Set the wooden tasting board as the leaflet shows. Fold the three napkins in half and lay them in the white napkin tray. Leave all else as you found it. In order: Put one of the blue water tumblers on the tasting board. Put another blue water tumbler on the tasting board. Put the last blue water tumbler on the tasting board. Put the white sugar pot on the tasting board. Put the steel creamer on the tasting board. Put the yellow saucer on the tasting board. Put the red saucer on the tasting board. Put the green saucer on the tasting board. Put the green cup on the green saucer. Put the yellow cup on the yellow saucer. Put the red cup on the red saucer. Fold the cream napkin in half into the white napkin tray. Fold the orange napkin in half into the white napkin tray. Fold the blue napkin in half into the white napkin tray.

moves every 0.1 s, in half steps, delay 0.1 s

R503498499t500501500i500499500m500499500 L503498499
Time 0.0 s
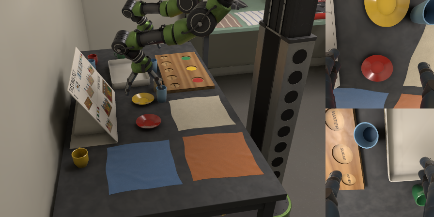C533 R473672682500600500402500478126t500425646i512574647m488574647e532598640 L476672563500600500598500522126t500575645i512426647m488426647e536587533

R504498497500498500500t500509500i500491500m500491500
R504498497500496500500t500512500i500488500m500488500
R504498495500492500500t500511499i500489499m500489499
R505498494500486500500t500510499i500490499m500490499 L504498497
R506498492500478500500t500511500i500489500m500489500
R509498491500472500500t500504501i500497501m500497501
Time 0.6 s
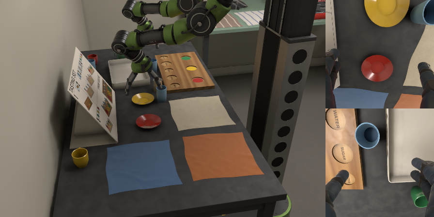C533 R473673682500600500404500474102t500439645i512559647m488559647e532599640 L476672563500600500598500522126t500575645i512426647m488426647e536587533

R510498489502466501500t500512501i500491501m500491501
R511498487502462501500t500501500i500499500m500499500
R511498487500458500500t500509500i500492500m500492500
R511498487500458500500t500499499i500499499m500499499
R512498488500458500500t500507500i500495500m500495500
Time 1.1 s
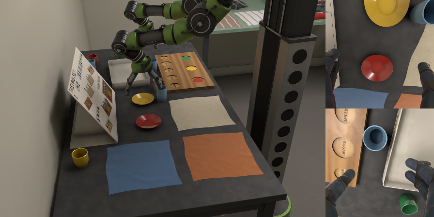C533 R475673680501600500416500446080t500451646i512549647m488549647e539602635 L476672562500600500598500522126t500575645i512426647m488426647e536587533

R511498487502458501500t500497500i500502500m500502500
R511498486500458500500t500497500i500502500m500502500
R511498487500458500500
R512500488499458502500
R512500488501458503500
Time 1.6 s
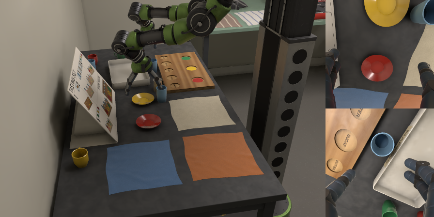C533 R477673677501600500437500422083t500449646i512549647m488549647e546604631 L476672563500600500598500522126t500575645i512426647m488426647e536587533

R511498486502458501500
R511498486502458501500
R511498486500458500500
R511500487500458500500
R511500487500458500500
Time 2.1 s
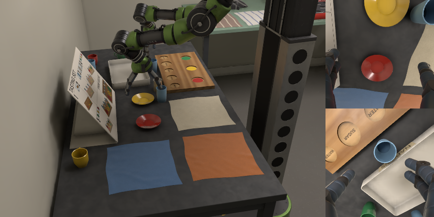C533 R479673674500600500466500406083t500449646i512550647m488550647e554606627 L476672563500600500598500522126t500575645i512426647m488426647e536587533

R511498487500458500500
R512498488499458502500
R511498487499458502500
R511500487501460503500
R511500487502462501500
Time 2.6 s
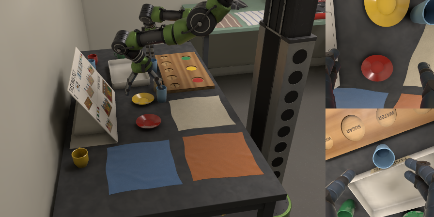C533 R481673672500600500495500400083t500449646i512550647m488550647e561607625 L476672563500600500598500522126t500575645i512426647m488426647e536587533

R510498489502468501500
R509498491500472500500
R505498494500480500500
R506498496500488500500
R504498497499494502500
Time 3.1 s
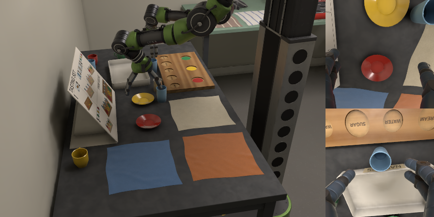C533 R482673670500600500519500402083t500449646i512550647m488550647e566607623 L476672562500600500598500522126t500575645i512426647m488426647e536587533

R504498497
hold
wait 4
R504496497
hold
hold
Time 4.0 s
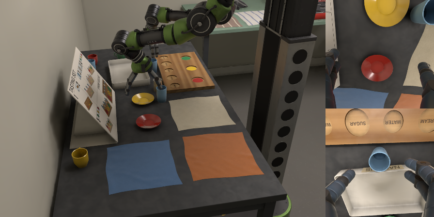C533 R482673670500600500522500402083t500449646i512550647m488550647e567607622 L476672563500600500598500522126t500575645i512426647m488426647e536587533

R503498499
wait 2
R503502499t500504500i500496500m500496500
R503506499
R503514499t500504500i500495500m500495500
R501524498t500501500i500499500m500499500
R501536498t500508500i500494500m500494500
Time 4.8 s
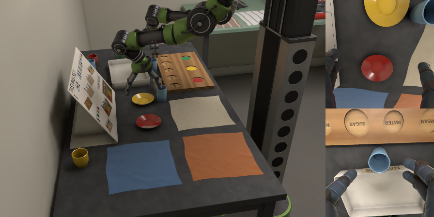C533 R483675670500600500522500402075t500453646i512545647m488546647e567607623 L476672563500600500598500522126t500575645i512426647m488426647e536587533

R500546500501500498500t500502500i500498500m500498500
R500552500t500508499i500493499m500493499
R498552499t500498500i500501500m500501500
R501546498
R501536498t500496500
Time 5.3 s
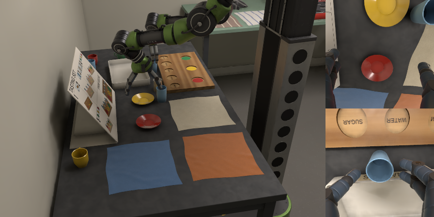C533 R482686670501600500522500402067t500458646i512541647m488542647e564607624 L476672563500600500598500522126t500575645i512426647m488426647e536587533

R501524498
R501514498
hold
hold
hold
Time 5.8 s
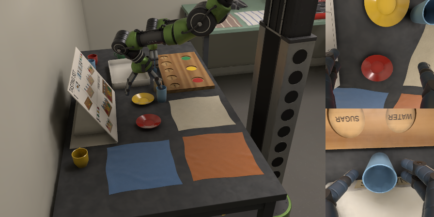C533 R482690670501600500522500402071t500455645i512543647m488543647e563607624 L476672563500600500598500522126t500575645i512426647m488426647e536587533

Rt500504500i500496500m500496500
Rt500512500i500488500m500488500
Rt500512500
Rt500512500i500488500m500488500
Rt500503499i500497499m500497499
Rt500508499i500493499m500493499
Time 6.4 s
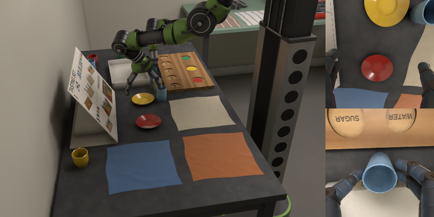C533 R482690670500600500522500402048t500467646i512532647m488532647e563607624 L476672563500600500598500522126t500575645i512426647m488426647e536587533

Rt500513497i500490498m500489498
Rt500516496i500488497m500487497
Rt500514496
Ri500489498
Rt500512497i500490498m500489498
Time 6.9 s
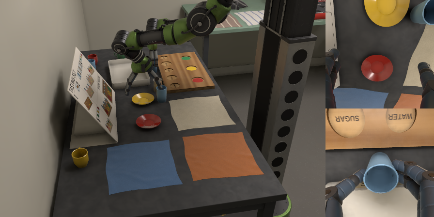C533 R482690670500600500522500402040t500471645i512528646m488528646e563607624 L476672563500600500598500522126t500575645i512426647m488426647e536587533

Rm500490498
Rt500511497i500491498
Rt500511498
Rt500510498
R503494499
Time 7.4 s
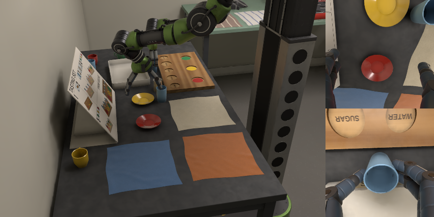C533 R482690670500600500522500402040t500471645i512528646m488528646e563607624 L476672563500600500598500522126t500575645i512426647m488426647e536587533

R503488499
R503476499i500492498m500491498
R504466500
R506454505t500510498
R508448511
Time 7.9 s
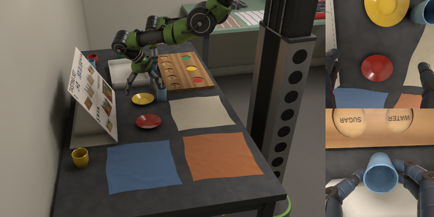C533 R482686670500600500522500402040t500471645i512528646m488528646e564607624 L476672563500600500598500522126t500575645i512426647m488426647e536587533

R511448523
R516456536
R522470551500498500500
R526480561
R530490570
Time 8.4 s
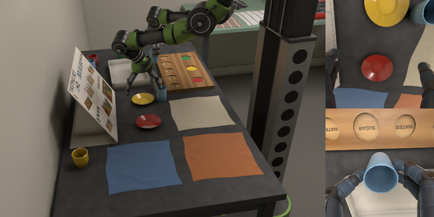C533 R485677679500600500523500403040t500471645i512528646m488528646e565607623 L476672563500600500598500522126t500575645i512426647m488426647e536587533

R530494575
R532498576
R531496577
R532500576
R531502573
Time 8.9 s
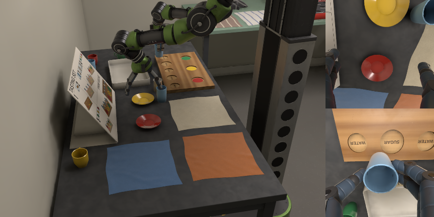C533 R492676696500600500523500403040t500471645i512528646m488528646e563607626 L476672563500600500598500522126t500575645i512426647m488426647e536587533

R529506565
R525512554
R518516540
R514518527
R509514513
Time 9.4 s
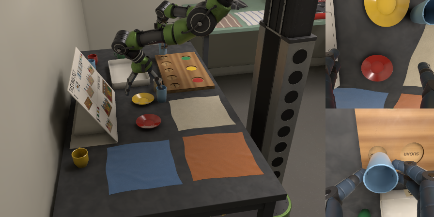C533 R496680708500600500523500403040t500471645i512528646m488528646e559606630 L476672563500600500598500522126t500575645i512426647m488426647e536587533

R506510505
hold
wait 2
R501498498
R501502498
R503508499
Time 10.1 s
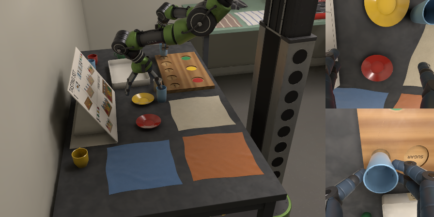C533 R497681709500600500523500403040t500471645i512528646m488528646e559606631 L476672563500600500598500522126t500575645i512426647m488426647e536587533

R504512497
R504512497
R504512497
R504510497
R504512497
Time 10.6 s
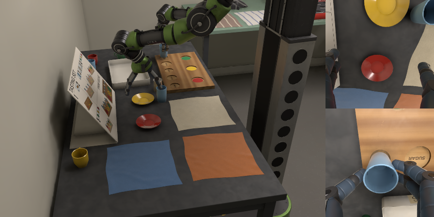C533 R497684709500600500523500403040t500471645i512528646m488528646e559606631 L476672563500600500598500522126t500575645i512426647m488426647e536587533

R503512499
R503512499
R503510499
R503508499
R503506499
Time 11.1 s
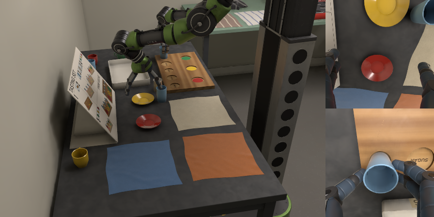C533 R497687709500600500523500403040t500471645i512528646m488528646e558606631 L476672563500600500598500522126t500575645i512426647m488426647e536587533

R503498499
hold
hold
hold
hold
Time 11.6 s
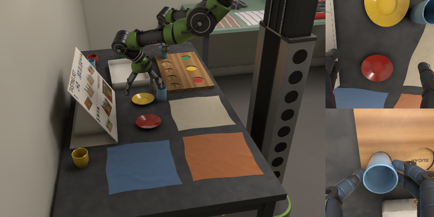C533 R497687709500600500523500403040t500471645i512528646m488528646e558606632 L476672563500600500598500522126t500575645i512426647m488426647e536587533

R502498496
Ri500493499m500492498
Rt500505499i500497500m500496500
Rt500499500i500500499m500501500
Rt500498500i500501500m500501500
Rt500497500i500503500m500503500
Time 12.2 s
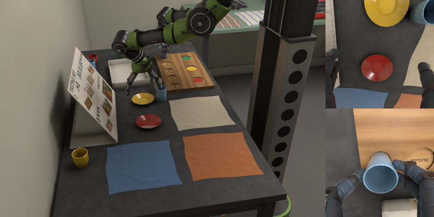C533 R497687709500600500523500403042t500469645i512529646m488529647e558606632 L476672563500600500598500522126t500575645i512426647m488426647e536587533

Rt500497500i500504500m500504500
Rt500492500i500509500m500509500
Rt500490500i500511500m500510500
Rm500508500
Rm500505500
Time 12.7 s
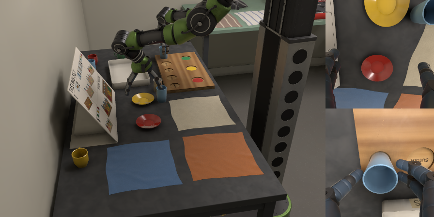C533 R497687709500600500523500403061t500460645i512539646m488539647e558606632 L476672563500600500598500522126t500575645i512426647m488426647e536587533

Rt500498500
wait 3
R503494499
R503490499
R503482499
R503474499
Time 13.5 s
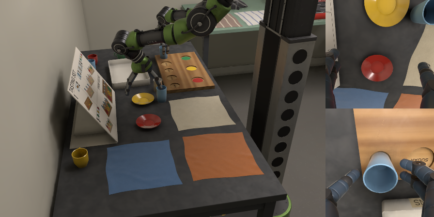C533 R497686709500600500523500403067t500457645i512541646m488542647e558606631 L476672563500600500598500522126t500575645i512426647m488426647e536587533

R503462499
R503452499
R503446499
R503446499
R503454499
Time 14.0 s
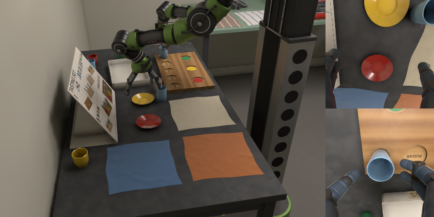C533 R497677709500600500523500403067t500457645i512541646m488542647e560606630 L476672563500600500598500522126t500575645i512426647m488426647e536587533

R503462499
R503474499
R503482499
hold
hold
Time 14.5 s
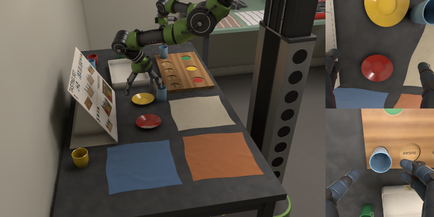C533 R497671709500600500523500403067t500457645i512541646m488542647e560606629 L476672563500600500598500522126t500575645i512426647m488426647e536587533

hold
L504498500500502500500t500496500i500504500m500504500
L504498500499506502500t500488500i500512500m500512500
L507498503500510504500t500488500i500512500m500512500
L510498507499516506500t500489500i500511500m500511500
L514498513500524509500t500489500i500511500m500511500
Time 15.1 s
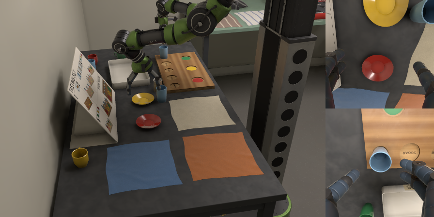C533 R497670709500600500523500403067t500457645i512541646m488542647e560606629 L476672563499600500598501519111t500565646i512437647m488437647e537587533

L515498516499532511500t500489500i500511500m500511500
L518498518500538513500t500489500i500511500m500511500
L517496519500540513500t500498500i500501500m500501500
L520498519500540513500t500490500i500508500m500508500
L517496519502540514500t500499500i500501500m500501500
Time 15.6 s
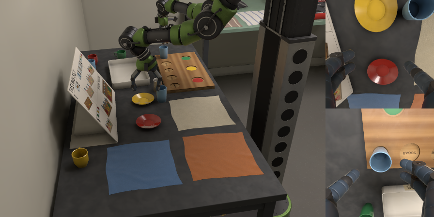C533 R497670709500600500523500403067t500457645i512541646m488542647e560606629 L479672567490599501599510492084t500551646i512450647m488450647e545592535

L520498519502540514500t500490500i500508500m500508500
L519498520505542513500t500500499i500500499m500500499
L518498518506542512500
L516498517504542511500i500498500m500498500
L515498516503540508500t500502500
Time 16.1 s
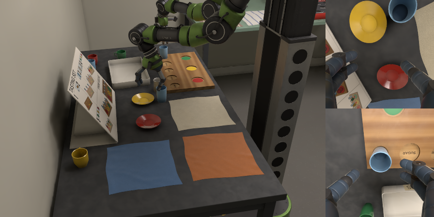C533 R497670709500600500523500403067t500457645i512541646m488542647e560606629 L482672571482598507592519465073t500545645i512455646m488455646e552596535

L515498516502542505500
L513498515501542503500
L513498515500542500500
L512498512497542496500
L510498512495542496500
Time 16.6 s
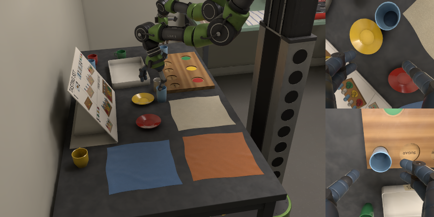C533 R497670709500600500523500403067t500457645i512541646m488542647e560606629 L485672576483597515573523435076t500547645i512454647m488454647e555597536

L508498511494542495500
L507498512494542495500
L509498513493542497500
L509498513495544497500
L510500512495544497500
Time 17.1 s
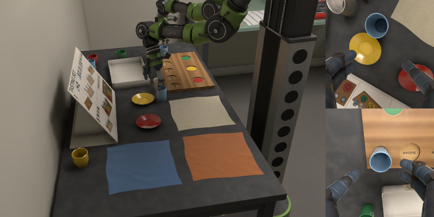C533 R497670709500600500523500403067t500457645i512541646m488542647e560606629 L487672579492599515548517414076t500547645i512454647m488454647e554596539

L510498512492542498500
L510498512492542498500
L509498513492542498500
L509498513494542499500
L509498513493542501500
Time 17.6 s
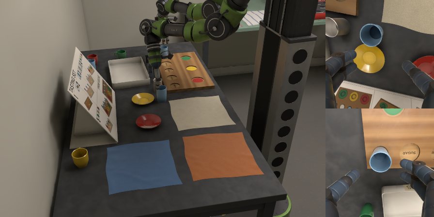C533 R497670709500600500523500403067t500457645i512541646m488542647e560606629 L488672582498599511517511402076t500547645i512454647m488454647e554595543

L512498512493542501500
L512500512493544501500
L512500512493542501500
L509498513493542501500
L510498512492542503500
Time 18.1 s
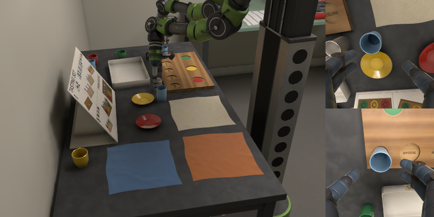C533 R497670709500600500523500403067t500457645i512541646m488542647e560606629 L490672585501600506484506401076t500547645i512454647m488454647e557596544

L510498512492544503500
L510500512494544504500
L511498510496542503500
L510500507497542501500
L508500506499542502500
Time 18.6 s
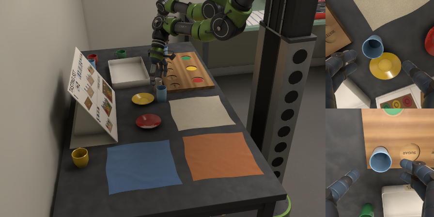C533 R497670709500600500523500403067t500457645i512541646m488542647e560606629 L492672587501600500453501412076t500547645i512454647m488454647e561597544

L506500505499544502500
L507500503499544502500
L505498503500544500500
L506500501502544501500
L505500503502542501500
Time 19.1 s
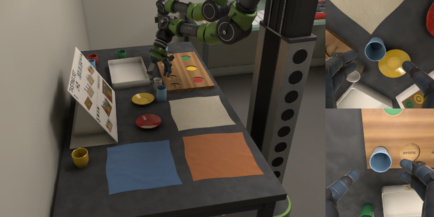C533 R497670709500600500523500403067t500457645i512541646m488542647e560606629 L493672589500600499426500433076t500547645i512454647m488454647e566600540

L507500503502542501500
L506498505500542500500
L507500503500544500500
L505500503502542501500
L506500501502538501500
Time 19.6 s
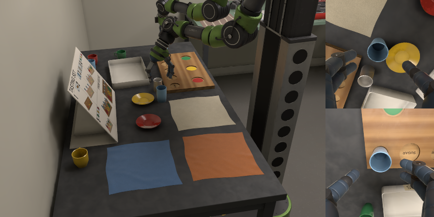C533 R497670709500600500523500403067t500457645i512541646m488542647e560606629 L494672590500600500409500458076t500547645i512454647m488454647e570602537

L504500500502532501500
L504498502500526500500
L504498500500518500500
L504498500500512500500
hold
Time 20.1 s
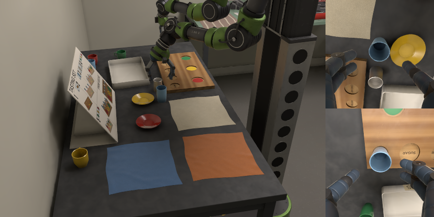C533 R497670709500600500523500403067t500457645i512541646m488542647e560606629 L494672590500600500402500481076t500547645i512454647m488454647e572603534

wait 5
L504498497
hold
hold
L503498499
hold
hold
L503502499t500498500i500501500m500501500
L503506499t500492500i500506500m500506500
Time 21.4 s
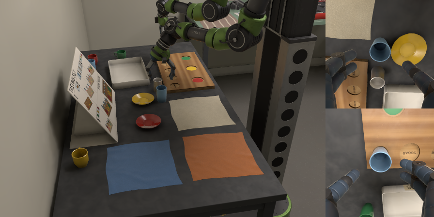C533 R497670709500600500523500403067t500457645i512541646m488542647e560606629 L495672590500600500401500483076t500547645i512454647m488454647e573603533

L503516499t500498500i500502500m500502500
L501526498t500491500i500507500m500507500
L501540498t500502500i500501500m500501500
L500548500t500502500i500499500m500499500
L500554500i500498500m500498500
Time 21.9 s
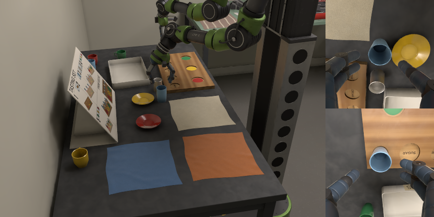C533 R497670709500600500523500403067t500457645i512541646m488542647e560606629 L494678590500600500401500483065t500541645i512459647m488459647e572603534

L500556500501500503500
L500548500
L503538499
L503526499
L503516499
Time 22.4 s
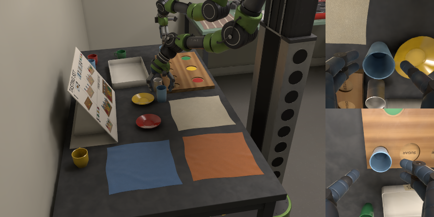C533 R497670709500600500523500403067t500457645i512541646m488542647e560606629 L494689591500600500401500483069t500544645i512457647m488457647e569602537

hold
hold
hold
Lt500496500i500504500m500504500
Lt500488500i500512500m500512500
Lt500488500i500512500m500512500
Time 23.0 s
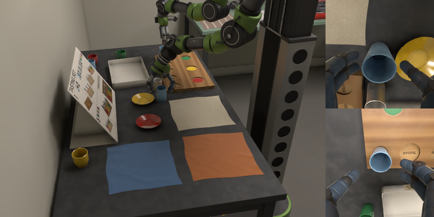C533 R497670709500600500523500403067t500457645i512541646m488542647e560606629 L494690591499600500401499483061t500539645i512461647m488461647e569601537

Lt500489500i500512500m500512500
Lt500496499i500503499m500503499
Lt500497500i500503500m500503500
Lt500495499i500504499m500503499
Lt500490498i500509499m500508499
Lt500485496i500513497m500512497
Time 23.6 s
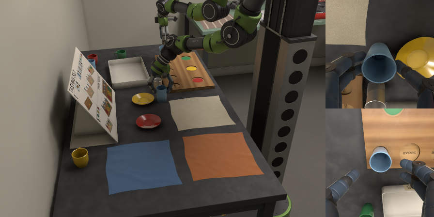C533 R497670709500600500523500403067t500457645i512541646m488542647e560606629 L494690591499600500401499483042t500530645i512470647m488471646e569601537

hold
hold
Lt500488497i500511497m500510498
Lm500509498
Lt500489497i500510498
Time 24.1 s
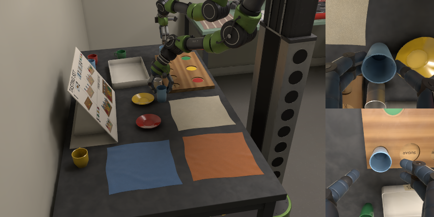C533 R497670709500600500523500403067t500457645i512541646m488542647e560606629 L494690591499600500401499483040t500529645i512471646m488472646e569601537

hold
hold
L501494498t500489498
L501488498
L504478497
L504466500
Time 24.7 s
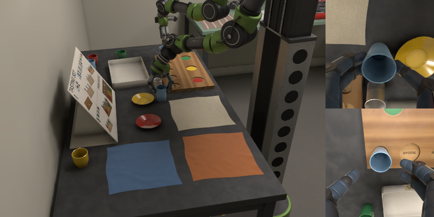C533 R497670709500600500523500403067t500457645i512541646m488542647e560606629 L494689591499600500401499483041t500529645i512471647m488472646e569602537

L505454503
L509448509t500490498i500509498m500508499
L515452520
L522460533499500497500m500507499
L531474546
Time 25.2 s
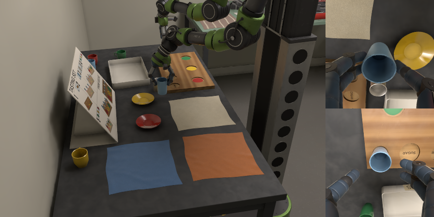C533 R497670709500600500523500403067t500457645i512541646m488542647e560606629 L496679593499600500401499483041t500529645i512471647m488472647e571603535

L537484558t500491498
L542492565500500500500i500508498
L543496567
L543498567
L542502565
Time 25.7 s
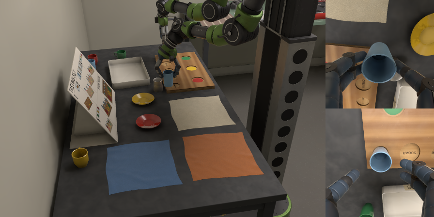C533 R497670709500600500523500403067t500457645i512541646m488542647e560606629 L504677608500600500401500483041t500529645i512471646m488472647e571600543

L538506559
L534512550
L525516536
L517520524
L509516513
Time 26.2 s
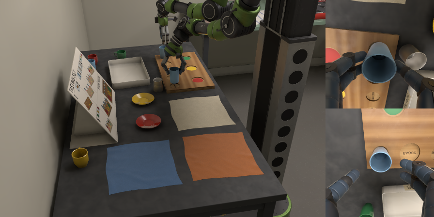C533 R497670709500600500523500403067t500457645i512541646m488542647e560606629 L510679619500600500401500483041t500529645i512471646m488472647e570598550

L505512504
hold
L503502499
hold
hold
hold
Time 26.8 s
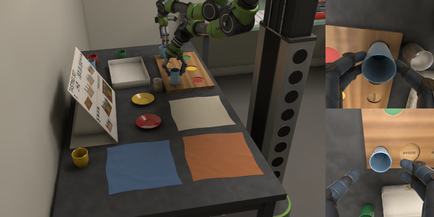C533 R497670709500600500523500403067t500457645i512541646m488542647e560606629 L511682620500600500401500483041t500529645i512471646m488472647e569596553

hold
L504504497
L504508497
L503512499
L502512501
L501512498
L501512498
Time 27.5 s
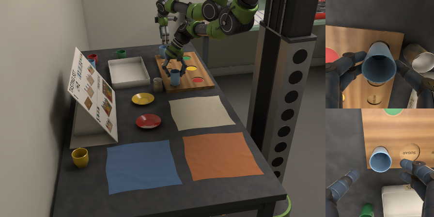C533 R497670709500600500523500403067t500457645i512541646m488542647e560606629 L511684620500600500401500483041t500529645i512471646m488472647e569596553

L501512498
L503510499
L503508499
L503506499
L503506499
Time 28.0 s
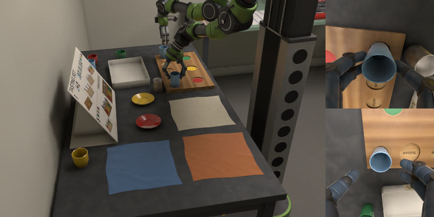C533 R497670709500600500523500403067t500457645i512541646m488542647e560606629 L511687620500600500401500483041t500529645i512471646m488472647e568595555

hold
L503498499
hold
hold
hold
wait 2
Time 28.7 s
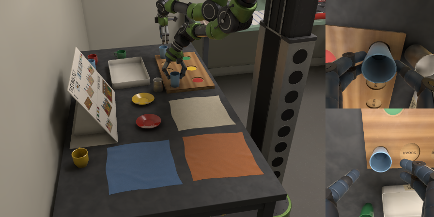C533 R497670709500600500523500403067t500457645i512541646m488542647e560606629 L511687620500600500401500483041t500529645i512471646m488472647e568595555

L502498496t500493499i500507499m500506499
Lt500497500i500503500m500502500
Lt500501500i500499500m500499500
L504500497t500502500i500498500m500498500
Lt500503500i500497500m500497500
Lt500504500i500496500m500496500
Lt500510500i500490500m500489500
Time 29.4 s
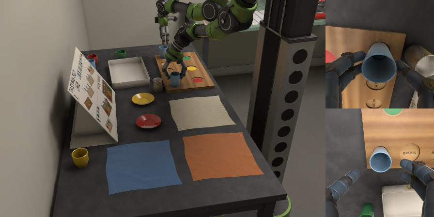C533 R497670709500600500523500403067t500457645i512541646m488542647e560606629 L511687620500600500401500483046t500532645i512468647m488469647e568595555

Li500492500
Li500494500
Lt500503500
hold
hold
hold
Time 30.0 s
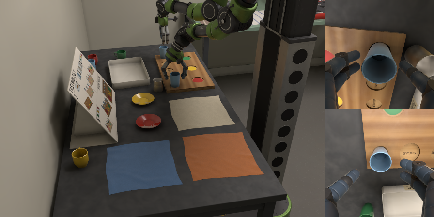C533 R497670709500600500523500403067t500457645i512541646m488542647e560606629 L511687620500600500401500483066t500542646i512459647m488459647e568595555

L501494498
L501490498
L501478498
L503468499
L502456496
L499448493
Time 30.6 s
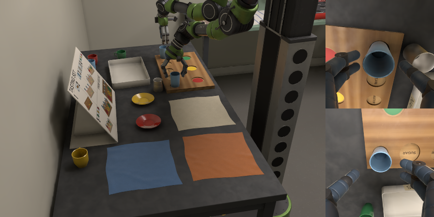C533 R497670709500600500523500403067t500457645i512541646m488542647e560606629 L511683620500600500401500483066t500542646i512459647m488459647e569596553

L494448486
L489450477
L483464463
L478474454
L472486442
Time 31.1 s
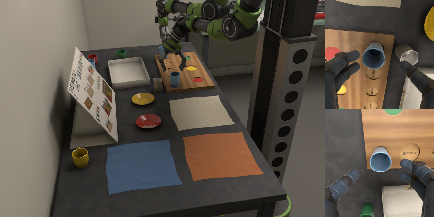C533 R497670709500600500523500403067t500457645i512541646m488542647e560606629 L508673615500600500401500483066t500542646i512459647m488459647e571599547

L469492436
L467498431
L466498432
L467500435
L470498439
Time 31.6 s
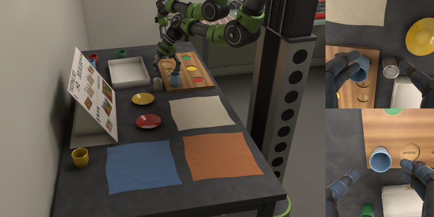C533 R497670709500600500523500403067t500457645i512541646m488542647e560606629 L501672601501600500401501483066t500542646i512459647m488459647e572602539

L474500448
L480498459
L489500472
L494498481
hold
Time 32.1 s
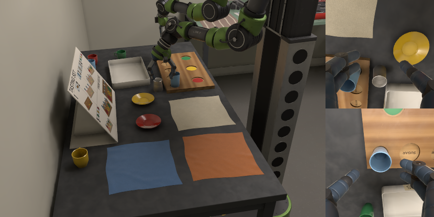C533 R497670709500600500523500403067t500457645i512541646m488542647e560606629 L496672591500600500401500483066t500542646i512459647m488459647e573603533

L500498496
hold
L503500499502500501500
hold
hold
R504498500 L503498499
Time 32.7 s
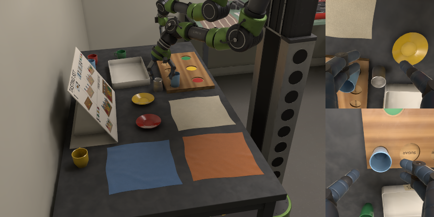C533 R497670709500600500523500403067t500457645i512541646m488542647e560606629 L496672591500600501401500483066t500542646i512459647m488459647e573603533

R513498502500502500500 L506498501 B501499503
R528498507500504500500 L513498506500502500500 B504497507
R544498510500506500500 L522498510500506500500 B507496512
R556498514500506500500 L528500516500508500500 B509494515
R566498516500508500500 L532500517500508500500 B510493518
R572500517500508500500 L535500519500508500500 B510493520
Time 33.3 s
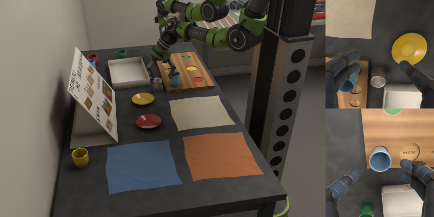C533 R497670709500600500523500403067t500457645i512541646m488542647e558607628 L495672591500600501402500483066t500542646i512459647m488459647e573604533

R573498520500510500500 L535498519500510500500 B510494519
R566498516502508501500 L534498517500508500500 B509494517
R557496512502508501500 L529498514500508500500 B507495514
R539498508 L520500510 B505496509
R522498504 B502498504
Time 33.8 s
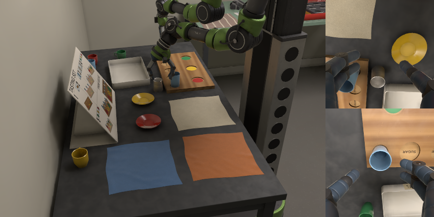C533 R497670709500600500523500403067t500457645i512541646m488542647e553607623 L495672591500600500402500483066t500542646i512459647m488459647e573604533

L506498501
R504498500 L504498500
hold
hold
hold
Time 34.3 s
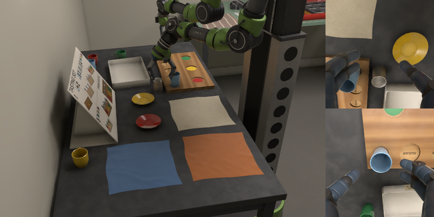C533 R498670709500600500523500403067t500457645i512541646m488542647e553607622 L496672591500600500401500483066t500542646i512459647m488459647e573604533

hold
hold
hold
hold
hold
R503496499e500508500 L503498499e500508500
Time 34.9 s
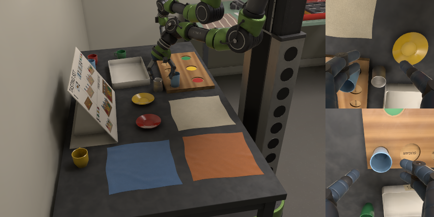C533 R497670709500600500523500403067t500457645i512541646m488542647e553607622 L496672591500600500401500483066t500542646i512459647m488459647e573604533

Re500516500 Le500516500
Re500524500 Le501524498
Re500528500 Le501528498
Re500534500 L503496499e501534498
Re500540500 Le501540498
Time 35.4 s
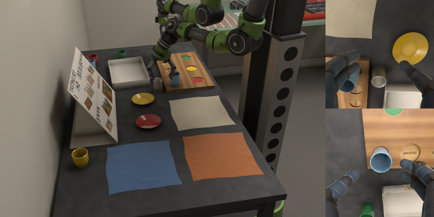C533 R497670709500600500523500403067t500457645i512541646m488542647e553610622 L496672591500600500401500483066t500542646i512459647m488459647e573608533

Re499544502 Le500544500
Re499548502 Le499546502
Re498548504 Le499548502
Re497550505 Le496548503
Re495550506 Le496548503
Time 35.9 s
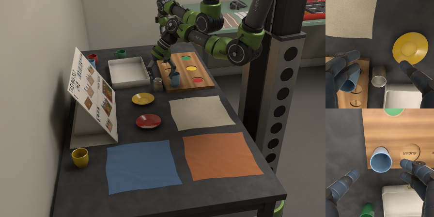C533 R498670709500600500523501403067t500457645i512541646m488542647e553622622 L496672591500600500401500483066t500542646i512459647m488459647e574620533

Re495550506 Le496548505
Re494550508 Le496548505
Re494550508 Le495548506
Re493550510 Le492548507
Re493544510 L503500499e492542507
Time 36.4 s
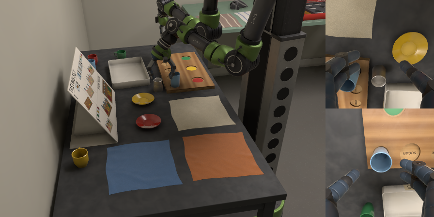C533 R497670709500600501523501403067t500457645i512541646m488542647e552633624 L496671591500600500401500483066t500542646i512459647m488459647e573631533

Re493538510 Le495536506
R503500499e494530508 Le495528506
Re495524506 L501500498e496522505
L501500498e496516505
hold
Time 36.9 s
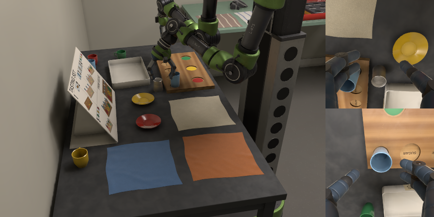C533 R498670709500600500523500403067t500457645i512541646m488542647e550640625 L496672591500600500401500483066t500542646i512459647m488459647e572637534

L503500499
hold
hold
R497500496t500498500i500503500m500502500
R489500495500498500500
R472500489500494500500
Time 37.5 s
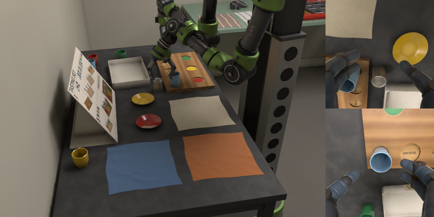C533 R497670709500600500523500403069t500456645i512543646m488543647e550641625 L496672591500600500401500483066t500542646i512459647m488459647e572638535

R457500484500492500500
R438500477500490500500
R420500472500488500500
R407502466499484502500
R401502465499482502500
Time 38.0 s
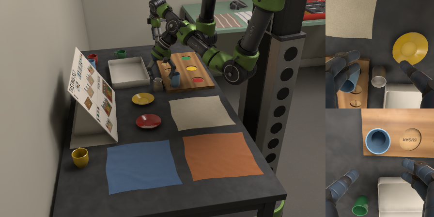C533 R482671704500600500531500405071t500456645i512544646m488543647e546640629 L496672591500600500401500483066t500542646i512459647m488459647e572638535

R399502465499482502500
R398502464500482500500
R398502464499482502500
R398502464499482502500
R398502464499484502500
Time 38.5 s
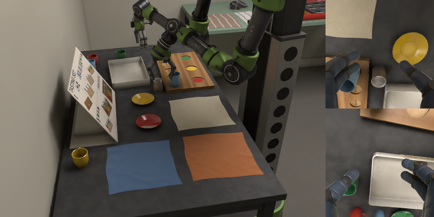C533 R461672697500600500543500410071t500456645i512544646m488543647e538639633 L496672591500600500401500483066t500542646i512459647m488459647e572638535

R398500464499484502500
R398500464501482503500
R398500464501482503500
R398502464500482500500
R398502464499482502500
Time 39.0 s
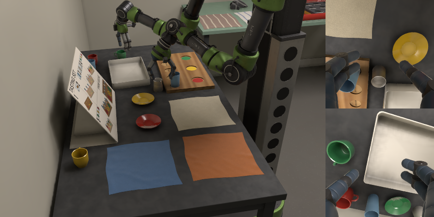C533 R437673689500600500555500416071t500456645i512544646m488543647e525635637 L496672591500600500401500483066t500542646i512459647m488459647e572638534

R398502464499482502500
R398500464499482502500
R398500464499484502500
R399500465501484503500
R404500465501484503500
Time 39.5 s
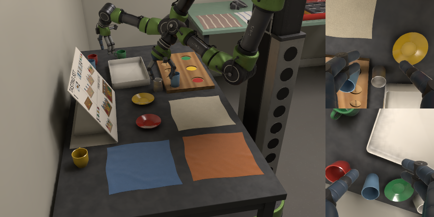C533 R412674680500600500566499425071t500455645i512544646m488543647e505626639 L496672591500600500401500483066t500542646i512459647m488459647e572638534

R410500465502484501500
R423498471500486500500
R438498477499488502500
R459498484
R476498490
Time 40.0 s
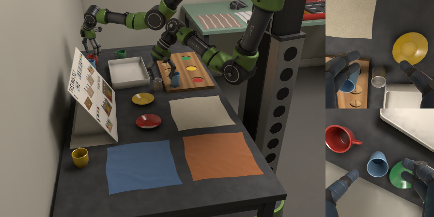C533 R395674675501600500573499432071t500455645i512544646m488543647e493617639 L496672591500600500401500483066t500542646i512459647m488459647e572638534

R489498495
hold
R504498497500498500500
hold
hold
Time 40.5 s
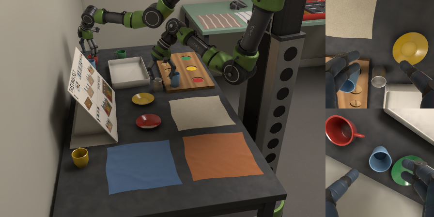C533 R393674674500600500574500433071t500455645i512544646m488543647e490615639 L496672591500600500401500483066t500542646i512459647m488459647e572638534

R503500499
R503504499
R503512499
R503520499
R503532499
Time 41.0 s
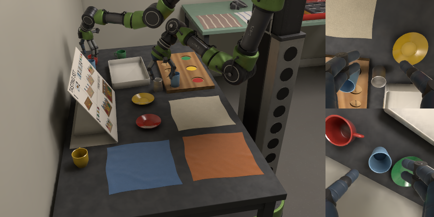C533 R393677674500600500574500433071t500455645i512544646m488543647e490614640 L496672591500600500401500483066t500542646i512459647m488459647e572638534

R503540499
R503546499502500501500
R503546499
R503540499
R503530499
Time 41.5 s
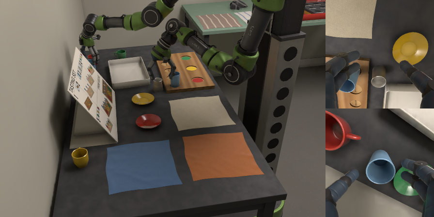C533 R393686674500600500574500433071t500455645i512544646m488543647e488613640 L496672591500600500401500483066t500542646i512459647m488459647e572638534

R503520499
R503512499
hold
hold
hold
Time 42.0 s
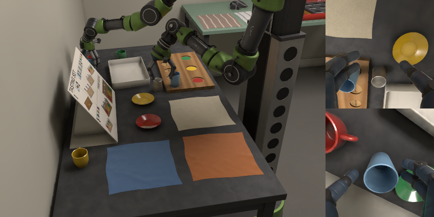C533 R393690674500600500574500433071t500455645i512544646m488543647e487612640 L496672591500600500401500483066t500542646i512459647m488459647e572638534

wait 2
Rt500509500i500491500m500492500
Rt500512500i500488500m500488500
Rt500512500i500488500m500488500
Rt500503500i500497500m500497500
Rt500505499i500497500m500497499
Rt500503500i500497500m500497500
Rt500505500i500496500m500495500
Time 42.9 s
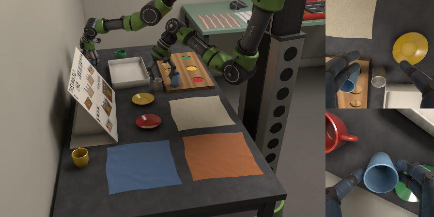C533 R393690674500600500574500433048t500467645i512533646m488533646e487612640 L496672591500600500401500483066t500542646i512459647m488459647e572638534

Ri500496501
Ri500498500m500498500
Rt500508498i500494499m500494499
Rt500514496i500490497m500489497
Ri500491498
Ri500490498m500489498
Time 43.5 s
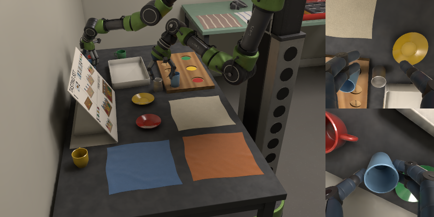C533 R393690674500600500574500433040t500472645i512529646m488529646e487612640 L496672591500600500401500483066t500542646i512459647m488459647e572638534

Ri500491498
Rt500511497m500490498
hold
Rt500510498
Ri500492498
R503494499
R503490499500502500500
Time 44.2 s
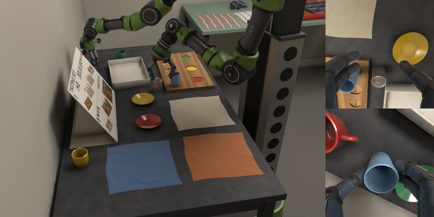C533 R393690674500600500574500433040t500472645i512529646m488529646e487612640 L496672591500600500401500483066t500542646i512459647m488459647e572638534

R504480497
R505466498500504500500
R512456497500508500500i500493499m500491498
R521448497500514500500t500510498
R538452494500518500500
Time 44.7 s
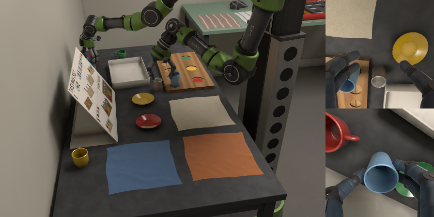C533 R393686674500600500573500431040t500472645i512529646m488529646e489613640 L496672591500600500401500483066t500542646i512459647m488459647e572638534

R554460493500522500500
R571474492500526500500
R582484491500530500500
R591492491500532500500
R596496491500534500500
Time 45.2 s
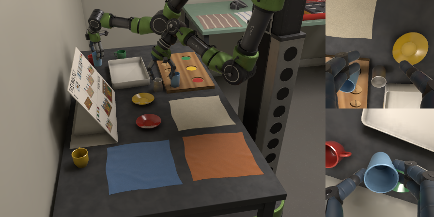C533 R407678673499600500557501418040t500472645i512529646m488529646e503626635 L496672591500600500401500483066t500542646i512459647m488459647e572638534

R596498491498534499500t500509498m500492498
R596498489499534497500
R596500489499534497500
R596500489501534498500
R596500491501534498500
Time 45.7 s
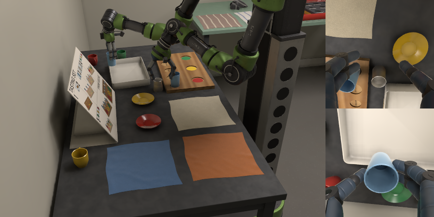C533 R428678671499600500534500406040t500472645i512529646m488529646e519634631 L496672591500600500401500483066t500542646i512459647m488459647e572638534

R596498491501534498500
R596498491501532498500
R596498491500532500500
R596500489498532499500
R596500489498534499500
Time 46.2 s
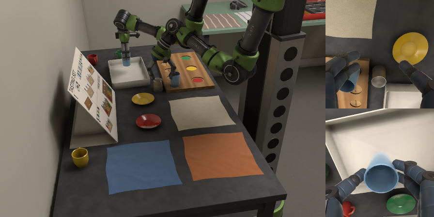C533 R449678669499600500509500400040t500472645i512529646m488529646e535639628 L496672591500600500401500483066t500542646i512459647m488459647e572638535

R596498489499534497500
R596498491501534498500
R596498491501532498500
R596500491500530500500
R596500491498530499500
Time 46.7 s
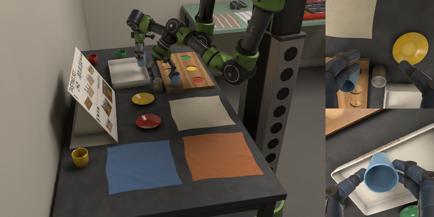C533 R468678667499600500486500401040t500472645i512529646m488529646e547640624 L496672591500600500401500483066t500542646i512459647m488459647e572638535

R596500491500528500500
R596500491501528498500
R596502491501528498500
R590504493499528497500
R583508494498526499500
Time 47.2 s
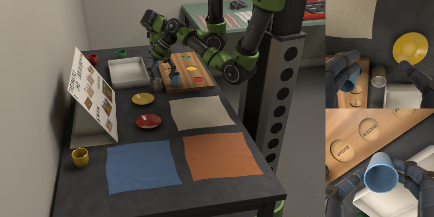C533 R491678665499600500462500408040t500472645i512529646m488529646e565640617 L496672591500600500401500483066t500542646i512459647m488459647e572638535

R568510493500524500500
R552514494500520500500
R536514495501514498500
R521512497501508498500
R510508498501504498500
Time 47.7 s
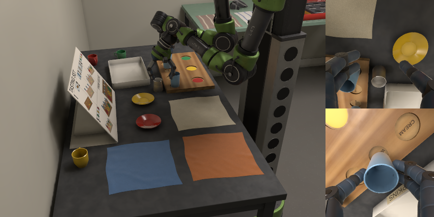C533 R504681664500600500448500415040t500472645i512529646m488529646e572638613 L496672591500600500401500483066t500542646i512459647m488459647e572638535

R504504500500502500500
hold
hold
hold
R504500497
R504506497
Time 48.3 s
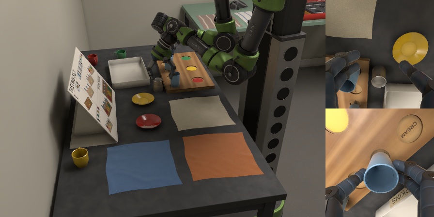C533 R504682664500600500447500415040t500472645i512529646m488529646e573638613 L496672591500600500401500483066t500542646i512459647m488459647e572638535

R504510497
R503512499
R503512499
R503512499
R503510499
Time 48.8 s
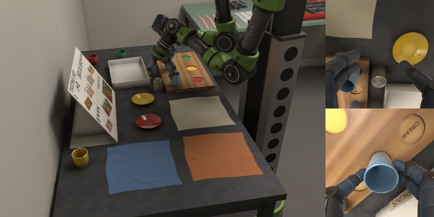C533 R505685664500600500447500415040t500472645i512529646m488529646e573638613 L496672591500600500401500483066t500542646i512459647m488459647e572638535

R503508499
R503506499
hold
R503502499
R501504498
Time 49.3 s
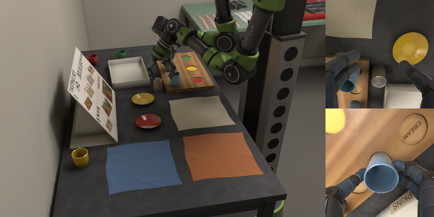C533 R505687664500600500447500415040t500472645i512529646m488529646e573638613 L496672591500600500401500483066t500542646i512459647m488459647e572638535

hold
R501504498
R503498499
hold
hold
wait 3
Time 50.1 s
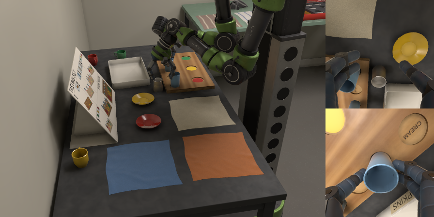C533 R505687664500600500447500415042t500470645i512529646m488530646e573638613 L496672591500600500401500483066t500542646i512459647m488459647e572638535

Rt500505499i500496499m500496499
Rt500499500i500499500m500499500
Rt500498500i500502500m500501500
Rt500497500i500503500m500503500
Rt500497500i500504500m500504500
Rt500492500i500508500m500508500
Rt500490500i500509500m500508500
Rm500507500
Rt500495500i500504500
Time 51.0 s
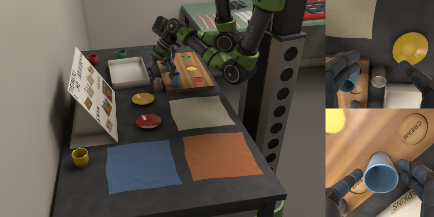C533 R505687664500600500447500415060t500461645i512538647m488538646e573638613 L496672591500600500401500483066t500542646i512459647m488459647e572638535

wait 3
R501494498
R501486498500496500500
R499474497500492500500
R495464496500486500500
R486456493501480503500
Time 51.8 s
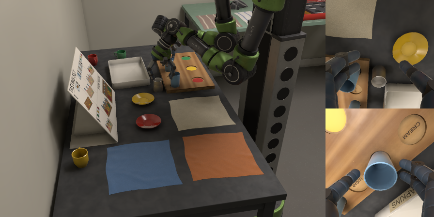C533 R504685664500600500448500414065t500458645i512540646m488541646e573638613 L496672591500600500401500483066t500542646i512459647m488459647e572638535

R472454489501472503500
R453460482502466505500
R437472478502464505500
R422482473503462508500
R414492472501460507500
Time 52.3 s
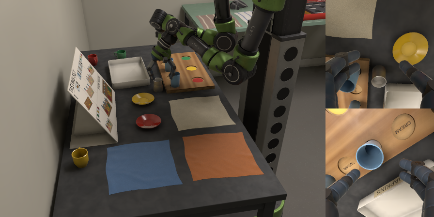C533 R495676661497600501470500404065t500458645i512540646m488541646e570639617 L496672591500600500401500483066t500542646i512459647m488459647e572638535

R410496470500458509500
R408498469500460509500t500497500i500504500m500503500
R408498469499460511500
R408498469499460511500i500503500
R409498467500458509500
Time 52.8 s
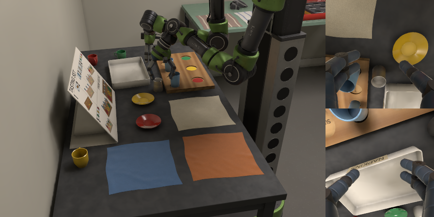C533 R476676655492600500498500400069t500456645i512543647m488543646e562640620 L496672591500600500401500483066t500542646i512459647m488459647e572638535

R409498467500458509500
R409500467499458511500
R411500468497458510500
R412502466496458509500
R412502466496456509500
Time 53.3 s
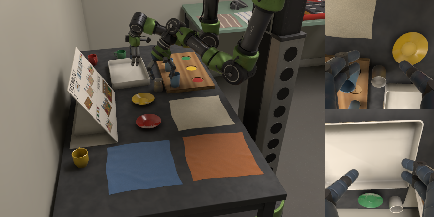C533 R455676648486599496531500405071t500455645i512544647m488543646e551641623 L496672591500600500401500483066t500542646i512459647m488459647e572638535

R412504466496456509500
R412504466496456509500
R412504466496456509500
R412504466497456507500
R412504466495456506500
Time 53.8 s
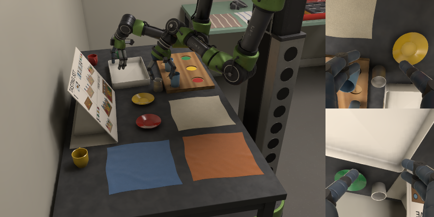C533 R432677639484598487564500423071t500455645i512544647m488543646e535639624 L496672591500600500401500483066t500542646i512459647m488459647e572638535

R412504466495456506500
R412504466494456508500
R415504465493458505500
R420508463493458505500
R428510465494460504500
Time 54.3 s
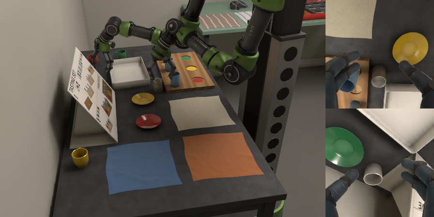C533 R412679631487597477586500448071t500455645i512544647m488543646e519634626 L496672591500600500401500483066t500542646i512459647m488459647e572638535

R441512467496466505500
R456512472496474503500
R473510478499482502500
R485506486499488502500
hold
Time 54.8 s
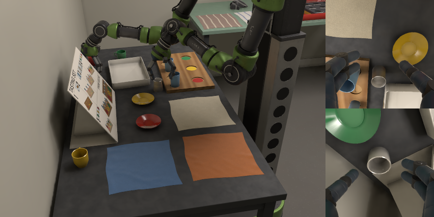C533 R401682625491596472595500468071t500455645i512544647m488543646e509630627 L496672591500600500401500483066t500542646i512459647m488459647e572638535

hold
R503498499
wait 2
R501500498
R502504496
R501512494
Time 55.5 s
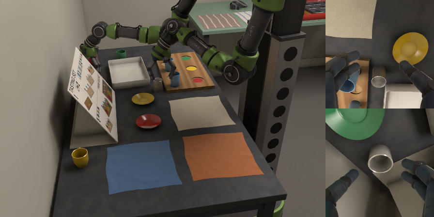C533 R400683624491596472595500470071t500455645i512544647m488543646e508630627 L496672591500600500401500483066t500542646i512459647m488459647e572638535

R502518492
R500528491
R499536488
R498540486
R498540486
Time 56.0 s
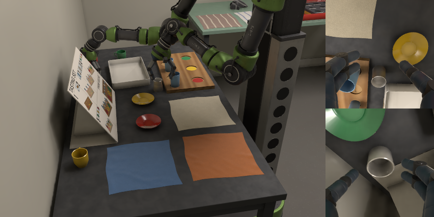C533 R400688623491596472596500470071t500455645i512544647m488543646e508629626 L496672591500600500401500483066t500542646i512459647m488459647e572638535

R499536488
R500530491
R502520492
R503510495
hold
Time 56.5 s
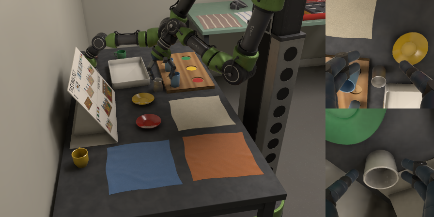C533 R399696620491596472596500470071t500455645i512544647m488543646e506628625 L496672591500600500401500483066t500542646i512459647m488459647e572638535

hold
hold
Rt500505500i500496500m500495500
Rt500512500i500488500m500488500
Rt500512500i500488500m500488500
Rt500502500i500499500m500499500
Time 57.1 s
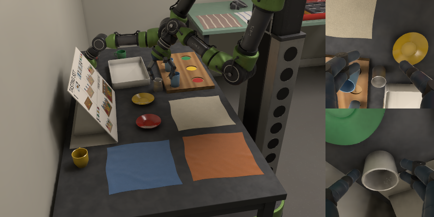C533 R399696620491596472595500470062t500460645i512540647m488539646e506628625 L496672591500600500401500483066t500542646i512459647m488459647e572638535

Rt500505499i500496499m500496499
Rt500511498i500492499m500492499
Rt500517496i500488498m500487498
Rt500515497i500489498
Rt500515497i500488498m500487498
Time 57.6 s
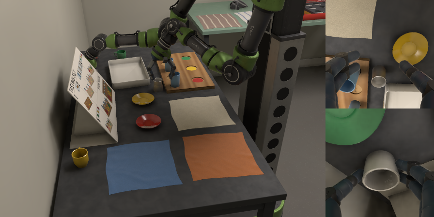C533 R399696620491596472595500470048t500468645i512533646m488533646e506628625 L496672591500600500401500483066t500542646i512459647m488459647e572638535

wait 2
R502492501
R503486504
R505472507
R510460512501502498500
R516446521501506498500
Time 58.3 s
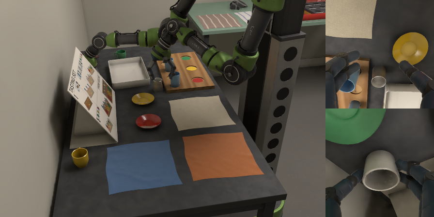C533 R399694621491596472595500470048t500468645i512533646m488533646e507629625 L496672591500600500401500483066t500542646i512459647m488459647e572638535

R526436528500512500500
R536438535500518500500
R548446539500524500500
R557460543500530500500
R567472546500536500500
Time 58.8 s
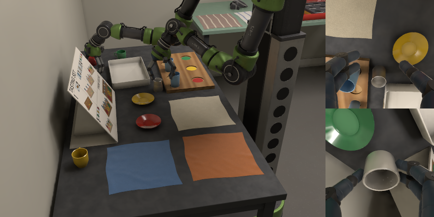C533 R407681630487596474590500456048t500468645i512533646m488533646e516633627 L496672591500600500401500483066t500542646i512459647m488459647e572638535

R573484546501540498500
R576490546501544498500
R578494546501544498500
R578496546500544500500
R578496546500544500500
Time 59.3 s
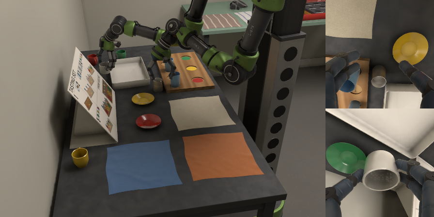C533 R424679640480596479571500430048t500468645i512533646m488533646e532638626 L496672591500600500401500483066t500542646i512459647m488459647e572638535

R578496546500544500500
R578496546500544500500
R579496547501544498500
R579496547503544499500
R578494546503544499500
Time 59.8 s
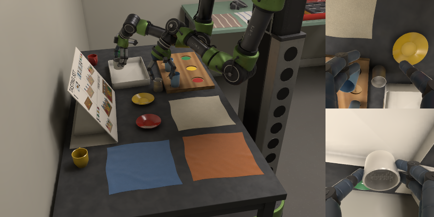C533 R440678652474596487543500410048t500468645i512533646m488533646e546640624 L496672591500600500401500483066t500542646i512459647m488459647e572638535

R576496546500544500500
R574496545500544500500
R572498544501544498500
R570496543501544498500
R569496540501546498500
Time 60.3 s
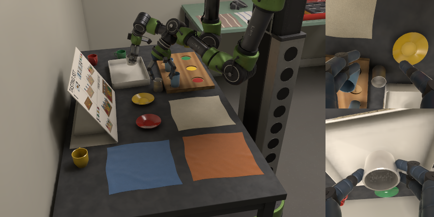C533 R456678662471596497510500400048t500468645i512533646m488533646e556641622 L496672591500600500401500483066t500542646i512459647m488459647e572638535

R568498539500546500500
R564498538500544500500
R564498538501544498500
R564496538501544498500
R564498538501544498500
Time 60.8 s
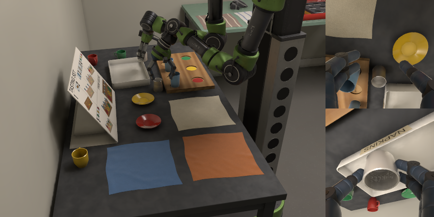C533 R471678671472596507475500403048t500468645i512533646m488533646e561640619 L496672591500600500401500483066t500542646i512459647m488459647e572638535

R565498536500544500500
R565498536502544501500
R569500536502544501500
R572502535501544498500
R574506531501544498500
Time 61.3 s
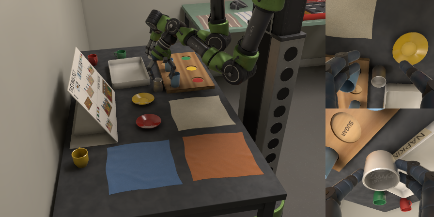C533 R485678680475596516444500417048t500468645i512533646m488533646e564640616 L496672591500600500401500483066t500542646i512459647m488459647e572638535

R574512527501544498500
R569522522500540500500
R558528517500534500500
R543532512500526500500
R528532507501520498500
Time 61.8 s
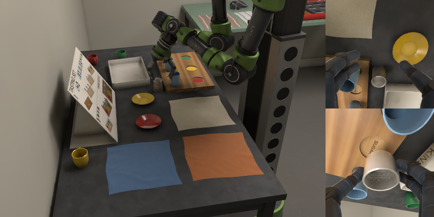C533 R499683686481596522423500436048t500468645i512533646m488533646e566639613 L496672591500600500401500483066t500542646i512459647m488459647e572638535

R516526503501514498500
R508518502
hold
hold
hold
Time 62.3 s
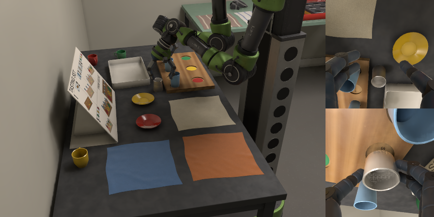C533 R501687686483596524419501441048t500468645i512533646m488533646e566639613 L496672591500600500401500483066t500542646i512459647m488459647e572638535

R502498496
R502502496
R504508497
R504510495
R504510495
R504510495
R504512497
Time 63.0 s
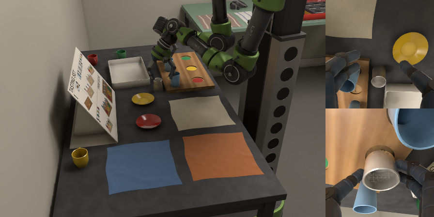C533 R501689686484596524419501441048t500468645i512533646m488533646e567639612 L496672591500600500401500483066t500542646i512459647m488459647e572638535

R503512499
R501512498
R501510498
hold
R503504499
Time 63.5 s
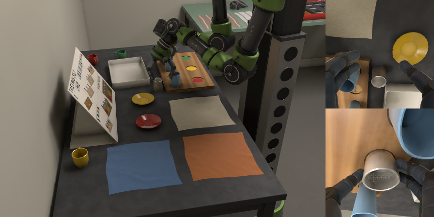C533 R501692686483596524419501441048t500468645i512533646m488533646e567639612 L496672591500600500401500483066t500542646i512459647m488459647e572638535

R503504499
R503504499
R503504499
hold
R503498499
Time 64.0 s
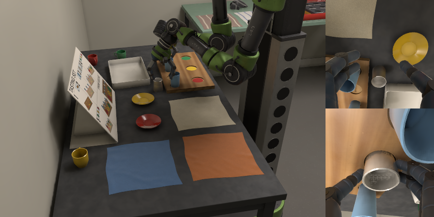C533 R501693686483596524419500441048t500468645i512533646m488533646e567639612 L496672591500600500401500483066t500542646i512459647m488459647e572638535

hold
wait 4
Rt500510498i500491499m500491498
Rt500503500i500497500m500497500
Rt500499500i500501500m500501500
Rt500498500i500502500m500502500
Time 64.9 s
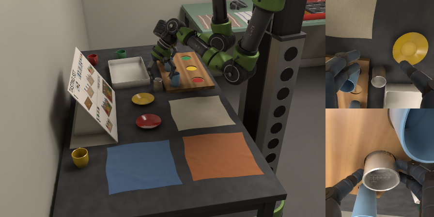C533 R501693686483596524419500441049t500467645i512534646m488533646e567639612 L496672591500600500401500483066t500542646i512459647m488459647e572638535

Rt500497500i500503500m500503500
Rt500495500i500504500m500504500
Rt500491500i500508500m500508500
Ri500506500
Ri500504500
hold
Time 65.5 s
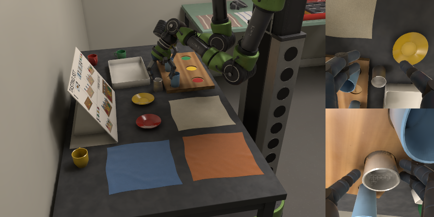C533 R501693686483596524419501441066t500458645i512541647m488541646e567639612 L496672591500600500401500483066t500542646i512459647m488459647e572638535

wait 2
R501494498
R501486498
R501472498
R501458498500496500500
R496446498500492500500
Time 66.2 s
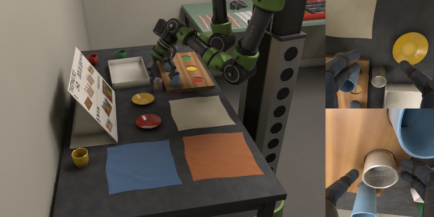C533 R501690686483596524419501441069t500456645i512542646m488543646e567639612 L496672591500600500401500483066t500542646i512459647m488459647e572638535

R489438495498488499500
R476440490496482498500
R461448488495476497500
R448464484494470495500
R438476481494464495500
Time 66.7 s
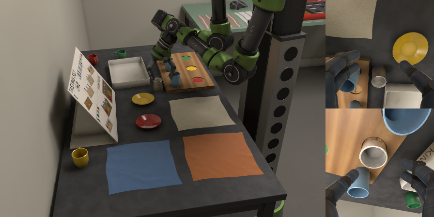C533 R497679684482596520426500433069t500456645i512542646m488543646e565639614 L496672591500600500401500483066t500542646i512459647m488459647e572638535

R434486477493462492500
R430492475495460493500t500496500i500504500m500504500
R431496473495458493500t500488500i500513500m500512500
R433498472495456496500t500481500i500520500m500519500
R434500470496456494500t500479501i500524500m500524500
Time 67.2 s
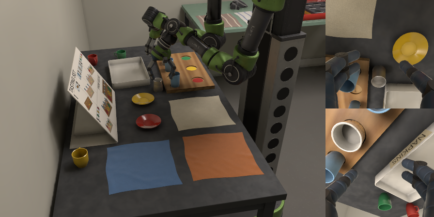C533 R480676679484598510451501413084t500449645i512550647m488550647e556641621 L496672591500600500401500483066t500542646i512459647m488459647e572638535

R434500470496458494500
R434502470496458494500t500490500
R433502472498458495500
R436502471498458495500
R436502471498458495500
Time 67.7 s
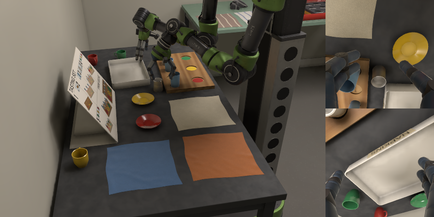C533 R465677672487599503483500401126t500428646i512571647m488571646e547640624 L496672591500600500401500483066t500542646i512459647m488459647e572638535

R434502470500458496500
R433504470501458494500
R428504470501460494500
R424504470500460496500
R417504469502462496500
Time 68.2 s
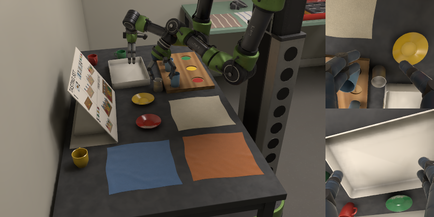C533 R450678666493600499515500401126t500428646i512571647m488571646e537639627 L496672591500600500401500483066t500542646i512459647m488459647e572638535

R414506467501464498500
R409508467501464498500
R409508467501466498500
R407508466501466498500
R407508466501466498500
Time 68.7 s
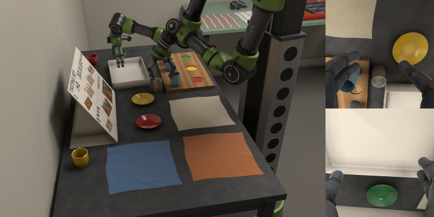C533 R429680659496600498542500409126t500428646i512571647m488571647e522635628 L496672591500600500401500483066t500542646i512459647m488459647e572638535

R406508465501464498500
R407508468503466499500
R411506468503468499500
R418506472503470499500
R430504475502474501500
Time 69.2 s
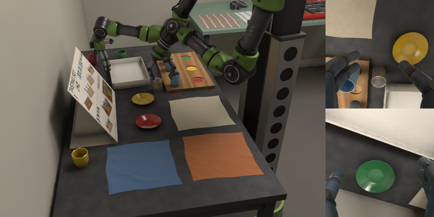C533 R408683651499600499564500423126t500428646i512571647m488571647e504627628 L496672591500600500401500483066t500542646i512459647m488459647e572638534

R445504480502478501500
R465502485502486501500
R478498490500492500500
hold
hold
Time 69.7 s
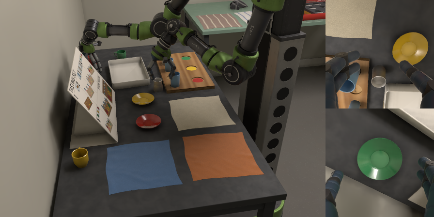C533 R398684648500600500573500432126t500428646i512571647m488571647e497623628 L496672591500600500401500483066t500542646i512459647m488459647e572638534

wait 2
L502498501502502501500
L501500503502504501500
R503498499 L499500506506508501500
L495502511508514502500
L491502518514520503500
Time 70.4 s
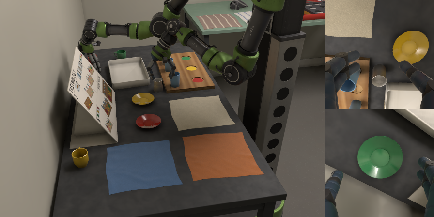C533 R398684648500600500574500432126t500428646i512571647m488571647e497622628 L495672592500600502401500486066t500542646i512459647m488459647e572638534

L489504523517526502500
L487506527520532501500
L486508529522534500500
L485508531523536498500
L485508531523534498500
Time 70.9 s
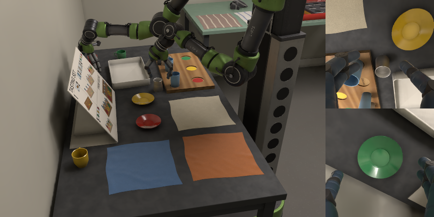C533 R398684648500600500574500432126t500428646i512571647m488571647e497622628 L492673598502599516400500508066t500542646i512459647m488459647e572638532

L486510533521534497500
L486514533521532497500
L487520536520528496500
L488524534518524495500
L491524531513518495500
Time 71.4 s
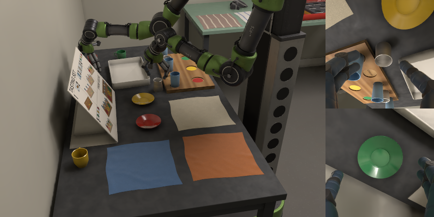C533 R398684648500600500574500432126t500428646i512571647m488571647e497622628 L489677607510595530406500533066t500542646i512459647m488459647e567637533

L492522525511514496500
L498516519
R503498499 L499512511504506500500
hold
hold
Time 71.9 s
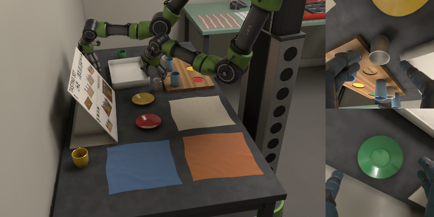C533 R398684648500600500574500432126t500428646i512571647m488571647e497622628 L487681612515593534409500541066t500542646i512459647m488459647e565636535

hold
L502500501
L504504502
L505510504
L506518505
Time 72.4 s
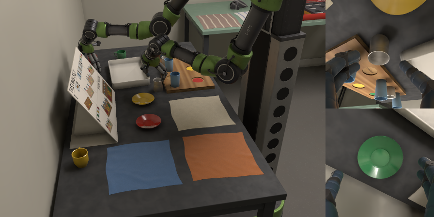C533 R398684648500600500574500432126t500428646i512571647m488571647e497622628 L487682612515593534409500541066t500542646i512459647m488459647e565636535

L507526508
L508532511
L509534513500498500500
L509536513
L508532511
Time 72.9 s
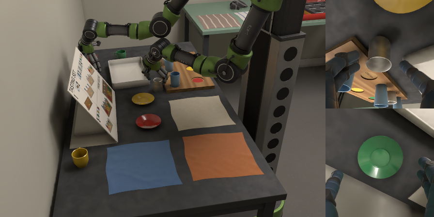C533 R398684648500600500574500432126t500428646i512571647m488571647e497622628 L488689615515593534409500541066t500542646i512459647m488459647e565636536

L507526508500500500500
L506516505
L505508504
L504504502
hold
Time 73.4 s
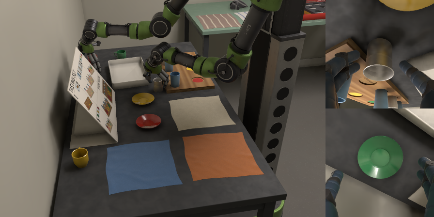C533 R398684648500600500574500432126t500428646i512571647m488571647e497622628 L489693616515593534409500541066t500542646i512459647m488459647e565636537

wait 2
Lt500492500i500508500m500508500
Lt500488500i500512500m500512500
Lt500488500i500512500m500512500
Lt500496500i500503500m500503500
Lt500495499i500504499m500504499
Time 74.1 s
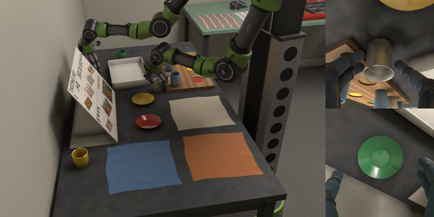C533 R398684648500600500574500432126t500428646i512571647m488571647e497622628 L489694616515593534409500541044t500531646i512470647m488470647e565636537

Lt500496500i500504500m500504500
Lt500497499i500503499m500503499
Lt500493498i500506499m500506499
Lt500488497i500510498m500509498
Lt500488497i500510498
Lt500488497i500511498m500509498
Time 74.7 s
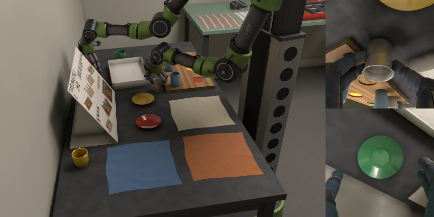C533 R398684648500600500574500432126t500428646i512571647m488571647e497622628 L489694616515593534409500541037t500527645i512472646m488474646e565636537

Lt500488497
Lt500492498i500508498m500506498
hold
Lm500506499
hold
L501496498
L501492498
L496484498503498499500
L494474499508494497500
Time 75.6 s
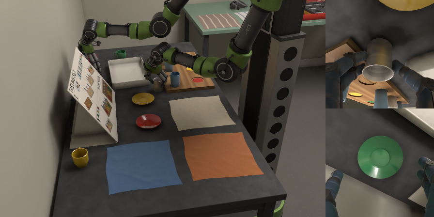C533 R398684648500600500574500432126t500428646i512571647m488571647e497622628 L489693616515593535409500540037t500527645i512472646m488473646e564636537

L489464499512488494500
L487458500516482494500
L488458506516474494500t500491498i500509498m500508498
L495464511515468496500
L506472521512462497500t500492498i500508498m500507498
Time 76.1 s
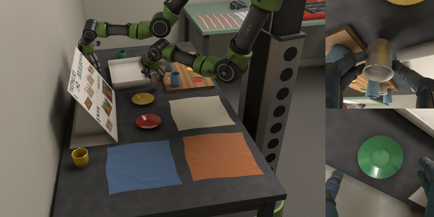C533 R398684648500600500574500432126t500428646i512571647m488571647e497622628 L486684618513588546403500526037t500527645i512472646m488474646e565636535

L514478527507458499500
L521484530504456500500
L523486531504458500500
L525488532504460500500
L528490534502464501500
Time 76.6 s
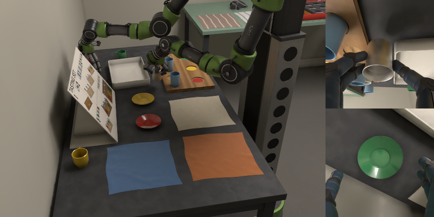C533 R398684648500600500574500432126t500428646i512571647m488571647e497622628 L489681624497585552400500494037t500527645i512472646m488474646e570637536

L534492536500470500500
L540494537500478500500t500490498i500509498
L543496539500484500500t500489497i500510497m500508498
L546500538500488500500t500488497i500511497m500509498
L546500538498488499500
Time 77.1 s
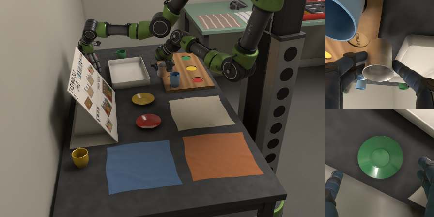C533 R398684648500600500574500432126t500428646i512571647m488571647e497622628 L497680633488585551403500477036t500527645i512473646m488474646e572637539

L545502535496486500500
L542508532490484497500
L538514527487480496500t500492498i500508498m500506499
L532516522484476492500
L525518517482476491500
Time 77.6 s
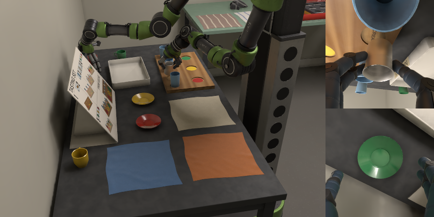C533 R398684648500600500574500432126t500428646i512571647m488571647e497622628 L505682639484588544406500465037t500527645i512472646m488474646e573635544

L519514511486480493500t500491498i500509498m500507498
L513510506488486497500t500489497i500510498m500508498
L508504502493492497500t500488497i500511498m500509498
L504500500496496498500
Li500511497
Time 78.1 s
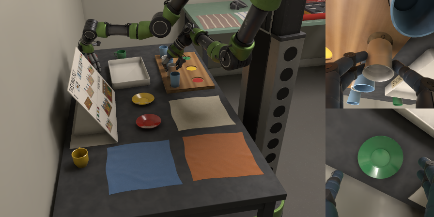C533 R398684648500600500574500432126t500428646i512571647m488571647e497622628 L508685641483593533411500454036t500527645i512472647m488474646e571632553

L503500499
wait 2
L503500499
L503504499
L504510497
L504512497
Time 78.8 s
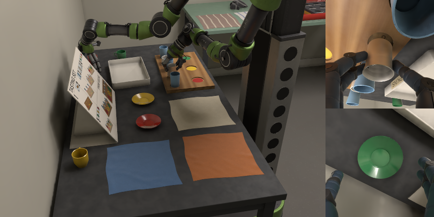C533 R398684648500600500574500432126t500428646i512571647m488571647e497622628 L508686641483593533411500453036t500527645i512473646m488474646e571632553

L502512496
L501512498
L501512498
L503512499
L503510499
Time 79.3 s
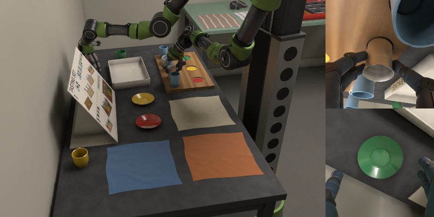C533 R398684648500600500574500432126t500428646i512571647m488571647e497622628 L508689641483593533411500453036t500527645i512473646m488474646e571632553

L503508499
Lt500492498i500508498m500506499
L503504499
L503498499t500490498i500510498m500507499
Lm500507498
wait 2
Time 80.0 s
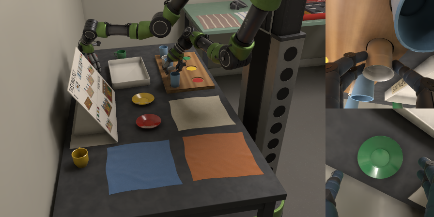C533 R398684648500600500574500432126t500428646i512571647m488571647e497622628 L508690641483593533411500453037t500527645i512473646m488474646e571632553

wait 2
Lt500494499i500505499m500504499
Lt500499500i500501500m500501500
Lt500501500i500499500m500499500
Lt500503500i500497500m500497500
Lt500504500i500496500m500496500
Lt500507500i500493500m500493500
Lt500512500i500489500m500488500
Li500491500
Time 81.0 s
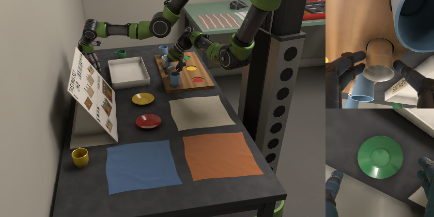C533 R398684648500600500574500432126t500428646i512571647m488571647e497622628 L508690641483593533411500453050t500534646i512466646m488468647e571632553

Lt500506500
hold
hold
hold
L503496499
L503490499
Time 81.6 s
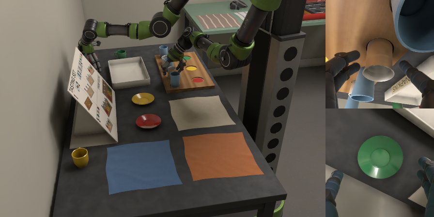C533 R398684648500600500574500432126t500428646i512571647m488571647e497622628 L508690641483593533411500453065t500542646i512459646m488459647e571632553

L504478497502500501500
L502468496
L503454495504500502500
L503446493504502502500
L503446484
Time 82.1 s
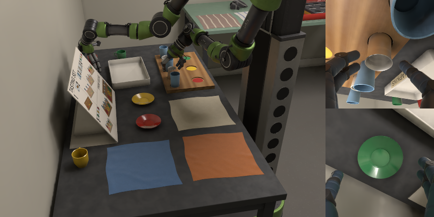C533 R398684648500600500574500432126t500428646i512571647m488571647e497622628 L508684641482592534411500454065t500542646i512459646m488459647e571632552

L504450473502506501500
L507460459500508500500
L508472446497512501500
L505484436496512500500
L501492429495514497500t500504500i500496500m500496500
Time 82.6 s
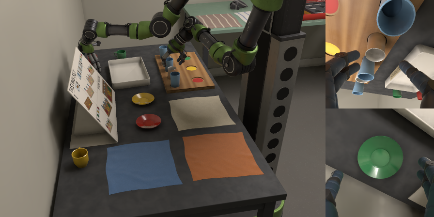C533 R398684648500600500574500432126t500428646i512571647m488571647e497622628 L509674631484592535409500460065t500542646i512459646m488459647e574636544

L494498426495516497500t500513500i500488500m500487500
L487502427492518498500t500520500i500480500m500480500
L479504430490518497500t500522500i500477500m500475500
L473506431488518497500t500518500i500485500m500484500
L467508431487518496500t500511499i500489499m500489499
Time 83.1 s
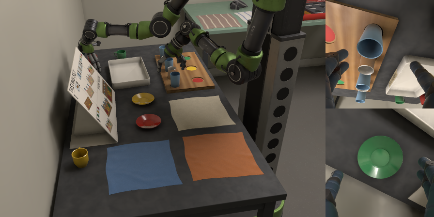C533 R398684648500600500574500432126t500428646i512571647m488571647e497622628 L505675616491595531404500472116t500567646i512435647m488433647e577639534

L464508432486518497500i500494500
L462508432486518497500t500502500i500496500
L463510435486518497500m500499500
L459510438487518500500
L456512443487516500500
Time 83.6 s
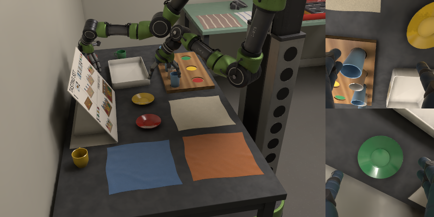C533 R398684648500600500574500432126t500428646i512571647m488571647e497622628 L497677601497598522401500486126t500572646i512429647m488429646e575639531

L450516451485514499500
L446518460485514499500
L440522469484514501500
L436522476484512501500
L437524478484510501500
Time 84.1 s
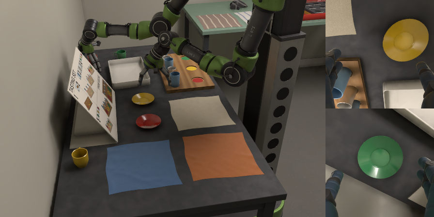C533 R398684648500600500574500432126t500428646i512571647m488571647e497622628 L484682592500599510400500497126t500572646i512429647m488429646e569637533

L440522482486510502500
L452518485488508501500
L461514488490506502500
L475510492493504501500
L485506495
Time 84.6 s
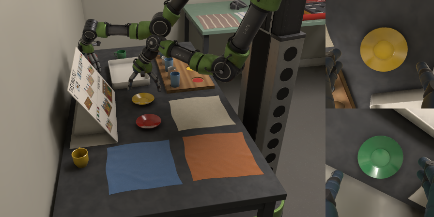C533 R398684648500600500574500432126t500428646i512571647m488571647e497622628 L473686589500600501400500503126t500572646i512429647m488429646e561635537

hold
hold
hold
L503500499
L502504501
L502510501
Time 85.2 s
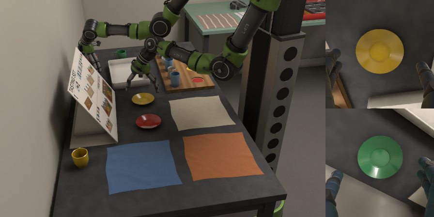C533 R398684648500600500574500432126t500428646i512571647m488571647e497622628 L472687588500600500400500504126t500572646i512429647m488429646e560634538

L502518501
L502526501
L502534501500502500500
L499538502
L500538500
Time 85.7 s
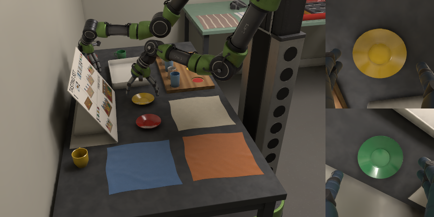C533 R398684648500600500574500432126t500428646i512571647m488571647e497622628 L472694589500600500400500504126t500572646i512429647m488429646e560634538

L502534501
L502526501
L502518501
L503510499
L503504499
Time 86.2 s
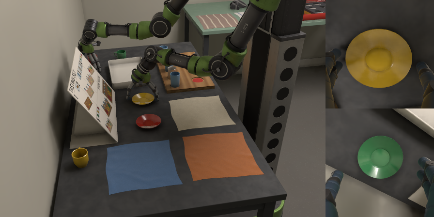C533 R398684648500600500574500432126t500428646i512571647m488571647e497622628 L471699589500600500400500504126t500572646i512429647m488429646e559634539

hold
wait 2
Lt500492500i500508500m500509500
Lt500488500i500512500m500512500
Lt500489500i500511500m500512500
Lt500499500i500501500m500501500
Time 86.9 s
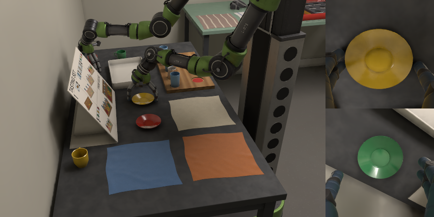C533 R398684648500600500574500432126t500428646i512571647m488571647e497622628 L471700589500600500400500504107t500563646i512438647m488439647e559634538

Lt500495501i500504501m500504501
Lt500488502i500509502m500509502
Lt500483501i500513501m500513501
Lm500512501
Lt500485501i500512501m500513501
hold
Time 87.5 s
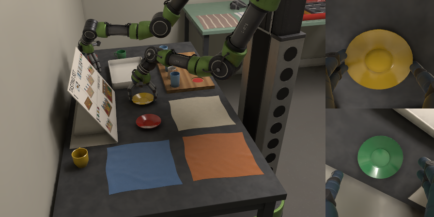C533 R398684648500600500574500432126t500428646i512571647m488571647e497622628 L471700589500600500400500504100t500559646i512441647m488441647e559634538

hold
L503494499
L503486499
L504476497
L506464496
L516456494
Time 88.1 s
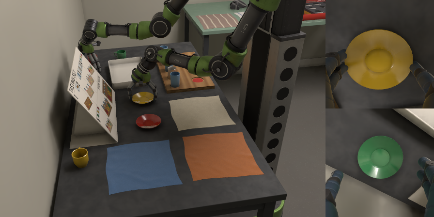C533 R398684648500600500574500432126t500428646i512571647m488571647e497622628 L472697589500600500400500504100t500559646i512442647m488442647e560634538

L528450493
L544456492500502500500
L559466493
L574480494498504499500
L584490492498506499500
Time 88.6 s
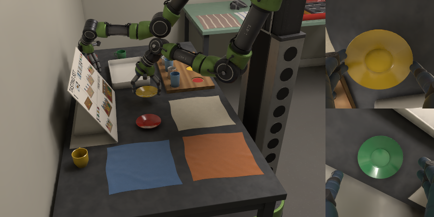C533 R398684648500600500574500432126t500428646i512571647m488571647e497622628 L480688588500600500400500505100t500559646i512442647m488442647e568637534

L591496491498506499500
L593498492500506500500
L592498493500506500500
L593500496500506500500
L592500502501506498500
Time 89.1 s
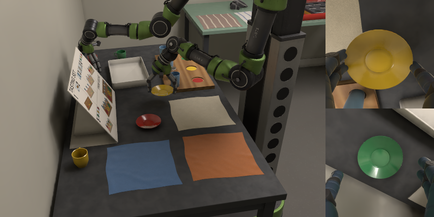C533 R398684648500600500574500432126t500428646i512571647m488571647e497622628 L499688587499600500401499510100t500559646i512442647m488442647e581640525

L589498510501508498500
L586498519501508498500
L586498528500510500500
L585500537500510500500
L583500540500510500500
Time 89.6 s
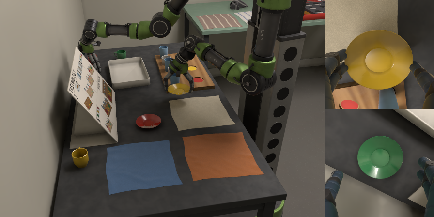C533 R398684648500600500574500432126t500428646i512571647m488571647e497622628 L519688591499600500401499516100t500559646i512442647m488442647e588641518

L581500544501510498500
L578498546501512498500
L570498554501512498500
L561498558500510500500
L547500567500510500500
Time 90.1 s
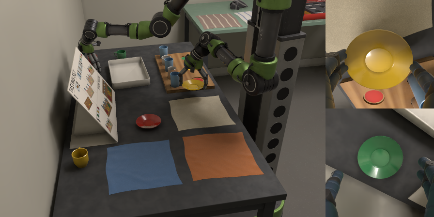C533 R398684648500600500574500432126t500428646i512571647m488571647e497622628 L535688601499600500403499525100t500559646i512442647m488442647e587641519

L535500575501510498500
L524498583501510498500
L516498586501510498500
L513498588500510500500
L510498589500510500500
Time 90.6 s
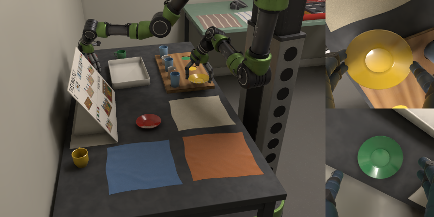C533 R398684648500600500574500432126t500428646i512571647m488571647e497622628 L541688617500600499405500531100t500559646i512442647m488442647e584640530

L505498591500510500500
L501498589502510501500
L497498589502508501500
L492498590502508501500
L488498590
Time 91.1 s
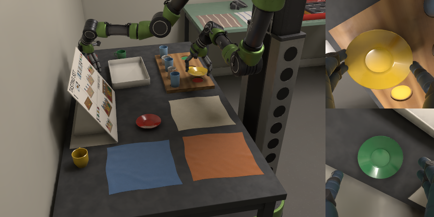C533 R398684648500600500574500432126t500428646i512571647m488571647e497622628 L542688640500600499408500539100t500559646i512442647m488442647e579634552

L486498589503506499500
L485500586503506499500
L486502584502508501500
L485504577
L487508567500506500500
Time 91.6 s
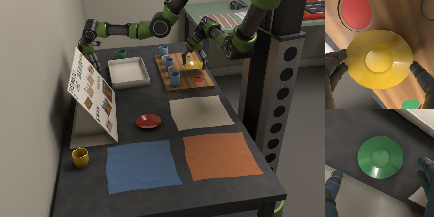C533 R398684648500600500574500432126t500428646i512571647m488571647e497622628 L538689659500600499410500543100t500559646i512442647m488442647e575623570

L491512551
L493514537
L498512521502502501500
L500508509
L504504502
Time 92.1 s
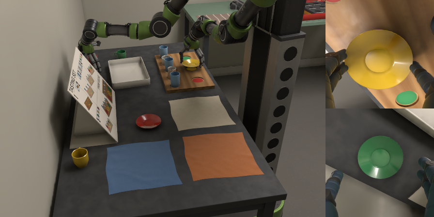C533 R398684648500600500574500432126t500428646i512571647m488571647e497622628 L536692669500600499411501545100t500559646i512442647m488442647e572616580

hold
L503498499
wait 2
L501500498
L501504498
L501508498
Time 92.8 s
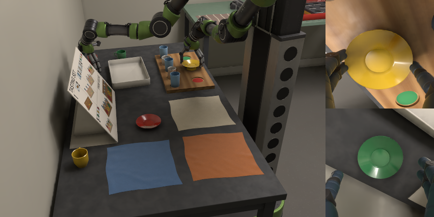C533 R398684648500600500574500432126t500428646i512571647m488571647e497622628 L536692669500600500411500546100t500559646i512442647m488442647e572615580

L501508498
L501508498
L503508499
L504510497
L504506497
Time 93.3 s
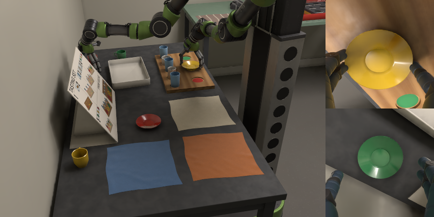C533 R398684648500600500574500432126t500428646i512571647m488571647e497622628 L535695669500600499411500546100t500559646i512442647m488442647e572614581

L504504497
L503504499
L503504499
L503504499
L503498499
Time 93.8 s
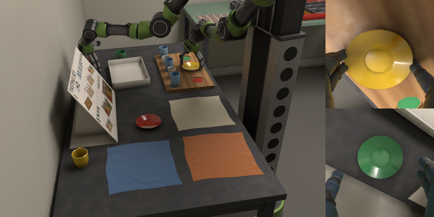C533 R398684648500600500574500432126t500428646i512571647m488571647e497622628 L536696669500600499411500546100t500559646i512441647m488441647e572614582

hold
hold
hold
hold
hold
Lt500493501i500506501m500506501
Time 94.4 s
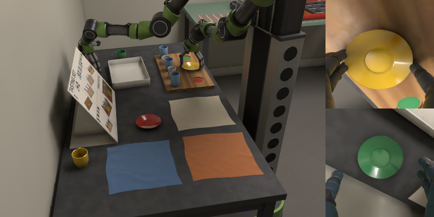C533 R398684648500600500574500432126t500428646i512571647m488571647e497622628 L536696669500600499411500546100t500559646i512441647m488441647e572614582

Lt500499500i500500501m500500501
Lt500501500i500498500m500498500
Lt500502500i500498500m500498500
Lt500504500i500497500m500497500
Lt500509500i500492500m500492500
Lt500510500i500491500m500491500
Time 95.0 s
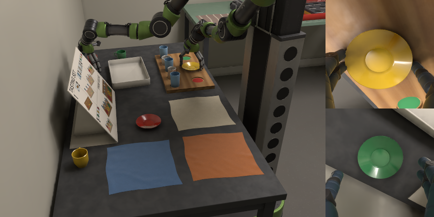C533 R398684648500600500574500432126t500428646i512571647m488571647e497622628 L536696669500600500411500546109t500563646i512437647m488437647e572614582

hold
hold
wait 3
L501494498
L502486496
L503476493
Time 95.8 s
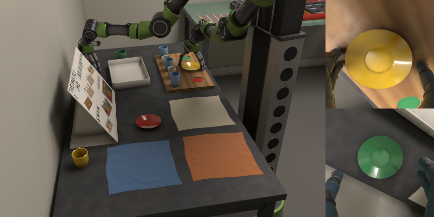C533 R398684648500600500574500432126t500428646i512571647m488571647e497622628 L536696669500600500411500546126t500572646i512429647m488429647e572614582

L505468485
L509462473500498500500
L511460459500496500500
L519466438500494500500
L522474422500494500500
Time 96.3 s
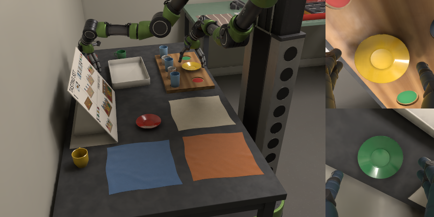C533 R398684648500600500574500432126t500428646i512571647m488571647e497622628 L536689666500600500411500545126t500572646i512429647m488429647e574620575

L527486408500494500500
L526492401500494500500
L524498396498492499500
L520498394498490499500
L513500395498490499500
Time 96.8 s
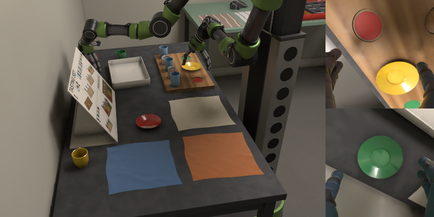C533 R398684648500600500574500432126t500428646i512571647m488571647e497622628 L541685646500600501408500540126t500572646i512429647m488429647e579633555

L506500396499490502500
L497500396499488502500
L492500394500486500500
L484500395498486499500
L483500394498486499500
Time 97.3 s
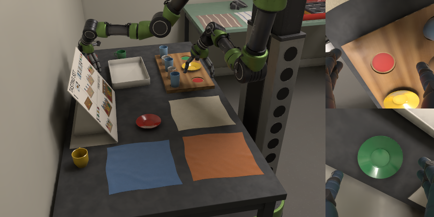C533 R398684648500600500574500432126t500428646i512571647m488571647e497622628 L542685623500600501405499532126t500572646i512429647m488429647e583639534

L478500398497486501500
L473500400499484502500
L464500405500484500500
L455502409500482500500
L443502415500480500500
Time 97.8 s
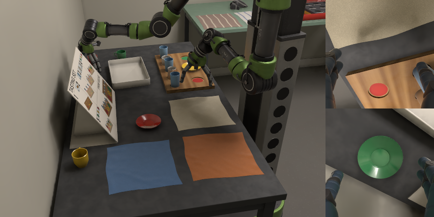C533 R398684648500600500574500432126t500428646i512571647m488571647e497622628 L535686598500600501402500520126t500572646i512429647m488429647e589641516

L435502419497478501500
L430500424497478501500
L427500425499478502500
L427500425499478502500
L426502424499478502500
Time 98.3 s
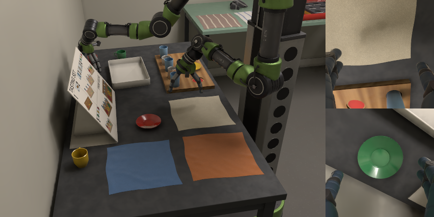C533 R398684648500600500574500432126t500428646i512571647m488571647e497622628 L521686582501600501400501505126t500572646i512429647m488429647e591640513

L426502424499478502500
L426502424499478502500
L427500425499478502500
L427500425499478502500
L425500426499478502500
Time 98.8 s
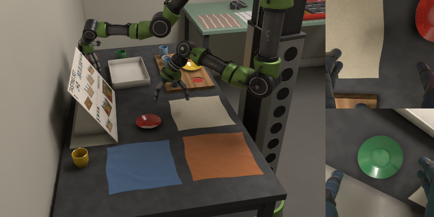C533 R398684648500600500574500432126t500428646i512571647m488571647e497622628 L505686565501600501401501488126t500572646i512429647m488429647e591641516

L427500427499478502500
L430500428497478501500
L435500433497480501500
L446500443499484502500
L457500455499486502500
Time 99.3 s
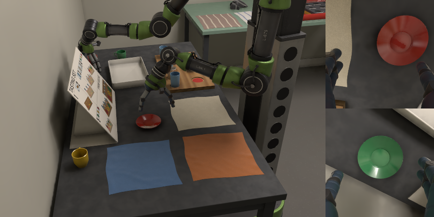C533 R398684648500600500574500432126t500428646i512571647m488571647e497622628 L487687548501600500405501470126t500572646i512429647m488429647e582640520

L473498469499490502500
L485500481
L494498490
hold
hold
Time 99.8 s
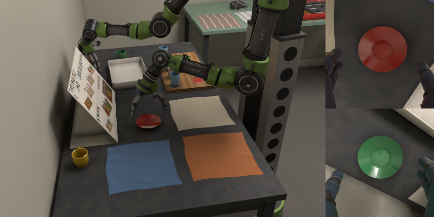C533 R398684648500600500574500432126t500428646i512571647m488571647e497622628 L482687542500600500406500465126t500572646i512429647m488429647e580640521

hold
L503502499
L503506499
L501512498
L501518498
L499526497
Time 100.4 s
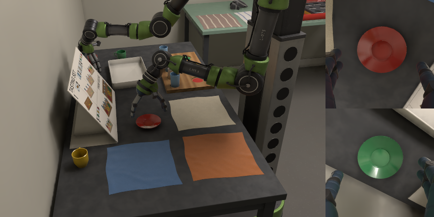C533 R398684648500600500574500432126t500428646i512571647m488571647e497622628 L481688542500600500406500465126t500572646i512429647m488429647e580640521

L497534496
L497538496
L497538496
L499532497
L499526497
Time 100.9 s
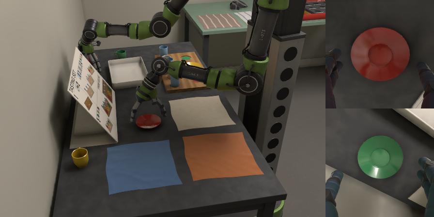C533 R398684648500600500574500432126t500428646i512571647m488571647e497622628 L480696542500600500406500465126t500572646i512429647m488429647e579640521

L501518498
L501510498
L503504499
hold
hold
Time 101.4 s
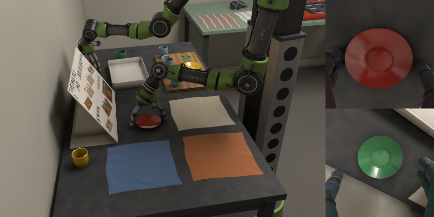C533 R398684648500600500574500432126t500428646i512571647m488571647e497622628 L480700542500600500406500465126t500572646i512429647m488429647e579640521

Lt500492500i500507500m500507500
Lt500489500i500510500m500511500
Lt500489499i500510499m500510499
Lt500499500i500499500m500499500
Lt500495501i500503500m500503500
Lt500487501i500510501m500510501
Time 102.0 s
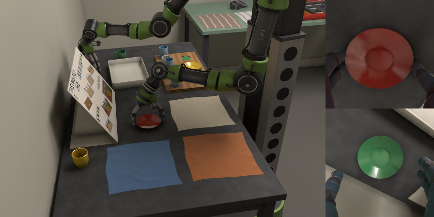C533 R398684648500600500574500432126t500428646i512571647m488571647e497622628 L480700542500600500406500465106t500562646i512439647m488439647e579640521

Lt500481501i500515501m500515501
Lt500484501
Lt500484501i500513501m500513501
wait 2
L503494499t500485501i500512501m500512501
L503488499
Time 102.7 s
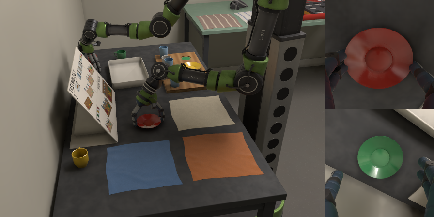C533 R398684648500600500574500432126t500428646i512571647m488571647e497622628 L480700542500600500406500465100t500558646i512441647m488442647e579640521

L504476500t500486501i500511501m500511501
L506466501t500487501
L514456509i500510501m500510501
L521452517500504500500
L533458529500508500500t500487501
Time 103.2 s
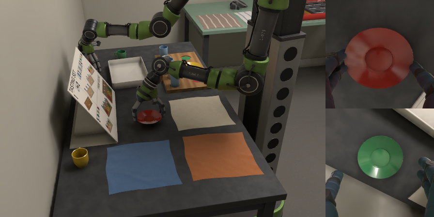C533 R398684648500600500574500432126t500428646i512571647m488571647e497622628 L481693543500600500406500465100t500558646i512441647m488441647e580640521

L545470540500512500500t500488501
L556482549500514500500m500509501
L563490557500516500500i500509501
L566494561501516498500
L570498563501516498500
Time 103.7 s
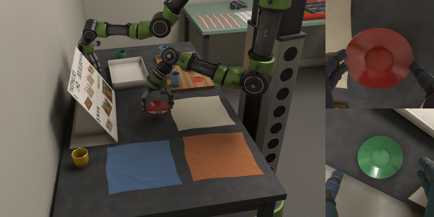C533 R398684648500600500574500432126t500428646i512571647m488571647e497622628 L492688553499600500403499474100t500558646i512441647m488441647e585641519

L570498563500518500500
L570500563500518500500
L570498563503518499500
L570498563503518499500t500489501
L568498562503518499500
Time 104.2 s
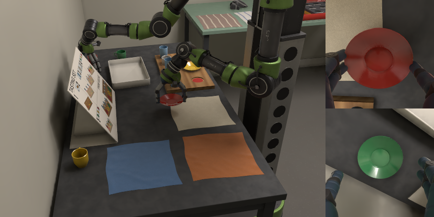C533 R398684648500600500574500432126t500428646i512571647m488571647e497622628 L508688569500600500401500489100t500558646i512441647m488441647e592640515

L568498562500518500500
L570500563501516498500
L569498564501516498500
L569498564501518498500
L570498563500518500500
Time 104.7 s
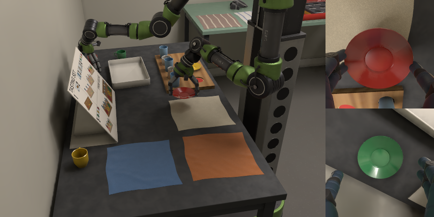C533 R398684648500600500574500432126t500428646i512571647m488571647e497622628 L522688582500600500400500501100t500558646i512441647m488441647e592640513

L567498564500518500500
L564498564501516498500
L558498568501516498500
L550498571503516499500
L539498576503516499500
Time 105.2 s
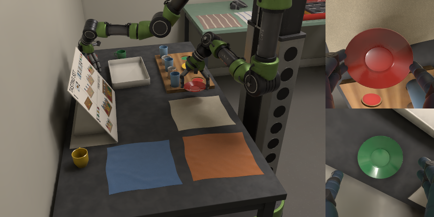C533 R398684648500600500574500432126t500428646i512571647m488571647e497622628 L537688598499600500401499515100t500558646i512441647m488441647e588641517

L527498582501514498500
L518500587501512498500
L512500590500512500500
L508500588500512500500
L506500588502512501500
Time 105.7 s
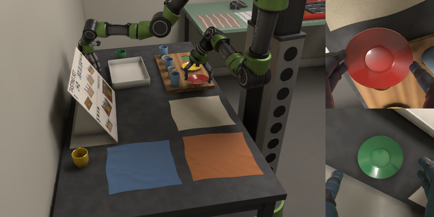C533 R398684648500600500574500432126t500428646i512571647m488571647e497622628 L540688618500600499403500525100t500558646i512441647m488441647e584639532

L505504580502510501500
L505508571502510501500
L505512554
L504514538501506498500
L503514521
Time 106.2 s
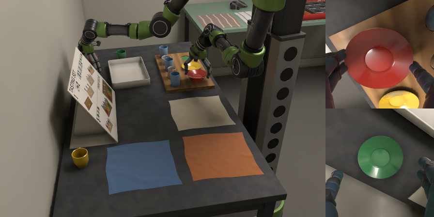C533 R398684648500600500574500432126t500428646i512571647m488571647e497622628 L541690632500600500405500531100t500558646i512441647m488441647e581637543

L502510510
L503506504502500501500
hold
hold
hold
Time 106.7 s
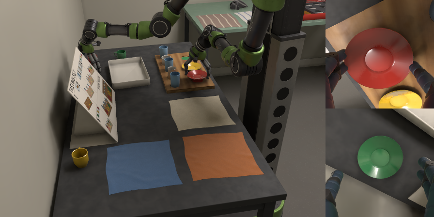C533 R398684648500600500574500432126t500428646i512571647m488571647e497622628 L541692634500600500405500532100t500558646i512441647m488441647e581636545

hold
L504502497
L504506497
L506510496
L505510498
L505510498
L504508497
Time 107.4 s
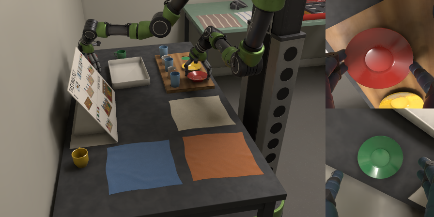C533 R398684648500600500574500432126t500428646i512571647m488571647e497622628 L541694634500600500405500532100t500558646i512441647m488441647e581636545

L503508499
L501506498
L501504498
L503504499
L503504499
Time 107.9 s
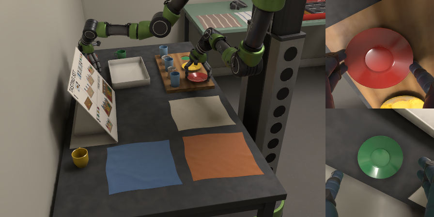C533 R398684648500600500574500432126t500428646i512571647m488571647e497622628 L541696634500600500405500532100t500558646i512441647m488441647e581636545

L503504499
L503504499
hold
L503498499
hold
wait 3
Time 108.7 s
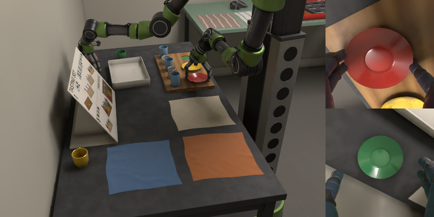C533 R398684648500600500574500432126t500428646i512571647m488571647e497622628 L542696634500600500405500532100t500558646i512441647m488441647e581636545

hold
Lt500492501i500507501m500506501
Lt500497500i500502500m500502500
Lt500501500i500499500m500499500
Lt500502500i500498500m500498500
Lt500503500i500497500m500497500
Lt500504500i500496500m500496500
Lt500510500i500491500m500491500
Li500493500m500493500
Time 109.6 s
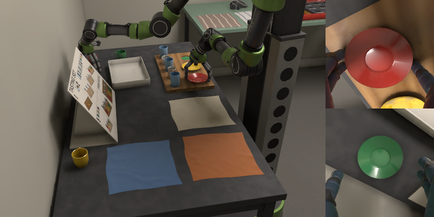C533 R398684648500600500574500432126t500428646i512571647m488571647e497622628 L542696634500600500405500532110t500564646i512436647m488436647e581636545

hold
Lm500499500
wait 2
L501494498
L502486496
L502474492
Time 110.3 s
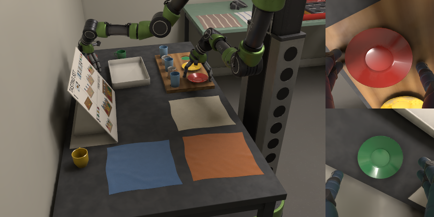C533 R398684648500600500574500432126t500428646i512571647m488571647e497622628 L541695634500600500405500532124t500571645i512430646m488430646e581636545

L503464486500498500500
L501458470500496500500
L500458453500494500500
L498464430499492502500
L498474412497490501500
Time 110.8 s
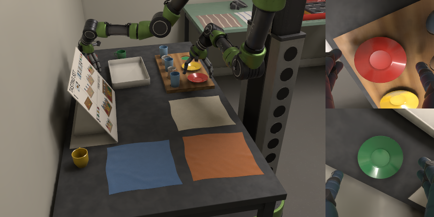C533 R398684648500600500574500432126t500428646i512571647m488571647e497622628 L541688628500600501405500530124t500571645i512430646m488430646e582638541

L496484398497488501500
L493490390500486500500t500496500i500505500m500505500
L490494388500484500500t500488500i500512500m500512500
L483494388500484500500t500488500i500512500m500512500
L475494390500484500500t500489500i500512500m500512500
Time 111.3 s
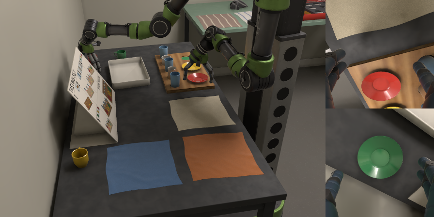C533 R398684648500600500574500432126t500428646i512571647m488571647e497622628 L539684603500600501402500519104t500561646i512440647m488440647e587641519

L467494393500482500500t500489500i500512500m500512500
L458494398500480500500t500489500i500512500m500512500
L451494399502478501500t500498500i500501500m500502500
L449494400502478501500t500493500i500505500m500506500
L448494397502478501500t500500499i500501500m500501500
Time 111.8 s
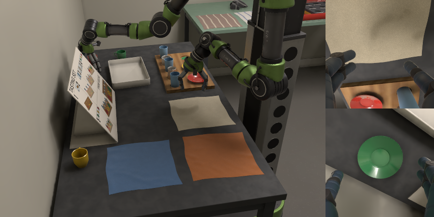C533 R398684648500600500574500432126t500428646i512571647m488571647e497622628 L530683582500600502400500505082t500551646i512451647m488452647e593640509

L447492399502478501500t500494500i500506500m500505500
L447494399502478501500t500498500i500502500m500501500
L447494399501478503500t500494500i500504500m500504500
L447494399501478503500t500500499i500499500m500499500
L447492399503478504500t500501500i500499500m500499500
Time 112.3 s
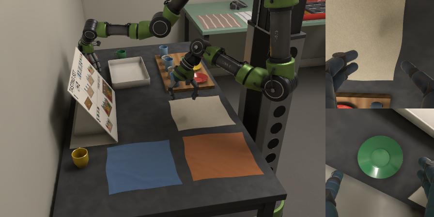C533 R398684648500600500574500432126t500428646i512571647m488571647e497622628 L517682557500600505401501486071t500544645i512456647m488456647e604639506

L447492399503478504500
L444494400503480504500
L443494401501480503500
L441494402502480501500
L437494405504482502500
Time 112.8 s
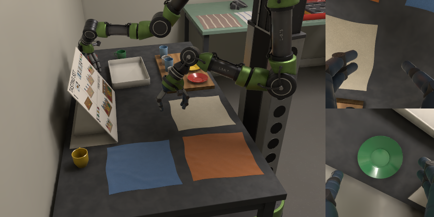C533 R398684648500600500574500432126t500428646i512571647m488571647e497622628 L505680535498600507404500471074t500546645i512455647m488455647e605639513

L433496405503484504500
L432496407503486504500
L432496407503486504500
L431496409503486504500
L431496409503484504500
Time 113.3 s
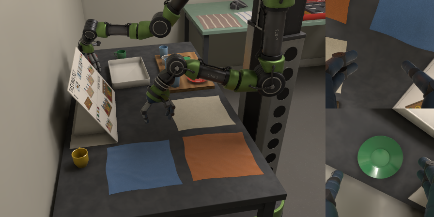C533 R398684648500600500574500432126t500428646i512571647m488571647e497622628 L489680514495599511408500460074t500546645i512455647m488455647e593640518

L433496410505486503500
L433496410505486503500
L432496411503486504500
L427496416503486504500
L424496423503488504500
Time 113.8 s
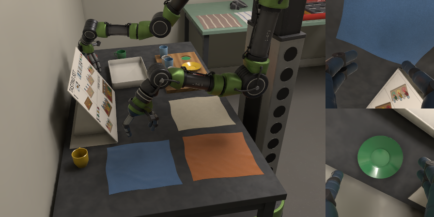C533 R398684648500600500574500432126t500428646i512571647m488571647e497622628 L475679496493599513413500451074t500546645i512455647m488455647e579640516

L416496435503492504500
L408496447503494504500
L400498458503496504500
L397498466503498504500
L394498471503498504500
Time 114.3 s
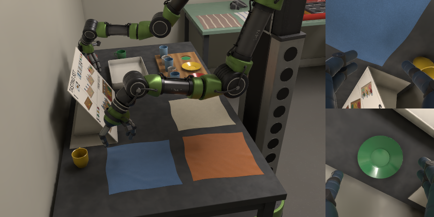C533 R398684648500600500574500432126t500428646i512571647m488571647e497622628 L452679483490598516416501446074t500546645i512455647m488455647e554634508

L394498475503500504500
L397498479
L403498480503500504500
L417498482
L435498486
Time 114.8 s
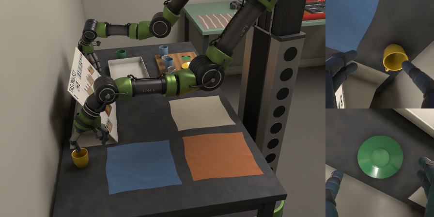C533 R398684648500600500574500432126t500428646i512571647m488571647e497622628 L429679477489598519416501446074t500546645i512455647m488455647e533621501

L458498491
L476498495
L490498497501500503500
L498498499
hold
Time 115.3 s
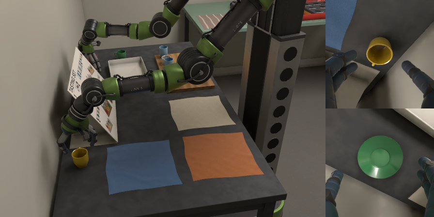C533 R398684648500600500574500432126t500428646i512571647m488571647e497622628 L422680476488597519416500446074t500546645i512455647m488455647e527616500

L503498499499500502500
hold
hold
R503500499
R503504499 L503498499
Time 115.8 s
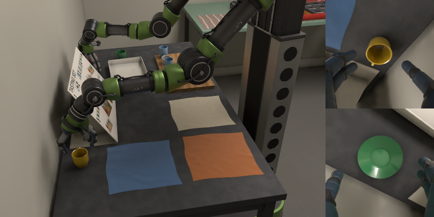C533 R398684648500600500574500432126t500428646i512571647m488571647e497622628 L422680476488597519416500446074t500546645i512455647m488455647e527616500

R503512499
R503522499
R503532499
R503540499
R503544499
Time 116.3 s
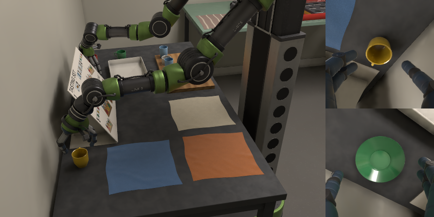C533 R398689648500600500574500432126t500428646i512571647m488571647e497622628 L422680476488597519416500446074t500546645i512455647m488455647e527616500

R503546499
R503540499
R503532499502498501500
R503520499
R503512499
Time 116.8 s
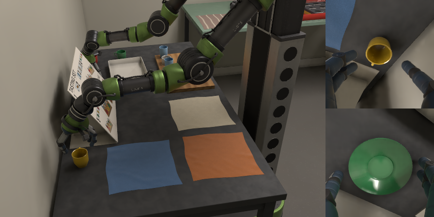C533 R398698648500600500574500433126t500428646i512571647m488571647e495620628 L422680476488597519416500446074t500546645i512455647m488455647e527616500

hold
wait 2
Rt500504500i500496500m500496500
Rt500512500i500488500m500488500
Ri500488500m500488500
Rt500506500i500498500m500498500
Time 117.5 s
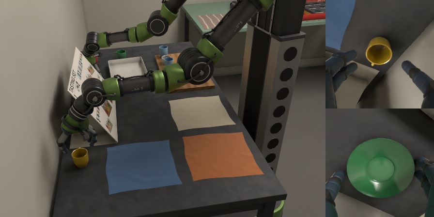C533 R398700648500600500574500433110t500436646i512563647m488563647e494620628 L422680476488597519416500446074t500546645i512455647m488455647e527616500

Rt500504501i500497501m500497501
Rt500510501i500492501m500492501
Rt500516501i500486501m500486501
Rt500515501
Rt500516501i500487501m500487501
hold
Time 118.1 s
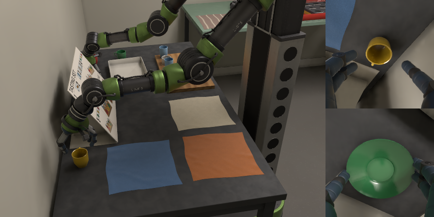C533 R398700648500600500574500433100t500441646i512558647m488558647e494620628 L422680476488597519416500446074t500546645i512455647m488455647e527616500

Ri500488501m500488501
Rt500515501i500489501
hold
Rt500514501i500490501m500489501
Rt500513501
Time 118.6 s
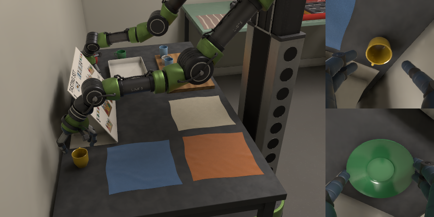C533 R398700648500600500574500433100t500441646i512558647m488558647e494620628 L422680476488597519416500446074t500546645i512455647m488455647e527616500

R503492499m500490501
R503486499t500512501i500491501
R503472499
R506460501498502499500t500511501
R512448503498504499500i500492501m500491501
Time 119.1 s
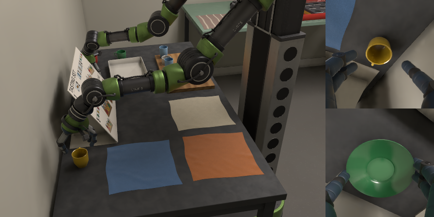C533 R397697648500600500574500433100t500441646i512558647m488558647e495621628 L422680476488597519416500446074t500546645i512455647m488455647e527616500

R522442506498506499500
R534444512500510500500
R549452517500516500500t500511501
R565464522500522500500
R576474526500524500500t500510501i500493501
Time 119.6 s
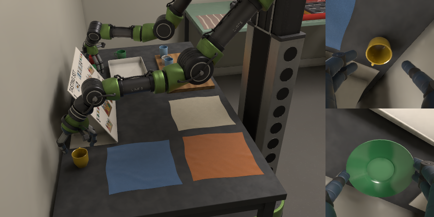C533 R405685651500600500567500426100t500441646i512558647m488558647e504627628 L422680476488597519416500446074t500546645i512455647m488455647e527616500

R584482529500526500500
R585484530500528500500
R586484533501530498500
R587486531501530498500
R589486532501530498500
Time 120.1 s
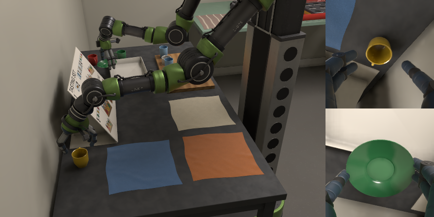C533 R424682658499600500550500413100t500441646i512558647m488558647e518634628 L422680476488597519416500446074t500546645i512455647m488455647e527616500

R589486532498530499500
R588484534499530497500
R585484535501530498500
R585484535501530498500
R585484535500532500500
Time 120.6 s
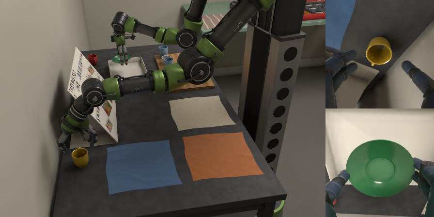C533 R441679665500600500531500405100t500441646i512558647m488558647e529637628 L422680476488597519416500446074t500546645i512455647m488455647e527616500

R585484535501532498500
R585484535501532498500
R587484536501530498500
R587484536500532500500
R587484536500532500500
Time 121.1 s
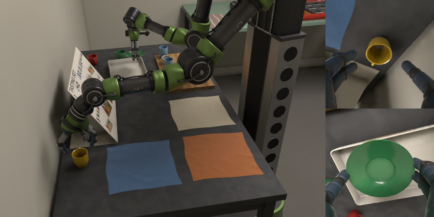C533 R462676674499600500504500400100t500441646i512558647m488558647e542640626 L422680476488597519416500446074t500546645i512455647m488455647e527616500

R585486535501532498500
R585490537501532498500
R585494537501532498500
R586496537498534499500
R585496539500534500500
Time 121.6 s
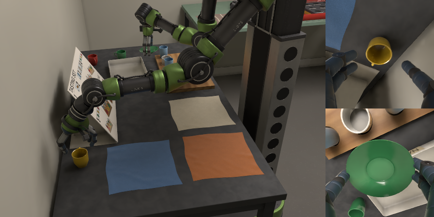C533 R479674681499600500481500402100t500441646i512558647m488558647e549641625 L422680476488597519416500446074t500546645i512455647m488455647e527616500

R585498539501534498500
R586498537501534498500
R586498537501534498500
R586498537501534498500
R585500539501534498500
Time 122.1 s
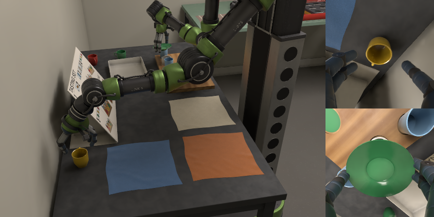C533 R498674690499600499456499410100t500441646i512558647m488558647e554641621 L422680476488597519416500446074t500546645i512455647m488455647e527616500

R585500539500534500500
R585500539500534500500
R585500537501534498500
R583506536501534498500
R577514533501534498500
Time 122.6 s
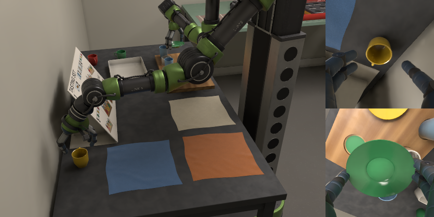C533 R516674699499600499434499425100t500441646i512558647m488558647e555641619 L422680476488597519416500446074t500546645i512455647m488455647e527615500

R567528530501532498500
R557540525501530498500
R543554516501526498500
R531562510500524500500
R518560504500518500500
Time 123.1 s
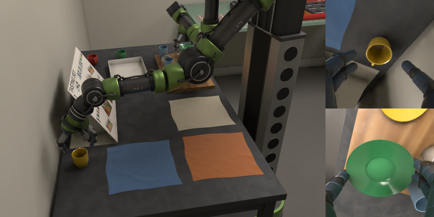C533 R529683704500600499418499442100t500441646i512558647m488558647e554641619 L422680476488597519416500446074t500546645i512455647m488455647e527615500

R510550503500512500500
R504534500
R502522501501504498500
hold
hold
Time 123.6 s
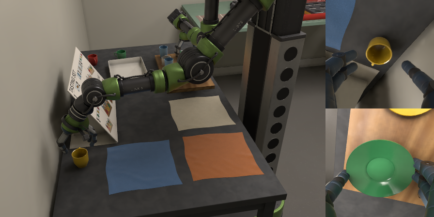C533 R531692705500600499414500449100t500441646i512558647m488558647e554641619 L422680476488597519416500446074t500546645i512455647m488455647e527615500

hold
R503498499
hold
R503500499501500503500
R504502497504500502500
R504506497507500503500
R504508497510500503500
R504510497512500503500
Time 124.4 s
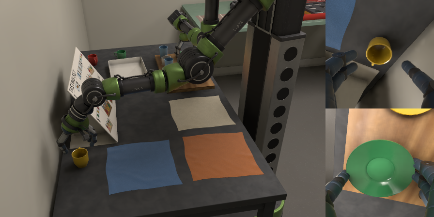C533 R531693705500600501414500449100t500441646i512558647m488558647e555640618 L422680476488597519416500446074t500546645i512455647m488455647e527615500

R504510497
R503510499
hold
R503506499
R503504499
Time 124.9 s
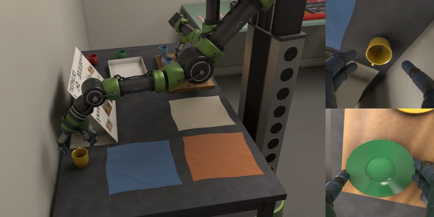C533 R531695705498600506414502449100t500441646i512558647m488558647e556640616 L422680476488597519416500446074t500546645i512455647m488455647e527615500

R503506499
hold
R503498499
hold
hold
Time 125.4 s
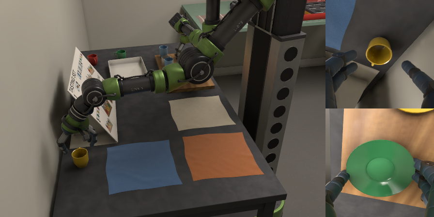C533 R531696705497600506414501449100t500441646i512558647m488559647e556640616 L422680476488597519416500446074t500546645i512455647m488455647e527615500

hold
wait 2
Rt500507501i500496501m500494501
R500500500t500502500i500499500m500498500
Rt500499500i500501500m500501500
Rt500498500i500502500m500502500
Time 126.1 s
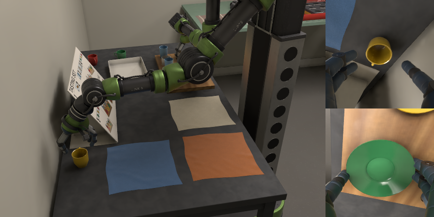C533 R531696705498600506414502449102t500440645i512559647m488559647e556640616 L422680476488597519416500446074t500546645i512455647m488455647e527615500

Rt500497500i500503500m500503500
Rt500496500i500505500m500504500
Rt500492500i500510500m500508500
hold
R503498499i500504500
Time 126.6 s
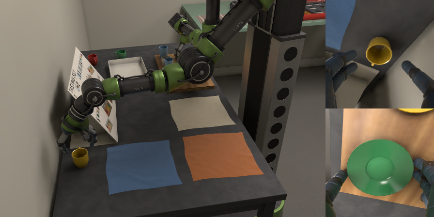C533 R531696705498600506414501449114t500434645i512565647m488565647e556640616 L422680476488597519416500446074t500546645i512455647m488455647e527615500

hold
Ri500499500
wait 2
R502494501
R502486501498498499500
R502470501498496499500
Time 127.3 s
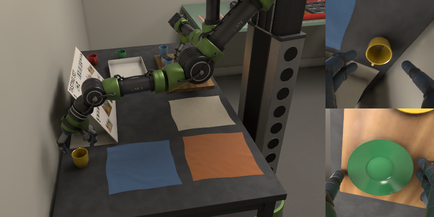C533 R531695705498600506414502449122t500430645i512569647m488569647e556640615 L422680476488597519416500446074t500546645i512455647m488455647e527615500

R500454500496494498500
R497438501495492497500
R489428504494488499500t500505500i500496500m500496500
R475428506494484499500t500513500i500489500m500488500
R458436509495480497500t500512500i500489500m500488500
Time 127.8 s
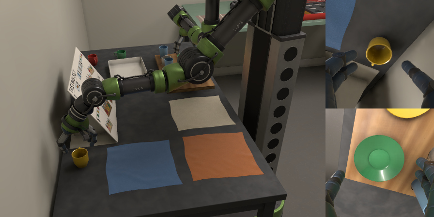C533 R530683705499600503417501444116t500433645i512566647m488566647e555640617 L422680476488597519416500446074t500546645i512455647m488455647e527615500

R437454512495474497500t500512500i500489500m500489500
R421470517496470498500t500512500i500489500m500488500
R408482520498466499500t500510500i500489500m500489500
R401490521499464502500t500505500i500496500m500495500
R397494519499464502500t500503500i500496500m500496500
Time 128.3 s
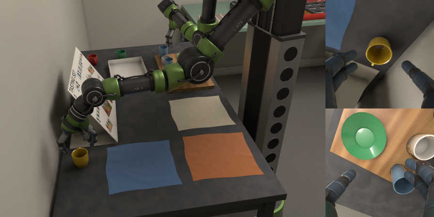C533 R511675709501600500434501425078t500452645i512548647m488547647e548640628 L422680476488597519416500446074t500546645i512455647m488455647e527615500

R396496518499464502500t500503500i500499500m500498500
R394496517501464503500t500507500i500495500m500495500
R395498516501464503500t500501500i500499500m500499500
R395500511501462503500i500498500
R394504508500462500500t500497500
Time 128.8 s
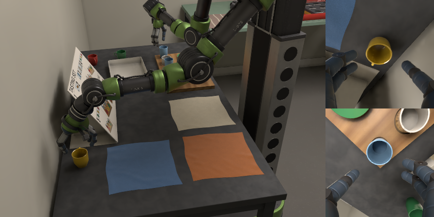C533 R487675713501600500457500410072t500456646i512545647m488545647e538638637 L422680476488597519416500446074t500546645i512455647m488455647e527616500

R393506506500462500500
R394508504499464502500
R394508502501464503500
R394508502501464503500
R394506502501462503500
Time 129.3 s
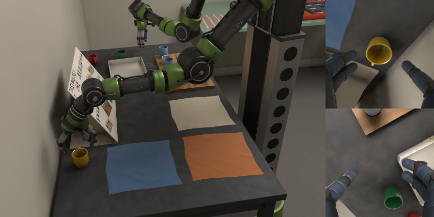C533 R465677714501600500482500402074t500454646i512545647m488545647e529635642 L422680476488597519416500446074t500546645i512455647m488455647e527616500

R394506502499464502500
R399506502499464502500
R407506504501468503500
R421506502501472503500
R437504501501478503500
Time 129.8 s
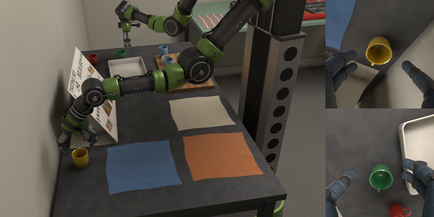C533 R440679714501600500511500401074t500454646i512545647m488545647e513628649 L422680476488597519416500446074t500546645i512455647m488455647e527616500

R458502500501484503500
R476500499502490501500
R489498499
R498498499500498500500
hold
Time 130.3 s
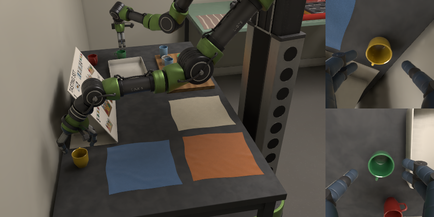C533 R433680714501600500519500402074t500454646i512545647m488545647e510626650 L422680476488597519416500446074t500546645i512455647m488455647e527616500

hold
hold
R503500499
R501504498
R501510498
R499516497
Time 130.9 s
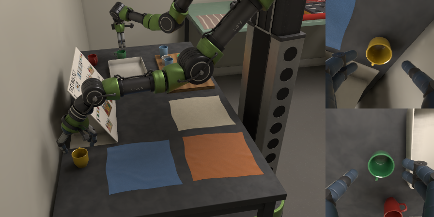C533 R433681714501600500519500402074t500454646i512545647m488545647e509625650 L422680476488597519416500446074t500546645i512455647m488455647e527616500

R499526497
R496534498499500502500
R496540498
R496540498
R499534497
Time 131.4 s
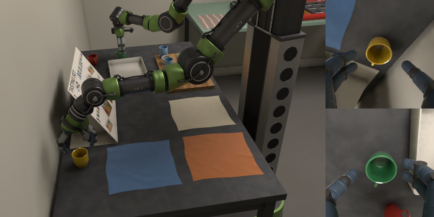C533 R432688714500600500519500402074t500454646i512545647m488545647e509625651 L422680476488597519416500446074t500546645i512455647m488455647e527616500

R499526497
R499516497
R501508498
hold
R503500499
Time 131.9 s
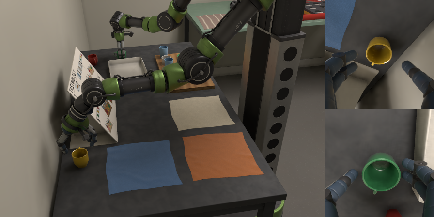C533 R432693714500600500519500402074t500454646i512545647m488545647e508624651 L422680476488597519416500446074t500546645i512455647m488455647e527616500

hold
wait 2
Rt500508500i500492500m500492500
Rt500512500i500488500m500488500
Rt500512500i500488500m500488500
Rt500503500i500498500m500498500
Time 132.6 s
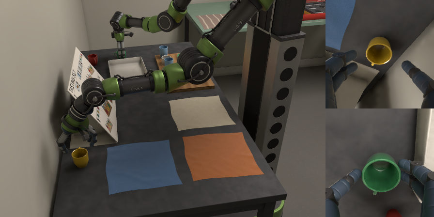C533 R432693714500600500519500402057t500463646i512537647m488537647e508624651 L422680476488597519416500446074t500546645i512455647m488455647e527616500

Rt500506499i500495499m500496499
Rt500511497i500491498m500492498
Rt500514497i500488498m500489498
Ri500489498
Rt500514497i500486498m500487498
Ri500487498m500488498
Rt500513497m500489498
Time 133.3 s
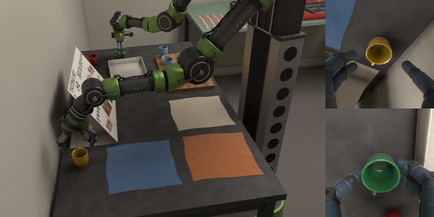C533 R432693714500600500519500402049t500467645i512534647m488533646e508624651 L422680476488597519416500446074t500546645i512455647m488455647e527616500

Ri500489498
Rt500512498m500490499
hold
R503494499
R503490499t500512498i500490498m500491498
R504482497502502501500t500511498
R505470498
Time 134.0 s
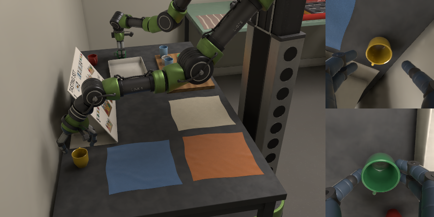C533 R432692714500600500519500402049t500467645i512534647m488533647e508624651 L422680476488597519416500446074t500546645i512455647m488455647e527616500

R512460499500504500500
R519450502500506500500
R532452507500512500500
R545458513500518500500
R561470516500524500500
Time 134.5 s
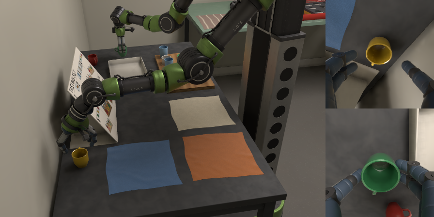C533 R435684715500600500514500401049t500467645i512533647m488533646e511627650 L422680476488597519416500446074t500546645i512455647m488455647e527616500

R572480521500530500500
R582490524500532500500
R585494526500534500500
R588496525500534500500
R588494525500536500500
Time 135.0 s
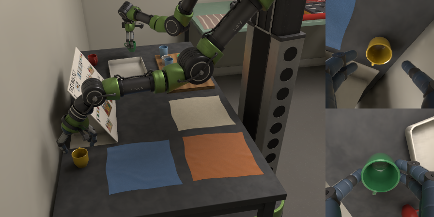C533 R451681720499600500490500400049t500467645i512533647m488533646e519630649 L422680476488597519416500446074t500546645i512455647m488455647e527616500

R590496526500536500500
R588496525498536499500
R588496525499534497500
R589496523501534498500
R589496519500534500500
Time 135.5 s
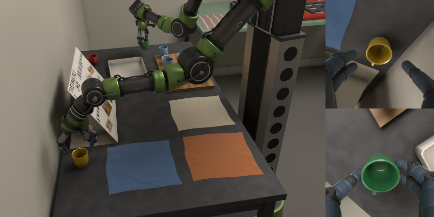C533 R469680726499600500466500406049t500467645i512533647m488533646e525633649 L422680476488597519416500446074t500546645i512455647m488455647e527616500

R590498512500534500500
R590496508500532500500
R592498502501530498500
R591496500500530500500
R593498496498530499500
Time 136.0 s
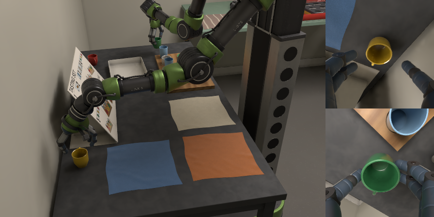C533 R491680729499600501441500419049t500467645i512533647m488533646e535636646 L422680476488597519416500446074t500546645i512455647m488455647e527616500

R590498493500530500500
R589500490500528500500
R585498481501526498500
R580498472499526497500
R573498460498524499500
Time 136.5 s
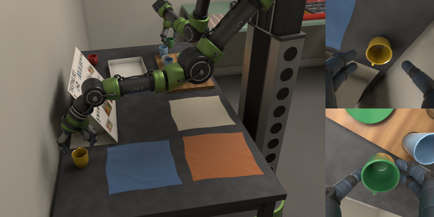C533 R508680727499600501426500432049t500467645i512533647m488533646e541638642 L422680476488597519416500446074t500546645i512455647m488455647e527615500

R567500448500520500500
R561500438500518500500
R555500431500516500500
R550502433498516499500
R544506437498514499500
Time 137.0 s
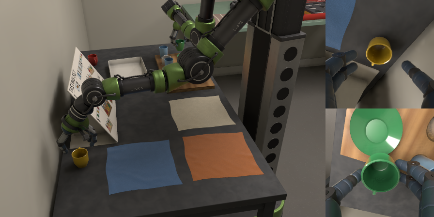C533 R523680716499600501417500445049t500467645i512533647m488533646e548640631 L422680476488597519416500446074t500546645i512455647m488455647e527615500

R538510449500512500500
R528512460500508500500
R518512476500506500500
R511510486
R507508495
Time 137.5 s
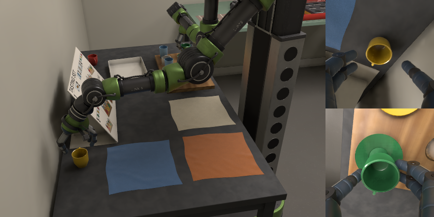C533 R530683705499600501412500452049t500467645i512533647m488533646e554641620 L422680476488597519416500446074t500546645i512455647m488455647e527615500

hold
hold
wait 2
R503500499
R502504501
R502508501
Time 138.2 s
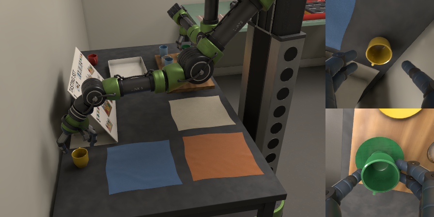C533 R531684705499600500412500453049t500467645i512533647m488533646e554641620 L422680476488597519416500446074t500546645i512455647m488455647e527615500

R503510504
R503510504
R502510501
R503508499
R503508499
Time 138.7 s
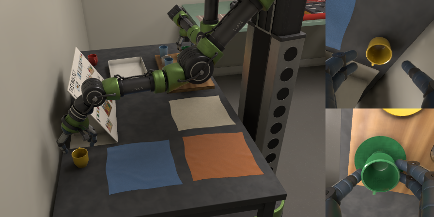C533 R531687705499600500412500453049t500467645i512533647m488533646e554641620 L422680476488597519416500446074t500546645i512455647m488455647e527615500

R503508499
R500508500
R500506500
R502504501
R503504499
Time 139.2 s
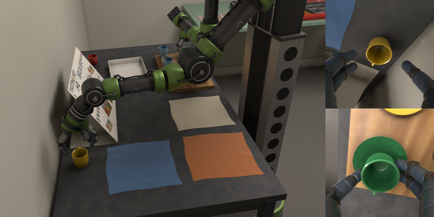C533 R531688705499600500412500453049t500467645i512533647m488533646e554641620 L422680476488597519416500446074t500546645i512455647m488455647e527615500

R503504499
R503506499
R503498499
hold
hold
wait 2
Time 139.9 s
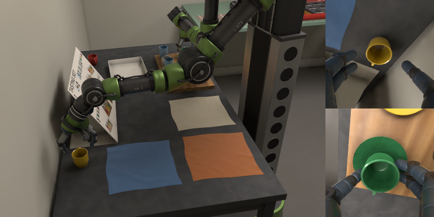C533 R531688705499600500412500453049t500467645i512533646m488533646e554641620 L422680476488597519416500446074t500546645i512455647m488455647e527615500

hold
Rt500506499i500495499m500495499
Rt500501500i500499500m500499500
Rt500499500i500501500m500501500
Rt500497500i500502500m500503500
Rt500496500i500504500m500504500
Rt500493500i500507500m500507500
Rt500491500i500508500m500508500
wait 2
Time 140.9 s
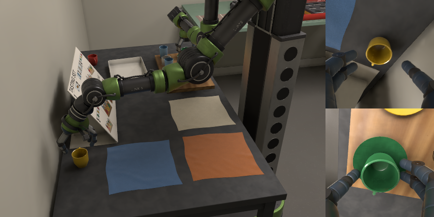C533 R531688705499600500412500453069t500456645i512543647m488542646e554641620 L422680476488597519416500446074t500546645i512455647m488455647e527615500

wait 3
R503494499t500499500i500501500m500502500
R503486499500498500500
R500472500500494500500i500501500
R498458499500490500500
R488444497500484500500
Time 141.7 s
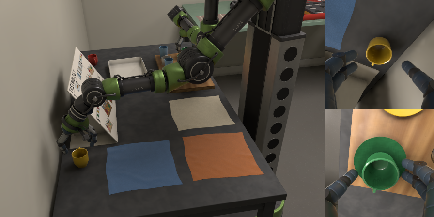C533 R531685705499600500413500451073t500454645i512544647m488545646e554641620 L422680476488597519416500446074t500546645i512455647m488455647e527615500

R479440492502482501500
R460446487504478502500
R443458481504476502500
R424474474505474504500
R412486471506472505500
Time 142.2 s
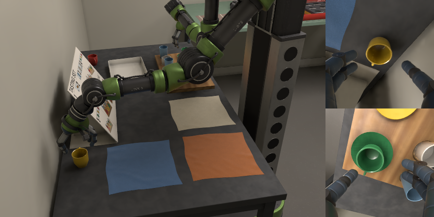C533 R522674703499600502422500438073t500454645i512544647m488545646e554641620 L422680476488597519416500446074t500546645i512455647m488455647e527615500

R404494469505472507500
R400496467505472507500
R399498466505474509500
R399500466506474510500
R399500465506476510500
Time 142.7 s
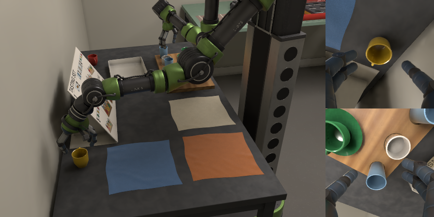C533 R500673696494600506437501423073t500454645i512544647m488545646e553641622 L422680476488597519416500446074t500546645i512455647m488455647e527615500

R401502461505478509500
R404502456504482511500
R405504452504486511500
R406506450504488511500
R407506448504490511500
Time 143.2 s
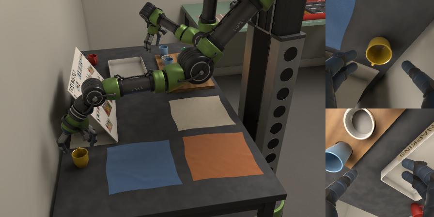C533 R480674687487599509448501415073t500454645i512544647m488545646e550641624 L422680476488597519416500446074t500546645i512455647m488455647e527616500

R407506448504490511500
R406506446504492511500
R406506446505492509500
R408506447505494509500
R407506448503498508500
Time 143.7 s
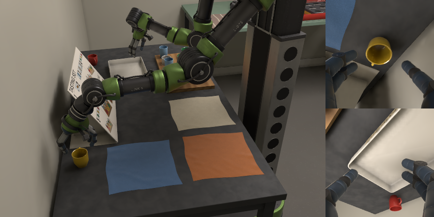C533 R456676674479597512454501411073t500454645i512544647m488545646e539640626 L422680476488597519416500446074t500546645i512455647m488455647e527616500

R408506447501502507500
R406504446502504505500
R406504446500508504500
R405504448500510504500
R407502448500510504500
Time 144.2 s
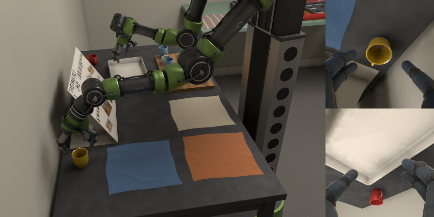C533 R437677664475596514453501412073t500454645i512544647m488545646e527637627 L422680476488597519416500446074t500546645i512455647m488455647e527616500

R411502450501510503500
R418502454501510503500
R431500460501508503500
R445500467501508503500
R462498477
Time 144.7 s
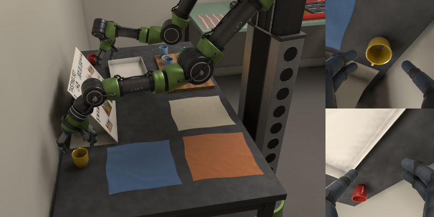C533 R417679653475595517446500416073t500454645i512544647m488545646e508629625 L422680476488597519416500446074t500546645i512455647m488455647e527616500

R477498487
R492498494
hold
hold
L502500501
L502504501
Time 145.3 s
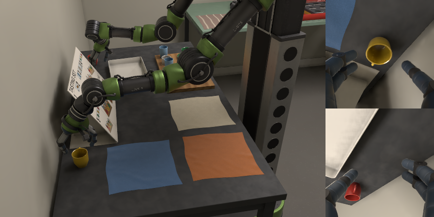C533 R411679650475595517444500417073t500454645i512544647m488545646e502626624 L422680476488597519416500446074t500546645i512455647m488455647e527616500

L501512503
L501518503
L499528506
L498534508
L498540508
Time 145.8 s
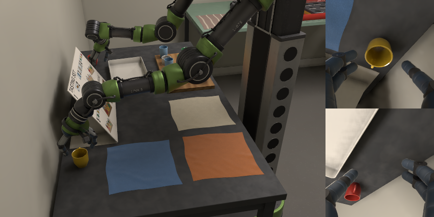C533 R411679650474595517444500417073t500454645i512544647m488545646e502626624 L422684477488597519416500446074t500546645i512455647m488455647e525615500

L498540508
L498534508
L499526506
L500518504
L502510501
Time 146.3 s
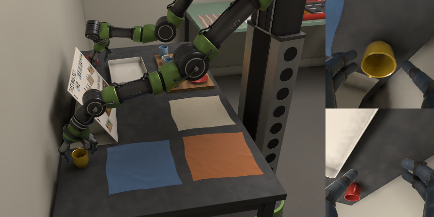C533 R411679650475595517444500417073t500454645i512544647m488545646e502626624 L421692479488597519416500446074t500546645i512455647m488455647e522611500

L502504501
L504500500
hold
hold
hold
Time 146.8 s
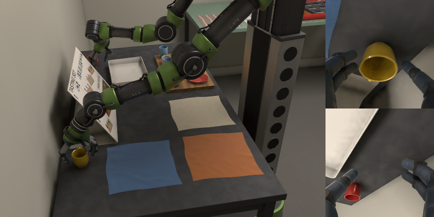C533 R411679650475595517444500417073t500454645i512544647m488545646e502626624 L420693479488597519416500446074t500546645i512455647m488455647e522611500

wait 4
L504496502
hold
hold
L504498500
hold
Lt500492500i500508500m500508500
Lt500488500i500512500m500512500
Lt500488500i500512500m500512500
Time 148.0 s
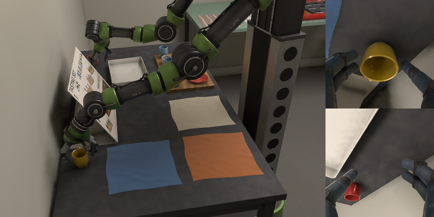C533 R411679650475595517444500417073t500454645i512544647m488545646e502626624 L421693479488597519416500446062t500540646i512461647m488461647e522611500

Lt500497500i500502500m500502500
Lt500493499i500505499m500505499
Lt500487497i500509498m500509498
Lt500484496i500512498m500512498
Lt500486497
Lt500486497i500513498m500513498
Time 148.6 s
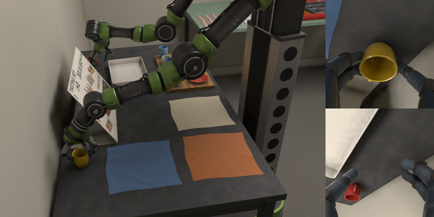C533 R411679650475595517444500417073t500454645i512544647m488545646e502626624 L421693479488597519416500446049t500533645i512466646m488466646e522611500

hold
Lt500487497
hold
Li500512498m500512498
Lt500488498i500511498
L504494500m500511498
L504490500
L507482499
L510472498
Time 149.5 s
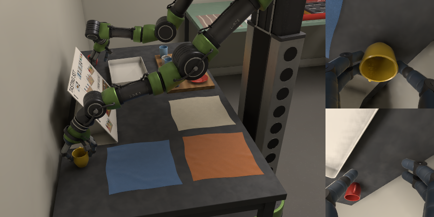C533 R411679650475595517444500417073t500454645i512544647m488545646e502626624 L421693479488597519416500446049t500533645i512467646m488467646e522612500

L518464500
L528458502
L541458507
L556462509
L567472513
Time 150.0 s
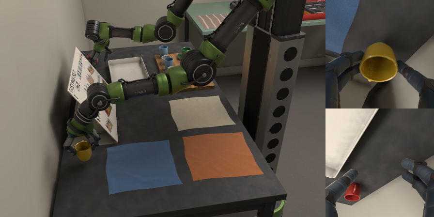C533 R411679650475595517444500417073t500454645i512544647m488545646e502626624 L427684480487597518416499446049t500533645i512467646m488467646e532621502

L577482515501500498500
L583488518
L587492518
L589494519
L589494519
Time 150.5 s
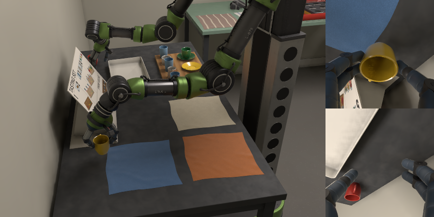C533 R411679650475595517444500417073t500454645i512544647m488545646e502626624 L445681484488597518416500446049t500533645i512467646m488467646e550632507

L587494518
L587494518
L589496519
L589496519
L589494519
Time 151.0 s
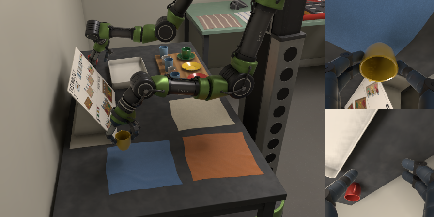C533 R411679650475595517444500417073t500454645i512544647m488545646e502626624 L464680488488597519416500446049t500533645i512467646m488467646e568638512

L586494519
L584494519
L581496517
L571496514
L558496513
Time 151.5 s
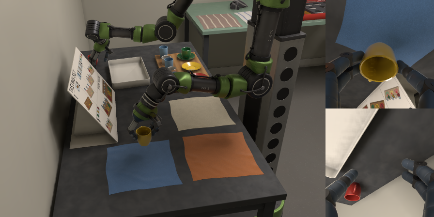C533 R411679650475595517444500417073t500454645i512544647m488545646e502626624 L482679492488597519416500446049t500533645i512467646m488467646e585641517

L542496509
L529498505
L516498503
hold
hold
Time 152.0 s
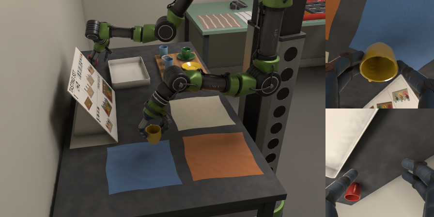C533 R411679650475595517444500417073t500454645i512544647m488545646e502626624 L488679493488597519416500446049t500533645i512467646m488467646e591641519

hold
hold
hold
L501500498
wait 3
B500499500
B500493500
B500481500
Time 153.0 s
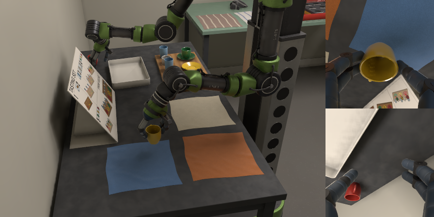C533 R411678650474595518444500417073t500454645i512544647m488545646e502626625 L488679494488597519416500446049t500533645i512467646m488467646e590641520

L500498504500498500500 B500467500
B500456501
B501448501
B501442500
B500441500
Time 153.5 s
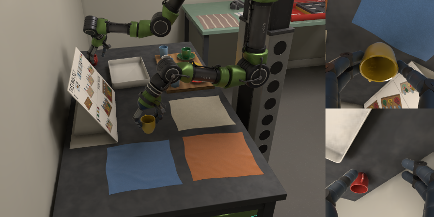C533 R403679673474595517444500417073t500454645i512544647m488545646e494626647 L480679517488597519416500445049t500533645i512467646m488467646e582641542

B500444500
R504496497 B500451500
B501460500
B500472501
B500485501
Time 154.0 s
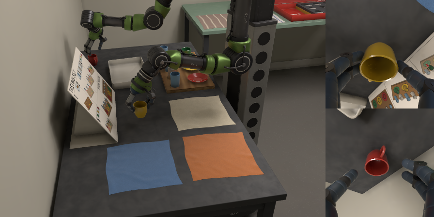C533 R395679696475595517444500417073t500454645i512544647m488545646e486626669 L472679540488598518416500445049t500533645i512467646m488467646e575641565

hold
hold
hold
hold
hold
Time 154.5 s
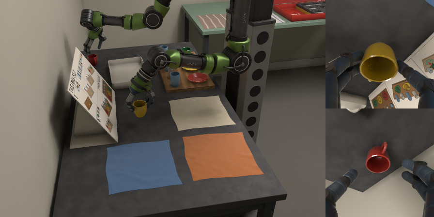C533 R395678695474595518444500417073t500454645i512544647m488545646e486626670 L472679539488597519417500445049t500533645i512467646m488467646e574641566

hold
hold
hold
hold
R503500499
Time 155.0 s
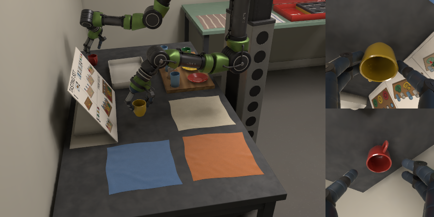C533 R394679696474595517444500417073t500454645i512544647m488545646e486626670 L472679540488597519417500445049t500533645i512467646m488467646e574641566

R501504503
R498512504
R495520506
R494530508
R493538510
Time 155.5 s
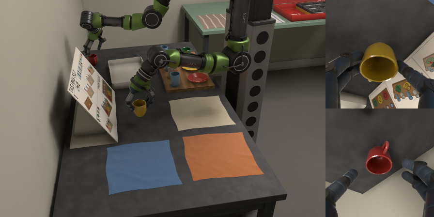C533 R394681697474595517444500417073t500454645i512544647m488545646e485626670 L472679540488597519417500445049t500533645i512467646m488467646e574641566

R490542511
R490540511
R493536510
R496530509
R497518505
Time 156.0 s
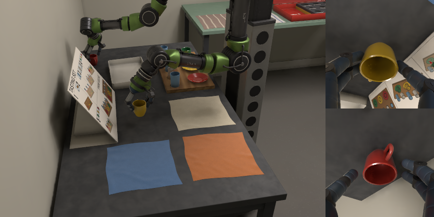C533 R391691699475595517444500417073t500454645i512544647m488545646e481623672 L472679540488597519417500445049t500533645i512467646m488467646e574641566

R498510504
hold
hold
hold
R503498499t500505500i500496500m500495500
Rt500513500i500488500m500487500
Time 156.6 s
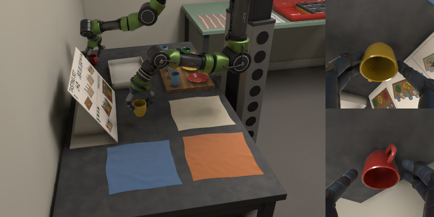C533 R391693700474595517444500417073t500454645i512544647m488545646e480622672 L472679540488597519417500445049t500533645i512467646m488467646e574641566

Ri500488500
Rt500502500i500498500m500498500
Rt500507499i500495499m500495499
Rt500512498i500491499m500491499
Rt500516497i500488498m500487498
Ri500489498
Rt500515497i500488498m500487498
Rt500514497m500488498
Ri500489498
Rt500513497m500489498
Ri500490498
R503494499t500512498
R503490499
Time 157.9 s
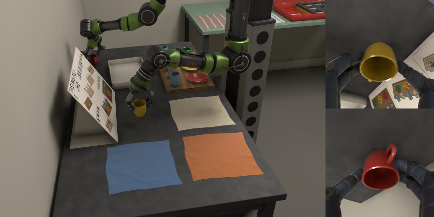C533 R391693700474595517444500417049t500467645i512533646m488533646e480622672 L472679540488597519417500445049t500533645i512467646m488467646e574641566

R504482500
R506474501
R508464502500498500500
R510454503500496500500m500490499
R511448501500494500500i500491499
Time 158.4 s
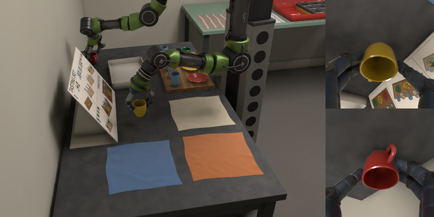C533 R391688700474595517445500417049t500467645i512533646m488533646e482624672 L472679540488597519417500445049t500533645i512467646m488467646e574641566

R511448501500494500500
R509456500
R506464501
R506474501500498500500
R504484500t500510498m500490498
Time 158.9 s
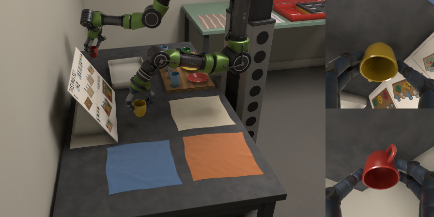C533 R393679700474595516448500415049t500467645i512533647m488534647e485626672 L472679540488597519417500445049t500533645i512467646m488467646e574641566

hold
R503494499
R503496499i500491498
hold
hold
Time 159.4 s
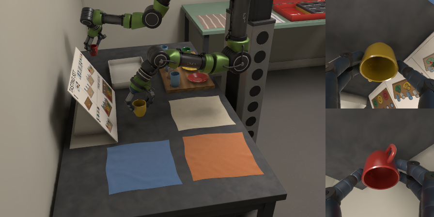C533 R393678700474595516448500414049t500467645i512533647m488533647e485626672 L472679540488597519417500445049t500533645i512467646m488467646e574641566

B497498500
B489494500
B478488500
B467482500
B457477500
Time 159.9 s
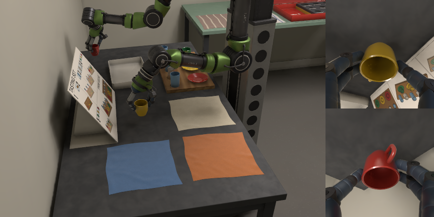C533 R397678704474595516448501414049t500467645i512533646m488533646e492626679 L476680544488597519417501445049t500533645i512467646m488467646e581641573

B450473500
B445470500
B443469501
B444470501
B448472500
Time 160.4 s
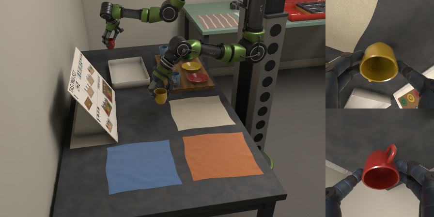C533 R420678729474595516448500414049t500467645i512533646m488533646e514626703 L499679568488597519417500445049t500533645i512467646m488467646e603641597

B454475500
B462479500
B473485500
B484491500
hold
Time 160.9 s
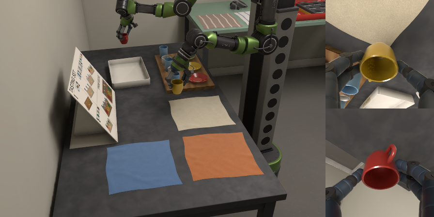C533 R435677746473595516448500414049t500467645i512533646m488533646e527625718 L515679586488597518417500445049t500533645i512467646m488467646e616641612

hold
hold
hold
hold
hold
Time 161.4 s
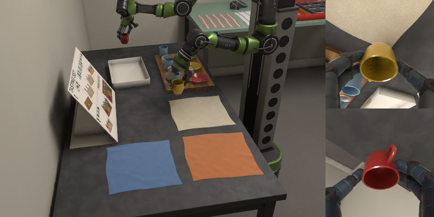C533 R435678745474595516448500414049t500467645i512533646m488533646e527626718 L514679585488597519417501445049t500533645i512467646m488467646e617641612

hold
hold
hold
hold
hold
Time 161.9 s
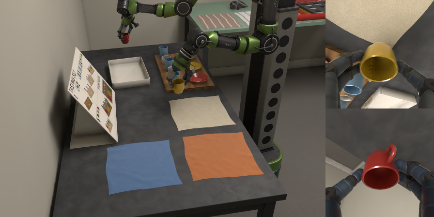C533 R435678746474595516448500414049t500467645i512533646m488533646e527626718 L514679586488597519417500445049t500533645i512467646m488467646e617641612

hold
L507498503
L511498505
L522498515500502500500
L532498522500504500500
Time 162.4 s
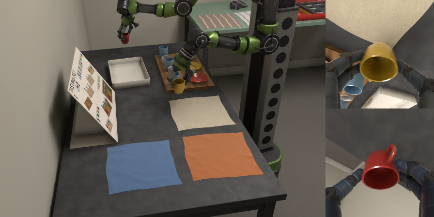C533 R435678746474595516448500414049t500467645i512533646m488533646e527626718 L515679587488597519417500445049t500533645i512467646m488467646e618641612

L548498534500506500500
L560498540500506500500
L568498548500508500500
L570498552502508501500
L569498555502508501500
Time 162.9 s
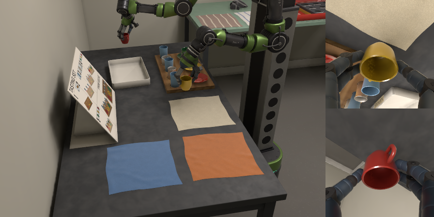C533 R435678746474595516448500414049t500467645i512533646m488533646e527626718 L525679594489598519414500448049t500533645i512467646m488467646e629639615

L565498558502508501500
L553498566500506500500
L540500573500506500500
L526500579
L514500585
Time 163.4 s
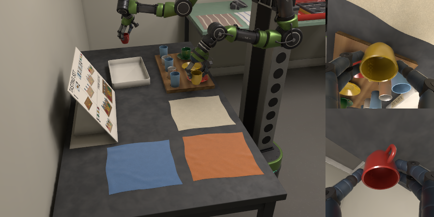C533 R435678746474595516448500414049t500467645i512533646m488533646e527626718 L538679610489598519412500453049t500533645i512467646m488467646e646635612

L508500588502502501500
L503500590
L502500592
L499500593500502500500
L501498594
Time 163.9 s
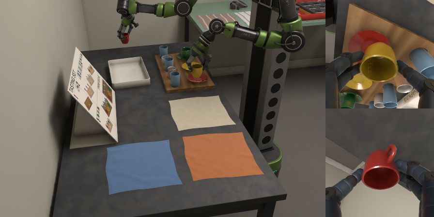C533 R435678746474595516448500414049t500467645i512533646m488533646e527626718 L539679628489597520411499454049t500533645i512467646m488467646e644635603

L499498593
L500500591503502499500
L498500590
L495502589
L493502588
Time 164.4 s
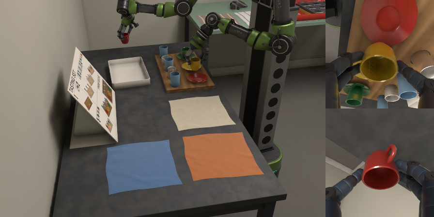C533 R435678746474595516448500414049t500467645i512533646m488533646e527626718 L539679650490597520411500455049t500533645i512467646m488467646e630639600

L491506582
L492510572
L494514555
L494514539500502500500
L498512523
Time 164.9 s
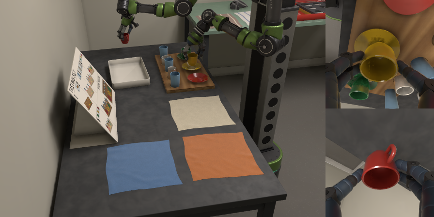C533 R435678746474595516448500414049t500467645i512533646m488533646e527626718 L536682667490597520410500455049t500533645i512467646m488467646e620640606

L501508512
L503504504
hold
hold
L501500498
L501502498
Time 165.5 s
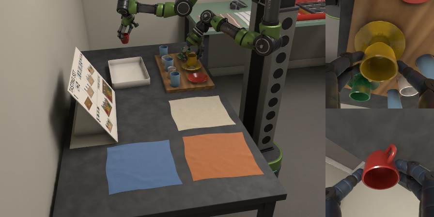C533 R435678746474595516448500414049t500467645i512533646m488533646e527626718 L536683669490597520410500456049t500533645i512467646m488467646e619640606

L503506499
L504508497
L504510497
L504510497
L503510499
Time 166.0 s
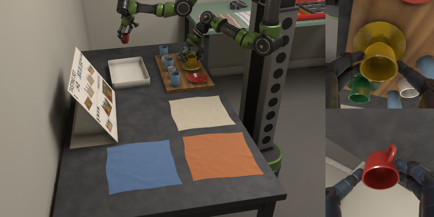C533 R435678746474595516448500414049t500467645i512533646m488533646e527626718 L536685669490597520410500456049t500533645i512467646m488467646e619640606

L503510499
L503510499
L503510499
L503510499
L503508499
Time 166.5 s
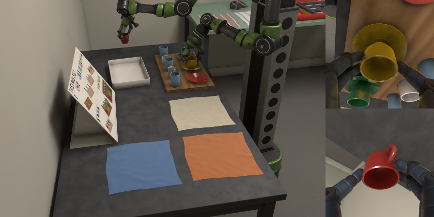C533 R435678746474595516448500414049t500467645i512533646m488533646e527626718 L536688669490597520410500456049t500533645i512467646m488467646e619640606

L503506499
L503504499
L503506499
L503498499
hold
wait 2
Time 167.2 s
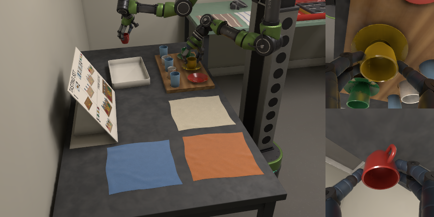C533 R435678746474595516448500414049t500467645i512533646m488533646e527626718 L536689669490597520410500456049t500533645i512467646m488467646e619640606

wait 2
Lt500493499i500506499m500506499
Lt500499500i500501500m500501500
Lt500501500i500499500m500499500
Lt500502500i500497500m500497500
Lt500503500i500496500m500496500
Lt500507500i500493500m500493500
Lt500509500i500492500m500492500
hold
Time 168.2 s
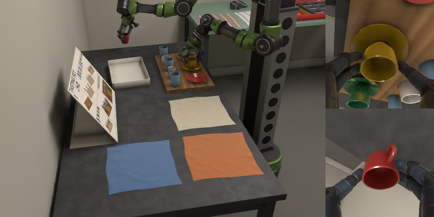C533 R435678746474595516448500414049t500467645i512533646m488533646e527626718 L536689669490597520410500456062t500540645i512461646m488461646e619640606

hold
hold
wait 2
L504494497
L502486496
L503474493
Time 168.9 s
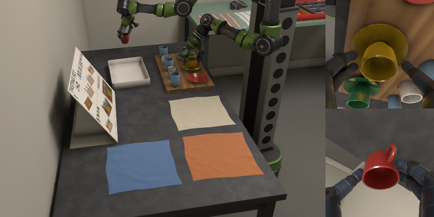C533 R435678746474595516448500414049t500467645i512533646m488533646e527626718 L536688669490597520410500456071t500545645i512457646m488456646e619640606

L504462487
L507454472
L510452456498498499500
L515458436496498498500
L517468419495498497500
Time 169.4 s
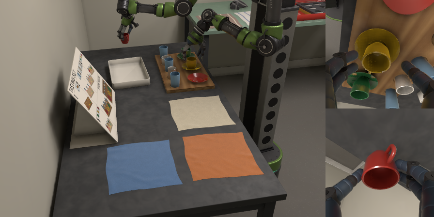C533 R435678746474595516448500414049t500467645i512533646m488533646e527626718 L537678662490598519410500456071t500545645i512457646m488456646e623640604

L520482403493498497500
L520490394493496497500t500495500i500505500m500505500
L520494390493496497500t500488500i500512500m500512500
L520496390495496497500t500488500i500512500m500512500
L516498388494494499500t500498500i500502500m500502500
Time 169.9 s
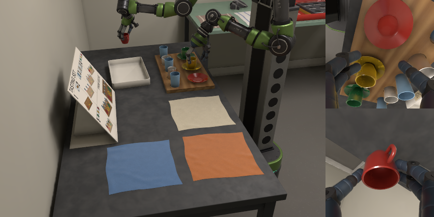C533 R435678746474595516448500414049t500467645i512533646m488533646e527626718 L541676639493599515411501454053t500536645i512466646m488465646e636637599

L515500387492492498500t500493499i500505500m500505500
L510504387493488497500t500498500i500501500m500501500
L506504387493486497500t500492499i500506499m500506499
L501506387493484497500t500499500i500502500m500502500
L501506387493484497500t500496500i500503500m500503500
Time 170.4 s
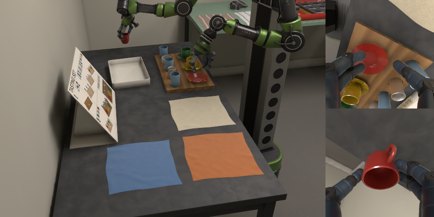C533 R435678746474595516448500414049t500467645i512533646m488533646e527626718 L543676616494599511415501447043t500530645i512470646m488470646e645635605

L501506387493482497500t500502501i500500501m500500501
L502506385493482497500
L502508385493482497500
L501510387495482497500
L499510386495480497500
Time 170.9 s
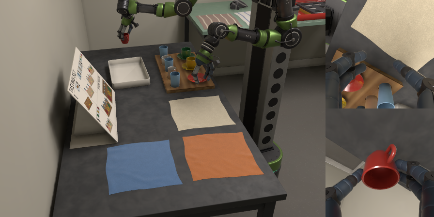C533 R435678746474595516448500414049t500467645i512533646m488533646e527626718 L543678588496600506424501435044t500531646i512470647m488470647e641636618

L499512386495478497500
L500512385495476497500
L501514387495476497500
L503514388495476497500
L503514388495476496500
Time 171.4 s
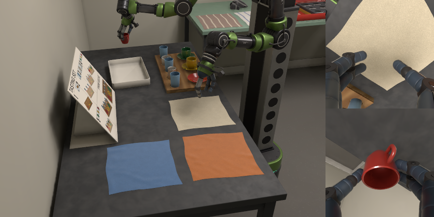C533 R435678746474595516448500414049t500467645i512533646m488533646e527626718 L543681563498600503436500423044t500531646i512470647m488470647e629639620

L501512392497478496500
L501512398497480496500
L502510414496482498500
L502508432496486498500
L502504454498490499500
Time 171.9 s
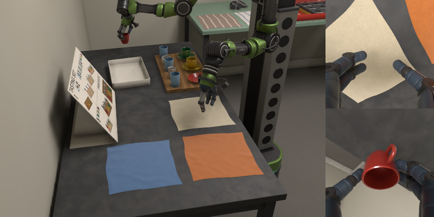C533 R435678746474595516448500414049t500467645i512533646m488533646e527626718 L543684542500600501449501414044t500531646i512470647m488470647e617641613

L501502471498494499500
hold
hold
hold
hold
R504496495500498500500 L503500499
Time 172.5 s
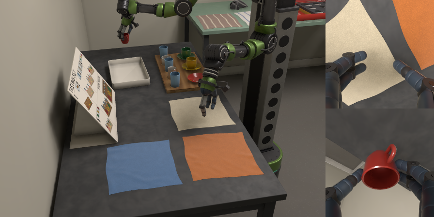C533 R435678746474595516448500414049t500467645i512533646m488533646e527626718 L543685538500600500451500413044t500531646i512470647m488470647e615641611

R509494491500494500500
R518490482500488500500
R526488475500482500500
R536482462500474500500
R546480451500468500500
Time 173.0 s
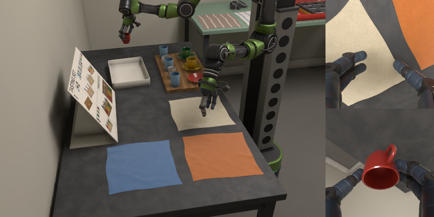C533 R438676743473595514455500410049t500467645i512533646m488533646e531628717 L543685538500600500451500413044t500531646i512470647m488470647e615641612

R554476444500462500500 L502498501
R556476438499458502500
R557474437499456502500
R558476435500456500500
R558478435500456500500
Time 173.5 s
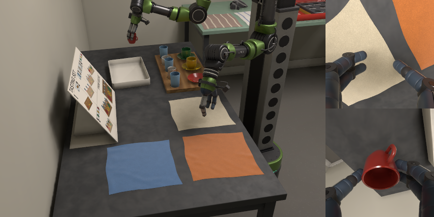C533 R450671729469595505485500401049t500467645i512533646m488533646e547635714 L543685538500600500451500413044t500531646i512470647m488470647e615641612

R556482434500456500500
R555486431500456500500
R555490429500456500500
R555492427500456500500
R556494425500456500500
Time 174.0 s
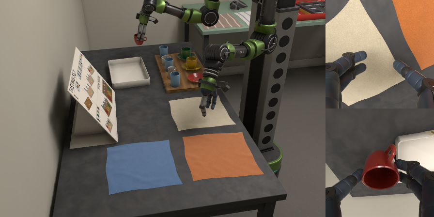C533 R463668712470595494522501402049t500467645i512533646m488533646e566640713 L543685538500600500451500413044t500531646i512470647m488470647e615641611

R556496425498456499500
R556498425498456499500
R554498426497456501500
R554498426499456502500
R555496424500456500500
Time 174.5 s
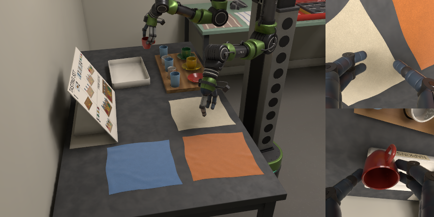C533 R475667695473595484553501415049t500467645i512533646m488533646e578641715 L543685538500600500451500413044t500531646i512470647m488470647e615641611

R555496424500456500500
R555496424498458499500
R555498427498456499500
R556496430498456499500
R557498432498456499500
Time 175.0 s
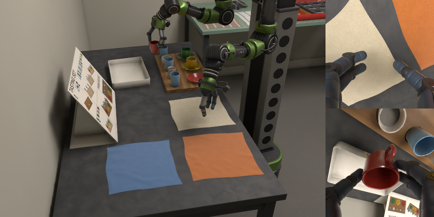C533 R486667679480595477576501435049t500467645i512533646m488533646e584640718 L543685538500600500451500413044t500531646i512470647m488470647e615641611

R558496435498456499500
R561498438498456499500
R564498442498456499500
R565500443498456499500
R565500445500456500500
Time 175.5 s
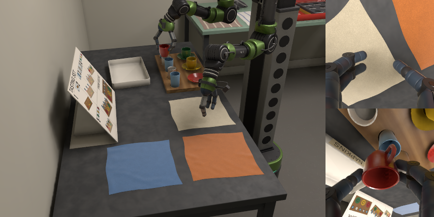C533 R501667663490595471595500468049t500467645i512533646m488533646e589640724 L543685538500600500451500413044t500531646i512470647m488470647e615641611

R565498445499456502500
R566498445498456499500
R566498445498456499500
R565498445498456499500
R565500445498456499500
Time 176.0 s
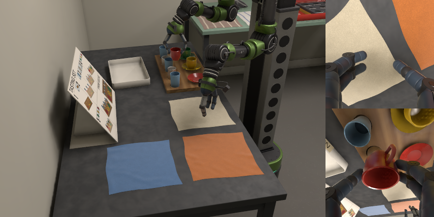C533 R515667652499595470600500498049t500467645i512533646m488533646e590639727 L543685538500600500451500413044t500531646i512470647m488470647e615641611

R565500445498456499500
R566502447498456499500
R566504452498456499500
R564512455500458500500
R562524463500460500500
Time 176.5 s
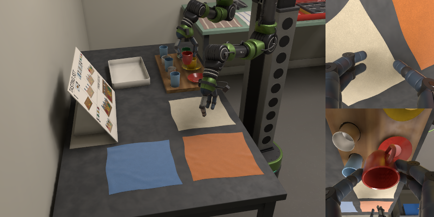C533 R529668640509595471595501531049t500467645i512533646m488533646e589639730 L543685538500600500451500413044t500531646i512470647m488470647e615641611

R557536470498462499500
R548546479498468499500
R537552487498474499500
R526552493500482500500
R515548496
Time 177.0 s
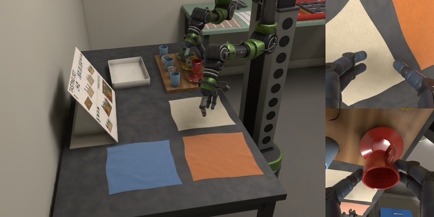C533 R540678634516595475583500556049t500467645i512533646m488533646e588639732 L543685538500600500451500413044t500531646i512470647m488470647e615641611

R509536500498496499500i500492499m500489497
R504524502498498499500
hold
hold
hold
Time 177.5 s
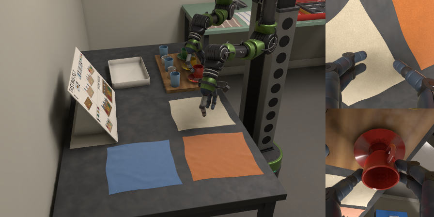C533 R541684634518595475582500557049t500467645i512533647m488533646e588638733 L543685538500600500451500413044t500531646i512470647m488470647e615641611

hold
hold
R501500503
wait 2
R501500503
R501504503
R501508503
R501510503
R501510503
R501508503
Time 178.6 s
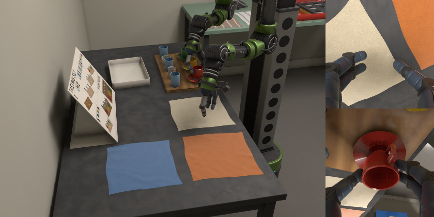C533 R541685634518595475582500557049t500467645i512533647m488533646e589638733 L543685538500600500451500413044t500531646i512470647m488470647e615641611

R502508501
R502510501
R502510501
R502510501
R502508501
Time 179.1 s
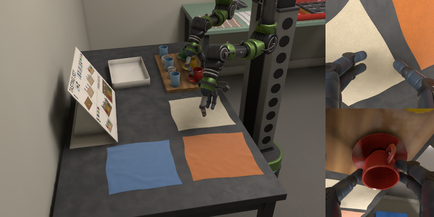C533 R541688634518595475582500557049t500467645i512533647m488533646e589638733 L543685538500600500451500413044t500531646i512470647m488470647e615641611

R501506503
R501506503
R502498501
R501498503
hold
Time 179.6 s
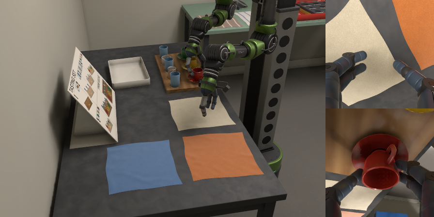C533 R541688634517595475582500557049t500467645i512533647m488533646e589638733 L543685538500600500451500413044t500531646i512470647m488470647e615641611

hold
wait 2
Rt500509499i500493499m500492499
Rt500503500i500498500m500497500
Rt500499500i500501500m500501500
Rt500498500i500502500m500502500
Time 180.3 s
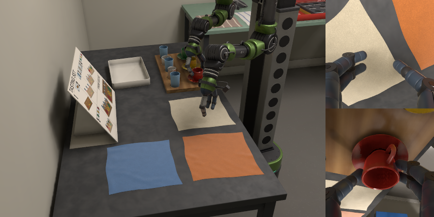C533 R541688634517595475582500557052t500465645i512534647m488534646e589638734 L543685538500600500451500413044t500531646i512470647m488470647e615641611

Rt500497500i500503500m500503500
Rt500496500i500504500m500504500
Rt500491500i500509500m500509500
Rm500507500
hold
hold
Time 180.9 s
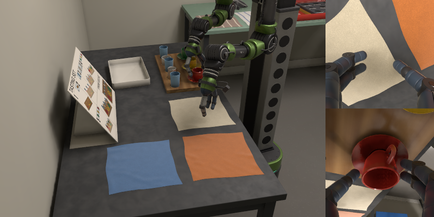C533 R541688634517595475582500557071t500456645i512544647m488543646e589638734 L543685538500600500451500413044t500531646i512470647m488470647e615641611

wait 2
R502494501t500501500i500499500
R502488501
R502476501
R502464501502502501500
R502454492502504501500
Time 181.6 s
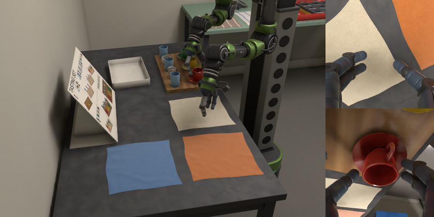C533 R541685634517595475582500557070t500456645i512543647m488543646e589638733 L543685538500600500451500413044t500531646i512470647m488470647e615641611

R502450483504506502500
R504454464505510503500
R503464448508516506500t500504500i500496500m500495501
R504478428513520506500t500512500i500488500m500488501
R502490419514524507500t500512500i500488500m500488500
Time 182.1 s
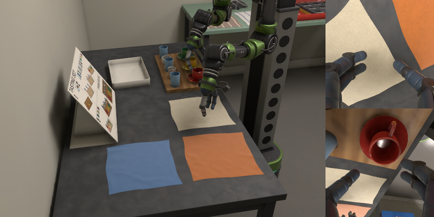C533 R541676626512597478587500549061t500461645i512539647m488539647e582640725 L543685538500600500451500413044t500531646i512470647m488470647e615641611

R498500412516528508500t500503500i500498500m500498500
R494510411516532508500t500508499i500494499m500494499
R488516414517534506500t500502500i500498500m500498500
R482520418517534506500t500508499i500493499m500493499
R478524425517534506500t500501500i500499500m500499500
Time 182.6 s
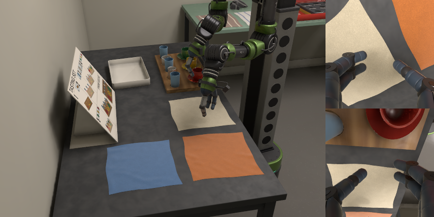C533 R539679606503599489596500527042t500471645i512530646m488530646e574639700 L543685538500600500451500413044t500531646i512470647m488470647e615641611

R478526431515532505500t500498500
R479522443514528503500
R482516456511524501500
R488510470506516501500
R493506483504510502500
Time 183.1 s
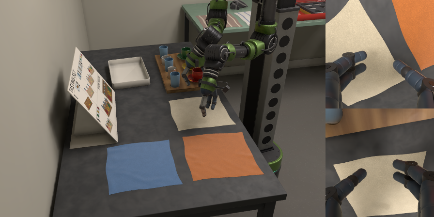C533 R534684594500600499600500507044t500469645i512530646m488530646e570633680 L543685538500600500451500413044t500531646i512470647m488470647e615641611

hold
R500500500
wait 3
L501498503
B500501500
R501498507 L501498507 B500502499
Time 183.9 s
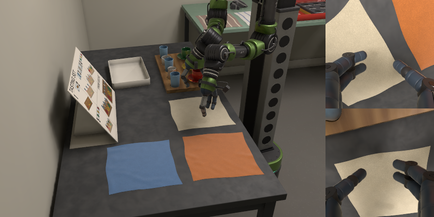C533 R534684593500600500600500505044t500469645i512530646m488530646e570632678 L543685538500600500451500413044t500531646i512470647m488470647e615641611

L501498507 B500503499
R500500509 L502498510 B500503499
R500500509 L502498510 B501504499
R500500513 L501498512 B501505499
R500498513 L501498512500498500500 B501506499
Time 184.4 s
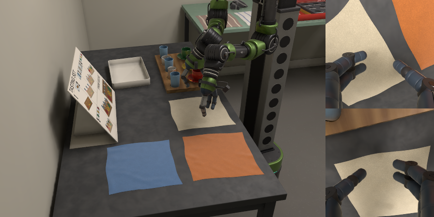C533 R534684593500600500600500504044t500469645i512530646m488530646e571633678 L543685538500600500451500413044t500531646i512470647m488470647e616641611

R500498513500498500500 L503500512 B500506498
R500498513 L504498515 B500507498
R498498517 L502498519 B500508498
R499498520 L499498520 B501509498
R499500520 L499498520 B501509497
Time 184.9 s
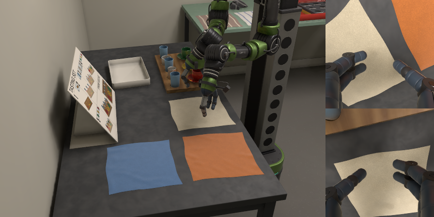C533 R534684592500600500600500505044t500469645i512530646m488530646e572634677 L544685538500600500451500413044t500531646i512470647m488470647e618641608

R499500520500498500500 L499498520500498500500 B501509497
R498500521 L501498521 B501510497
R499498524 L504498524 B501511497
R499498524 L503498526500498500500 B501512497
R499498524500498500500 L503498526 B501512497
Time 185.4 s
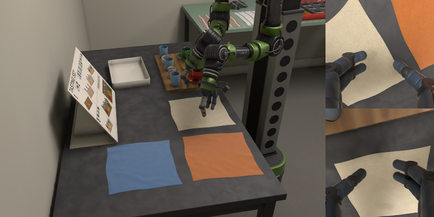C533 R534684592500600500600500504044t500469645i512530646m488530646e574636676 L543685538500600500451500413044t500531646i512470647m488470647e621640604

R499500526 L501498525 B501513497
R498500528 L500500527500498500500 B501513497
R498498528500498500500 L501500530 B501514496
R498498528 L500500531500498500500 B502514496
R497498530 L501498530 B502515496
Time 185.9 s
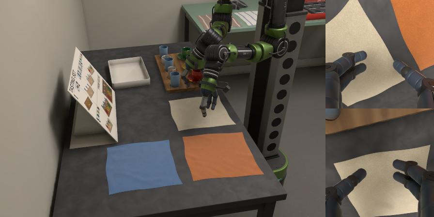C533 R534684592500600500600500505044t500469645i512530646m488530646e577637675 L544685538500600500451500413044t500531646i512470647m488470647e625640598

R497500530500498500500 L501498530500498500500 B501515496
R498500532 L502498532 B501515496
R500498531500498500500 L504498533500498500500 B501516496
R500498533500498500500 L501498534500498500500 B502516495
R498500532 L500498533 B502517495
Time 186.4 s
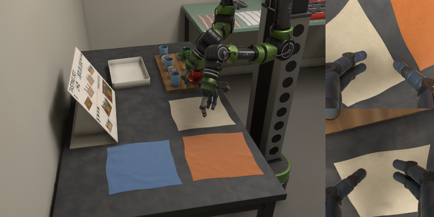C533 R534684592500600500600500504044t500469645i512530646m488530646e580639674 L544685537500600500451500413044t500531646i512470647m488470647e628640592

R495500533500498500500 L501498534500498500500 B502517495
R497500534500498500500 L500500536500498500500 B501517496
R499498535 L503500535 B501517496
R500498538500498500500 L502498537502498501500 B501517495
R499498535499498502500 L502498537502498501500 B502518495
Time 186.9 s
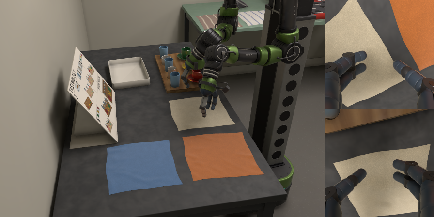C533 R534684592500600500600500504044t500469645i512530646m488530646e584640672 L544685537500600500451500413044t500531646i512470647m488470647e632639583

R497500534500496500500 L502498537500496500500 B502518495
R497500534 L500500536 B502518495
R496500536 L501500534 B501517495
R498498537500498500500 L502498537500498500500 B502518495
R498498537 L504498538 B502518495
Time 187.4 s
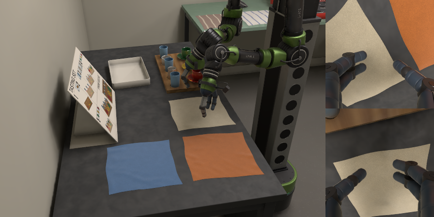C533 R534684592500600500600500504044t500469645i512530646m488530646e589640669 L543685537500600500451500413044t500531646i512470647m488470647e636639570

R499498535499498502500 L502498537500498500500 B502518495
R497500534500498500500 L500500536502498501500 B501518495
R499500535500496500500 L501498534502498501500 B501518495
R497500534 L503498535500498500500 B501517496
R499498535 L503498535500498500500 B502517496
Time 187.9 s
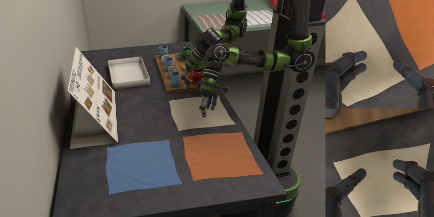C533 R534684591500600500600500505044t500469645i512530646m488530646e595641666 L544685537500600500451500413044t500531646i512470647m488470647e638639559

R497498534499498502500 L502500537500498500500 B502517495
R497500534 L501500534 B502517495
R498500532502498501500 L501500534500498500500 B501517495
R500500533 L502498532500496500500 B501516496
R499498530500498500500 L502498532 B501516496
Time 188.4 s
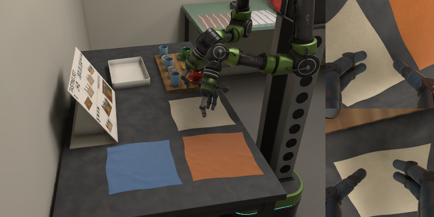C533 R534684591500600500600500504044t500469645i512530646m488530646e600640662 L543685537500600500450500413044t500531646i512470647m488470647e638639547

R498498532 L502498532 B502516496
R499500530500498500500 L500500531 B502516495
R499500530 L501500530501498498500 B502515496
R498500528500498500500 L501500530 B501514496
R498498528 L502498528500498500500 B501514496
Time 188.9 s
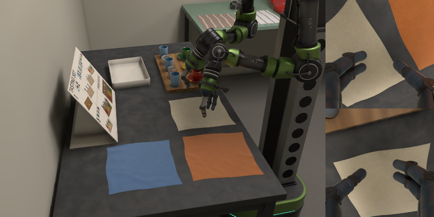C533 R534684591500600500600500504044t500469645i512530646m488530646e604640659 L543685537500600500451500413044t500531646i512470647m488470647e637639539

R498498528500498500500 L502498528502498501500 B501513496
R500498527 L503498526 B501513497
R499500524500498500500 L503500526500498500500 B501512497
R500500522499498502500 L501500525500498500500 B501512497
R498500521 L502498523 B501511497
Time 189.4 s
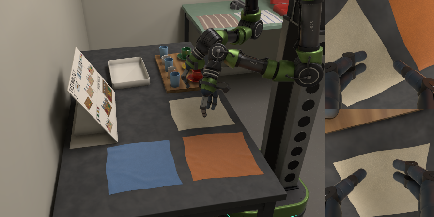C533 R534684591500600500600500504044t500469645i512530646m488530646e610639654 L544685537500600500451500413044t500531646i512470647m488470647e635639529

R498500521500498500500 L501498521 B501511497
R499498520 L501498521 B501510497
R499498520 L502500519500498500500 B501510497
R500498518 L502500519 B501509498
R501500516502498501500 L503500517 B501508498
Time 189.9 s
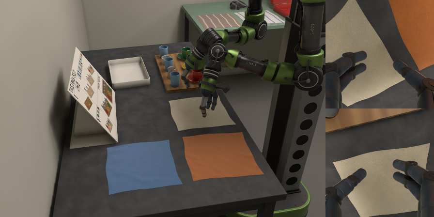C533 R534684591500600500600500504044t500469645i512530646m488530646e614639650 L544685537500600500451500413044t500531646i512470647m488470647e633639523

R499500515 L502498514 B500507498
R499500515 L502498514 B500507498
R500498513 L502498514 B501506498
R502498510 L501500512500498500500 B501505498
R500500509 L500500509 B500504499
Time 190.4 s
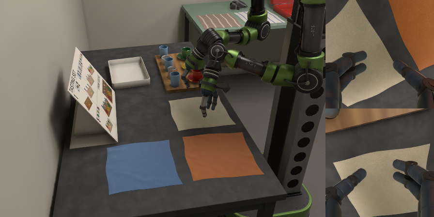C533 R534684591500600501600500504044t500469645i512530646m488530646e617638648 L544685537500600500450500413044t500531646i512470647m488470647e631640520

R500500509 L501500507 B500504499
L504498506 B500503499
R502498505 B500502500
L503498504
B500501500
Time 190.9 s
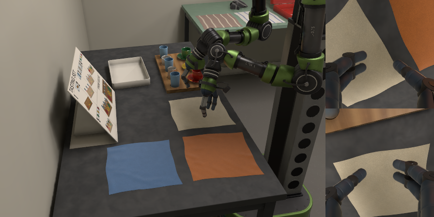C533 R534684591500600501600500504044t500469645i512530646m488530646e618638647 L544685537500600500451500413044t500531646i512470647m488470647e631640519

hold
hold
L502500501500502500500
R503502499 L502502501500504500500
R503504499 L502504501500510500500
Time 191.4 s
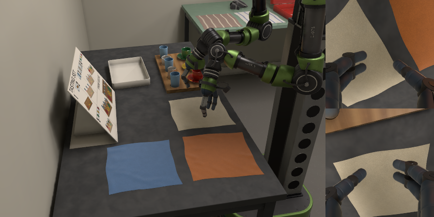C533 R534684591500600501600500504044t500469645i512530646m488530646e618638647 L544685537500600500450500413044t500531646i512470647m488470647e631640518

R502508496 L502506501500516500500
R502510496500498500500 L501510503500526500500
R503514495 L501514503500532500500
R503518493 L499516502500536500500
R504522491500498500500 L499516502499538502500
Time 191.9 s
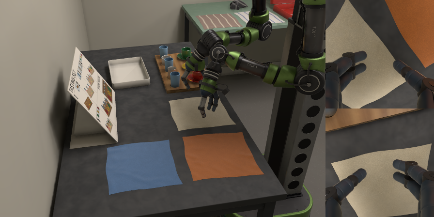C533 R534686591500600501600500505044t500469645i512530646m488530646e618638647 L544687537501600500439500421044t500531646i512470647m488470647e633639517

R503526490 L500518504501542503500
R502528492499496502500 L501518503501542503500
R502528492 L500518504502542501500
R503528493 L501520503500540500500
R503528495498498499500 L501522503500540500500
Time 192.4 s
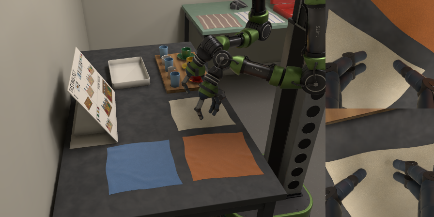C533 R535693589500600500600500507044t500469645i512530646m488530646e617638647 L543691538500600500415500447044t500531646i512470647m488470647e639638516

R502526496 L499524502500538500500
R501522498 L499526502500532500500
R503520499 L501526503501526503500
R503514499 L502524501501520503500
R503512499 L502522501502514501500
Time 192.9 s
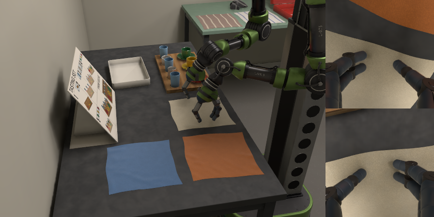C533 R535698588500600500600500508044t500469645i512530646m488530646e617638647 L543696538500600500405500468044t500531646i512470647m488470647e641638516

L502516501500508500500
R500504500 L500510500500504500500
hold
hold
hold
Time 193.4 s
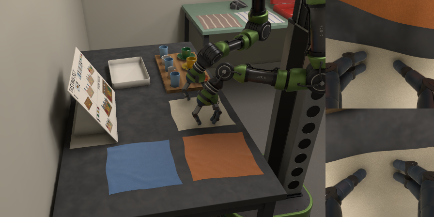C533 R535700588500600500600500508044t500469645i512530646m488530646e617638646 L543700538500600500403500475044t500531646i512470647m488470647e642638516

R502500501 L502500501
R502502501 L502502501
R502504501 L502504501
R502506501 L502506501
R502506501
R502506501 L502506501
R500508500
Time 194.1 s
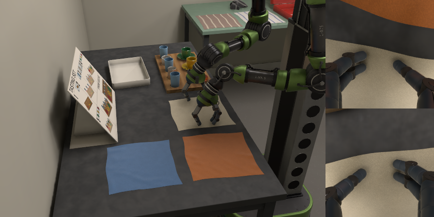C533 R535701588500600500600500508044t500469645i512530646m488530646e617638647 L543701538500600500403500475044t500531646i512470647m488470647e642637516

hold
R500506500t500500501i500500501 L500504500
Rm500500501 Li500499500
R502504501 Lt500499500
hold
Rt500501500
Rt500505499i500497499m500497499 Lt500495499i500503499m500504499
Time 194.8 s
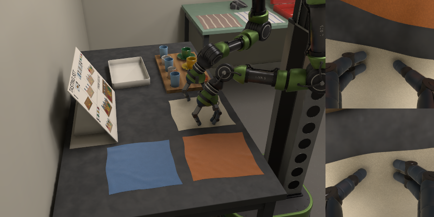C533 R535701588500600500600500508043t500469646i512530647m488530647e617638646 L543701538500600500403500475044t500531646i512470646m488470647e641638516

Rt500509498i500494499m500494499 Lt500491498i500507499m500507499
Rt500511497i500493498m500492498 Lt500488497i500509498m500509498
Rt500510497i500491498m500491498 Lt500488497i500510498m500511498
Rt500509497i500490498m500490498 L500504500t500491498i500509499m500511498
R498502499t500496503i500500502m500499502 Lt500505503i500498502m500500502
R498502499t500496503i500503502m500502502 L500502500t500508503m500496502
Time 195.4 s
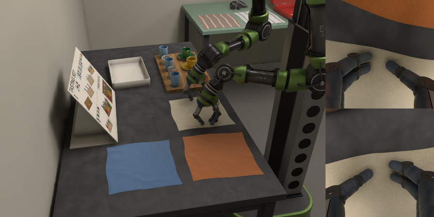C533 R535701588501600500600500508021t500483642i512520644m488522645e617638646 L543701539500600500403500475019t500516642i512481644m488480645e642638516

R500504500t500495503i500501502m500503502 L500504500t500505503i500496502m500496502
Rt500501500i500499500m500499500 Lt500503502m500499502
Rt500504499i500496499m500496499 Lt500504502i500497502m500498502
Rt500505499 Lt500505501
Ri500496499m500495499 Lt500502501i500498501m500499501
Rt500509497i500493498m500492498 L500504500i500500501m500500501
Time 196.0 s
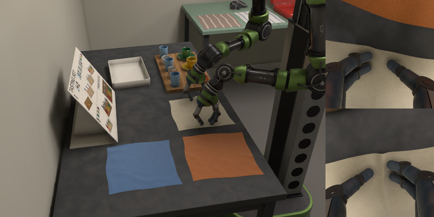C533 R535701588500600500600500508022t500482644i512519645m488522645e617638646 L543701539500600500403500475024t500520645i512480646m488479646e641638516

Rt500511496i500491498m500489498 Lt500499501i500502501m500502501
Rt500513495i500490497m500487497 Lt500495499i500504499m500504499
Rt500508497i500493498 Lt500489496i500508497m500509497
R500500500500500500500t500488505i500507503m500502502 L500500500t500489496i500509497m500510497
Rt500484507i500510505m500507504
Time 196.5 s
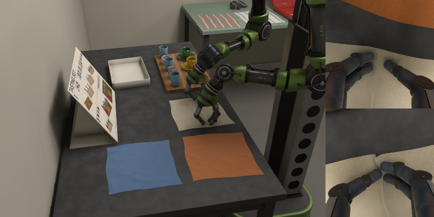C533 R535701588500600500600500508002t500493641i512510643m488513644e617638647 L543701539500600500403500475008t500511643i512486644m488486645e641638516

Ri500509504m500507504 Lt500496499i500505500m500505499
R502502501i500507503m500506503 Lt500497499m500504499
Rt500493502i500506502m500506502 Lt500497500i500503500
Rt500493502i500506502 Lm500503500
Lt500501501i500500501m500500501
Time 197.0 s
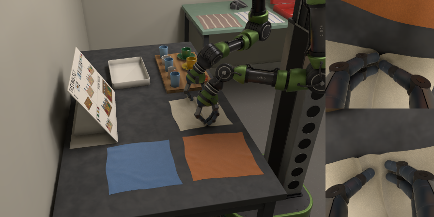C533 R535701588500600499600500508018t500482645i512517647m488518647e617638647 L543701539500600500403500475000t500506642i512492644m488492644e642638516

Rt500494501i500506501 Lt500503502i500499501
Rt500494501 Lt500504502i500498501m500498501
L500500500m500498501
Ri500505501 Lt500502501i500498501
Lt500510502i500491502m500492502
Rt500498501i500504501
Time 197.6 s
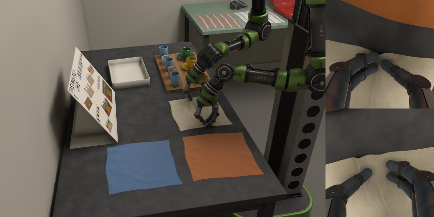C533 R535701588500600499600500508022t500479646i512519647m488518647e617638646 L543701539500600500403500475007t500512644i512488646m488488646e641638516

Lt500507501
hold
Rt500499501i500503501
Rm500504501 Li500497500
L502502501m500498500
Rt500499500i500502501 L502504501
hold
R504508502 L502504501
Ri500502501 L502506501i500498501m500498501
Rt500502500i500499501m500500501 Lt500498501i500500501m500501501
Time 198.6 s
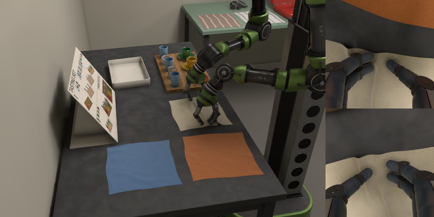C533 R535701588500600499600500508022t500479646i512519647m488519647e617638646 L543701539500600500403500475019t500519645i512482646m488483646e641638516

R504506502t500505500i500495500m500495500 Lt500496500i500503500m500504500
Rm500495500 Lt500495500i500504500
Rt500506500i500494500m500494500 L502506501t500494500i500505500m500505500
Rt500506500i500494500m500494500 Li500504500m500505500
Rt500506499i500494499m500498499 Lt500493499i500504500m500505500
Rt500506499i500499499 Lt500492499i500505500m500505500
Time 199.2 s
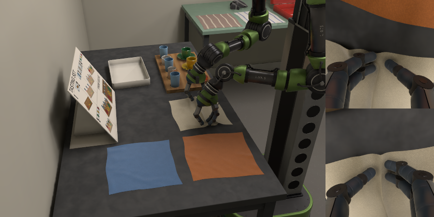C533 R536700588501600500600499508011t500486646i512516647m488515648e617638647 L543700539499600500403499475012t500517647i512487646m488488647e641638516

Rt500506500 Lm500505500
Lt500493499i500505500m500505500
Rt500505500i500499500 Lt500493499i500505500m500505500
Rt500505500i500499500 Lt500493499i500505500m500506500
Rt500505500 Lt500493499i500505500m500506500
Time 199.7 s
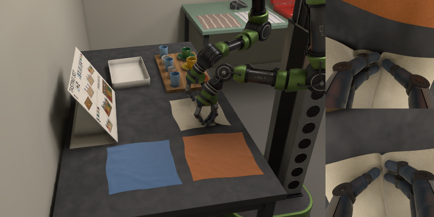C533 R535701588500600500600500508005t500493646i512517647m488514646e617638646 L542700539499600500403499475000t500511647i512493647m488494647e641638516

Rt500503499i500497500m500499500 Lt500492499i500505500m500505499
Rt500511494i500491497m500491497 Lt500492499i500505500m500502499
Rt500519489i500485494m500485494 Lt500493497i500503499m500506498
Rt500520488i500483493m500484493 Lt500484492i500510495m500513494
Ri500486494 Lt500476487i500516491m500519491
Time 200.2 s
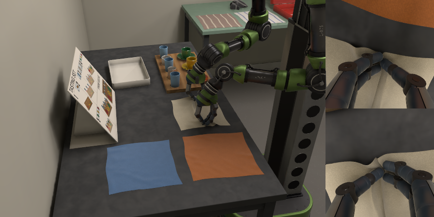C533 R535701588500600500600500508000t500499644i512512645m488511645e617638647 L542700539499600500403499475000t500509648i512497648m488496648e641638516

Lt500474485i500518490m500521489
Rt500517490i500488495
Lm500519490
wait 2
R502500501
R502498501 L504504497
R500494500 L504500497
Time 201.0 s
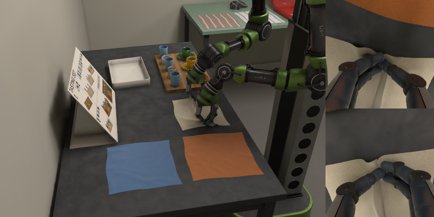C533 R535701588501600499600500508000t500500643i512510645m488511645e617638647 L543700539500600500403500475000t500507646i512499646m488498647e641638516

R500490500 L501494498
R500484500 L501488498t500477487
R502478501 L501482498
R502476501 L503478499
R502476501 L503476499
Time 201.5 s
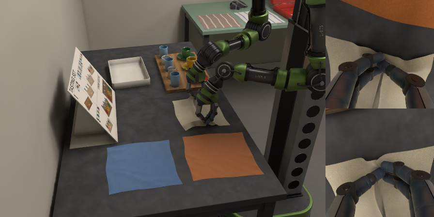C533 R535697588500600500600500508000t500500643i512510645m488511645e617638647 L543698539500600500403500475000t500504645i512498647m488501646e642638516

R502480501 L502478501
R500482500 L500484500
L500488500
R500492500 L500492500
hold
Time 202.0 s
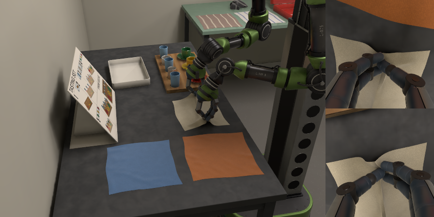C533 R535694588501600500600499508000t500500643i512510645m488511645e617638647 L543694539500600500403500475000t500504645i512498647m488501646e642637516

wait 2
R502498501 L502498501
R502494501 L502494501
R502486501 L503486499
R502478501 L503480499
R502470501 L501470498
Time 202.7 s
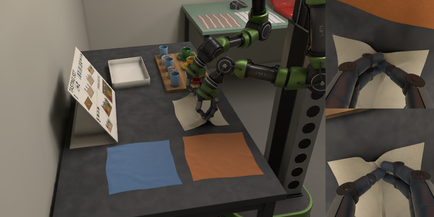C533 R535693588500600500600500508000t500500643i512510645m488511645e617638647 L543693539500600500403500475000t500504645i512498647m488501646e642637516

R500462500 L500464500
R500456500 L500456500
R500452500 L502454501
R502452501 L502452501
R500450500 L503452499
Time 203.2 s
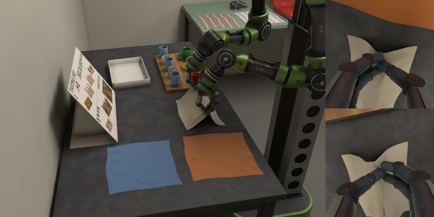C533 R535683588500600499600500508000t500500643i512510645m488511645e616638646 L543684539500600500403500475000t500504645i512498647m488501646e641638516

R500452500 L500452500
R496454500 L498452499
R491456500 L494456499
R484458497 L488458497
R478462496502498501500 L480462495
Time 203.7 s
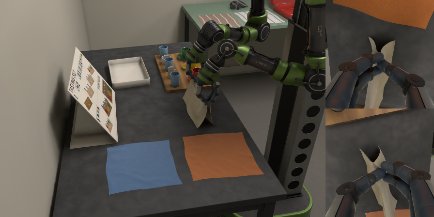C533 R534674588500600499600500508000t500500643i512510645m488511645e615639644 L542674539500600500403500475000t500504645i512498647m488501646e639638517

R471466495 L474464494
R465468494 L470466494500498500500
R463470493500498500500 L465468494
R461470492 L463470493
R461472494 L463472493
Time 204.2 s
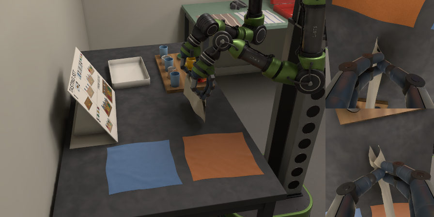C533 R527666586500600500600500509000t500500643i512510645m488511645e607640637 L535666537500600500403500474000t500504645i512498647m488501646e629640521

R461474494 L463474493500498500500
R461478494500498500500 L461478492
R459484493 L461484494
R457488492 L459488493
R455492492 L455492492
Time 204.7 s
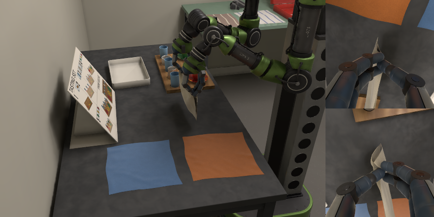C533 R517661585500600500599500510000t500500643i512510645m488511645e598641631 L526661536500600501404500473000t500504645i512498647m488501646e619641524

R455494492 L455494492
R455496492 L455496492499498502500
R454498493 L455496492
R454498493 L455496492
R454498493 L454498493
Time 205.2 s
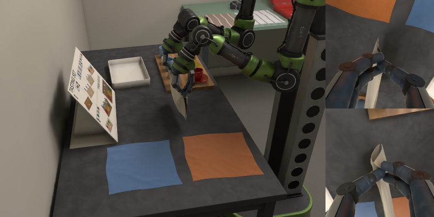C533 R506660583501600500599499510000t500500643i512510645m488511645e590640626 L516660534500600500404500472000t500504645i512498647m488501646e609640525

R457496492 L457498492
R459496493499498502500 L459498493
R465496494 L468496493
R473498496 L473496496
R481498498 L484498497
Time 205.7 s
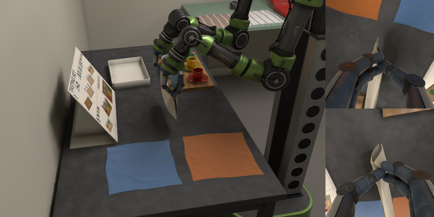C533 R497660581500600500599500511000t500500643i512510645m488511645e583638622 L506660532500600500404500472000t500504645i512498647m488501646e601639526

R489498499 L489498499
hold
R500498500
hold
hold
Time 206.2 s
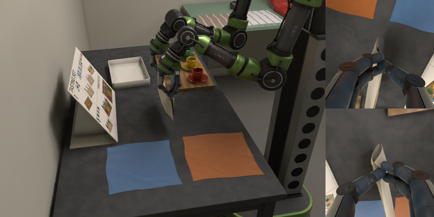C533 R495660581500600500599500511000t500500643i512510645m488511645e582638622 L504660532500600500404500472000t500504645i512498647m488501646e600639526

hold
hold
B500498500
B501492500
B502484501
B504475501
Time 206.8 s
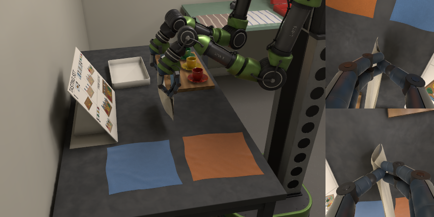C533 R494660582500600500599500511000t500500643i512510645m488511645e581638623 L504660533500600501404500472000t500504645i512498647m488501646e600639527

L501498507498500499500 B505466501
B506458502
L500498504 B507452502
B508446502
B509441502
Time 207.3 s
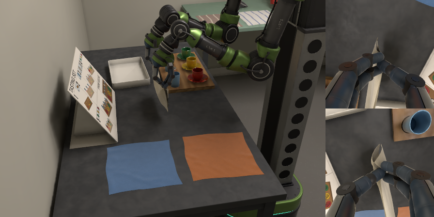C533 R487660604500600500599500512000t500500643i512510645m488511645e573638646 L497660556500600500404500472000t500504645i512498647m488501646e592639551

B509436503
B510433503
B510431503
B510430503
B510430503
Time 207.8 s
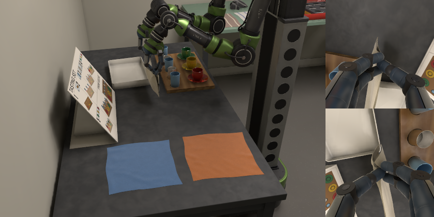C533 R477660634500600500599500513000t500500643i512510645m488511645e564638673 L487660585500600500404500471000t500504645i512498647m488501646e584639578

B510431502
B510433502
B509436503
B509441503
B508447502
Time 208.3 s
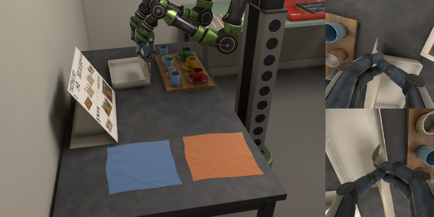C533 R464660670500600499599500514000t500500643i512510645m488511645e550638713 L475660621500600500405500470000t500504645i512498647m488501646e571639618

B507453501
B505460501
B504468502
B503476501
B502485501
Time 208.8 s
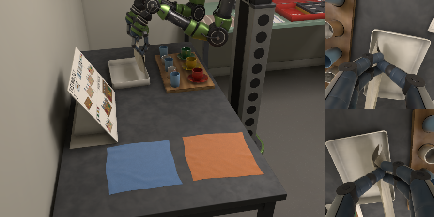C533 R458660688500600499599500514000t500500643i512510645m488511645e543638732 L469660640500600500405500469000t500504645i512498647m488501646e565639637

B501493500
hold
hold
hold
hold
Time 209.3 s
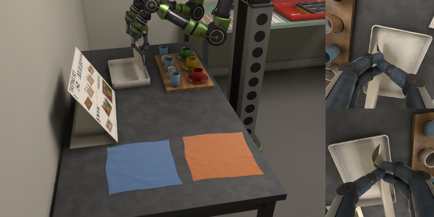C533 R457660689500600500599500514000t500500643i512510645m488511645e543638733 L469660641500600500405500469000t500504645i512498647m488501646e564639639

hold
R501502503 L501502503
R502506501 L502506501
R503514499 L504514497
R504522497 L504522497
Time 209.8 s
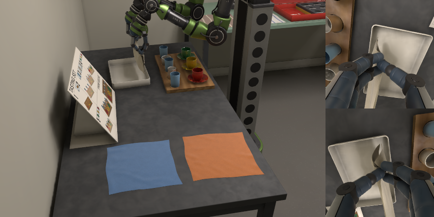C533 R457661689500600500599500514000t500500643i512510645m488511645e543638734 L468661641500600500405500469000t500504645i512498647m488501646e564639639

R502530496 L502530496
R501538498 L501536498
R498540499 L497538496
R495538497 L495538497
R487532496 L487534494
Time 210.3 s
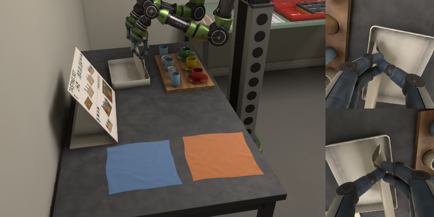C533 R457668689500600500599500514000t500500643i512510645m488511645e545638734 L468668640500600500405500469000t500504644i512498647m488501646e566639638

R480530495 L481530493
R474526494 L475526492
R472526493 L470526492
R470526492 L470526494
R470526494 L470526494
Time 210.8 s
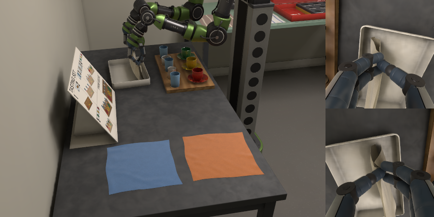C533 R452675687500600500599500514000t500500643i512510645m488511645e542638733 L463675639500600500405500469000t500504644i512498647m488501646e564639638

R471528495 L471526495
R472528493 L472528493
R474530494 L472530493
R474530494 L472530493
R473530496 L474532494
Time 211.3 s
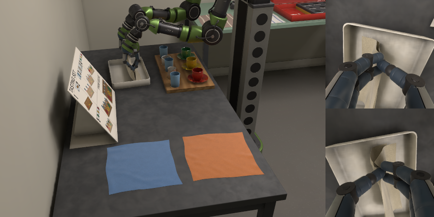C533 R444683686500600500599500514000t500500643i512510645m488511645e536636731 L455683637501600500405501469000t500504644i512498647m488501646e558637638

R474530494 L474530494
R476532495 L476530495
R474532494 L476530495
R476532495 L476530495
R476532495 L476532495
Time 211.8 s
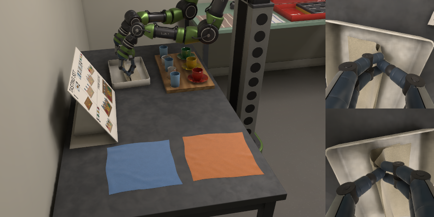C533 R438690684500600500599500514000t500500643i512510645m488511645e531634728 L449690636500600500405500469000t500504644i512498647m488501646e552635638

R476532495 L477532493
R476532495 L477532493
R479528497 L480528495
R484524497 L484524497
R487516498 L490516497
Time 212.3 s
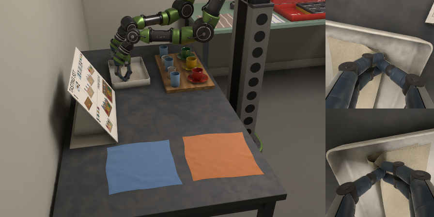C533 R433697683500600500599500514000t500500643i512510645m488511645e526632726 L444697634500600500405500469000t500504644i512498647m488501646e547633638

R494510499 L494510499
hold
L500500500
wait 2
R500496500 L500498500
R498494499 L498496499
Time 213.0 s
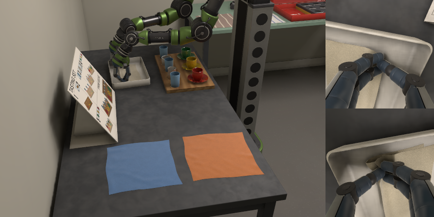C533 R431699683500600500599500514000t500500643i512510645m488511645e525631726 L443698634500600500405500469000t500504644i512498647m488501646e546633638

R494490499 L496492498
R492486498 L495488497
R489484499 L492484498
R490484497 L492484498
R494486499 L494486499
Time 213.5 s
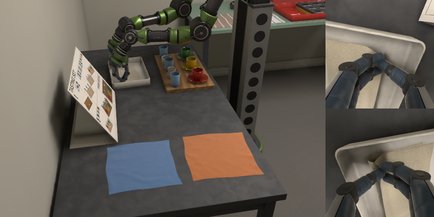C533 R429696682500600500599500514000t500500643i512510645m488511645e523630725 L441696634500600500405500469000t500504644i512498647m488501646e544632638

R496490500 L496490498
L498494499
R500496500
hold
hold
hold
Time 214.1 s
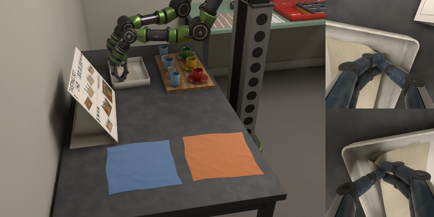C533 R429695682500600500599500514000t500500643i512510645m488511645e523630724 L440695634500600500405500469000t500504644i512498647m488501646e543632637

Rt500516490 Li500517491
Rt500508494i500493497m500491496 Lt500488493i500509494m500508495
Rt500492500i500502500m500500499 Lt500504498i500494498m500492499
Rt500485502i500508502m500507501 Lt500515501i500489500m500486500
Rt500480503i500510502m500509502 Lt500516502i500487501m500489500
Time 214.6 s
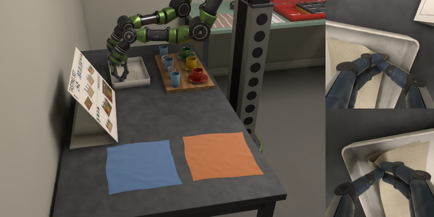C533 R428695682500600500599500514000t500496643i512510644m488510644e523630724 L440695634500600500405500469000t500505643i512496645m488497645e543632637

Rt500485502i500508502 Li500487501m500486501
Rt500493501 Lm500491501
Ri500501500
hold
hold
hold
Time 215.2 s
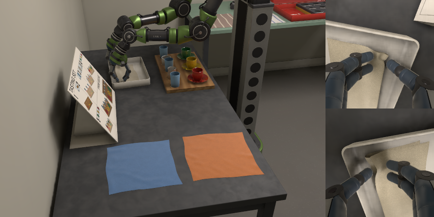C533 R429695682500600500599500514022t500479646i512519646m488519647e523630725 L440695634500600500405500469021t500520646i512481646m488482647e543632637

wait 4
R502496501 L502496501
R502492501 L502492501
R502484501 L502484501
R504476502 L502476501
R504466502 L504466500
R506460501t500496500i500504500m500504500 L506458501t500504500i500496501m500496500
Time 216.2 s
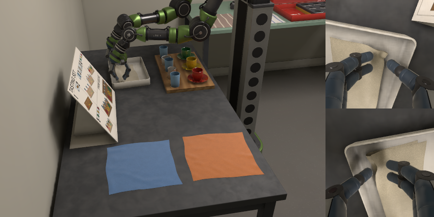C533 R429691682500600500599500514022t500479646i512519646m488519647e523630725 L440692634500600500405500469021t500520646i512481646m488482647e544632637

R506454501 L506452501
R509450500i500504500m500504500 L507450503i500496500m500496500
R508450502t500492500i500509500m500508500 L510450503t500508500i500491500m500491500
R510450503 L510450503
R510450503 L510450503500498500500
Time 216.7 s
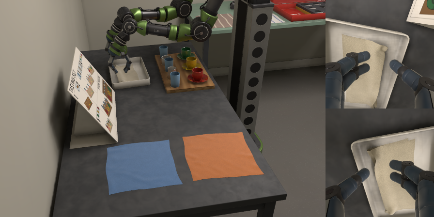C533 R430681682500600500599500514039t500471646i512528646m488527647e524631725 L442681634500600500405500469039t500529646i512472647m488473647e545632638

R510452503i500502500 L510454503
R508460502m500501500 L510460503
R506468501 L508468502
R506476501 L506476501
R504484500 L502484501
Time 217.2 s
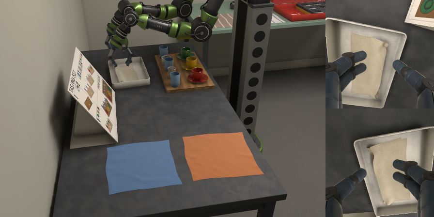C533 R431673682500600500599500514044t500469646i512530646m488529647e525631725 L443673634500600500405500469044t500531646i512470647m488470647e545633638

hold
R502496501 L502496501
hold
hold
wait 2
B499503500
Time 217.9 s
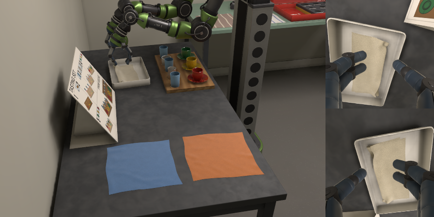C533 R432672683500600500599500514044t500469646i512530646m488529647e525631725 L443672634500600500405500469044t500531646i512470647m488470647e545632638

B499508500
B498515500
B496521500
B495527500
R504498495 B495533500
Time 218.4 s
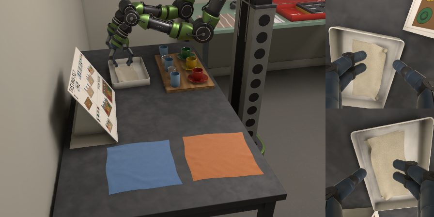C533 R434672676500600499599500514044t500469646i512530646m488529647e527631720 L445672628500600500405500469044t500531646i512470647m488470647e547633632

L504498497 B494538500
B492543500
B491548500
B491553500
B491556500
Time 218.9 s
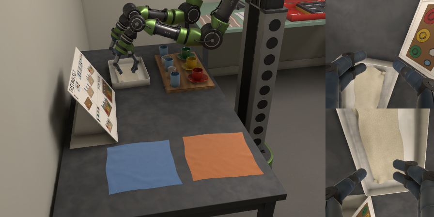C533 R443672652500600499599500514044t500469646i512530646m488529647e536631695 L455672604500600500405500469044t500531646i512470647m488470647e557633607

B490560500
B489564500
B488567500
B488569500
B488570500
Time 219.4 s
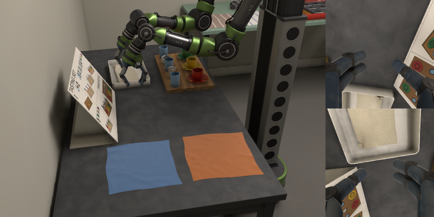C533 R454672623500600500599500514044t500469646i512530646m488529647e546631669 L466672575500600500405500469044t500531646i512470647m488470647e566633582

B488572500
B488573500
B488573500
B487572500
B487572500
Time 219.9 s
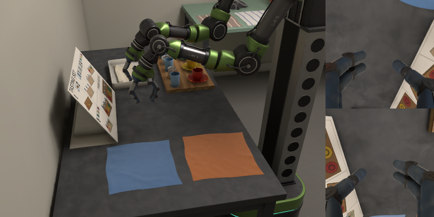C533 R468672586500600500599500514044t500469646i512530646m488529647e560631633 L480672538500600500405500469044t500531646i512470647m488470647e580633545

B488571499
B489569499
B489566500
B489563500
B490560500
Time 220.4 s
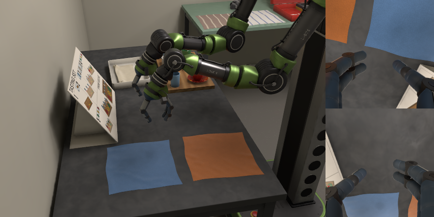C533 R483672548500600500599500514044t500469646i512530646m488529647e576631591 L494672500500600500405500469044t500531646i512470647m488470647e596632504

B490556500
B491552500
B492548500
B493543500
B493537500
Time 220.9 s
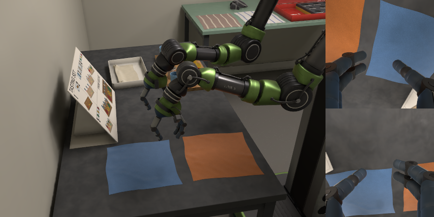C533 R492672523500600500599500514044t500469646i512530646m488529647e585631566 L504672474500600500405500469044t500531646i512470647m488470647e606633478

B494532500
B495527500
B497521500
B498514500
B499508500
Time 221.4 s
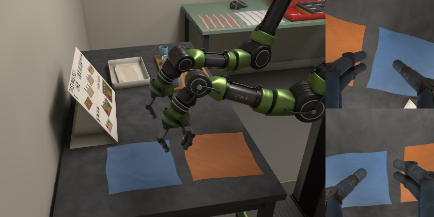C533 R497672511500600500599500514044t500469646i512530646m488529647e590631554 L509672462500600500405500469044t500531646i512470647m488470647e610632467

hold
hold
hold
hold
hold
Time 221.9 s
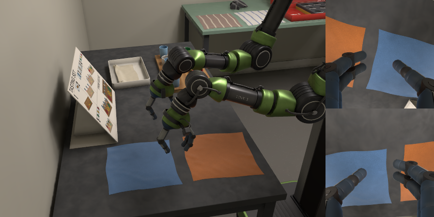C533 R497672510500600500599500514044t500469646i512530646m488529647e590631552 L509672462500600500405500469044t500531646i512470647m488470647e611633465

R507500499 L505500498
R511502501 L509502500
R521506503500502500500 L519504502
R531508504500504500500 L527508504500502500500
R547514505500504500500 L538512505
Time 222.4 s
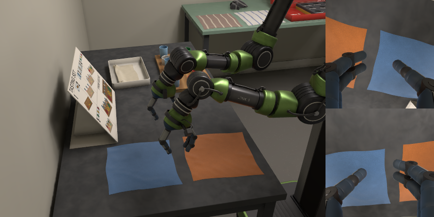C533 R500673510500600500599500513044t500469646i512530646m488529647e593632553 L511673462500600500405500469044t500531646i512470647m488470647e613634465

R557518506500506500500 L549518504500502500500
R566522505500506500500 L558522504500502500500
R570522507500508500500 L564526505500502500500
R574524507500508500500 L568526506500504500500
R576526508500508500500 L570526507
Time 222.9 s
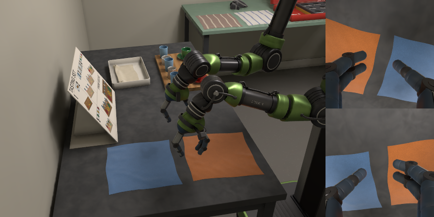C533 R512677511500600500600500509044t500469646i512530646m488529647e602636557 L522677463500600500404500470044t500531646i512470647m488470647e622637465

R576526508500506500500 L571526505500504500500
R574526507500506500500 L569526505
R574524507501508498500 L569528505
R574526507501508498500 L568528506500502500500
R574526507500508500500 L566530505500504500500
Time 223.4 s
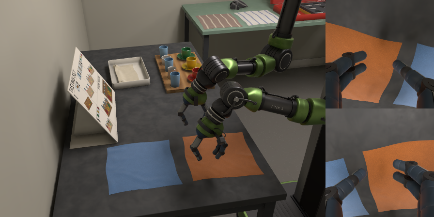C533 R531683513500600500600500502044t500469646i512530646m488529647e617640565 L539684464500600500404500473044t500531646i512470647m488470647e641640464

R572528508500506500500 L564530506
R567532508500506500500 L559534506
R561538507 L553540506501502498500
R550544507501504498500 L542544505
R539548506 L533546505
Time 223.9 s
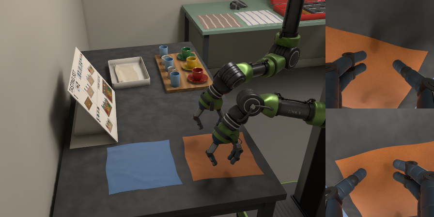C533 R545691515500600500600500498044t500469646i512530646m488529647e627641572 L551692465500600500403500475044t500531646i512470647m488470647e654640463

R527544504500502500500 L523540502
R521538503 L516534503
R513526502 L510522503
R508516502 L508516502
R504508502
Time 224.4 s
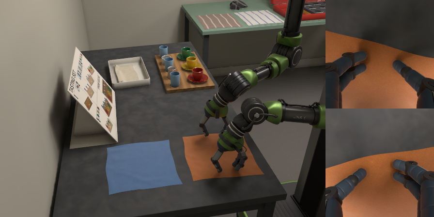C533 R549699515500600500600500497044t500469646i512530646m488529647e630641574 L554699466500600500403500475044t500531646i512470647m488470647e657640463

hold
R502500501
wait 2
R502500501 L502500501
R502502501 L502502501
R502506501 L502506501
R502508501 L500506500
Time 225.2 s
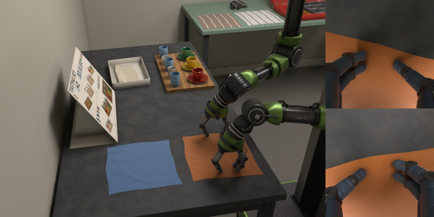C533 R549700516500600500600500497044t500469646i512530646m488529647e630641574 L555700466500600500403500475044t500531646i512470647m488470647e658640463

R502508501 L500506500
R502508501 L502508501t500501500
L502506501i500501500
Rm500501500
R500506500
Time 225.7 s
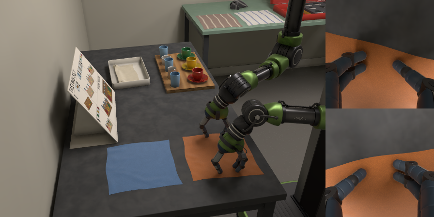C533 R549701516500600500600500497044t500469646i512530646m488530646e630640574 L555701466500600500403500475044t500531645i512470647m488470647e657640463

Ri500500501 Lt500501500
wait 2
Rt500505500i500495500m500496500 Lt500496500i500505500m500505500
R502504501
Rt500505500m500496500 Lt500495500
R502506501t500506500m500496500 Lt500495500i500505500m500505500
Ri500495500m500496500 L498504499499500502500i500505500m500505500
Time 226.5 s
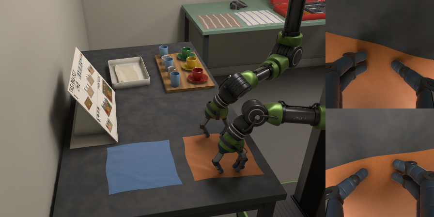C533 R549700516500600500600500497039t500472646i512529647m488526646e630641574 L555701466501600500403501475039t500527645i512471647m488471647e657640463

Rt500506500i500499500m500496500 Lt500495500
Rt500501499m500496500 Lt500495500i500506500m500501500
Ri500499500m500496501 Lt500495500i500506500
Ri500499500m500496501 L500506500t500495500i500506500
Rm500495500 Lt500495500i500502499
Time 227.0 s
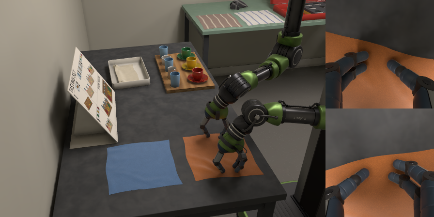C533 R549701516500600500600500497034t500474645i512530646m488521647e630641574 L555700466500600500403500475031t500520645i512473647m488471647e657640463

Ri500501500m500495500 Lt500495500
Ri500499500m500499500 Lt500495500
Rt500508498i500493499m500493498 Lt500495500
Rt500517494i500487497m500486495 Lt500495500i500500501m500501500
Rt500521492i500482495m500482493 L502506501t500494500
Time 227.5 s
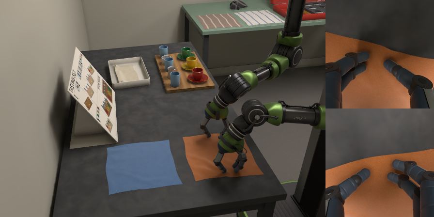C533 R549701516500600500600500497022t500481643i512528646m488514645e630641574 L554700466500600500403500475025t500514646i512475646m488470647e657640463

Rt500516494i500482495m500486495 Lt500494498i500504500m500505499
Rt500510497i500487497m500490497 Lt500486493i500512497m500513497
Rt500491507i500503504m500506505 Lt500479489i500519494m500518495
Rt500491507i500505505m500506505 Lt500482490i500519494m500516495
Rt500494506i500503504m500503504 Lt500489495i500513496m500511497
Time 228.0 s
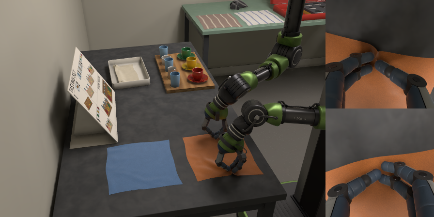C533 R549701516500600500600500497002t500490643i512512644m488506644e630641574 L555701466500600500403500475000t500495637i512488643m488486643e657640463

Rt500499502i500500502m500500502 Lt500494498i500508498m500507498
Rt500501502i500499502m500498502 Li500508498m500506499
Rt500502501i500497501m500497501 Lt500510508i500497504m500497504
Rt500503501i500497501m500496501 Lt500509508i500498503m500497504
Rt500505500i500495500m500495500 Lt500506506i500500502m500499502
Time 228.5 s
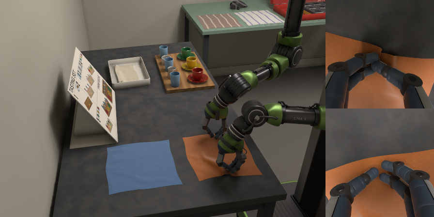C533 R549700516499600500600501497001t500490646i512511647m488505647e630641574 L554701466500600500403500475000t500497641i512489645m488487645e657640463

Rt500506500i500494500m500499500 Li500502501m500502501
Rt500506499i500494499m500499499 Li500503501m500503501
Ri500494499 Li500503501m500503501
Rt500501499i500494499 L500506500i500504500m500504500
Rt500504498i500498499m500496498 L500506500i500505500m500505500
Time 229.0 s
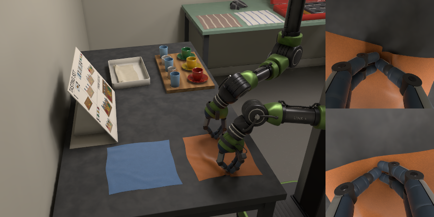C533 R549700516499600500600501497000t500494646i512504647m488505647e630641574 L555701466500600500403500475000t500501645i512491647m488489647e657640463

Rt500512494i500492496m500490496 Li500505500m500505500
Rt500520489i500487493m500485493 Li500506500m500501500
Rt500522487i500485491m500484491 L498504499t500496498i500505498m500505498
R503506499t500520488i500486492m500485492 Lt500487493i500511495m500511495
Lt500480488i500517491m500516492
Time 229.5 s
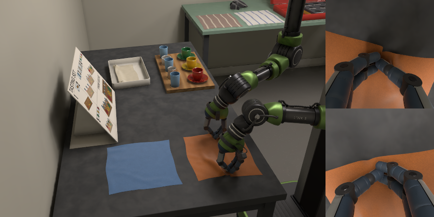C533 R549701516499600500600501497000t500498643i512502645m488501645e630641574 L555700466500600500403500475000t500501645i512492647m488492647e657640463

R500506500 Lt500480487i500518491m500516492
L500504500
Lt500483489
Rt500518490 Lt500484490
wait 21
R500504500 L498500499
R500500500 L498498499
R500494500 L498492499
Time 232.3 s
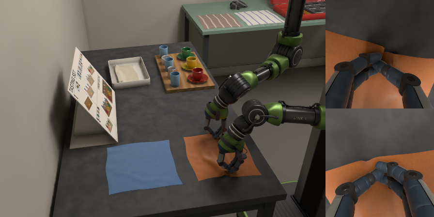C533 R549701516500600500600500497000t500499643i512502645m488501645e630641574 L555701466500600500403500475000t500497643i512494646m488494645e657640463

R502486501 L500484500
R502476501 L502474501
R504470502 L504470502
R502468501 L504468502
R502478501t500510495i500492497m500491496 L502478501
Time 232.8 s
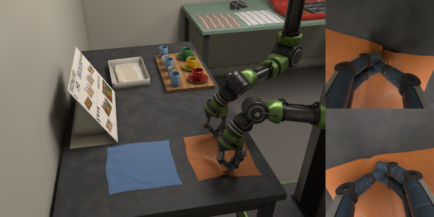C533 R549697516500600500600500497000t500499644i512502645m488501645e630641574 L554696466500600500403500475000t500497643i512495646m488494645e658640463

Lt500494495i500510495m500509496
Rt500509495i500493497m500492496
Rt500507496i500495497m500494497 Lt500491493i500512494m500511495
Lt500486490i500516492m500514493
Rt500509495i500493496m500492496
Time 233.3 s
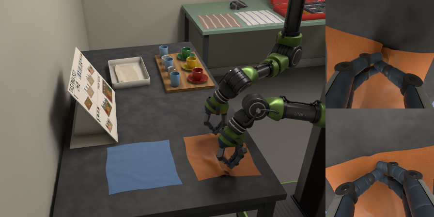C533 R549695516500600500600500497000t500497644i512503646m488502646e630641574 L554695466500600500403500475000t500499642i512496645m488495645e658640463

Rt500513493i500490495m500490495 Lt500486491i500515493
Rt500514492i500489495m500489494 Li500514493
Rm500488494
Rm500489494
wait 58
Ri500490495m500490495 Lt500487492i500513493m500512494
Rt500501498i500501499m500501499 Lt500500498i500502497m500501498
Rt500485501i500516501m500516501 Lt500522504i500487501m500483502
Rt500473502i500529501m500529501 Lt500534504i500472502m500475502
Li500474502m500478502
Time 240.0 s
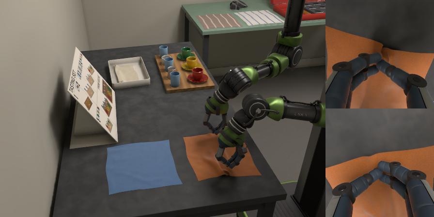C533 R549695516500600500600500497012t500486644i512515646m488515646e630641574 L555695466500600500403500475015t500516645i512485646m488483646e658640463

Rt500479501i500519500m500519500 Lt500519501i500481501m500483501
Ri500509500m500509500 Lm500491500
hold
hold
hold
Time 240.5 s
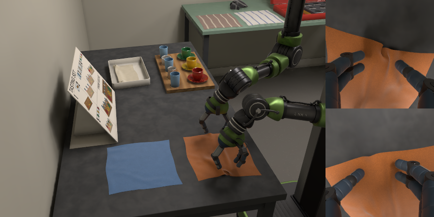C533 R549695516500600500600500497051t500465645i512534646m488533647e630641574 L555695466500600500403500475051t500535646i512467647m488466647e658640463

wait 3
L503500504
hold
R503500499 L503500504
R503502499500498500500
L503502504
R500504500 L503504504
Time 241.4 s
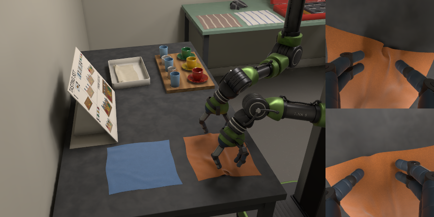C533 R549695515500600500600500498051t500465645i512534646m488533647e630641574 L555695466500600500403500475051t500535646i512467647m488466647e658640463

R500504500 L503506504
R501506498 L501506503
R503508499 L501510503
R503510499 L501512503
R502512501500498500500 L504514502
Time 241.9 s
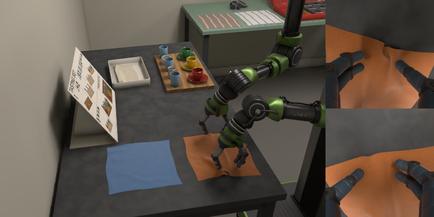C533 R549697515500600500600500498051t500465645i512534646m488533647e630641574 L555697467500600500403500475051t500535646i512467647m488466647e658640463

R502512501 L504512502
R502510501 L504510502
R503508499 L501508503
L501506503
R500504500
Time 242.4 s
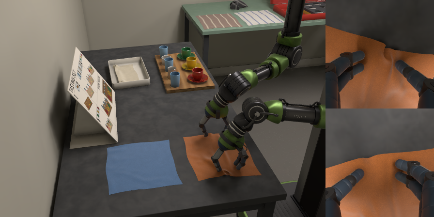C533 R549699515500600500600500499051t500465645i512534646m488533647e630641574 L555699467500600500403500475051t500535646i512467647m488466647e658640463

L502502501
R502500501
hold
hold
hold
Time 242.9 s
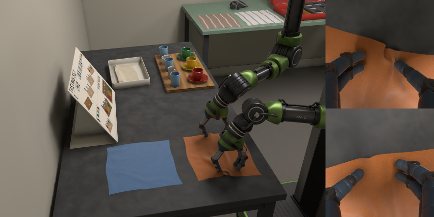C533 R549700515500600500600500499051t500465645i512534646m488533647e630641574 L555700467500600500403500475051t500535646i512467647m488466647e658640463

hold
R502502501 L502500501
R500504500 L502504501
R500506500 L502506501
R500506500 L502506501
R502506501 L502506501
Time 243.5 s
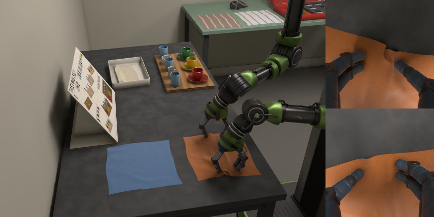C533 R549701515500600500600500499052t500465645i512534646m488534647e629641574 L555701467500600500403500475051t500535646i512467647m488466647e658640463

R502508501 Lt500500499
R502506501 Li500499500
Rm500501500 L500504500
hold
R502504501t500501500m500500501 Li500501500
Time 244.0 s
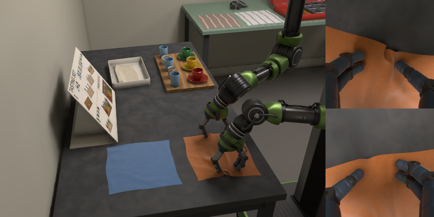C533 R549701515500600500600500499052t500465645i512534646m488534646e629641574 L555701467500600500403500475052t500535645i512466646m488466646e657640463

Rt500505499i500496500m500496500 L502504501t500495500i500504500m500504500
Rt500510498i500493499m500493499 Lt500491499i500508499m500508499
R502506501t500512498i500490499m500490499 Lt500488498i500510499m500510499
Li500510499
Rt500503500 L500504500t500496499
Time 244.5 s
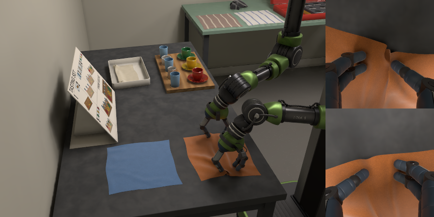C533 R549701515500600500600500499036t500476643i512529646m488529646e629641574 L555701467500600500403500475034t500524644i512471646m488474646e657640463

Rt500500501i500495500m500495500 Lt500500501i500506500
Rt500497501i500498500m500497500 Lt500502501i500503500m500499500
Rt500494501i500502500m500500501 L498506499t500505502i500500501m500496501
Rt500493502i500503501m500501501 Lt500507501i500498500m500495501
Rt500495501i500503501 L500504500t500506501
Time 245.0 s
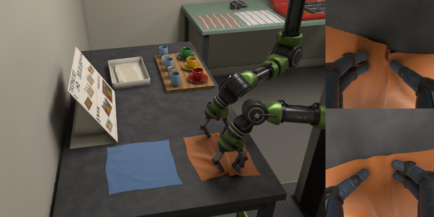C533 R549701515500600500600500499039t500472645i512528646m488530646e629641574 L555701467500600500403500475038t500527645i512470646m488473646e657640463

Rt500496501i500503501 Lm500496501
Lt500503501i500500501m500496501
R502504501t500496500 Lt500503501m500495501
Rt500499500i500501500 Lt500501501i500499501m500498501
Rt500504500i500498500m500497500 Lt500496499i500502500m500502500
Rt500509498i500495499m500494499 Lt500493498i500505499m500505499
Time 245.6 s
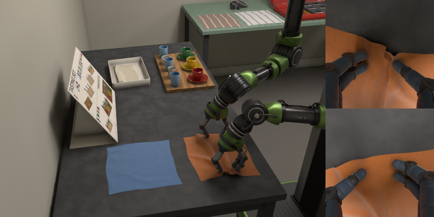C533 R549701515500600500600500499043t500469645i512529646m488530647e629641574 L555701467500600500403500475042t500530646i512470646m488472646e657640463

R502506501t500512497i500492498m500491498 Lt500492498m500506499
Rt500508498i500493499 Lt500496499
Rt500502500i500496500m500494500 Lt500499500i500503500m500503500
Rt500496502i500502501m500501501 Lt500499500i500504500m500504500
Rt500493502i500504501m500498501 L498504499
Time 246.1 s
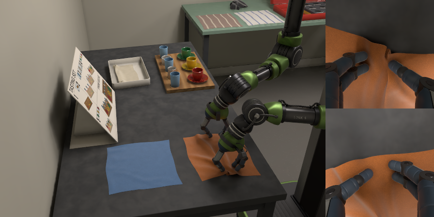C533 R549701515500600500600500499028t500480643i512522645m488527646e629641574 L555701468500600500403500475033t500523644i512472646m488475646e658640463

Rt500494502i500505502m500498501
R499506502t500495501m500497501
Rt500499501i500501501m500496501 Lt500498500i500504500m500505500
Rt500503500i500498500m500497500 Lt500495499i500506499m500508499
R500506500t500508498i500495499m500494499 Lt500494499i500507499m500509499
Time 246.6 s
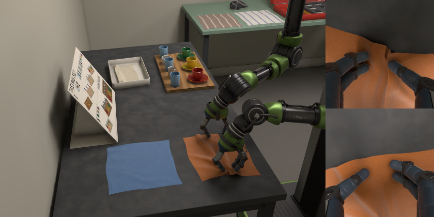C533 R549701515500600500600500499035t500474645i512524646m488528647e629641574 L555701468500600500403500475030t500522644i512474646m488475646e657640463

Rt500512497i500492498m500491498
Rt500508497 Lt500498500i500502500
Rt500503499i500496499m500493499 Lt500501501m500506500
Rt500493503i500504502m500495501 Lt500502501i500499501m500505500
Ri500505502m500495501 Lt500503501m500503500
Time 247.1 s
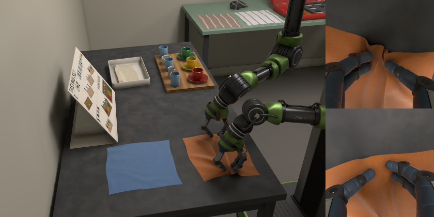C533 R549701515500600500600500499020t500484642i512517645m488526646e629641574 L555701468500600500403500475021t500517643i512480645m488478646e658640463

R500500500500500500500t500494502m500494501 L500500500500500500500t500504501i500498501m500502500
Rm500493500 Lt500505501m500501500
Rm500492499
Lt500502501m500500501
Rm500492499 Lm500500501
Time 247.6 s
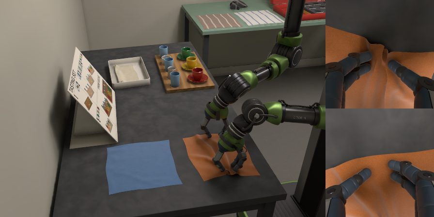C533 R549700515501600500600499499028t500477645i512522647m488523647e629641574 L555701468501600501403501475027t500523645i512479646m488478647e658640463

Lm500501500
hold
Rm500498499
Rm500499500
Rm500500499 L500502500
R500504500t500499501 L500504500
R500506500m500501500
Rt500498501m500502500
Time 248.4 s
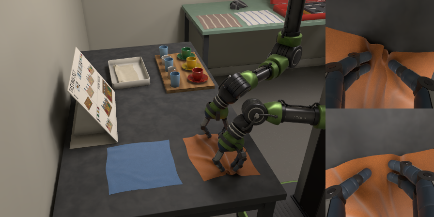C533 R549701515501600500600499499025t500478645i512522647m488519646e629641574 L555701468500600500403500475028t500523645i512478646m488477647e657640463

R502506501m500503501 L500506500
Lt500501500
hold
Rt500497501m500501500 Lm500502500
Rt500501500i500499500m500499500 Lt500498500i500501500
R502508501t500505499i500496499m500496499 Lt500494498i500505499m500505499
Rt500508497i500494498m500494498 Lt500489497i500508498m500509498
R502506501t500507498 L500504500t500489496i500509497m500510497
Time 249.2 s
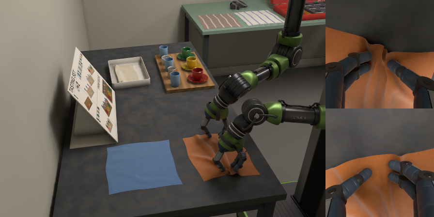C533 R549701515500600500600500499022t500480645i512520646m488519646e629641574 L555701468501600500403501475020t500517644i512481646m488478646e657640463

Rt500509497i500493498m500493498 L500504500t500488496i500511497m500513497
Rt500509497i500492498m500492498
R499506502 L502502501t500498500i500503500m500505500
Rt500503500i500497500m500494499 L502502501t500502502i500500501m500501501
Rt500499501i500500501m500497500 L502504501t500504503i500498502m500499502
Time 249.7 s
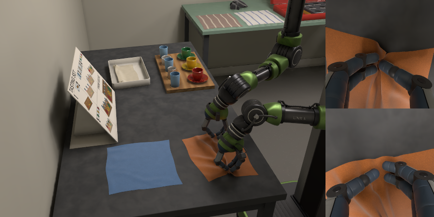C533 R549701515501600500600499499004t500492641i512512644m488513644e629641574 L555701468500600500403500475001t500508641i512490644m488490644e658640463

Rt500496502i500502501m500499501 Lt500504503i500498502m500498502
Rt500496502i500502501m500500501 L500506500i500497502m500497502
R500506500t500496502i500503502m500501501 Lt500503502
Rt500496502i500504502
Rm500501502
Rt500496502 L502506501
Rt500495502m500502502 Lt500505502i500496502m500496502
Rt500495502m500503502 Lt500507502i500494502m500495502
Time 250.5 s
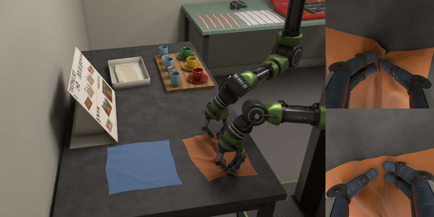C533 R549701515500600500600500499008t500488644i512513645m488513645e629641574 L555701468500600500403500475004t500510644i512490645m488489645e657640463

Rt500495502 Lt500508502m500494502
Rt500494502i500504502 L502506501t500508502i500493502m500494502
R502506501t500493502m500504502 Lt500508502i500492502m500493502
Rt500497501i500502501m500502501 Lt500506502i500494502m500495502
Rt500502500i500499500m500499500 L503506499m500495502
R502506501t500505498i500497499m500497499 Lt500502501i500498501m500498501
Lt500498499i500501500m500501500
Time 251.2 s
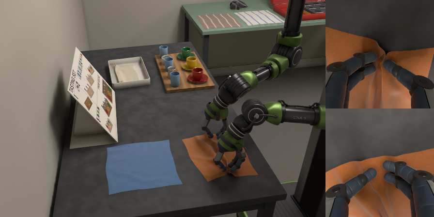C533 R549701515500600500600500499010t500486644i512513645m488514646e629641574 L555701468500600500403500475011t500515644i512487645m488487646e657640463

Rt500508497i500495498m500494498 Lt500493498i500505499m500505499
Rt500509496i500493497m500491497 Lt500488495i500508497m500508497
R499506502t500512494i500489496m500488495 Lt500484492i500512495m500512495
Rt500510495i500491497m500489496 Lt500488494i500511496m500511496
R500504500t500506498m500493498 Lt500492496i500509497m500509497
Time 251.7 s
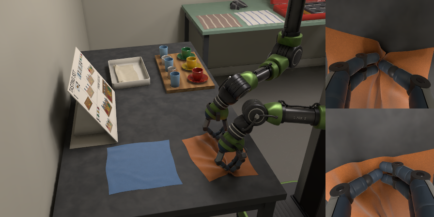C533 R549702515501600500600499499000t500498639i512506642m488506642e629641574 L555701468500600500403500475000t500506641i512492643m488492644e658640463

Rt500504499i500495499m500495499 Lt500493497i500507498m500508498
Rt500503500i500496500 L500504500m500507498
R500506500t500502500i500497500m500497500 L500506500t500494498m500506498
Rt500501501i500499501m500499501 Li500506498
Rt500499501i500500501m500500501 Lt500495499i500505499m500505499
Rt500501500i500499500m500499500 Lt500492496i500508497m500508497
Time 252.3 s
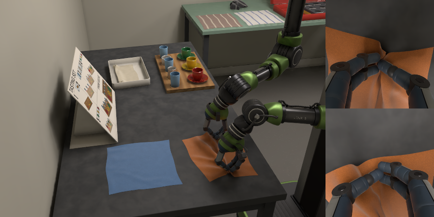C533 R549701515500600500600500499000t500497642i512506643m488505644e629641574 L555701468500600500403500475000t500505641i512492644m488493644e658640463

Rt500501500i500499500m500499500 Lt500491496i500509497
Rt500505498i500495499m500495499 L500506500t500488494i500511495m500511495
R500506500t500512494i500490496m500490496 Lt500487494i500512495m500512495
Rt500512493
Ri500489496m500490496
Rt500511494m500489495 Lt500487493
Li500513495
hold
Lm500512495
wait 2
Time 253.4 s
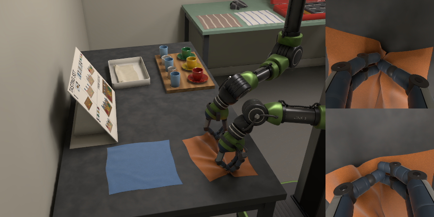C533 R549701515500600500600500499000t500500640i512505644m488504644e629641574 L555701468500600500403500475000t500505642i512493645m488493644e658640463

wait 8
L500506500
hold
hold
R498504499
R498502499 L500504500
R498500499 L500500500
R500496500 L500496500
R500490500i500489495 L500492500
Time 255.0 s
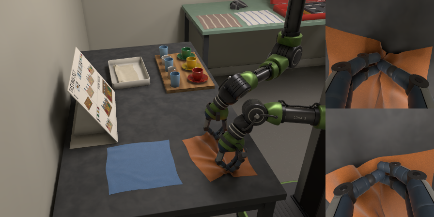C533 R549701515501600500600499499000t500500641i512504644m488504644e629641574 L555701468500600500403500475000t500505642i512493645m488493644e658640463

R502486501 L500486500m500512494
R502482501m500489495 L500484500m500512495
R502482501t500494505i500502503m500502503 L502482501t500487493
R502488501t500495505i500501503m500501503 L502488501
Rt500494503i500503501m500503501 Lt500486493i500512494
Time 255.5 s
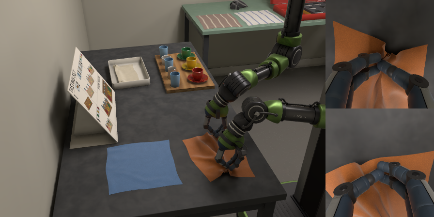C533 R549698515500600500600500499000t500496644i512505646m488505646e629641574 L555698467500600500403500475000t500505642i512494645m488495645e658640463

Rt500506497i500493497m500493497
Rt500516491i500487493m500486493
Rt500520489i500484492m500483492 Lm500512494
R502498501m500485493 Li500513494
R502496501t500516490i500486493m500486493
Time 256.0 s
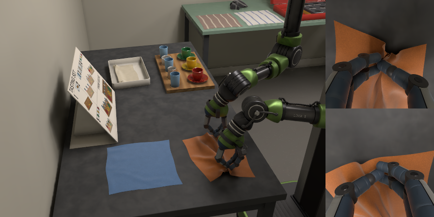C533 R549698515501600500600499499000t500499643i512503645m488502645e629641574 L555698467500600500403500475000t500504642i512494645m488495645e658640463

R502494501t500515491
R500492500t500509494i500492496m500492495
R500490500t500492500i500508500m500508500
R500488500t500479502i500520501m500520501
R500488500t500474503i500525502m500525502
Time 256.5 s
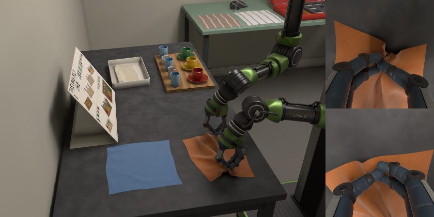C533 R549696515500600500600500499001t500491643i512509645m488509645e629641574 L555698467500600500403500475000t500505642i512494645m488495645e658640463

R498488499t500478503
R496488500
R494490499499498502500
R494492499
R492496498
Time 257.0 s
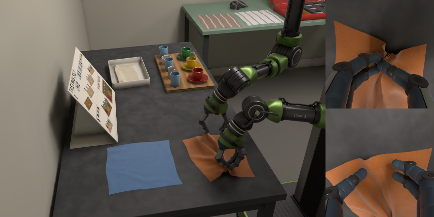C533 R548694515500600500600500500041t500470646i512528647m488528647e629641573 L555698467500600500403500475000t500505642i512494645m488495645e658640463

R492498498500498500500
R492502498
R494504499
R496506500
R497508501
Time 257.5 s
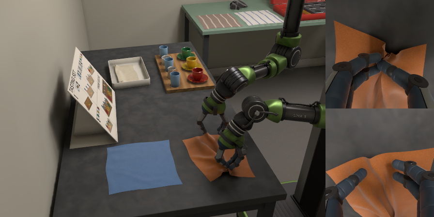C533 R546695514500600500600500501041t500470646i512529647m488529647e628641572 L555698467500600500403500475000t500505642i512494645m488495645e658640463

R500510500
R502512501
R502512501
R502512501
R502512501
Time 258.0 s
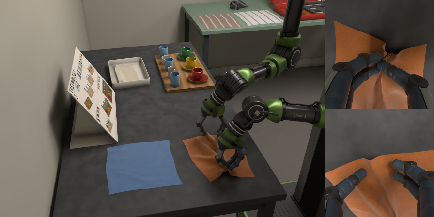C533 R545697514500600500600500501041t500470646i512529647m488529647e628641572 L555698467500600500403500475000t500505642i512494645m488495645e658640463

R502512501
R502510501
R502508501
hold
R502502501
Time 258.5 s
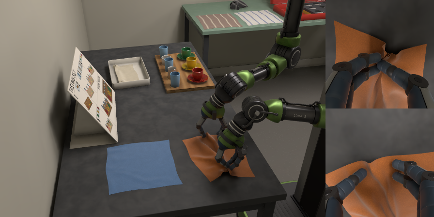C533 R545699514500600500600500501041t500470646i512529647m488529647e628641572 L555698467500600500403500475000t500505642i512494645m488495645e658640463

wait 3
R502502501
R502504501
R502506501
R500506500
R500506500
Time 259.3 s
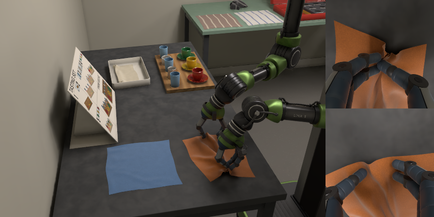C533 R546700514500600500600500501041t500470646i512529647m488529647e628641572 L555698467500600500403500475000t500505642i512494645m488495645e658640463

hold
R502506501
Rt500502500i500499500m500498500
R503504499t500503499i500498500
Rt500507498i500496499m500495499
Rt500509498i500493499m500493499
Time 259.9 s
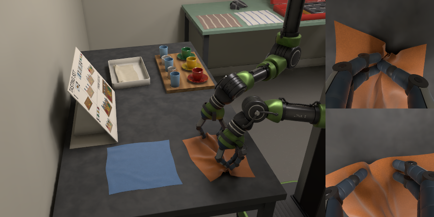C533 R546701514500600500600500501038t500473645i512528646m488528646e627641572 L555698468500600500403500475000t500505642i512494645m488495645e658640463

Rt500507498m500493499
R500504500t500508498i500491499m500490498
Rt500507498m500490498
Rt500505499i500493499
Rt500503500i500492499m500496500
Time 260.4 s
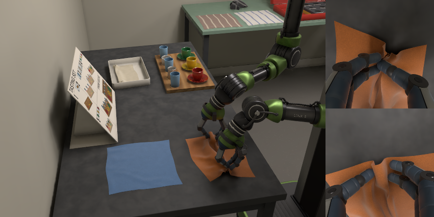C533 R546701514501600500600499501020t500484642i512524646m488518644e627641572 L555698467500600500403500475000t500505642i512494645m488495645e658640463

hold
Rm500498500
Rt500503500i500491499m500497500
hold
Rt500506498i500490498m500495499
R499504502t500506498i500490498m500495499
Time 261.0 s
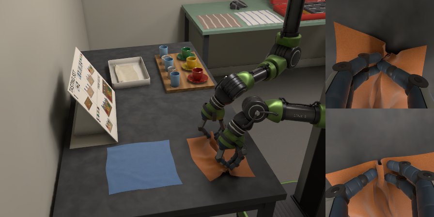C533 R546701514501600500600499501010t500489642i512518645m488514644e627641572 L555698467500600500403500475000t500505642i512494645m488495645e658640463

Ri500491498m500495499
Rt500502500i500494499
R502502501t500500501i500497500m500499500
R502504501t500497502i500500501m500501501
Rt500496503i500501502m500503502
Rt500496502i500502502
Rt500496502
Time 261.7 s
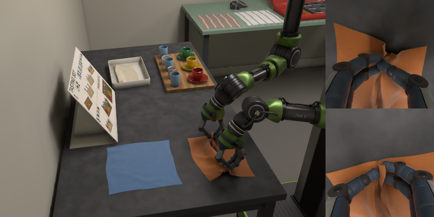C533 R545701514500600500600500501003t500491643i512512644m488510644e627641572 L555698467500600500403500475000t500505642i512494645m488495645e658640463

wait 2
Rt500496502i500503502m500503502
Rt500497502
R502504501t500501500i500500501m500500501
Rt500504499i500497500m500498500
hold
Rt500507497i500494498m500494498
hold
Rt500510495i500491497m500491497
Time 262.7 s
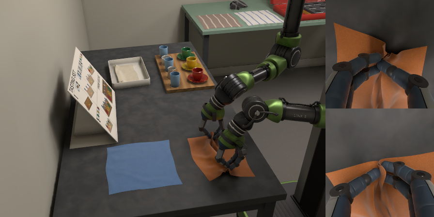C533 R546701514500600500600500501000t500493642i512510644m488509645e627641572 L555698467500600500403500475000t500505642i512494645m488495645e658640463

Rt500511495i500490497m500490496
Rt500514493i500488496m500487495
hold
R500506500t500513493i500489495
Rt500514493i500488495m500487495
R502504501
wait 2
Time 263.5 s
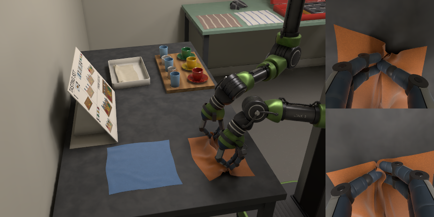C533 R546701514500600499600500501000t500495642i512508644m488508645e627641572 L555698468500600500403500475000t500504642i512494645m488495645e658640463

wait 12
L502498501
R502500501 L502496501
R502496501 L502490501
R502488501 L501486498
R501478503502498501500t500514492 L503478499
R501470503i500488495m500487494 L503474499
R502466501 L502468501
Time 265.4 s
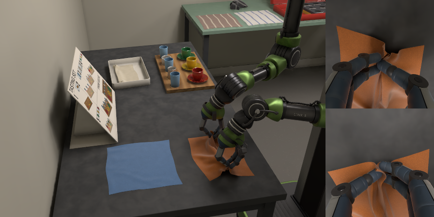C533 R545699514500600500600500502000t500495642i512507644m488508645e628641572 L555695467500600500403500475000t500505642i512494645m488495645e658640463

R502462501 L502466501
R502462501 L502464501500498500500
R500462500 L502464501
R502462501 L500464500
R502462501500498500500 L501464498500498500500
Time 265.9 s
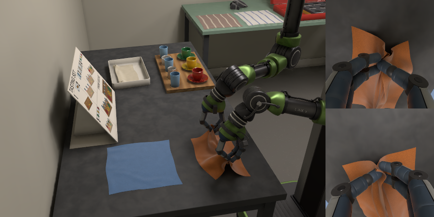C533 R546692514500600500600500502000t500495642i512507644m488507645e627641572 L555688468500600500403500474000t500505642i512494645m488495645e657640463

R502462501 L503464499
R502462501500498500500 L503464499500496500500
R502460501500498500500 L502464501
R502462501 L502464501
R500462500500498500500 L502464501498498499500
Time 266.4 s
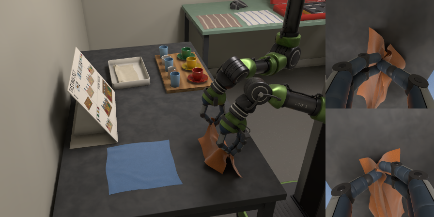C533 R546682514500600500600500503000t500495642i512507644m488507645e627641571 L555680467500600501404500472000t500504642i512494645m488495645e656640463

R502462501 L502464501
R502460501500496500500 L502462501500498500500
R502460501 L502462501500498500500
R502462501 L503464499500496500500
R502462501502498501500 L503464499
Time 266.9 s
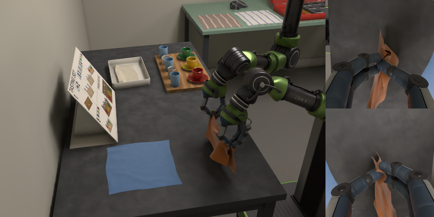C533 R546674514500600500600500505000t500495642i512507644m488507645e625641570 L555672468500600500404500471000t500504642i512494645m488495645e654640463

R502462501 L503464499
R502462501500498500500 L500464500500498500500
R502464501500498500500 L502466501
R501466503500498500500 L502468501
R502470501500498500500 L502474501500498500500
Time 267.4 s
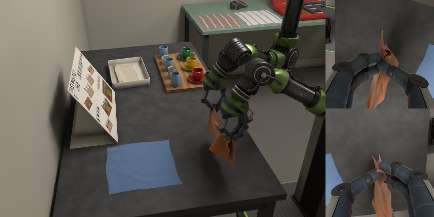C533 R546666514500600500600500507000t500495642i512507644m488507645e624640569 L555664468500600500405500469000t500504642i512494645m488495645e651641464

R502476501 L502480501
R502484501 L502486501
R502490501 L502490501
hold
hold
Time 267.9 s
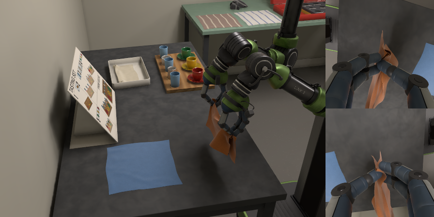C533 R546662514500600500600500508000t500495642i512507644m488507645e623640568 L555661468500600500405500469000t500504642i512494645m488495645e650641464

R502498501
hold
Rm500487494
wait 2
R500500500 L498500499
R496498500 L496498498
R489498499 L490498497
R483498498 L484498497
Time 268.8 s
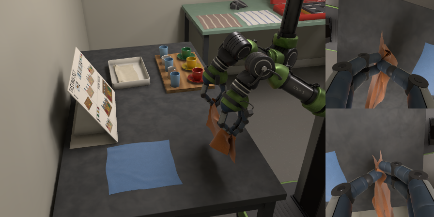C533 R545661514500600500600500508000t500495642i512507644m488507645e622640567 L554660467500600500405500469000t500504642i512494645m488495645e648641464

R476498495 L476498495
R466496492 L468498493
R457496492 L458498491
R449496491 L450498489
R445498489 L444496486
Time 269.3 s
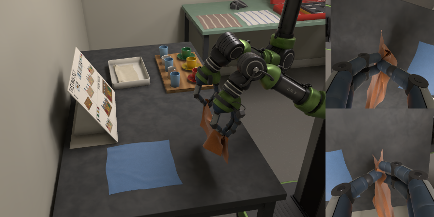C533 R536661512500600500600500508000t500495642i512507644m488507645e616639563 L546660466500600500405500469000t500504642i512494645m488495645e641640464

R443496490 L443496488
R441496489 L442496487
R441494489 L441496489
R441496489 L439496488
R439496488 L439496488
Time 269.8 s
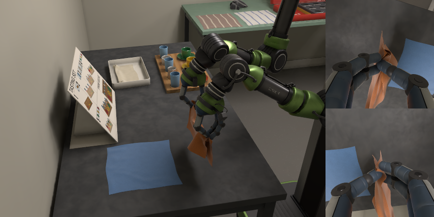C533 R524660509500600500600500508000t500495642i512507644m488507645e608637558 L534660463501600501405501468000t500504642i512494645m488495645e630639465

R439496488 L440496486
R439494488 L440496486
R441494489 L442498487499498502500
R441496489 L441498489
R443496490 L443496488
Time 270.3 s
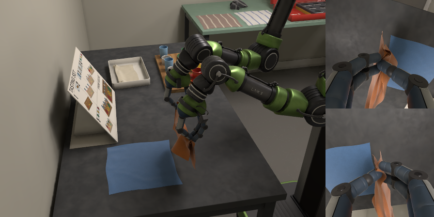C533 R510660506500600501600500508000t500495642i512507644m488507645e597633552 L520660460500600500405501468000t500504642i512494645m488495645e618635464

R445496489 L445496489
R452496490 L452496490
R457496492 L458496491
R467496495 L468496493
R475496497 L476496495
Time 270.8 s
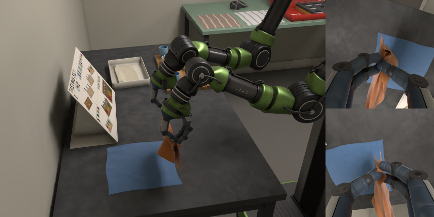C533 R498660504500600501600500508000t500495642i512507644m488507645e588629548 L508659458500600500405500468000t500504642i512494645m488495645e607631464

R486496497 L486498497
R492498498 L492498498
hold
hold
hold
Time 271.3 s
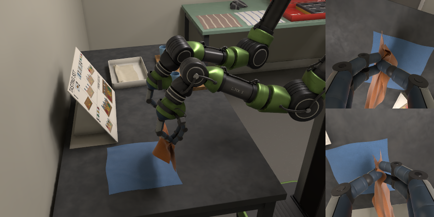C533 R495659503500600500600500508000t500495642i512507644m488507645e585627547 L505659457500600500405500468000t500504642i512494645m488495645e604629463

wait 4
B501497500
B501492500
B502485500
B503479500
B505473501
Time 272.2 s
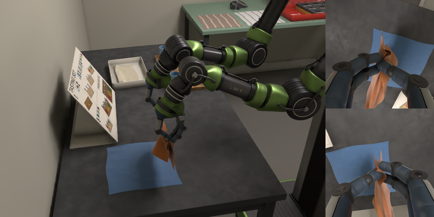C533 R494659507500600501600500508000t500495642i512507644m488507645e584627550 L504659460500600500405500468000t500504642i512494645m488495645e603629466

B505467501
B506462500
B507457500
B508452501
B508447501
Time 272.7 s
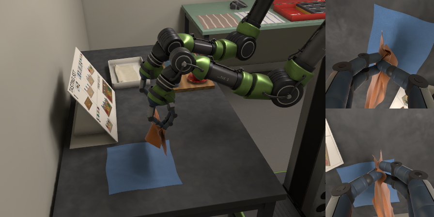C533 R486659528500600501600500508000t500495642i512507644m488507645e576627572 L496659482500600500405500468000t500504642i512494645m488495645e595629489

B509443501
B510439501
B510436501
B510433500
B511431500
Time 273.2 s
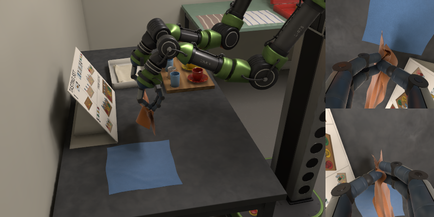C533 R475659559500600501600500508000t500495642i512507644m488507645e564627603 L484659513500600500405500467000t500504642i512494645m488495645e584629520

B512429501
B512427501
B512426501
B512426501
B511426501
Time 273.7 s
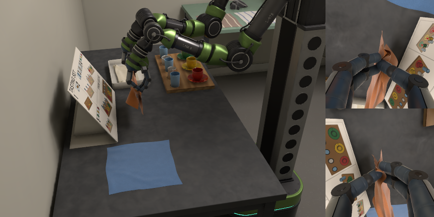C533 R461659595500600500600500509000t500495642i512507644m488507645e550627640 L471659549500600500406500467000t500504642i512494645m488495645e570629556

B511426501
B512428501
B512430501
B511432501
B510434501
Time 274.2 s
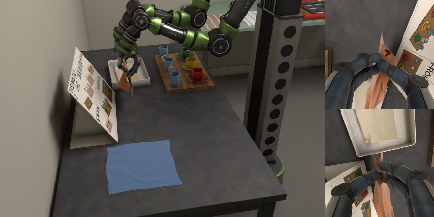C533 R449659628500600500600500509000t500495642i512507644m488507645e539627669 L459659581500600500406500467000t500504642i512494645m488495645e559629585

B510437501
B509441501
B509445501
B508449500
B507454500
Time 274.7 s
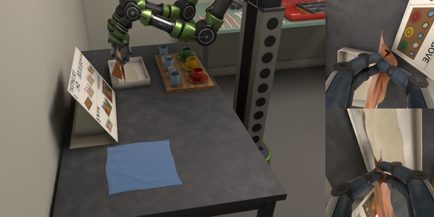C533 R437659657500600500600500509000t500495642i512507644m488507645e527627699 L447659611500600500406500466000t500504642i512494645m488495645e548629616

B506459501
B506464501
B505470500
B504476500
B503482500
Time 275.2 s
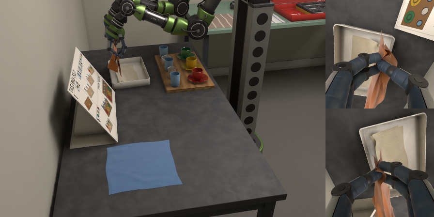C533 R430659677500600500600500509000t500495642i512507644m488507645e519627721 L440659631500600500406500466000t500504642i512494645m488495645e539629638

B502488500
B501494500
hold
hold
hold
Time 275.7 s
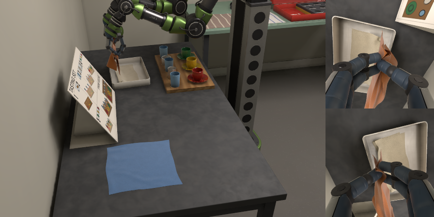C533 R428659680500600500600500509000t500495642i512507644m488507645e518627725 L439659634500600500406500466000t500504642i512494645m488495645e538629641

hold
hold
hold
R502502501 L502502501
R504504502 L504504502
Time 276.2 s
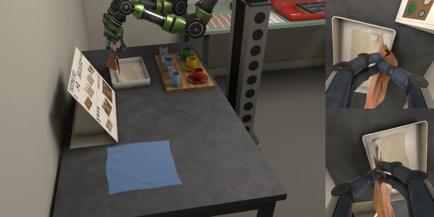C533 R428660679500600500600500509000t500495642i512507644m488507645e518627724 L439659633500600500406500466000t500504642i512494645m488495645e538629641

R503512504 L503514504
R501520507 L501520507
R499530511 L502530510
R501536512 L502534510
R503538512 L504538511
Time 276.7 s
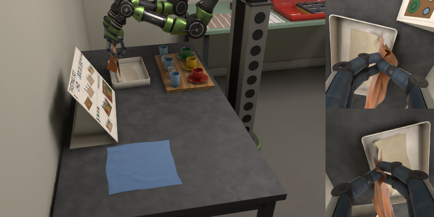C533 R428664680500600500600500509000t500495642i512507644m488507645e518627725 L439664635500600500406500466000t500504642i512494645m488495645e539630642

R504536511 L505538509
R508532511498498499500 L508534511
R514528511 L515530510
R523526511 L522526509
R531524510 L530522508
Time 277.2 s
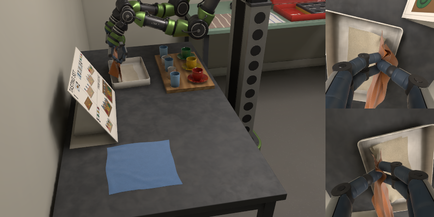C533 R430672683501600500599500510000t500495642i512507644m488507645e522630728 L441672637500600500406500466000t500504642i512494645m488495645e543632643

R534522508 L533522509
R534524508 L534522508
R532524507 L534526508
R530528508 L532526507
R530528508 L530528506
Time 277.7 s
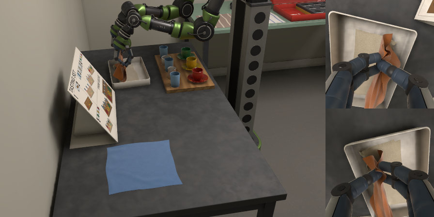C533 R437677684500600500599500510000t500496642i512507644m488507645e527633731 L447677638500600500406500466000t500504642i512494645m488495645e548634643

R530528508 L530528506
R530528506 L529530505
R530530506 L530530508
R528530507 L528530507
R528530507 L528530507
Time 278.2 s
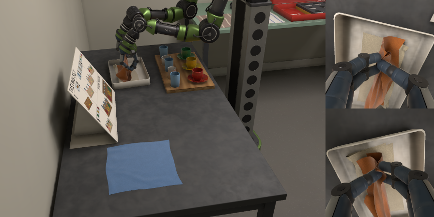C533 R443685686500600500599500510000t500496642i512507644m488507645e534636734 L454685640500600500406500466000t500504642i512494645m488495645e557637643

R526530506 L528532507
R528532507 L528532507
R525532508 L527532504
R525530508 L524530505
R523528507 L524528505
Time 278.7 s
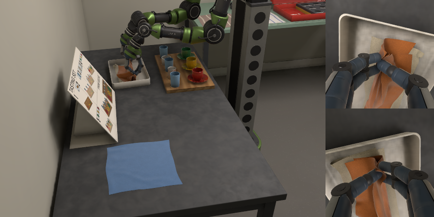C533 R448691687500600500599500510000t500496642i512507644m488507645e538637736 L459691641500600500406500466000t500504642i512494645m488495645e561638643

R521524503 L520524505
R514518503 L514518503
R510512503 L511512501
hold
hold
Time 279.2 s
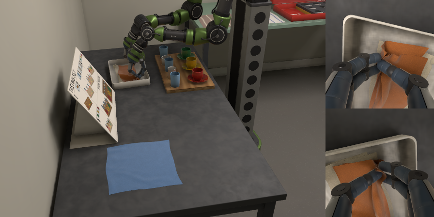C533 R452696688500600500599500510000t500496642i512507644m488507645e541638738 L462696642500600500406500466000t500504642i512494645m488495645e565639643

hold
R502496501501500503500 L502496501499500502500
R502496501499500506500 L502496501498500504500
R504492502499500511500 L503494499496500509500
R504490502499500515500 L504490500495500515500
R505486503498500521500 L504486500493500519500
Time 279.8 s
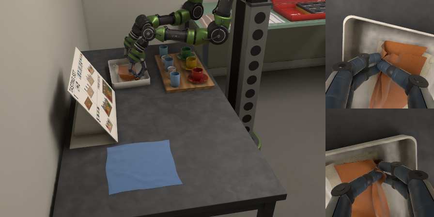C533 R452695688495600499599505510000t500496642i512507644m488507645e543639739 L462695642495600498406495466000t500504642i512494645m488495645e568639643

R504484502497500525500 L504484500491500522500
R505486503498500528500 L504484500490500524500
R504486502498500528500 L506486501491500527500
R505488503498500528500 L506488501491500527500
R506490501498500528500 L506490501491502527500
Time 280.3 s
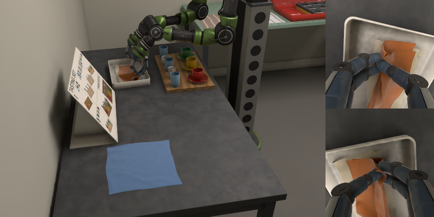C533 R452692688475597498596525510000t500496642i512507644m488507645e551640744 L462692642477597492409475467000t500504642i512494645m488495645e577640643

R506492501498500528500 L506492501491502527500
R508492502498498528500 L507494499490500526500
R505492503498498528500 L506494501490500526500
R505494503496498527500 L504492500491500527500
R505494503497500525500 L504494500493502523500
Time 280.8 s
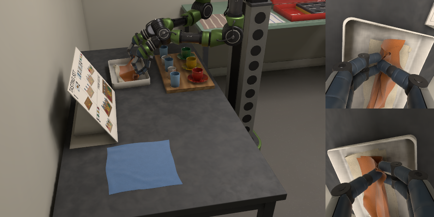C533 R452690688457590496590543510000t500496642i512507644m488507645e557641748 L463690642460590486415457470000t500504642i512494645m488495645e585641642

R505494503497500521500 L504494500492502521500
R503496504499500515500 L504496500495502515500
R502498501499498511500
R502498501 L503498499498500504500
hold
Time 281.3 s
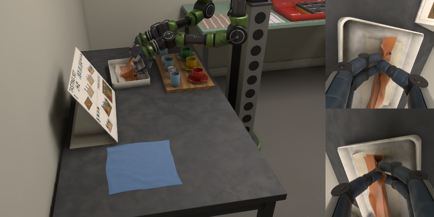C533 R453689688446584494583555510000t500496642i512507644m488507645e561641751 L463689642449584483420446473000t500504642i512494645m488495645e590640641

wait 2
Rt500511494i500491496m500489495 Lt500489494i500511495m500510495
Rt500501499i500500499m500498498 Lt500500499i500501498m500500498
Rt500488503i500510502m500509501 Lt500512503i500490501m500490501
Rt500484504i500513503m500513502 Lt500517504i500486502m500486502
Rt500484503i500513502m500513502 Lt500516503i500487502m500487502
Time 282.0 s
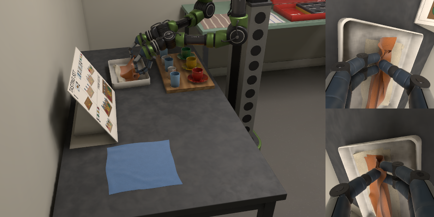C533 R453689688445584494583555510010t500486644i512514646m488514645e561641752 L463689641449584482420446473010t500513644i512487646m488487645e590640641

Rt500492501i500506501m500507501 Lt500508501i500493501
Lm500497500
hold
hold
hold
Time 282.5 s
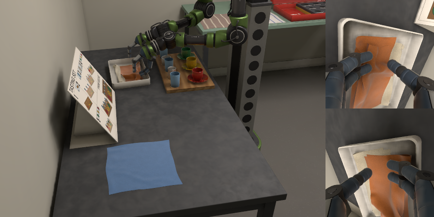C533 R453689688445584494583555510024t500479645i512520647m488520647e561641752 L463689642449584482420446473024t500521645i512480647m488480646e590640641

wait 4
R502498501
R502496501 L502496501
R504492502 L504492500
R508484502 L508484502
R510478503t500496500i500504500m500504500 L510478503t500504500i500496500m500496500
R512470503499500497500 L512470503501500498500
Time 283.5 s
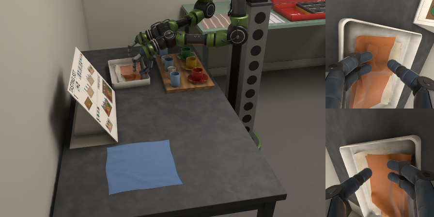C533 R453687688445584494583555510026t500478645i512521647m488521647e562641752 L464687642449584482420446473026t500522645i512479647m488479646e591640641

R512466503501500494500t500492500i500508500m500508500 L510466503503500495500t500508500i500492500m500492500
R508460502501500489500t500493500i500507500m500507500 L508460502504500491500t500507500i500493500m500493500
R506458501503500484500 L506458501504500487500
R502456501502500481500i500503500 L504456500506500483500
R502458501502500479500 L502458501508500479500
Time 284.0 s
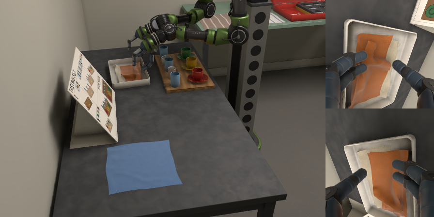C533 R455680689452587494587549510042t500469645i512529647m488529647e562641752 L466680642454587484417451472043t500531645i512471647m488471646e591640641

R502460501502500477500 L502460501508500479500
R502462501502500479500 L502462501506500478500
R502468501502500481500 L502468501504500482500
R501474498503500486500 L502474501504500487500
R502484501 L504484502
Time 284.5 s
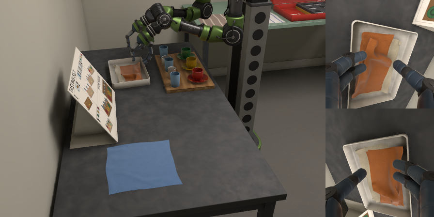C533 R455672689467594496594533511044t500469645i512530647m488530647e556640747 L466672642468594489411467470044t500531645i512470647m488470646e584641642

R502490501500500496500 L502490501503500495500
hold
hold
hold
R500500500501500498500t500504500i500496500m500496500 L502502501t500496500i500504500m500503500
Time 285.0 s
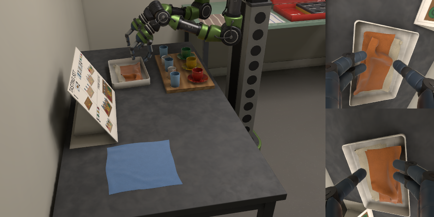C533 R455671689469595496594531511044t500469645i512530647m488530647e555640747 L466671642471595490410469469044t500531645i512470647m488470646e582641642

R500504500t500512500i500488500m500488500 L500504500t500488500i500512500m500511500
R498508499500500496500t500512500i500488500m500488500 L496508498502500496500i500512500m500511500
R496514498501500494500t500512500i500487500m500488500 L492514498503500495500t500488500i500512500m500511500
R491520496501500489500t500502499i500498499m500498499 L487520498503500490500t500490500i500505500m500511500
R489528495502500487500t500509497i500493498m500493498 L484526497503500488500t500495500i500505500m500504500
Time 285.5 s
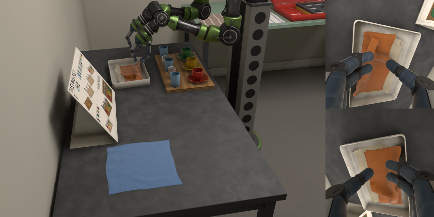C533 R455673689473596497596527512016t500483645i512516647m488517647e553640745 L465673642474596491409472469015t500516645i512484647m488484646e580641643

R487530494503500486500t500505500i500495500m500495500 L482530496504500487500t500496500i500505500m500505500
R487534494503500484500t500503501i500496501m500497501 L480532495505500485500t500498499i500503499m500501499
R486534493502500483500t500501502i500498501m500497501 L479532497505500485500t500493497i500505498m500505498
R487534494502500483500t500506498i500494498m500494498 L480532495505500485500t500499500i500502500m500501500
R487534494501500485500t500501500i500499500m500499500 L482534496505500485500t500496499i500504499m500503500
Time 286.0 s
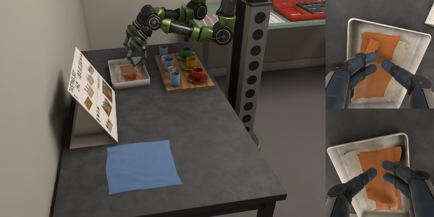C533 R452680687484599498598516512007t500487646i512512647m488512647e548639742 L461680641484599495407483468003t500510644i512489646m488489645e572640643

R487534494501500485500 L482532496505500485500t500494498i500506498m500505499
R487534496503500486500m500502501 L481532498504500487500t500502501i500499501m500500501
R487534494503500486500 L481534498504500487500
R489536495502500487500 L482534496503500488500
R489536495501500489500 L487536496503500490500
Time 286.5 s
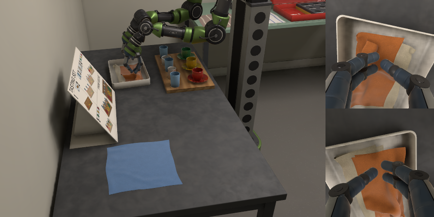C533 R449689685497600500599503512005t500488645i512511647m488511647e539637736 L456689640496600499405496468004t500511645i512490647m488490646e561638643

R492534498 L490534497503500495500i500499500
R494530499500500496500 L492532498502500496500
R498528499 L496528500
R498522499 L497524501
R500514500 L500516500
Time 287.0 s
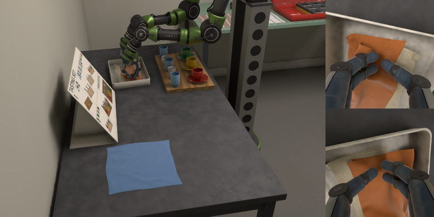C533 R447696685501600500599499512005t500488645i512511647m488511647e536636735 L454696640500600500405500468005t500511645i512489647m488489647e558637643

R500508500 L500508500
L500504500
hold
hold
L502498501
hold
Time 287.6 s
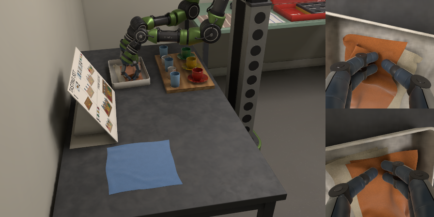C533 R447698685501600500599499512005t500488645i512511647m488511647e536636735 L454698639500600500405500468005t500511645i512489647m488489647e557637643

hold
R502500501
L502500501
R502502501
R502502501
R502502501
R502502501
R502502501 L502500501
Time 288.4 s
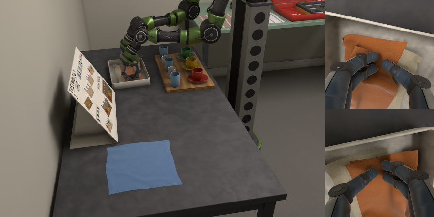C533 R447698685501600500599499512005t500488645i512511647m488511647e536636735 L454698640500600500405500468005t500511645i512489647m488489647e557637643

R502502501
R502502501
R502502501
R502502501
R502502501 L502500501
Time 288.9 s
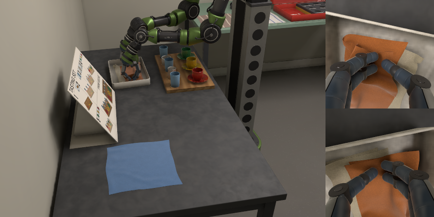C533 R447699685501600500599499512005t500488645i512511647m488511647e536636735 L454698640500600500405500468005t500511645i512489647m488489647e557637643

R502504501
hold
R502502501 L499500497
L497500496
R502500501 L496500494
L498500495
R502502501 L498500495
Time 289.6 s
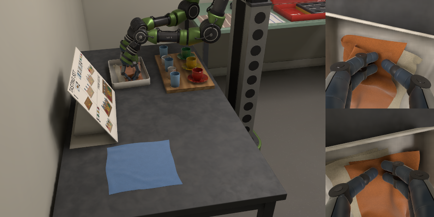C533 R447699685501600500599499512005t500488645i512511647m488511647e536636735 L453698639500600500405500468005t500511645i512489647m488489647e556637643

Rt500499501 L498500495
L498500495
R502500501i500501500 L498500495
Rm500499500 L498500495
L498502495
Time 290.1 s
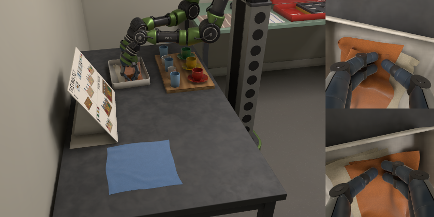C533 R447699685501600500599499512005t500488646i512511647m488511647e536636735 L452699638500600500405500468005t500511645i512489647m488489647e555637643

R502502501t500498500 L498502495
Rm500501500 L498502495
Rm500501500
hold
Lt500501501
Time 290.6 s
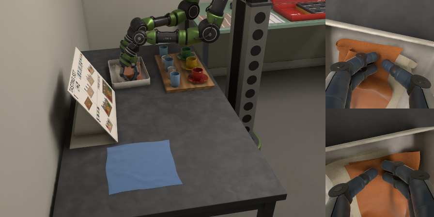C533 R447699685501600500599499512006t500488645i512511646m488511646e536636735 L452699636500600500405500468005t500511646i512489647m488489647e555636642

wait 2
R502498501t500494501i500505501m500505501 L500496500t500506500i500496500m500496500
R502496501t500493501i500506501 L500494500t500507500
R501490498t500493500i500506500m500506500 L500484500t500507500m500496500
R499486493499500502500t500495500m500502500 L502476501t500502500
R496486485t500501500i500500499 L504466502500498500500t500499500
R493490479499498502500t500503500i500499500m500499500 L504462500
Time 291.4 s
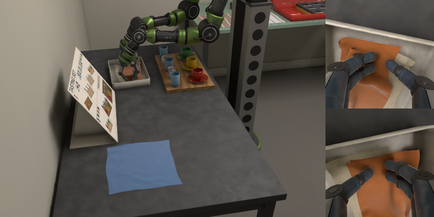C533 R446698684500600500599500512019t500480646i512517647m488516647e536636735 L451696636500600500405500468016t500518645i512485647m488485647e555636642

R489496472i500498500 L504460497500496500500
R487500472502496501500 L505462494t500499500
R486500469 L507466486500496500500
R488500470500496500500 L512472479500494500500
R489498468 L516476472500492500500
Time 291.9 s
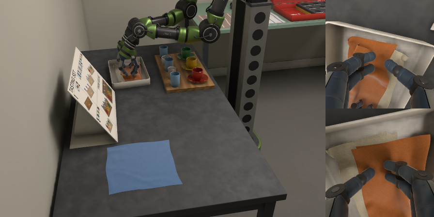C533 R443697677500600501599500514014t500484646i512515646m488515647e531634730 L453688634499600500406499465014t500516645i512485647m488485647e556637642

R489500468500496500500 L518480467500490500500
R491500469 L519482465500490500500
R492500470500496500500 L520484463498490499500
R498500468 L520486463498490499500
R502500468 L520486463499492497500
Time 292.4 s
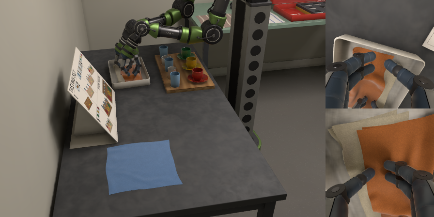C533 R441698670500600501599500517014t500484646i512515646m488515647e527631725 L457684626500600500409500458014t500516645i512485647m488485647e559637641

R507502468499498502500 L520484463500492500500
R507500468 L520484463500490500500
R507500468499496502500 L520486463500490500500
R507500468 L518486462500490500500
R509500469 L518488462500490500500
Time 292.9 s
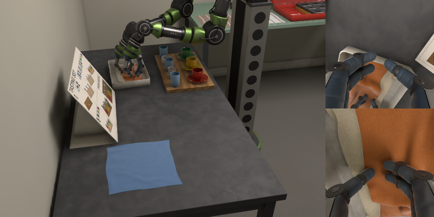C533 R442698662499600500598501519014t500484646i512515646m488515647e525629721 L461681618500600500413500451014t500516645i512485647m488485647e561638639

R509498467500498500500 L521490461500490500500
R509498467 L521490461500490500500
R509498467500498500500 L521492461498492499500
R509498467 L518492462498492499500
R509498467498498499500 L518492462498492499500
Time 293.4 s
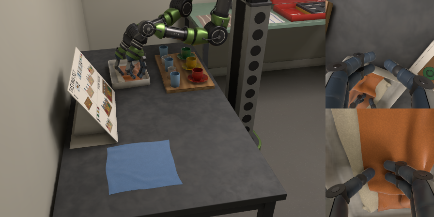C533 R444698655499600501598500520014t500484646i512515646m488515647e524627716 L465679609500600500416500445014t500516645i512485647m488485647e563638638

R509498469 L518492462500490500500
R509498469500498500500 L518492462500490500500
R509500471500498500500 L516494468500492500500
R509498473 L515494474500494500500
R507498481500498500500 L511496483
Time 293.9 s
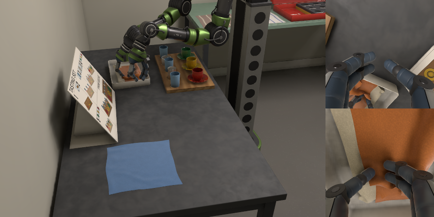C533 R445698648500600500598500521014t500484646i512515646m488515647e522624712 L468678601500600500420500440014t500516645i512485647m488485647e564638637

R505498489 L508496488
L504496495498498499500
hold
L501498503
hold
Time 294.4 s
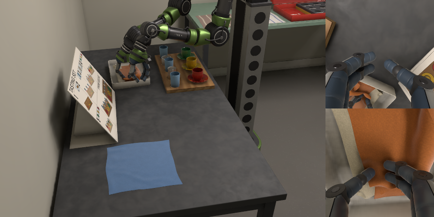C533 R446698646500600501598500522014t500484646i512515646m488515647e522623711 L469678599500600500421500439014t500516645i512485647m488485647e564638636

R502498501
hold
hold
L501498503
L500496504
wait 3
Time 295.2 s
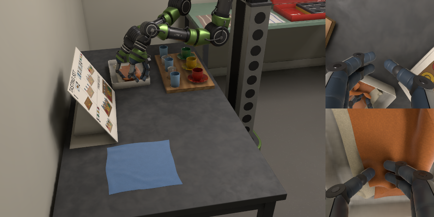C533 R446698646500600501598500522014t500484646i512515646m488515647e522623710 L469678599500600500421500439014t500516645i512485647m488485647e564638636

R500496504 L500498504500498500500
R501494507 L499498506500496500500
R500490513 L497500512499492502500
R500486518 L492500516499488502500
R499480524497498501500 L489500523500482500500
R501478530t500496500i500505500m500504500 L483500530500476500500t500504500i500496500m500496500
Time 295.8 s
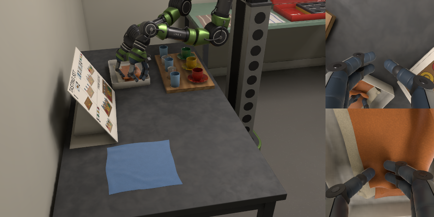C533 R446696648500600500598500522014t500484646i512515646m488515647e523625713 L467678602500600500426500433014t500516645i512485647m488485647e563638637

R502478537t500488500i500513500m500512500 L481500535500472500500t500513500i500487500m500488500
R501478538t500487500i500513500m500513500 L478500536500468500500t500513500i500487500m500487500
R502480541 L478500536500468500500i500490500
R503480539500498500500 L478502536500468500500t500504500
R503480539 L479502539499468502500
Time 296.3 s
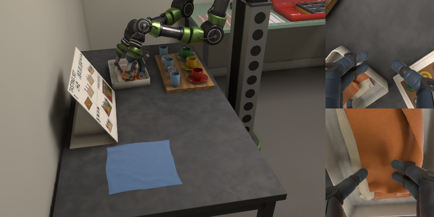C533 R446692655499600499597501523040t500471646i512528646m488528647e526628718 L463679608500600500441500419040t500529646i512472647m488472647e558637638

R504482542 L477500538499468502500
R505486540 L479502539500468500500
R506490543501498498500 L479502539500468500500
R504492542 L480506541500470500500
R506494543 L480506541500470500500
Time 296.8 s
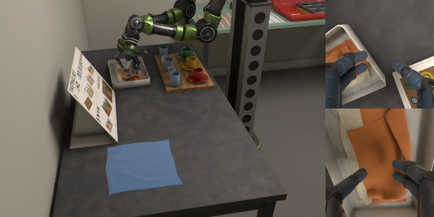C533 R446689665500600500597500524042t500470646i512529646m488529647e530632726 L457680617499600500465499406041t500530646i512471647m488471647e549635640

R506496543 L480508541500470500500
R507498546 L480508541500470500500
R506498543 L481508544500472500500
R508498544 L481508544502472501500
R506496543500498500500 L481508544502472501500
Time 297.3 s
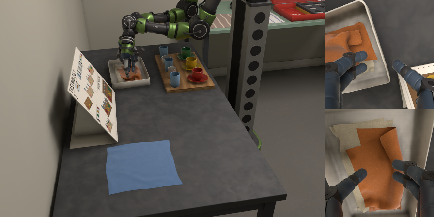C533 R447688674500600500597500524042t500470646i512529646m488529647e533635730 L453682626500600500485500401041t500530646i512471647m488471647e543632643

R508498544 L482508542500472500500
R506496543 L483508540500472500500
R507498541 L484508537500474500500
R506498534 L487506531500478500500
R504498529 L490504526500484500500
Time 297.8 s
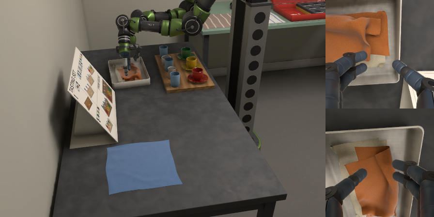C533 R448688683500600499597500525042t500470646i512529646m488529647e537637735 L449684635499600500506500400041t500530646i512471647m488471647e535628646

R504498520 L494502517500488500500
R503498512 L497500512
hold
R503498504
R502498501
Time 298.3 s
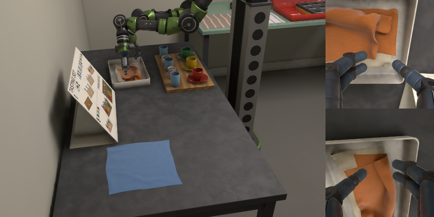C533 R449688687500600500597500525042t500470646i512529646m488529647e539637737 L447685638499600500513500401041t500530646i512471647m488471647e531625648

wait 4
L503500499
hold
hold
hold
Rt500501500m500499500 Lt500499500i500501500m500501500
R503502499i500499500 L502502501
R504504497 L501506503
R505508498 L501512507500498500500
R506512496 L500516509
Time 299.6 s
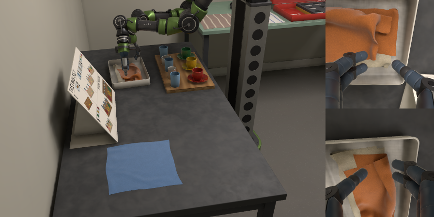C533 R449689686500600500597500525040t500471646i512528646m488528647e539637737 L447686638499600500513500401040t500529646i512472647m488472647e531625647

R507516495 L501520512
R507518495499498502500 L501522512503500499500
R507520495 L501524512
R506522496 L500526509
R504522497 L501526507
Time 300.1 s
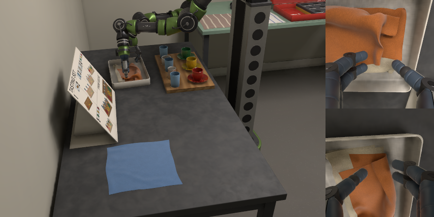C533 R450693685500600499597500526040t500471646i512528646m488528647e540638738 L447691641500600501514501401040t500529646i512472647m488472647e530624648

R503522499 L503526504
R503520499 L501526503
R503516499 L502522501
R503512499 L502518501
R502508501 L502512501
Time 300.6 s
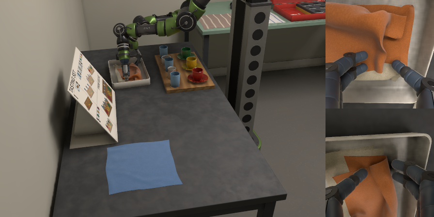C533 R450698685500600499597501526040t500471646i512528646m488528647e540638737 L447697641500600501514501401040t500529646i512472647m488472647e528623649

R502504501 L502508501
R502502501
hold
L503498499
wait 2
Rt500505500i500495500m500495500 Lt500495500i500505500m500505500
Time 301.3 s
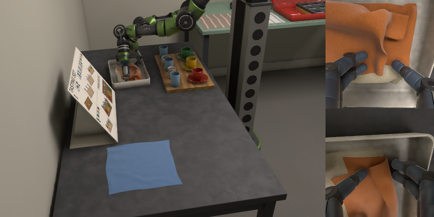C533 R450699685500600499597501526040t500471646i512528646m488528647e540638737 L447698641500600501514501401040t500529646i512472647m488472647e528623649

hold
Rt500505500i500495500m500495500 Lt500495500i500505500m500505500
Rt500505500i500495500m500494500 Lt500495500i500505500m500505500
Rt500505500i500495500m500495500 Lt500495500i500505500m500505500
Rt500505500i500495500m500494500 Lt500495500i500505500m500505500
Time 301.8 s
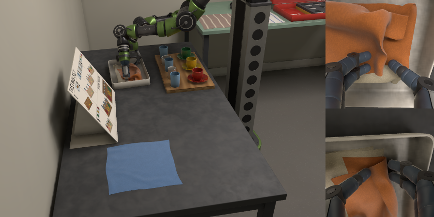C533 R450699685500600499597501526025t500478646i512520646m488520647e540638737 L447698641500600501514501401025t500521646i512479647m488479647e528623649

Rt500505500i500495500m500494500 Lt500495500i500505500m500505500
Rt500505500i500495500m500494500 Lt500495500i500505500m500505500
Rt500505500i500495500m500494500 Lt500495500i500505500m500505500
Rt500505500i500495500m500494500 Lt500495500i500506500m500505500
Rt500505500i500495500m500494500 Lt500495500i500506500m500505500
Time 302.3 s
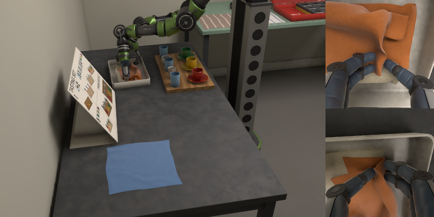C533 R450699685500600499597501526009t500486646i512513647m488512647e540638737 L447698641500600501514501401010t500514646i512487647m488487647e528623649

Rt500505500i500495500m500494500 Lt500495500i500506500m500505500
Rt500505500i500495500m500494500 Lt500495500i500506500m500505500
Rt500506500i500495500m500494500 Lt500495500i500506500m500506500
Rt500506500i500495500m500493499 Lt500495500i500506500m500506500
Rt500507499i500494500 Lt500494499i500507499m500506499
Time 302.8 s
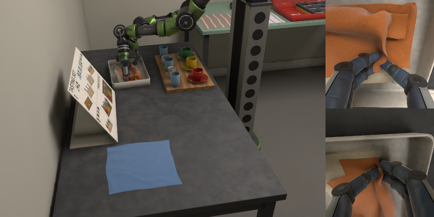C533 R450699685500600499597501526000t500491647i512508647m488507649e540638737 L447698641500600501514501401000t500508646i512493648m488492648e528623649

Rt500502498i500493499m500496498 Lt500498499i500507499m500508499
Rt500506498i500497499m500494498 Lt500489495i500510495m500510496
Rt500515494i500491496m500488495 Lt500480490i500516492m500516492
Rt500523489i500486493m500482492 Lt500474485i500521489m500520489
Rt500527484i500481489m500478488 Li500520489
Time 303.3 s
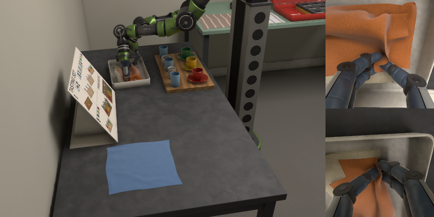C533 R450698685500600499597501526000t500492647i512506648m488505648e540638737 L447698641500600501514501401000t500507646i512495648m488495647e528623649

Rt500526485m500479489
Ri500481490
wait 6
R502498501 L502496501
R502496501 L500492500
R504494502502502501500 L500488500
R504492502 L500484500
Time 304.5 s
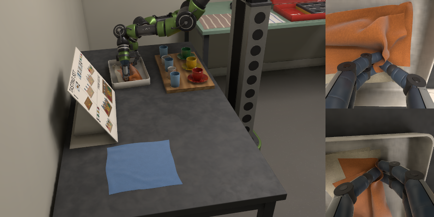C533 R450698685500600499597501526000t500493646i512506647m488504647e540638737 L446698641500600501514501401000t500507646i512496647m488495647e528623649

R504490502 L500482500
R505490503501502498500 L498480499497500501500
R505488504 L497480501
R505488504500504500500 L497480501
R505488504500504500500 L497480501
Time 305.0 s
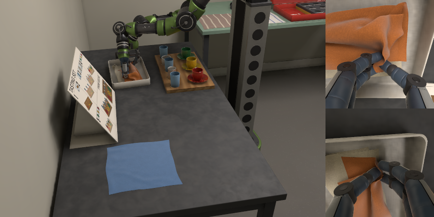C533 R451696686500600500597500524000t500493646i512506647m488504647e540638738 L446694641500600500514500401000t500507646i512496647m488495647e528623649

R506490505500506500500 L497482501500502500500
R506490505 L497482501
R508490506502506501500 L497482501500504500500
R508492506 L495480502500504500500
R506492505500504500500 L496482503
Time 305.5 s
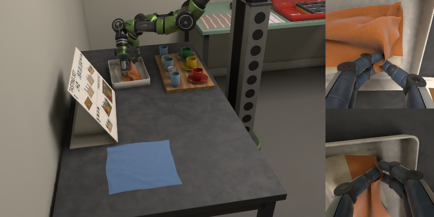C533 R452694687500600500598500521000t500493646i512506647m488504647e541638738 L445690642500600500512500401000t500507646i512496647m488495647e528623649

R505494504500504500500 L497486501500504500500
L500490500
R504498502 L500494500
hold
hold
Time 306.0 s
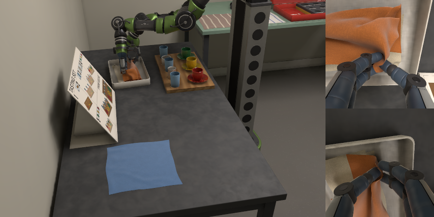C533 R452693687500600500598500519000t500493646i512506647m488504647e542638738 L444688642500600500510500401000t500507646i512496647m488495647e528623649

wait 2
R502490501e496490498 L501488498e496488500
R502474501e496474498 L501474498e496472500
R502456501e496458498 L501454498e496456500
R504442502e496450498 L503440499e497448501
R504438502e496448498 L504436500e497446501
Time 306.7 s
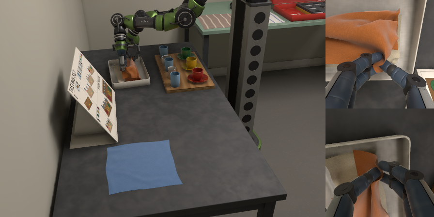C533 R452687687500600500598500519000t500493646i512506647m488504647e542632738 L444681642500600500510500401000t500507646i512496647m488495647e528617649

R504438502e496448498 L504440502e497446501
R502446501e496448498 L502446501e496446500
R502448501e496448498 L500448500e496446500
R502454501e496448498 L501452498e496446500
R502462501e496450498 L503462499e494446499
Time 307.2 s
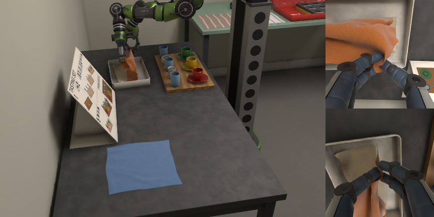C533 R452676687500600500598500519000t500493646i512506647m488504647e542623739 L444670642500600500510500401000t500507646i512496647m488495647e528608649

hold
hold
hold
hold
hold
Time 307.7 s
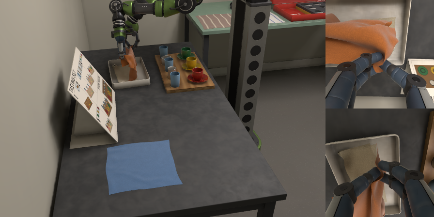C533 R452672687500600500598500519000t500493646i512506647m488504647e542617739 L444667642500600500510500401000t500507646i512496647m488495647e527601649

hold
hold
hold
hold
hold
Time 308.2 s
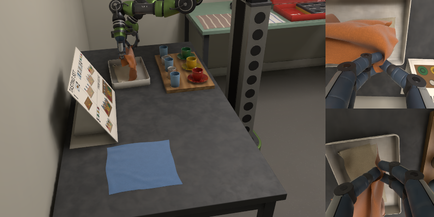C533 R452672687500600500598500519000t500493646i512506647m488504647e542617739 L444667642500600500510500401000t500507646i512496647m488495647e528601649

hold
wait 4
R502498501 L503496499
L503492499500502500500
R500496500 L504486500500506500500
R501494498 L508480502500508500500
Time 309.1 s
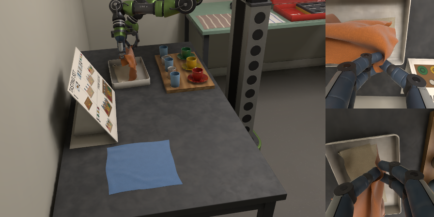C533 R452672687500600500598500519000t500493646i512506647m488504647e542617738 L444666642500600500509500400000t500507646i512496647m488495647e528602649

R501490498 L509474504500512500500
R501488498 L511468505500514500500
R500486500 L511462505500516500500
R499484497500502500500 L513458504500518500500
R497482496 L512456503499518502500
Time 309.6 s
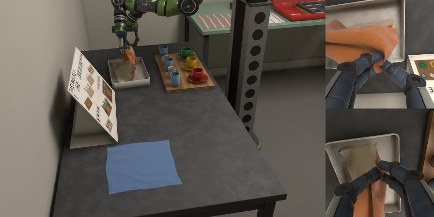C533 R452670687500600500598500518000t500493646i512506647m488504647e541617738 L446659643500600500498500400000t500507646i512496647m488495647e532604649

R497480496 L513458504498518499500
R497480496 L513458504500518500500
R498478495 L513458506500520500500
R496478494500502500500 L513458506500520500500
R496476494 L511456505500520500500
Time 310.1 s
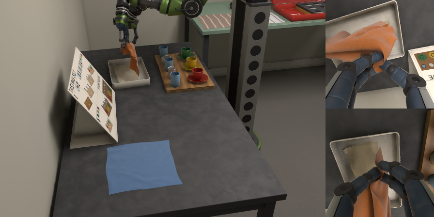C533 R451666686500600500598500518000t500493646i512506647m488504647e540616737 L448651644500600500485500401000t500506646i512496647m488495647e535606649

R498478495 L511456505500522500500
R497478492500502500500 L511456505500522500500
R498480490 L511458505500524500500
R498480490500504500500 L510458507500524500500
R500482491 L510458507500524500500
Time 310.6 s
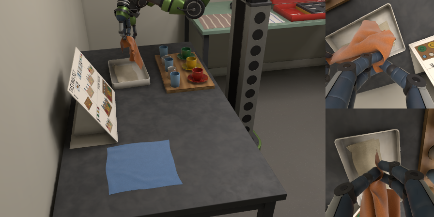C533 R450661684500600500599500516000t500493646i512506647m488504647e538616735 L450640645500600500466500406000t500506645i512496647m488495647e538608649

R499486493 L510456507500524500500
R501488494500502500500 L510458507500522500500
R501490494 L510460507500522500500
R500492496500502500500 L509466504498518499500t500477487
R500494496 L507472503498514499500
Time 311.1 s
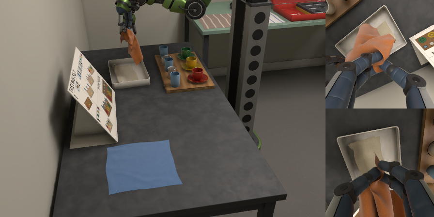C533 R449658682500600500599500514000t500493646i512506647m488504647e537615734 L452632647500600500451500413000t500506645i512496647m488495647e539609650

R501494498 L505482503500510500500
L504488502
hold
hold
hold
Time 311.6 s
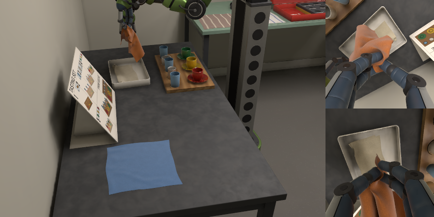C533 R449658682500600500599500514000t500493646i512506647m488504647e537615734 L452629647500600500447500415000t500506645i512496647m488495647e540609650

hold
hold
R502500501
hold
hold
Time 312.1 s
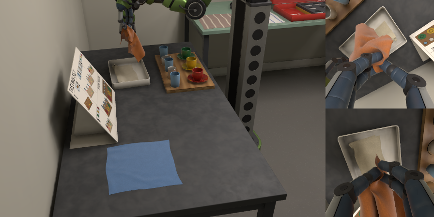C533 R449658682500600500599500514000t500493646i512506647m488504647e537615734 L452629647500600500447500415000t500506645i512496647m488495647e540609650

hold
hold
hold
hold
hold
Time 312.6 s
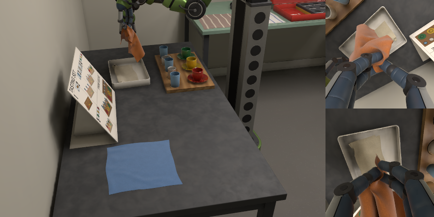C533 R449658682500600500599500514000t500493646i512506647m488504647e537615734 L452629647500600500447500415000t500506645i512496647m488495647e540609650

hold
hold
hold
hold
B500504500
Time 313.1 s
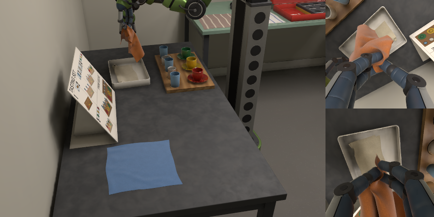C533 R449658682500600500599500514000t500493646i512506647m488505647e537615734 L452629647500600500447500415000t500506645i512496647m488495647e540609650

B500512500
B500521500
B500529500
B499537500
B499544500
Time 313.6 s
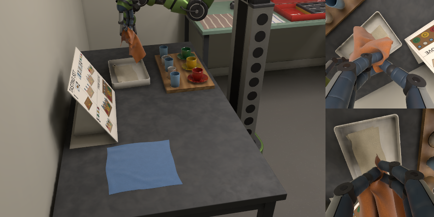C533 R451658673500600500599500514000t500493646i512506647m488505647e538615726 L454629638500600500447500415000t500506645i512496647m488495647e541609642

B499550500
B500556500
B500560500
B499564500
B499566501
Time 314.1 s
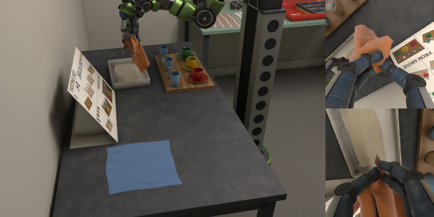C533 R458658641500600500599500514000t500493646i512506647m488505647e546615693 L461629607500600500447500415000t500506645i512496647m488495647e549609609

B499568501
B499569500
B499569500
B499566500
B499563500
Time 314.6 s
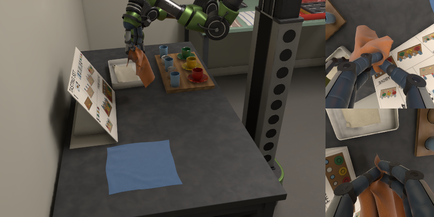C533 R466658608500600500599500514000t500493646i512506647m488505647e552615664 L469629574500600500447500415000t500506645i512496647m488495647e555609580

B500559500
B500554500
B499548500
B499542500
B500535500
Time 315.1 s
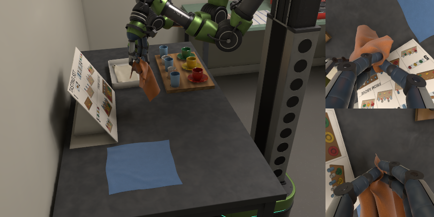C533 R472658579500600500599500514000t500493646i512506647m488505647e559615634 L475630545500600500447500415000t500506645i512496647m488495647e562609550

B500527500
B500519500
B500510500
hold
L502496505
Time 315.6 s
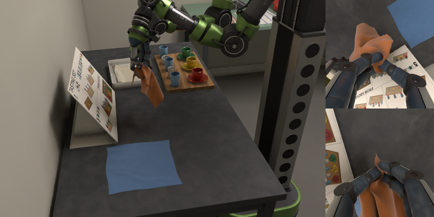C533 R475658569500600500599500514000t500493646i512506647m488504647e562615622 L477629534500600500447500415000t500506645i512496647m488495647e565609538

hold
hold
hold
hold
hold
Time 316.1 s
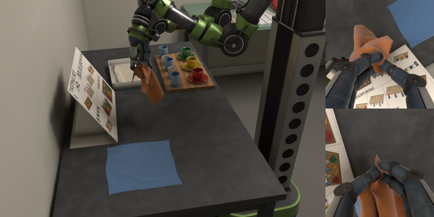C533 R475658570500600500599500514000t500493646i512506647m488505647e562615622 L477629535500600500447500415000t500506645i512496647m488495647e565609538

L502498501
hold
hold
hold
hold
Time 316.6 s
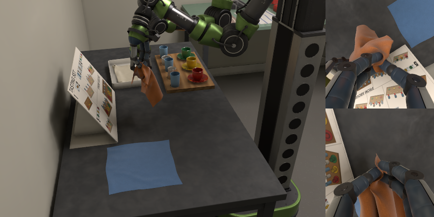C533 R475658570500600500599500514000t500493646i512506647m488505647e562615622 L477629535500600500447500415000t500506645i512496647m488495647e565609538

hold
hold
hold
hold
hold
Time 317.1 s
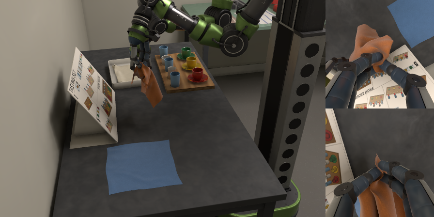C533 R475658570500600500599500514000t500493646i512506647m488504647e562615622 L477629535500600500447500415000t500506645i512496647m488495647e565609538

hold
hold
hold
hold
hold
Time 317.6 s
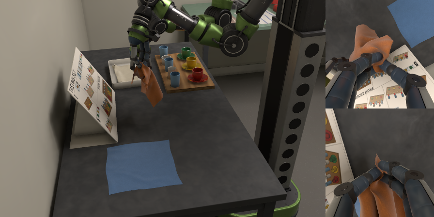C533 R475658570500600500599500514000t500493646i512506647m488504647e562615622 L477629535500600500447500415000t500506645i512496647m488495647e565609538

hold
R503502499 L503502499
R501504498 L502506496
R501510494 L501512494
R499516493 L500518491
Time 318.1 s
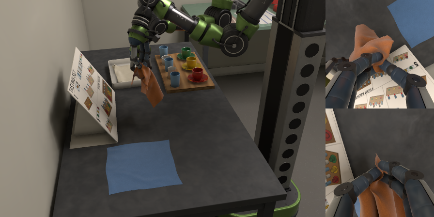C533 R474658569500600500599500514000t500493646i512506647m488504647e562615622 L477630535500600500447500415000t500506645i512496647m488495647e565609538

R498522490 L499524488
R499524488 L498526486
R499528488 L499528484
R500528487 L499530484
R500528487 L499530484
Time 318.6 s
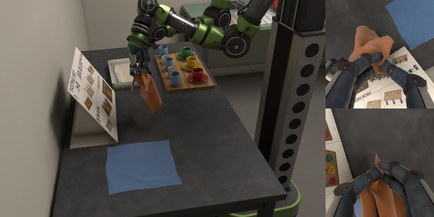C533 R474664567500600500599500514000t500493646i512506647m488505647e561614621 L477636532500600500447500415000t500506645i512496647m488495647e566609536

R498526486 L499530484
R497526488 L498530486500502500500
R498526490 L500530487
R499526493 L501528489
R499526497 L503528495
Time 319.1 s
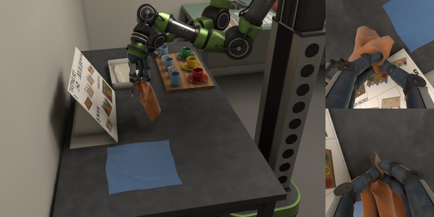C533 R473670564500600500599500514000t500493646i512506647m488505647e559614619 L476643529500600500447500415000t500506645i512496647m488495647e568610535

R499524506 L505526504
R497522516 L509524513500502500500
R497520525 L512522521
R499518530 L514520527500504500500
R500518533 L516518532
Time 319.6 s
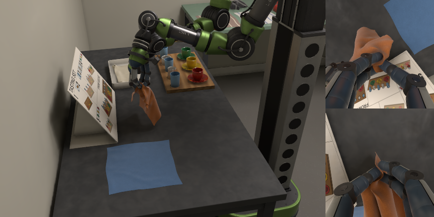C533 R472676567500600500599500514000t500493646i512506647m488505647e560614620 L477650531500600500446500416000t500506645i512496647m488495647e571612535

R500516533 L516518532
R498516532 L516518532500502500500
R500518533 L514518531500504500500
R497518534 L516518532
R500518533 L516520530
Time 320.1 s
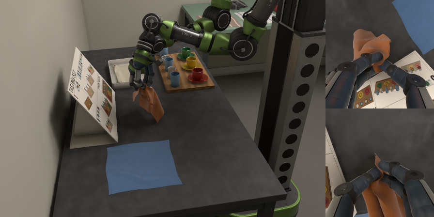C533 R471679573500600500599500514000t500493646i512506647m488505647e561615623 L480654538500600500444500417000t500506645i512496647m488495647e573612537

R500518531 L517520528500502500500
R502518528 L519520525500504500500
R507516523 L524522520
R509516518 L526524515
R513516515 L529526509500502500500
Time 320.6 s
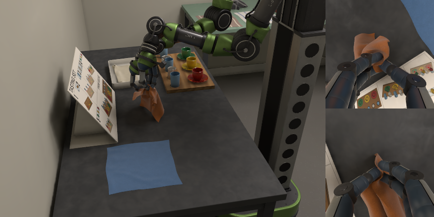C533 R472684580500600500599500514000t500493646i512506647m488505647e563616626 L484660544500600500442500418000t500506645i512496647m488495647e578614538

R513514511 L530526506
R516514508 L533528505
R516514508 L533528505
R516514508 L533528505500502500500
R516514508 L534528503
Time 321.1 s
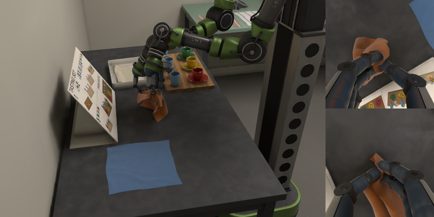C533 R475687582500600500599500514000t500493646i512506647m488505648e566617627 L490666546500600501441500419000t500506645i512496647m488495647e584616537

R516514508 L534528503
R517514506 L536528504498502499500
R516514508 L535528506
R514512507 L535528506
R514512507 L533528505500502500500
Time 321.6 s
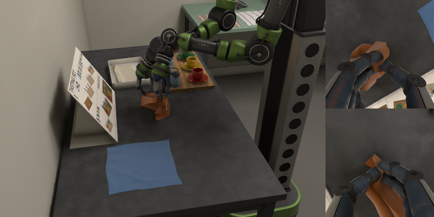C533 R478690583500600500599500514000t500493646i512506647m488505648e569617629 L497673547500600500440500420000t500506645i512496647m488495647e591618536

R514512507 L534530503
R517512506 L536530504
R515510505 L538530505
R515510505 L538530505
R515508505 L538530505
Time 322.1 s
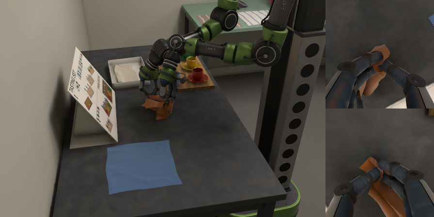C533 R481693584500600500599500514000t500493646i512506647m488505648e571618630 L504680549499600500440500420000t500506645i512496647m488495647e597619534

R515508505 L540532504
R513508504 L540532504
R513508504 L540532504
R513508506 L538532505
R513508506 L539532506
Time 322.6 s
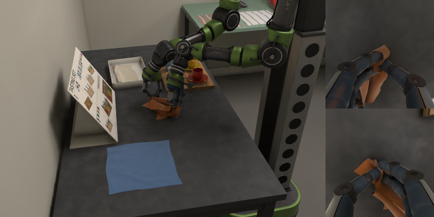C533 R485695585500600500599500514000t500493646i512506647m488505648e574618632 L512687551499600500440500420000t500506645i512496647m488495647e602619533

R513508506 L540530504
R513506506 L539528503
R511504505 L535526501
R507502503 L529520501
R504502502 L521514499
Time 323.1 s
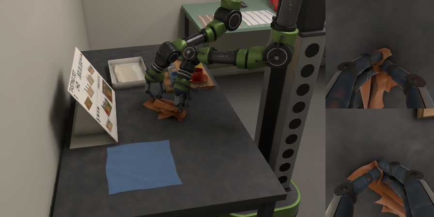C533 R488697586500600500599500514000t500493646i512506647m488505648e576619633 L518693552499600501440500420000t500506645i512496647m488495647e606619531

R501500503 L514508498
hold
hold
hold
hold
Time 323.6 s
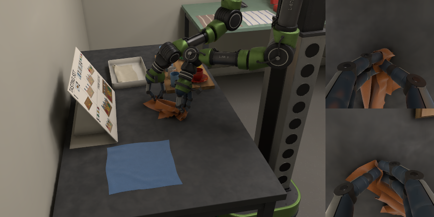C533 R488697586500600500599500514000t500493646i512506647m488506648e576619633 L519693553499600501440500420000t500506645i512496647m488495647e607619531

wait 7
L506502496
R498498499 L505502498
Rt500524486i500482490m500479489 L504502500m500518490
Rt500515491i500490494m500488493 L504500500t500487492i500510494m500509494
R500496500t500496497i500506498m500506497 Lt500505498i500492499m500492499
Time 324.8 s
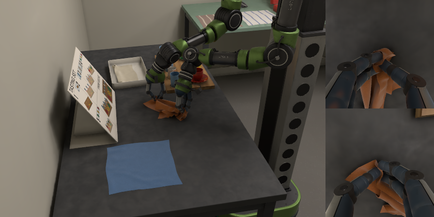C533 R488698586500600500599500514000t500493646i512506647m488506648e576619633 L519694553499600501440500420000t500506645i512496647m488495647e606619531

Rt500482500i500517500m500515499 Lt500517500i500487499m500486499
Rt500479500i500519500m500518499 L504500497t500521501i500481499m500480500
R500498500t500484501i500515501m500515500 Li500483500m500484501
Rt500494500i500506500m500508500 Lt500507501i500490501m500491501
Rm500502500
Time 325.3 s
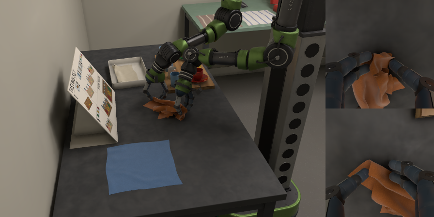C533 R488697586500600500599500514034t500474645i512524646m488524646e576619633 L519694553500600500440500420032t500526645i512477646m488476646e606619531

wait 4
L502498501
R502496501 L502496501
R502492501 L502492501
R502486501 L502486501
R503478499 L502480501
R503472499 L503474499
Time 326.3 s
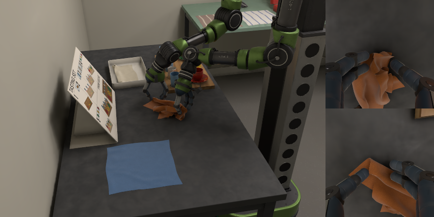C533 R488696586500600500599500514034t500473645i512525646m488525646e576619633 L519693553500600500440500420035t500527646i512474647m488475647e606619531

R503468499 L503470499
R502468501 L501468498500502500500
R502468501 L498468495500506500500
R501468503 L493472488500512500500
R499468502 L486474482500516500500
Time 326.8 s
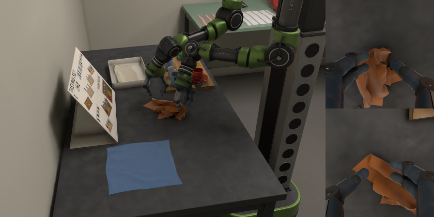C533 R488689586500600500599500514034t500473645i512525646m488525646e578619634 L519686552500600500438500422035t500527646i512474647m488475647e608619530

R499470502 L483476476500520500500
R500470500 L480476473500524500500
R499470502500502500500 L481476471498526499500
R499468502 L479476470498526499500
R499468502 L478476472500526500500
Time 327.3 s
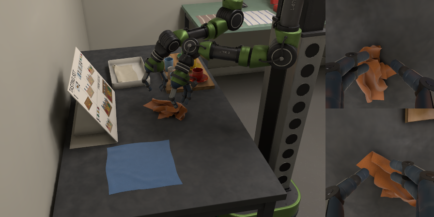C533 R488682586500600500599500513034t500473645i512525646m488525646e578619634 L514681546501600500425500433035t500527646i512474647m488475647e609619530

R501470503 L478476472500526500500
R501470503 L481478471500526500500
R501470503 L481478471499526502500
R499472502 L480478473499524502500
R499476502 L483482476500522500500
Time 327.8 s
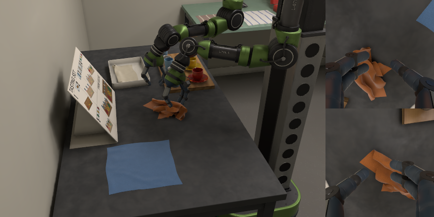C533 R487676587500600500599500513034t500473645i512525646m488525646e578619634 L509676540501600500414501450035t500527646i512474647m488475647e609619530

R500482500 L488486483500516500500
R502486501 L493490488500510500500
hold
R502496501
hold
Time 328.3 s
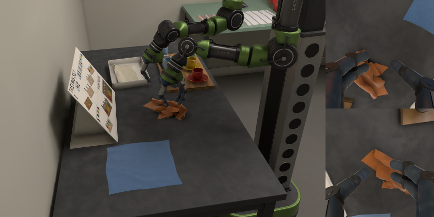C533 R487673587500600500599500513034t500473645i512525646m488525646e578619634 L507673536501600500409501458035t500527646i512474647m488475647e608619530

hold
hold
hold
L501500503
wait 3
R501500498500504500500m500501500 Lt500499500i500502500m500501500
R501502498500510500500t500504499i500498500m500498500 L503498499499502502500
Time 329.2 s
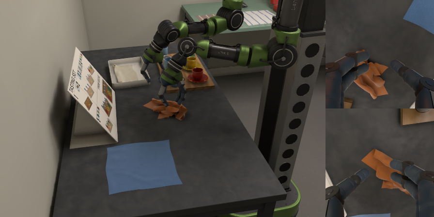C533 R487673587500600500599500513034t500473645i512525646m488525646e578619634 L507674537501600500409501458035t500527646i512474647m488475647e608619531

R499506497500518500500t500502500i500499500m500499500 L502498496
R497508496500524500500t500503500i500498500m500498500 L503498495
R495512496500532500500t500499500i500500501m500500501 L501498494500502500500
R495512496500538500500t500499500 L501500494
R495514496500540500500 L502500492
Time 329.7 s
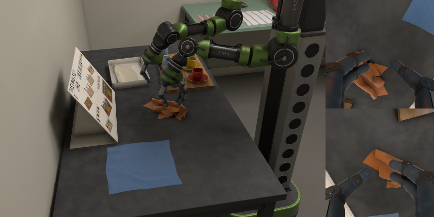C533 R486675586500600500600500496031t500476645i512524647m488524647e576619632 L507673536501600499409500459033t500526646i512476647m488476647e608619530

R495514493500540500500 L502498492500502500500
R496514494500542500500i500500499 L502498492
R496514494500542500500 L502498492
R495514496500542500500 L502498492500502500500
R495514496500540500500 L502498492
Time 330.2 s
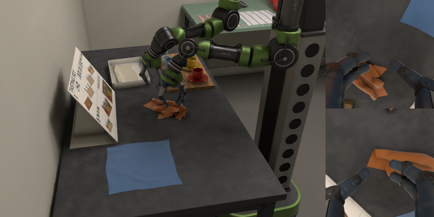C533 R485678585500600500595500467032t500475645i512524647m488524647e572618629 L507673534501600499408500460033t500526646i512476647m488476647e608619530

R494514495498542499500 L501498494
R495514493499542497500 L501498494500502500500
R495514493499542497500 L502498492
R496514494500540500500 L502498492499502502500
R495514496500540500500 L502498492
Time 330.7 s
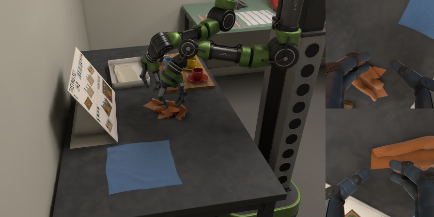C533 R483681583501600499579498439032t500475645i512524646m488524647e566616624 L507673532501600499408501462033t500526646i512476647m488476647e608619530

R495514496500540500500 L501498494501502503500
R494512495498542499500 L501498494
R495514493498542499500 L501498494500502500500
R495514493500542500500 L502498492500502500500
R494514495500540500500 L502498492500502500500
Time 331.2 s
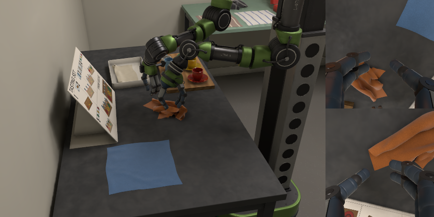C533 R482685582501600497556497417032t500475645i512524646m488524647e560614620 L507673531500600500407500463033t500526646i512476647m488476647e609619530

R495514496500540500500 L502498492500502500500
R495514496498540499500 L501498494500502500500
R497514496498538499500 L501498494500502500500
R497516496498534499500
R499518497500526500500 L502498496
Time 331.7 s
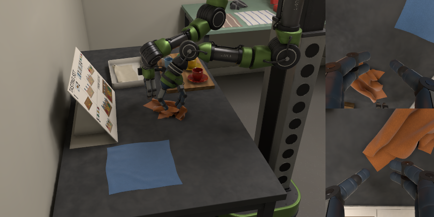C533 R480689580500600497525497403032t500475645i512524646m488524647e552610614 L506673529500600500407500464033t500526646i512476647m488476647e609619530

R500522500500520500500
R500522500500514500500
R502524501498510499500
R502526501500506500500
R504526502500506500500
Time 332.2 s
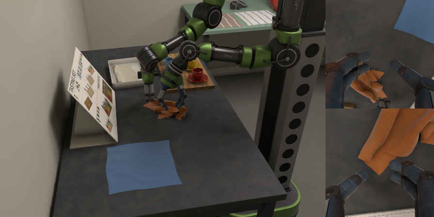C533 R480694580500600496512496401032t500475645i512524646m488524647e548608612 L506673528500600500407500464033t500526646i512476647m488476647e609619530

R504524500
R504520500500504500500
R503514499
R502510501500502500500
hold
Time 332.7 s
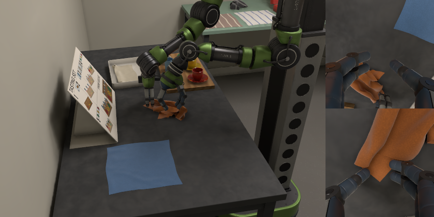C533 R480699580500600497509497400032t500475645i512524646m488524647e546606610 L506673528500600500407500464033t500526646i512476647m488476647e609619530

hold
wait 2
R502500501
R502502501
R502504501
R502504501
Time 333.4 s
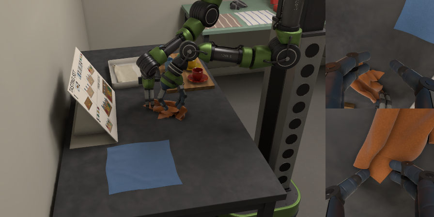C533 R480700580500600497508497400032t500475645i512524646m488524647e545605609 L506673528500600500407500464033t500526646i512476647m488476647e609619530

R502504501
R502504501
hold
Rt500500501
R502502501
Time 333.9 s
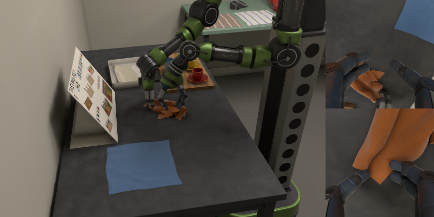C533 R480700580500600497508497400032t500475645i512524646m488524647e544605609 L507673528500600500407500464033t500526646i512476647m488476647e609619530

Rt500501501i500498501m500498500
R502504501t500503499i500497499m500495498
Rt500508498i500494499m500492498
Rt500509497i500493498m500492498
Rt500509498
Rt500507498i500495499m500495499
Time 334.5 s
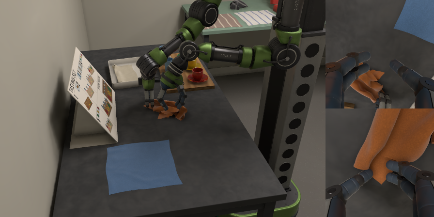C533 R480701580500600497508497400018t500482643i512518645m488517645e544605609 L506673528500600500407500464033t500526646i512476647m488476647e609619530

Rt500503500i500497500m500497500
R503502504t500500501i500499500m500499500
Rt500498502i500500501m500500501
Rt500497502m500501501 L502500501
R503504504i500500501
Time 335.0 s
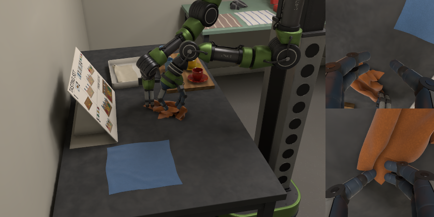C533 R480701580500600497508497400012t500486644i512516646m488514646e544605609 L507673528500600500407500464033t500526646i512476647m488476647e609619530

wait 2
R503504504t500496502i500501501m500502501
hold
Ri500502501m500503501
Rt500497502i500501501m500501501
Ri500500501
Rt500498502i500498501m500500501
R503504504t500501500i500498500m500498500
Rt500507498i500494498m500494498
R503504504t500511495i500490496m500490496
Rt500512495i500489496m500490496
Rt500510495i500489496m500491496
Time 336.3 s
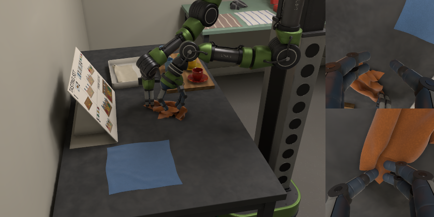C533 R480701580500600497508497400002t500492643i512513645m488510645e544605609 L507673528500600500407500464033t500526646i512476647m488476647e609619530

R502500501t500506498i500493498m500494498
R502500501t500503499i500495499m500496499
R502502501t500501500i500497500m500498500
Rt500500501i500498500
Rt500499501i500500501m500500501
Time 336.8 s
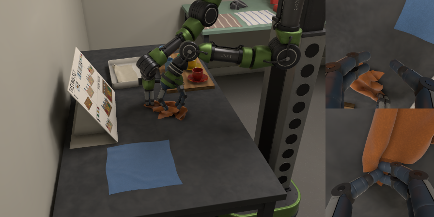C533 R480701580500600497508497400000t500497641i512506644m488505643e544605609 L507673528500600500407500464033t500526646i512476647m488476647e609619530

Rt500498502i500501501m500501501
Rt500499501i500500501m500500501
R502504501t500501500
Rt500503499i500498499m500498499
Rt500509496i500493497m500493497
Rt500514493i500489495m500489495
R502502501
Rt500512493
Ri500489495m500489495
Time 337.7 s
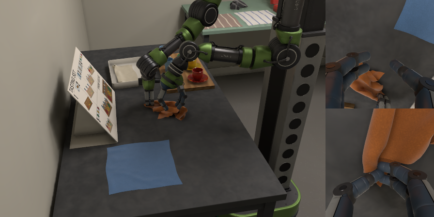C533 R480701579500600497508497400000t500499641i512505644m488504644e544604609 L507673528500600500407500464033t500526646i512476647m488476647e609619530

R503502504
hold
R503504504
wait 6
R502502505
hold
hold
hold
R501500503
hold
R502498505
R502494505
R502488505
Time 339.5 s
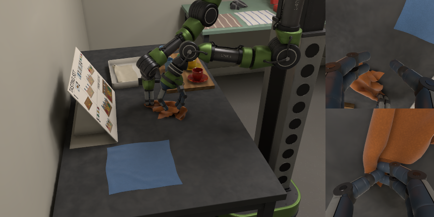C533 R480701580500600497508497400000t500499641i512504643m488503644e544605609 L506673528500600500407500464033t500526646i512476647m488476647e609619530

R501484503502500501500
R502482501t500511494i500490496
R502482501503500499500
R502482501
R501482503i500490495
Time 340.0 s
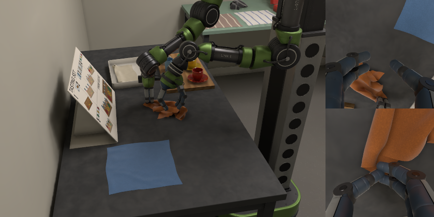C533 R480698580500600498508498400000t500499641i512504644m488503644e546606610 L507673528500600500407500464033t500526646i512476647m488476647e609619530

R501482503502500501500t500512494
R503482504 L502498501
R501484503502500501500m500489495
R501486503t500512493i500489495
hold
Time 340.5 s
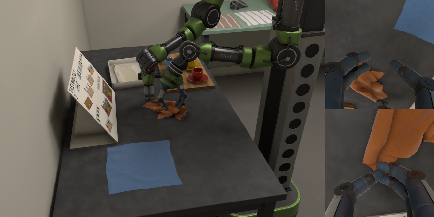C533 R480694581500600499508499400000t500499641i512504644m488503644e547607611 L507673528500600500407500464033t500526646i512476647m488476647e609619530

R502496501m500488495
hold
R502498501t500511494i500490495m500490495
Rt500498499i500502499m500502499
Rt500483503i500514502m500517502
R502498501500502500500t500471504i500528502m500524502
R500500500m500522502
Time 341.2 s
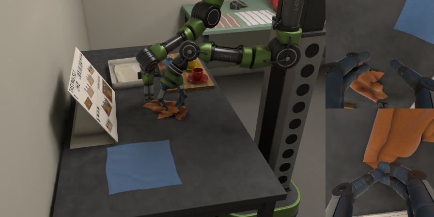C533 R480694581500600499508499400004t500490643i512511645m488511645e547607611 L507673528500600500407500464033t500526646i512476647m488476647e609619530

R499500497500504500500t500481502i500517501m500517501
R499500497500504500500t500491500
R499500497500506500500
R501500498500506500500
R500502500500506500500
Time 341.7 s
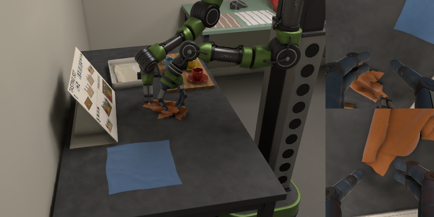C533 R480694580500600499505499400048t500466645i512532647m488532647e546606610 L507673528500600500407500464033t500526646i512476647m488476647e609619530

R500504500498506499500
R499506497
R499508497499504502500
R499510497499506502500
R501512498500506500500
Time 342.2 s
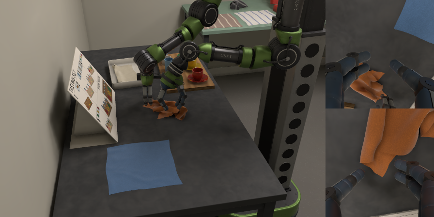C533 R479696579500600499501499400049t500466645i512532647m488533647e543604608 L507673528500600500407500464033t500526646i512476647m488476647e609619530

R501514498500506500500
R501514498500504500500
R500512500500504500500
R502508501
R500506500
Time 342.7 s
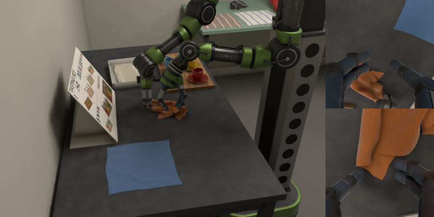C533 R479699579500600499497499400049t500466645i512532647m488533647e541602606 L507673528500600500407500464033t500526646i512476647m488476647e609619530

R500502500500502500500
R502500501
hold
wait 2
R502500501
R502502501
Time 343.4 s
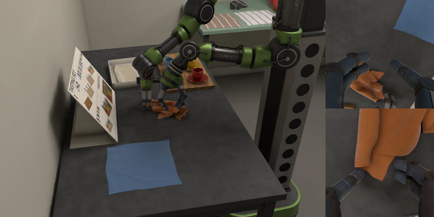C533 R479700579500600499496499400049t500466645i512532647m488533647e539600605 L507673528500600500407500464033t500526646i512476647m488476647e609619530

hold
R502500501
hold
R502500501
hold
R502502501
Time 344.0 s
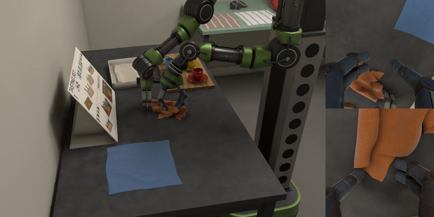C533 R479700579500600499496499400049t500466645i512532647m488533647e538600605 L507673528500600500407500464033t500526646i512476647m488476647e609619530

hold
Rt500501500i500499500m500499500
Rt500504499i500497499m500496499
R504502502t500508499i500494499m500494499
Rt500508499i500494499m500493499
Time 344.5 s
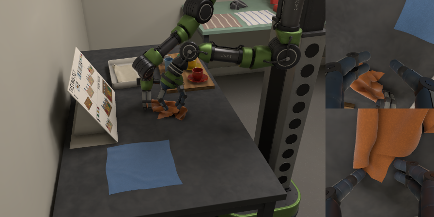C533 R479701579500600499496499400045t500468645i512531646m488531646e538599605 L507673528500600500407500464033t500526646i512476647m488476647e609619530

hold
Rt500503500
Rm500499500
R502502501t500498501i500501501m500502501
hold
Ri500502501
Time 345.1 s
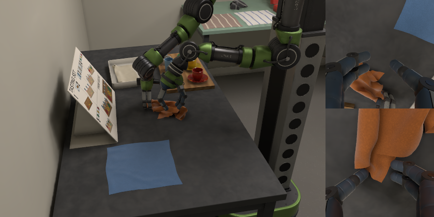C533 R479701579500600499496499400037t500472645i512527646m488526646e537599604 L507673528500600500407500464033t500526646i512476647m488476647e609619530

Rt500499501
hold
Ri500500501m500500501
R504502502t500503500i500497500m500497500
R504500502t500507499i500494499m500494499
hold
R502502501t500508498i500495499m500495499
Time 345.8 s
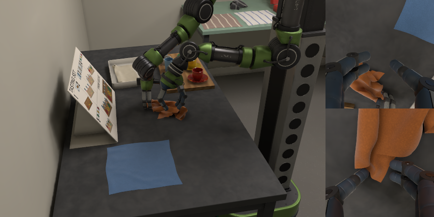C533 R479701579500600499496499400031t500475645i512523646m488522646e538599604 L507673528500600500407500464033t500526646i512476647m488476647e609619530

hold
Rt500502500
Rt500499501i500500501m500500501
R503500504
R503502504
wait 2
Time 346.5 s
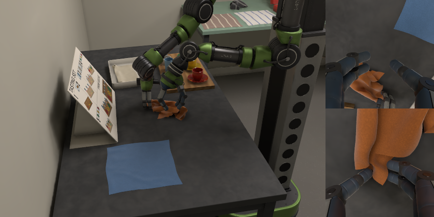C533 R478701578500600499496499400023t500479644i512520646m488519646e537599604 L507673528500600500407500464033t500526646i512476647m488476647e609619530

Rt500498501
R503502504i500501500m500502500
Ri500501501m500502501
Rt500498502m500503501
R503500504t500498501m500501500
Rt500503499i500497499m500497499
R503502504t500508497i500493498m500492498
Rt500509497i500492498m500492498
Rt500509497i500491498m500492498
R504500502t500507498i500492498m500494498
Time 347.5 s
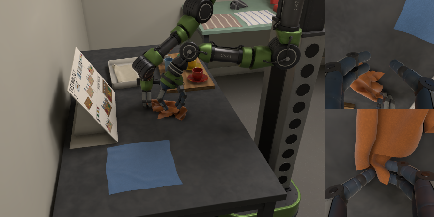C533 R478701579500600499496499400010t500487642i512515645m488513644e537599604 L506673528500600500407500464033t500526646i512476647m488476647e609619530

R504500502t500503500i500495499m500496500
R502500501t500499502i500499501m500499501
R502500501t500497503i500502502m500502502
Rt500496502
R502502501
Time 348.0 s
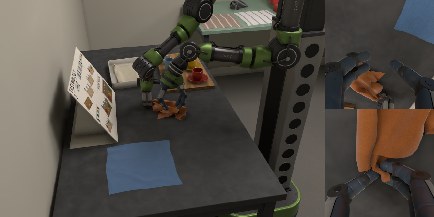C533 R479701579500600499496499400001t500491642i512509644m488509644e537599604 L507673528500600500407500464033t500526646i512476647m488476647e609619530

Rt500496502i500503502
Rm500503502
Rt500495502i500505502m500504502
R501502503m500505502
Rt500495503i500506502
R501500503t500496502i500503502m500503502
Rt500499501i500500501m500500501
Rt500502499i500497499m500497499
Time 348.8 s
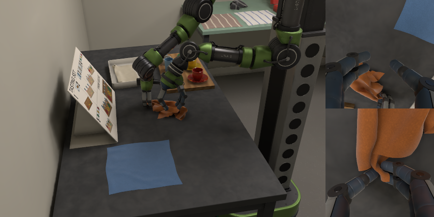C533 R479701578500600499496499400004t500489644i512510645m488510645e537599604 L507673528500600500407500464033t500526646i512476647m488476647e609619530

Ri500497499m500497499
R503502504t500505499i500495499m500496499
Rt500508497i500493498m500494498
Rt500510495i500490496m500492496
Rt500514493i500487495m500488495
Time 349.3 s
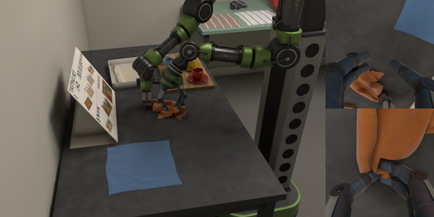C533 R478701578500600499496499400000t500495642i512507644m488504643e537599604 L507673528500600500407500464033t500526646i512476647m488476647e609619530

R503502504i500487495
hold
Rt500512494
Rm500492496
hold
Rm500491496
Ri500487494
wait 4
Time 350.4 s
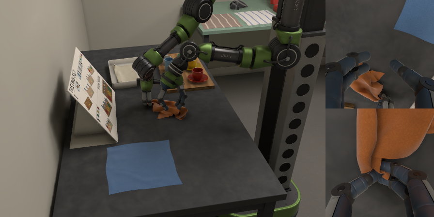C533 R479701578500600499496499400000t500496641i512506644m488502643e537599604 L507673528500600500407500464033t500526646i512476647m488476647e609619530

hold
hold
R503500504
hold
hold
R504502502
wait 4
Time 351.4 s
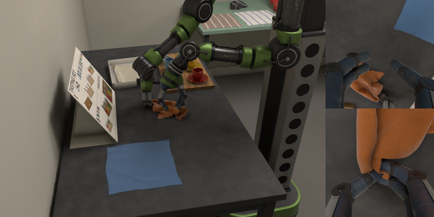C533 R479701578500600499496499400000t500496641i512506644m488502643e537599604 L507673528500600500407500464033t500526646i512476647m488476647e609619530

hold
R501498503
R503498504
R503494504499498502500
R503488504
R503482504500496500500
R501476503500496500500
R501476503500496500500
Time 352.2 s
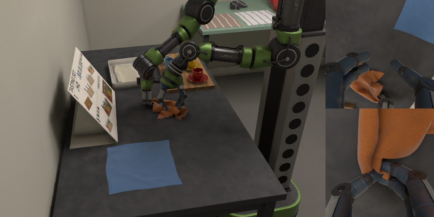C533 R479700579500600499497499400000t500496641i512506644m488502643e540601606 L506673528500600500407500464033t500526646i512476647m488476647e609619530

R501476503502496501500
R501474503502494501500
R502474505502494501500
R501474507500492500500
R500476509500492500500
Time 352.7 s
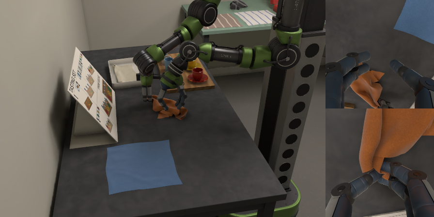C533 R478694579500600500502500400000t500496641i512506644m488502643e544605609 L507673528500600500407500464033t500526646i512476647m488476647e609619530

R498476508500490500500
R498476508500490500500
R497476510500488500500
R497476510500488500500
R496476509500488500500
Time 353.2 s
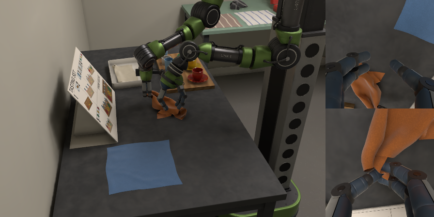C533 R478689581500600500510500400000t500496641i512506644m488502643e547607612 L507673528500600500407500464033t500526646i512476647m488476647e609619530

R497478510500488500500
R497478510500488500500
R497476510500490500500
R497476510500490500500
R497476510502488501500
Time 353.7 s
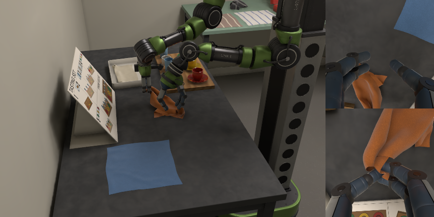C533 R477684583500600500518500402000t500496641i512506644m488502643e550609614 L507673528500600500407500464033t500526646i512476647m488476647e609619530

R497478510502488501500
R496476509500488500500
R497476510500488500500
R497476510500488500500
R497478510500488500500
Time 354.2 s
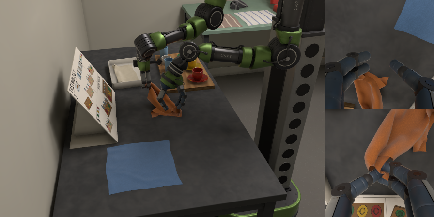C533 R476679585500600500528500404000t500496641i512506644m488502643e552611616 L507673528500600500407500464033t500526646i512476647m488476647e609619530

R497476510499490502500
R497478510499490502500
R498478508500490500500
R498482508500490500500
R499484506500492500500
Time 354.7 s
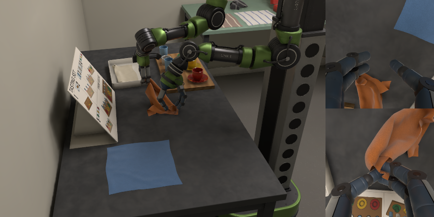C533 R475674587500600500535500406000t500496641i512506644m488502643e553611618 L507673528500600500407500464033t500526646i512476647m488476647e609619530

R500488504500494500500
hold
R499496502500498500500
hold
hold
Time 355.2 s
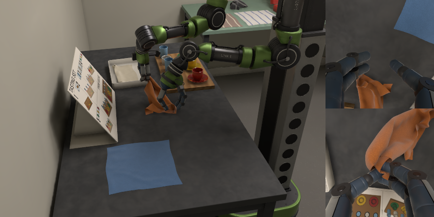C533 R474672588500600500539500408000t500496641i512506644m488502643e554612618 L507673528500600500407500464033t500526646i512476647m488476647e609619530

R502498501
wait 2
R502494501500498500500 L501498503502498501500
R500488500500494500500 L502498505505494503500
R500480500502490501500 L503496508511490505500
R499472497502488501500 L502496510514486507500
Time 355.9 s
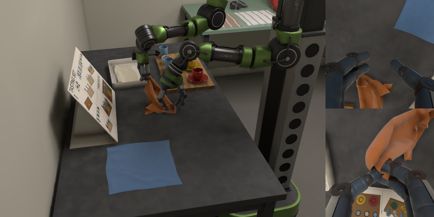C533 R474671588500600500540500408000t500496641i512506644m488502643e554612618 L506673528500600501407500463033t500526646i512476647m488476647e609619530

R499466497504484502500 L500494513516484508500
R497460496504482502500 L501494516520480510500
R497458496504480502500 L502494519522478510500
R497456496504480502500 L502494519521478512500
R497456496503478504500 L500494518521478512500
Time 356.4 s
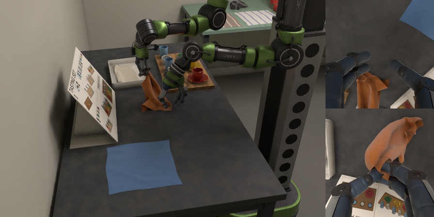C533 R473664587499600502551502414000t500496641i512505644m488502643e555612618 L506672532492599514413500451033t500526646i512476647m488476647e612619530

R497456496503478504500 L502494519520478514500
R497458496502480501500 L502494519520478514500
R497458496502480501500 L502496519519478516500
R495456497504480502500 L502496519519478516500
R495456497503478504500 L502494519519478516500
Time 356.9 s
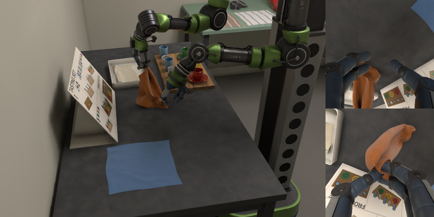C533 R472655586497600504564505423000t500496641i512505644m488502643e556613619 L506671536479594526422500437033t500526646i512476647m488476647e618619530

R497456496503478504500 L502494519518478518500
R497458496503480504500 L502496519518478518500
R497456496503480504500 L503496521517480519500
R497456496501480503500 L502496523515480519500
R497456496501482503500 L501496525515484519500
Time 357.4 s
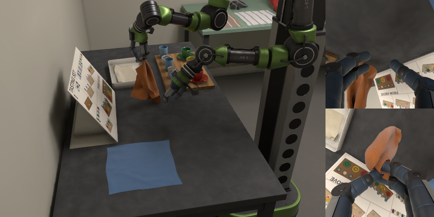C533 R471645585494600505575508435000t500496641i512505644m488502643e556613618 L505670540461586534434500425033t500526646i512476647m488476647e625618529

R497456496501482503500 L500498527515486520500
R495456497503484504500 L500498527515488520500
R495456497503484504500 L501500530515490520500
R497456496503484504500 L499498529515490520500
R497454496501484503500 L499500529515490520500
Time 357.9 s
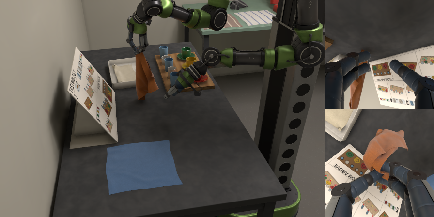C533 R469635584491599506584511447000t500496641i512505644m488502643e555612618 L505669547444573538444500417033t500526646i512476647m488476647e631616527

R497454496501484503500 L499498530514490522500
R495454497501486503500 L499500530512492521500
R495456497503486504500 L500498531512492521500
R495456497503486504500 L501500530512492521500
R497456496503484504500 L500500531514490522500
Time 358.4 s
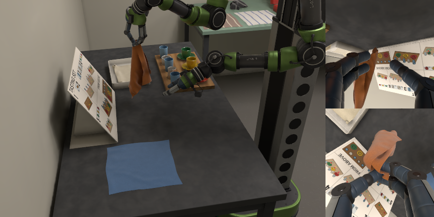C533 R468626583488599506589513456000t500496641i512505644m488502643e554611617 L504669552432561540449499414033t500526646i512476647m488476647e632616524

R497456496501484503500 L499500530514490522500
R497456496501484503500 L499498530512490521500
R496456498501486503500 L499498529512492521500
R496460498501486503500 L499500529510492520500
R498466499501488503500 L499498524509494518500
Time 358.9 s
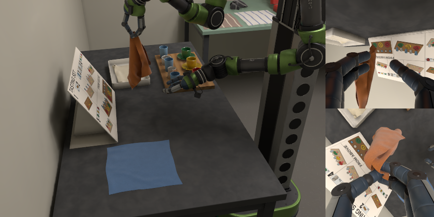C533 R467615582485599505594516468000t500496641i512505644m488502643e551610615 L503669559419543539456500410033t500526646i512476647m488476647e630616520

R498474499501490503500 L499498520506496514500
R500480500 L500496513505496509500
R500488500499496502500t500512494 L500498509504498506500
hold
hold
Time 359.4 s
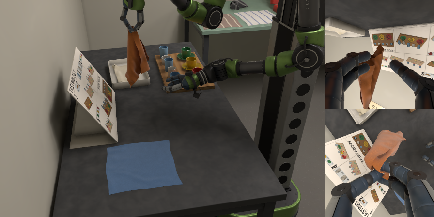C533 R466611582483598505595517474000t500497641i512505644m488502643e550609614 L502668563414534538459500409033t500526646i512476647m488476647e628617520

Ri500487494
hold
hold
Rt500513493
hold
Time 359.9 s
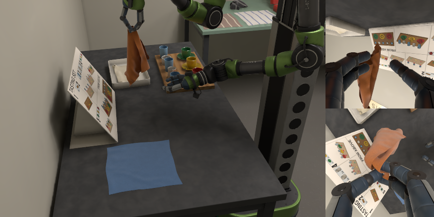C533 R466610582483598504595518474000t500497641i512505645m488502643e550609614 L502668563414534539459500409033t500526646i512476647m488476647e628617520

hold
hold
hold
hold
hold
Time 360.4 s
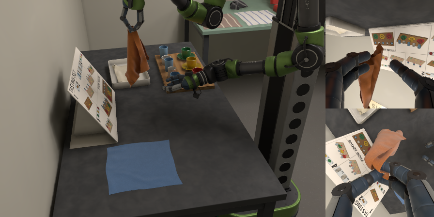C533 R466610582483598504595518474000t500497641i512505645m488502643e550609614 L502668563414534539459500409033t500526646i512476647m488476647e628617520

hold
hold
hold
Lt500498500i500502500m500501500
L501496503i500501500
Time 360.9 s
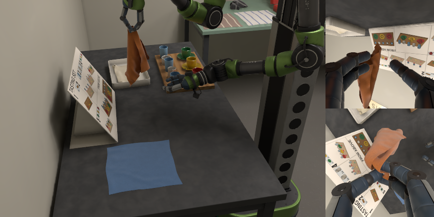C533 R466610582483598504595518474000t500497641i512505645m488502643e550609614 L502668563414534539459500409032t500526646i512476647m488476647e628617520

L499490506t500499500m500501500
L499484511499502502500
L497478514499504502500
L496472518501506503500
L493468519
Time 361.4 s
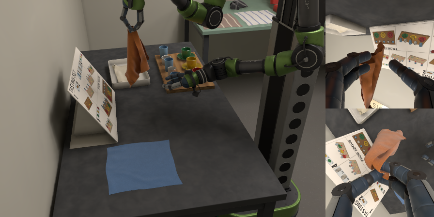C533 R466610582483598504595518474000t500497641i512505645m488502643e550609614 L502666564414533539458500409030t500524646i512477647m488477647e628617520

L492466521501506503500
L493466523501506503500
L493464523503506504500
L493462523503506504500
L492464521
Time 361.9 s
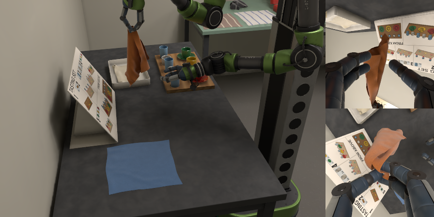C533 R466610582483598504595518474000t500497641i512505645m488502643e550609614 L500659569416532543454500411030t500524646i512477647m488477647e627617520

L492464521500506504500
L491464522501506503500
L493464523503506504500
L493464523503506504500
L494466522
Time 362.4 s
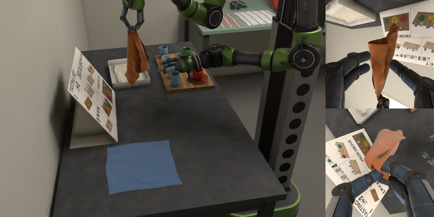C533 R466610582483598504595518474000t500497641i512505645m488502643e550609614 L498650574417529548450500413030t500524646i512477647m488477647e626617520

L493468519501504503500
L495474515501504503500
L496478513501504503500
L497484510
L501490507
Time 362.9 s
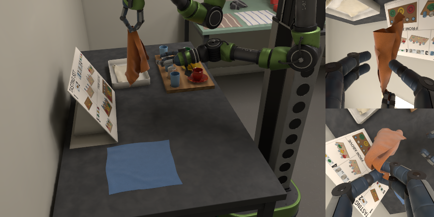C533 R466610582483598504595518474000t500497641i512505645m488502643e550609614 L496644578418527551447500415030t500524646i512477647m488477647e624617521

hold
hold
L502498501
hold
hold
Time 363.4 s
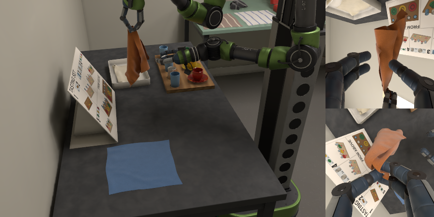C533 R466610582483598504595518474000t500497641i512505645m488502643e550609614 L496643578418527551447500415030t500524646i512477647m488477647e624617521

hold
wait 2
Lt500495500i500505500m500505500
L499500502500502500500
L496498503m500505500
L493498505500504500500t500495498i500504498m500503499
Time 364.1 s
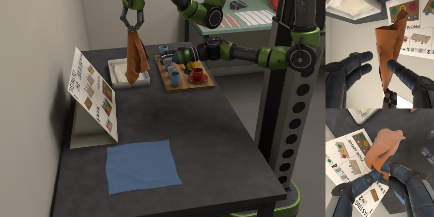C533 R466610582483598504595518474000t500497641i512505645m488502643e550609614 L496643578418527551447500415022t500520646i512481647m488481647e624617521

L490498506t500499500i500501500m500501500
L488500507499504502500
L487500509499506502500
L487500509502506501500
L485498508502506501500
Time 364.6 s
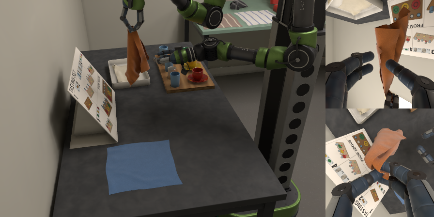C533 R466610582483598504595518474000t500497641i512505645m488502643e550609614 L492643580420526554444500417019t500519646i512482647m488482647e622618523

L485498508
L485498508500506500500
L485498508
L485500508500504500500
L487500509500504500500
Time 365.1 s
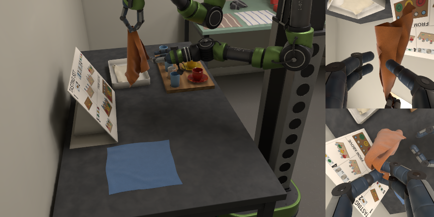C533 R466610582483598504595518474000t500497641i512505645m488502643e550609614 L489643582422526557441500420019t500519646i512482647m488482647e619619525

L487500509
L488502512
L488502512
L488504512
L488502512
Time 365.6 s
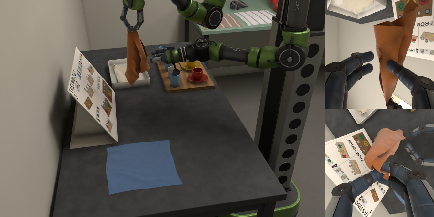C533 R466610582483598504595518474000t500497641i512505645m488502643e550609614 L485644584423526558440500420019t500519646i512482647m488482647e615619527

L489504513
L489504513
L488504510
L489502508
L492502507
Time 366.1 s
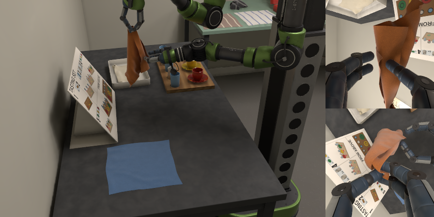C533 R466610582483598504595518474000t500497641i512505645m488502643e550609614 L482645586423526558440500420019t500519646i512482647m488482647e612619528

hold
L498500504
hold
hold
hold
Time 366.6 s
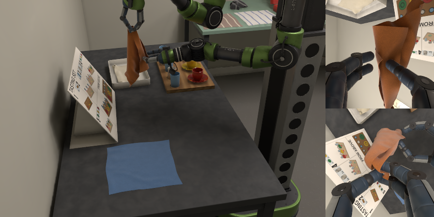C533 R466610582483598504595518474000t500497641i512505645m488502643e550609614 L481645587423526558440500420019t500519646i512482647m488482647e611619529

L501500503t500497499i500502499m500501499
L498500504t500494498i500505498m500504499
L498500504t500499500i500502500m500501500
L498500504t500493497i500506498m500506498
Lt500499501i500501501m500502501
Lt500497499i500502499m500502499
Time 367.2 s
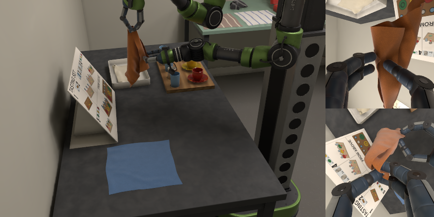C533 R466611582483598504595518474000t500497641i512505645m488502643e550609614 L481645588423526558440500420009t500513644i512487645m488486645e610619529

Lt500492497i500507498m500506498
Lt500484492i500514495m500513495
Lt500483492i500514495m500514495
hold
Lt500489495i500510496m500509497
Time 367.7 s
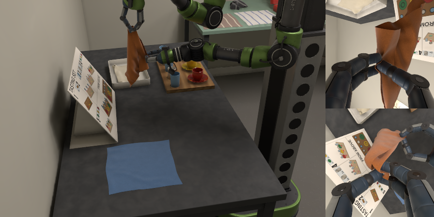C533 R466610582483598504595518474000t500497641i512505645m488502643e550609614 L481646588423526558440500420000t500504641i512494644m488493643e610619529

Lt500489494m500510496
Lt500488494i500511495
hold
hold
hold
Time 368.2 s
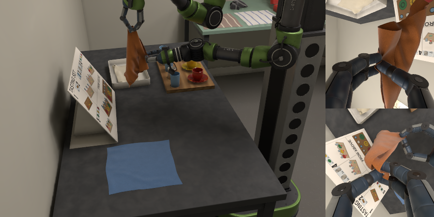C533 R466610582483598504595518474000t500497641i512505645m488502643e550609614 L481646588423526558440500420000t500504641i512495644m488494644e610619529

hold
hold
hold
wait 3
L504498497
R504500502 L504496495498502499500
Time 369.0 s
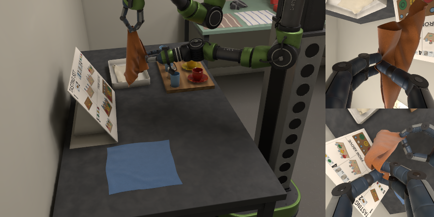C533 R466610582483598504595518474000t500497641i512505645m488502643e550609614 L481646588423526558440500420000t500504641i512495644m488494644e610619529

R504502502 L509494491497502496500
R503504504499500497500 L510492489495500496500
R503504504 L514492485495500493500
R504506506 L513492482493500492500
R504506506501500498500 L514492480493500492500
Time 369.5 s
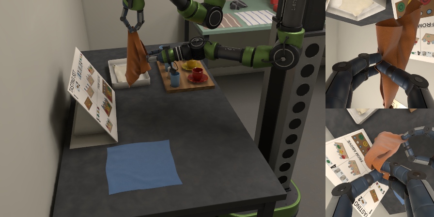C533 R466611582484599504595516474000t500497641i512505645m488502643e550609615 L482645586424529558439500421000t500504641i512495644m488494644e612619528

R504506506 L514490480493500492500
R504506506499500497500 L514490480493500492500
R504508506 L514490480494500490500
R504508506499502497500 L514490480494500490500
R504508506 L512488479492502489500
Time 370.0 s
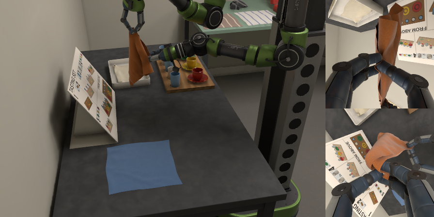C533 R466613583486599504595515474000t500497641i512505645m488502643e551610616 L485643580427538556439500421000t500504641i512495644m488494644e615619527

R504508506499500497500 L510490476490502488500
R504510506 L507488477490504488500
R505510507499500497500 L505486476490504488500
R505510509 L502484477488506488500
R505510509499500497500 L501484476489506486500
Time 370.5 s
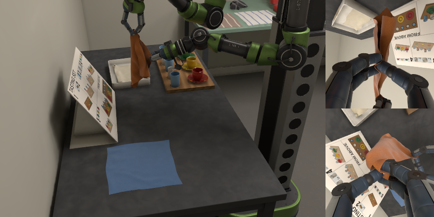C533 R467616585488599503596513474000t500497641i512505645m488502643e551611617 L487641575432549555437500422000t500504641i512495644m488494644e616619527

R505510509 L501486476487506485500m500511495
R505510509499500497500 L501486474487506485500
R505510509 L501484474486506487500
R505510507499500497500 L501484474486506487500
R505510507 L501486474488506488500
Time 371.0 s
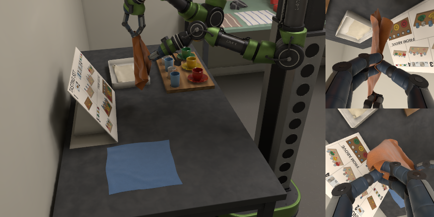C533 R467618586489599503596511474000t500497641i512505645m488502643e552611618 L487638569441561553434500425000t500504641i512495644m488494644e613619529

R505510507499500497500 L502486477488506488500
R505510509 L502486477488506488500t500488494
R503510508 L502486479488506488500
R503508508501500498500 L501488480490506488500
R504506506 L501490485491504491500i500511495
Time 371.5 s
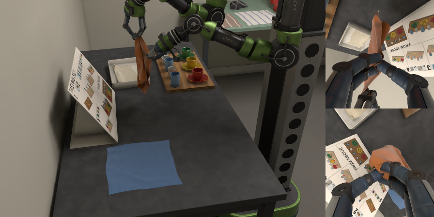C533 R468621588491600502596510474000t500497641i512505645m488502643e553612619 L487635564448570550430500428000t500503641i512495644m488494644e609619530

L501492489494504495500
hold
R502500501
hold
hold
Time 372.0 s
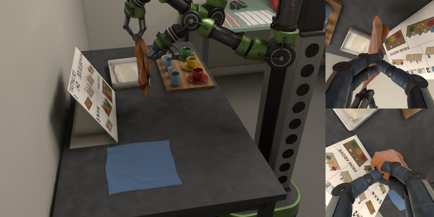C533 R468622589492600503596509474000t500497641i512505645m488502643e554612620 L487634562453574548428500430000t500503641i512495644m488494644e606619531

R502498501
hold
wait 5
R502500501497502501500
R504502502496504503500 L503498499498500499500
R504504502494510508500 L501500498496502498500
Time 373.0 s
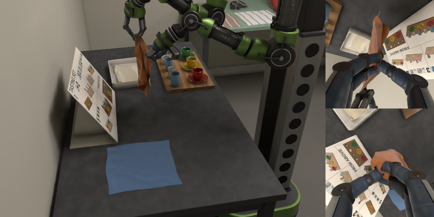C533 R468622588491600503596509473000t500497641i512505645m488502643e554612620 L487634562453574548428500430000t500503641i512495644m488494644e606619531

R505508503492518512500 L499498497494504499500
R505510504489522514500 L498500495492506498500
R505512504486524515500 L498498495492506498500
R505512504485524517500 L498500495492506498500
R505514503483524516500 L498500495492506498500
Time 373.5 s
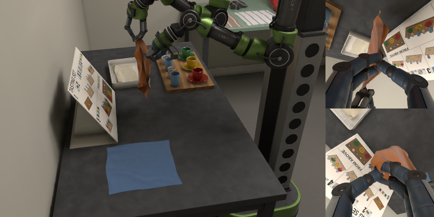C533 R468624589483599497591514460000t500497641i512505645m488502643e558614622 L486635561455577546426497432000t500503641i512495644m488494644e605619531

R505514503483522516500 L498500495492506498500
R505512503484522515500 L498500495492506498500
R505514503484522515500 L498500495492506498500
R505514503482522514500 L498500495492506498500
R505514504482522514500 L497500496492506498500
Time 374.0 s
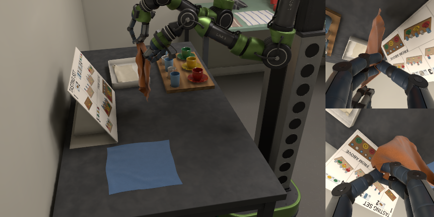C533 R468627589469594488579519441000t500497641i512506645m488502643e566617627 L485635559459580543423494437000t500503641i512495644m488494644e602619532

R505512504480522513500i500486494 L497500496492508498500
R505512504480520513500 L498500495492508498500
R505514503480520513500 L498498495492508498500
R505514503480520513500m500490495 L498498495492506498500
R505514503479520512500 L498500495493506497500
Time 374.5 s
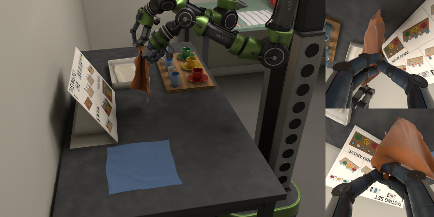C533 R469630590457588480566516427000t500497642i512505645m488502643e572618630 L484635558462584540419492442000t500503641i512495644m488494644e600619532

R505514504477522511500 L498500495493506497500
R505514504476524508500 L496500494493506497500
R505512504475526506500 L496502494492506498500
R503510504476528504500 L496502494495504497500
R503508504475528501500 L498502495496504498500
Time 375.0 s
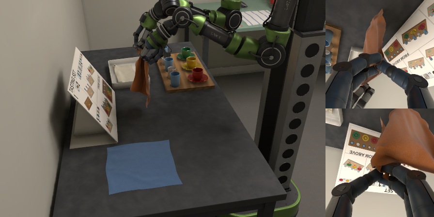C533 R469633590448581474553507415000t500497642i512505645m488502643e576619633 L484636557466586537417491445000t500503641i512495644m488494644e597619532

R504508502476530499500 L498500495496502498500
R504506502474530499500 L498502495496502498500
R502506501474530499500 L498502495496502498500
R502506501474528499500 L498502495496502498500
R503506504475528497500 L500502496496502498500
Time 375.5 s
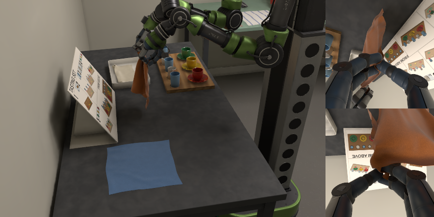C533 R469635591441575471530487405000t500497642i512505645m488502643e577619633 L483636555468588535415490448000t500503641i512495644m488494644e595618532

R504506502475528497500 L500502496496502498500
R504506502473528496500 L499502493496502498500
R504506502472528498500 L498502495496502498500
R501506503472526498500 L498502495496502498500
R501506503472526498500 L498502495496502498500
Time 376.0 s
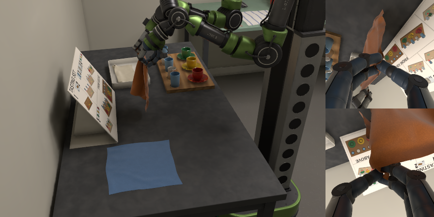C533 R469637591436571469509467406000t500497642i512505645m488502643e577619634 L482637554470590533414490449000t500503641i512495644m488494644e594618533

R503506504471526495500 L498502495496502498500
R504506502471526495500 L498502495496500498500
R504506502470524497500 L498502495496500498500
R502506501470524497500 L498502495496502498500
R503506504470524497500 L498502495496502498500
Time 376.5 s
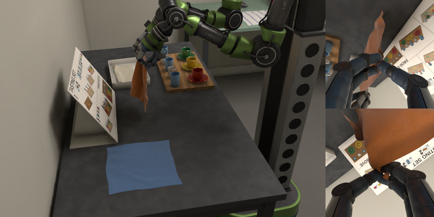C533 R469638591432565467490447416000t500497642i512505645m488502643e578619634 L481638553472591531414490450000t500503641i512495644m488494644e592618533

R501504503470524494500 L498502495496502498500
R503504504470524492500 L498500495496502498500
R502502501469524491500 L498500495496502498500
R502502501469524490500 L498500495496502498500
R502500501470524488500 L500500496496500500500
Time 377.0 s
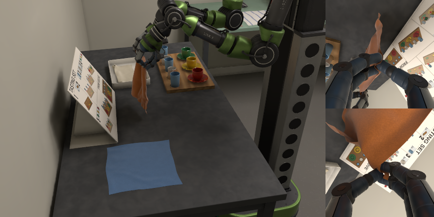C533 R469639592429561466474432432000t500497642i512505645m488502643e578619635 L480639552474592529413490452000t500503641i512495644m488494644e591618533

R501498503471526486500 L500498496496500500500
R502498501469526485500 L500498496496502498500
R502498501469526485500 L500498496496502498500
R503500504469524485500 L500498496496502498500
R501498503469524485500 L499498497496502498500
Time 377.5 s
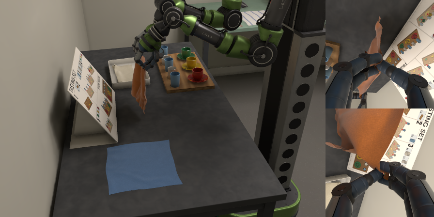C533 R469640592428561466455422456000t500497642i512505645m488502643e577619635 L480639550475593527412490453000t500503641i512495644m488494644e590618533

R504498502469524485500 L499498497496502498500
R502498501471526486500 L499500497496500498500
R502500501471526486500 L500498496496500498500
R502498501469526487500 L500498496496500498500
R502498501469524487500 L500498496496502500500
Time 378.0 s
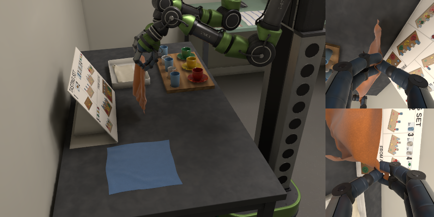C533 R469640592428561466439422488000t500497642i512505645m488502643e576619635 L479639550477594524412490454000t500503641i512495644m488494644e588617533

R503498504469524485500 L500498496496502500500
R504498502472524484500 L499498497496502498500
R502496501473526482500 L499496497496502498500
R502494501474526481500 L501494498
R502492501475524479500 L502494496496500500500
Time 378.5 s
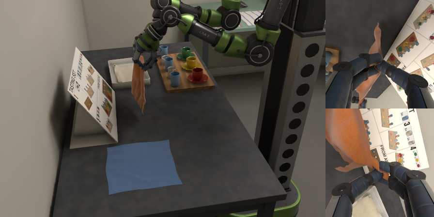C533 R469639593429562466431430518000t500497642i512505645m488502643e575619636 L478638549478595521411489456000t500503641i512495644m488494644e587617533

R502490501476524477500 L504492497
R500488500477526478500 L504490497496502500500
R500488500478526476500 L504490497
R502488501480526477500 L503490499
R502488501480526477500 L503490499498502499500
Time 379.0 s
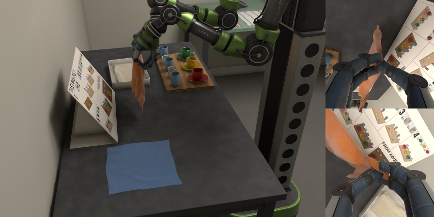C533 R469638593434568468426447541000t500497642i512505645m488502643e573619636 L479637548478596519411488457000t500503641i512495644m488494644e586617534

R500488500480528477500 L503490499
R500488500480528477500 L504490497496502500500
R502490501482528478500 L504490497
R502490501485524481500 L504490497
R502492501487522485500 L501492498498500499500
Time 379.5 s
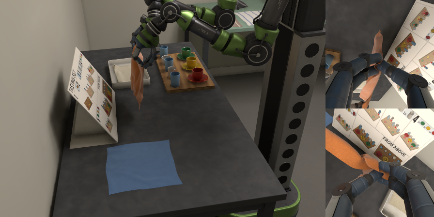C533 R468636593440575471430468563000t500497642i512505645m488502643e569618635 L479635548479596517410488458000t500503641i512495644m488494644e586617534

R503500499504494506500 L502500501500500500500
hold
L504504502500500500500
L503500499
hold
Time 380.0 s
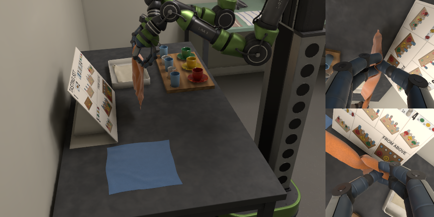C533 R468635593440575471430469565000t500497642i512505645m488502643e570618636 L479635548479596517410488458000t500503641i512495644m488494644e586617534

hold
hold
hold
hold
hold
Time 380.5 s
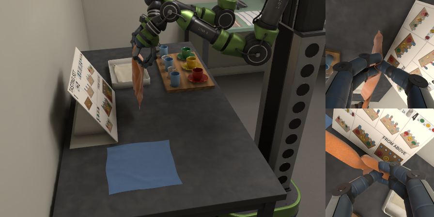C533 R468635593440575471430469564000t500497642i512505645m488502643e570618636 L479635548479596517410488458000t500503641i512495644m488494644e585617534

hold
hold
hold
hold
hold
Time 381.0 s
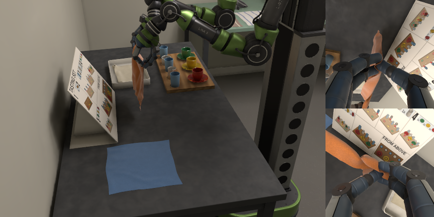C533 R468635593440575471430469564000t500497642i512505645m488502643e570618636 L479635548479596517410488458000t500503641i512495644m488494644e585617534

hold
hold
hold
hold
L504498497
L503498493
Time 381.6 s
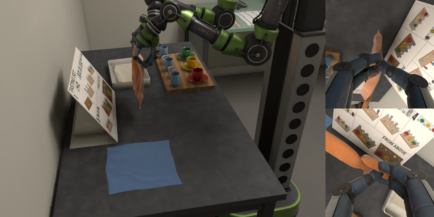C533 R468635593440575471430469564000t500497642i512505645m488502643e570618636 L479635548479596517410488458000t500503641i512495644m488494644e586617534

L504498491
L505498489
L505498489
L503496488
L503496488
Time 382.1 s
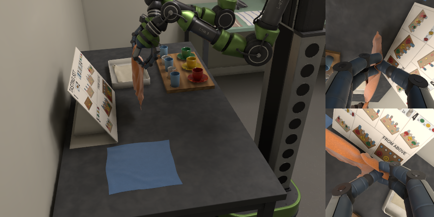C533 R469635593440575471430469564000t500497642i512505645m488502643e570618636 L479635545479596517410488458000t500503641i512495644m488494644e586617533

L505498489
L505498489
L505498489
L505496489
L506498487
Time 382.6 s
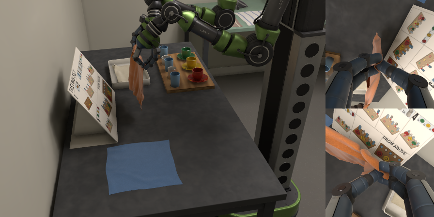C533 R469635593440575471430469564000t500497642i512505645m488502643e570618636 L480635543479596517410488458000t500503641i512495644m488493644e586617533

L504498487
L504498487
L505498489
L505498489t500488493
R502498501 L501500503
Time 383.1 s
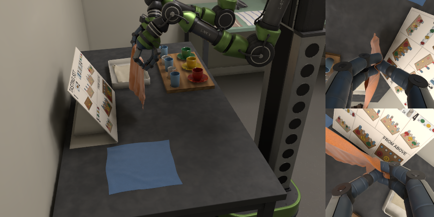C533 R469635593440575471430469564000t500496642i512505645m488501643e570618635 L480634541479596517410488458000t500503641i512495644m488493644e587617532

hold
hold
L502498501
hold
hold
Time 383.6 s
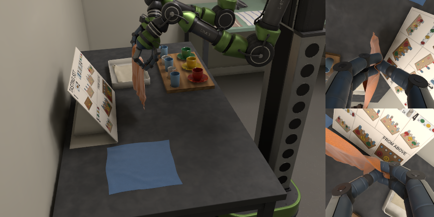C533 R468635593440575471430469564000t500497642i512505645m488501643e569618635 L480635541479596517410488458000t500503641i512495644m488493644e587617532

hold
hold
hold
hold
hold
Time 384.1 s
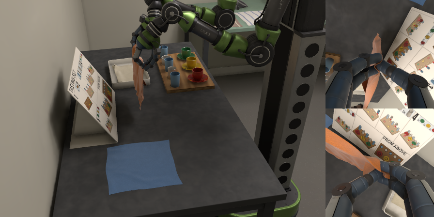C533 R469635593440575471430469564000t500497642i512505645m488501643e569618635 L480635541479596517410488458000t500503641i512495644m488493644e587617532

hold
hold
hold
hold
hold
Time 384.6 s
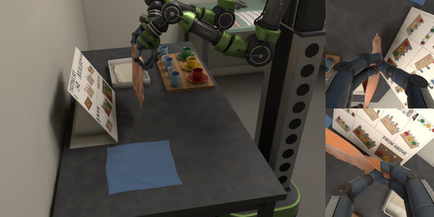C533 R469635593440575471430469564000t500497642i512505645m488501643e569618635 L480635541479596517410488458000t500503641i512495644m488493644e587617532

hold
hold
hold
hold
hold
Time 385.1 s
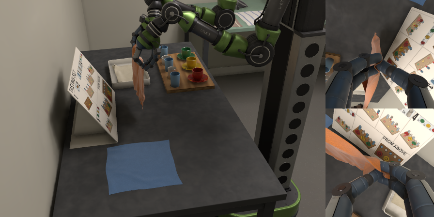C533 R469635593440575471430469564000t500497642i512505645m488501643e569618635 L480635541479596517410488458000t500503641i512495644m488493644e587617532

hold
hold
hold
hold
hold
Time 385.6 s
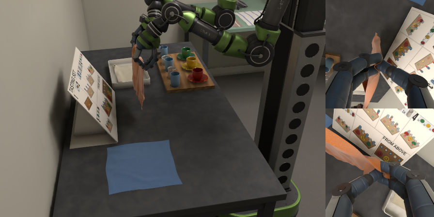C533 R469635593440575471430469564000t500497642i512505645m488501643e569618635 L480635541479596517410488458000t500503641i512495644m488493644e587617532

hold
hold
hold
hold
hold
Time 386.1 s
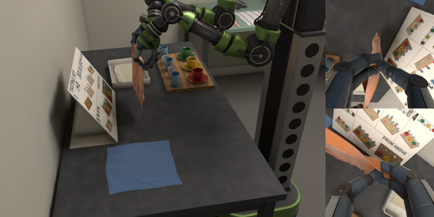C533 R469635593440575471430469564000t500497642i512505645m488501643e569618635 L480635541479596517410488458000t500503641i512495644m488493644e587617532

hold
hold
hold
hold
hold
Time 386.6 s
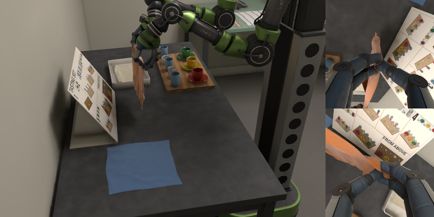C533 R469635593440575471430469564000t500497642i512505645m488501643e569618635 L480635541479596517410488458000t500503641i512495644m488493644e587617532

hold
hold
hold
hold
hold
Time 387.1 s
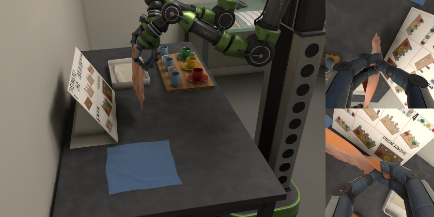C533 R469635593440575471430469564000t500497642i512505645m488501643e569618635 L480635541479596517410488458000t500503641i512495644m488493644e587617532

hold
hold
R503498499501498503500
R503498499504494506500 L504498502
R504498500506488510500 L503498504
R504498502509484513500 L502498505
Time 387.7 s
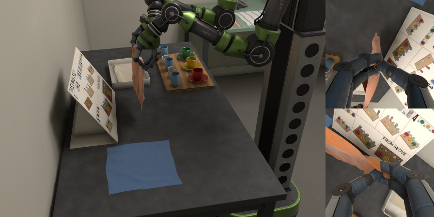C533 R469635593439574471430467563000t500497642i512505645m488501643e570618635 L480635542479596517410488458000t500503641i512495644m488493644e587617532

R504498502512480517500 L501498507
R503498499515478520500 L501498507
R503498499516478521500 L501496507
R503498499519476520500 L500496504
R504498500521476521500 L500498504
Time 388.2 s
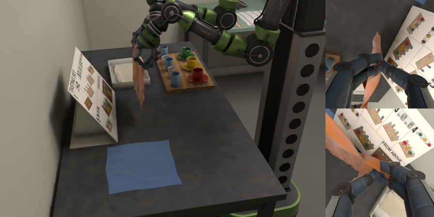C533 R469635593435569468427453549000t500497642i512505645m488501643e572618636 L480634543479596517410488458000t500503641i512495644m488493644e586617533

R504500500522476519500
R503500499522476519500 L502498501
R502500501524476518500 L503498499
R503500499524476518500
R503500499527476518500 L504498497
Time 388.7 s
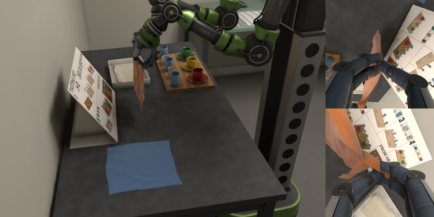C533 R469635593430563466429434523000t500497641i512505645m488501643e574619635 L480634543479596517410488458000t500503641i512495644m488494644e586617533

R503500499527478518500
R503498499527478518500
R504500502524478518500
R502500501524478518500 L503500499
R502500501526478519500
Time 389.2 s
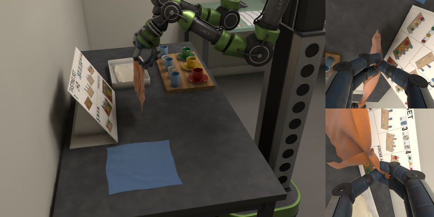C533 R469635593428560466437422496000t500497641i512505645m488502643e575619635 L480634543479596517410488458000t500503641i512495644m488494644e586617533

R503498499527478518500
R504500500525480517500 L504498497
R503500499522484515500
R502500501516488512500
R502498501512492508500
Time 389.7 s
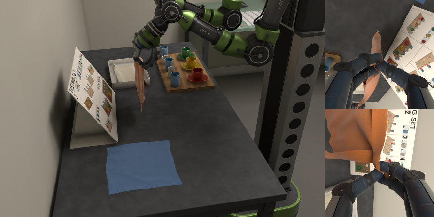C533 R469636593425557466450418473000t500497641i512505645m488502643e578619636 L480634543479596517410488458000t500503641i512495644m488494644e586617533

hold
hold
hold
hold
hold
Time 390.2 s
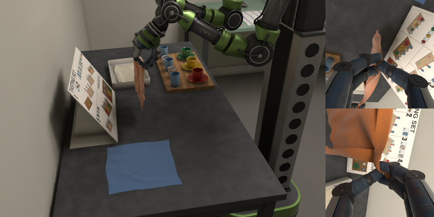C533 R469636593425557466453418468000t500497641i512505645m488502643e578619636 L480634543479596517410488458000t500503641i512495644m488494644e586617533

L503498499
hold
R502498501500498500500
hold
L503498499
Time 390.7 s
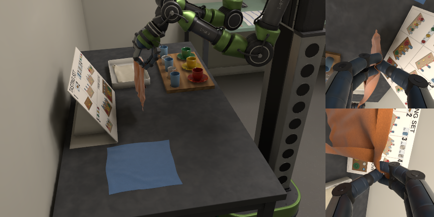C533 R469635593425557465453418468000t500497641i512505645m488502643e578619636 L480634543479596517410488458000t500503641i512495644m488494644e586617533

hold
hold
hold
hold
hold
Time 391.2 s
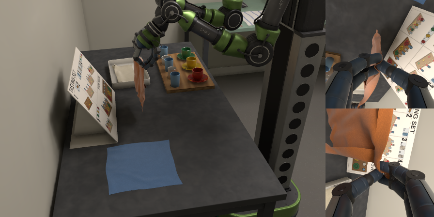C533 R469635593425557465453418468000t500497641i512505645m488502643e578619636 L480634543479596517410488458000t500503641i512495644m488494644e586617533

hold
hold
hold
hold
hold
hold
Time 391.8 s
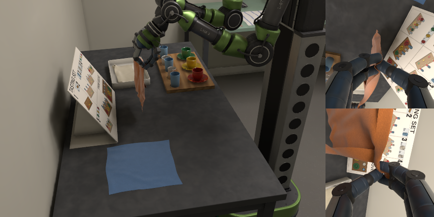C533 R469635593425557465453418468000t500497641i512505645m488502643e578619636 L480634543479596517410488458000t500503641i512495644m488494644e586617533

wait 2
R504502497 L501496498
R505504494501496503500 L502492496497498501500
R507508486503492504500 L503486493497496501500
R508512479505488504500 L504482491495496502500
R508516475505486504500 L503476490495494502500
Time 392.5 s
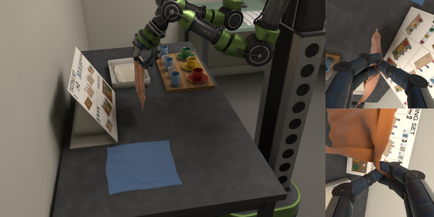C533 R469637591426556463455418466000t500497641i512504645m488502643e579619636 L480633542478596516411487457000t500503641i512495644m488494644e586617533

R509518471506484505500 L502474487495492502500
R511520468505482507500 L502472487495492502500
R511520468505482507500 L504472487495492502500
R511520468505482507500 L504470487494492504500
R511520468505482507500 L504470487494492504500
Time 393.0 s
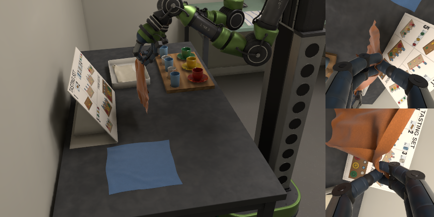C533 R471641584428554457463417457000t500497641i512504645m488502643e580619636 L480627539476597510413484453000t500503641i512495644m488494644e585616533

R509520467505482507500 L502470487494492504500
R509520467505482509500 L502472487495492502500
R509520469505482509500 L502472487495492502500
R510518469505482509500 L503474488495492502500
R510516469505482509500 L503474490494494504500
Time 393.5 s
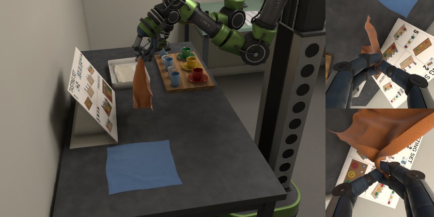C533 R473646576432552449475417450000t500497641i512505645m488502643e581619636 L480621536474596504417480448000t500503641i512495644m488493644e582616534

R510514469506484510500 L503478493495494502500
R512512470506484510500 L501480494495496502500
R513510469506484512500i500486493 L500480496
R512512470506484512500 L501482494496498503500
R510512469506486512500 L503482495496496503500
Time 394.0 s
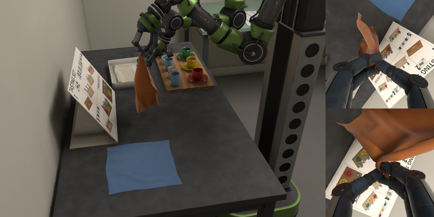C533 R475648569435549442488418444000t500497641i512505645m488502643e582619637 L480617534472596500419477446000t500503641i512495644m488493645e581615534

R510512469507486512500 L502482496496496503500
R509510471507486512500 L502480496496496503500
R512512470506486512500 L502482496496498503500
R511512472506486512500 L502482496495498502500
R512512470506486512500 L502482496
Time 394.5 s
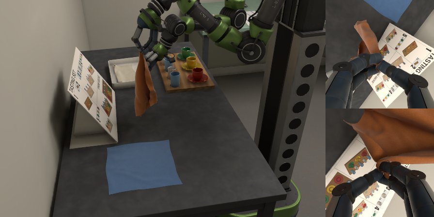C533 R476650563436546438501420440000t500497641i512506646m488502643e582619636 L480614533471596497421474445000t500503641i512495644m488493645e580615535

R511512472507486512500 L502480496497496501500
R510512474506488512500 L502482496497496501500
R510512478506488510500 L502482496t500488494i500511495m500513494
R507512486505492507500
R507510490505494504500 L501486498499500502500t500488494m500514493
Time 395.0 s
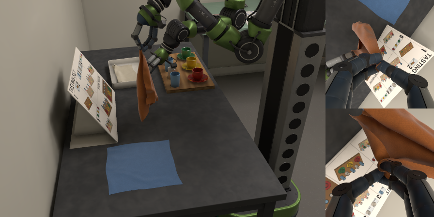C533 R478652556439542433514422438000t500497641i512508646m488502643e582619636 L480611533471595493422472444000t500503641i512495644m488492646e578614535

L503492499499500502500t500488494i500512495
R504500497501498503500
Lt500488493i500513494
Lt500487493m500509495
hold
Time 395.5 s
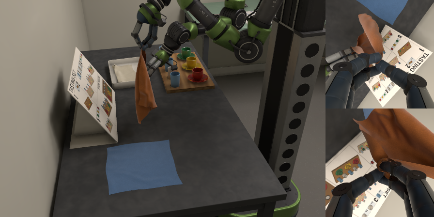C533 R479653554440542432518424438000t500497641i512507646m488502643e582619636 L480610532470595493422471444000t500502641i512494645m488497644e578614535

hold
hold
Li500514494m500510495
hold
Rt500512494i500485493m500491496
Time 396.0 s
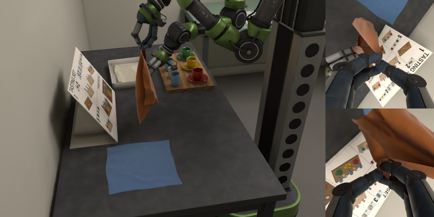C533 R479653554440542432518424438000t500497641i512507646m488502643e582619636 L480610532470595493422471444000t500502641i512494645m488497644e578614535

Rt500503498i500493496m500499499
Rt500489502i500507499m500512502
Rt500481504i500513500m500514502
Rt500479504i500516501m500515502
Rt500487502i500512501m500513501
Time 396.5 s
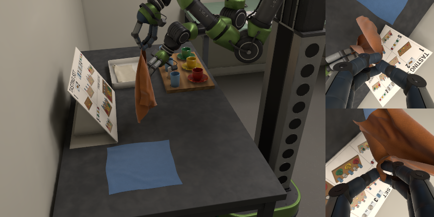C533 R479653555440542432518424437012t500485644i512515646m488513645e582619636 L480610532470595493422471444000t500502642i512494645m488497644e578614535

Ri500506501m500508501
hold
hold
Rm500501500
Ri500499500
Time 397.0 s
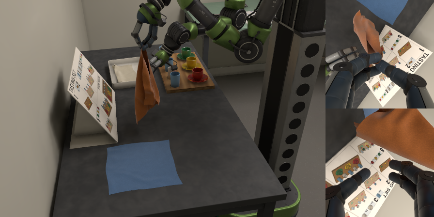C533 R479653554440542432518424437030t500476645i512524647m488522647e582619636 L480610532470595493422471444000t500502642i512494645m488497644e578614535

hold
R502498501
R505496504
R509494509
R514492513
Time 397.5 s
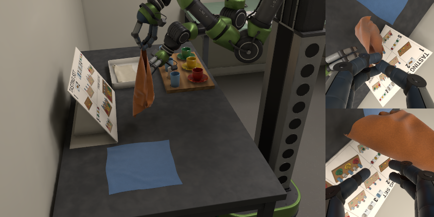C533 R479653555440542432518424437030t500476645i512523647m488523646e583619637 L480610532470595493422471444000t500502642i512494645m488497644e578614535

R516488517
R521484521
R525482526
R528482529
R526480528
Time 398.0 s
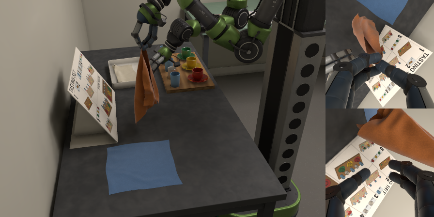C533 R483650559440542432518424437030t500476645i512523647m488523646e588619641 L480610532470595493422471444000t500502642i512494645m488497644e578614535

R525482526
R523484522
R518488518
R514490513
hold
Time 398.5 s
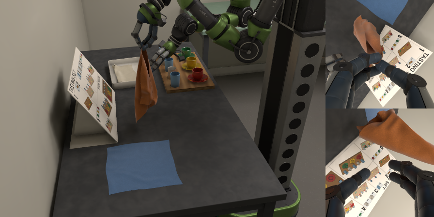C533 R487647565440542432518424437030t500476645i512523647m488523646e592619644 L480610532470595493422471444000t500502642i512494645m488497644e578614535

hold
hold
R502500501
hold
hold
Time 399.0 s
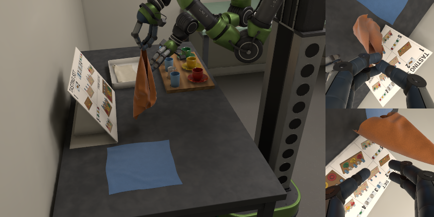C533 R488647565440542432518424437030t500476645i512523647m488523646e593619645 L479610532470595493422471444000t500502642i512494645m488497644e578614535

hold
hold
hold
hold
hold
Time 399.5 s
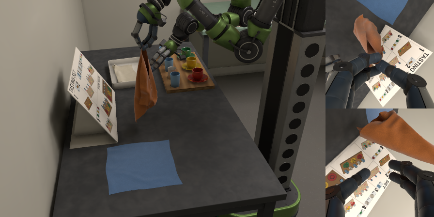C533 R488647565440542432518424437030t500476645i512523647m488523646e593619645 L480610532470595493422471444000t500502642i512494645m488497644e578614535

hold
hold
hold
hold
hold
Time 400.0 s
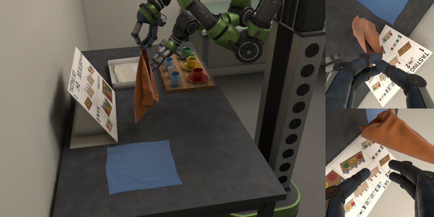C533 R488647565440542432518424437030t500476645i512523647m488523646e593619645 L480610532470595493422471444000t500502642i512494645m488497644e578614535

hold
hold
hold
hold
hold
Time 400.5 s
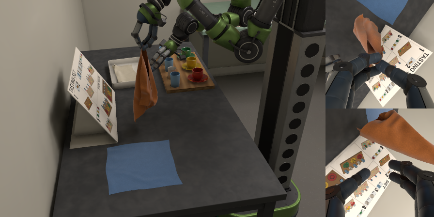C533 R488647565440542432518424437030t500476645i512523647m488523646e593619645 L480610532470595493422471444000t500502642i512494645m488497644e578614535

hold
hold
hold
hold
hold
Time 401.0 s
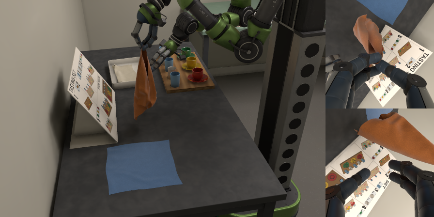C533 R488647565440542432518424437030t500476645i512523647m488523646e593619645 L480610532470595493422471444000t500502642i512494645m488497644e578614535

hold
hold
hold
hold
hold
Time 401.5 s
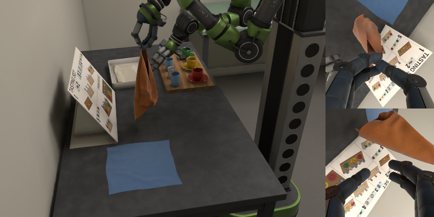C533 R488647565440542432518424437030t500476645i512523647m488523646e593619645 L480610532470595493422471444000t500502642i512494645m488497644e578614535

hold
hold
hold
hold
hold
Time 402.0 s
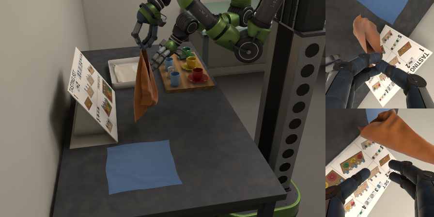C533 R488647565440542432518424437030t500476645i512523647m488523646e593619645 L480610532470595493422471444000t500502642i512494645m488497644e578614535

hold
hold
R504500500502500501500 L502500501501496503500
R509502500505500504500 L502500501504490506500
R513504500507498508500 L502500501506484510500
R518506500510496512500 L503498499509480513500
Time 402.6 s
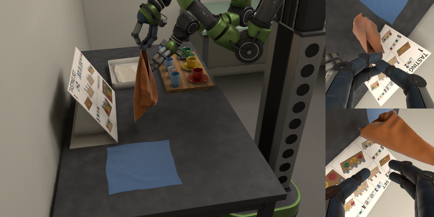C533 R489647565439542433519426436030t500476645i512523647m488523646e593619645 L479610532467594493426470440000t500502642i512494645m488497644e579615535

R521508499513496515500 L503498499512474517500
R523510498516496517500 L503500499514472518500
R523510498518496518500 L503500499517468519500
R523510498517496519500 L503500499517468519500
R525512499517496519500 L503500499519468520500
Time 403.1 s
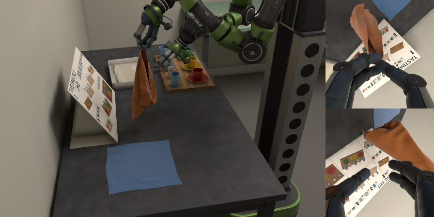C533 R493650565436542436530437428030t500476645i512523647m488523646e595618649 L479610532456590495445469422000t500502642i512494645m488497644e582616535

R525512499517496519500 L502500501519470520500
R525512499518496518500 L502500501522470519500
R525512499518496518500 L503500499522470519500
R525512499515496519500 L503502499523472518500
R524512496515494519500 L501500498523472518500
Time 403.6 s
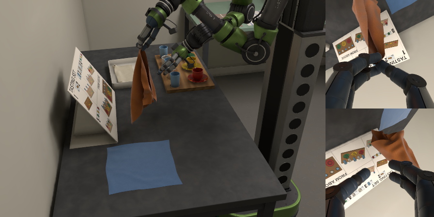C533 R498652565432542439540451422030t500476645i512523647m488523646e596618652 L479610532445583497467475409000t500502642i512494645m488497644e585616535

R522512495515496519500 L501500498524474518500
R522512495516496517500 L501500498524474518500
R521512493515498516500 L503500499523476516500
R519512489515498516500 L503500499524476514500
R515512487512500517500 L503500499525478512500
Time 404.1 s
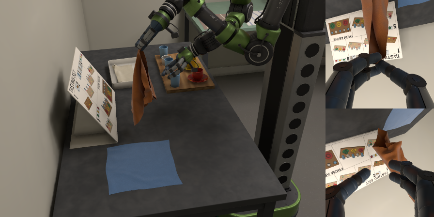C533 R503655563428539442548468418030t500476645i512523647m488523646e595617655 L478610532434575500491492401000t500502642i512494645m488497644e588617535

R514512485510500516500 L500500500525478512500
R514512485510502516500 L501500498523478511500
R515510483510502516500 L500500500523480511500
R514512485510502516500 L503500499526480510500
R514512485508500515500 L502500501526482510500
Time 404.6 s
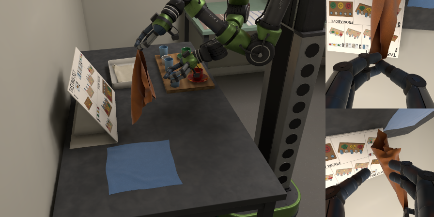C533 R505658561423535446550480416030t500476645i512523647m488523646e592618653 L478610532427569502506508401000t500502641i512494645m488497644e588617534

R514512485509500513500 L503500499526482510500
R515510483509502513500 L500500500526482510500
R514510485511502514500 L501500498526482510500
R514510485508502515500 L501500498524484510500
R513510486509500513500 L503500499522486509500
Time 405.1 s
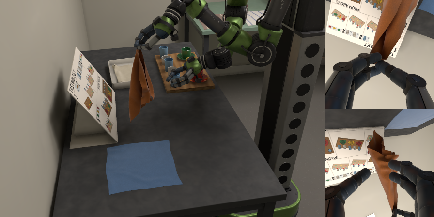C533 R508660557419530449551491414030t500476645i512523647m488523646e589619649 L478610532422562504518529406000t500502641i512494645m488497644e589617534

R511508487507500512500 L502500501521488508500
R509506491506500510500 L502500501517490506500
R508504493504500506500 L502498501513494504500
L502498501
hold
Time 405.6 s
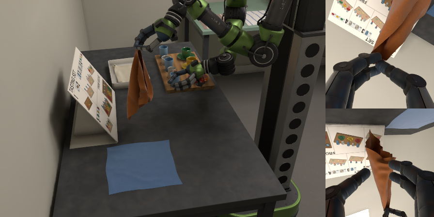C533 R509662555417526451551499414030t500476645i512523647m488523646e587619645 L477611532418557506523543413000t500502641i512494645m488497644e591618533

hold
R502500501
hold
hold
L502498501500498500500
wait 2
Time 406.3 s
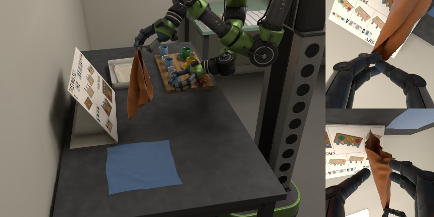C533 R509662555417526451551499414030t500476645i512523647m488523646e587619645 L477611532418557506524543413000t500502641i512494645m488497644e590618533

hold
hold
hold
hold
hold
hold
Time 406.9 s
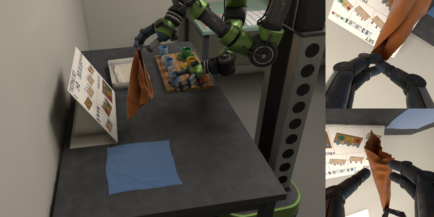C533 R509662555417526451551499414030t500476645i512523647m488523646e587619645 L477611532418557506524543413000t500502641i512494645m488497644e590618533

hold
hold
hold
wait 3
L503500499504498502500
L504500500506494501500
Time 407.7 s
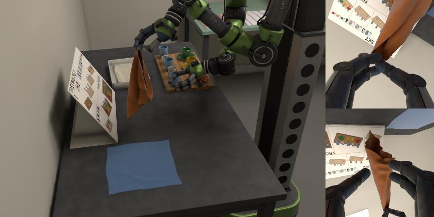C533 R509662555417526451551499414030t500476645i512523647m488523646e587619645 L477611532418557506524543413000t500502641i512494645m488497644e591618533

L504500502511490501500
L504498502515486501500
L502498501520484501500
L502500501523480502500
L502500501525478503500
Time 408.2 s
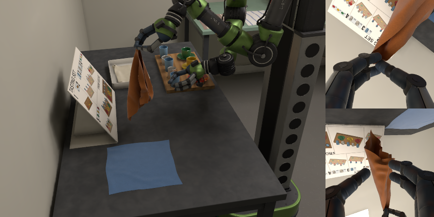C533 R509662555417526451551499414030t500476645i512523647m488523646e587619645 L477611532417556504531553421000t500502641i512494645m488497644e589617533

L504500502525478503500
L504500500526478501500
L504500502526480501500
L502500501528478502500
L504500502527478504500
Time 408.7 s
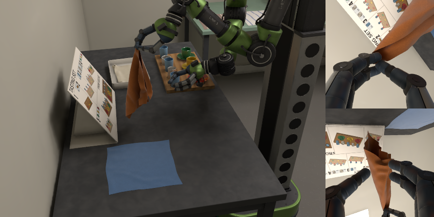C533 R509662555417526451551499414030t500476645i512523647m488523646e587619645 L478611532416554501542567439000t500502641i512494645m488497644e588617533

L504500502527478504500
L504500502527480504500
L504500502527480504500
L502500501527480504500
L502500501527480504500
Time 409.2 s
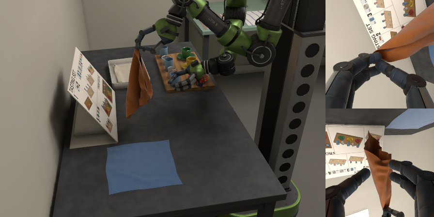C533 R509662555417526451551499414030t500476645i512523647m488523646e587619645 L478611532414551498548578460000t500502641i512494645m488497644e588617533

L504500502526480506500
L504500502524482505500
L504500502522486504500
L503498499516488503500
L503498499512492503500
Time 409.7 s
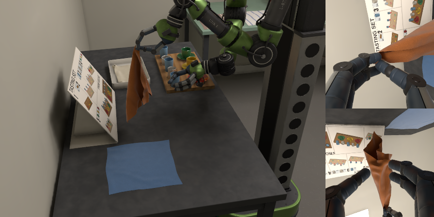C533 R509662555417526451551499414030t500476645i512523647m488523646e587619645 L478612532413549495549586483000t500501641i512494645m488497644e589617532

hold
L504500502504498502500
hold
hold
L502498501
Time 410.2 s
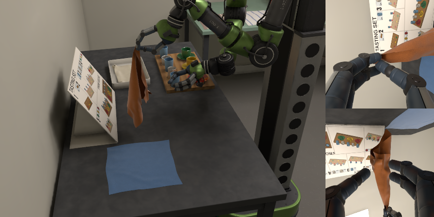C533 R509662555417526451551499414030t500476645i512523647m488523646e587619645 L478612532412548494548587490000t500501641i512494645m488497644e590618532

hold
hold
hold
hold
hold
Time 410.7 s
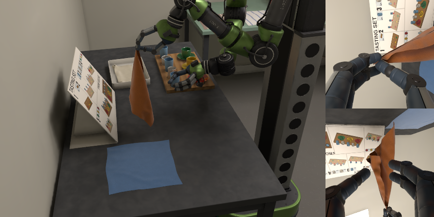C533 R509662555417526451551499414030t500476645i512523647m488523646e587619645 L478612532412548494548587490000t500501641i512494645m488497644e590618532

hold
hold
hold
hold
hold
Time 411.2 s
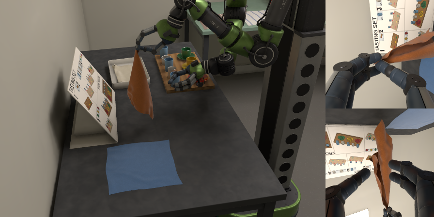C533 R509662555417526451551499414030t500476645i512523647m488523646e587619645 L478611532412548494548587490000t500501641i512494645m488497644e590618532

hold
hold
hold
hold
hold
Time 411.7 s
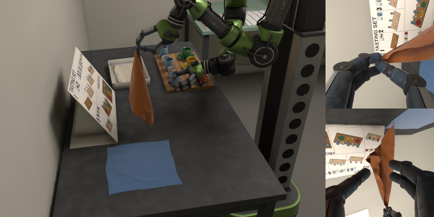C533 R509662555417526451551499414030t500476645i512523647m488523646e587619645 L478612532412548494548587490000t500501641i512494645m488497644e590618532

hold
hold
hold
hold
hold
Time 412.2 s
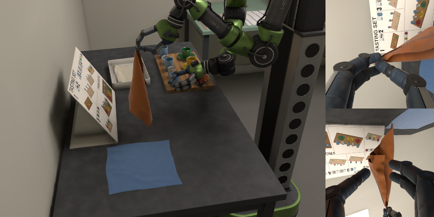C533 R509662555417526451551499414030t500476645i512523647m488523646e587619645 L478612532412548494548587490000t500501641i512494645m488497644e590618532

hold
hold
hold
hold
hold
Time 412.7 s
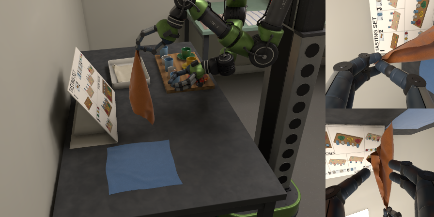C533 R509662555417526451551499414030t500476645i512523647m488523646e587619645 L478612532412548494548587490000t500501641i512494645m488497644e590618532

hold
hold
hold
hold
hold
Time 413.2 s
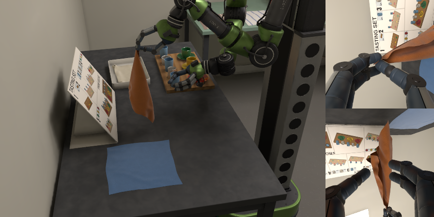C533 R509662555417526451551499414030t500476645i512523647m488523646e587619645 L478612532412548494548587490000t500501641i512494645m488497644e590618532

hold
hold
hold
hold
hold
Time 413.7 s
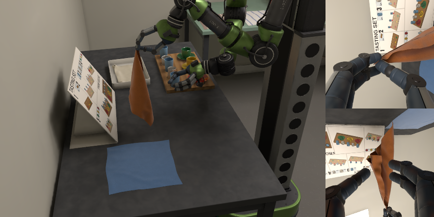C533 R509662555417526451551499414030t500476645i512523647m488523646e587619645 L478612532412548494548587490000t500501641i512494645m488497644e590618532

hold
hold
hold
hold
hold
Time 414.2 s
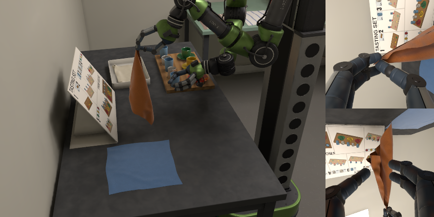C533 R509662555417526451551499414030t500476645i512523647m488523646e587619645 L478612532412548494548587490000t500501641i512494645m488497644e590618532

hold
hold
hold
hold
hold
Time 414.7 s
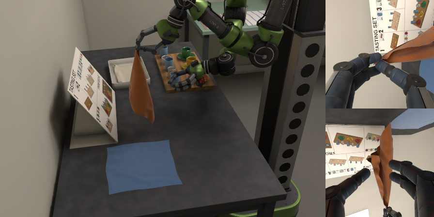C533 R509662555417526451551499414030t500476645i512523647m488523646e587619645 L478612532412548494548587490000t500501641i512494645m488497644e590618532

hold
hold
hold
hold
hold
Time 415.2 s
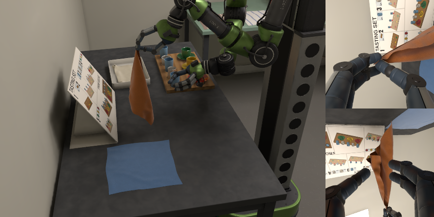C533 R509662555417526451551499414030t500476645i512523647m488523646e587619645 L478612532412548494548587490000t500501641i512494645m488497644e590618532

hold
hold
hold
hold
hold
hold
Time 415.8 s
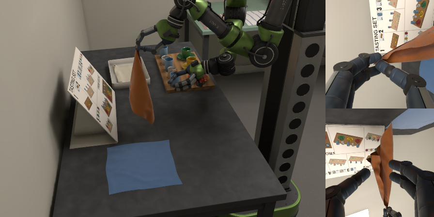C533 R509662555417526451551499414030t500476645i512523647m488523646e587619645 L478612532412548494548587490000t500501641i512494645m488497644e590618532

hold
hold
hold
hold
hold
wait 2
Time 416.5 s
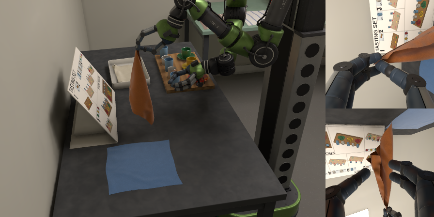C533 R509662555417526451551499414030t500476645i512523647m488523646e587619645 L478612532412548494548587490000t500501641i512494645m488497644e590618532

hold
R500498500496502498500t500504500i500495500m500496500
R497498501494502495500t500510500i500494500m500495500
R493498501487502489500t500504500i500494500
R489500504482502487500t500505500i500494500m500495500
R486498502476504482500t500503500m500495500
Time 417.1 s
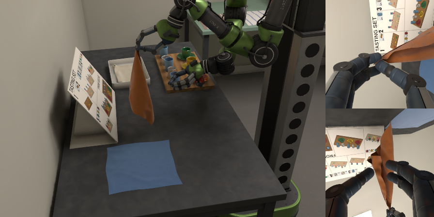C533 R508662555418527450550491414018t500482645i512516647m488518646e587619646 L478612532412548494548587490000t500501641i512494645m488497644e590618532

R483498503472506480500t500501500i500499500m500499500
R483498503469506476500t500505498i500495498m500497499
R482498505469504476500t500501500i500499500m500498500
R482498505469504476500t500503499i500497499m500497499
R482498505469504476500t500505498i500495498m500495498
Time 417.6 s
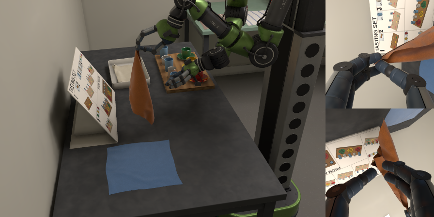C533 R504662555421530446543464417010t500486645i512512646m488514646e589619648 L478612532412548494548587490000t500501641i512494645m488497644e590618532

R481498502467506477500t500499501i500501501m500500501
R481498502467506475500i500503501m500501501
R481500502469506476500
R483500503469504476500
R483500503469504476500
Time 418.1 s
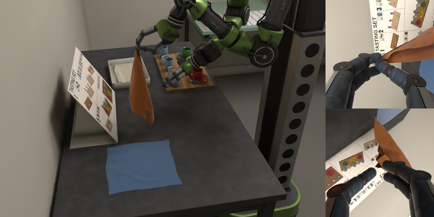C533 R499662555424530442530437428010t500485645i512513647m488513646e590619648 L478612532412548494548587490000t500501641i512494645m488497644e590618532

R482498505469504476500
R482498505469506476500
R482498505467506475500
R483500503467504475500
R481498502469504476500
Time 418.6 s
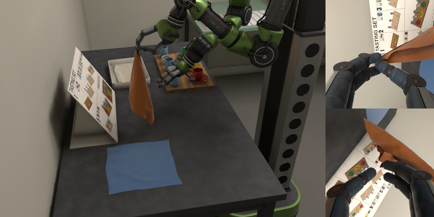C533 R496662556427530438515419443011t500485646i512514647m488513646e592619647 L478611532412548494548587490000t500501641i512494645m488497644e590618532

R481498502469504476500
R481498502469506476500
R483498503468506478500
R483498503468506478500
R482500505469504476500
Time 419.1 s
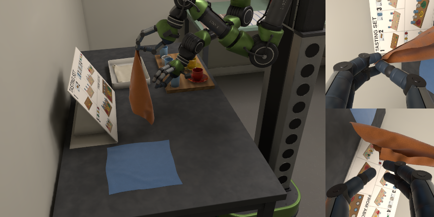C533 R491662556430527434497407464011t500485646i512514647m488513646e592619646 L478612532412548494548587490000t500501641i512494645m488497644e590618532

R480500504467504475500
R480500504467504475500
R481498502469506476500
R483498503469506476500
R483500503469504476500
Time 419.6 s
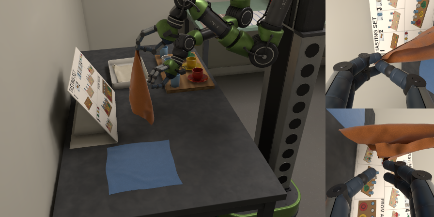C533 R486662557432524431476403491011t500485646i512514647m488513646e590619642 L478612532412548494548587490000t500501641i512494645m488497644e590618532

R483500503468504478500
R481498502468504478500
R484498501468504478500
R482498500471504477500
R484500497472504480500
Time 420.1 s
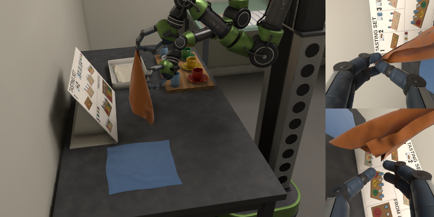C533 R482662557433519428461409512011t500485646i512514647m488513646e588619640 L478611532412548494548587490000t500501641i512494645m488497644e590618532

R486502493476504482500
R487502489477504482500
R488500488477504482500
R491500487479504483500
R489500486478504485500
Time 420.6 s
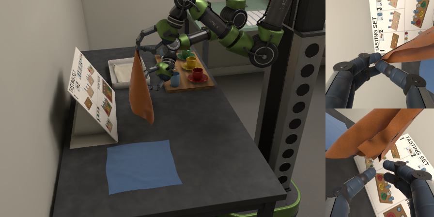C533 R479663555433515427449420530011t500485646i512514647m488513646e583619638 L478612532412548494548587490000t500501641i512494645m488497644e590618532

R489500486478502485500
R488502488478502485500
R488500488479502483500
R488500488481504484500
R490500488482504487500
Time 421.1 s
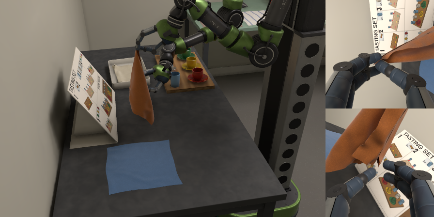C533 R476663552433511426440434545011t500485646i512514647m488513646e577619635 L478612532412548494548587490000t500501641i512494645m488497644e590618532

R492500489484502488500
R495500491486502491500
R496500494490502493500
hold
hold
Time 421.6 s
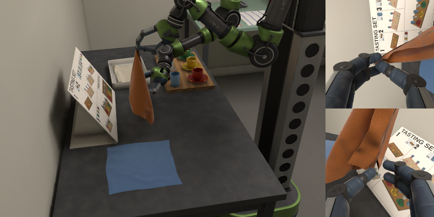C533 R474663550432509427436443552011t500485646i512514647m488513646e574619634 L478612532412548494548587490000t500501641i512494645m488497644e590618532

hold
R497498496
R493498492
R488498488
R489498486
R487498485
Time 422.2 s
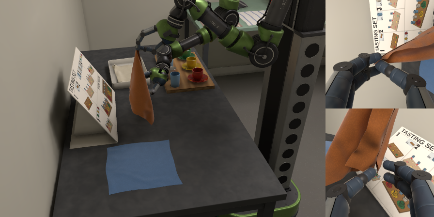C533 R472663548432509427436443552011t500485646i512514647m488513646e573618633 L478612532412548494548587490000t500501641i512494645m488497644e590618532

R487498485
R489500486
R490500488
R495500493
R497498496
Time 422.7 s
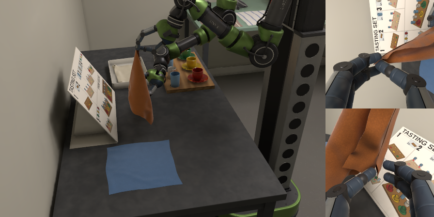C533 R469663545432509427436443552011t500485646i512514647m488513646e569618631 L478611532412548494548587490000t500501641i512494645m488497644e590618532

hold
hold
hold
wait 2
R500498500
R496496500
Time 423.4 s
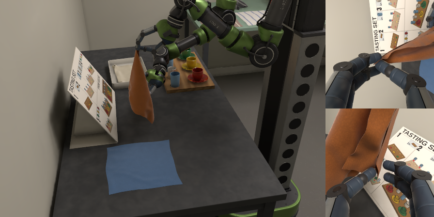C533 R469663545432509427436443552011t500485646i512514647m488513646e568617630 L478612532412548494548587490000t500501641i512494645m488497644e590618532

R493494501
R491494500
R490494497
R491496496
hold
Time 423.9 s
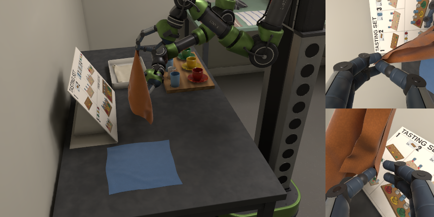C533 R467663544433509427436443552011t500485646i512514647m488513646e566617629 L478612532412548494548587490000t500501641i512494645m488497644e590618532

hold
R502498501
hold
hold
hold
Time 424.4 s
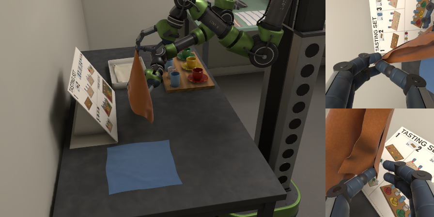C533 R466662544432509427436443552011t500485646i512514647m488513646e566617629 L478611532412548494548587490000t500501641i512494645m488497644e590618532

hold
R498498499
R495496497
R489496495
R490496493
R490496493
R492496494
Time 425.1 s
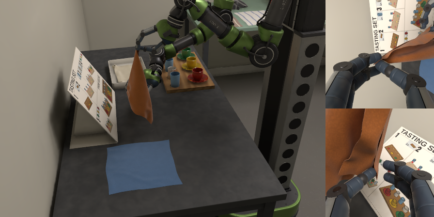C533 R464662543433509427436443552011t500485646i512514647m488513646e563616628 L478612532412548494548587490000t500501641i512494645m488497644e590618532

R495496497
R498498499
hold
hold
hold
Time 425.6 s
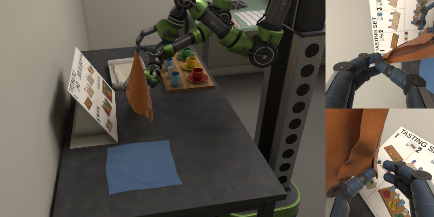C533 R463662542433509427436443552011t500485646i512514647m488513646e562616628 L478611532412548494548587490000t500501641i512494645m488497644e590618532

hold
R504502497
R505504494
R508506488
R507506486
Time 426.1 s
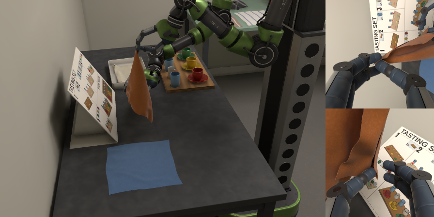C533 R463663542432509427436443552011t500485646i512514647m488513646e562616627 L478612532412548494548587490000t500501641i512494645m488497644e590618532

R506506487
R506506492
hold
hold
hold
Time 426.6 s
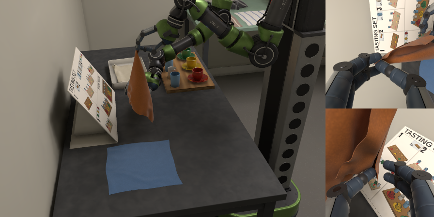C533 R464664540432509427436443552011t500485646i512514647m488513646e562616626 L478611532412548494548587490000t500501641i512494645m488497644e590618532

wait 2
R502500496
R502504492
R503506486
R503508484
R505508485
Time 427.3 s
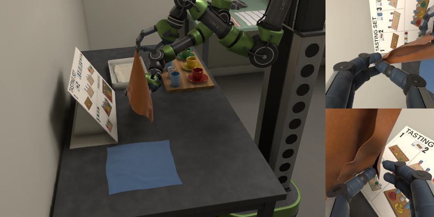C533 R464665538432509427436443552011t500485646i512514647m488513646e561615625 L478612532412548494548587490000t500501641i512494645m488497644e590618532

R504506487
hold
hold
hold
hold
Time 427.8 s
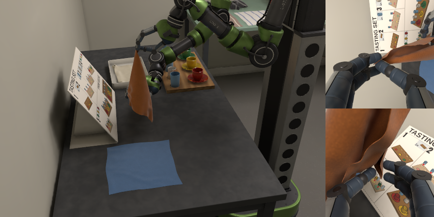C533 R465666536432509427436443552011t500485646i512514647m488513646e560615624 L478612532412548494548587490000t500501641i512494645m488497644e590618532

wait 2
Rt500505500i500495500m500496500
hold
Rt500505500i500495500m500495500
Rt500505500i500495500m500495500
Rt500505500i500495500m500495500
Rt500505500i500495500m500495500
Rt500505500i500494500m500495500
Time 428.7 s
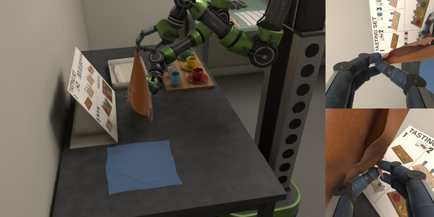C533 R465666536432509427436443552000t500493646i512507647m488507647e560615624 L478612532412548494548587490000t500501641i512494645m488497644e590618532

Rt500505499i500493499m500495500
Rt500507497i500493497m500496498
Rt500517491i500486493m500489494
Rt500524486i500480489m500484491
Rt500525485i500478489m500483491
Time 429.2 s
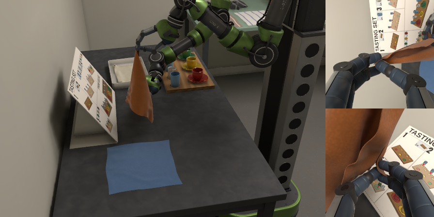C533 R465666536432509427436443552000t500495646i512506648m488501646e560615624 L478612532412548494548587490000t500501641i512494645m488497644e590618532

Rm500485492
hold
Rt500522487
hold
hold
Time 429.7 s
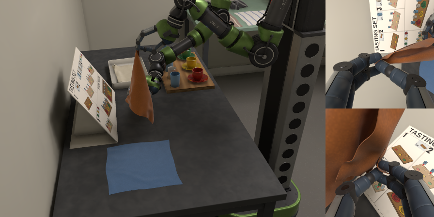C533 R465666536432509427436443552000t500497645i512506648m488500645e560615624 L478612532412548494548587490000t500501641i512494645m488497644e590618532

hold
hold
hold
hold
hold
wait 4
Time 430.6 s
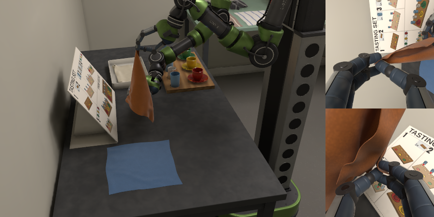C533 R465666536432509427436443552000t500497645i512506648m488500645e560615624 L478612532412548494548587490000t500501641i512494645m488497644e590618532

hold
hold
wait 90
R503496504501500498500 L502498501496502498500
R502494510500500496500 L504498502493504497500
R505490518500502491500 L504498502488508497500
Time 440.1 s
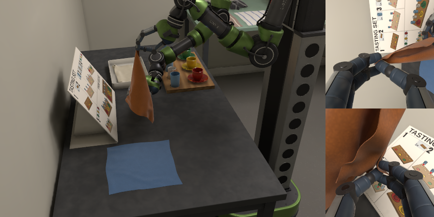C533 R465666536433509427436443552000t500497645i512506648m488500645e560615625 L478612532413548494549587489000t500501641i512494645m488497644e589617532

R505488527499506488500 L504500500482512496500
R507484532499508484500 L504500500476514495500
R509482537500508482500 L505500503472518493500
R508480539500508482500 L505498503470518492500
R507480541500508482500 L504498502471520491500
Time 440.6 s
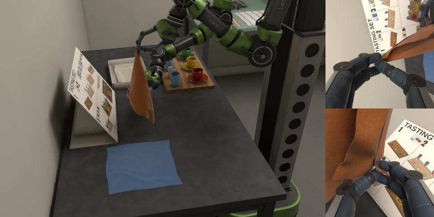C533 R465664541431516429433450554000t500497645i512506648m488500645e565617628 L478612532414551495550582473000t500501641i512494645m488497644e589617532

R507480541500508482500 L504498500470520492500
R508480539501508480500 L504498502470520492500
R508478539501508480500 L504500502470520492500
R508476539501510480500 L504500500470522492500
R508472539501510480500 L507502499473522491500
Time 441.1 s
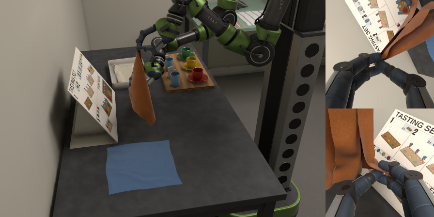C533 R467659551430528434429461559000t500498645i512506648m488500645e572618633 L479612532417556496548568445000t500501641i512494645m488497644e588617534

R510470538501512480500 L509502500473522491500
R509466537501512480500 L508502502473522491500
R511464537502512481500 L506502501470522492500
R509462537502512481500 L507502499472522493500
R509462536502512481500 L507502499472524493500
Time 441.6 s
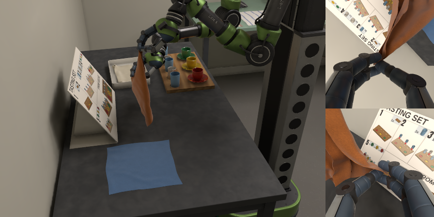C533 R468653559430538440429470564000t500498645i512506648m488500645e576619635 L480613532420560498542553426000t500501641i512494645m488497644e588617534

R509464536502512481500 L509502500473524491500
R509462536502512481500 L509502500473524491500
R509462536504512482500 L509504500473524491500
R509462536504512482500 L509504500475524492500
R510464534504512482500 L508506502475526492500
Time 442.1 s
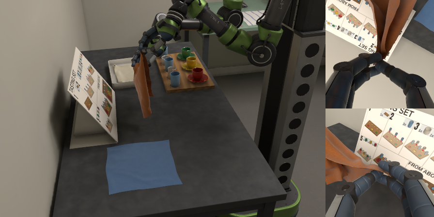C533 R470645569431551449432480571000t500498645i512506648m488500645e579619636 L481614532425566500527531409000t500501641i512494645m488497644e591618534

R508466533504514482500 L509508500475526492500
R508470529504512482500 L509512500475526492500
R508474524504512482500 L509516500477526493500
R510476520504512482500 L511522501477528493500
R511478519504512482500 L511526501477528493500
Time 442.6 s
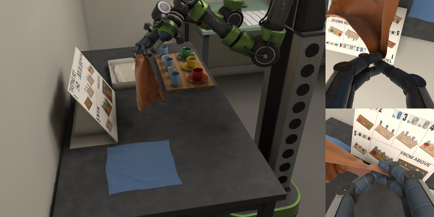C533 R472638575435562457437486576000t500498645i512506648m488500645e578619637 L483617532429571502509512401000t500501641i512494645m488497644e595618533

R509478518504512482500 L512526499478528491500
R509480518504512482500 L511528501479528492500
R507480517503512484500 L511526501479528492500
R507480517503512484500 L511528501478530494500
R509480518503512484500 L511526501480530495500
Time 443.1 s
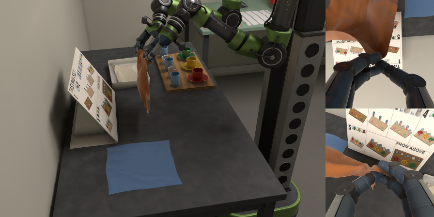C533 R474634580440572465443492582000t500498645i512506648m488500645e576619636 L485623532435576505488495401000t500501641i512494645m488497644e601619532

R509482518505512485500 L511526501481530493500
R508482515505510485500 L511524501483526494500i500514493
R507484512504508487500 L509520500485524495500
R505486509503506490500 L508516502488518497500
R505492507503506493500 L506512501492514498500
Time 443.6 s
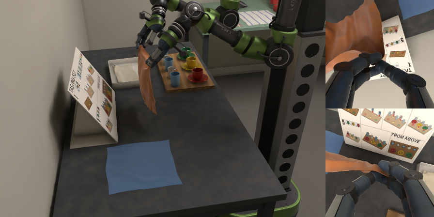C533 R475631583446580472449496586000t500498645i512506648m488500645e573619635 L487629533440580507467483407000t500501641i512495645m488497644e606619531

hold
R504498502
R502498501
hold
hold
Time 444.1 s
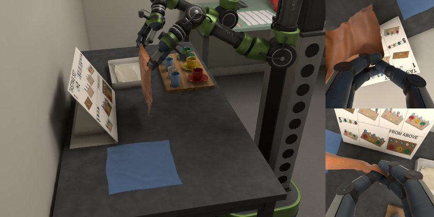C533 R475630584448581474450496587000t500498645i512506648m488500645e572618635 L487630533441580508462481409000t500501641i512495645m488497644e607619531

hold
hold
hold
hold
hold
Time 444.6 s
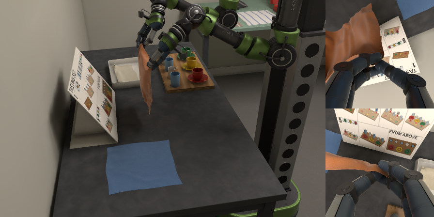C533 R475630584448581474450496587000t500498645i512506648m488500645e572618635 L487630533440580508463481409000t500501641i512495645m488497644e607619531

hold
hold
hold
hold
hold
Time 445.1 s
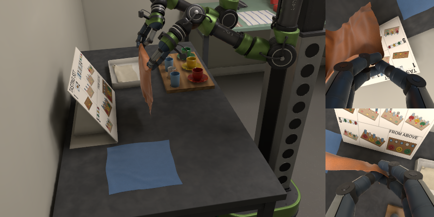C533 R475630584448581474450496587000t500498645i512506648m488500645e572618635 L487630533440580508463481409000t500501641i512495645m488497644e607619531

hold
hold
hold
hold
hold
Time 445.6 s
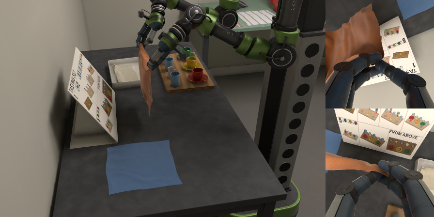C533 R475630584448581474450496587000t500498645i512506648m488500645e572618635 L487630533440580508463481409000t500501641i512495645m488497644e607619531

hold
hold
hold
hold
hold
hold
hold
hold
hold
hold
hold
hold
hold
hold
hold
hold
hold
hold
hold
hold
Ri500479489
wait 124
R503498504 L503498499
R502498505 L504498497
R501498507 L503498495
L503500495
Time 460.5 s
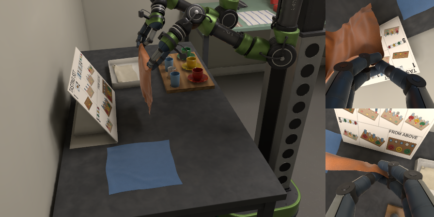C533 R475630585448581474450496587000t500498645i512505648m488500645e572618635 L487630532440580508463481409000t500501641i512495645m488497644e607619531

R501500507 L503500495
L504500495
L504498497
R501498503
hold
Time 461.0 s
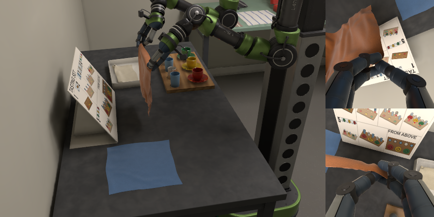C533 R475630586448581474450496587000t500498645i512505648m488500645e572618635 L488630531440580508463481409000t500501641i512495645m488497644e607619531

hold
hold
hold
hold
hold
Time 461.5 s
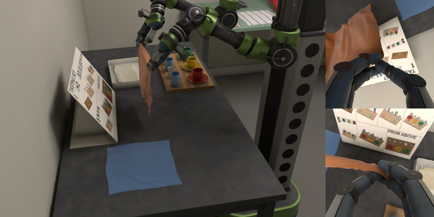C533 R475630586448581474450496587000t500498645i512505648m488500645e572618635 L488630531440580508463481409000t500501641i512495645m488497644e607619531

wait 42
B500498500
B500491500
B500482500
B500473500
L499498511498500499500 B500465500
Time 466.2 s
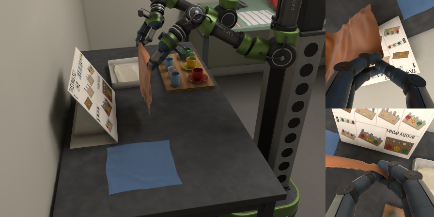C533 R474630588448581474450495587000t500498645i512505648m488500645e571618639 L487630533440580508463481409000t500501641i512495645m488497644e607619534

L500498509 B499457499
B499450499
B500444500
B500440500
B499436499
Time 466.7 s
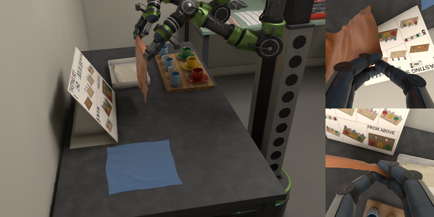C533 R470630613448581474451496587000t500498645i512505648m488500645e567618662 L482630558441580508462481409000t500501641i512495645m488497644e601619557

B499434499
B500432500
B500432499
B499434499
B499437499
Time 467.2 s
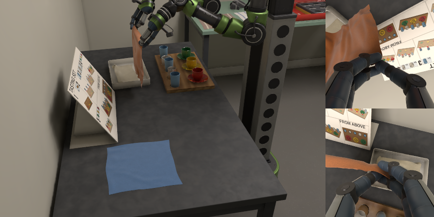C533 R462630651448581474451496587000t500498645i512505648m488500645e559618703 L474630597441580508462481409000t500501641i512495645m488497644e593619599

B500441500
B500445500
B500451500
B499458499
B500466499
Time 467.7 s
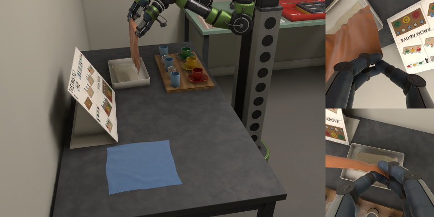C533 R456630681448581474451496587000t500498645i512505648m488500645e553618731 L468630626441580508462481410000t500501641i512495645m488497644e587619626

B500475500
B500483500
hold
hold
hold
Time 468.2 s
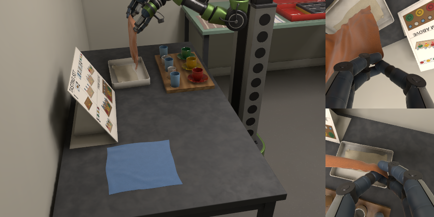C533 R454630690448581474451496587000t500498645i512505648m488500645e552618739 L466630636441580508462481410000t500501641i512495645m488497644e586619634

hold
hold
hold
hold
hold
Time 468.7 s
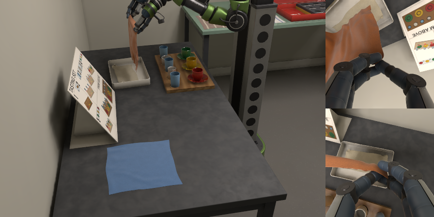C533 R454630690448581474451496587000t500498645i512505648m488500645e552618738 L466630635441580508462481410000t500501641i512495645m488497644e586619634

hold
hold
hold
hold
hold
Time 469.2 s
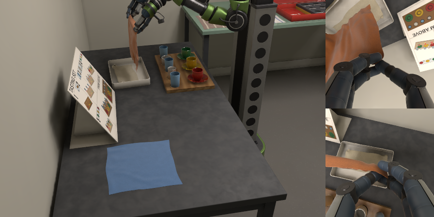C533 R454630690448581474451496587000t500498645i512505648m488500645e552618738 L466630635441580508462481410000t500501641i512495645m488497644e586619634

hold
hold
hold
hold
hold
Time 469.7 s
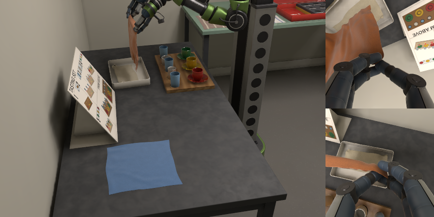C533 R454630690448581474451496587000t500498645i512505648m488500645e552618738 L466630635441580508462481410000t500501641i512495645m488497644e586619634

hold
hold
hold
hold
hold
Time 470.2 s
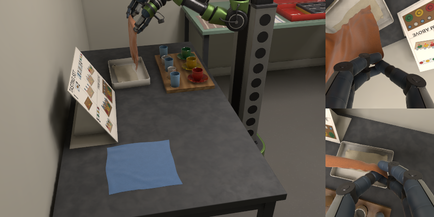C533 R454630690448581474451496587000t500498645i512505648m488500645e552618738 L466630635441580508462481410000t500501641i512495645m488497644e586619634

hold
hold
hold
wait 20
R504502500 L504502500
R504506500 L504506500
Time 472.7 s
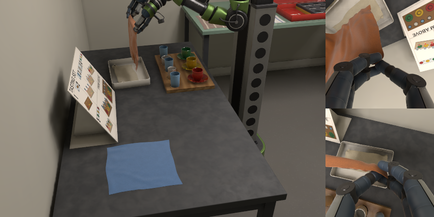C533 R454630690448581474451496587000t500498645i512505648m488500645e552618738 L466630635441580508462481410000t500501641i512495645m488497644e586619634

R508512502 L508512502
R510516503 L510516503
R512522503 L513522502
R513524502 L513526502
R513526502 L513528502
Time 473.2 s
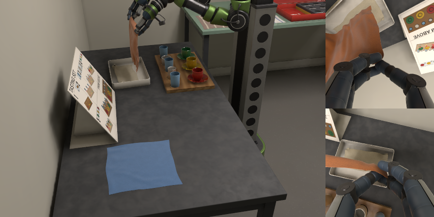C533 R455633690448581474451496587000t500498645i512505648m488500645e554619739 L467633635441580508462481410000t500501641i512495645m488497644e588619633

R514528503 L514528503
R512528503 L513526502
R510526503 L510524503500498500500
R508522502 L508522502
R506520501 L504520500498498499500
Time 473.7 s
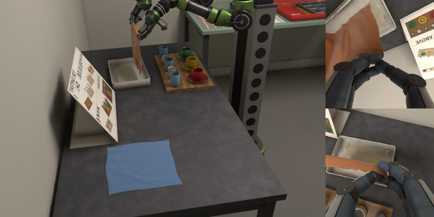C533 R457640691448581474451496587000t500498645i512505648m488500645e559619740 L470640636441580508462481409000t500501641i512495645m488497644e592619632

R503516499502500501500 L503518499
R498516499502502501500 L498516499497498501500
R496514498502502501500 L496514500497498501500
R492514498502502501500 L492512498
R488512497504502502500 L487512498498498499500
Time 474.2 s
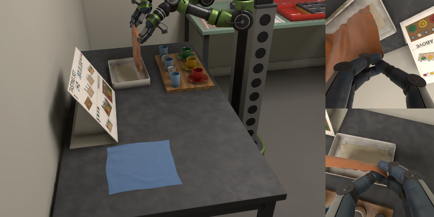C533 R457644690447581476452495587000t500498645i512505648m488500645e559619740 L469644636441580506464479409000t500501641i512495645m488497644e592619632

R482512496 L484514497496498498500
R480512495 L479512497
R477512493502502501500 L476512495
R474514494 L474512494497498501500
R472514493502502501500 L475516492
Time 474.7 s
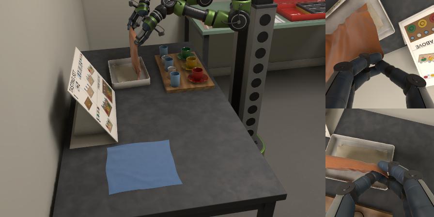C533 R452647689446581478453493588000t500498645i512505648m488500645e555619739 L465647635441581504464478409000t500501641i512495645m488497644e587619633

R474516494503502499500 L474516494497498501500
R474516494 L474516494498498499500
R474518494502502501500 L474518494
R474520494 L472520493498498499500
R474520494502502501500 L474522494
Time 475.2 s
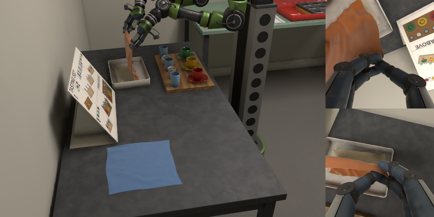C533 R446651688446582480454492588000t500498645i512505648m488500645e550618737 L458651633442581502466477409000t500501641i512495645m488497644e581619634

R474520494 L474520494497500501500
R474520494504500502500 L474520494497500501500
R474522494 L474522494
R477522493502502501500 L474522494498498499500
R476524495502502501500 L477524493498498499500
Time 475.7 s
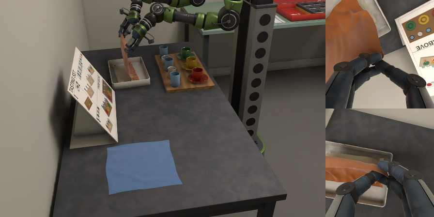C533 R440656687446582482454490588000t500498645i512505648m488500645e545617736 L452656632442581500466476409000t500501641i512495645m488497644e577619635

R476524495 L476522495
R476524495502502501500 L478524496497498501500
R477524493 L478524496
R478526494502502501500 L478526494
R478526494 L478526494498498499500
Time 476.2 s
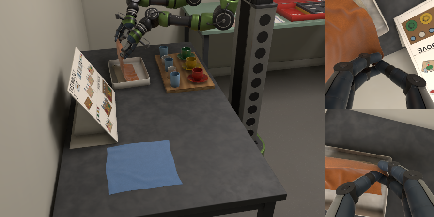C533 R434662685445582483456489589000t500498645i512505648m488500645e539616734 L446662630442581498467474409000t500501641i512495645m488497644e570618636

R478524496502502501500 L478524494
R480524495502502501500 L479524497498498499500
R482522496 L482524496
R485522495502500501500 L484522497497498501500
R486522497502502501500 L487522496
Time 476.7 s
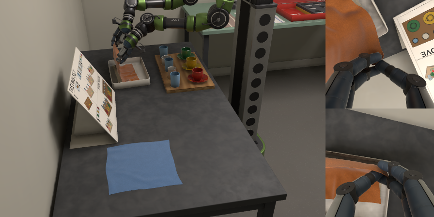C533 R429668684445582485457487589000t500498645i512505648m488500645e535614733 L441668629442582496468474409000t500501641i512495645m488497644e565617636

R487518496504502502500 L486518497498498499500
R488516497 L488516497498500499500
R493512497 L492512498498500499500
R496508498 L494510499
R498502499
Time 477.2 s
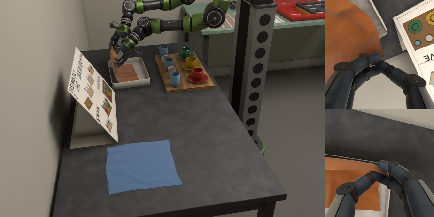C533 R426673683444582487458485589000t500498645i512505648m488500645e532613731 L438672628443582495469472409000t500501641i512495645m488497644e560615637

hold
hold
hold
L503498499
R502500501
hold
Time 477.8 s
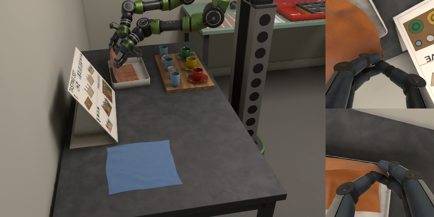C533 R425673683444582487458485589000t500498645i512505648m488500645e531613731 L437673628443582495469472409000t500501641i512495645m488497644e559615637

hold
R504498500 L504500500
R506500501 L506500501
R510504503 L510504503498498499500
R513506502502502501500 L513506504
R516508503 L518508504
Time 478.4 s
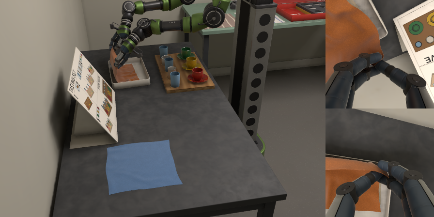C533 R426674683444582487458485590000t500498645i512505648m488500645e532613732 L438673629443582494469472409000t500501641i512495645m488497644e560615637

R519510502 L522510504497498501500
R522512506503502499500 L524512505
R522514504 L524514505
R524514505 L526516506
R526518506504500502500 L528518507498498499500
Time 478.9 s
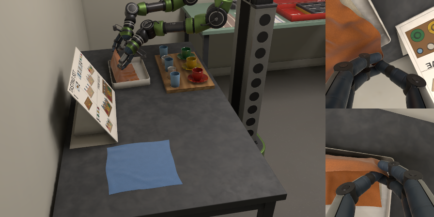C533 R430676684444582489459484590000t500498645i512505648m488500645e535614732 L443676630443582492470470409000t500501641i512495645m488497644e563616637

R527520509 L530520508
R528520507504500502500 L531522509
R528520507504500502500 L531524509
R528522507504502500500 L531522509498500499500
R528520507504502500500 L530522508
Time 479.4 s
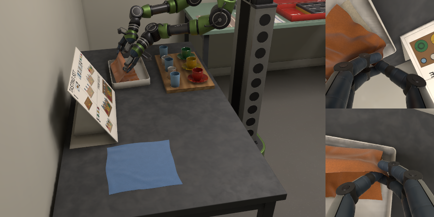C533 R436681686443582491459481589000t500498645i512505648m488500645e540616734 L449681631443582491471470409000t500501641i512495645m488497644e568617637

R528522507504500500500 L530522508498498499500
R527520509504500502500 L529522509
R525520508504500502500 L527520509
R523520507504502502500 L525520508497500501500
R524520505504500500500 L526520506
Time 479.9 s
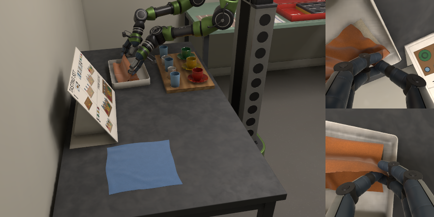C533 R442687688443582495460478589000t500498645i512505648m488500645e546617735 L456687633444582489472468409000t500501641i512495645m488497644e572618637

R522518506504500500500 L525520508498498499500
R522518506504500500500 L522518504498498499500
R518516504504500502500 L520516505498498499500
R517514502504500502500 L516514503
R513510502 L513512504
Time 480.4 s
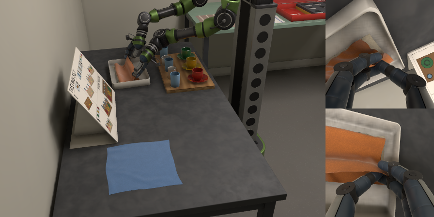C533 R445690689442582497460475588000t500498645i512505648m488500645e548618736 L460691635444582487472467410000t500501641i512495645m488497644e573618637

R510508503 L510508503
L508504502498500499500
hold
L503500499
hold
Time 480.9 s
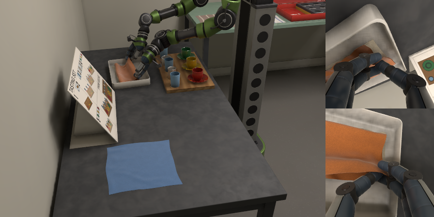C533 R447692689442581498460474588000t500498645i512505648m488500645e550618736 L461692635444582487472467410000t500501641i512495645m488497644e574618637

hold
hold
hold
R503498499
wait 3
Rt500520489i500480490m500487493 Lt500489494i500513494
Rt500509494i500490494m500496497 Lt500497498i500506497m500502498
Rt500493499i500505498m500510500 Lt500510502i500494500m500492501
Rt500486500i500511499m500512500 Lt500517504i500488501m500486502
Rt500482502i500513499m500514501 Lt500518505i500487502m500487503
Ri500510500m500511502
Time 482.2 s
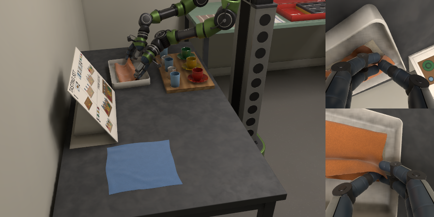C533 R447692689442581498460474588000t500492644i512509646m488507645e550618736 L461692635444582487472467410002t500509643i512490645m488490645e574618637

Rt500494501i500505500 Lt500504501i500496501
Rt500499500i500501500 Li500499500m500499500
R503498499
R504498500
R506498501 L504498500
R508498502 L506498501
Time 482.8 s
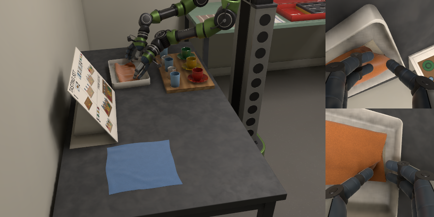C533 R447692689442581498460474588020t500480645i512518646m488517647e550618736 L461692635444582487472467410020t500520646i512482647m488482647e574618637

R510498503 L511498501
R513498502 L513498502
R513498502 L513498502
R513496502 L513496502
R512494503 L511494501
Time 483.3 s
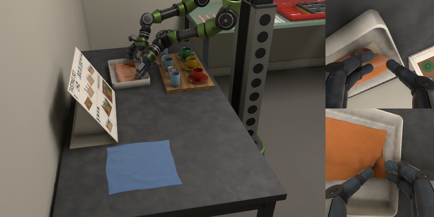C533 R449692689442582498460474588020t500480645i512518646m488517647e552618737 L463692635444582487472467410020t500520646i512482647m488482647e576619637

R512492503 L511492501
R513490502 L511490501
R513486502 L511486501
R513484502 L509484500
R510480503 L508482502
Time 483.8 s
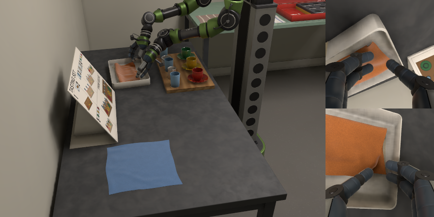C533 R451690690442581498460474588020t500480645i512518646m488517647e555619738 L465690635444582487472467410020t500520646i512482647m488482647e579619636

R508484502 L506482501
R506488501 L506488501
hold
hold
hold
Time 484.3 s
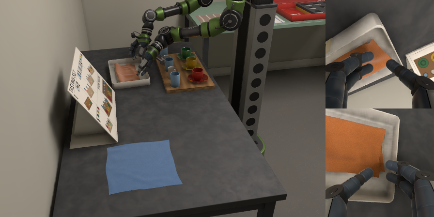C533 R453687690442582498460474588020t500480645i512518646m488517647e556619738 L466688635444582487472467410020t500520646i512482647m488482647e580619635

R500494500502498501500 L500494500
R502488501504494502500 L500488500498502499500
R502478501506490501500 L500480500497504496500
R504472502508486502500 L503472499498506495500
R501464503509482500500 L501466498497508492500
R502462501511478501500 L501462498495510491500
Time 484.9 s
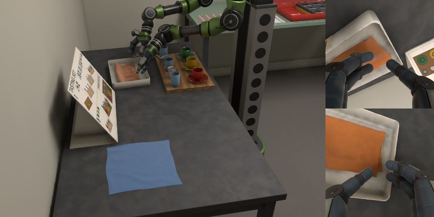C533 R453683690442581497454470583020t500480645i512518646m488517647e557619739 L466683635447584487468466411020t500520646i512482647m488482647e582619635

R502460501513474502500 L498460499496512489500
R503464504514472503500t500498500i500502500m500503500 L500462500496512489500t500502500i500498500m500498500
R501468503516472503500 L500466500496512489500
R501474503518470504500t500497500i500504500m500504500 L500472500494512488500t500503500i500497500m500496500
R501478503520468505500 L498478499495514487500i500497500
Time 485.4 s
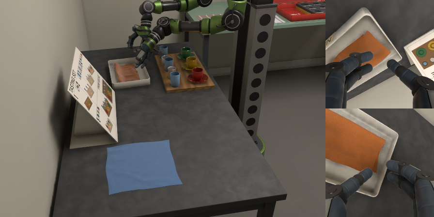C533 R453676691441581494440461570024t500479645i512520646m488520647e556619738 L466676635452587489459467415024t500521646i512480647m488481647e582619635

R501482503520464505500t500496500i500504500m500504500 L498480499495514487500t500503500i500497500m500496500
R501484503522464506500 L498482499497514488500t500503500i500497500m500497500
R499486502522464504500t500496500i500504500m500504500 L498482499497514488500t500503500i500497500m500497500
R498486504522466504500 L498482499498514486500t500503500i500496500m500497500
R498486504522464506500t500496500i500504500m500504500 L499484502496514485500t500503500m500497500
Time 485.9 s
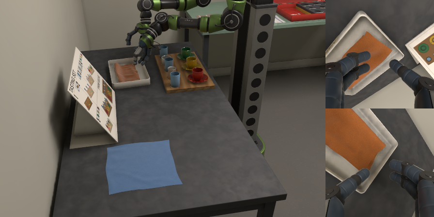C533 R452672691440579490425449541035t500473645i512525646m488525647e552619737 L465672635461592492445470422033t500526646i512475647m488475647e581619635

R501486503522464506500i500503500 L499484502496514485500t500504500i500496500m500496500
R501486503523464507500t500496500i500504500m500504500 L500484500497514488500
R501486503523466507500t500497500 L498484499497514488500t500504500i500496500m500496500
R500486504523466507500t500496500i500504500m500504500 L498484499500516487500m500497500
R501486503522466509500m500504500 L498482499500516487500t500504500i500496500m500496500
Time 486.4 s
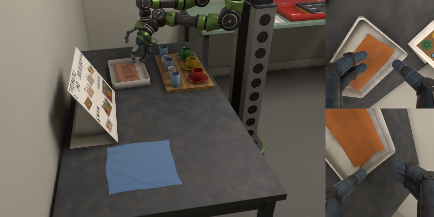C533 R452669692439578487421441513044t500469645i512530647m488530647e551618736 L465669635470595493435474429043t500531646i512471647m488471647e579619635

R499486502522464509500t500497500i500504500m500504500 L500482500500516487500
R501486503522464509500t500497500i500504500m500504500 L500484500498514486500t500504500i500496500m500496500
R500486504523466507500i500503500 L499484502498514486500
R500486504522466509500 L497484501500514487500
R499486502522466509500t500499500 L498484499499516488500
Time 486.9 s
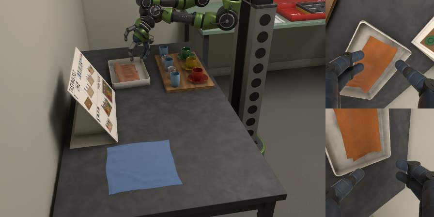C533 R452666692438577484425436481053t500465645i512534647m488535647e551618735 L465666635480598495425481437052t500535646i512466647m488466647e575619635

R501486503522466509500 L498484499501516489500m500499500
R501486503522466509500 L500482500502516487500
R500486504524466510500 L500482500502516487500
R500486504523466511500 L500484500500516487500
R501486503523466511500 L498486499500514487500
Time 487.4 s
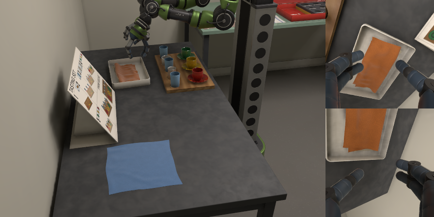C533 R451663693438576480441438448053t500464645i512535647m488535647e552618735 L464662635490599498415490448053t500536646i512466647m488465647e570618635

R501486503522468510500 L498484499502514487500
R499488502520470510500 L498484499503514488500
R501490503518474509500 L500488500503512490500
R501492503514480507500 L500490500502508492500
R502492501511486505500 L502492501500506496500
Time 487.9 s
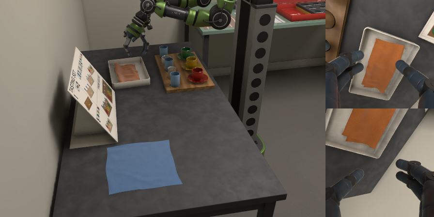C533 R451661693437575477459444428053t500464645i512535647m488535647e554619736 L464660635498600500410498456053t500536646i512466647m488465647e566617635

hold
hold
hold
hold
B499503500
B499509500
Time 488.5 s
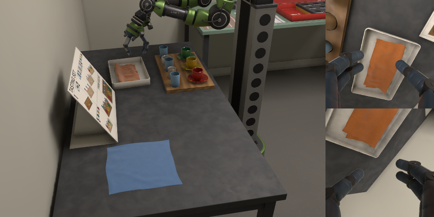C533 R451661693437574477462445426053t500464645i512535647m488535647e554619735 L464659635499600500409499458053t500536646i512466647m488465647e566617635

B498515500
B497521499
B496528499
R504498497 B495534499
B494539499
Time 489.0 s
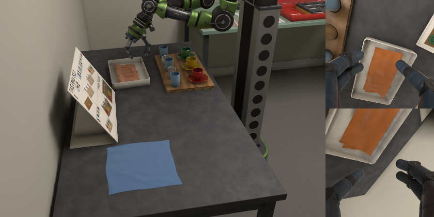C533 R455661682437574477462445426053t500464645i512535647m488535647e558619724 L468659623499600500409499458053t500536646i512466647m488465647e570617623

B494543499
R503498499 B494548499
B493553499
B491558499
B491561499
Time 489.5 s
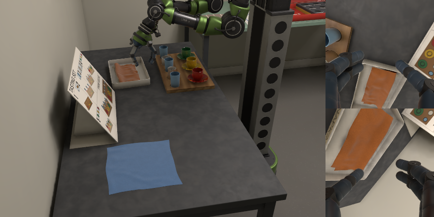C533 R464661658437574477461445426053t500464645i512535647m488535647e567619699 L476659599499600500409499458053t500536646i512466647m488465647e578617598

B491564499
B491567499
B490569498
B490571498
B490572498
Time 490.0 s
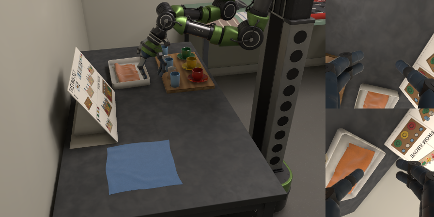C533 R475661628437574478461445426053t500464645i512535647m488535647e577619672 L487659569499600500409499459053t500536646i512466647m488465647e588617571

B490572499
B489572499
B489572498
B490571498
B491569498
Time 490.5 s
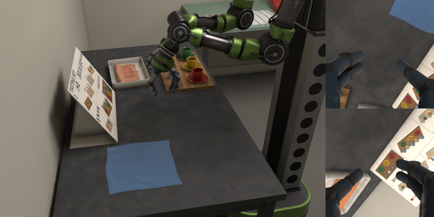C533 R489660588437574478461445426053t500464645i512535647m488535647e593619628 L501659529499600500409499459053t500536646i512466647m488465647e602617528

B491566499
B491563499
B491560499
B492557498
B492553499
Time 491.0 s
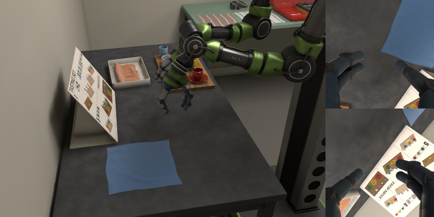C533 R498661559437574479460445426053t500464645i512535647m488535647e602619602 L510659500499600500408499460053t500536646i512466647m488465647e611617502

B493548499
B494543499
B495538499
B495532499
B496526499
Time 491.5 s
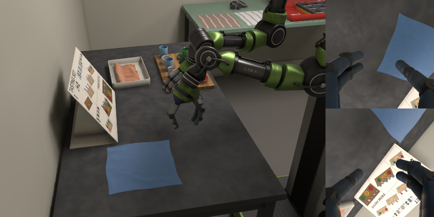C533 R507661536437574479460445427053t500464645i512535647m488535647e611619576 L518659477499600500408499460053t500536646i512466647m488465647e620617475

B497520500
B498514500
B499508500
hold
hold
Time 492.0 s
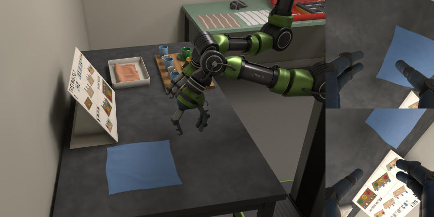C533 R509660530437574479460445427053t500464645i512535647m488535647e613619569 L520659471499600500408499460053t500536646i512466647m488465647e622617469

hold
hold
hold
hold
R499498497503496499500 L499498497
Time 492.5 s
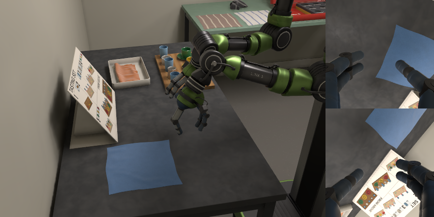C533 R509660530437574479460445427053t500464645i512535647m488535647e613619569 L520659471499600500408499460053t500536646i512466647m488465647e622617469

R496498498507494499500 L497498496
R490496497512488499500 L492496494
R487494494517482497500 L486496491
R482492491521474497500 L482494487500502500500
R480492490526470497500 L480494486
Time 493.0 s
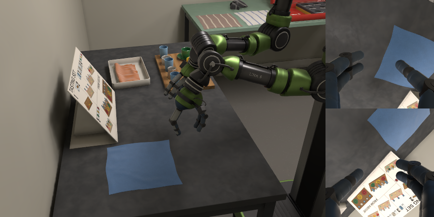C533 R507660529439577479466452419053t500464645i512535647m488535647e611618568 L518659470499600500408499460053t500536646i512466647m488465647e620617469

R478492490528468498500 L480494486
R478492490527468495500 L480494486500502500500
R478492490527466495500 L478492485
R478492490525466494500 L479492483500502500500
R478492490524466496500 L479494483
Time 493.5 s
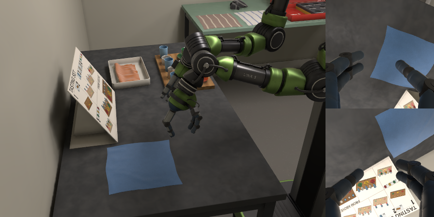C533 R502659527447583482487471405053t500464645i512535647m488535647e604617564 L513658466500600500408500462053t500536646i512466647m488465647e616615468

R478490490524466496500 L478494485500502500500
R478492490524464496500 L478494485
R477492489522464495500 L478492485500502500500
R478494490522464495500 L478492485
R478490491522464495500 L478492485500502500500
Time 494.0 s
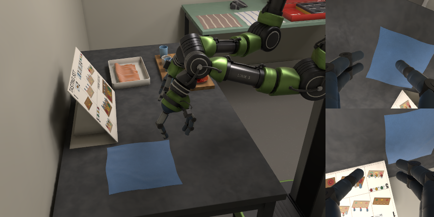C533 R496657524455588484513488402053t500464645i512535647m488535647e599615560 L508657463500600500407500463053t500536646i512466647m488465647e611614467

R478492491521464494500 L478494485
R477490489521462494500 L479494483500502500500
R478492490519462494500 L478494485
R477492487519462494500 L479494488500502500500
R478492485517464493500 L478492490
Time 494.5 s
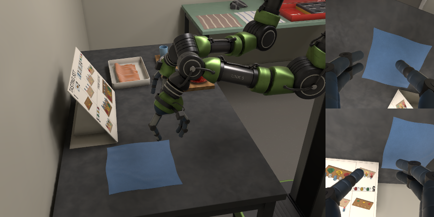C533 R491656522465593487544504410053t500464645i512535647m488535647e593612557 L502655459500600500407500464053t500536646i512466647m488465647e604611466

R479492483516462494500 L478494491499502502500
R479492479516462494500 L478492491499502502500
R479492479517462493500 L477492493
R480492477515462492500 L478492494500502500500
R480492477515462492500 L476492495
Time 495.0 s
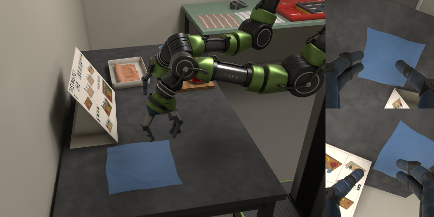C533 R486655518473596490566511426053t500464645i512535647m488535647e588610554 L497654457500600500406500465053t500536646i512466647m488465647e600609465

R480492477512462493500 L478494496500502500500
R480492477512462493500 L478494496500502500500
R480492477511462492500 L478494496500504500500
R480492477511462492500 L478492496
R478490476511462492500 L476492495
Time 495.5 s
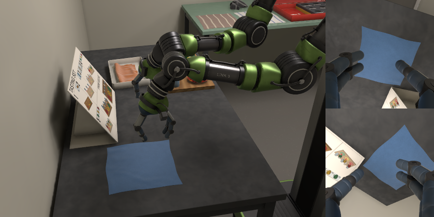C533 R481653512483598494587512452053t500464645i512535647m488535647e581605550 L491653456500600500405500468053t500536646i512466647m488465647e594605465

R478492476512460490500 L478494494500502500500
R477492478510460489500 L478492494
R479492479507460490500 L478492494499502502500
R481492480507460490500 L476492495499502502500
R482492478505462489500 L478492496
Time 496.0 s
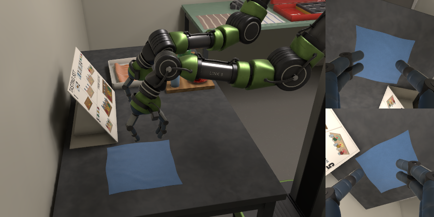C533 R476652507493600498598507482053t500464645i512535647m488535647e573600547 L485652454500600500405500469053t500536646i512466647m488465647e589602464

R481492480504464491500 L482494496500502500500
R484494483504470491500 L482494496
R488494488503476495500 L488496497
R494494490502484496500 L492496498
R498496495501490498500 L497496501
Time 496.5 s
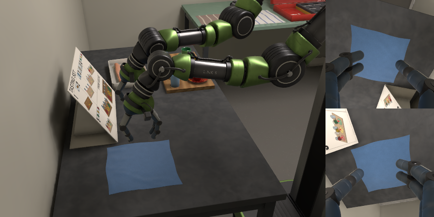C533 R472651503499600500600501503053t500464645i512535647m488535647e568595545 L481651453500600500405500470053t500536646i512466647m488465647e585599463

R501496498
hold
hold
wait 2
R503500504
hold
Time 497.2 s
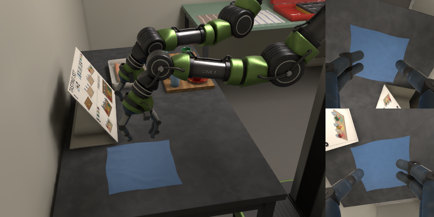C533 R472651502500600500600500506053t500464645i512535647m488535647e567594544 L481651453500600500405500470053t500536646i512466647m488465647e585599463

hold
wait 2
R504504502e495502497 L503506499e496504498
R504516502e495512497 L503518499e496516498
R502532501e495528497 L503532499500502500500e496530498
R502546501e495538497 L502546501e496540500
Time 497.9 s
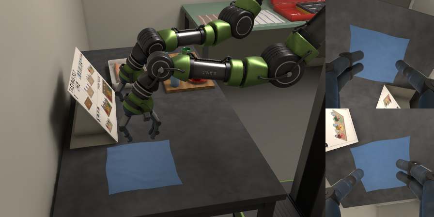C533 R472653503500600500600500506053t500464645i512535647m488535647e567597544 L481653453500600500405500470053t500536646i512466647m488465647e585602463

R502558501e495542497 L502558501e496546500
R502556501e495544497 L501556503e496546500
R504552502e495544497 L502550501e496546500
R504546502e495544497 L502546501e496546500
R504548502e495544497 L504546502e496546500
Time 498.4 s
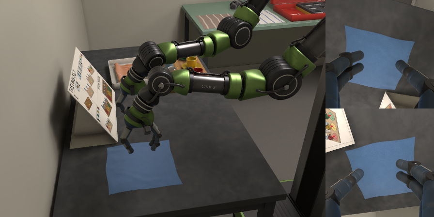C533 R472664503500600500600500506053t500464645i512535647m488535647e567605544 L481664453500600500404500471053t500536646i512466647m488465647e585611463

R502548501e495544497 L504548502e496546500
R502548501e495544497 L502548501e496546500
R502546501e495544497 L502548501e496546500
R502546501e495544497 L502546501e496546500
R504548502e495544497 L502548501e496546500
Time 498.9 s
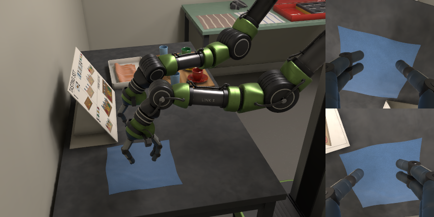C533 R472677503500600500600500506053t500464645i512535647m488535647e567618544 L481677453500600500404500471053t500536646i512466647m488465647e585624463

R504546502e495544497 L502546501e496546500
R504546502e495544497 L502546501e496546500
R502542501e495544497 L502540501e496546500
R502532501e495542497 L502532501e496544500
R502516501e495526497 Le496528500
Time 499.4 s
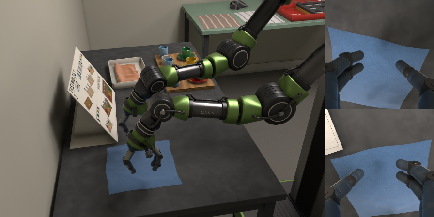C533 R472687503500600500600500506053t500464645i512535647m488535647e567629544 L481687453500600500404500471053t500536646i512466647m488465647e585635463

hold
hold
L504500502
hold
hold
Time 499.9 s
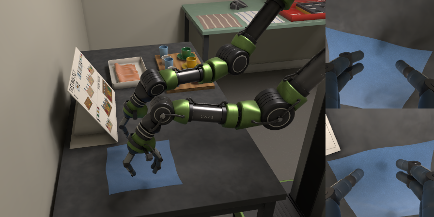C533 R472689503500600500600500506053t500464645i512535647m488535647e567631544 L481688453500600500404500471053t500536646i512466647m488465647e585636463

R502502501 L502502501
R502504501 L502504501
R502510501499500497500 L502508501
R504516502 L502514501
R504524502 L502522501501500498500
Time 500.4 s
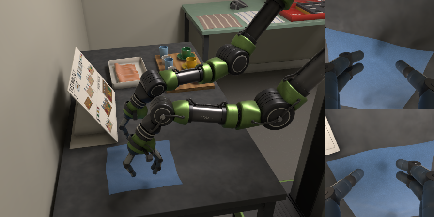C533 R472690502500600500600500506053t500464645i512535647m488535647e566631544 L481689453500600500404500471053t500536646i512466647m488465647e585636463

R504530502499500497500 L502530501
R502532501 L504534502501498498500
R501532503500502496500 L504534502
R502528501 L502528501
R502522501 L502522501500500500500
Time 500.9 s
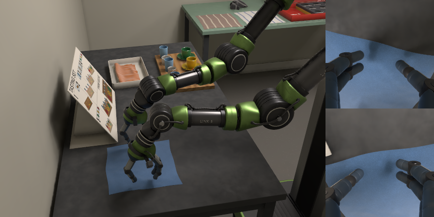C533 R472696503503600500600497506053t500464645i512535647m488535647e565630544 L481696453502600500405502470053t500536646i512466647m488465647e584636463

R504516502 L502514501
R504508502 L502508501
L502502501500500500500
hold
hold
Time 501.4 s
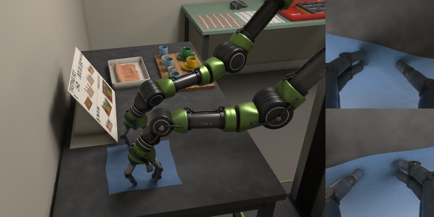C533 R472700503503600500600497505053t500464645i512535647m488535647e564628543 L481700453502600501405502470053t500536646i512466647m488465647e583635463

R502502501 L502500501
R502506501 L502502501
R504508502 L502504501
R504512502 L502506501
R505514503 L502506501
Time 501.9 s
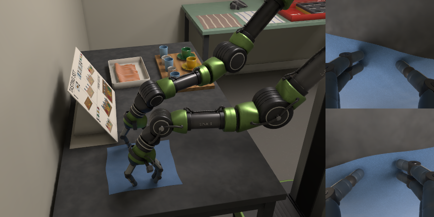C533 R472700503503600500600497505053t500465645i512535647m488535647e564628543 L481700454502600501405502470053t500536646i512466647m488465647e583635463

R505516503t500498501 L503508499
hold
R505514503t500497501 Lt500501500
R505512503
L502508501i500499500
Rt500501501i500498500m500498500 Lt500499500i500501500m500501500
Rt500505499i500496499m500495499
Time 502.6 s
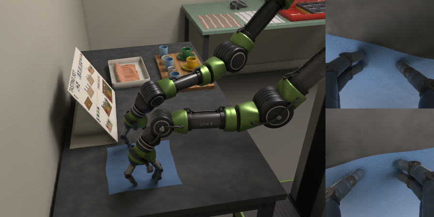C533 R472701503502600500600498505052t500466645i512535646m488535647e564628543 L481701453501600500405501470053t500535645i512465647m488465647e583635463

Rt500510499i500492499m500492499 L504506500t500497500i500502500m500502500
R506510501t500514497i500490498m500489498 Lt500492499i500507499m500506499
R508510502t500512498i500492499 L504506500t500486497i500511498m500511498
Rt500509499i500496500m500496500 Lt500485497i500512498m500510498
Rt500496503i500505502m500505502 Lt500486497i500511498m500510498
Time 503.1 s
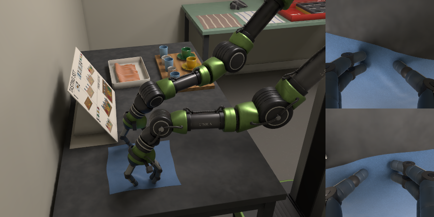C533 R471701503502600500600498505034t500473643i512525645m488524645e563628543 L481701453501600500405501470039t500527644i512470646m488473645e583635463

R502498501500500500500t500494503 L502498501t500494499i500509499m500505499
Rt500494502m500505501 Lt500496500i500509499m500504500
Lt500497500i500507499m500504500
Rt500494501 Lt500497500i500505500m500504500
Lt500496500i500504500m500504500
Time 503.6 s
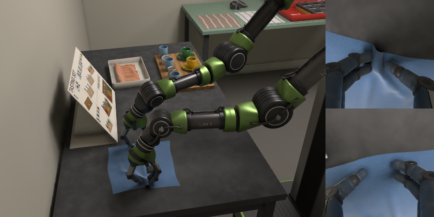C533 R471700502501600500600499505042t500471645i512530647m488530647e564628543 L481701453502600501405502470017t500516642i512482644m488482644e583635463

Lt500508503i500495502m500495502
Rt500493502 Lt500516503i500487502m500487502
hold
Lt500513502
Rt500494501 Lt500509501
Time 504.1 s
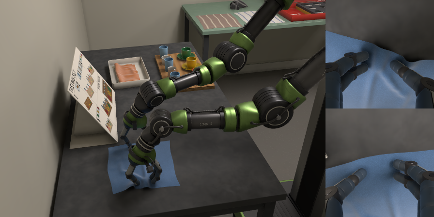C533 R471700502501600500600499505044t500469646i512530647m488530647e564628543 L481701453502600501405502470038t500527645i512472646m488472646e583635463

R502504501t500494500 Lt500508501
R502508501 L500504500t500507500
L502506501
R502510501 Lt500505501
hold
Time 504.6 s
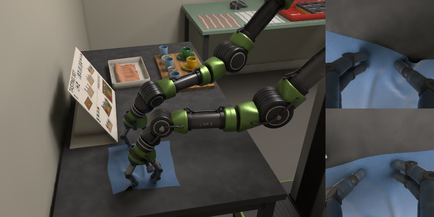C533 R471700502501600500600499505044t500469645i512530647m488530647e564628543 L481701454501600500405501470045t500532645i512470646m488470646e583635463

R501510503t500496501i500499500m500499500 L500506500t500505501i500501500
Rt500502500i500497500m500497500 Lt500501500
Rt500508498i500493498m500493498 Lt500491499i500507499m500507499
Rt500514496i500488497m500488497 Lt500484496i500513497m500513497
R504510502t500514496 Lt500480494i500516496m500516496
Rt500515496i500488498m500490498 L506506501t500481494i500514496m500514496
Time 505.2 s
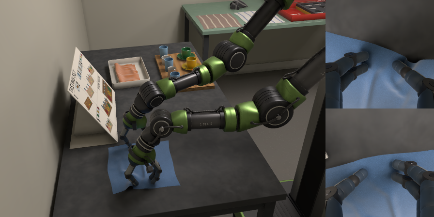C533 R471701502501600500600499505035t500473644i512526645m488524645e563627543 L481701453501600500405501470034t500527644i512476645m488476645e583635463

R505508503t500508498m500494499 Lt500491498i500508499m500507499
Rt500502501i500493500m500498500 L502502501t500500502i500503501m500502501
Rt500487505i500505503m500510503 L500502500t500505504i500499503m500499503
R500500500500500500500i500506503 L500500500i500498502m500498502
Ri500506503
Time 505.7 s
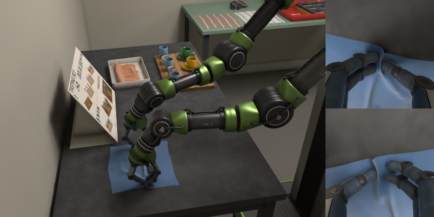C533 R471701502502600500600498505019t500483643i512522645m488518645e563627543 L481701453502600501405502470008t500513641i512488644m488487644e583635463

Rt500491502i500506502m500505501 Lt500501501i500500501m500500501
Rt500491502m500504501 Lt500500501
Ri500505502m500502501
Rt500492502m500501500
Ri500505501 Lt500501501
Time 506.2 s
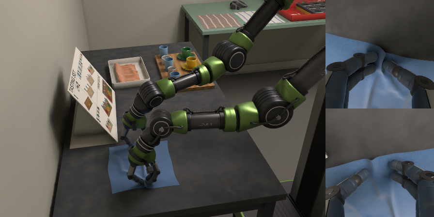C533 R471700502502600500600498505034t500474645i512525647m488526647e563627543 L481701453502600501405502470010t500514643i512487645m488487645e583635463

Lt500502501i500499501m500499501
Rt500494501
Rm500499500 Lt500503501i500498501m500498501
R504508502t500494501
L502506501
R504510502i500503500
hold
R503512504
Rt500498501i500499500m500498500
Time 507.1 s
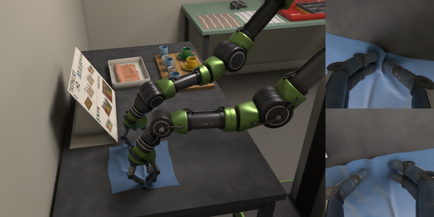C533 R471701502501600500600499505036t500473645i512527647m488526647e563627543 L481701453502600501405502470011t500515644i512487645m488487645e583635463

Rt500503499i500497499m500496499 Lt500504501i500496501m500496501
Rt500510497i500492498m500492498 L502508501t500507502i500493502m500493502
R505510503t500516495i500487497m500488497 Lt500509501i500490501m500491501
Lt500509501i500490501m500491501
R504508502t500507498i500488498 L505506503t500509501i500490501m500490501
R499508502t500500501i500491499m500498500 Lt500508502i500491501m500491501
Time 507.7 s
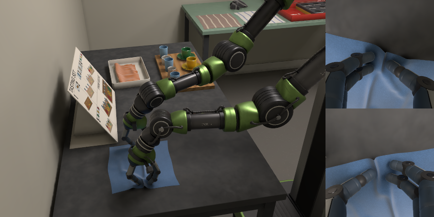C533 R472701502502600500600498505015t500487641i512524645m488515644e563627543 L481701453501600501405501470020t500519644i512482645m488482645e583635463

R499508502t500496503i500493500m500501501 L504508502t500507503i500492502m500492502
Rt500495503i500495501m500503502 Lt500507503
R501510503t500495502 Lt500503501i500498501m500499501
Ri500495500m500502501 L502508501t500497499i500504499m500504499
Rt500497501i500496500m500502500 Lt500493498i500507499m500507499
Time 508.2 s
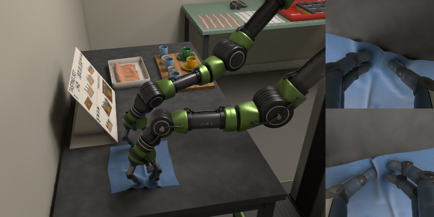C533 R472701502502600500600498505018t500484644i512523646m488516646e562626542 L481701453501600500405501470029t500522645i512476646m488476646e583635463

Rt500496502m500503501 Lt500491497i500509498m500509498
R501512503t500495502i500497501m500504501 Lt500486495i500512497m500513497
Rt500496502i500501501m500502501 Lt500488495i500513496m500514496
R501512503t500501500i500497500m500498500 Lt500492498i500509498
Rt500505499i500493499m500494499 Lt500498501i500504500m500506499
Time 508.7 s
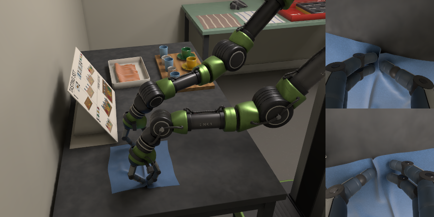C533 R471701502502600500600498505020t500484644i512524646m488518646e562626543 L481702454502600501405502470000t500506639i512490643m488489643e582635463

R503510504t500507498i500491498m500492498 L502502501t500502503i500500502m500501501
L502504501t500504503i500498502m500499502
Rt500503499 L502506501t500504503
Rt500499501i500494500m500499500 L502508501t500504502i500497502m500498502
Rt500497502i500495500m500501501 Lt500504502
Lt500505502m500498502
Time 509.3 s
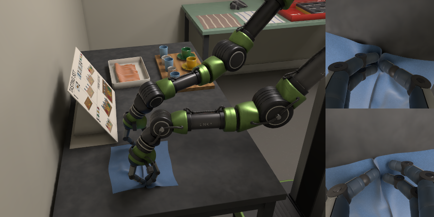C533 R471701502502600500600498505012t500489644i512523646m488512645e562626543 L481701454501600501405502470002t500509643i512490644m488490645e583635463

R501510503i500494500 L503508499t500505502i500497502m500497502
R501512503 Lt500507503i500495502m500495502
L503508499t500508503i500494502m500494502
Rt500498501i500495500 Lt500508503i500493502m500494502
R501510503t500497501m500501501 L504508502t500510503i500493502m500493502
Lt500510503i500493502m500493502
Ri500496500 L504508502t500511503i500493502m500493502
Ri500495500m500501500 Li500495502m500495502
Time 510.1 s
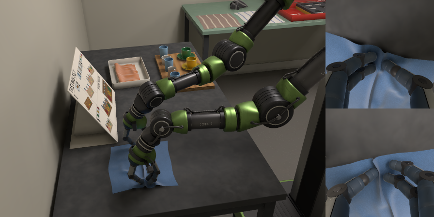C533 R471701502502600500600498505013t500488644i512524646m488512646e562626542 L481701453501600500405501470010t500513644i512486646m488486646e583635463

Rt500501499i500493499m500499499 L502506501i500496502
Rt500505498i500490498m500496498 Lt500503502i500498501m500499501
Rt500506498i500488498m500494498 Lt500497499i500502499m500503499
Rt500507497i500487497m500494498 Lt500493498i500505498m500506498
Rt500509495i500483496m500492497 Lt500489496i500509497m500509497
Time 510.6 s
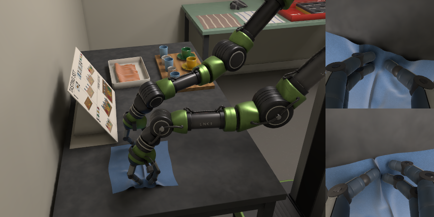C533 R472701502503600500600497505006t500493642i512523646m488508644e562626542 L481701454502600501405502470013t500515644i512485646m488485646e583635463

Rt500509496i500482496m500493497 Lt500489495i500509497m500510496
R499510502t500509496i500485496m500492497 Lt500488494i500511496m500513495
Rt500507497 Lt500492497i500507498m500510497
Rt500505498i500491498 L503504499t500494498i500506498m500507498
R503510504t500504499i500492498m500493498 Li500505499m500506499
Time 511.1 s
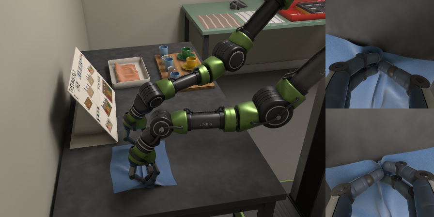C533 R471701502502600500600498505000t500497640i512513644m488507644e562626543 L481701454502600501405502470000t500506641i512491644m488492644e583635463

Rt500503500i500494499m500495499 L503506499t500496499m500505499
Rt500502500 Lt500497499i500503499m500503499
Rt500501500i500495499m500496499 L500508500t500498500i500502500m500502500
hold
Rt500502499i500494499 Lt500496499i500504499m500505499
Rt500504498i500493498m500494498 L503508499t500494497i500506498m500506498
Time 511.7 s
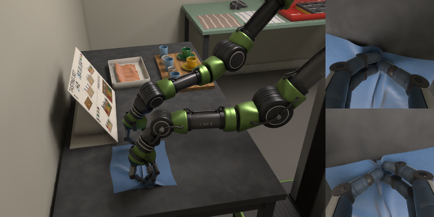C533 R471701502502600500600498505000t500497641i512513644m488506644e562627543 L481701454502600501405502470000t500506642i512491645m488491645e582635463

R501512503t500510495i500488496m500489496 Lt500488494i500511496m500512496
Rt500511494i500487496m500488495 Lt500486493i500513495m500513495
hold
Rt500511494 Lt500486492m500513494
Ri500487495
R501510503 L501506498
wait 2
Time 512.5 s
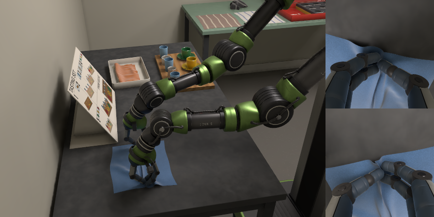C533 R471701502502600500600498505000t500498641i512511644m488506644e562626542 L481701454502600501405502470000t500505642i512492644m488492645e582635463

hold
hold
R503510504
hold
Rm500488495
hold
hold
R503512504
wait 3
R503510504
R503508504 L501504498
R503506504 L503502499
R503500504 L503496499
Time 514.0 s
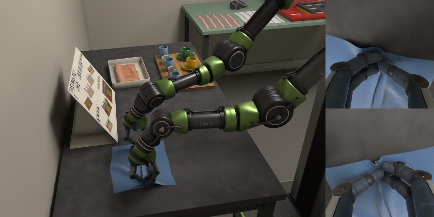C533 R471701502502600500600498505000t500498641i512511644m488506645e563627543 L481701454502600501405502470000t500505642i512492645m488492645e583635463

R503494504 L502490501499500502500
R503488504 L502484501
R504482502501500503500t500511494m500488494 L502478501i500512495
R504478502i500490496m500488494 L504476500499500502500
R504476500 L504474502
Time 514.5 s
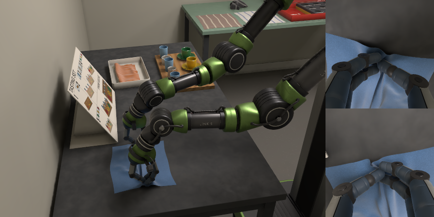C533 R471700502502600500600498505000t500500640i512506643m488504644e564628543 L481699454501600500405501470000t500505642i512494644m488493644e584636463

R504476502499500502500m500489495 L504478502
R504482502t500510495 L502482501
R502486501 L500486500
R500490500i500492497m500489495 L502490501
R502492501 L502492501
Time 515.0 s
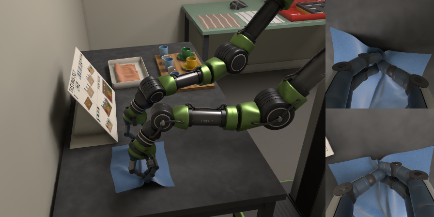C533 R471695502500600500600500505000t500500640i512506643m488504644e565630544 L481695454500600500405500470000t500505642i512494644m488493644e584636463

Ri500491496m500488494
Rt500511494
R502498501 L502498501499500502500
hold
hold
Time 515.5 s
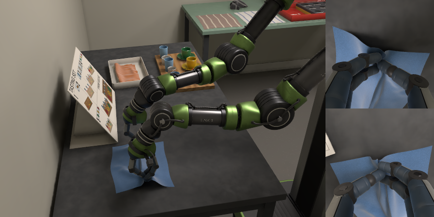C533 R471695502501600500600499505000t500500640i512505643m488503644e565630544 L481694454500600500405500470000t500505642i512494644m488493644e585637463

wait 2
R504496502 L502496501
R504492502 L502492501
R504486502 L502488501
R502482501 L504484502
R502478501 L504480502
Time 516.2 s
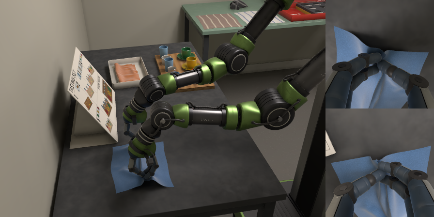C533 R471693502501600500600499505000t500500640i512505643m488503644e565630544 L481693454500600500405500470000t500505642i512494644m488493644e585637464

R502476501 L502478501
R502474501 L502476501
R502474501 L502476501
R502476501 L502478501
R502478501 L503480499
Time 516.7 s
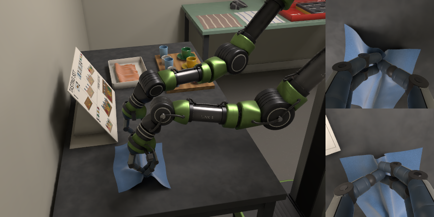C533 R471688502500600500600500505000t500501640i512505643m488503644e566630544 L481688454500600500405500470000t500505642i512494644m488493644e585637464

R502484501 L502482501
R502488501
R502492501 L502494501
L502496501
hold
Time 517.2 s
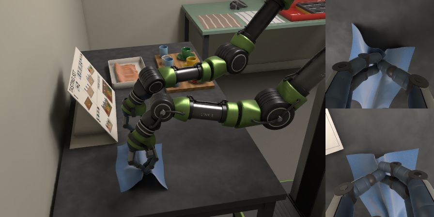C533 R471686502500600500600500505000t500501640i512505643m488503644e565630544 L481686454500600500405500470000t500505642i512494644m488493644e585636464

hold
R504498502
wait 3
R502496501 L503496499
R502494501 L503494499
R502490501 L504490502
R504486502 L504486502
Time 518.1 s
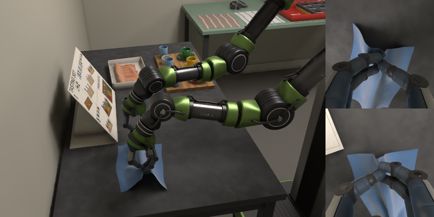C533 R471685502501600500600499505000t500501640i512505643m488503644e566630544 L481685454500600500405500470000t500505642i512494644m488493644e584636463

R504480502 L504480502
R504476502 L504476502
R504470502 L504470502
R504466502 L504466502
R505462503 L504462500
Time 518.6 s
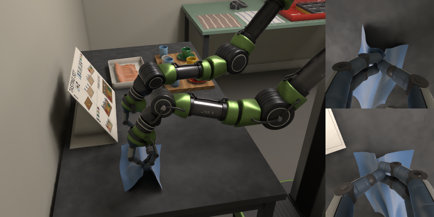C533 R472680502500600500600500505000t500501640i512505643m488503644e566630544 L481681454500600500405500470000t500505642i512494644m488493644e584636464

R508462502 L506460501
R512460503 L510460503
R514462503 L513462502
R518464504 L518464504
R520466505 L521464503500498500500
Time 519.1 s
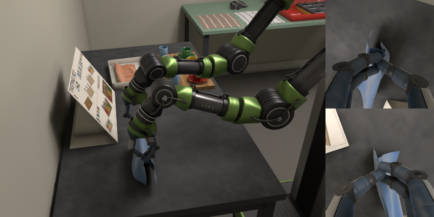C533 R473672502500600500600500505000t500501640i512505643m488503644e567631544 L483672454500600500405500470000t500505642i512494644m488493644e585636464

R524468505 L524466505
R526468506 L527468504
R528468507 L527468504501498498500
R528468507 L529468505
R529470505 L529470505
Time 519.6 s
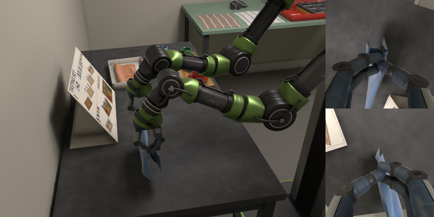C533 R478666503500600500600500505000t500501640i512505643m488503644e569633545 L488666455500600500405500469000t500505642i512494644m488493644e587638464

R529470505 L529470505500498500500
R529470505 L528470507
R526472506 L526472506
R524476505 L524474505498498499500
R521478503 L522478504
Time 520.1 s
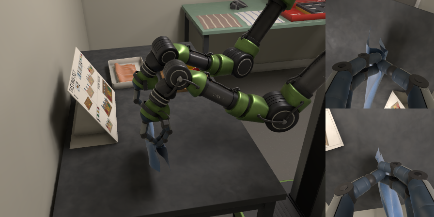C533 R484659505500600500600500505000t500501640i512505643m488503644e572636545 L494659456500600500405500467000t500505642i512494644m488493644e589640465

R518482504 L518482504
R514486503 L514486503
R510492503 L510490503
R506494501
R504496502 L504496502
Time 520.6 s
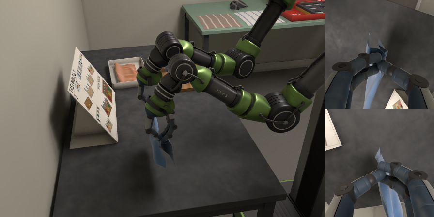C533 R487656505500600500600500505000t500501640i512505643m488503644e573636545 L497656456500600500406500467000t500505642i512494644m488493644e590641465

hold
hold
hold
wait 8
R502492501 L502492501
R502480501e498482499 L502482501e498482499
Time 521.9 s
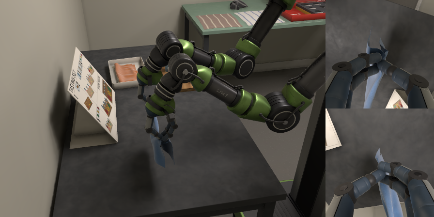C533 R487656505501600500600499505000t500501640i512505643m488503644e573636545 L497656457500600500406500467000t500505642i512494644m488493644e590640465

R502466501e498466499 L502466501e498466499
R504452502e498452499 L503452499e498452499
R504442502e496446498 L504442500e496448498
R504436502e495444497 L504436502e494444499
R502440501e495444497 L502440501e494444499
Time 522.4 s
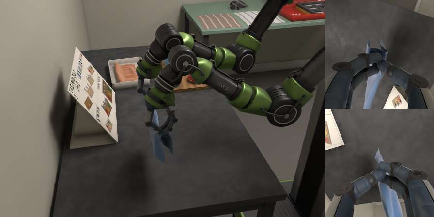C533 R488647505500600500600500505000t500501640i512505643m488503644e572627545 L497647456500600500406500467000t500505642i512494644m488493644e589631465

R502446501e496446498 L502446501e496446498
R502448501e498448499 L502450501e498448499
R502448501e498448499 L502448501e498448499
R502448501e498448499 L502448501e498448499
R502448501e498448499 L504448502e498448499
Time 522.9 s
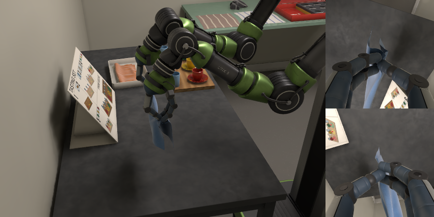C533 R487636505501600500600499505000t500501640i512505643m488503644e572618545 L497636456500600500406500467000t500505642i512494644m488493644e589622465

R502450501e498448499 L504450502e498448499
R502448501e498448499 L502448501e498448499
R502450501e498448499 L502448501e498448499
R502450501e497448501 L502448501e498448499
R503450504e497448501 L502450501e498448499
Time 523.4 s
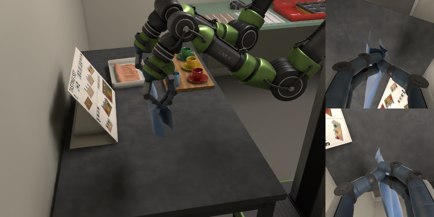C533 R487623505500600500600500505000t500501640i512505643m488503644e572604545 L497623456500600500406500467000t500505642i512494644m488493644e589608465

R503454504e499450502 L502454501e501450498
R504464502e501454503 L504466502e503456499
R502480501 L504480502
hold
hold
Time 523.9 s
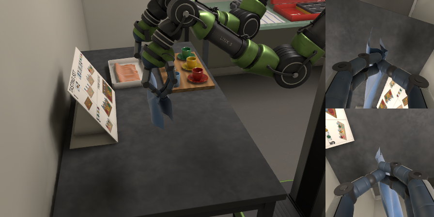C533 R487616505500600500600500505000t500501640i512505643m488503644e573597545 L497616457500600500406500467000t500505642i512494644m488493644e590601465

hold
hold
hold
hold
hold
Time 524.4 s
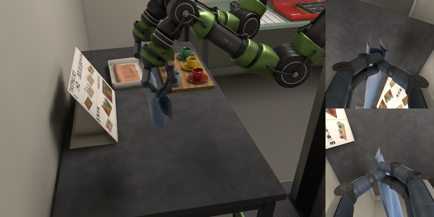C533 R487616505500600500600500505000t500501640i512505643m488503644e573597545 L497616457500600500406500467000t500505642i512494644m488493644e590601465

hold
hold
hold
hold
B500497500
B501490501
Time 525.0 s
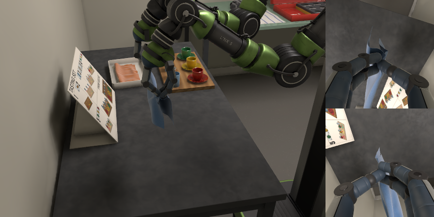C533 R487616505501600500600499505000t500501640i512505643m488503644e573597545 L497616457500600500406500467000t500505642i512494644m488493644e590601465

B501478501
B502466502
B502456502
L500496513 B503448503
B503441503
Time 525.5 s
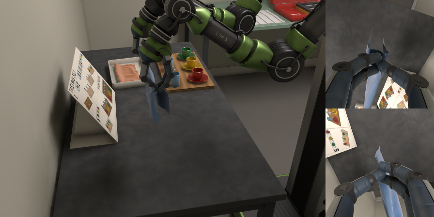C533 R484616519500600500600500505000t500501640i512505643m488503644e568597564 L494616471500600500406500466000t500505642i512494644m488493644e586601483

B504437504
B504436504
B504437503
B503439503
B503444503
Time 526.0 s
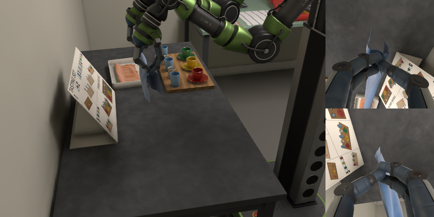C533 R476616550501600500600499507000t500501640i512505643m488503644e560596595 L486616502500600500406500465000t500505642i512494644m488493644e579601515

B503451503
B502460502
L503500493502500501500 B501470501
B501481501
hold
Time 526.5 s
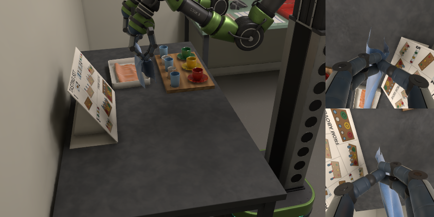C533 R470616571501600499600499508000t500501640i512505643m488503644e555596613 L481616523500600499407500464000t500505642i512494644m488493644e574601533

hold
hold
L503498499
hold
hold
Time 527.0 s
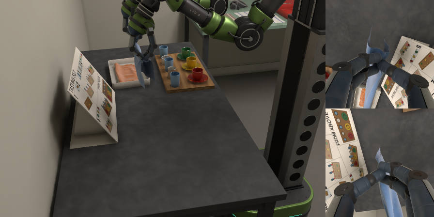C533 R471616570500600500600500508000t500501640i512505643m488503644e555597613 L482616521500600500407500464000t500505642i512494644m488493644e574601533

hold
hold
hold
Rt500510495
Rt500502499i500497499m500496498
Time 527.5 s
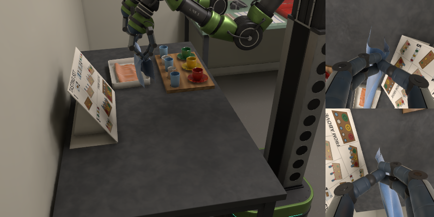C533 R470616571501600500600499508000t500501640i512505643m488503644e555597613 L481616522500600500407500464000t500505642i512494644m488493644e574601533

Rt500488503i500508502m500508501
Rt500482504i500514503m500515502
Rt500481505m500515502 Lt500486493
hold
Rt500494501
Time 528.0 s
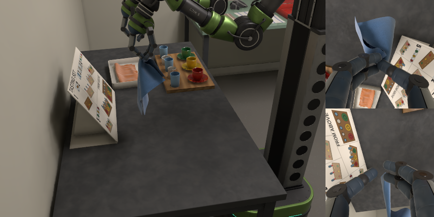C533 R470616571501600500600499508014t500485645i512516646m488515646e555597613 L481616522500600500407500464000t500505642i512494644m488493644e574601533

hold
Ri500501500
hold
hold
R504502502
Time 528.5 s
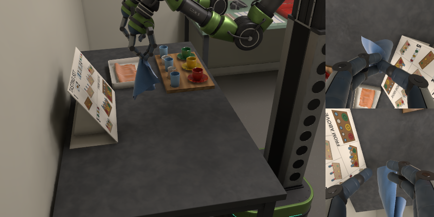C533 R470616571501600500600499508024t500479646i512520647m488520647e555597613 L481616522500600500407500464000t500504642i512494645m488493644e574601533

R505506503500502500500
R506514505500506500500
R510524507500508500500
R513536511500512500500
R514544511500514500500
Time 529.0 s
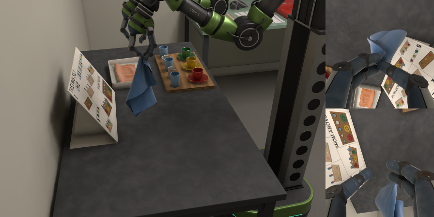C533 R471618571501600500600499505024t500479646i512520646m488520647e556597614 L481616522500600500407500464000t500504642i512494645m488493644e574601533

R515548514500516500500
R515550514500514500500
R514542513499514502500 Lm500513494
R511534510499510502500
R508520506500508500500
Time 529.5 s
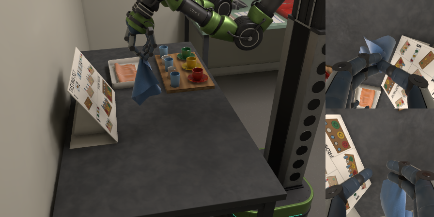C533 R474629574501600500600499494024t500479646i512520647m488520647e561601616 L481616522500600500407500464000t500504642i512494645m488493645e574601533

R506512505
R504506502
hold
hold
hold
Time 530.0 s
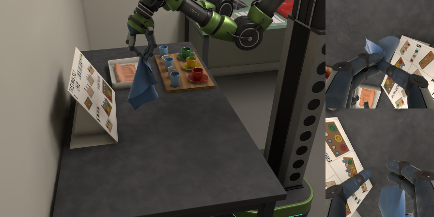C533 R475632574501600500600499490024t500479646i512520647m488520647e562602617 L481616522500600500407500464000t500504642i512494645m488493645e574601533

hold
hold
hold
hold
hold
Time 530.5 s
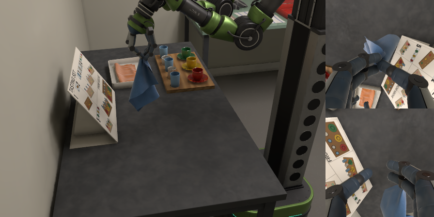C533 R475632574501600500600499491024t500479646i512520647m488520647e562602617 L481616522500600500407500464000t500504642i512494645m488493645e574601533

hold
hold
hold
hold
hold
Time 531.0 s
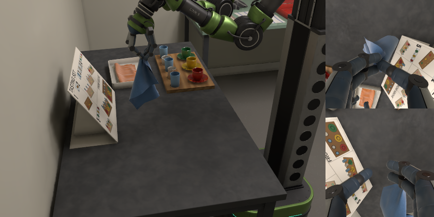C533 R475632574501600500600499491024t500479646i512520647m488520647e562602617 L481616522500600500407500464000t500504642i512494645m488493645e574601533

hold
hold
hold
hold
hold
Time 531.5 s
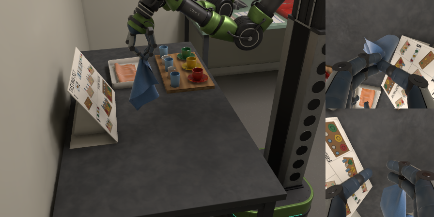C533 R475632574501600500600499491024t500479646i512520647m488520647e562602617 L481616522500600500407500464000t500504642i512494645m488493645e574601533

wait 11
Li500512494
hold
hold
hold
hold
hold
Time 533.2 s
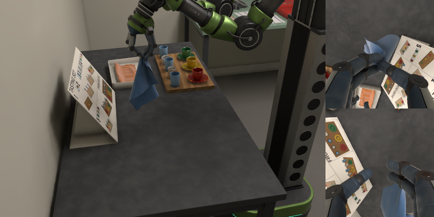C533 R475632574501600500600499491024t500479646i512520647m488520647e562602617 L481616522500600500407500464000t500504642i512494645m488493645e574601533

hold
hold
hold
hold
hold
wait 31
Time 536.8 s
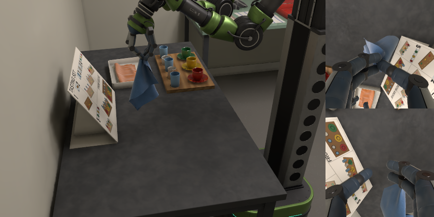C533 R475632574501600500600499491024t500479646i512520647m488520647e562602617 L481616522500600500407500464000t500505642i512494645m488493645e574601533

hold
hold
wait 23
R510500507496502503500t500496500i500504500m500504500
R519502511494504504500t500492500i500508500m500508500
R530506512488508507500
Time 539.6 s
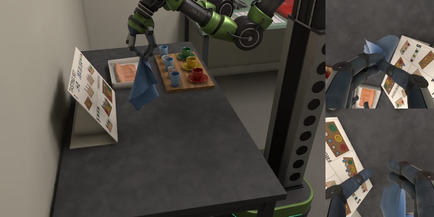C533 R476632575500600498599500490031t500475646i512523647m488523647e563604618 L481616522500600500407500464000t500505642i512494645m488493645e574601533

R534508508484510510500
R540514504478514514500
R544518501475516515500
R545520499472516516500
R544518497472516516500
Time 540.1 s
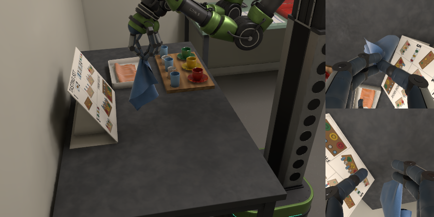C533 R483635576490598484598506480040t500471646i512528647m488528647e573609624 L482616522500600500407500464000t500505642i512494645m488493645e574601533

R545518495472518516500
R544520492472518516500
R543520490472518517500
R541520489472516517500
R542518487472516517500
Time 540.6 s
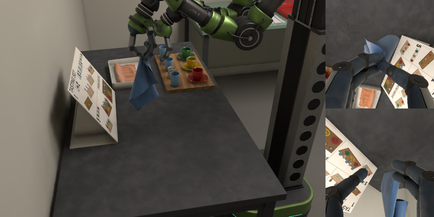C533 R493640573473590464592513464040t500471646i512528647m488528647e592616635 L481616522500600500407500464000t500505642i512494645m488493645e574601533

R540518486472516516500
R537520483472518516500
R536520482472518517500
R535520479472516517500
R534520476472516517500
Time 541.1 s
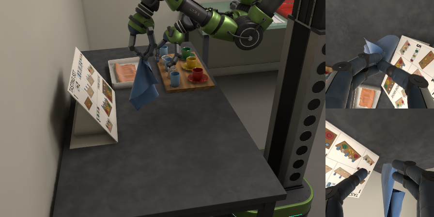C533 R499644570459578452585515450040t500471646i512528647m488528647e602617642 L481616522500600500407500464000t500505642i512494645m488493645e574601533

R531522473472518517500
R532522471472518516500
R530522470472518516500
R528520469472516517500
R527520467472516517500
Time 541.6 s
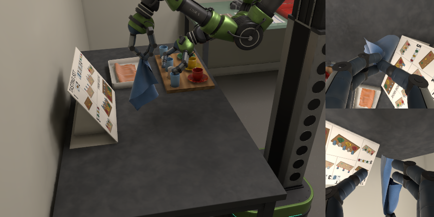C533 R506649563441558444575512435040t500471646i512528647m488528647e608617648 L481616522500600500407500464000t500505642i512494645m488493645e574601533

R526520466472516516500
R524518465473516514500
R518516467476514513500
R510510469481510511500
R504506473488506507500
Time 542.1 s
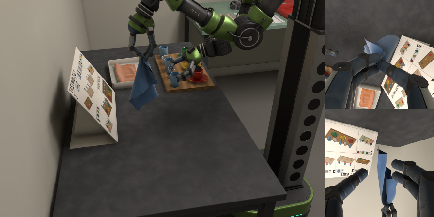C533 R510652556430542442566507425040t500471646i512528647m488528647e607617648 L481616522500600500407500464000t500505642i512494645m488493645e574601533

hold
hold
hold
hold
hold
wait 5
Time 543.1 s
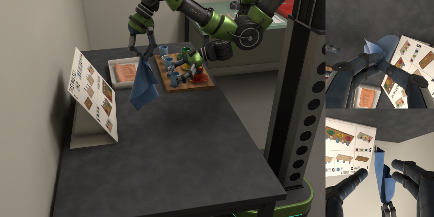C533 R510653553428538442565506424040t500471646i512528647m488528647e605617645 L481616522500600500407500464000t500505642i512494645m488493645e574601533

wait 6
R501500498t500499500i500502500m500501500
R499500497t500498500m500502500
R494500495
R489502490
R485504486
R479506483
R475506479
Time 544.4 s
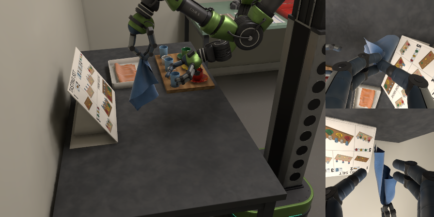C533 R508653551428538442565506424043t500469646i512530647m488530647e604617643 L481616522500600500407500464000t500505642i512494645m488493645e574601533

R473506478
R472506475
R471506477
R471506477
R471508477
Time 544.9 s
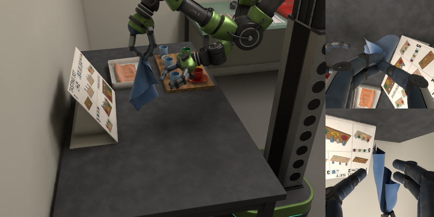C533 R501655545428538442565506424043t500469646i512530647m488530647e598616635 L481616522500600500407500464000t500505642i512494645m488493645e574601533

R472508475
R474510476
R473510478
R473510478
R474512481
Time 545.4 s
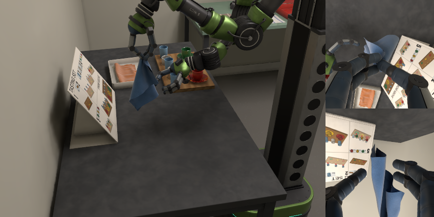C533 R494658540428538442565506424043t500469646i512530647m488530647e593615627 L481616522500600500407500464000t500505642i512494645m488493645e574601533

R476510482
R481510484
R486506487
R493504492
R495502496
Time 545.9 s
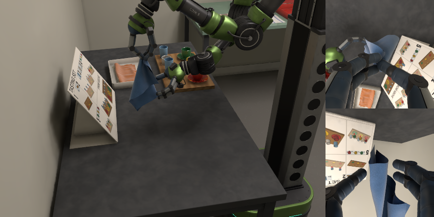C533 R489660536428538442565506424043t500469646i512530647m488530647e589613622 L481616522500600500407500464000t500505642i512494645m488493645e574601533

hold
hold
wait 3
Rt500504500i500496500m500495500
Rt500505500i500495500
Rt500505500i500495500m500495500
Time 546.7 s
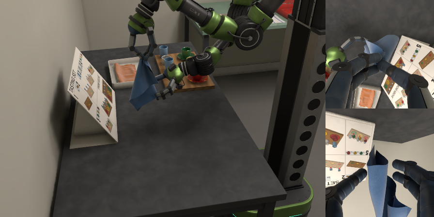C533 R489661535428538442565506424040t500471646i512528647m488528647e588613621 L481616522500600500407500464000t500505642i512494645m488493645e574601533

Rt500505500i500495500m500495500
Rt500505500i500495500m500495500
Rt500505500i500495500m500495500
Rt500505500i500495500m500495500
Rt500505500i500495500m500495500
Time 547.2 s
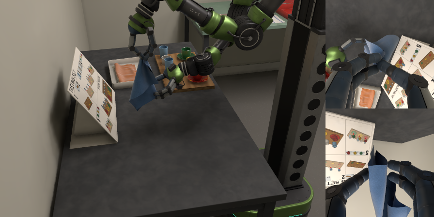C533 R489661535428538442565506424023t500479646i512520647m488520647e588613621 L481616522500600500407500464000t500505642i512494645m488493645e574601533

Rt500505500i500495500m500495500
Rt500505500i500495500m500494500
Rt500505500i500495500m500494500
Rt500505500i500495500m500494500
Rt500505500i500495500m500494500
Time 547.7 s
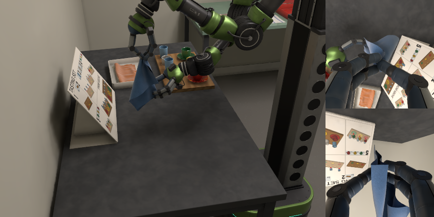C533 R489661535428538442565506424008t500487646i512513647m488512647e588613621 L481616522500600500407500464000t500505642i512494645m488493645e574601533

Rt500505500i500495500m500494500
Rt500505500i500495500m500494500
Rt500505500i500495500m500494500
Rt500506500i500495500m500494500
Rt500506499i500494499
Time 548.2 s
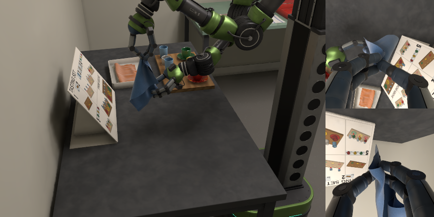C533 R489661535428538442565506424000t500492646i512507647m488505648e588613621 L481616522500600500407500464000t500505642i512494645m488493645e574601533

Rt500502499i500493499
Rt500511495i500492496m500489495
Rt500520490i500486493m500483492
Rt500526485i500482490m500479488
hold
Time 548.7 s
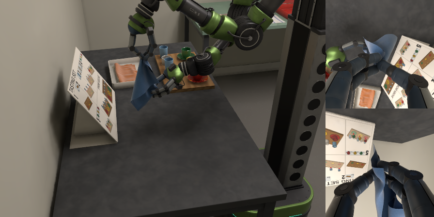C533 R489661535428538442565506424000t500494646i512505647m488504648e588613621 L481616522500600500407500464000t500505642i512494645m488493645e574601533

hold
hold
hold
hold
hold
R499500506503498499500 L502500501
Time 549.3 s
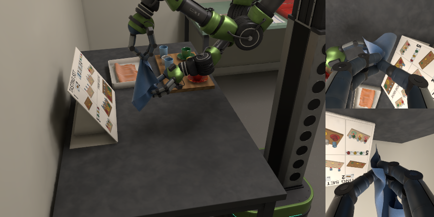C533 R489661535428538442565506424000t500494646i512504647m488504648e588613621 L481616522500600500407500464000t500505642i512494645m488493645e574601533

R497500510505496498500 L501504503
R496500518509494495500 L500508504
R492500525514490494500 L500512504
R489502532518488491500 L498514504
R484502537522484491500 L497518505
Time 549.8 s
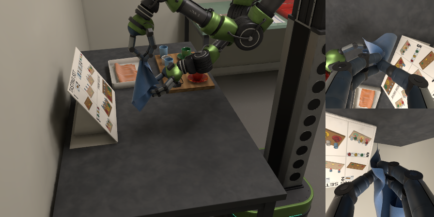C533 R487661538432544441568509428000t500494646i512504647m488504648e589614624 L481618522500600500407500464000t500505642i512494645m488493645e575601533

R483500539522484491500 L497520505
R483500540522482491500 L497522505
R483500539523482489500 L498524504
R483498540523484489500 L498524504
R483496540523484489500 L499526502
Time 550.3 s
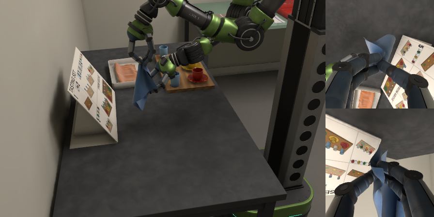C533 R484662547444559442578514439000t500494646i512504647m488504648e589614629 L480623523500600500407500464000t500505642i512494645m488493645e576602534

R483496540523484489500 L499528502
R482494538525482490500 L498528504
R482494538525482490500 L498528504
R482494538525482490500 L500530504
R481492540523484489500 L500530504
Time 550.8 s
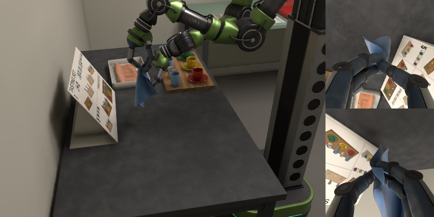C533 R480662555456572447586517452000t500494646i512504647m488504648e587614630 L479629524500600500407500464000t500505642i512494645m488493645e577602534

R482492538523484489500 L500532504
R483492536523482489500 L497532505
R481490535525482490500 L499534506
R482490533525482490500 L498534508
R482490533525484490500 L500534509
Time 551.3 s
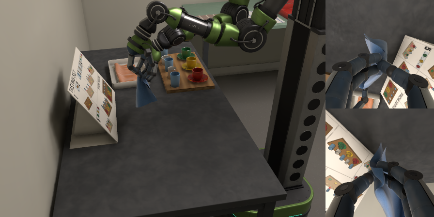C533 R475661564470585458593517468000t500494646i512504646m488504648e580613629 L478637525500600500407500464000t500505642i512494645m488493645e579604535

R483490532523484489500 L499534511
R483490532523484489500 L499534511
R482490529523482489500 L498532513
R484490528526482488500 L498532513
R482490527526484488500 L497532514
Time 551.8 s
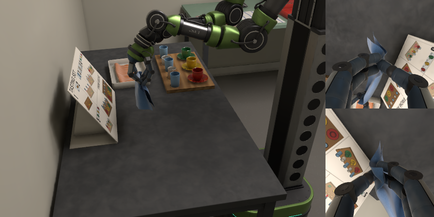C533 R471659571482594471598514484000t500494646i512504646m488504648e573610626 L478645527500600500407500464000t500505642i512494645m488493645e579604535

R485492526523484489500 L497534514
R483492525523484489500 L497532514
R483492525523482489500 L497530516
R486492524523482489500 L497530516
R488494521522484491500 L495526515
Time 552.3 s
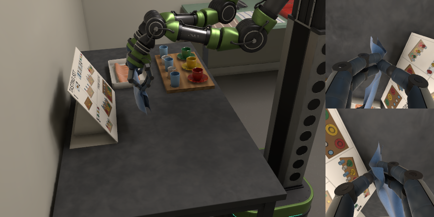C533 R467658577494599488600506499000t500494646i512503646m488504648e565606623 L476652530500600500407500464000t500505642i512494645m488493645e579604537

R489494517520488492500 L497524514
R493496514514490494500 L499516511
R495496511509494495500 L501512507
R499498506505496498500
hold
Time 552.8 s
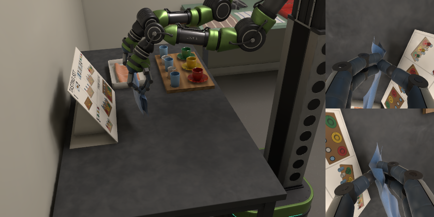C533 R465657580499600499600501507000t500494646i512503646m488504648e560603622 L475657533500600500407500464000t500505642i512494645m488493645e579604537

hold
hold
hold
hold
R501498498
hold
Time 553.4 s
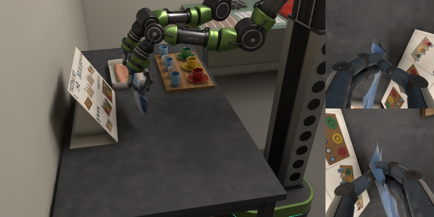C533 R465657580500600500600500508000t500494646i512503646m488504648e560603621 L475657533500600500407500464000t500505642i512494645m488493645e579604537

hold
hold
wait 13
B501495500
B502486500
B504476501
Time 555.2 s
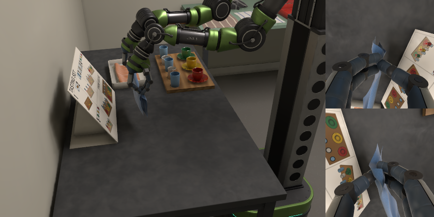C533 R464657581500600500600500508000t500494646i512503646m488504648e559603624 L475657533500600500407500464000t500505642i512494645m488493645e578604540

B506468501
B507460500
B508453500
B509446500
B510441501
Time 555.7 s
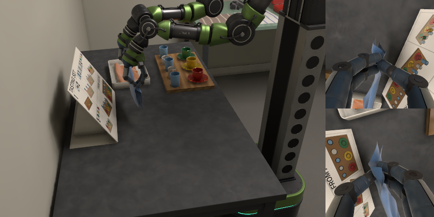C533 R457657600500600500600500508000t500494646i512503646m488504648e551603644 L467657553500600500407500464000t500505642i512494645m488493645e570604561

B510437501
B511435501
B511433500
B511432500
B511432500
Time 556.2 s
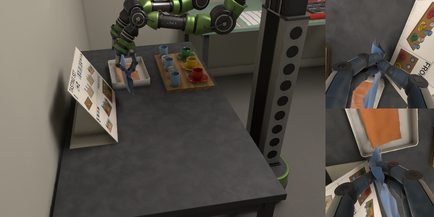C533 R444657632500600500600500508000t500494646i512503646m488504648e538603677 L455657585500600500407500464000t500505642i512494645m488493645e557604593

B511434501
B511437501
B510441500
B509446500
B508453501
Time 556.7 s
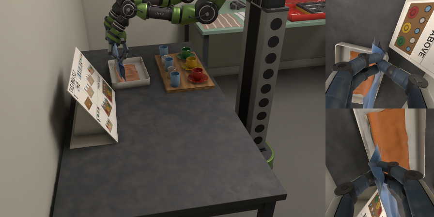C533 R431657664500600500600500509000t500494646i512503646m488504648e526603708 L442657617500600500407500464000t500505642i512494645m488493645e545604624

B507460501
B506468500
B504476500
B502485500
hold
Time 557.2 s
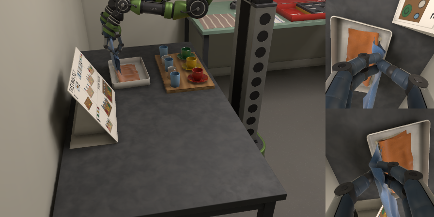C533 R425657680500600500600500509000t500494646i512503646m488504648e520603721 L436657633500600500407500464000t500505642i512494645m488493645e540604637

hold
hold
hold
hold
hold
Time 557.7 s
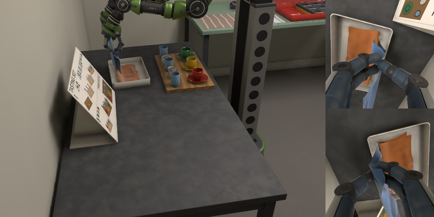C533 R425657680500600500600500509000t500494646i512503646m488504648e520603723 L436657633500600500407500464000t500505642i512494645m488493645e539604639

hold
hold
hold
hold
R503502499 L503500499
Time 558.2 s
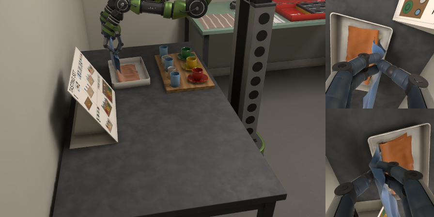C533 R425657681500600500600500509000t500494646i512503646m488504648e520603723 L436657634500600500407500464000t500505642i512494645m488493645e539604639

R502506501 L502504501
R501512503 L501508503
R501518503 L501512503
R504526502 L504514502
R504530502 L504518500
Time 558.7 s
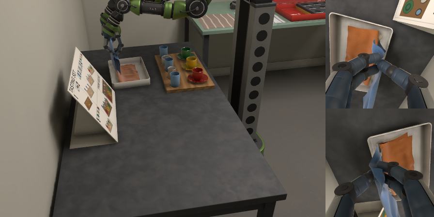C533 R425660681500600500600500509000t500494646i512503646m488504648e520602723 L436659634500600500407500464000t500505642i512494645m488493645e539604639

R504532500 L504520500
R504532502 L504520502
R504532502 L504520502
R504532502 L504520502
R504530502 L504520502
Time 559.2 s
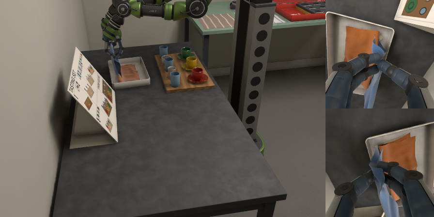C533 R425667681500600500600500509000t500494646i512503646m488504648e519602723 L436663634500600500407500464000t500505642i512494645m488493645e539604639

R506528501 L505518503
R508522502 L508516502
R512518503 L512514503
R513514504 L516512503499500502500
R516512503499500502500 L518510504
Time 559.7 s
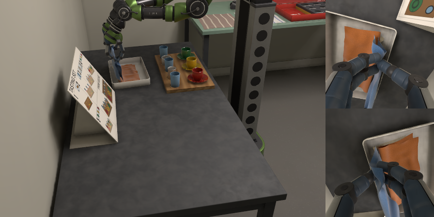C533 R426673681500600500600500509000t500494646i512503646m488504648e520603723 L437668634500600500407500464000t500505642i512494645m488493645e540604639

R516508503500500504500 L520510505500500504500
R520506505499500506500 L522510506499500506500
R520506505498500508500 L524508505497500510500
R522506506497500510500 L524508505497500510500
R522506506497500512500 L524508505497500512500
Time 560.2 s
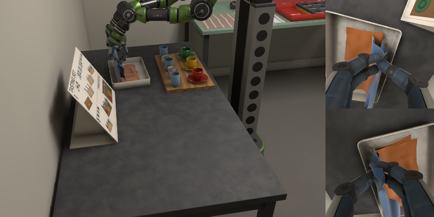C533 R429675682496600499600504509000t500494646i512503646m488504648e526606725 L441671635495600499407495464000t500504642i512494645m488493645e548608640

R522504506498500513500 L524508505499500511500
R520504505497500510500 L524506505497500510500
R516504503498500508500 L521504503498500508500
R512504503499500506500 L516504503499500506500
R510504503500500504500 L511504501500500504500
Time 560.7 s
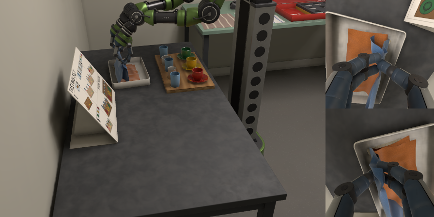C533 R433677683488599497599512509000t500494646i512503646m488504648e532610728 L446672636488599497408488464000t500504642i512494645m488493645e556611640

hold
L502500501499500502500
L502498501
hold
hold
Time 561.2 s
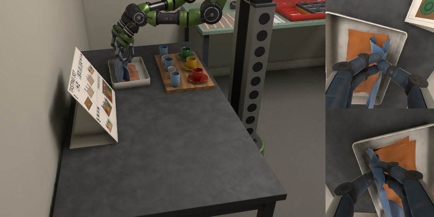C533 R434677683487599497599514509000t500494646i512503646m488504648e533610729 L447673636486599497408486464000t500504642i512494645m488493645e557612640

hold
hold
hold
R501498503
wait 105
R502496501499500502500 L502496501
R500492500 L500492500
R498486499 L496486500499500502500
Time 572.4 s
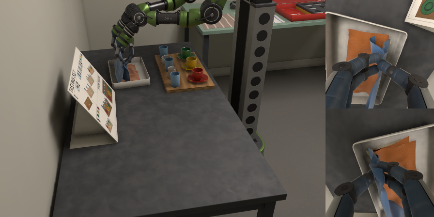C533 R434677684486599497599514508000t500494646i512503646m488504648e534610729 L447673636487599497408486464000t500504642i512494645m488493645e557612640

R496482500499500502500 L494480499
R494478499 L492474498498500504500
R492476498498502504500 L489472499
R490472497 L487470498
R490472497500500504500 L487470498499500502500
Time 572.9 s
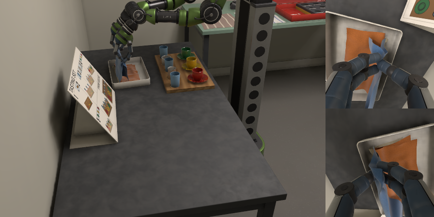C533 R432673683485599496598516508000t500494646i512503646m488504648e533610729 L444668636485599496408485464000t500504642i512494645m488493645e555611640

R487474498 L486472497498500504500
R486476497501500503500 L486474497
R481480498499500502500 L482478496500500504500
R479484497498500504500 L476484495
R476490495 L472488493
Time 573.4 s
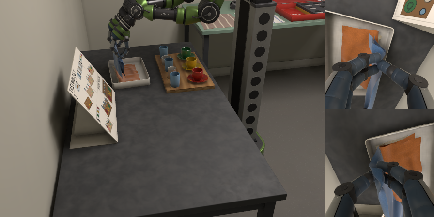C533 R428668682483598496598517508000t500494646i512503646m488504648e531609728 L440663635483598496408482464000t500504642i512494645m488493645e552610640

R474492494500500504500 L470490492499500502500
R471494495 L470492492498500504500
R471494495500500504500 L470494492
R472496493 L470496494498500504500
R470496492498500504500 L470496494500500504500
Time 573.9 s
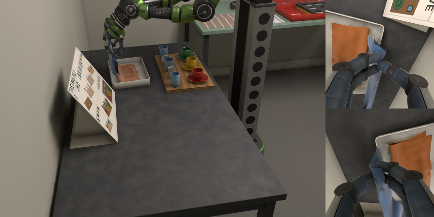C533 R422667681480598496598520508000t500494646i512503646m488504648e526606725 L433661634481598495409481464000t500504642i512494645m488493645e546608640

R470498492498500504500 L470498494500500504500
R470502494 L468500493500500504500
R470504494500500504500 L468504493498500504500
R468506493500500504500 L469506491498500504500
R472510493 L472508493498500504500
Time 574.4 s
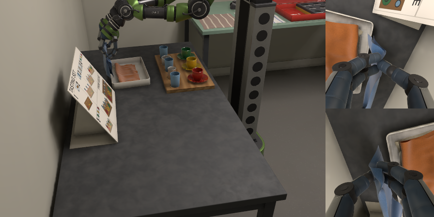C533 R415667679478598495597522508000t500494646i512503646m488504648e521603723 L426661632479598495409478464000t500504642i512494645m488493645e541605639

R476510495498500504500 L476510495500500504500
R484514497 L482514496
R489518499 L488518497
R496522500 L495522497
R498524499 L500526500
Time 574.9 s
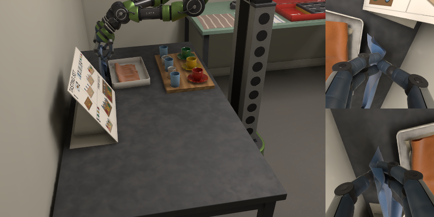C533 R410671678476597494597524508000t500494646i512503646m488504648e515599721 L420665631477597495410476464000t500504642i512494645m488493645e535601639

R500526500 L500524500
R502526501 L502524501
R502524501 L502524501
R504520502 L503522499
R504516502 L503516499
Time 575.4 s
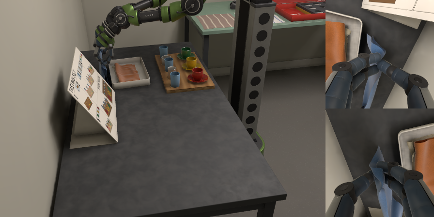C533 R409677678476597494597524507000t500494646i512503646m488504648e512597720 L420671631477597495410476464000t500504642i512494645m488493645e534600639

R504510502 L503510499
hold
hold
hold
hold
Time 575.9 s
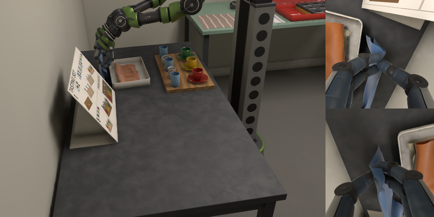C533 R409679678476597494597524508000t500494646i512503646m488504648e511596719 L420673631477597495410476464000t500504642i512494645m488493645e533600639

hold
L502496501
R501496503
hold
hold
R504496502
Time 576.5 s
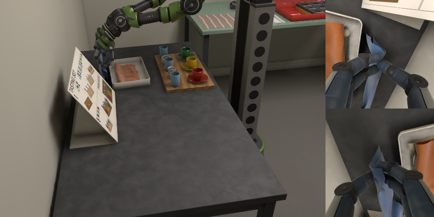C533 R409679678476597494597524508000t500494646i512503646m488504648e511596719 L420673631476597495410476464000t500504642i512494645m488493645e533600639

hold
hold
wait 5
R506498501 L505498503
R510498503 L510498503499500502500
R518498504501500503500 L516500503
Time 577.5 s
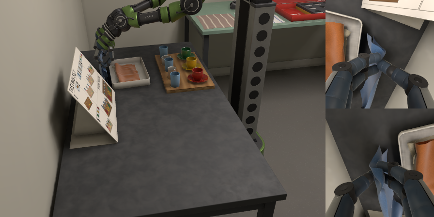C533 R409679678476597494597524507000t500494646i512503646m488504648e511596719 L420673631476597495410476464000t500504642i512494645m488493645e533600639

R522498506500500504500 L522500504498500504500
R528500507 L528502507
R530502508498500504500 L532502507500500504500
R532504507498500504500 L534504508500500504500
R534504508500500504500 L532502507500500504500
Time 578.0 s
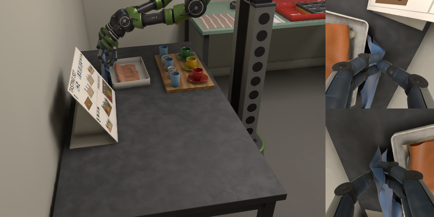C533 R414680679474596494596526507000t500494646i512503646m488504648e519602722 L425674632474596494410474465000t500504642i512494645m488493645e541605640

R532502507500500504500 L532502507498500504500
R532502507500500504500 L534502508498500504500
R532502507499500506500 L534504508497500505500
R532502507499500506500 L534504508499500506500
R531502509498500508500 L535506506498500508500
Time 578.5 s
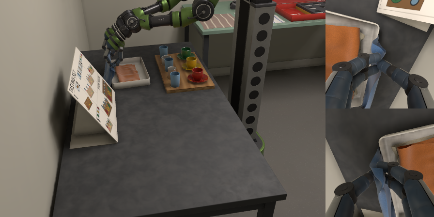C533 R420680680471595494595530507000t500494646i512503646m488504648e526606725 L431675633471596493411471465000t500504642i512494645m488493645e548608640

R530504508498500508500 L535506506498500508500
R530506508498500508500 L534508508498500508500
R527506504499500506500 L532508507498500508500
R526508506499500506500 L531510509499500506500
R524508505498500508500 L530512508499500506500
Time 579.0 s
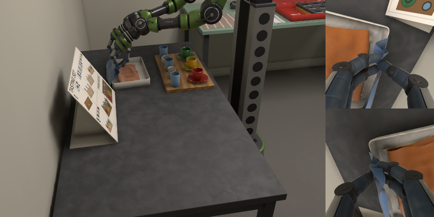C533 R427682682465593493593535507000t500494646i512503646m488504648e535611729 L439676635465593492413464465000t500504642i512494645m488493645e559613640

R524510505498500508500 L528512507498500508500
R522510504498500508500 L529516505498500508500
R522510504498500508500 L527516504498500508500
R522510506498500508500 L527516504498500508500
R522512506498500508500 L524516505497500510500
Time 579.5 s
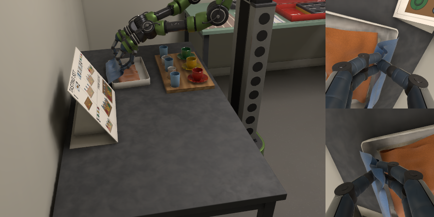C533 R431684683460591491591540506000t500495646i512503646m488504648e540613731 L444680636460591491415460466000t500504642i512494645m488493645e565614640

R520512505497500510500 L524518505497500510500
R518512504497500510500 L522516506497500510500
R514510503498500508500 L520514505498500508500
R513508502497500505500 L516512503499500506500
R510506503498500504500 L513508502
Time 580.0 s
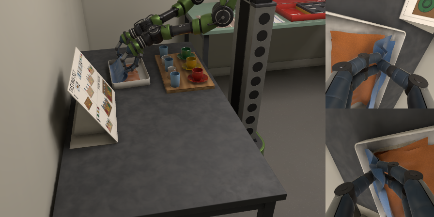C533 R435687684454588490588546506000t500495646i512503646m488504648e544614733 L449683637454588490418453466000t500504642i512494645m488493645e571616640

L508504502499500502500
hold
hold
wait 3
R500500500
hold
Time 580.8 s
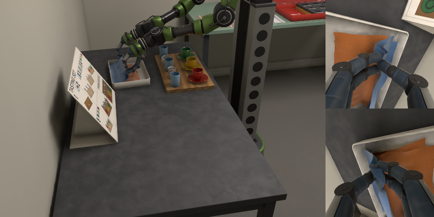C533 R436688684453588489588548505000t500495646i512503646m488504648e545614734 L450685638453587489419452467000t500504642i512494645m488493645e572616640

hold
hold
hold
R504498502501500503500 L504500502
R507500503 L506500501499500502500
R512502503 L513504502
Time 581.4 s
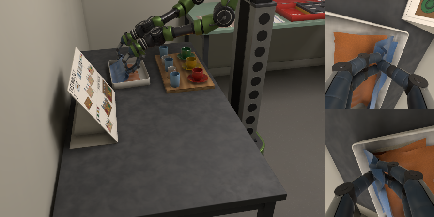C533 R435688684452587490587548506000t500495646i512503646m488504648e545614734 L450685638453587489419452467000t500504642i512494645m488493645e572616640

R514502503499500502500 L516504503501500503500
R518504504498500504500 L520506505500500504500
R522506506 L522506506
R523508507500500504500 L524508505498500504500
R522506504500500504500 L524508505500500504500
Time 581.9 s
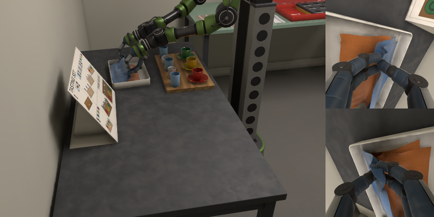C533 R438689685451586489587550505000t500495646i512503646m488504648e547615735 L453686638451586489420450467000t500504642i512494645m488493645e575616640

R522506504500500504500 L524508505
R522506504498500504500 L522508504500500504500
R520504505498500504500 L522508504498500504500
R518504504500500504500 L522506504498500504500
R518504504500500504500 L520506505498500504500
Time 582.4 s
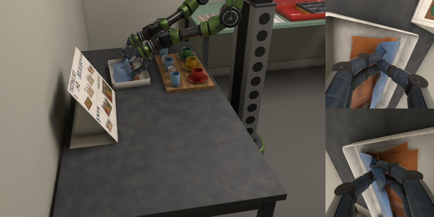C533 R443691686448585488585552505000t500495646i512503646m488504648e551616737 L458688639448585489421448467000t500504642i512494645m488493645e580617639

R518504504 L518506504
R513502504 L514504503
R508500502499500502500 L511502501
hold
R504500502
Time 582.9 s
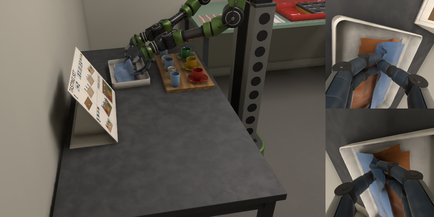C533 R446691686447584488584554505000t500495646i512503646m488504648e554616739 L462689640447584488422446467000t500504642i512494645m488493645e583617639

hold
L502498501
hold
R500498500
R496498498 L496498498
R492498498 L492498498
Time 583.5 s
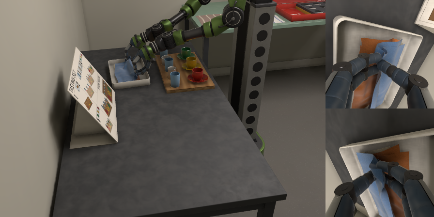C533 R446692686446584488584554505000t500495646i512503646m488504648e554616739 L462689640447584488422446467000t500504642i512494645m488493645e583617639

R488498497 L486498497
R486498497 L486500497
R486496497 L486498497
R486496497 L488498497
R487498498 L488498497
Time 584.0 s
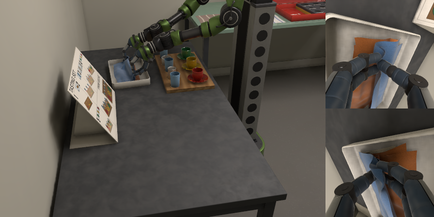C533 R442691686446584488584554505000t500495646i512503646m488504648e551616737 L458689640447584488422446467000t500504642i512494645m488493645e579617639

R488498497 L488498497
R492498498 L492498498
hold
hold
hold
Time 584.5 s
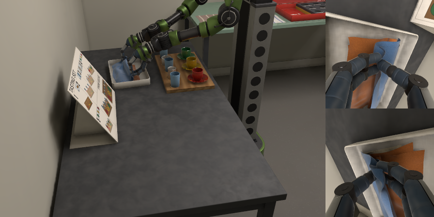C533 R441691685446584488584554505000t500495646i512503646m488504648e549615736 L456689639447584488422446467000t500504642i512494645m488493645e578617640

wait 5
R498496499 L498496499
R494494499501500498500 L492494498
R486492497501500494500 L484490497502500496500
R480490495502500492500 L476486495501500494500
R474486494502498492500 L470480494502500492500
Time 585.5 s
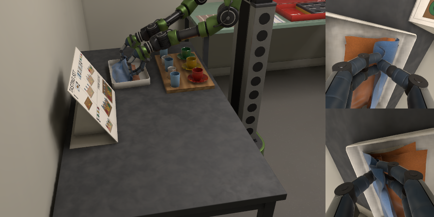C533 R439691685448585489585553505000t500495646i512503646m488504648e548615735 L455688639448585488422448467000t500504642i512494645m488493645e576616640

R470484492503498490500 L466478492503500490500
R468482493503500488500 L464476492503500490500
R469480491502500487500 L462474491503500490500
R470478492502500487500 L464472492503500488500
R472476493502500487500 L466470492502500487500
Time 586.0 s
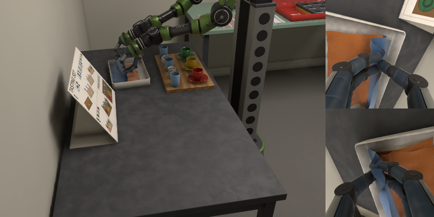C533 R431687683456589490589544506000t500495646i512503646m488504648e540613732 L446683636455589490417455466000t500504642i512494645m488493645e567615640

R472472493503500488500 L468466493502500487500
R473470496503500488500 L470466494502500487500
R474468494503500488500 L470462494503500488500
R476466495503500488500 L470462494503500488500
R478462494503500488500 L474458494503500488500
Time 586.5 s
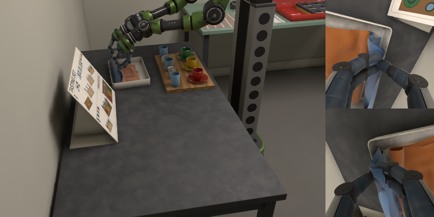C533 R425681681465593492593536507000t500495646i512503646m488504648e533610728 L438676635464593492414464465000t500504642i512494645m488493645e558612640

R482460496503500490500 L476454495503500488500
R482456496501500489500 L480452495503500490500
R484454497503500490500 L480450495502500492500
R483456498502500492500 L480454495502500492500
R484462497501500494500 L478458496502500492500
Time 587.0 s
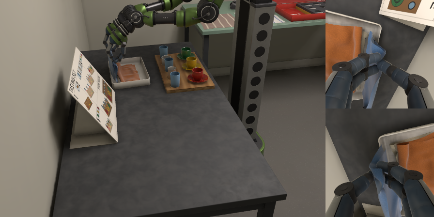C533 R421672680472596494596528508000t500494646i512503646m488504648e528608726 L433666634471596494411471465000t500504642i512494645m488493645e551610640

R481472498501500494500 L477470493
R478478496 L474478494500500496500
R474488494502500496500 L474488494
R474496494 L472494493
R474498494 L472498493501500498500
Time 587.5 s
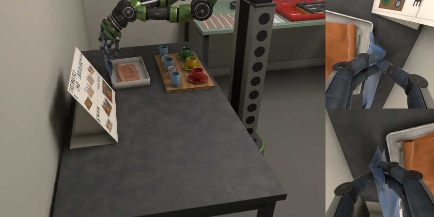C533 R416668679476597495597525508000t500494646i512503646m488504648e522604724 L427662632475597494410474465000t500504642i512494645m488493645e544606639

R474498494 L472500493
R478502496 L474500494
R479504497500500500500 L478506494
R486512497 L484510497
R490516497 L490516497
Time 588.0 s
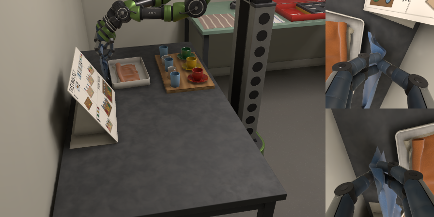C533 R410669678476597495597524508000t500494646i512503646m488504648e516600721 L421663631476597495410475464000t500504642i512494645m488493645e537602639

R496522500 L494520499500500500500
R498524499 L500526500
R500528500 L502528501
R502528501 L502528501
R502524501 L500524500
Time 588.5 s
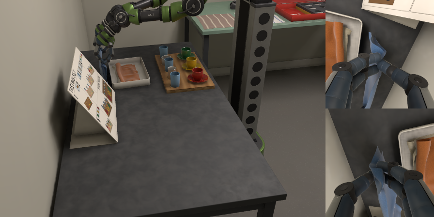C533 R409675678476597495597524508000t500494646i512503646m488504648e513597720 L420669631476597495410476464000t500504642i512494645m488493645e534601639

R504520502 L502520501
R504516502 L503516499
R504510502 L504510500
L503504499
hold
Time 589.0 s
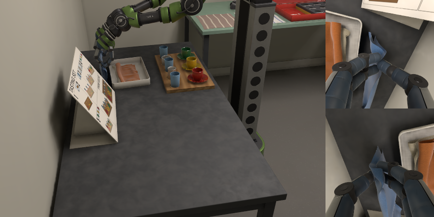C533 R409679678476597495597524508000t500494646i512503646m488504648e511596719 L420673631476597495410476464000t500504642i512494645m488493645e533600639

hold
hold
hold
hold
hold
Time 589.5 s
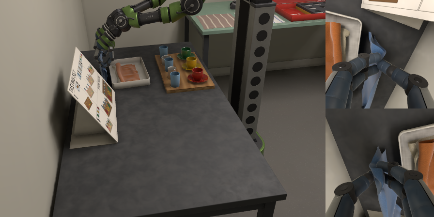C533 R409679678476597495597525508000t500494646i512503646m488504648e511596719 L420673631476597495410476464000t500504642i512494645m488493645e533600639

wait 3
R507498503 L506498501
R512498503 L510500503
R518498504 L516500503499500502500
R522498506499500502500 L522500506
R528500507 L528500507498498504500
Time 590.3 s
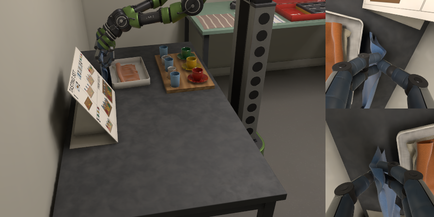C533 R410679678476597495597524508000t500494646i512503646m488504648e513597719 L421673631476597495410475464000t500504642i512494645m488493645e535601639

R530500508498500504500 L532500507
R532502507 L534502508498500504500
R533502509500500504500 L532502507500500504500
R532502507500500504500 L531504509500500504500
R531504509500500504500 L532504507500500504500
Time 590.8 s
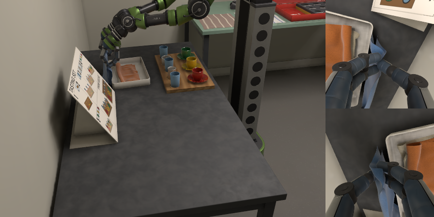C533 R417680680473596494596527508000t500494646i512503646m488504648e522604724 L428674633473596494411472464000t500504642i512494645m488493645e544607640

R532504507497500505500 L534504508497500505500
R531502509497500505500 L534504508497500505500
R531502509499500506500 L534506508499500506500
R530502508499500506500 L534506508499500506500
R530506508498500508500 L534508508498500508500
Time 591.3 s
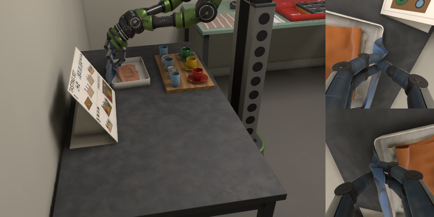C533 R423681681470595493595531508000t500495646i512503646m488504648e529608727 L434675634469595493412469464000t500504642i512494645m488493645e552610640

R528506507498500508500 L532508507498500508500
R526508506498500508500 L532510507498500508500
R525508503498500508500 L530510508498500508500
R522508504498500508500 L528514507498500508500
R524510505498500508500 L528516507499500506500
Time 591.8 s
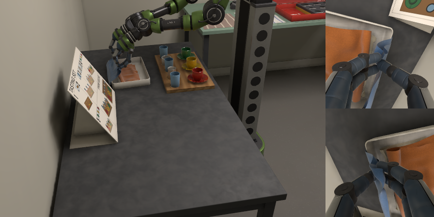C533 R429683682464593492593537507000t500495646i512503646m488504648e538612730 L441677636463593491414463465000t500504642i512494645m488493645e562614640

R522510506498500508500 L526516506498500508500
R522512504498500508500 L528516507498500508500
R520512505498500508500 L526516506497500510500
R520512505497500510500 L526518506497500510500
R520514505497502510500 L524518505497500510500
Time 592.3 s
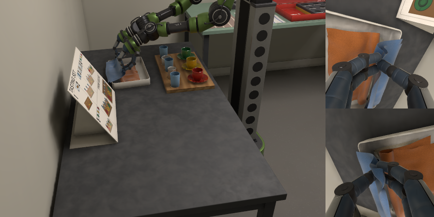C533 R433685683459591491591542507000t500495646i512503646m488504648e542613732 L446681637458590491416458465000t500504642i512494645m488493645e567615640

R521514503497500510500 L522520504497500510500
R520514505497500510500 L522520504497500510500
R520514505497500510500 L521520503497500510500
R518514504497500510500 L521520503497500510500
R518514504497500510500 L518518504497500510500
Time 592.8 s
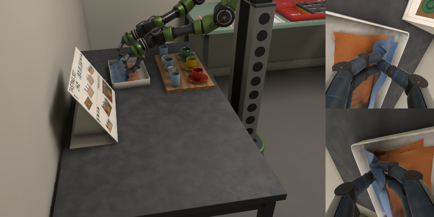C533 R437689684451587489587549505000t500495646i512503646m488504648e547615735 L451686638451586488420450466000t500504642i512494645m488493645e573616640

R518512504498500508500 L516516503498500508500
R516510503498500508500 L514516503498500508500
R513506502499500506500 L513512502
R508504502 L510508503
L505502503499500502500
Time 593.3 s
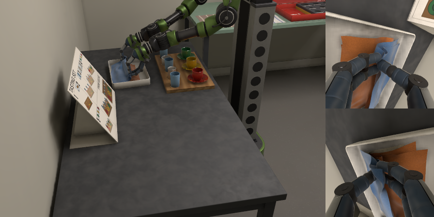C533 R440691685447584488584554505000t500495646i512503646m488504648e549615736 L454689639446583487423445467000t500504642i512494645m488493645e575616640

R504500502
hold
hold
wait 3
R500500500
hold
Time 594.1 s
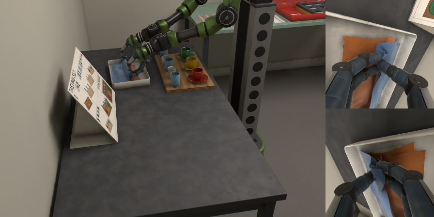C533 R440691685446583488584555505000t500495646i512503646m488504648e549615736 L454690639446583487423445467000t500504642i512494645m488493645e575616640

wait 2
Rt500523487m500480489 Li500511495
Rt500514491i500492495m500489493 Lt500494496i500505497m500506497
Rt500496498i500507499m500507499 Lt500508501i500493500m500494500
Rt500484500i500515500m500513499 Lt500518504i500485502m500485502
Rt500481501i500515501m500518500 Lt500520504i500483502m500483502
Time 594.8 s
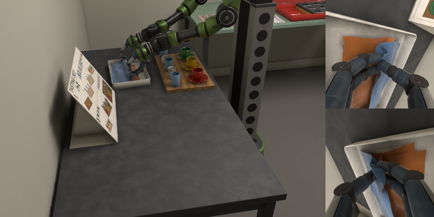C533 R440692685446583488584555505000t500493644i512507645m488507647e549615736 L454690639446583487423445467000t500508642i512491644m488491644e575616640

Ri500515501m500515500 Li500488502m500489502
Ri500508501m500508500 Lt500505501i500495501
Rt500498500 Lt500501500
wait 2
R504498500 L504500500
R508498502 L506498501
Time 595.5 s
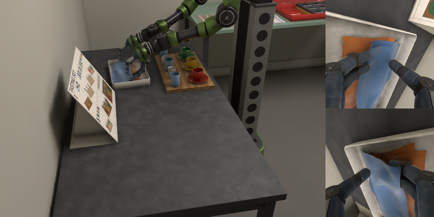C533 R440692685446583488584555505030t500476646i512523647m488523647e549615736 L454690639446583487423445467030t500524645i512477647m488477647e575616640

R512498503 L510498503
R513498504 L512496503
R516496503 L513496504
R516492503 L514494503
R518490504 L514492503
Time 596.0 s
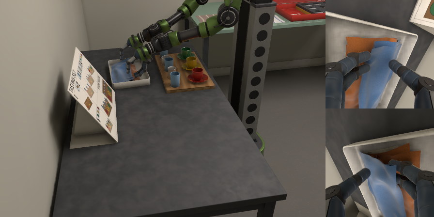C533 R442691685446583488584555505030t500476646i512523647m488523647e551616737 L456690639446583487423445467030t500524645i512477647m488477647e577616640

R520490505 L514492503
R521490503 L515490505
R519488502 L515488505
R518486504 L516488503
R516482503 L514484503
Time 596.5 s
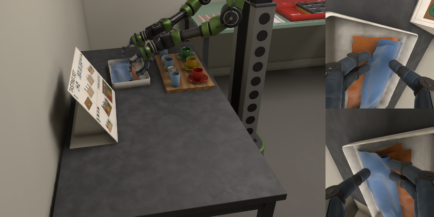C533 R446689686446583488584554505030t500476646i512523647m488523647e556616740 L459688640446583487423445467030t500524645i512477647m488477647e582617639

R514478503 L513482502
R513476502 L510478503
R512478503 L508482502
R508482502 L506484501
R505488503 L504488500
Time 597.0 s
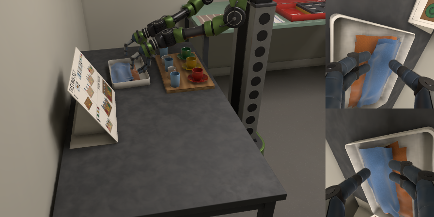C533 R449685687446583488584555505030t500476646i512523647m488523647e559617742 L461684640446583487423445467030t500524645i512477647m488477647e585617639

hold
hold
R502498501
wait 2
R504492502 L504492500
R505484504500502500500 L505484498
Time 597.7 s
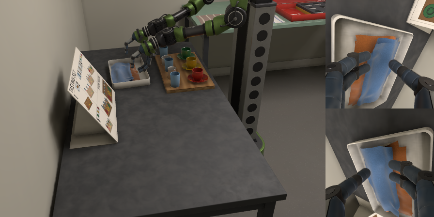C533 R449684687446583488584555505030t500476646i512523647m488523647e560617743 L462683640446583487423445467030t500524645i512477647m488477647e586617638

R506472510498502499500 L509472495503498499500
R507460512496504498500t500498500i500503500m500503500 L511462492504496497500t500503500i500498500m500497500
R509450518496506498500 L513452491504496497500
R510442520497506496500t500497500i500504500m500504500 L515446487504496497500t500504500i500496500m500496500
R511438523497506496500t500494500i500506500m500506500 L519442485505494498500t500506500i500494500m500494500
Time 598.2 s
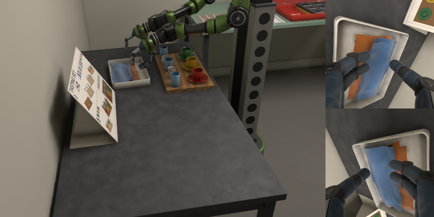C533 R450676690447584488584554501034t500474646i512525647m488525647e564617746 L464676639447584488423446465034t500526645i512475647m488475647e590617638

R511438528497506496500t500497500i500503500m500503500 L521440479t500503500i500496500m500497500
R513440537496506498500t500493500i500507500m500507500 L524440474504494500500t500507500i500493500m500493500
R514440545496506498500t500497500i500503500m500503500 L527442467503494499500t500503500i500496500m500497500
R514442553496506498500t500491500i500509500m500509500 L531442459505494498500t500508500i500491500m500492500
R515442556497506496500t500497500i500503500m500503500 L534442457504494497500t500503500i500496500m500496500
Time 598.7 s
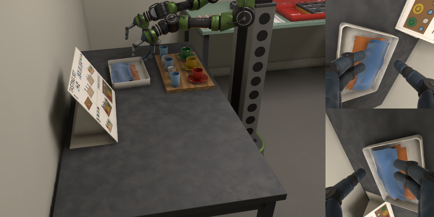C533 R453664696448585488586552497047t500467646i512532647m488532647e569617749 L468664634448585489424448460048t500533646i512468647m488468647e595617637

R516444559497508496500t500491500i500509500m500509500 L535442455504494500500t500509500i500491500m500491500
R516444559t500497500i500503500m500504500 L538444454503492499500t500503500i500497500m500496500
R515444561498508499500t500490500i500510500m500510500 L538444454503492499500t500509500i500491500m500491500
R515444561496506498500t500497500i500504500m500504500 L536444453503494499500t500504500i500496500m500496500
R515444561496508498500t500490500i500510500m500510500 L536444453503494499500t500510500i500490500m500490500
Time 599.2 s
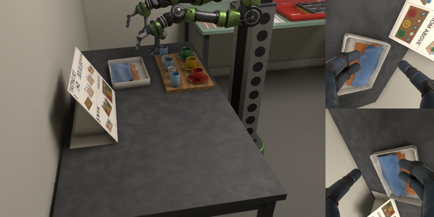C533 R456652709450586488586550491065t500458646i512540647m488541647e576616752 L476651624450586489426451455065t500541646i512460647m488460647e603616638

R516444559497506496500t500496500i500504500m500504500 L535446455504494500500t500504500i500496500m500496500
R516448554498506499500t500490500i500510500m500509500 L533450458503494499500t500509500i500491500m500490500
R514456549498506499500t500495499i500505499m500505499 L529456463503494499500t500504500i500496500m500495500
R511466537t500491499i500509499m500509499 L523466471t500509500i500491500m500491500
R507476526t500494500 L517476479i500493499
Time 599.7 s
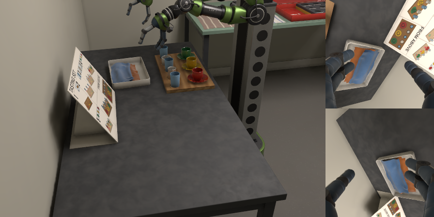C533 R459639723450586489586548485088t500447646i512552647m488552647e583615752 L483639614451586489428453450087t500553646i512449647m488448647e608615641

R505486513501502498500i500505500m500505500 L510486489500498500500
Rt500498500 Lm500498499
hold
hold
hold
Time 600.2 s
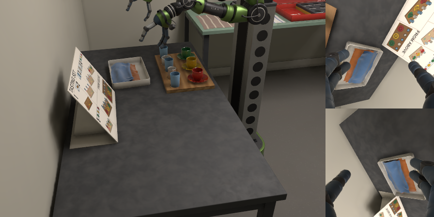C533 R459637725451587489587547485100t500441645i512558647m488558647e583615752 L485637612451586489428453449099t500558646i512442646m488443647e608615642

hold
hold
L502500501
hold
hold
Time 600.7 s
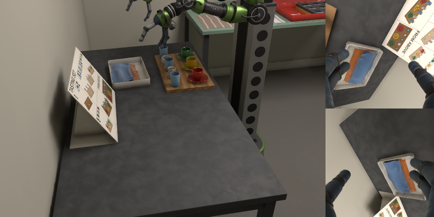C533 R459637725451587489587547485100t500441645i512558647m488558647e583615752 L485637612451586489428453449099t500558646i512442646m488442646e608615642

hold
hold
hold
hold
hold
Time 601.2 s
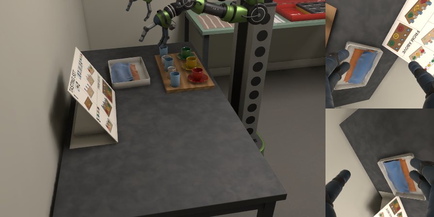C533 R459637725451587489587547485100t500441645i512558647m488558647e583615752 L485637612451586489428453449099t500558646i512442646m488442646e608615642

done
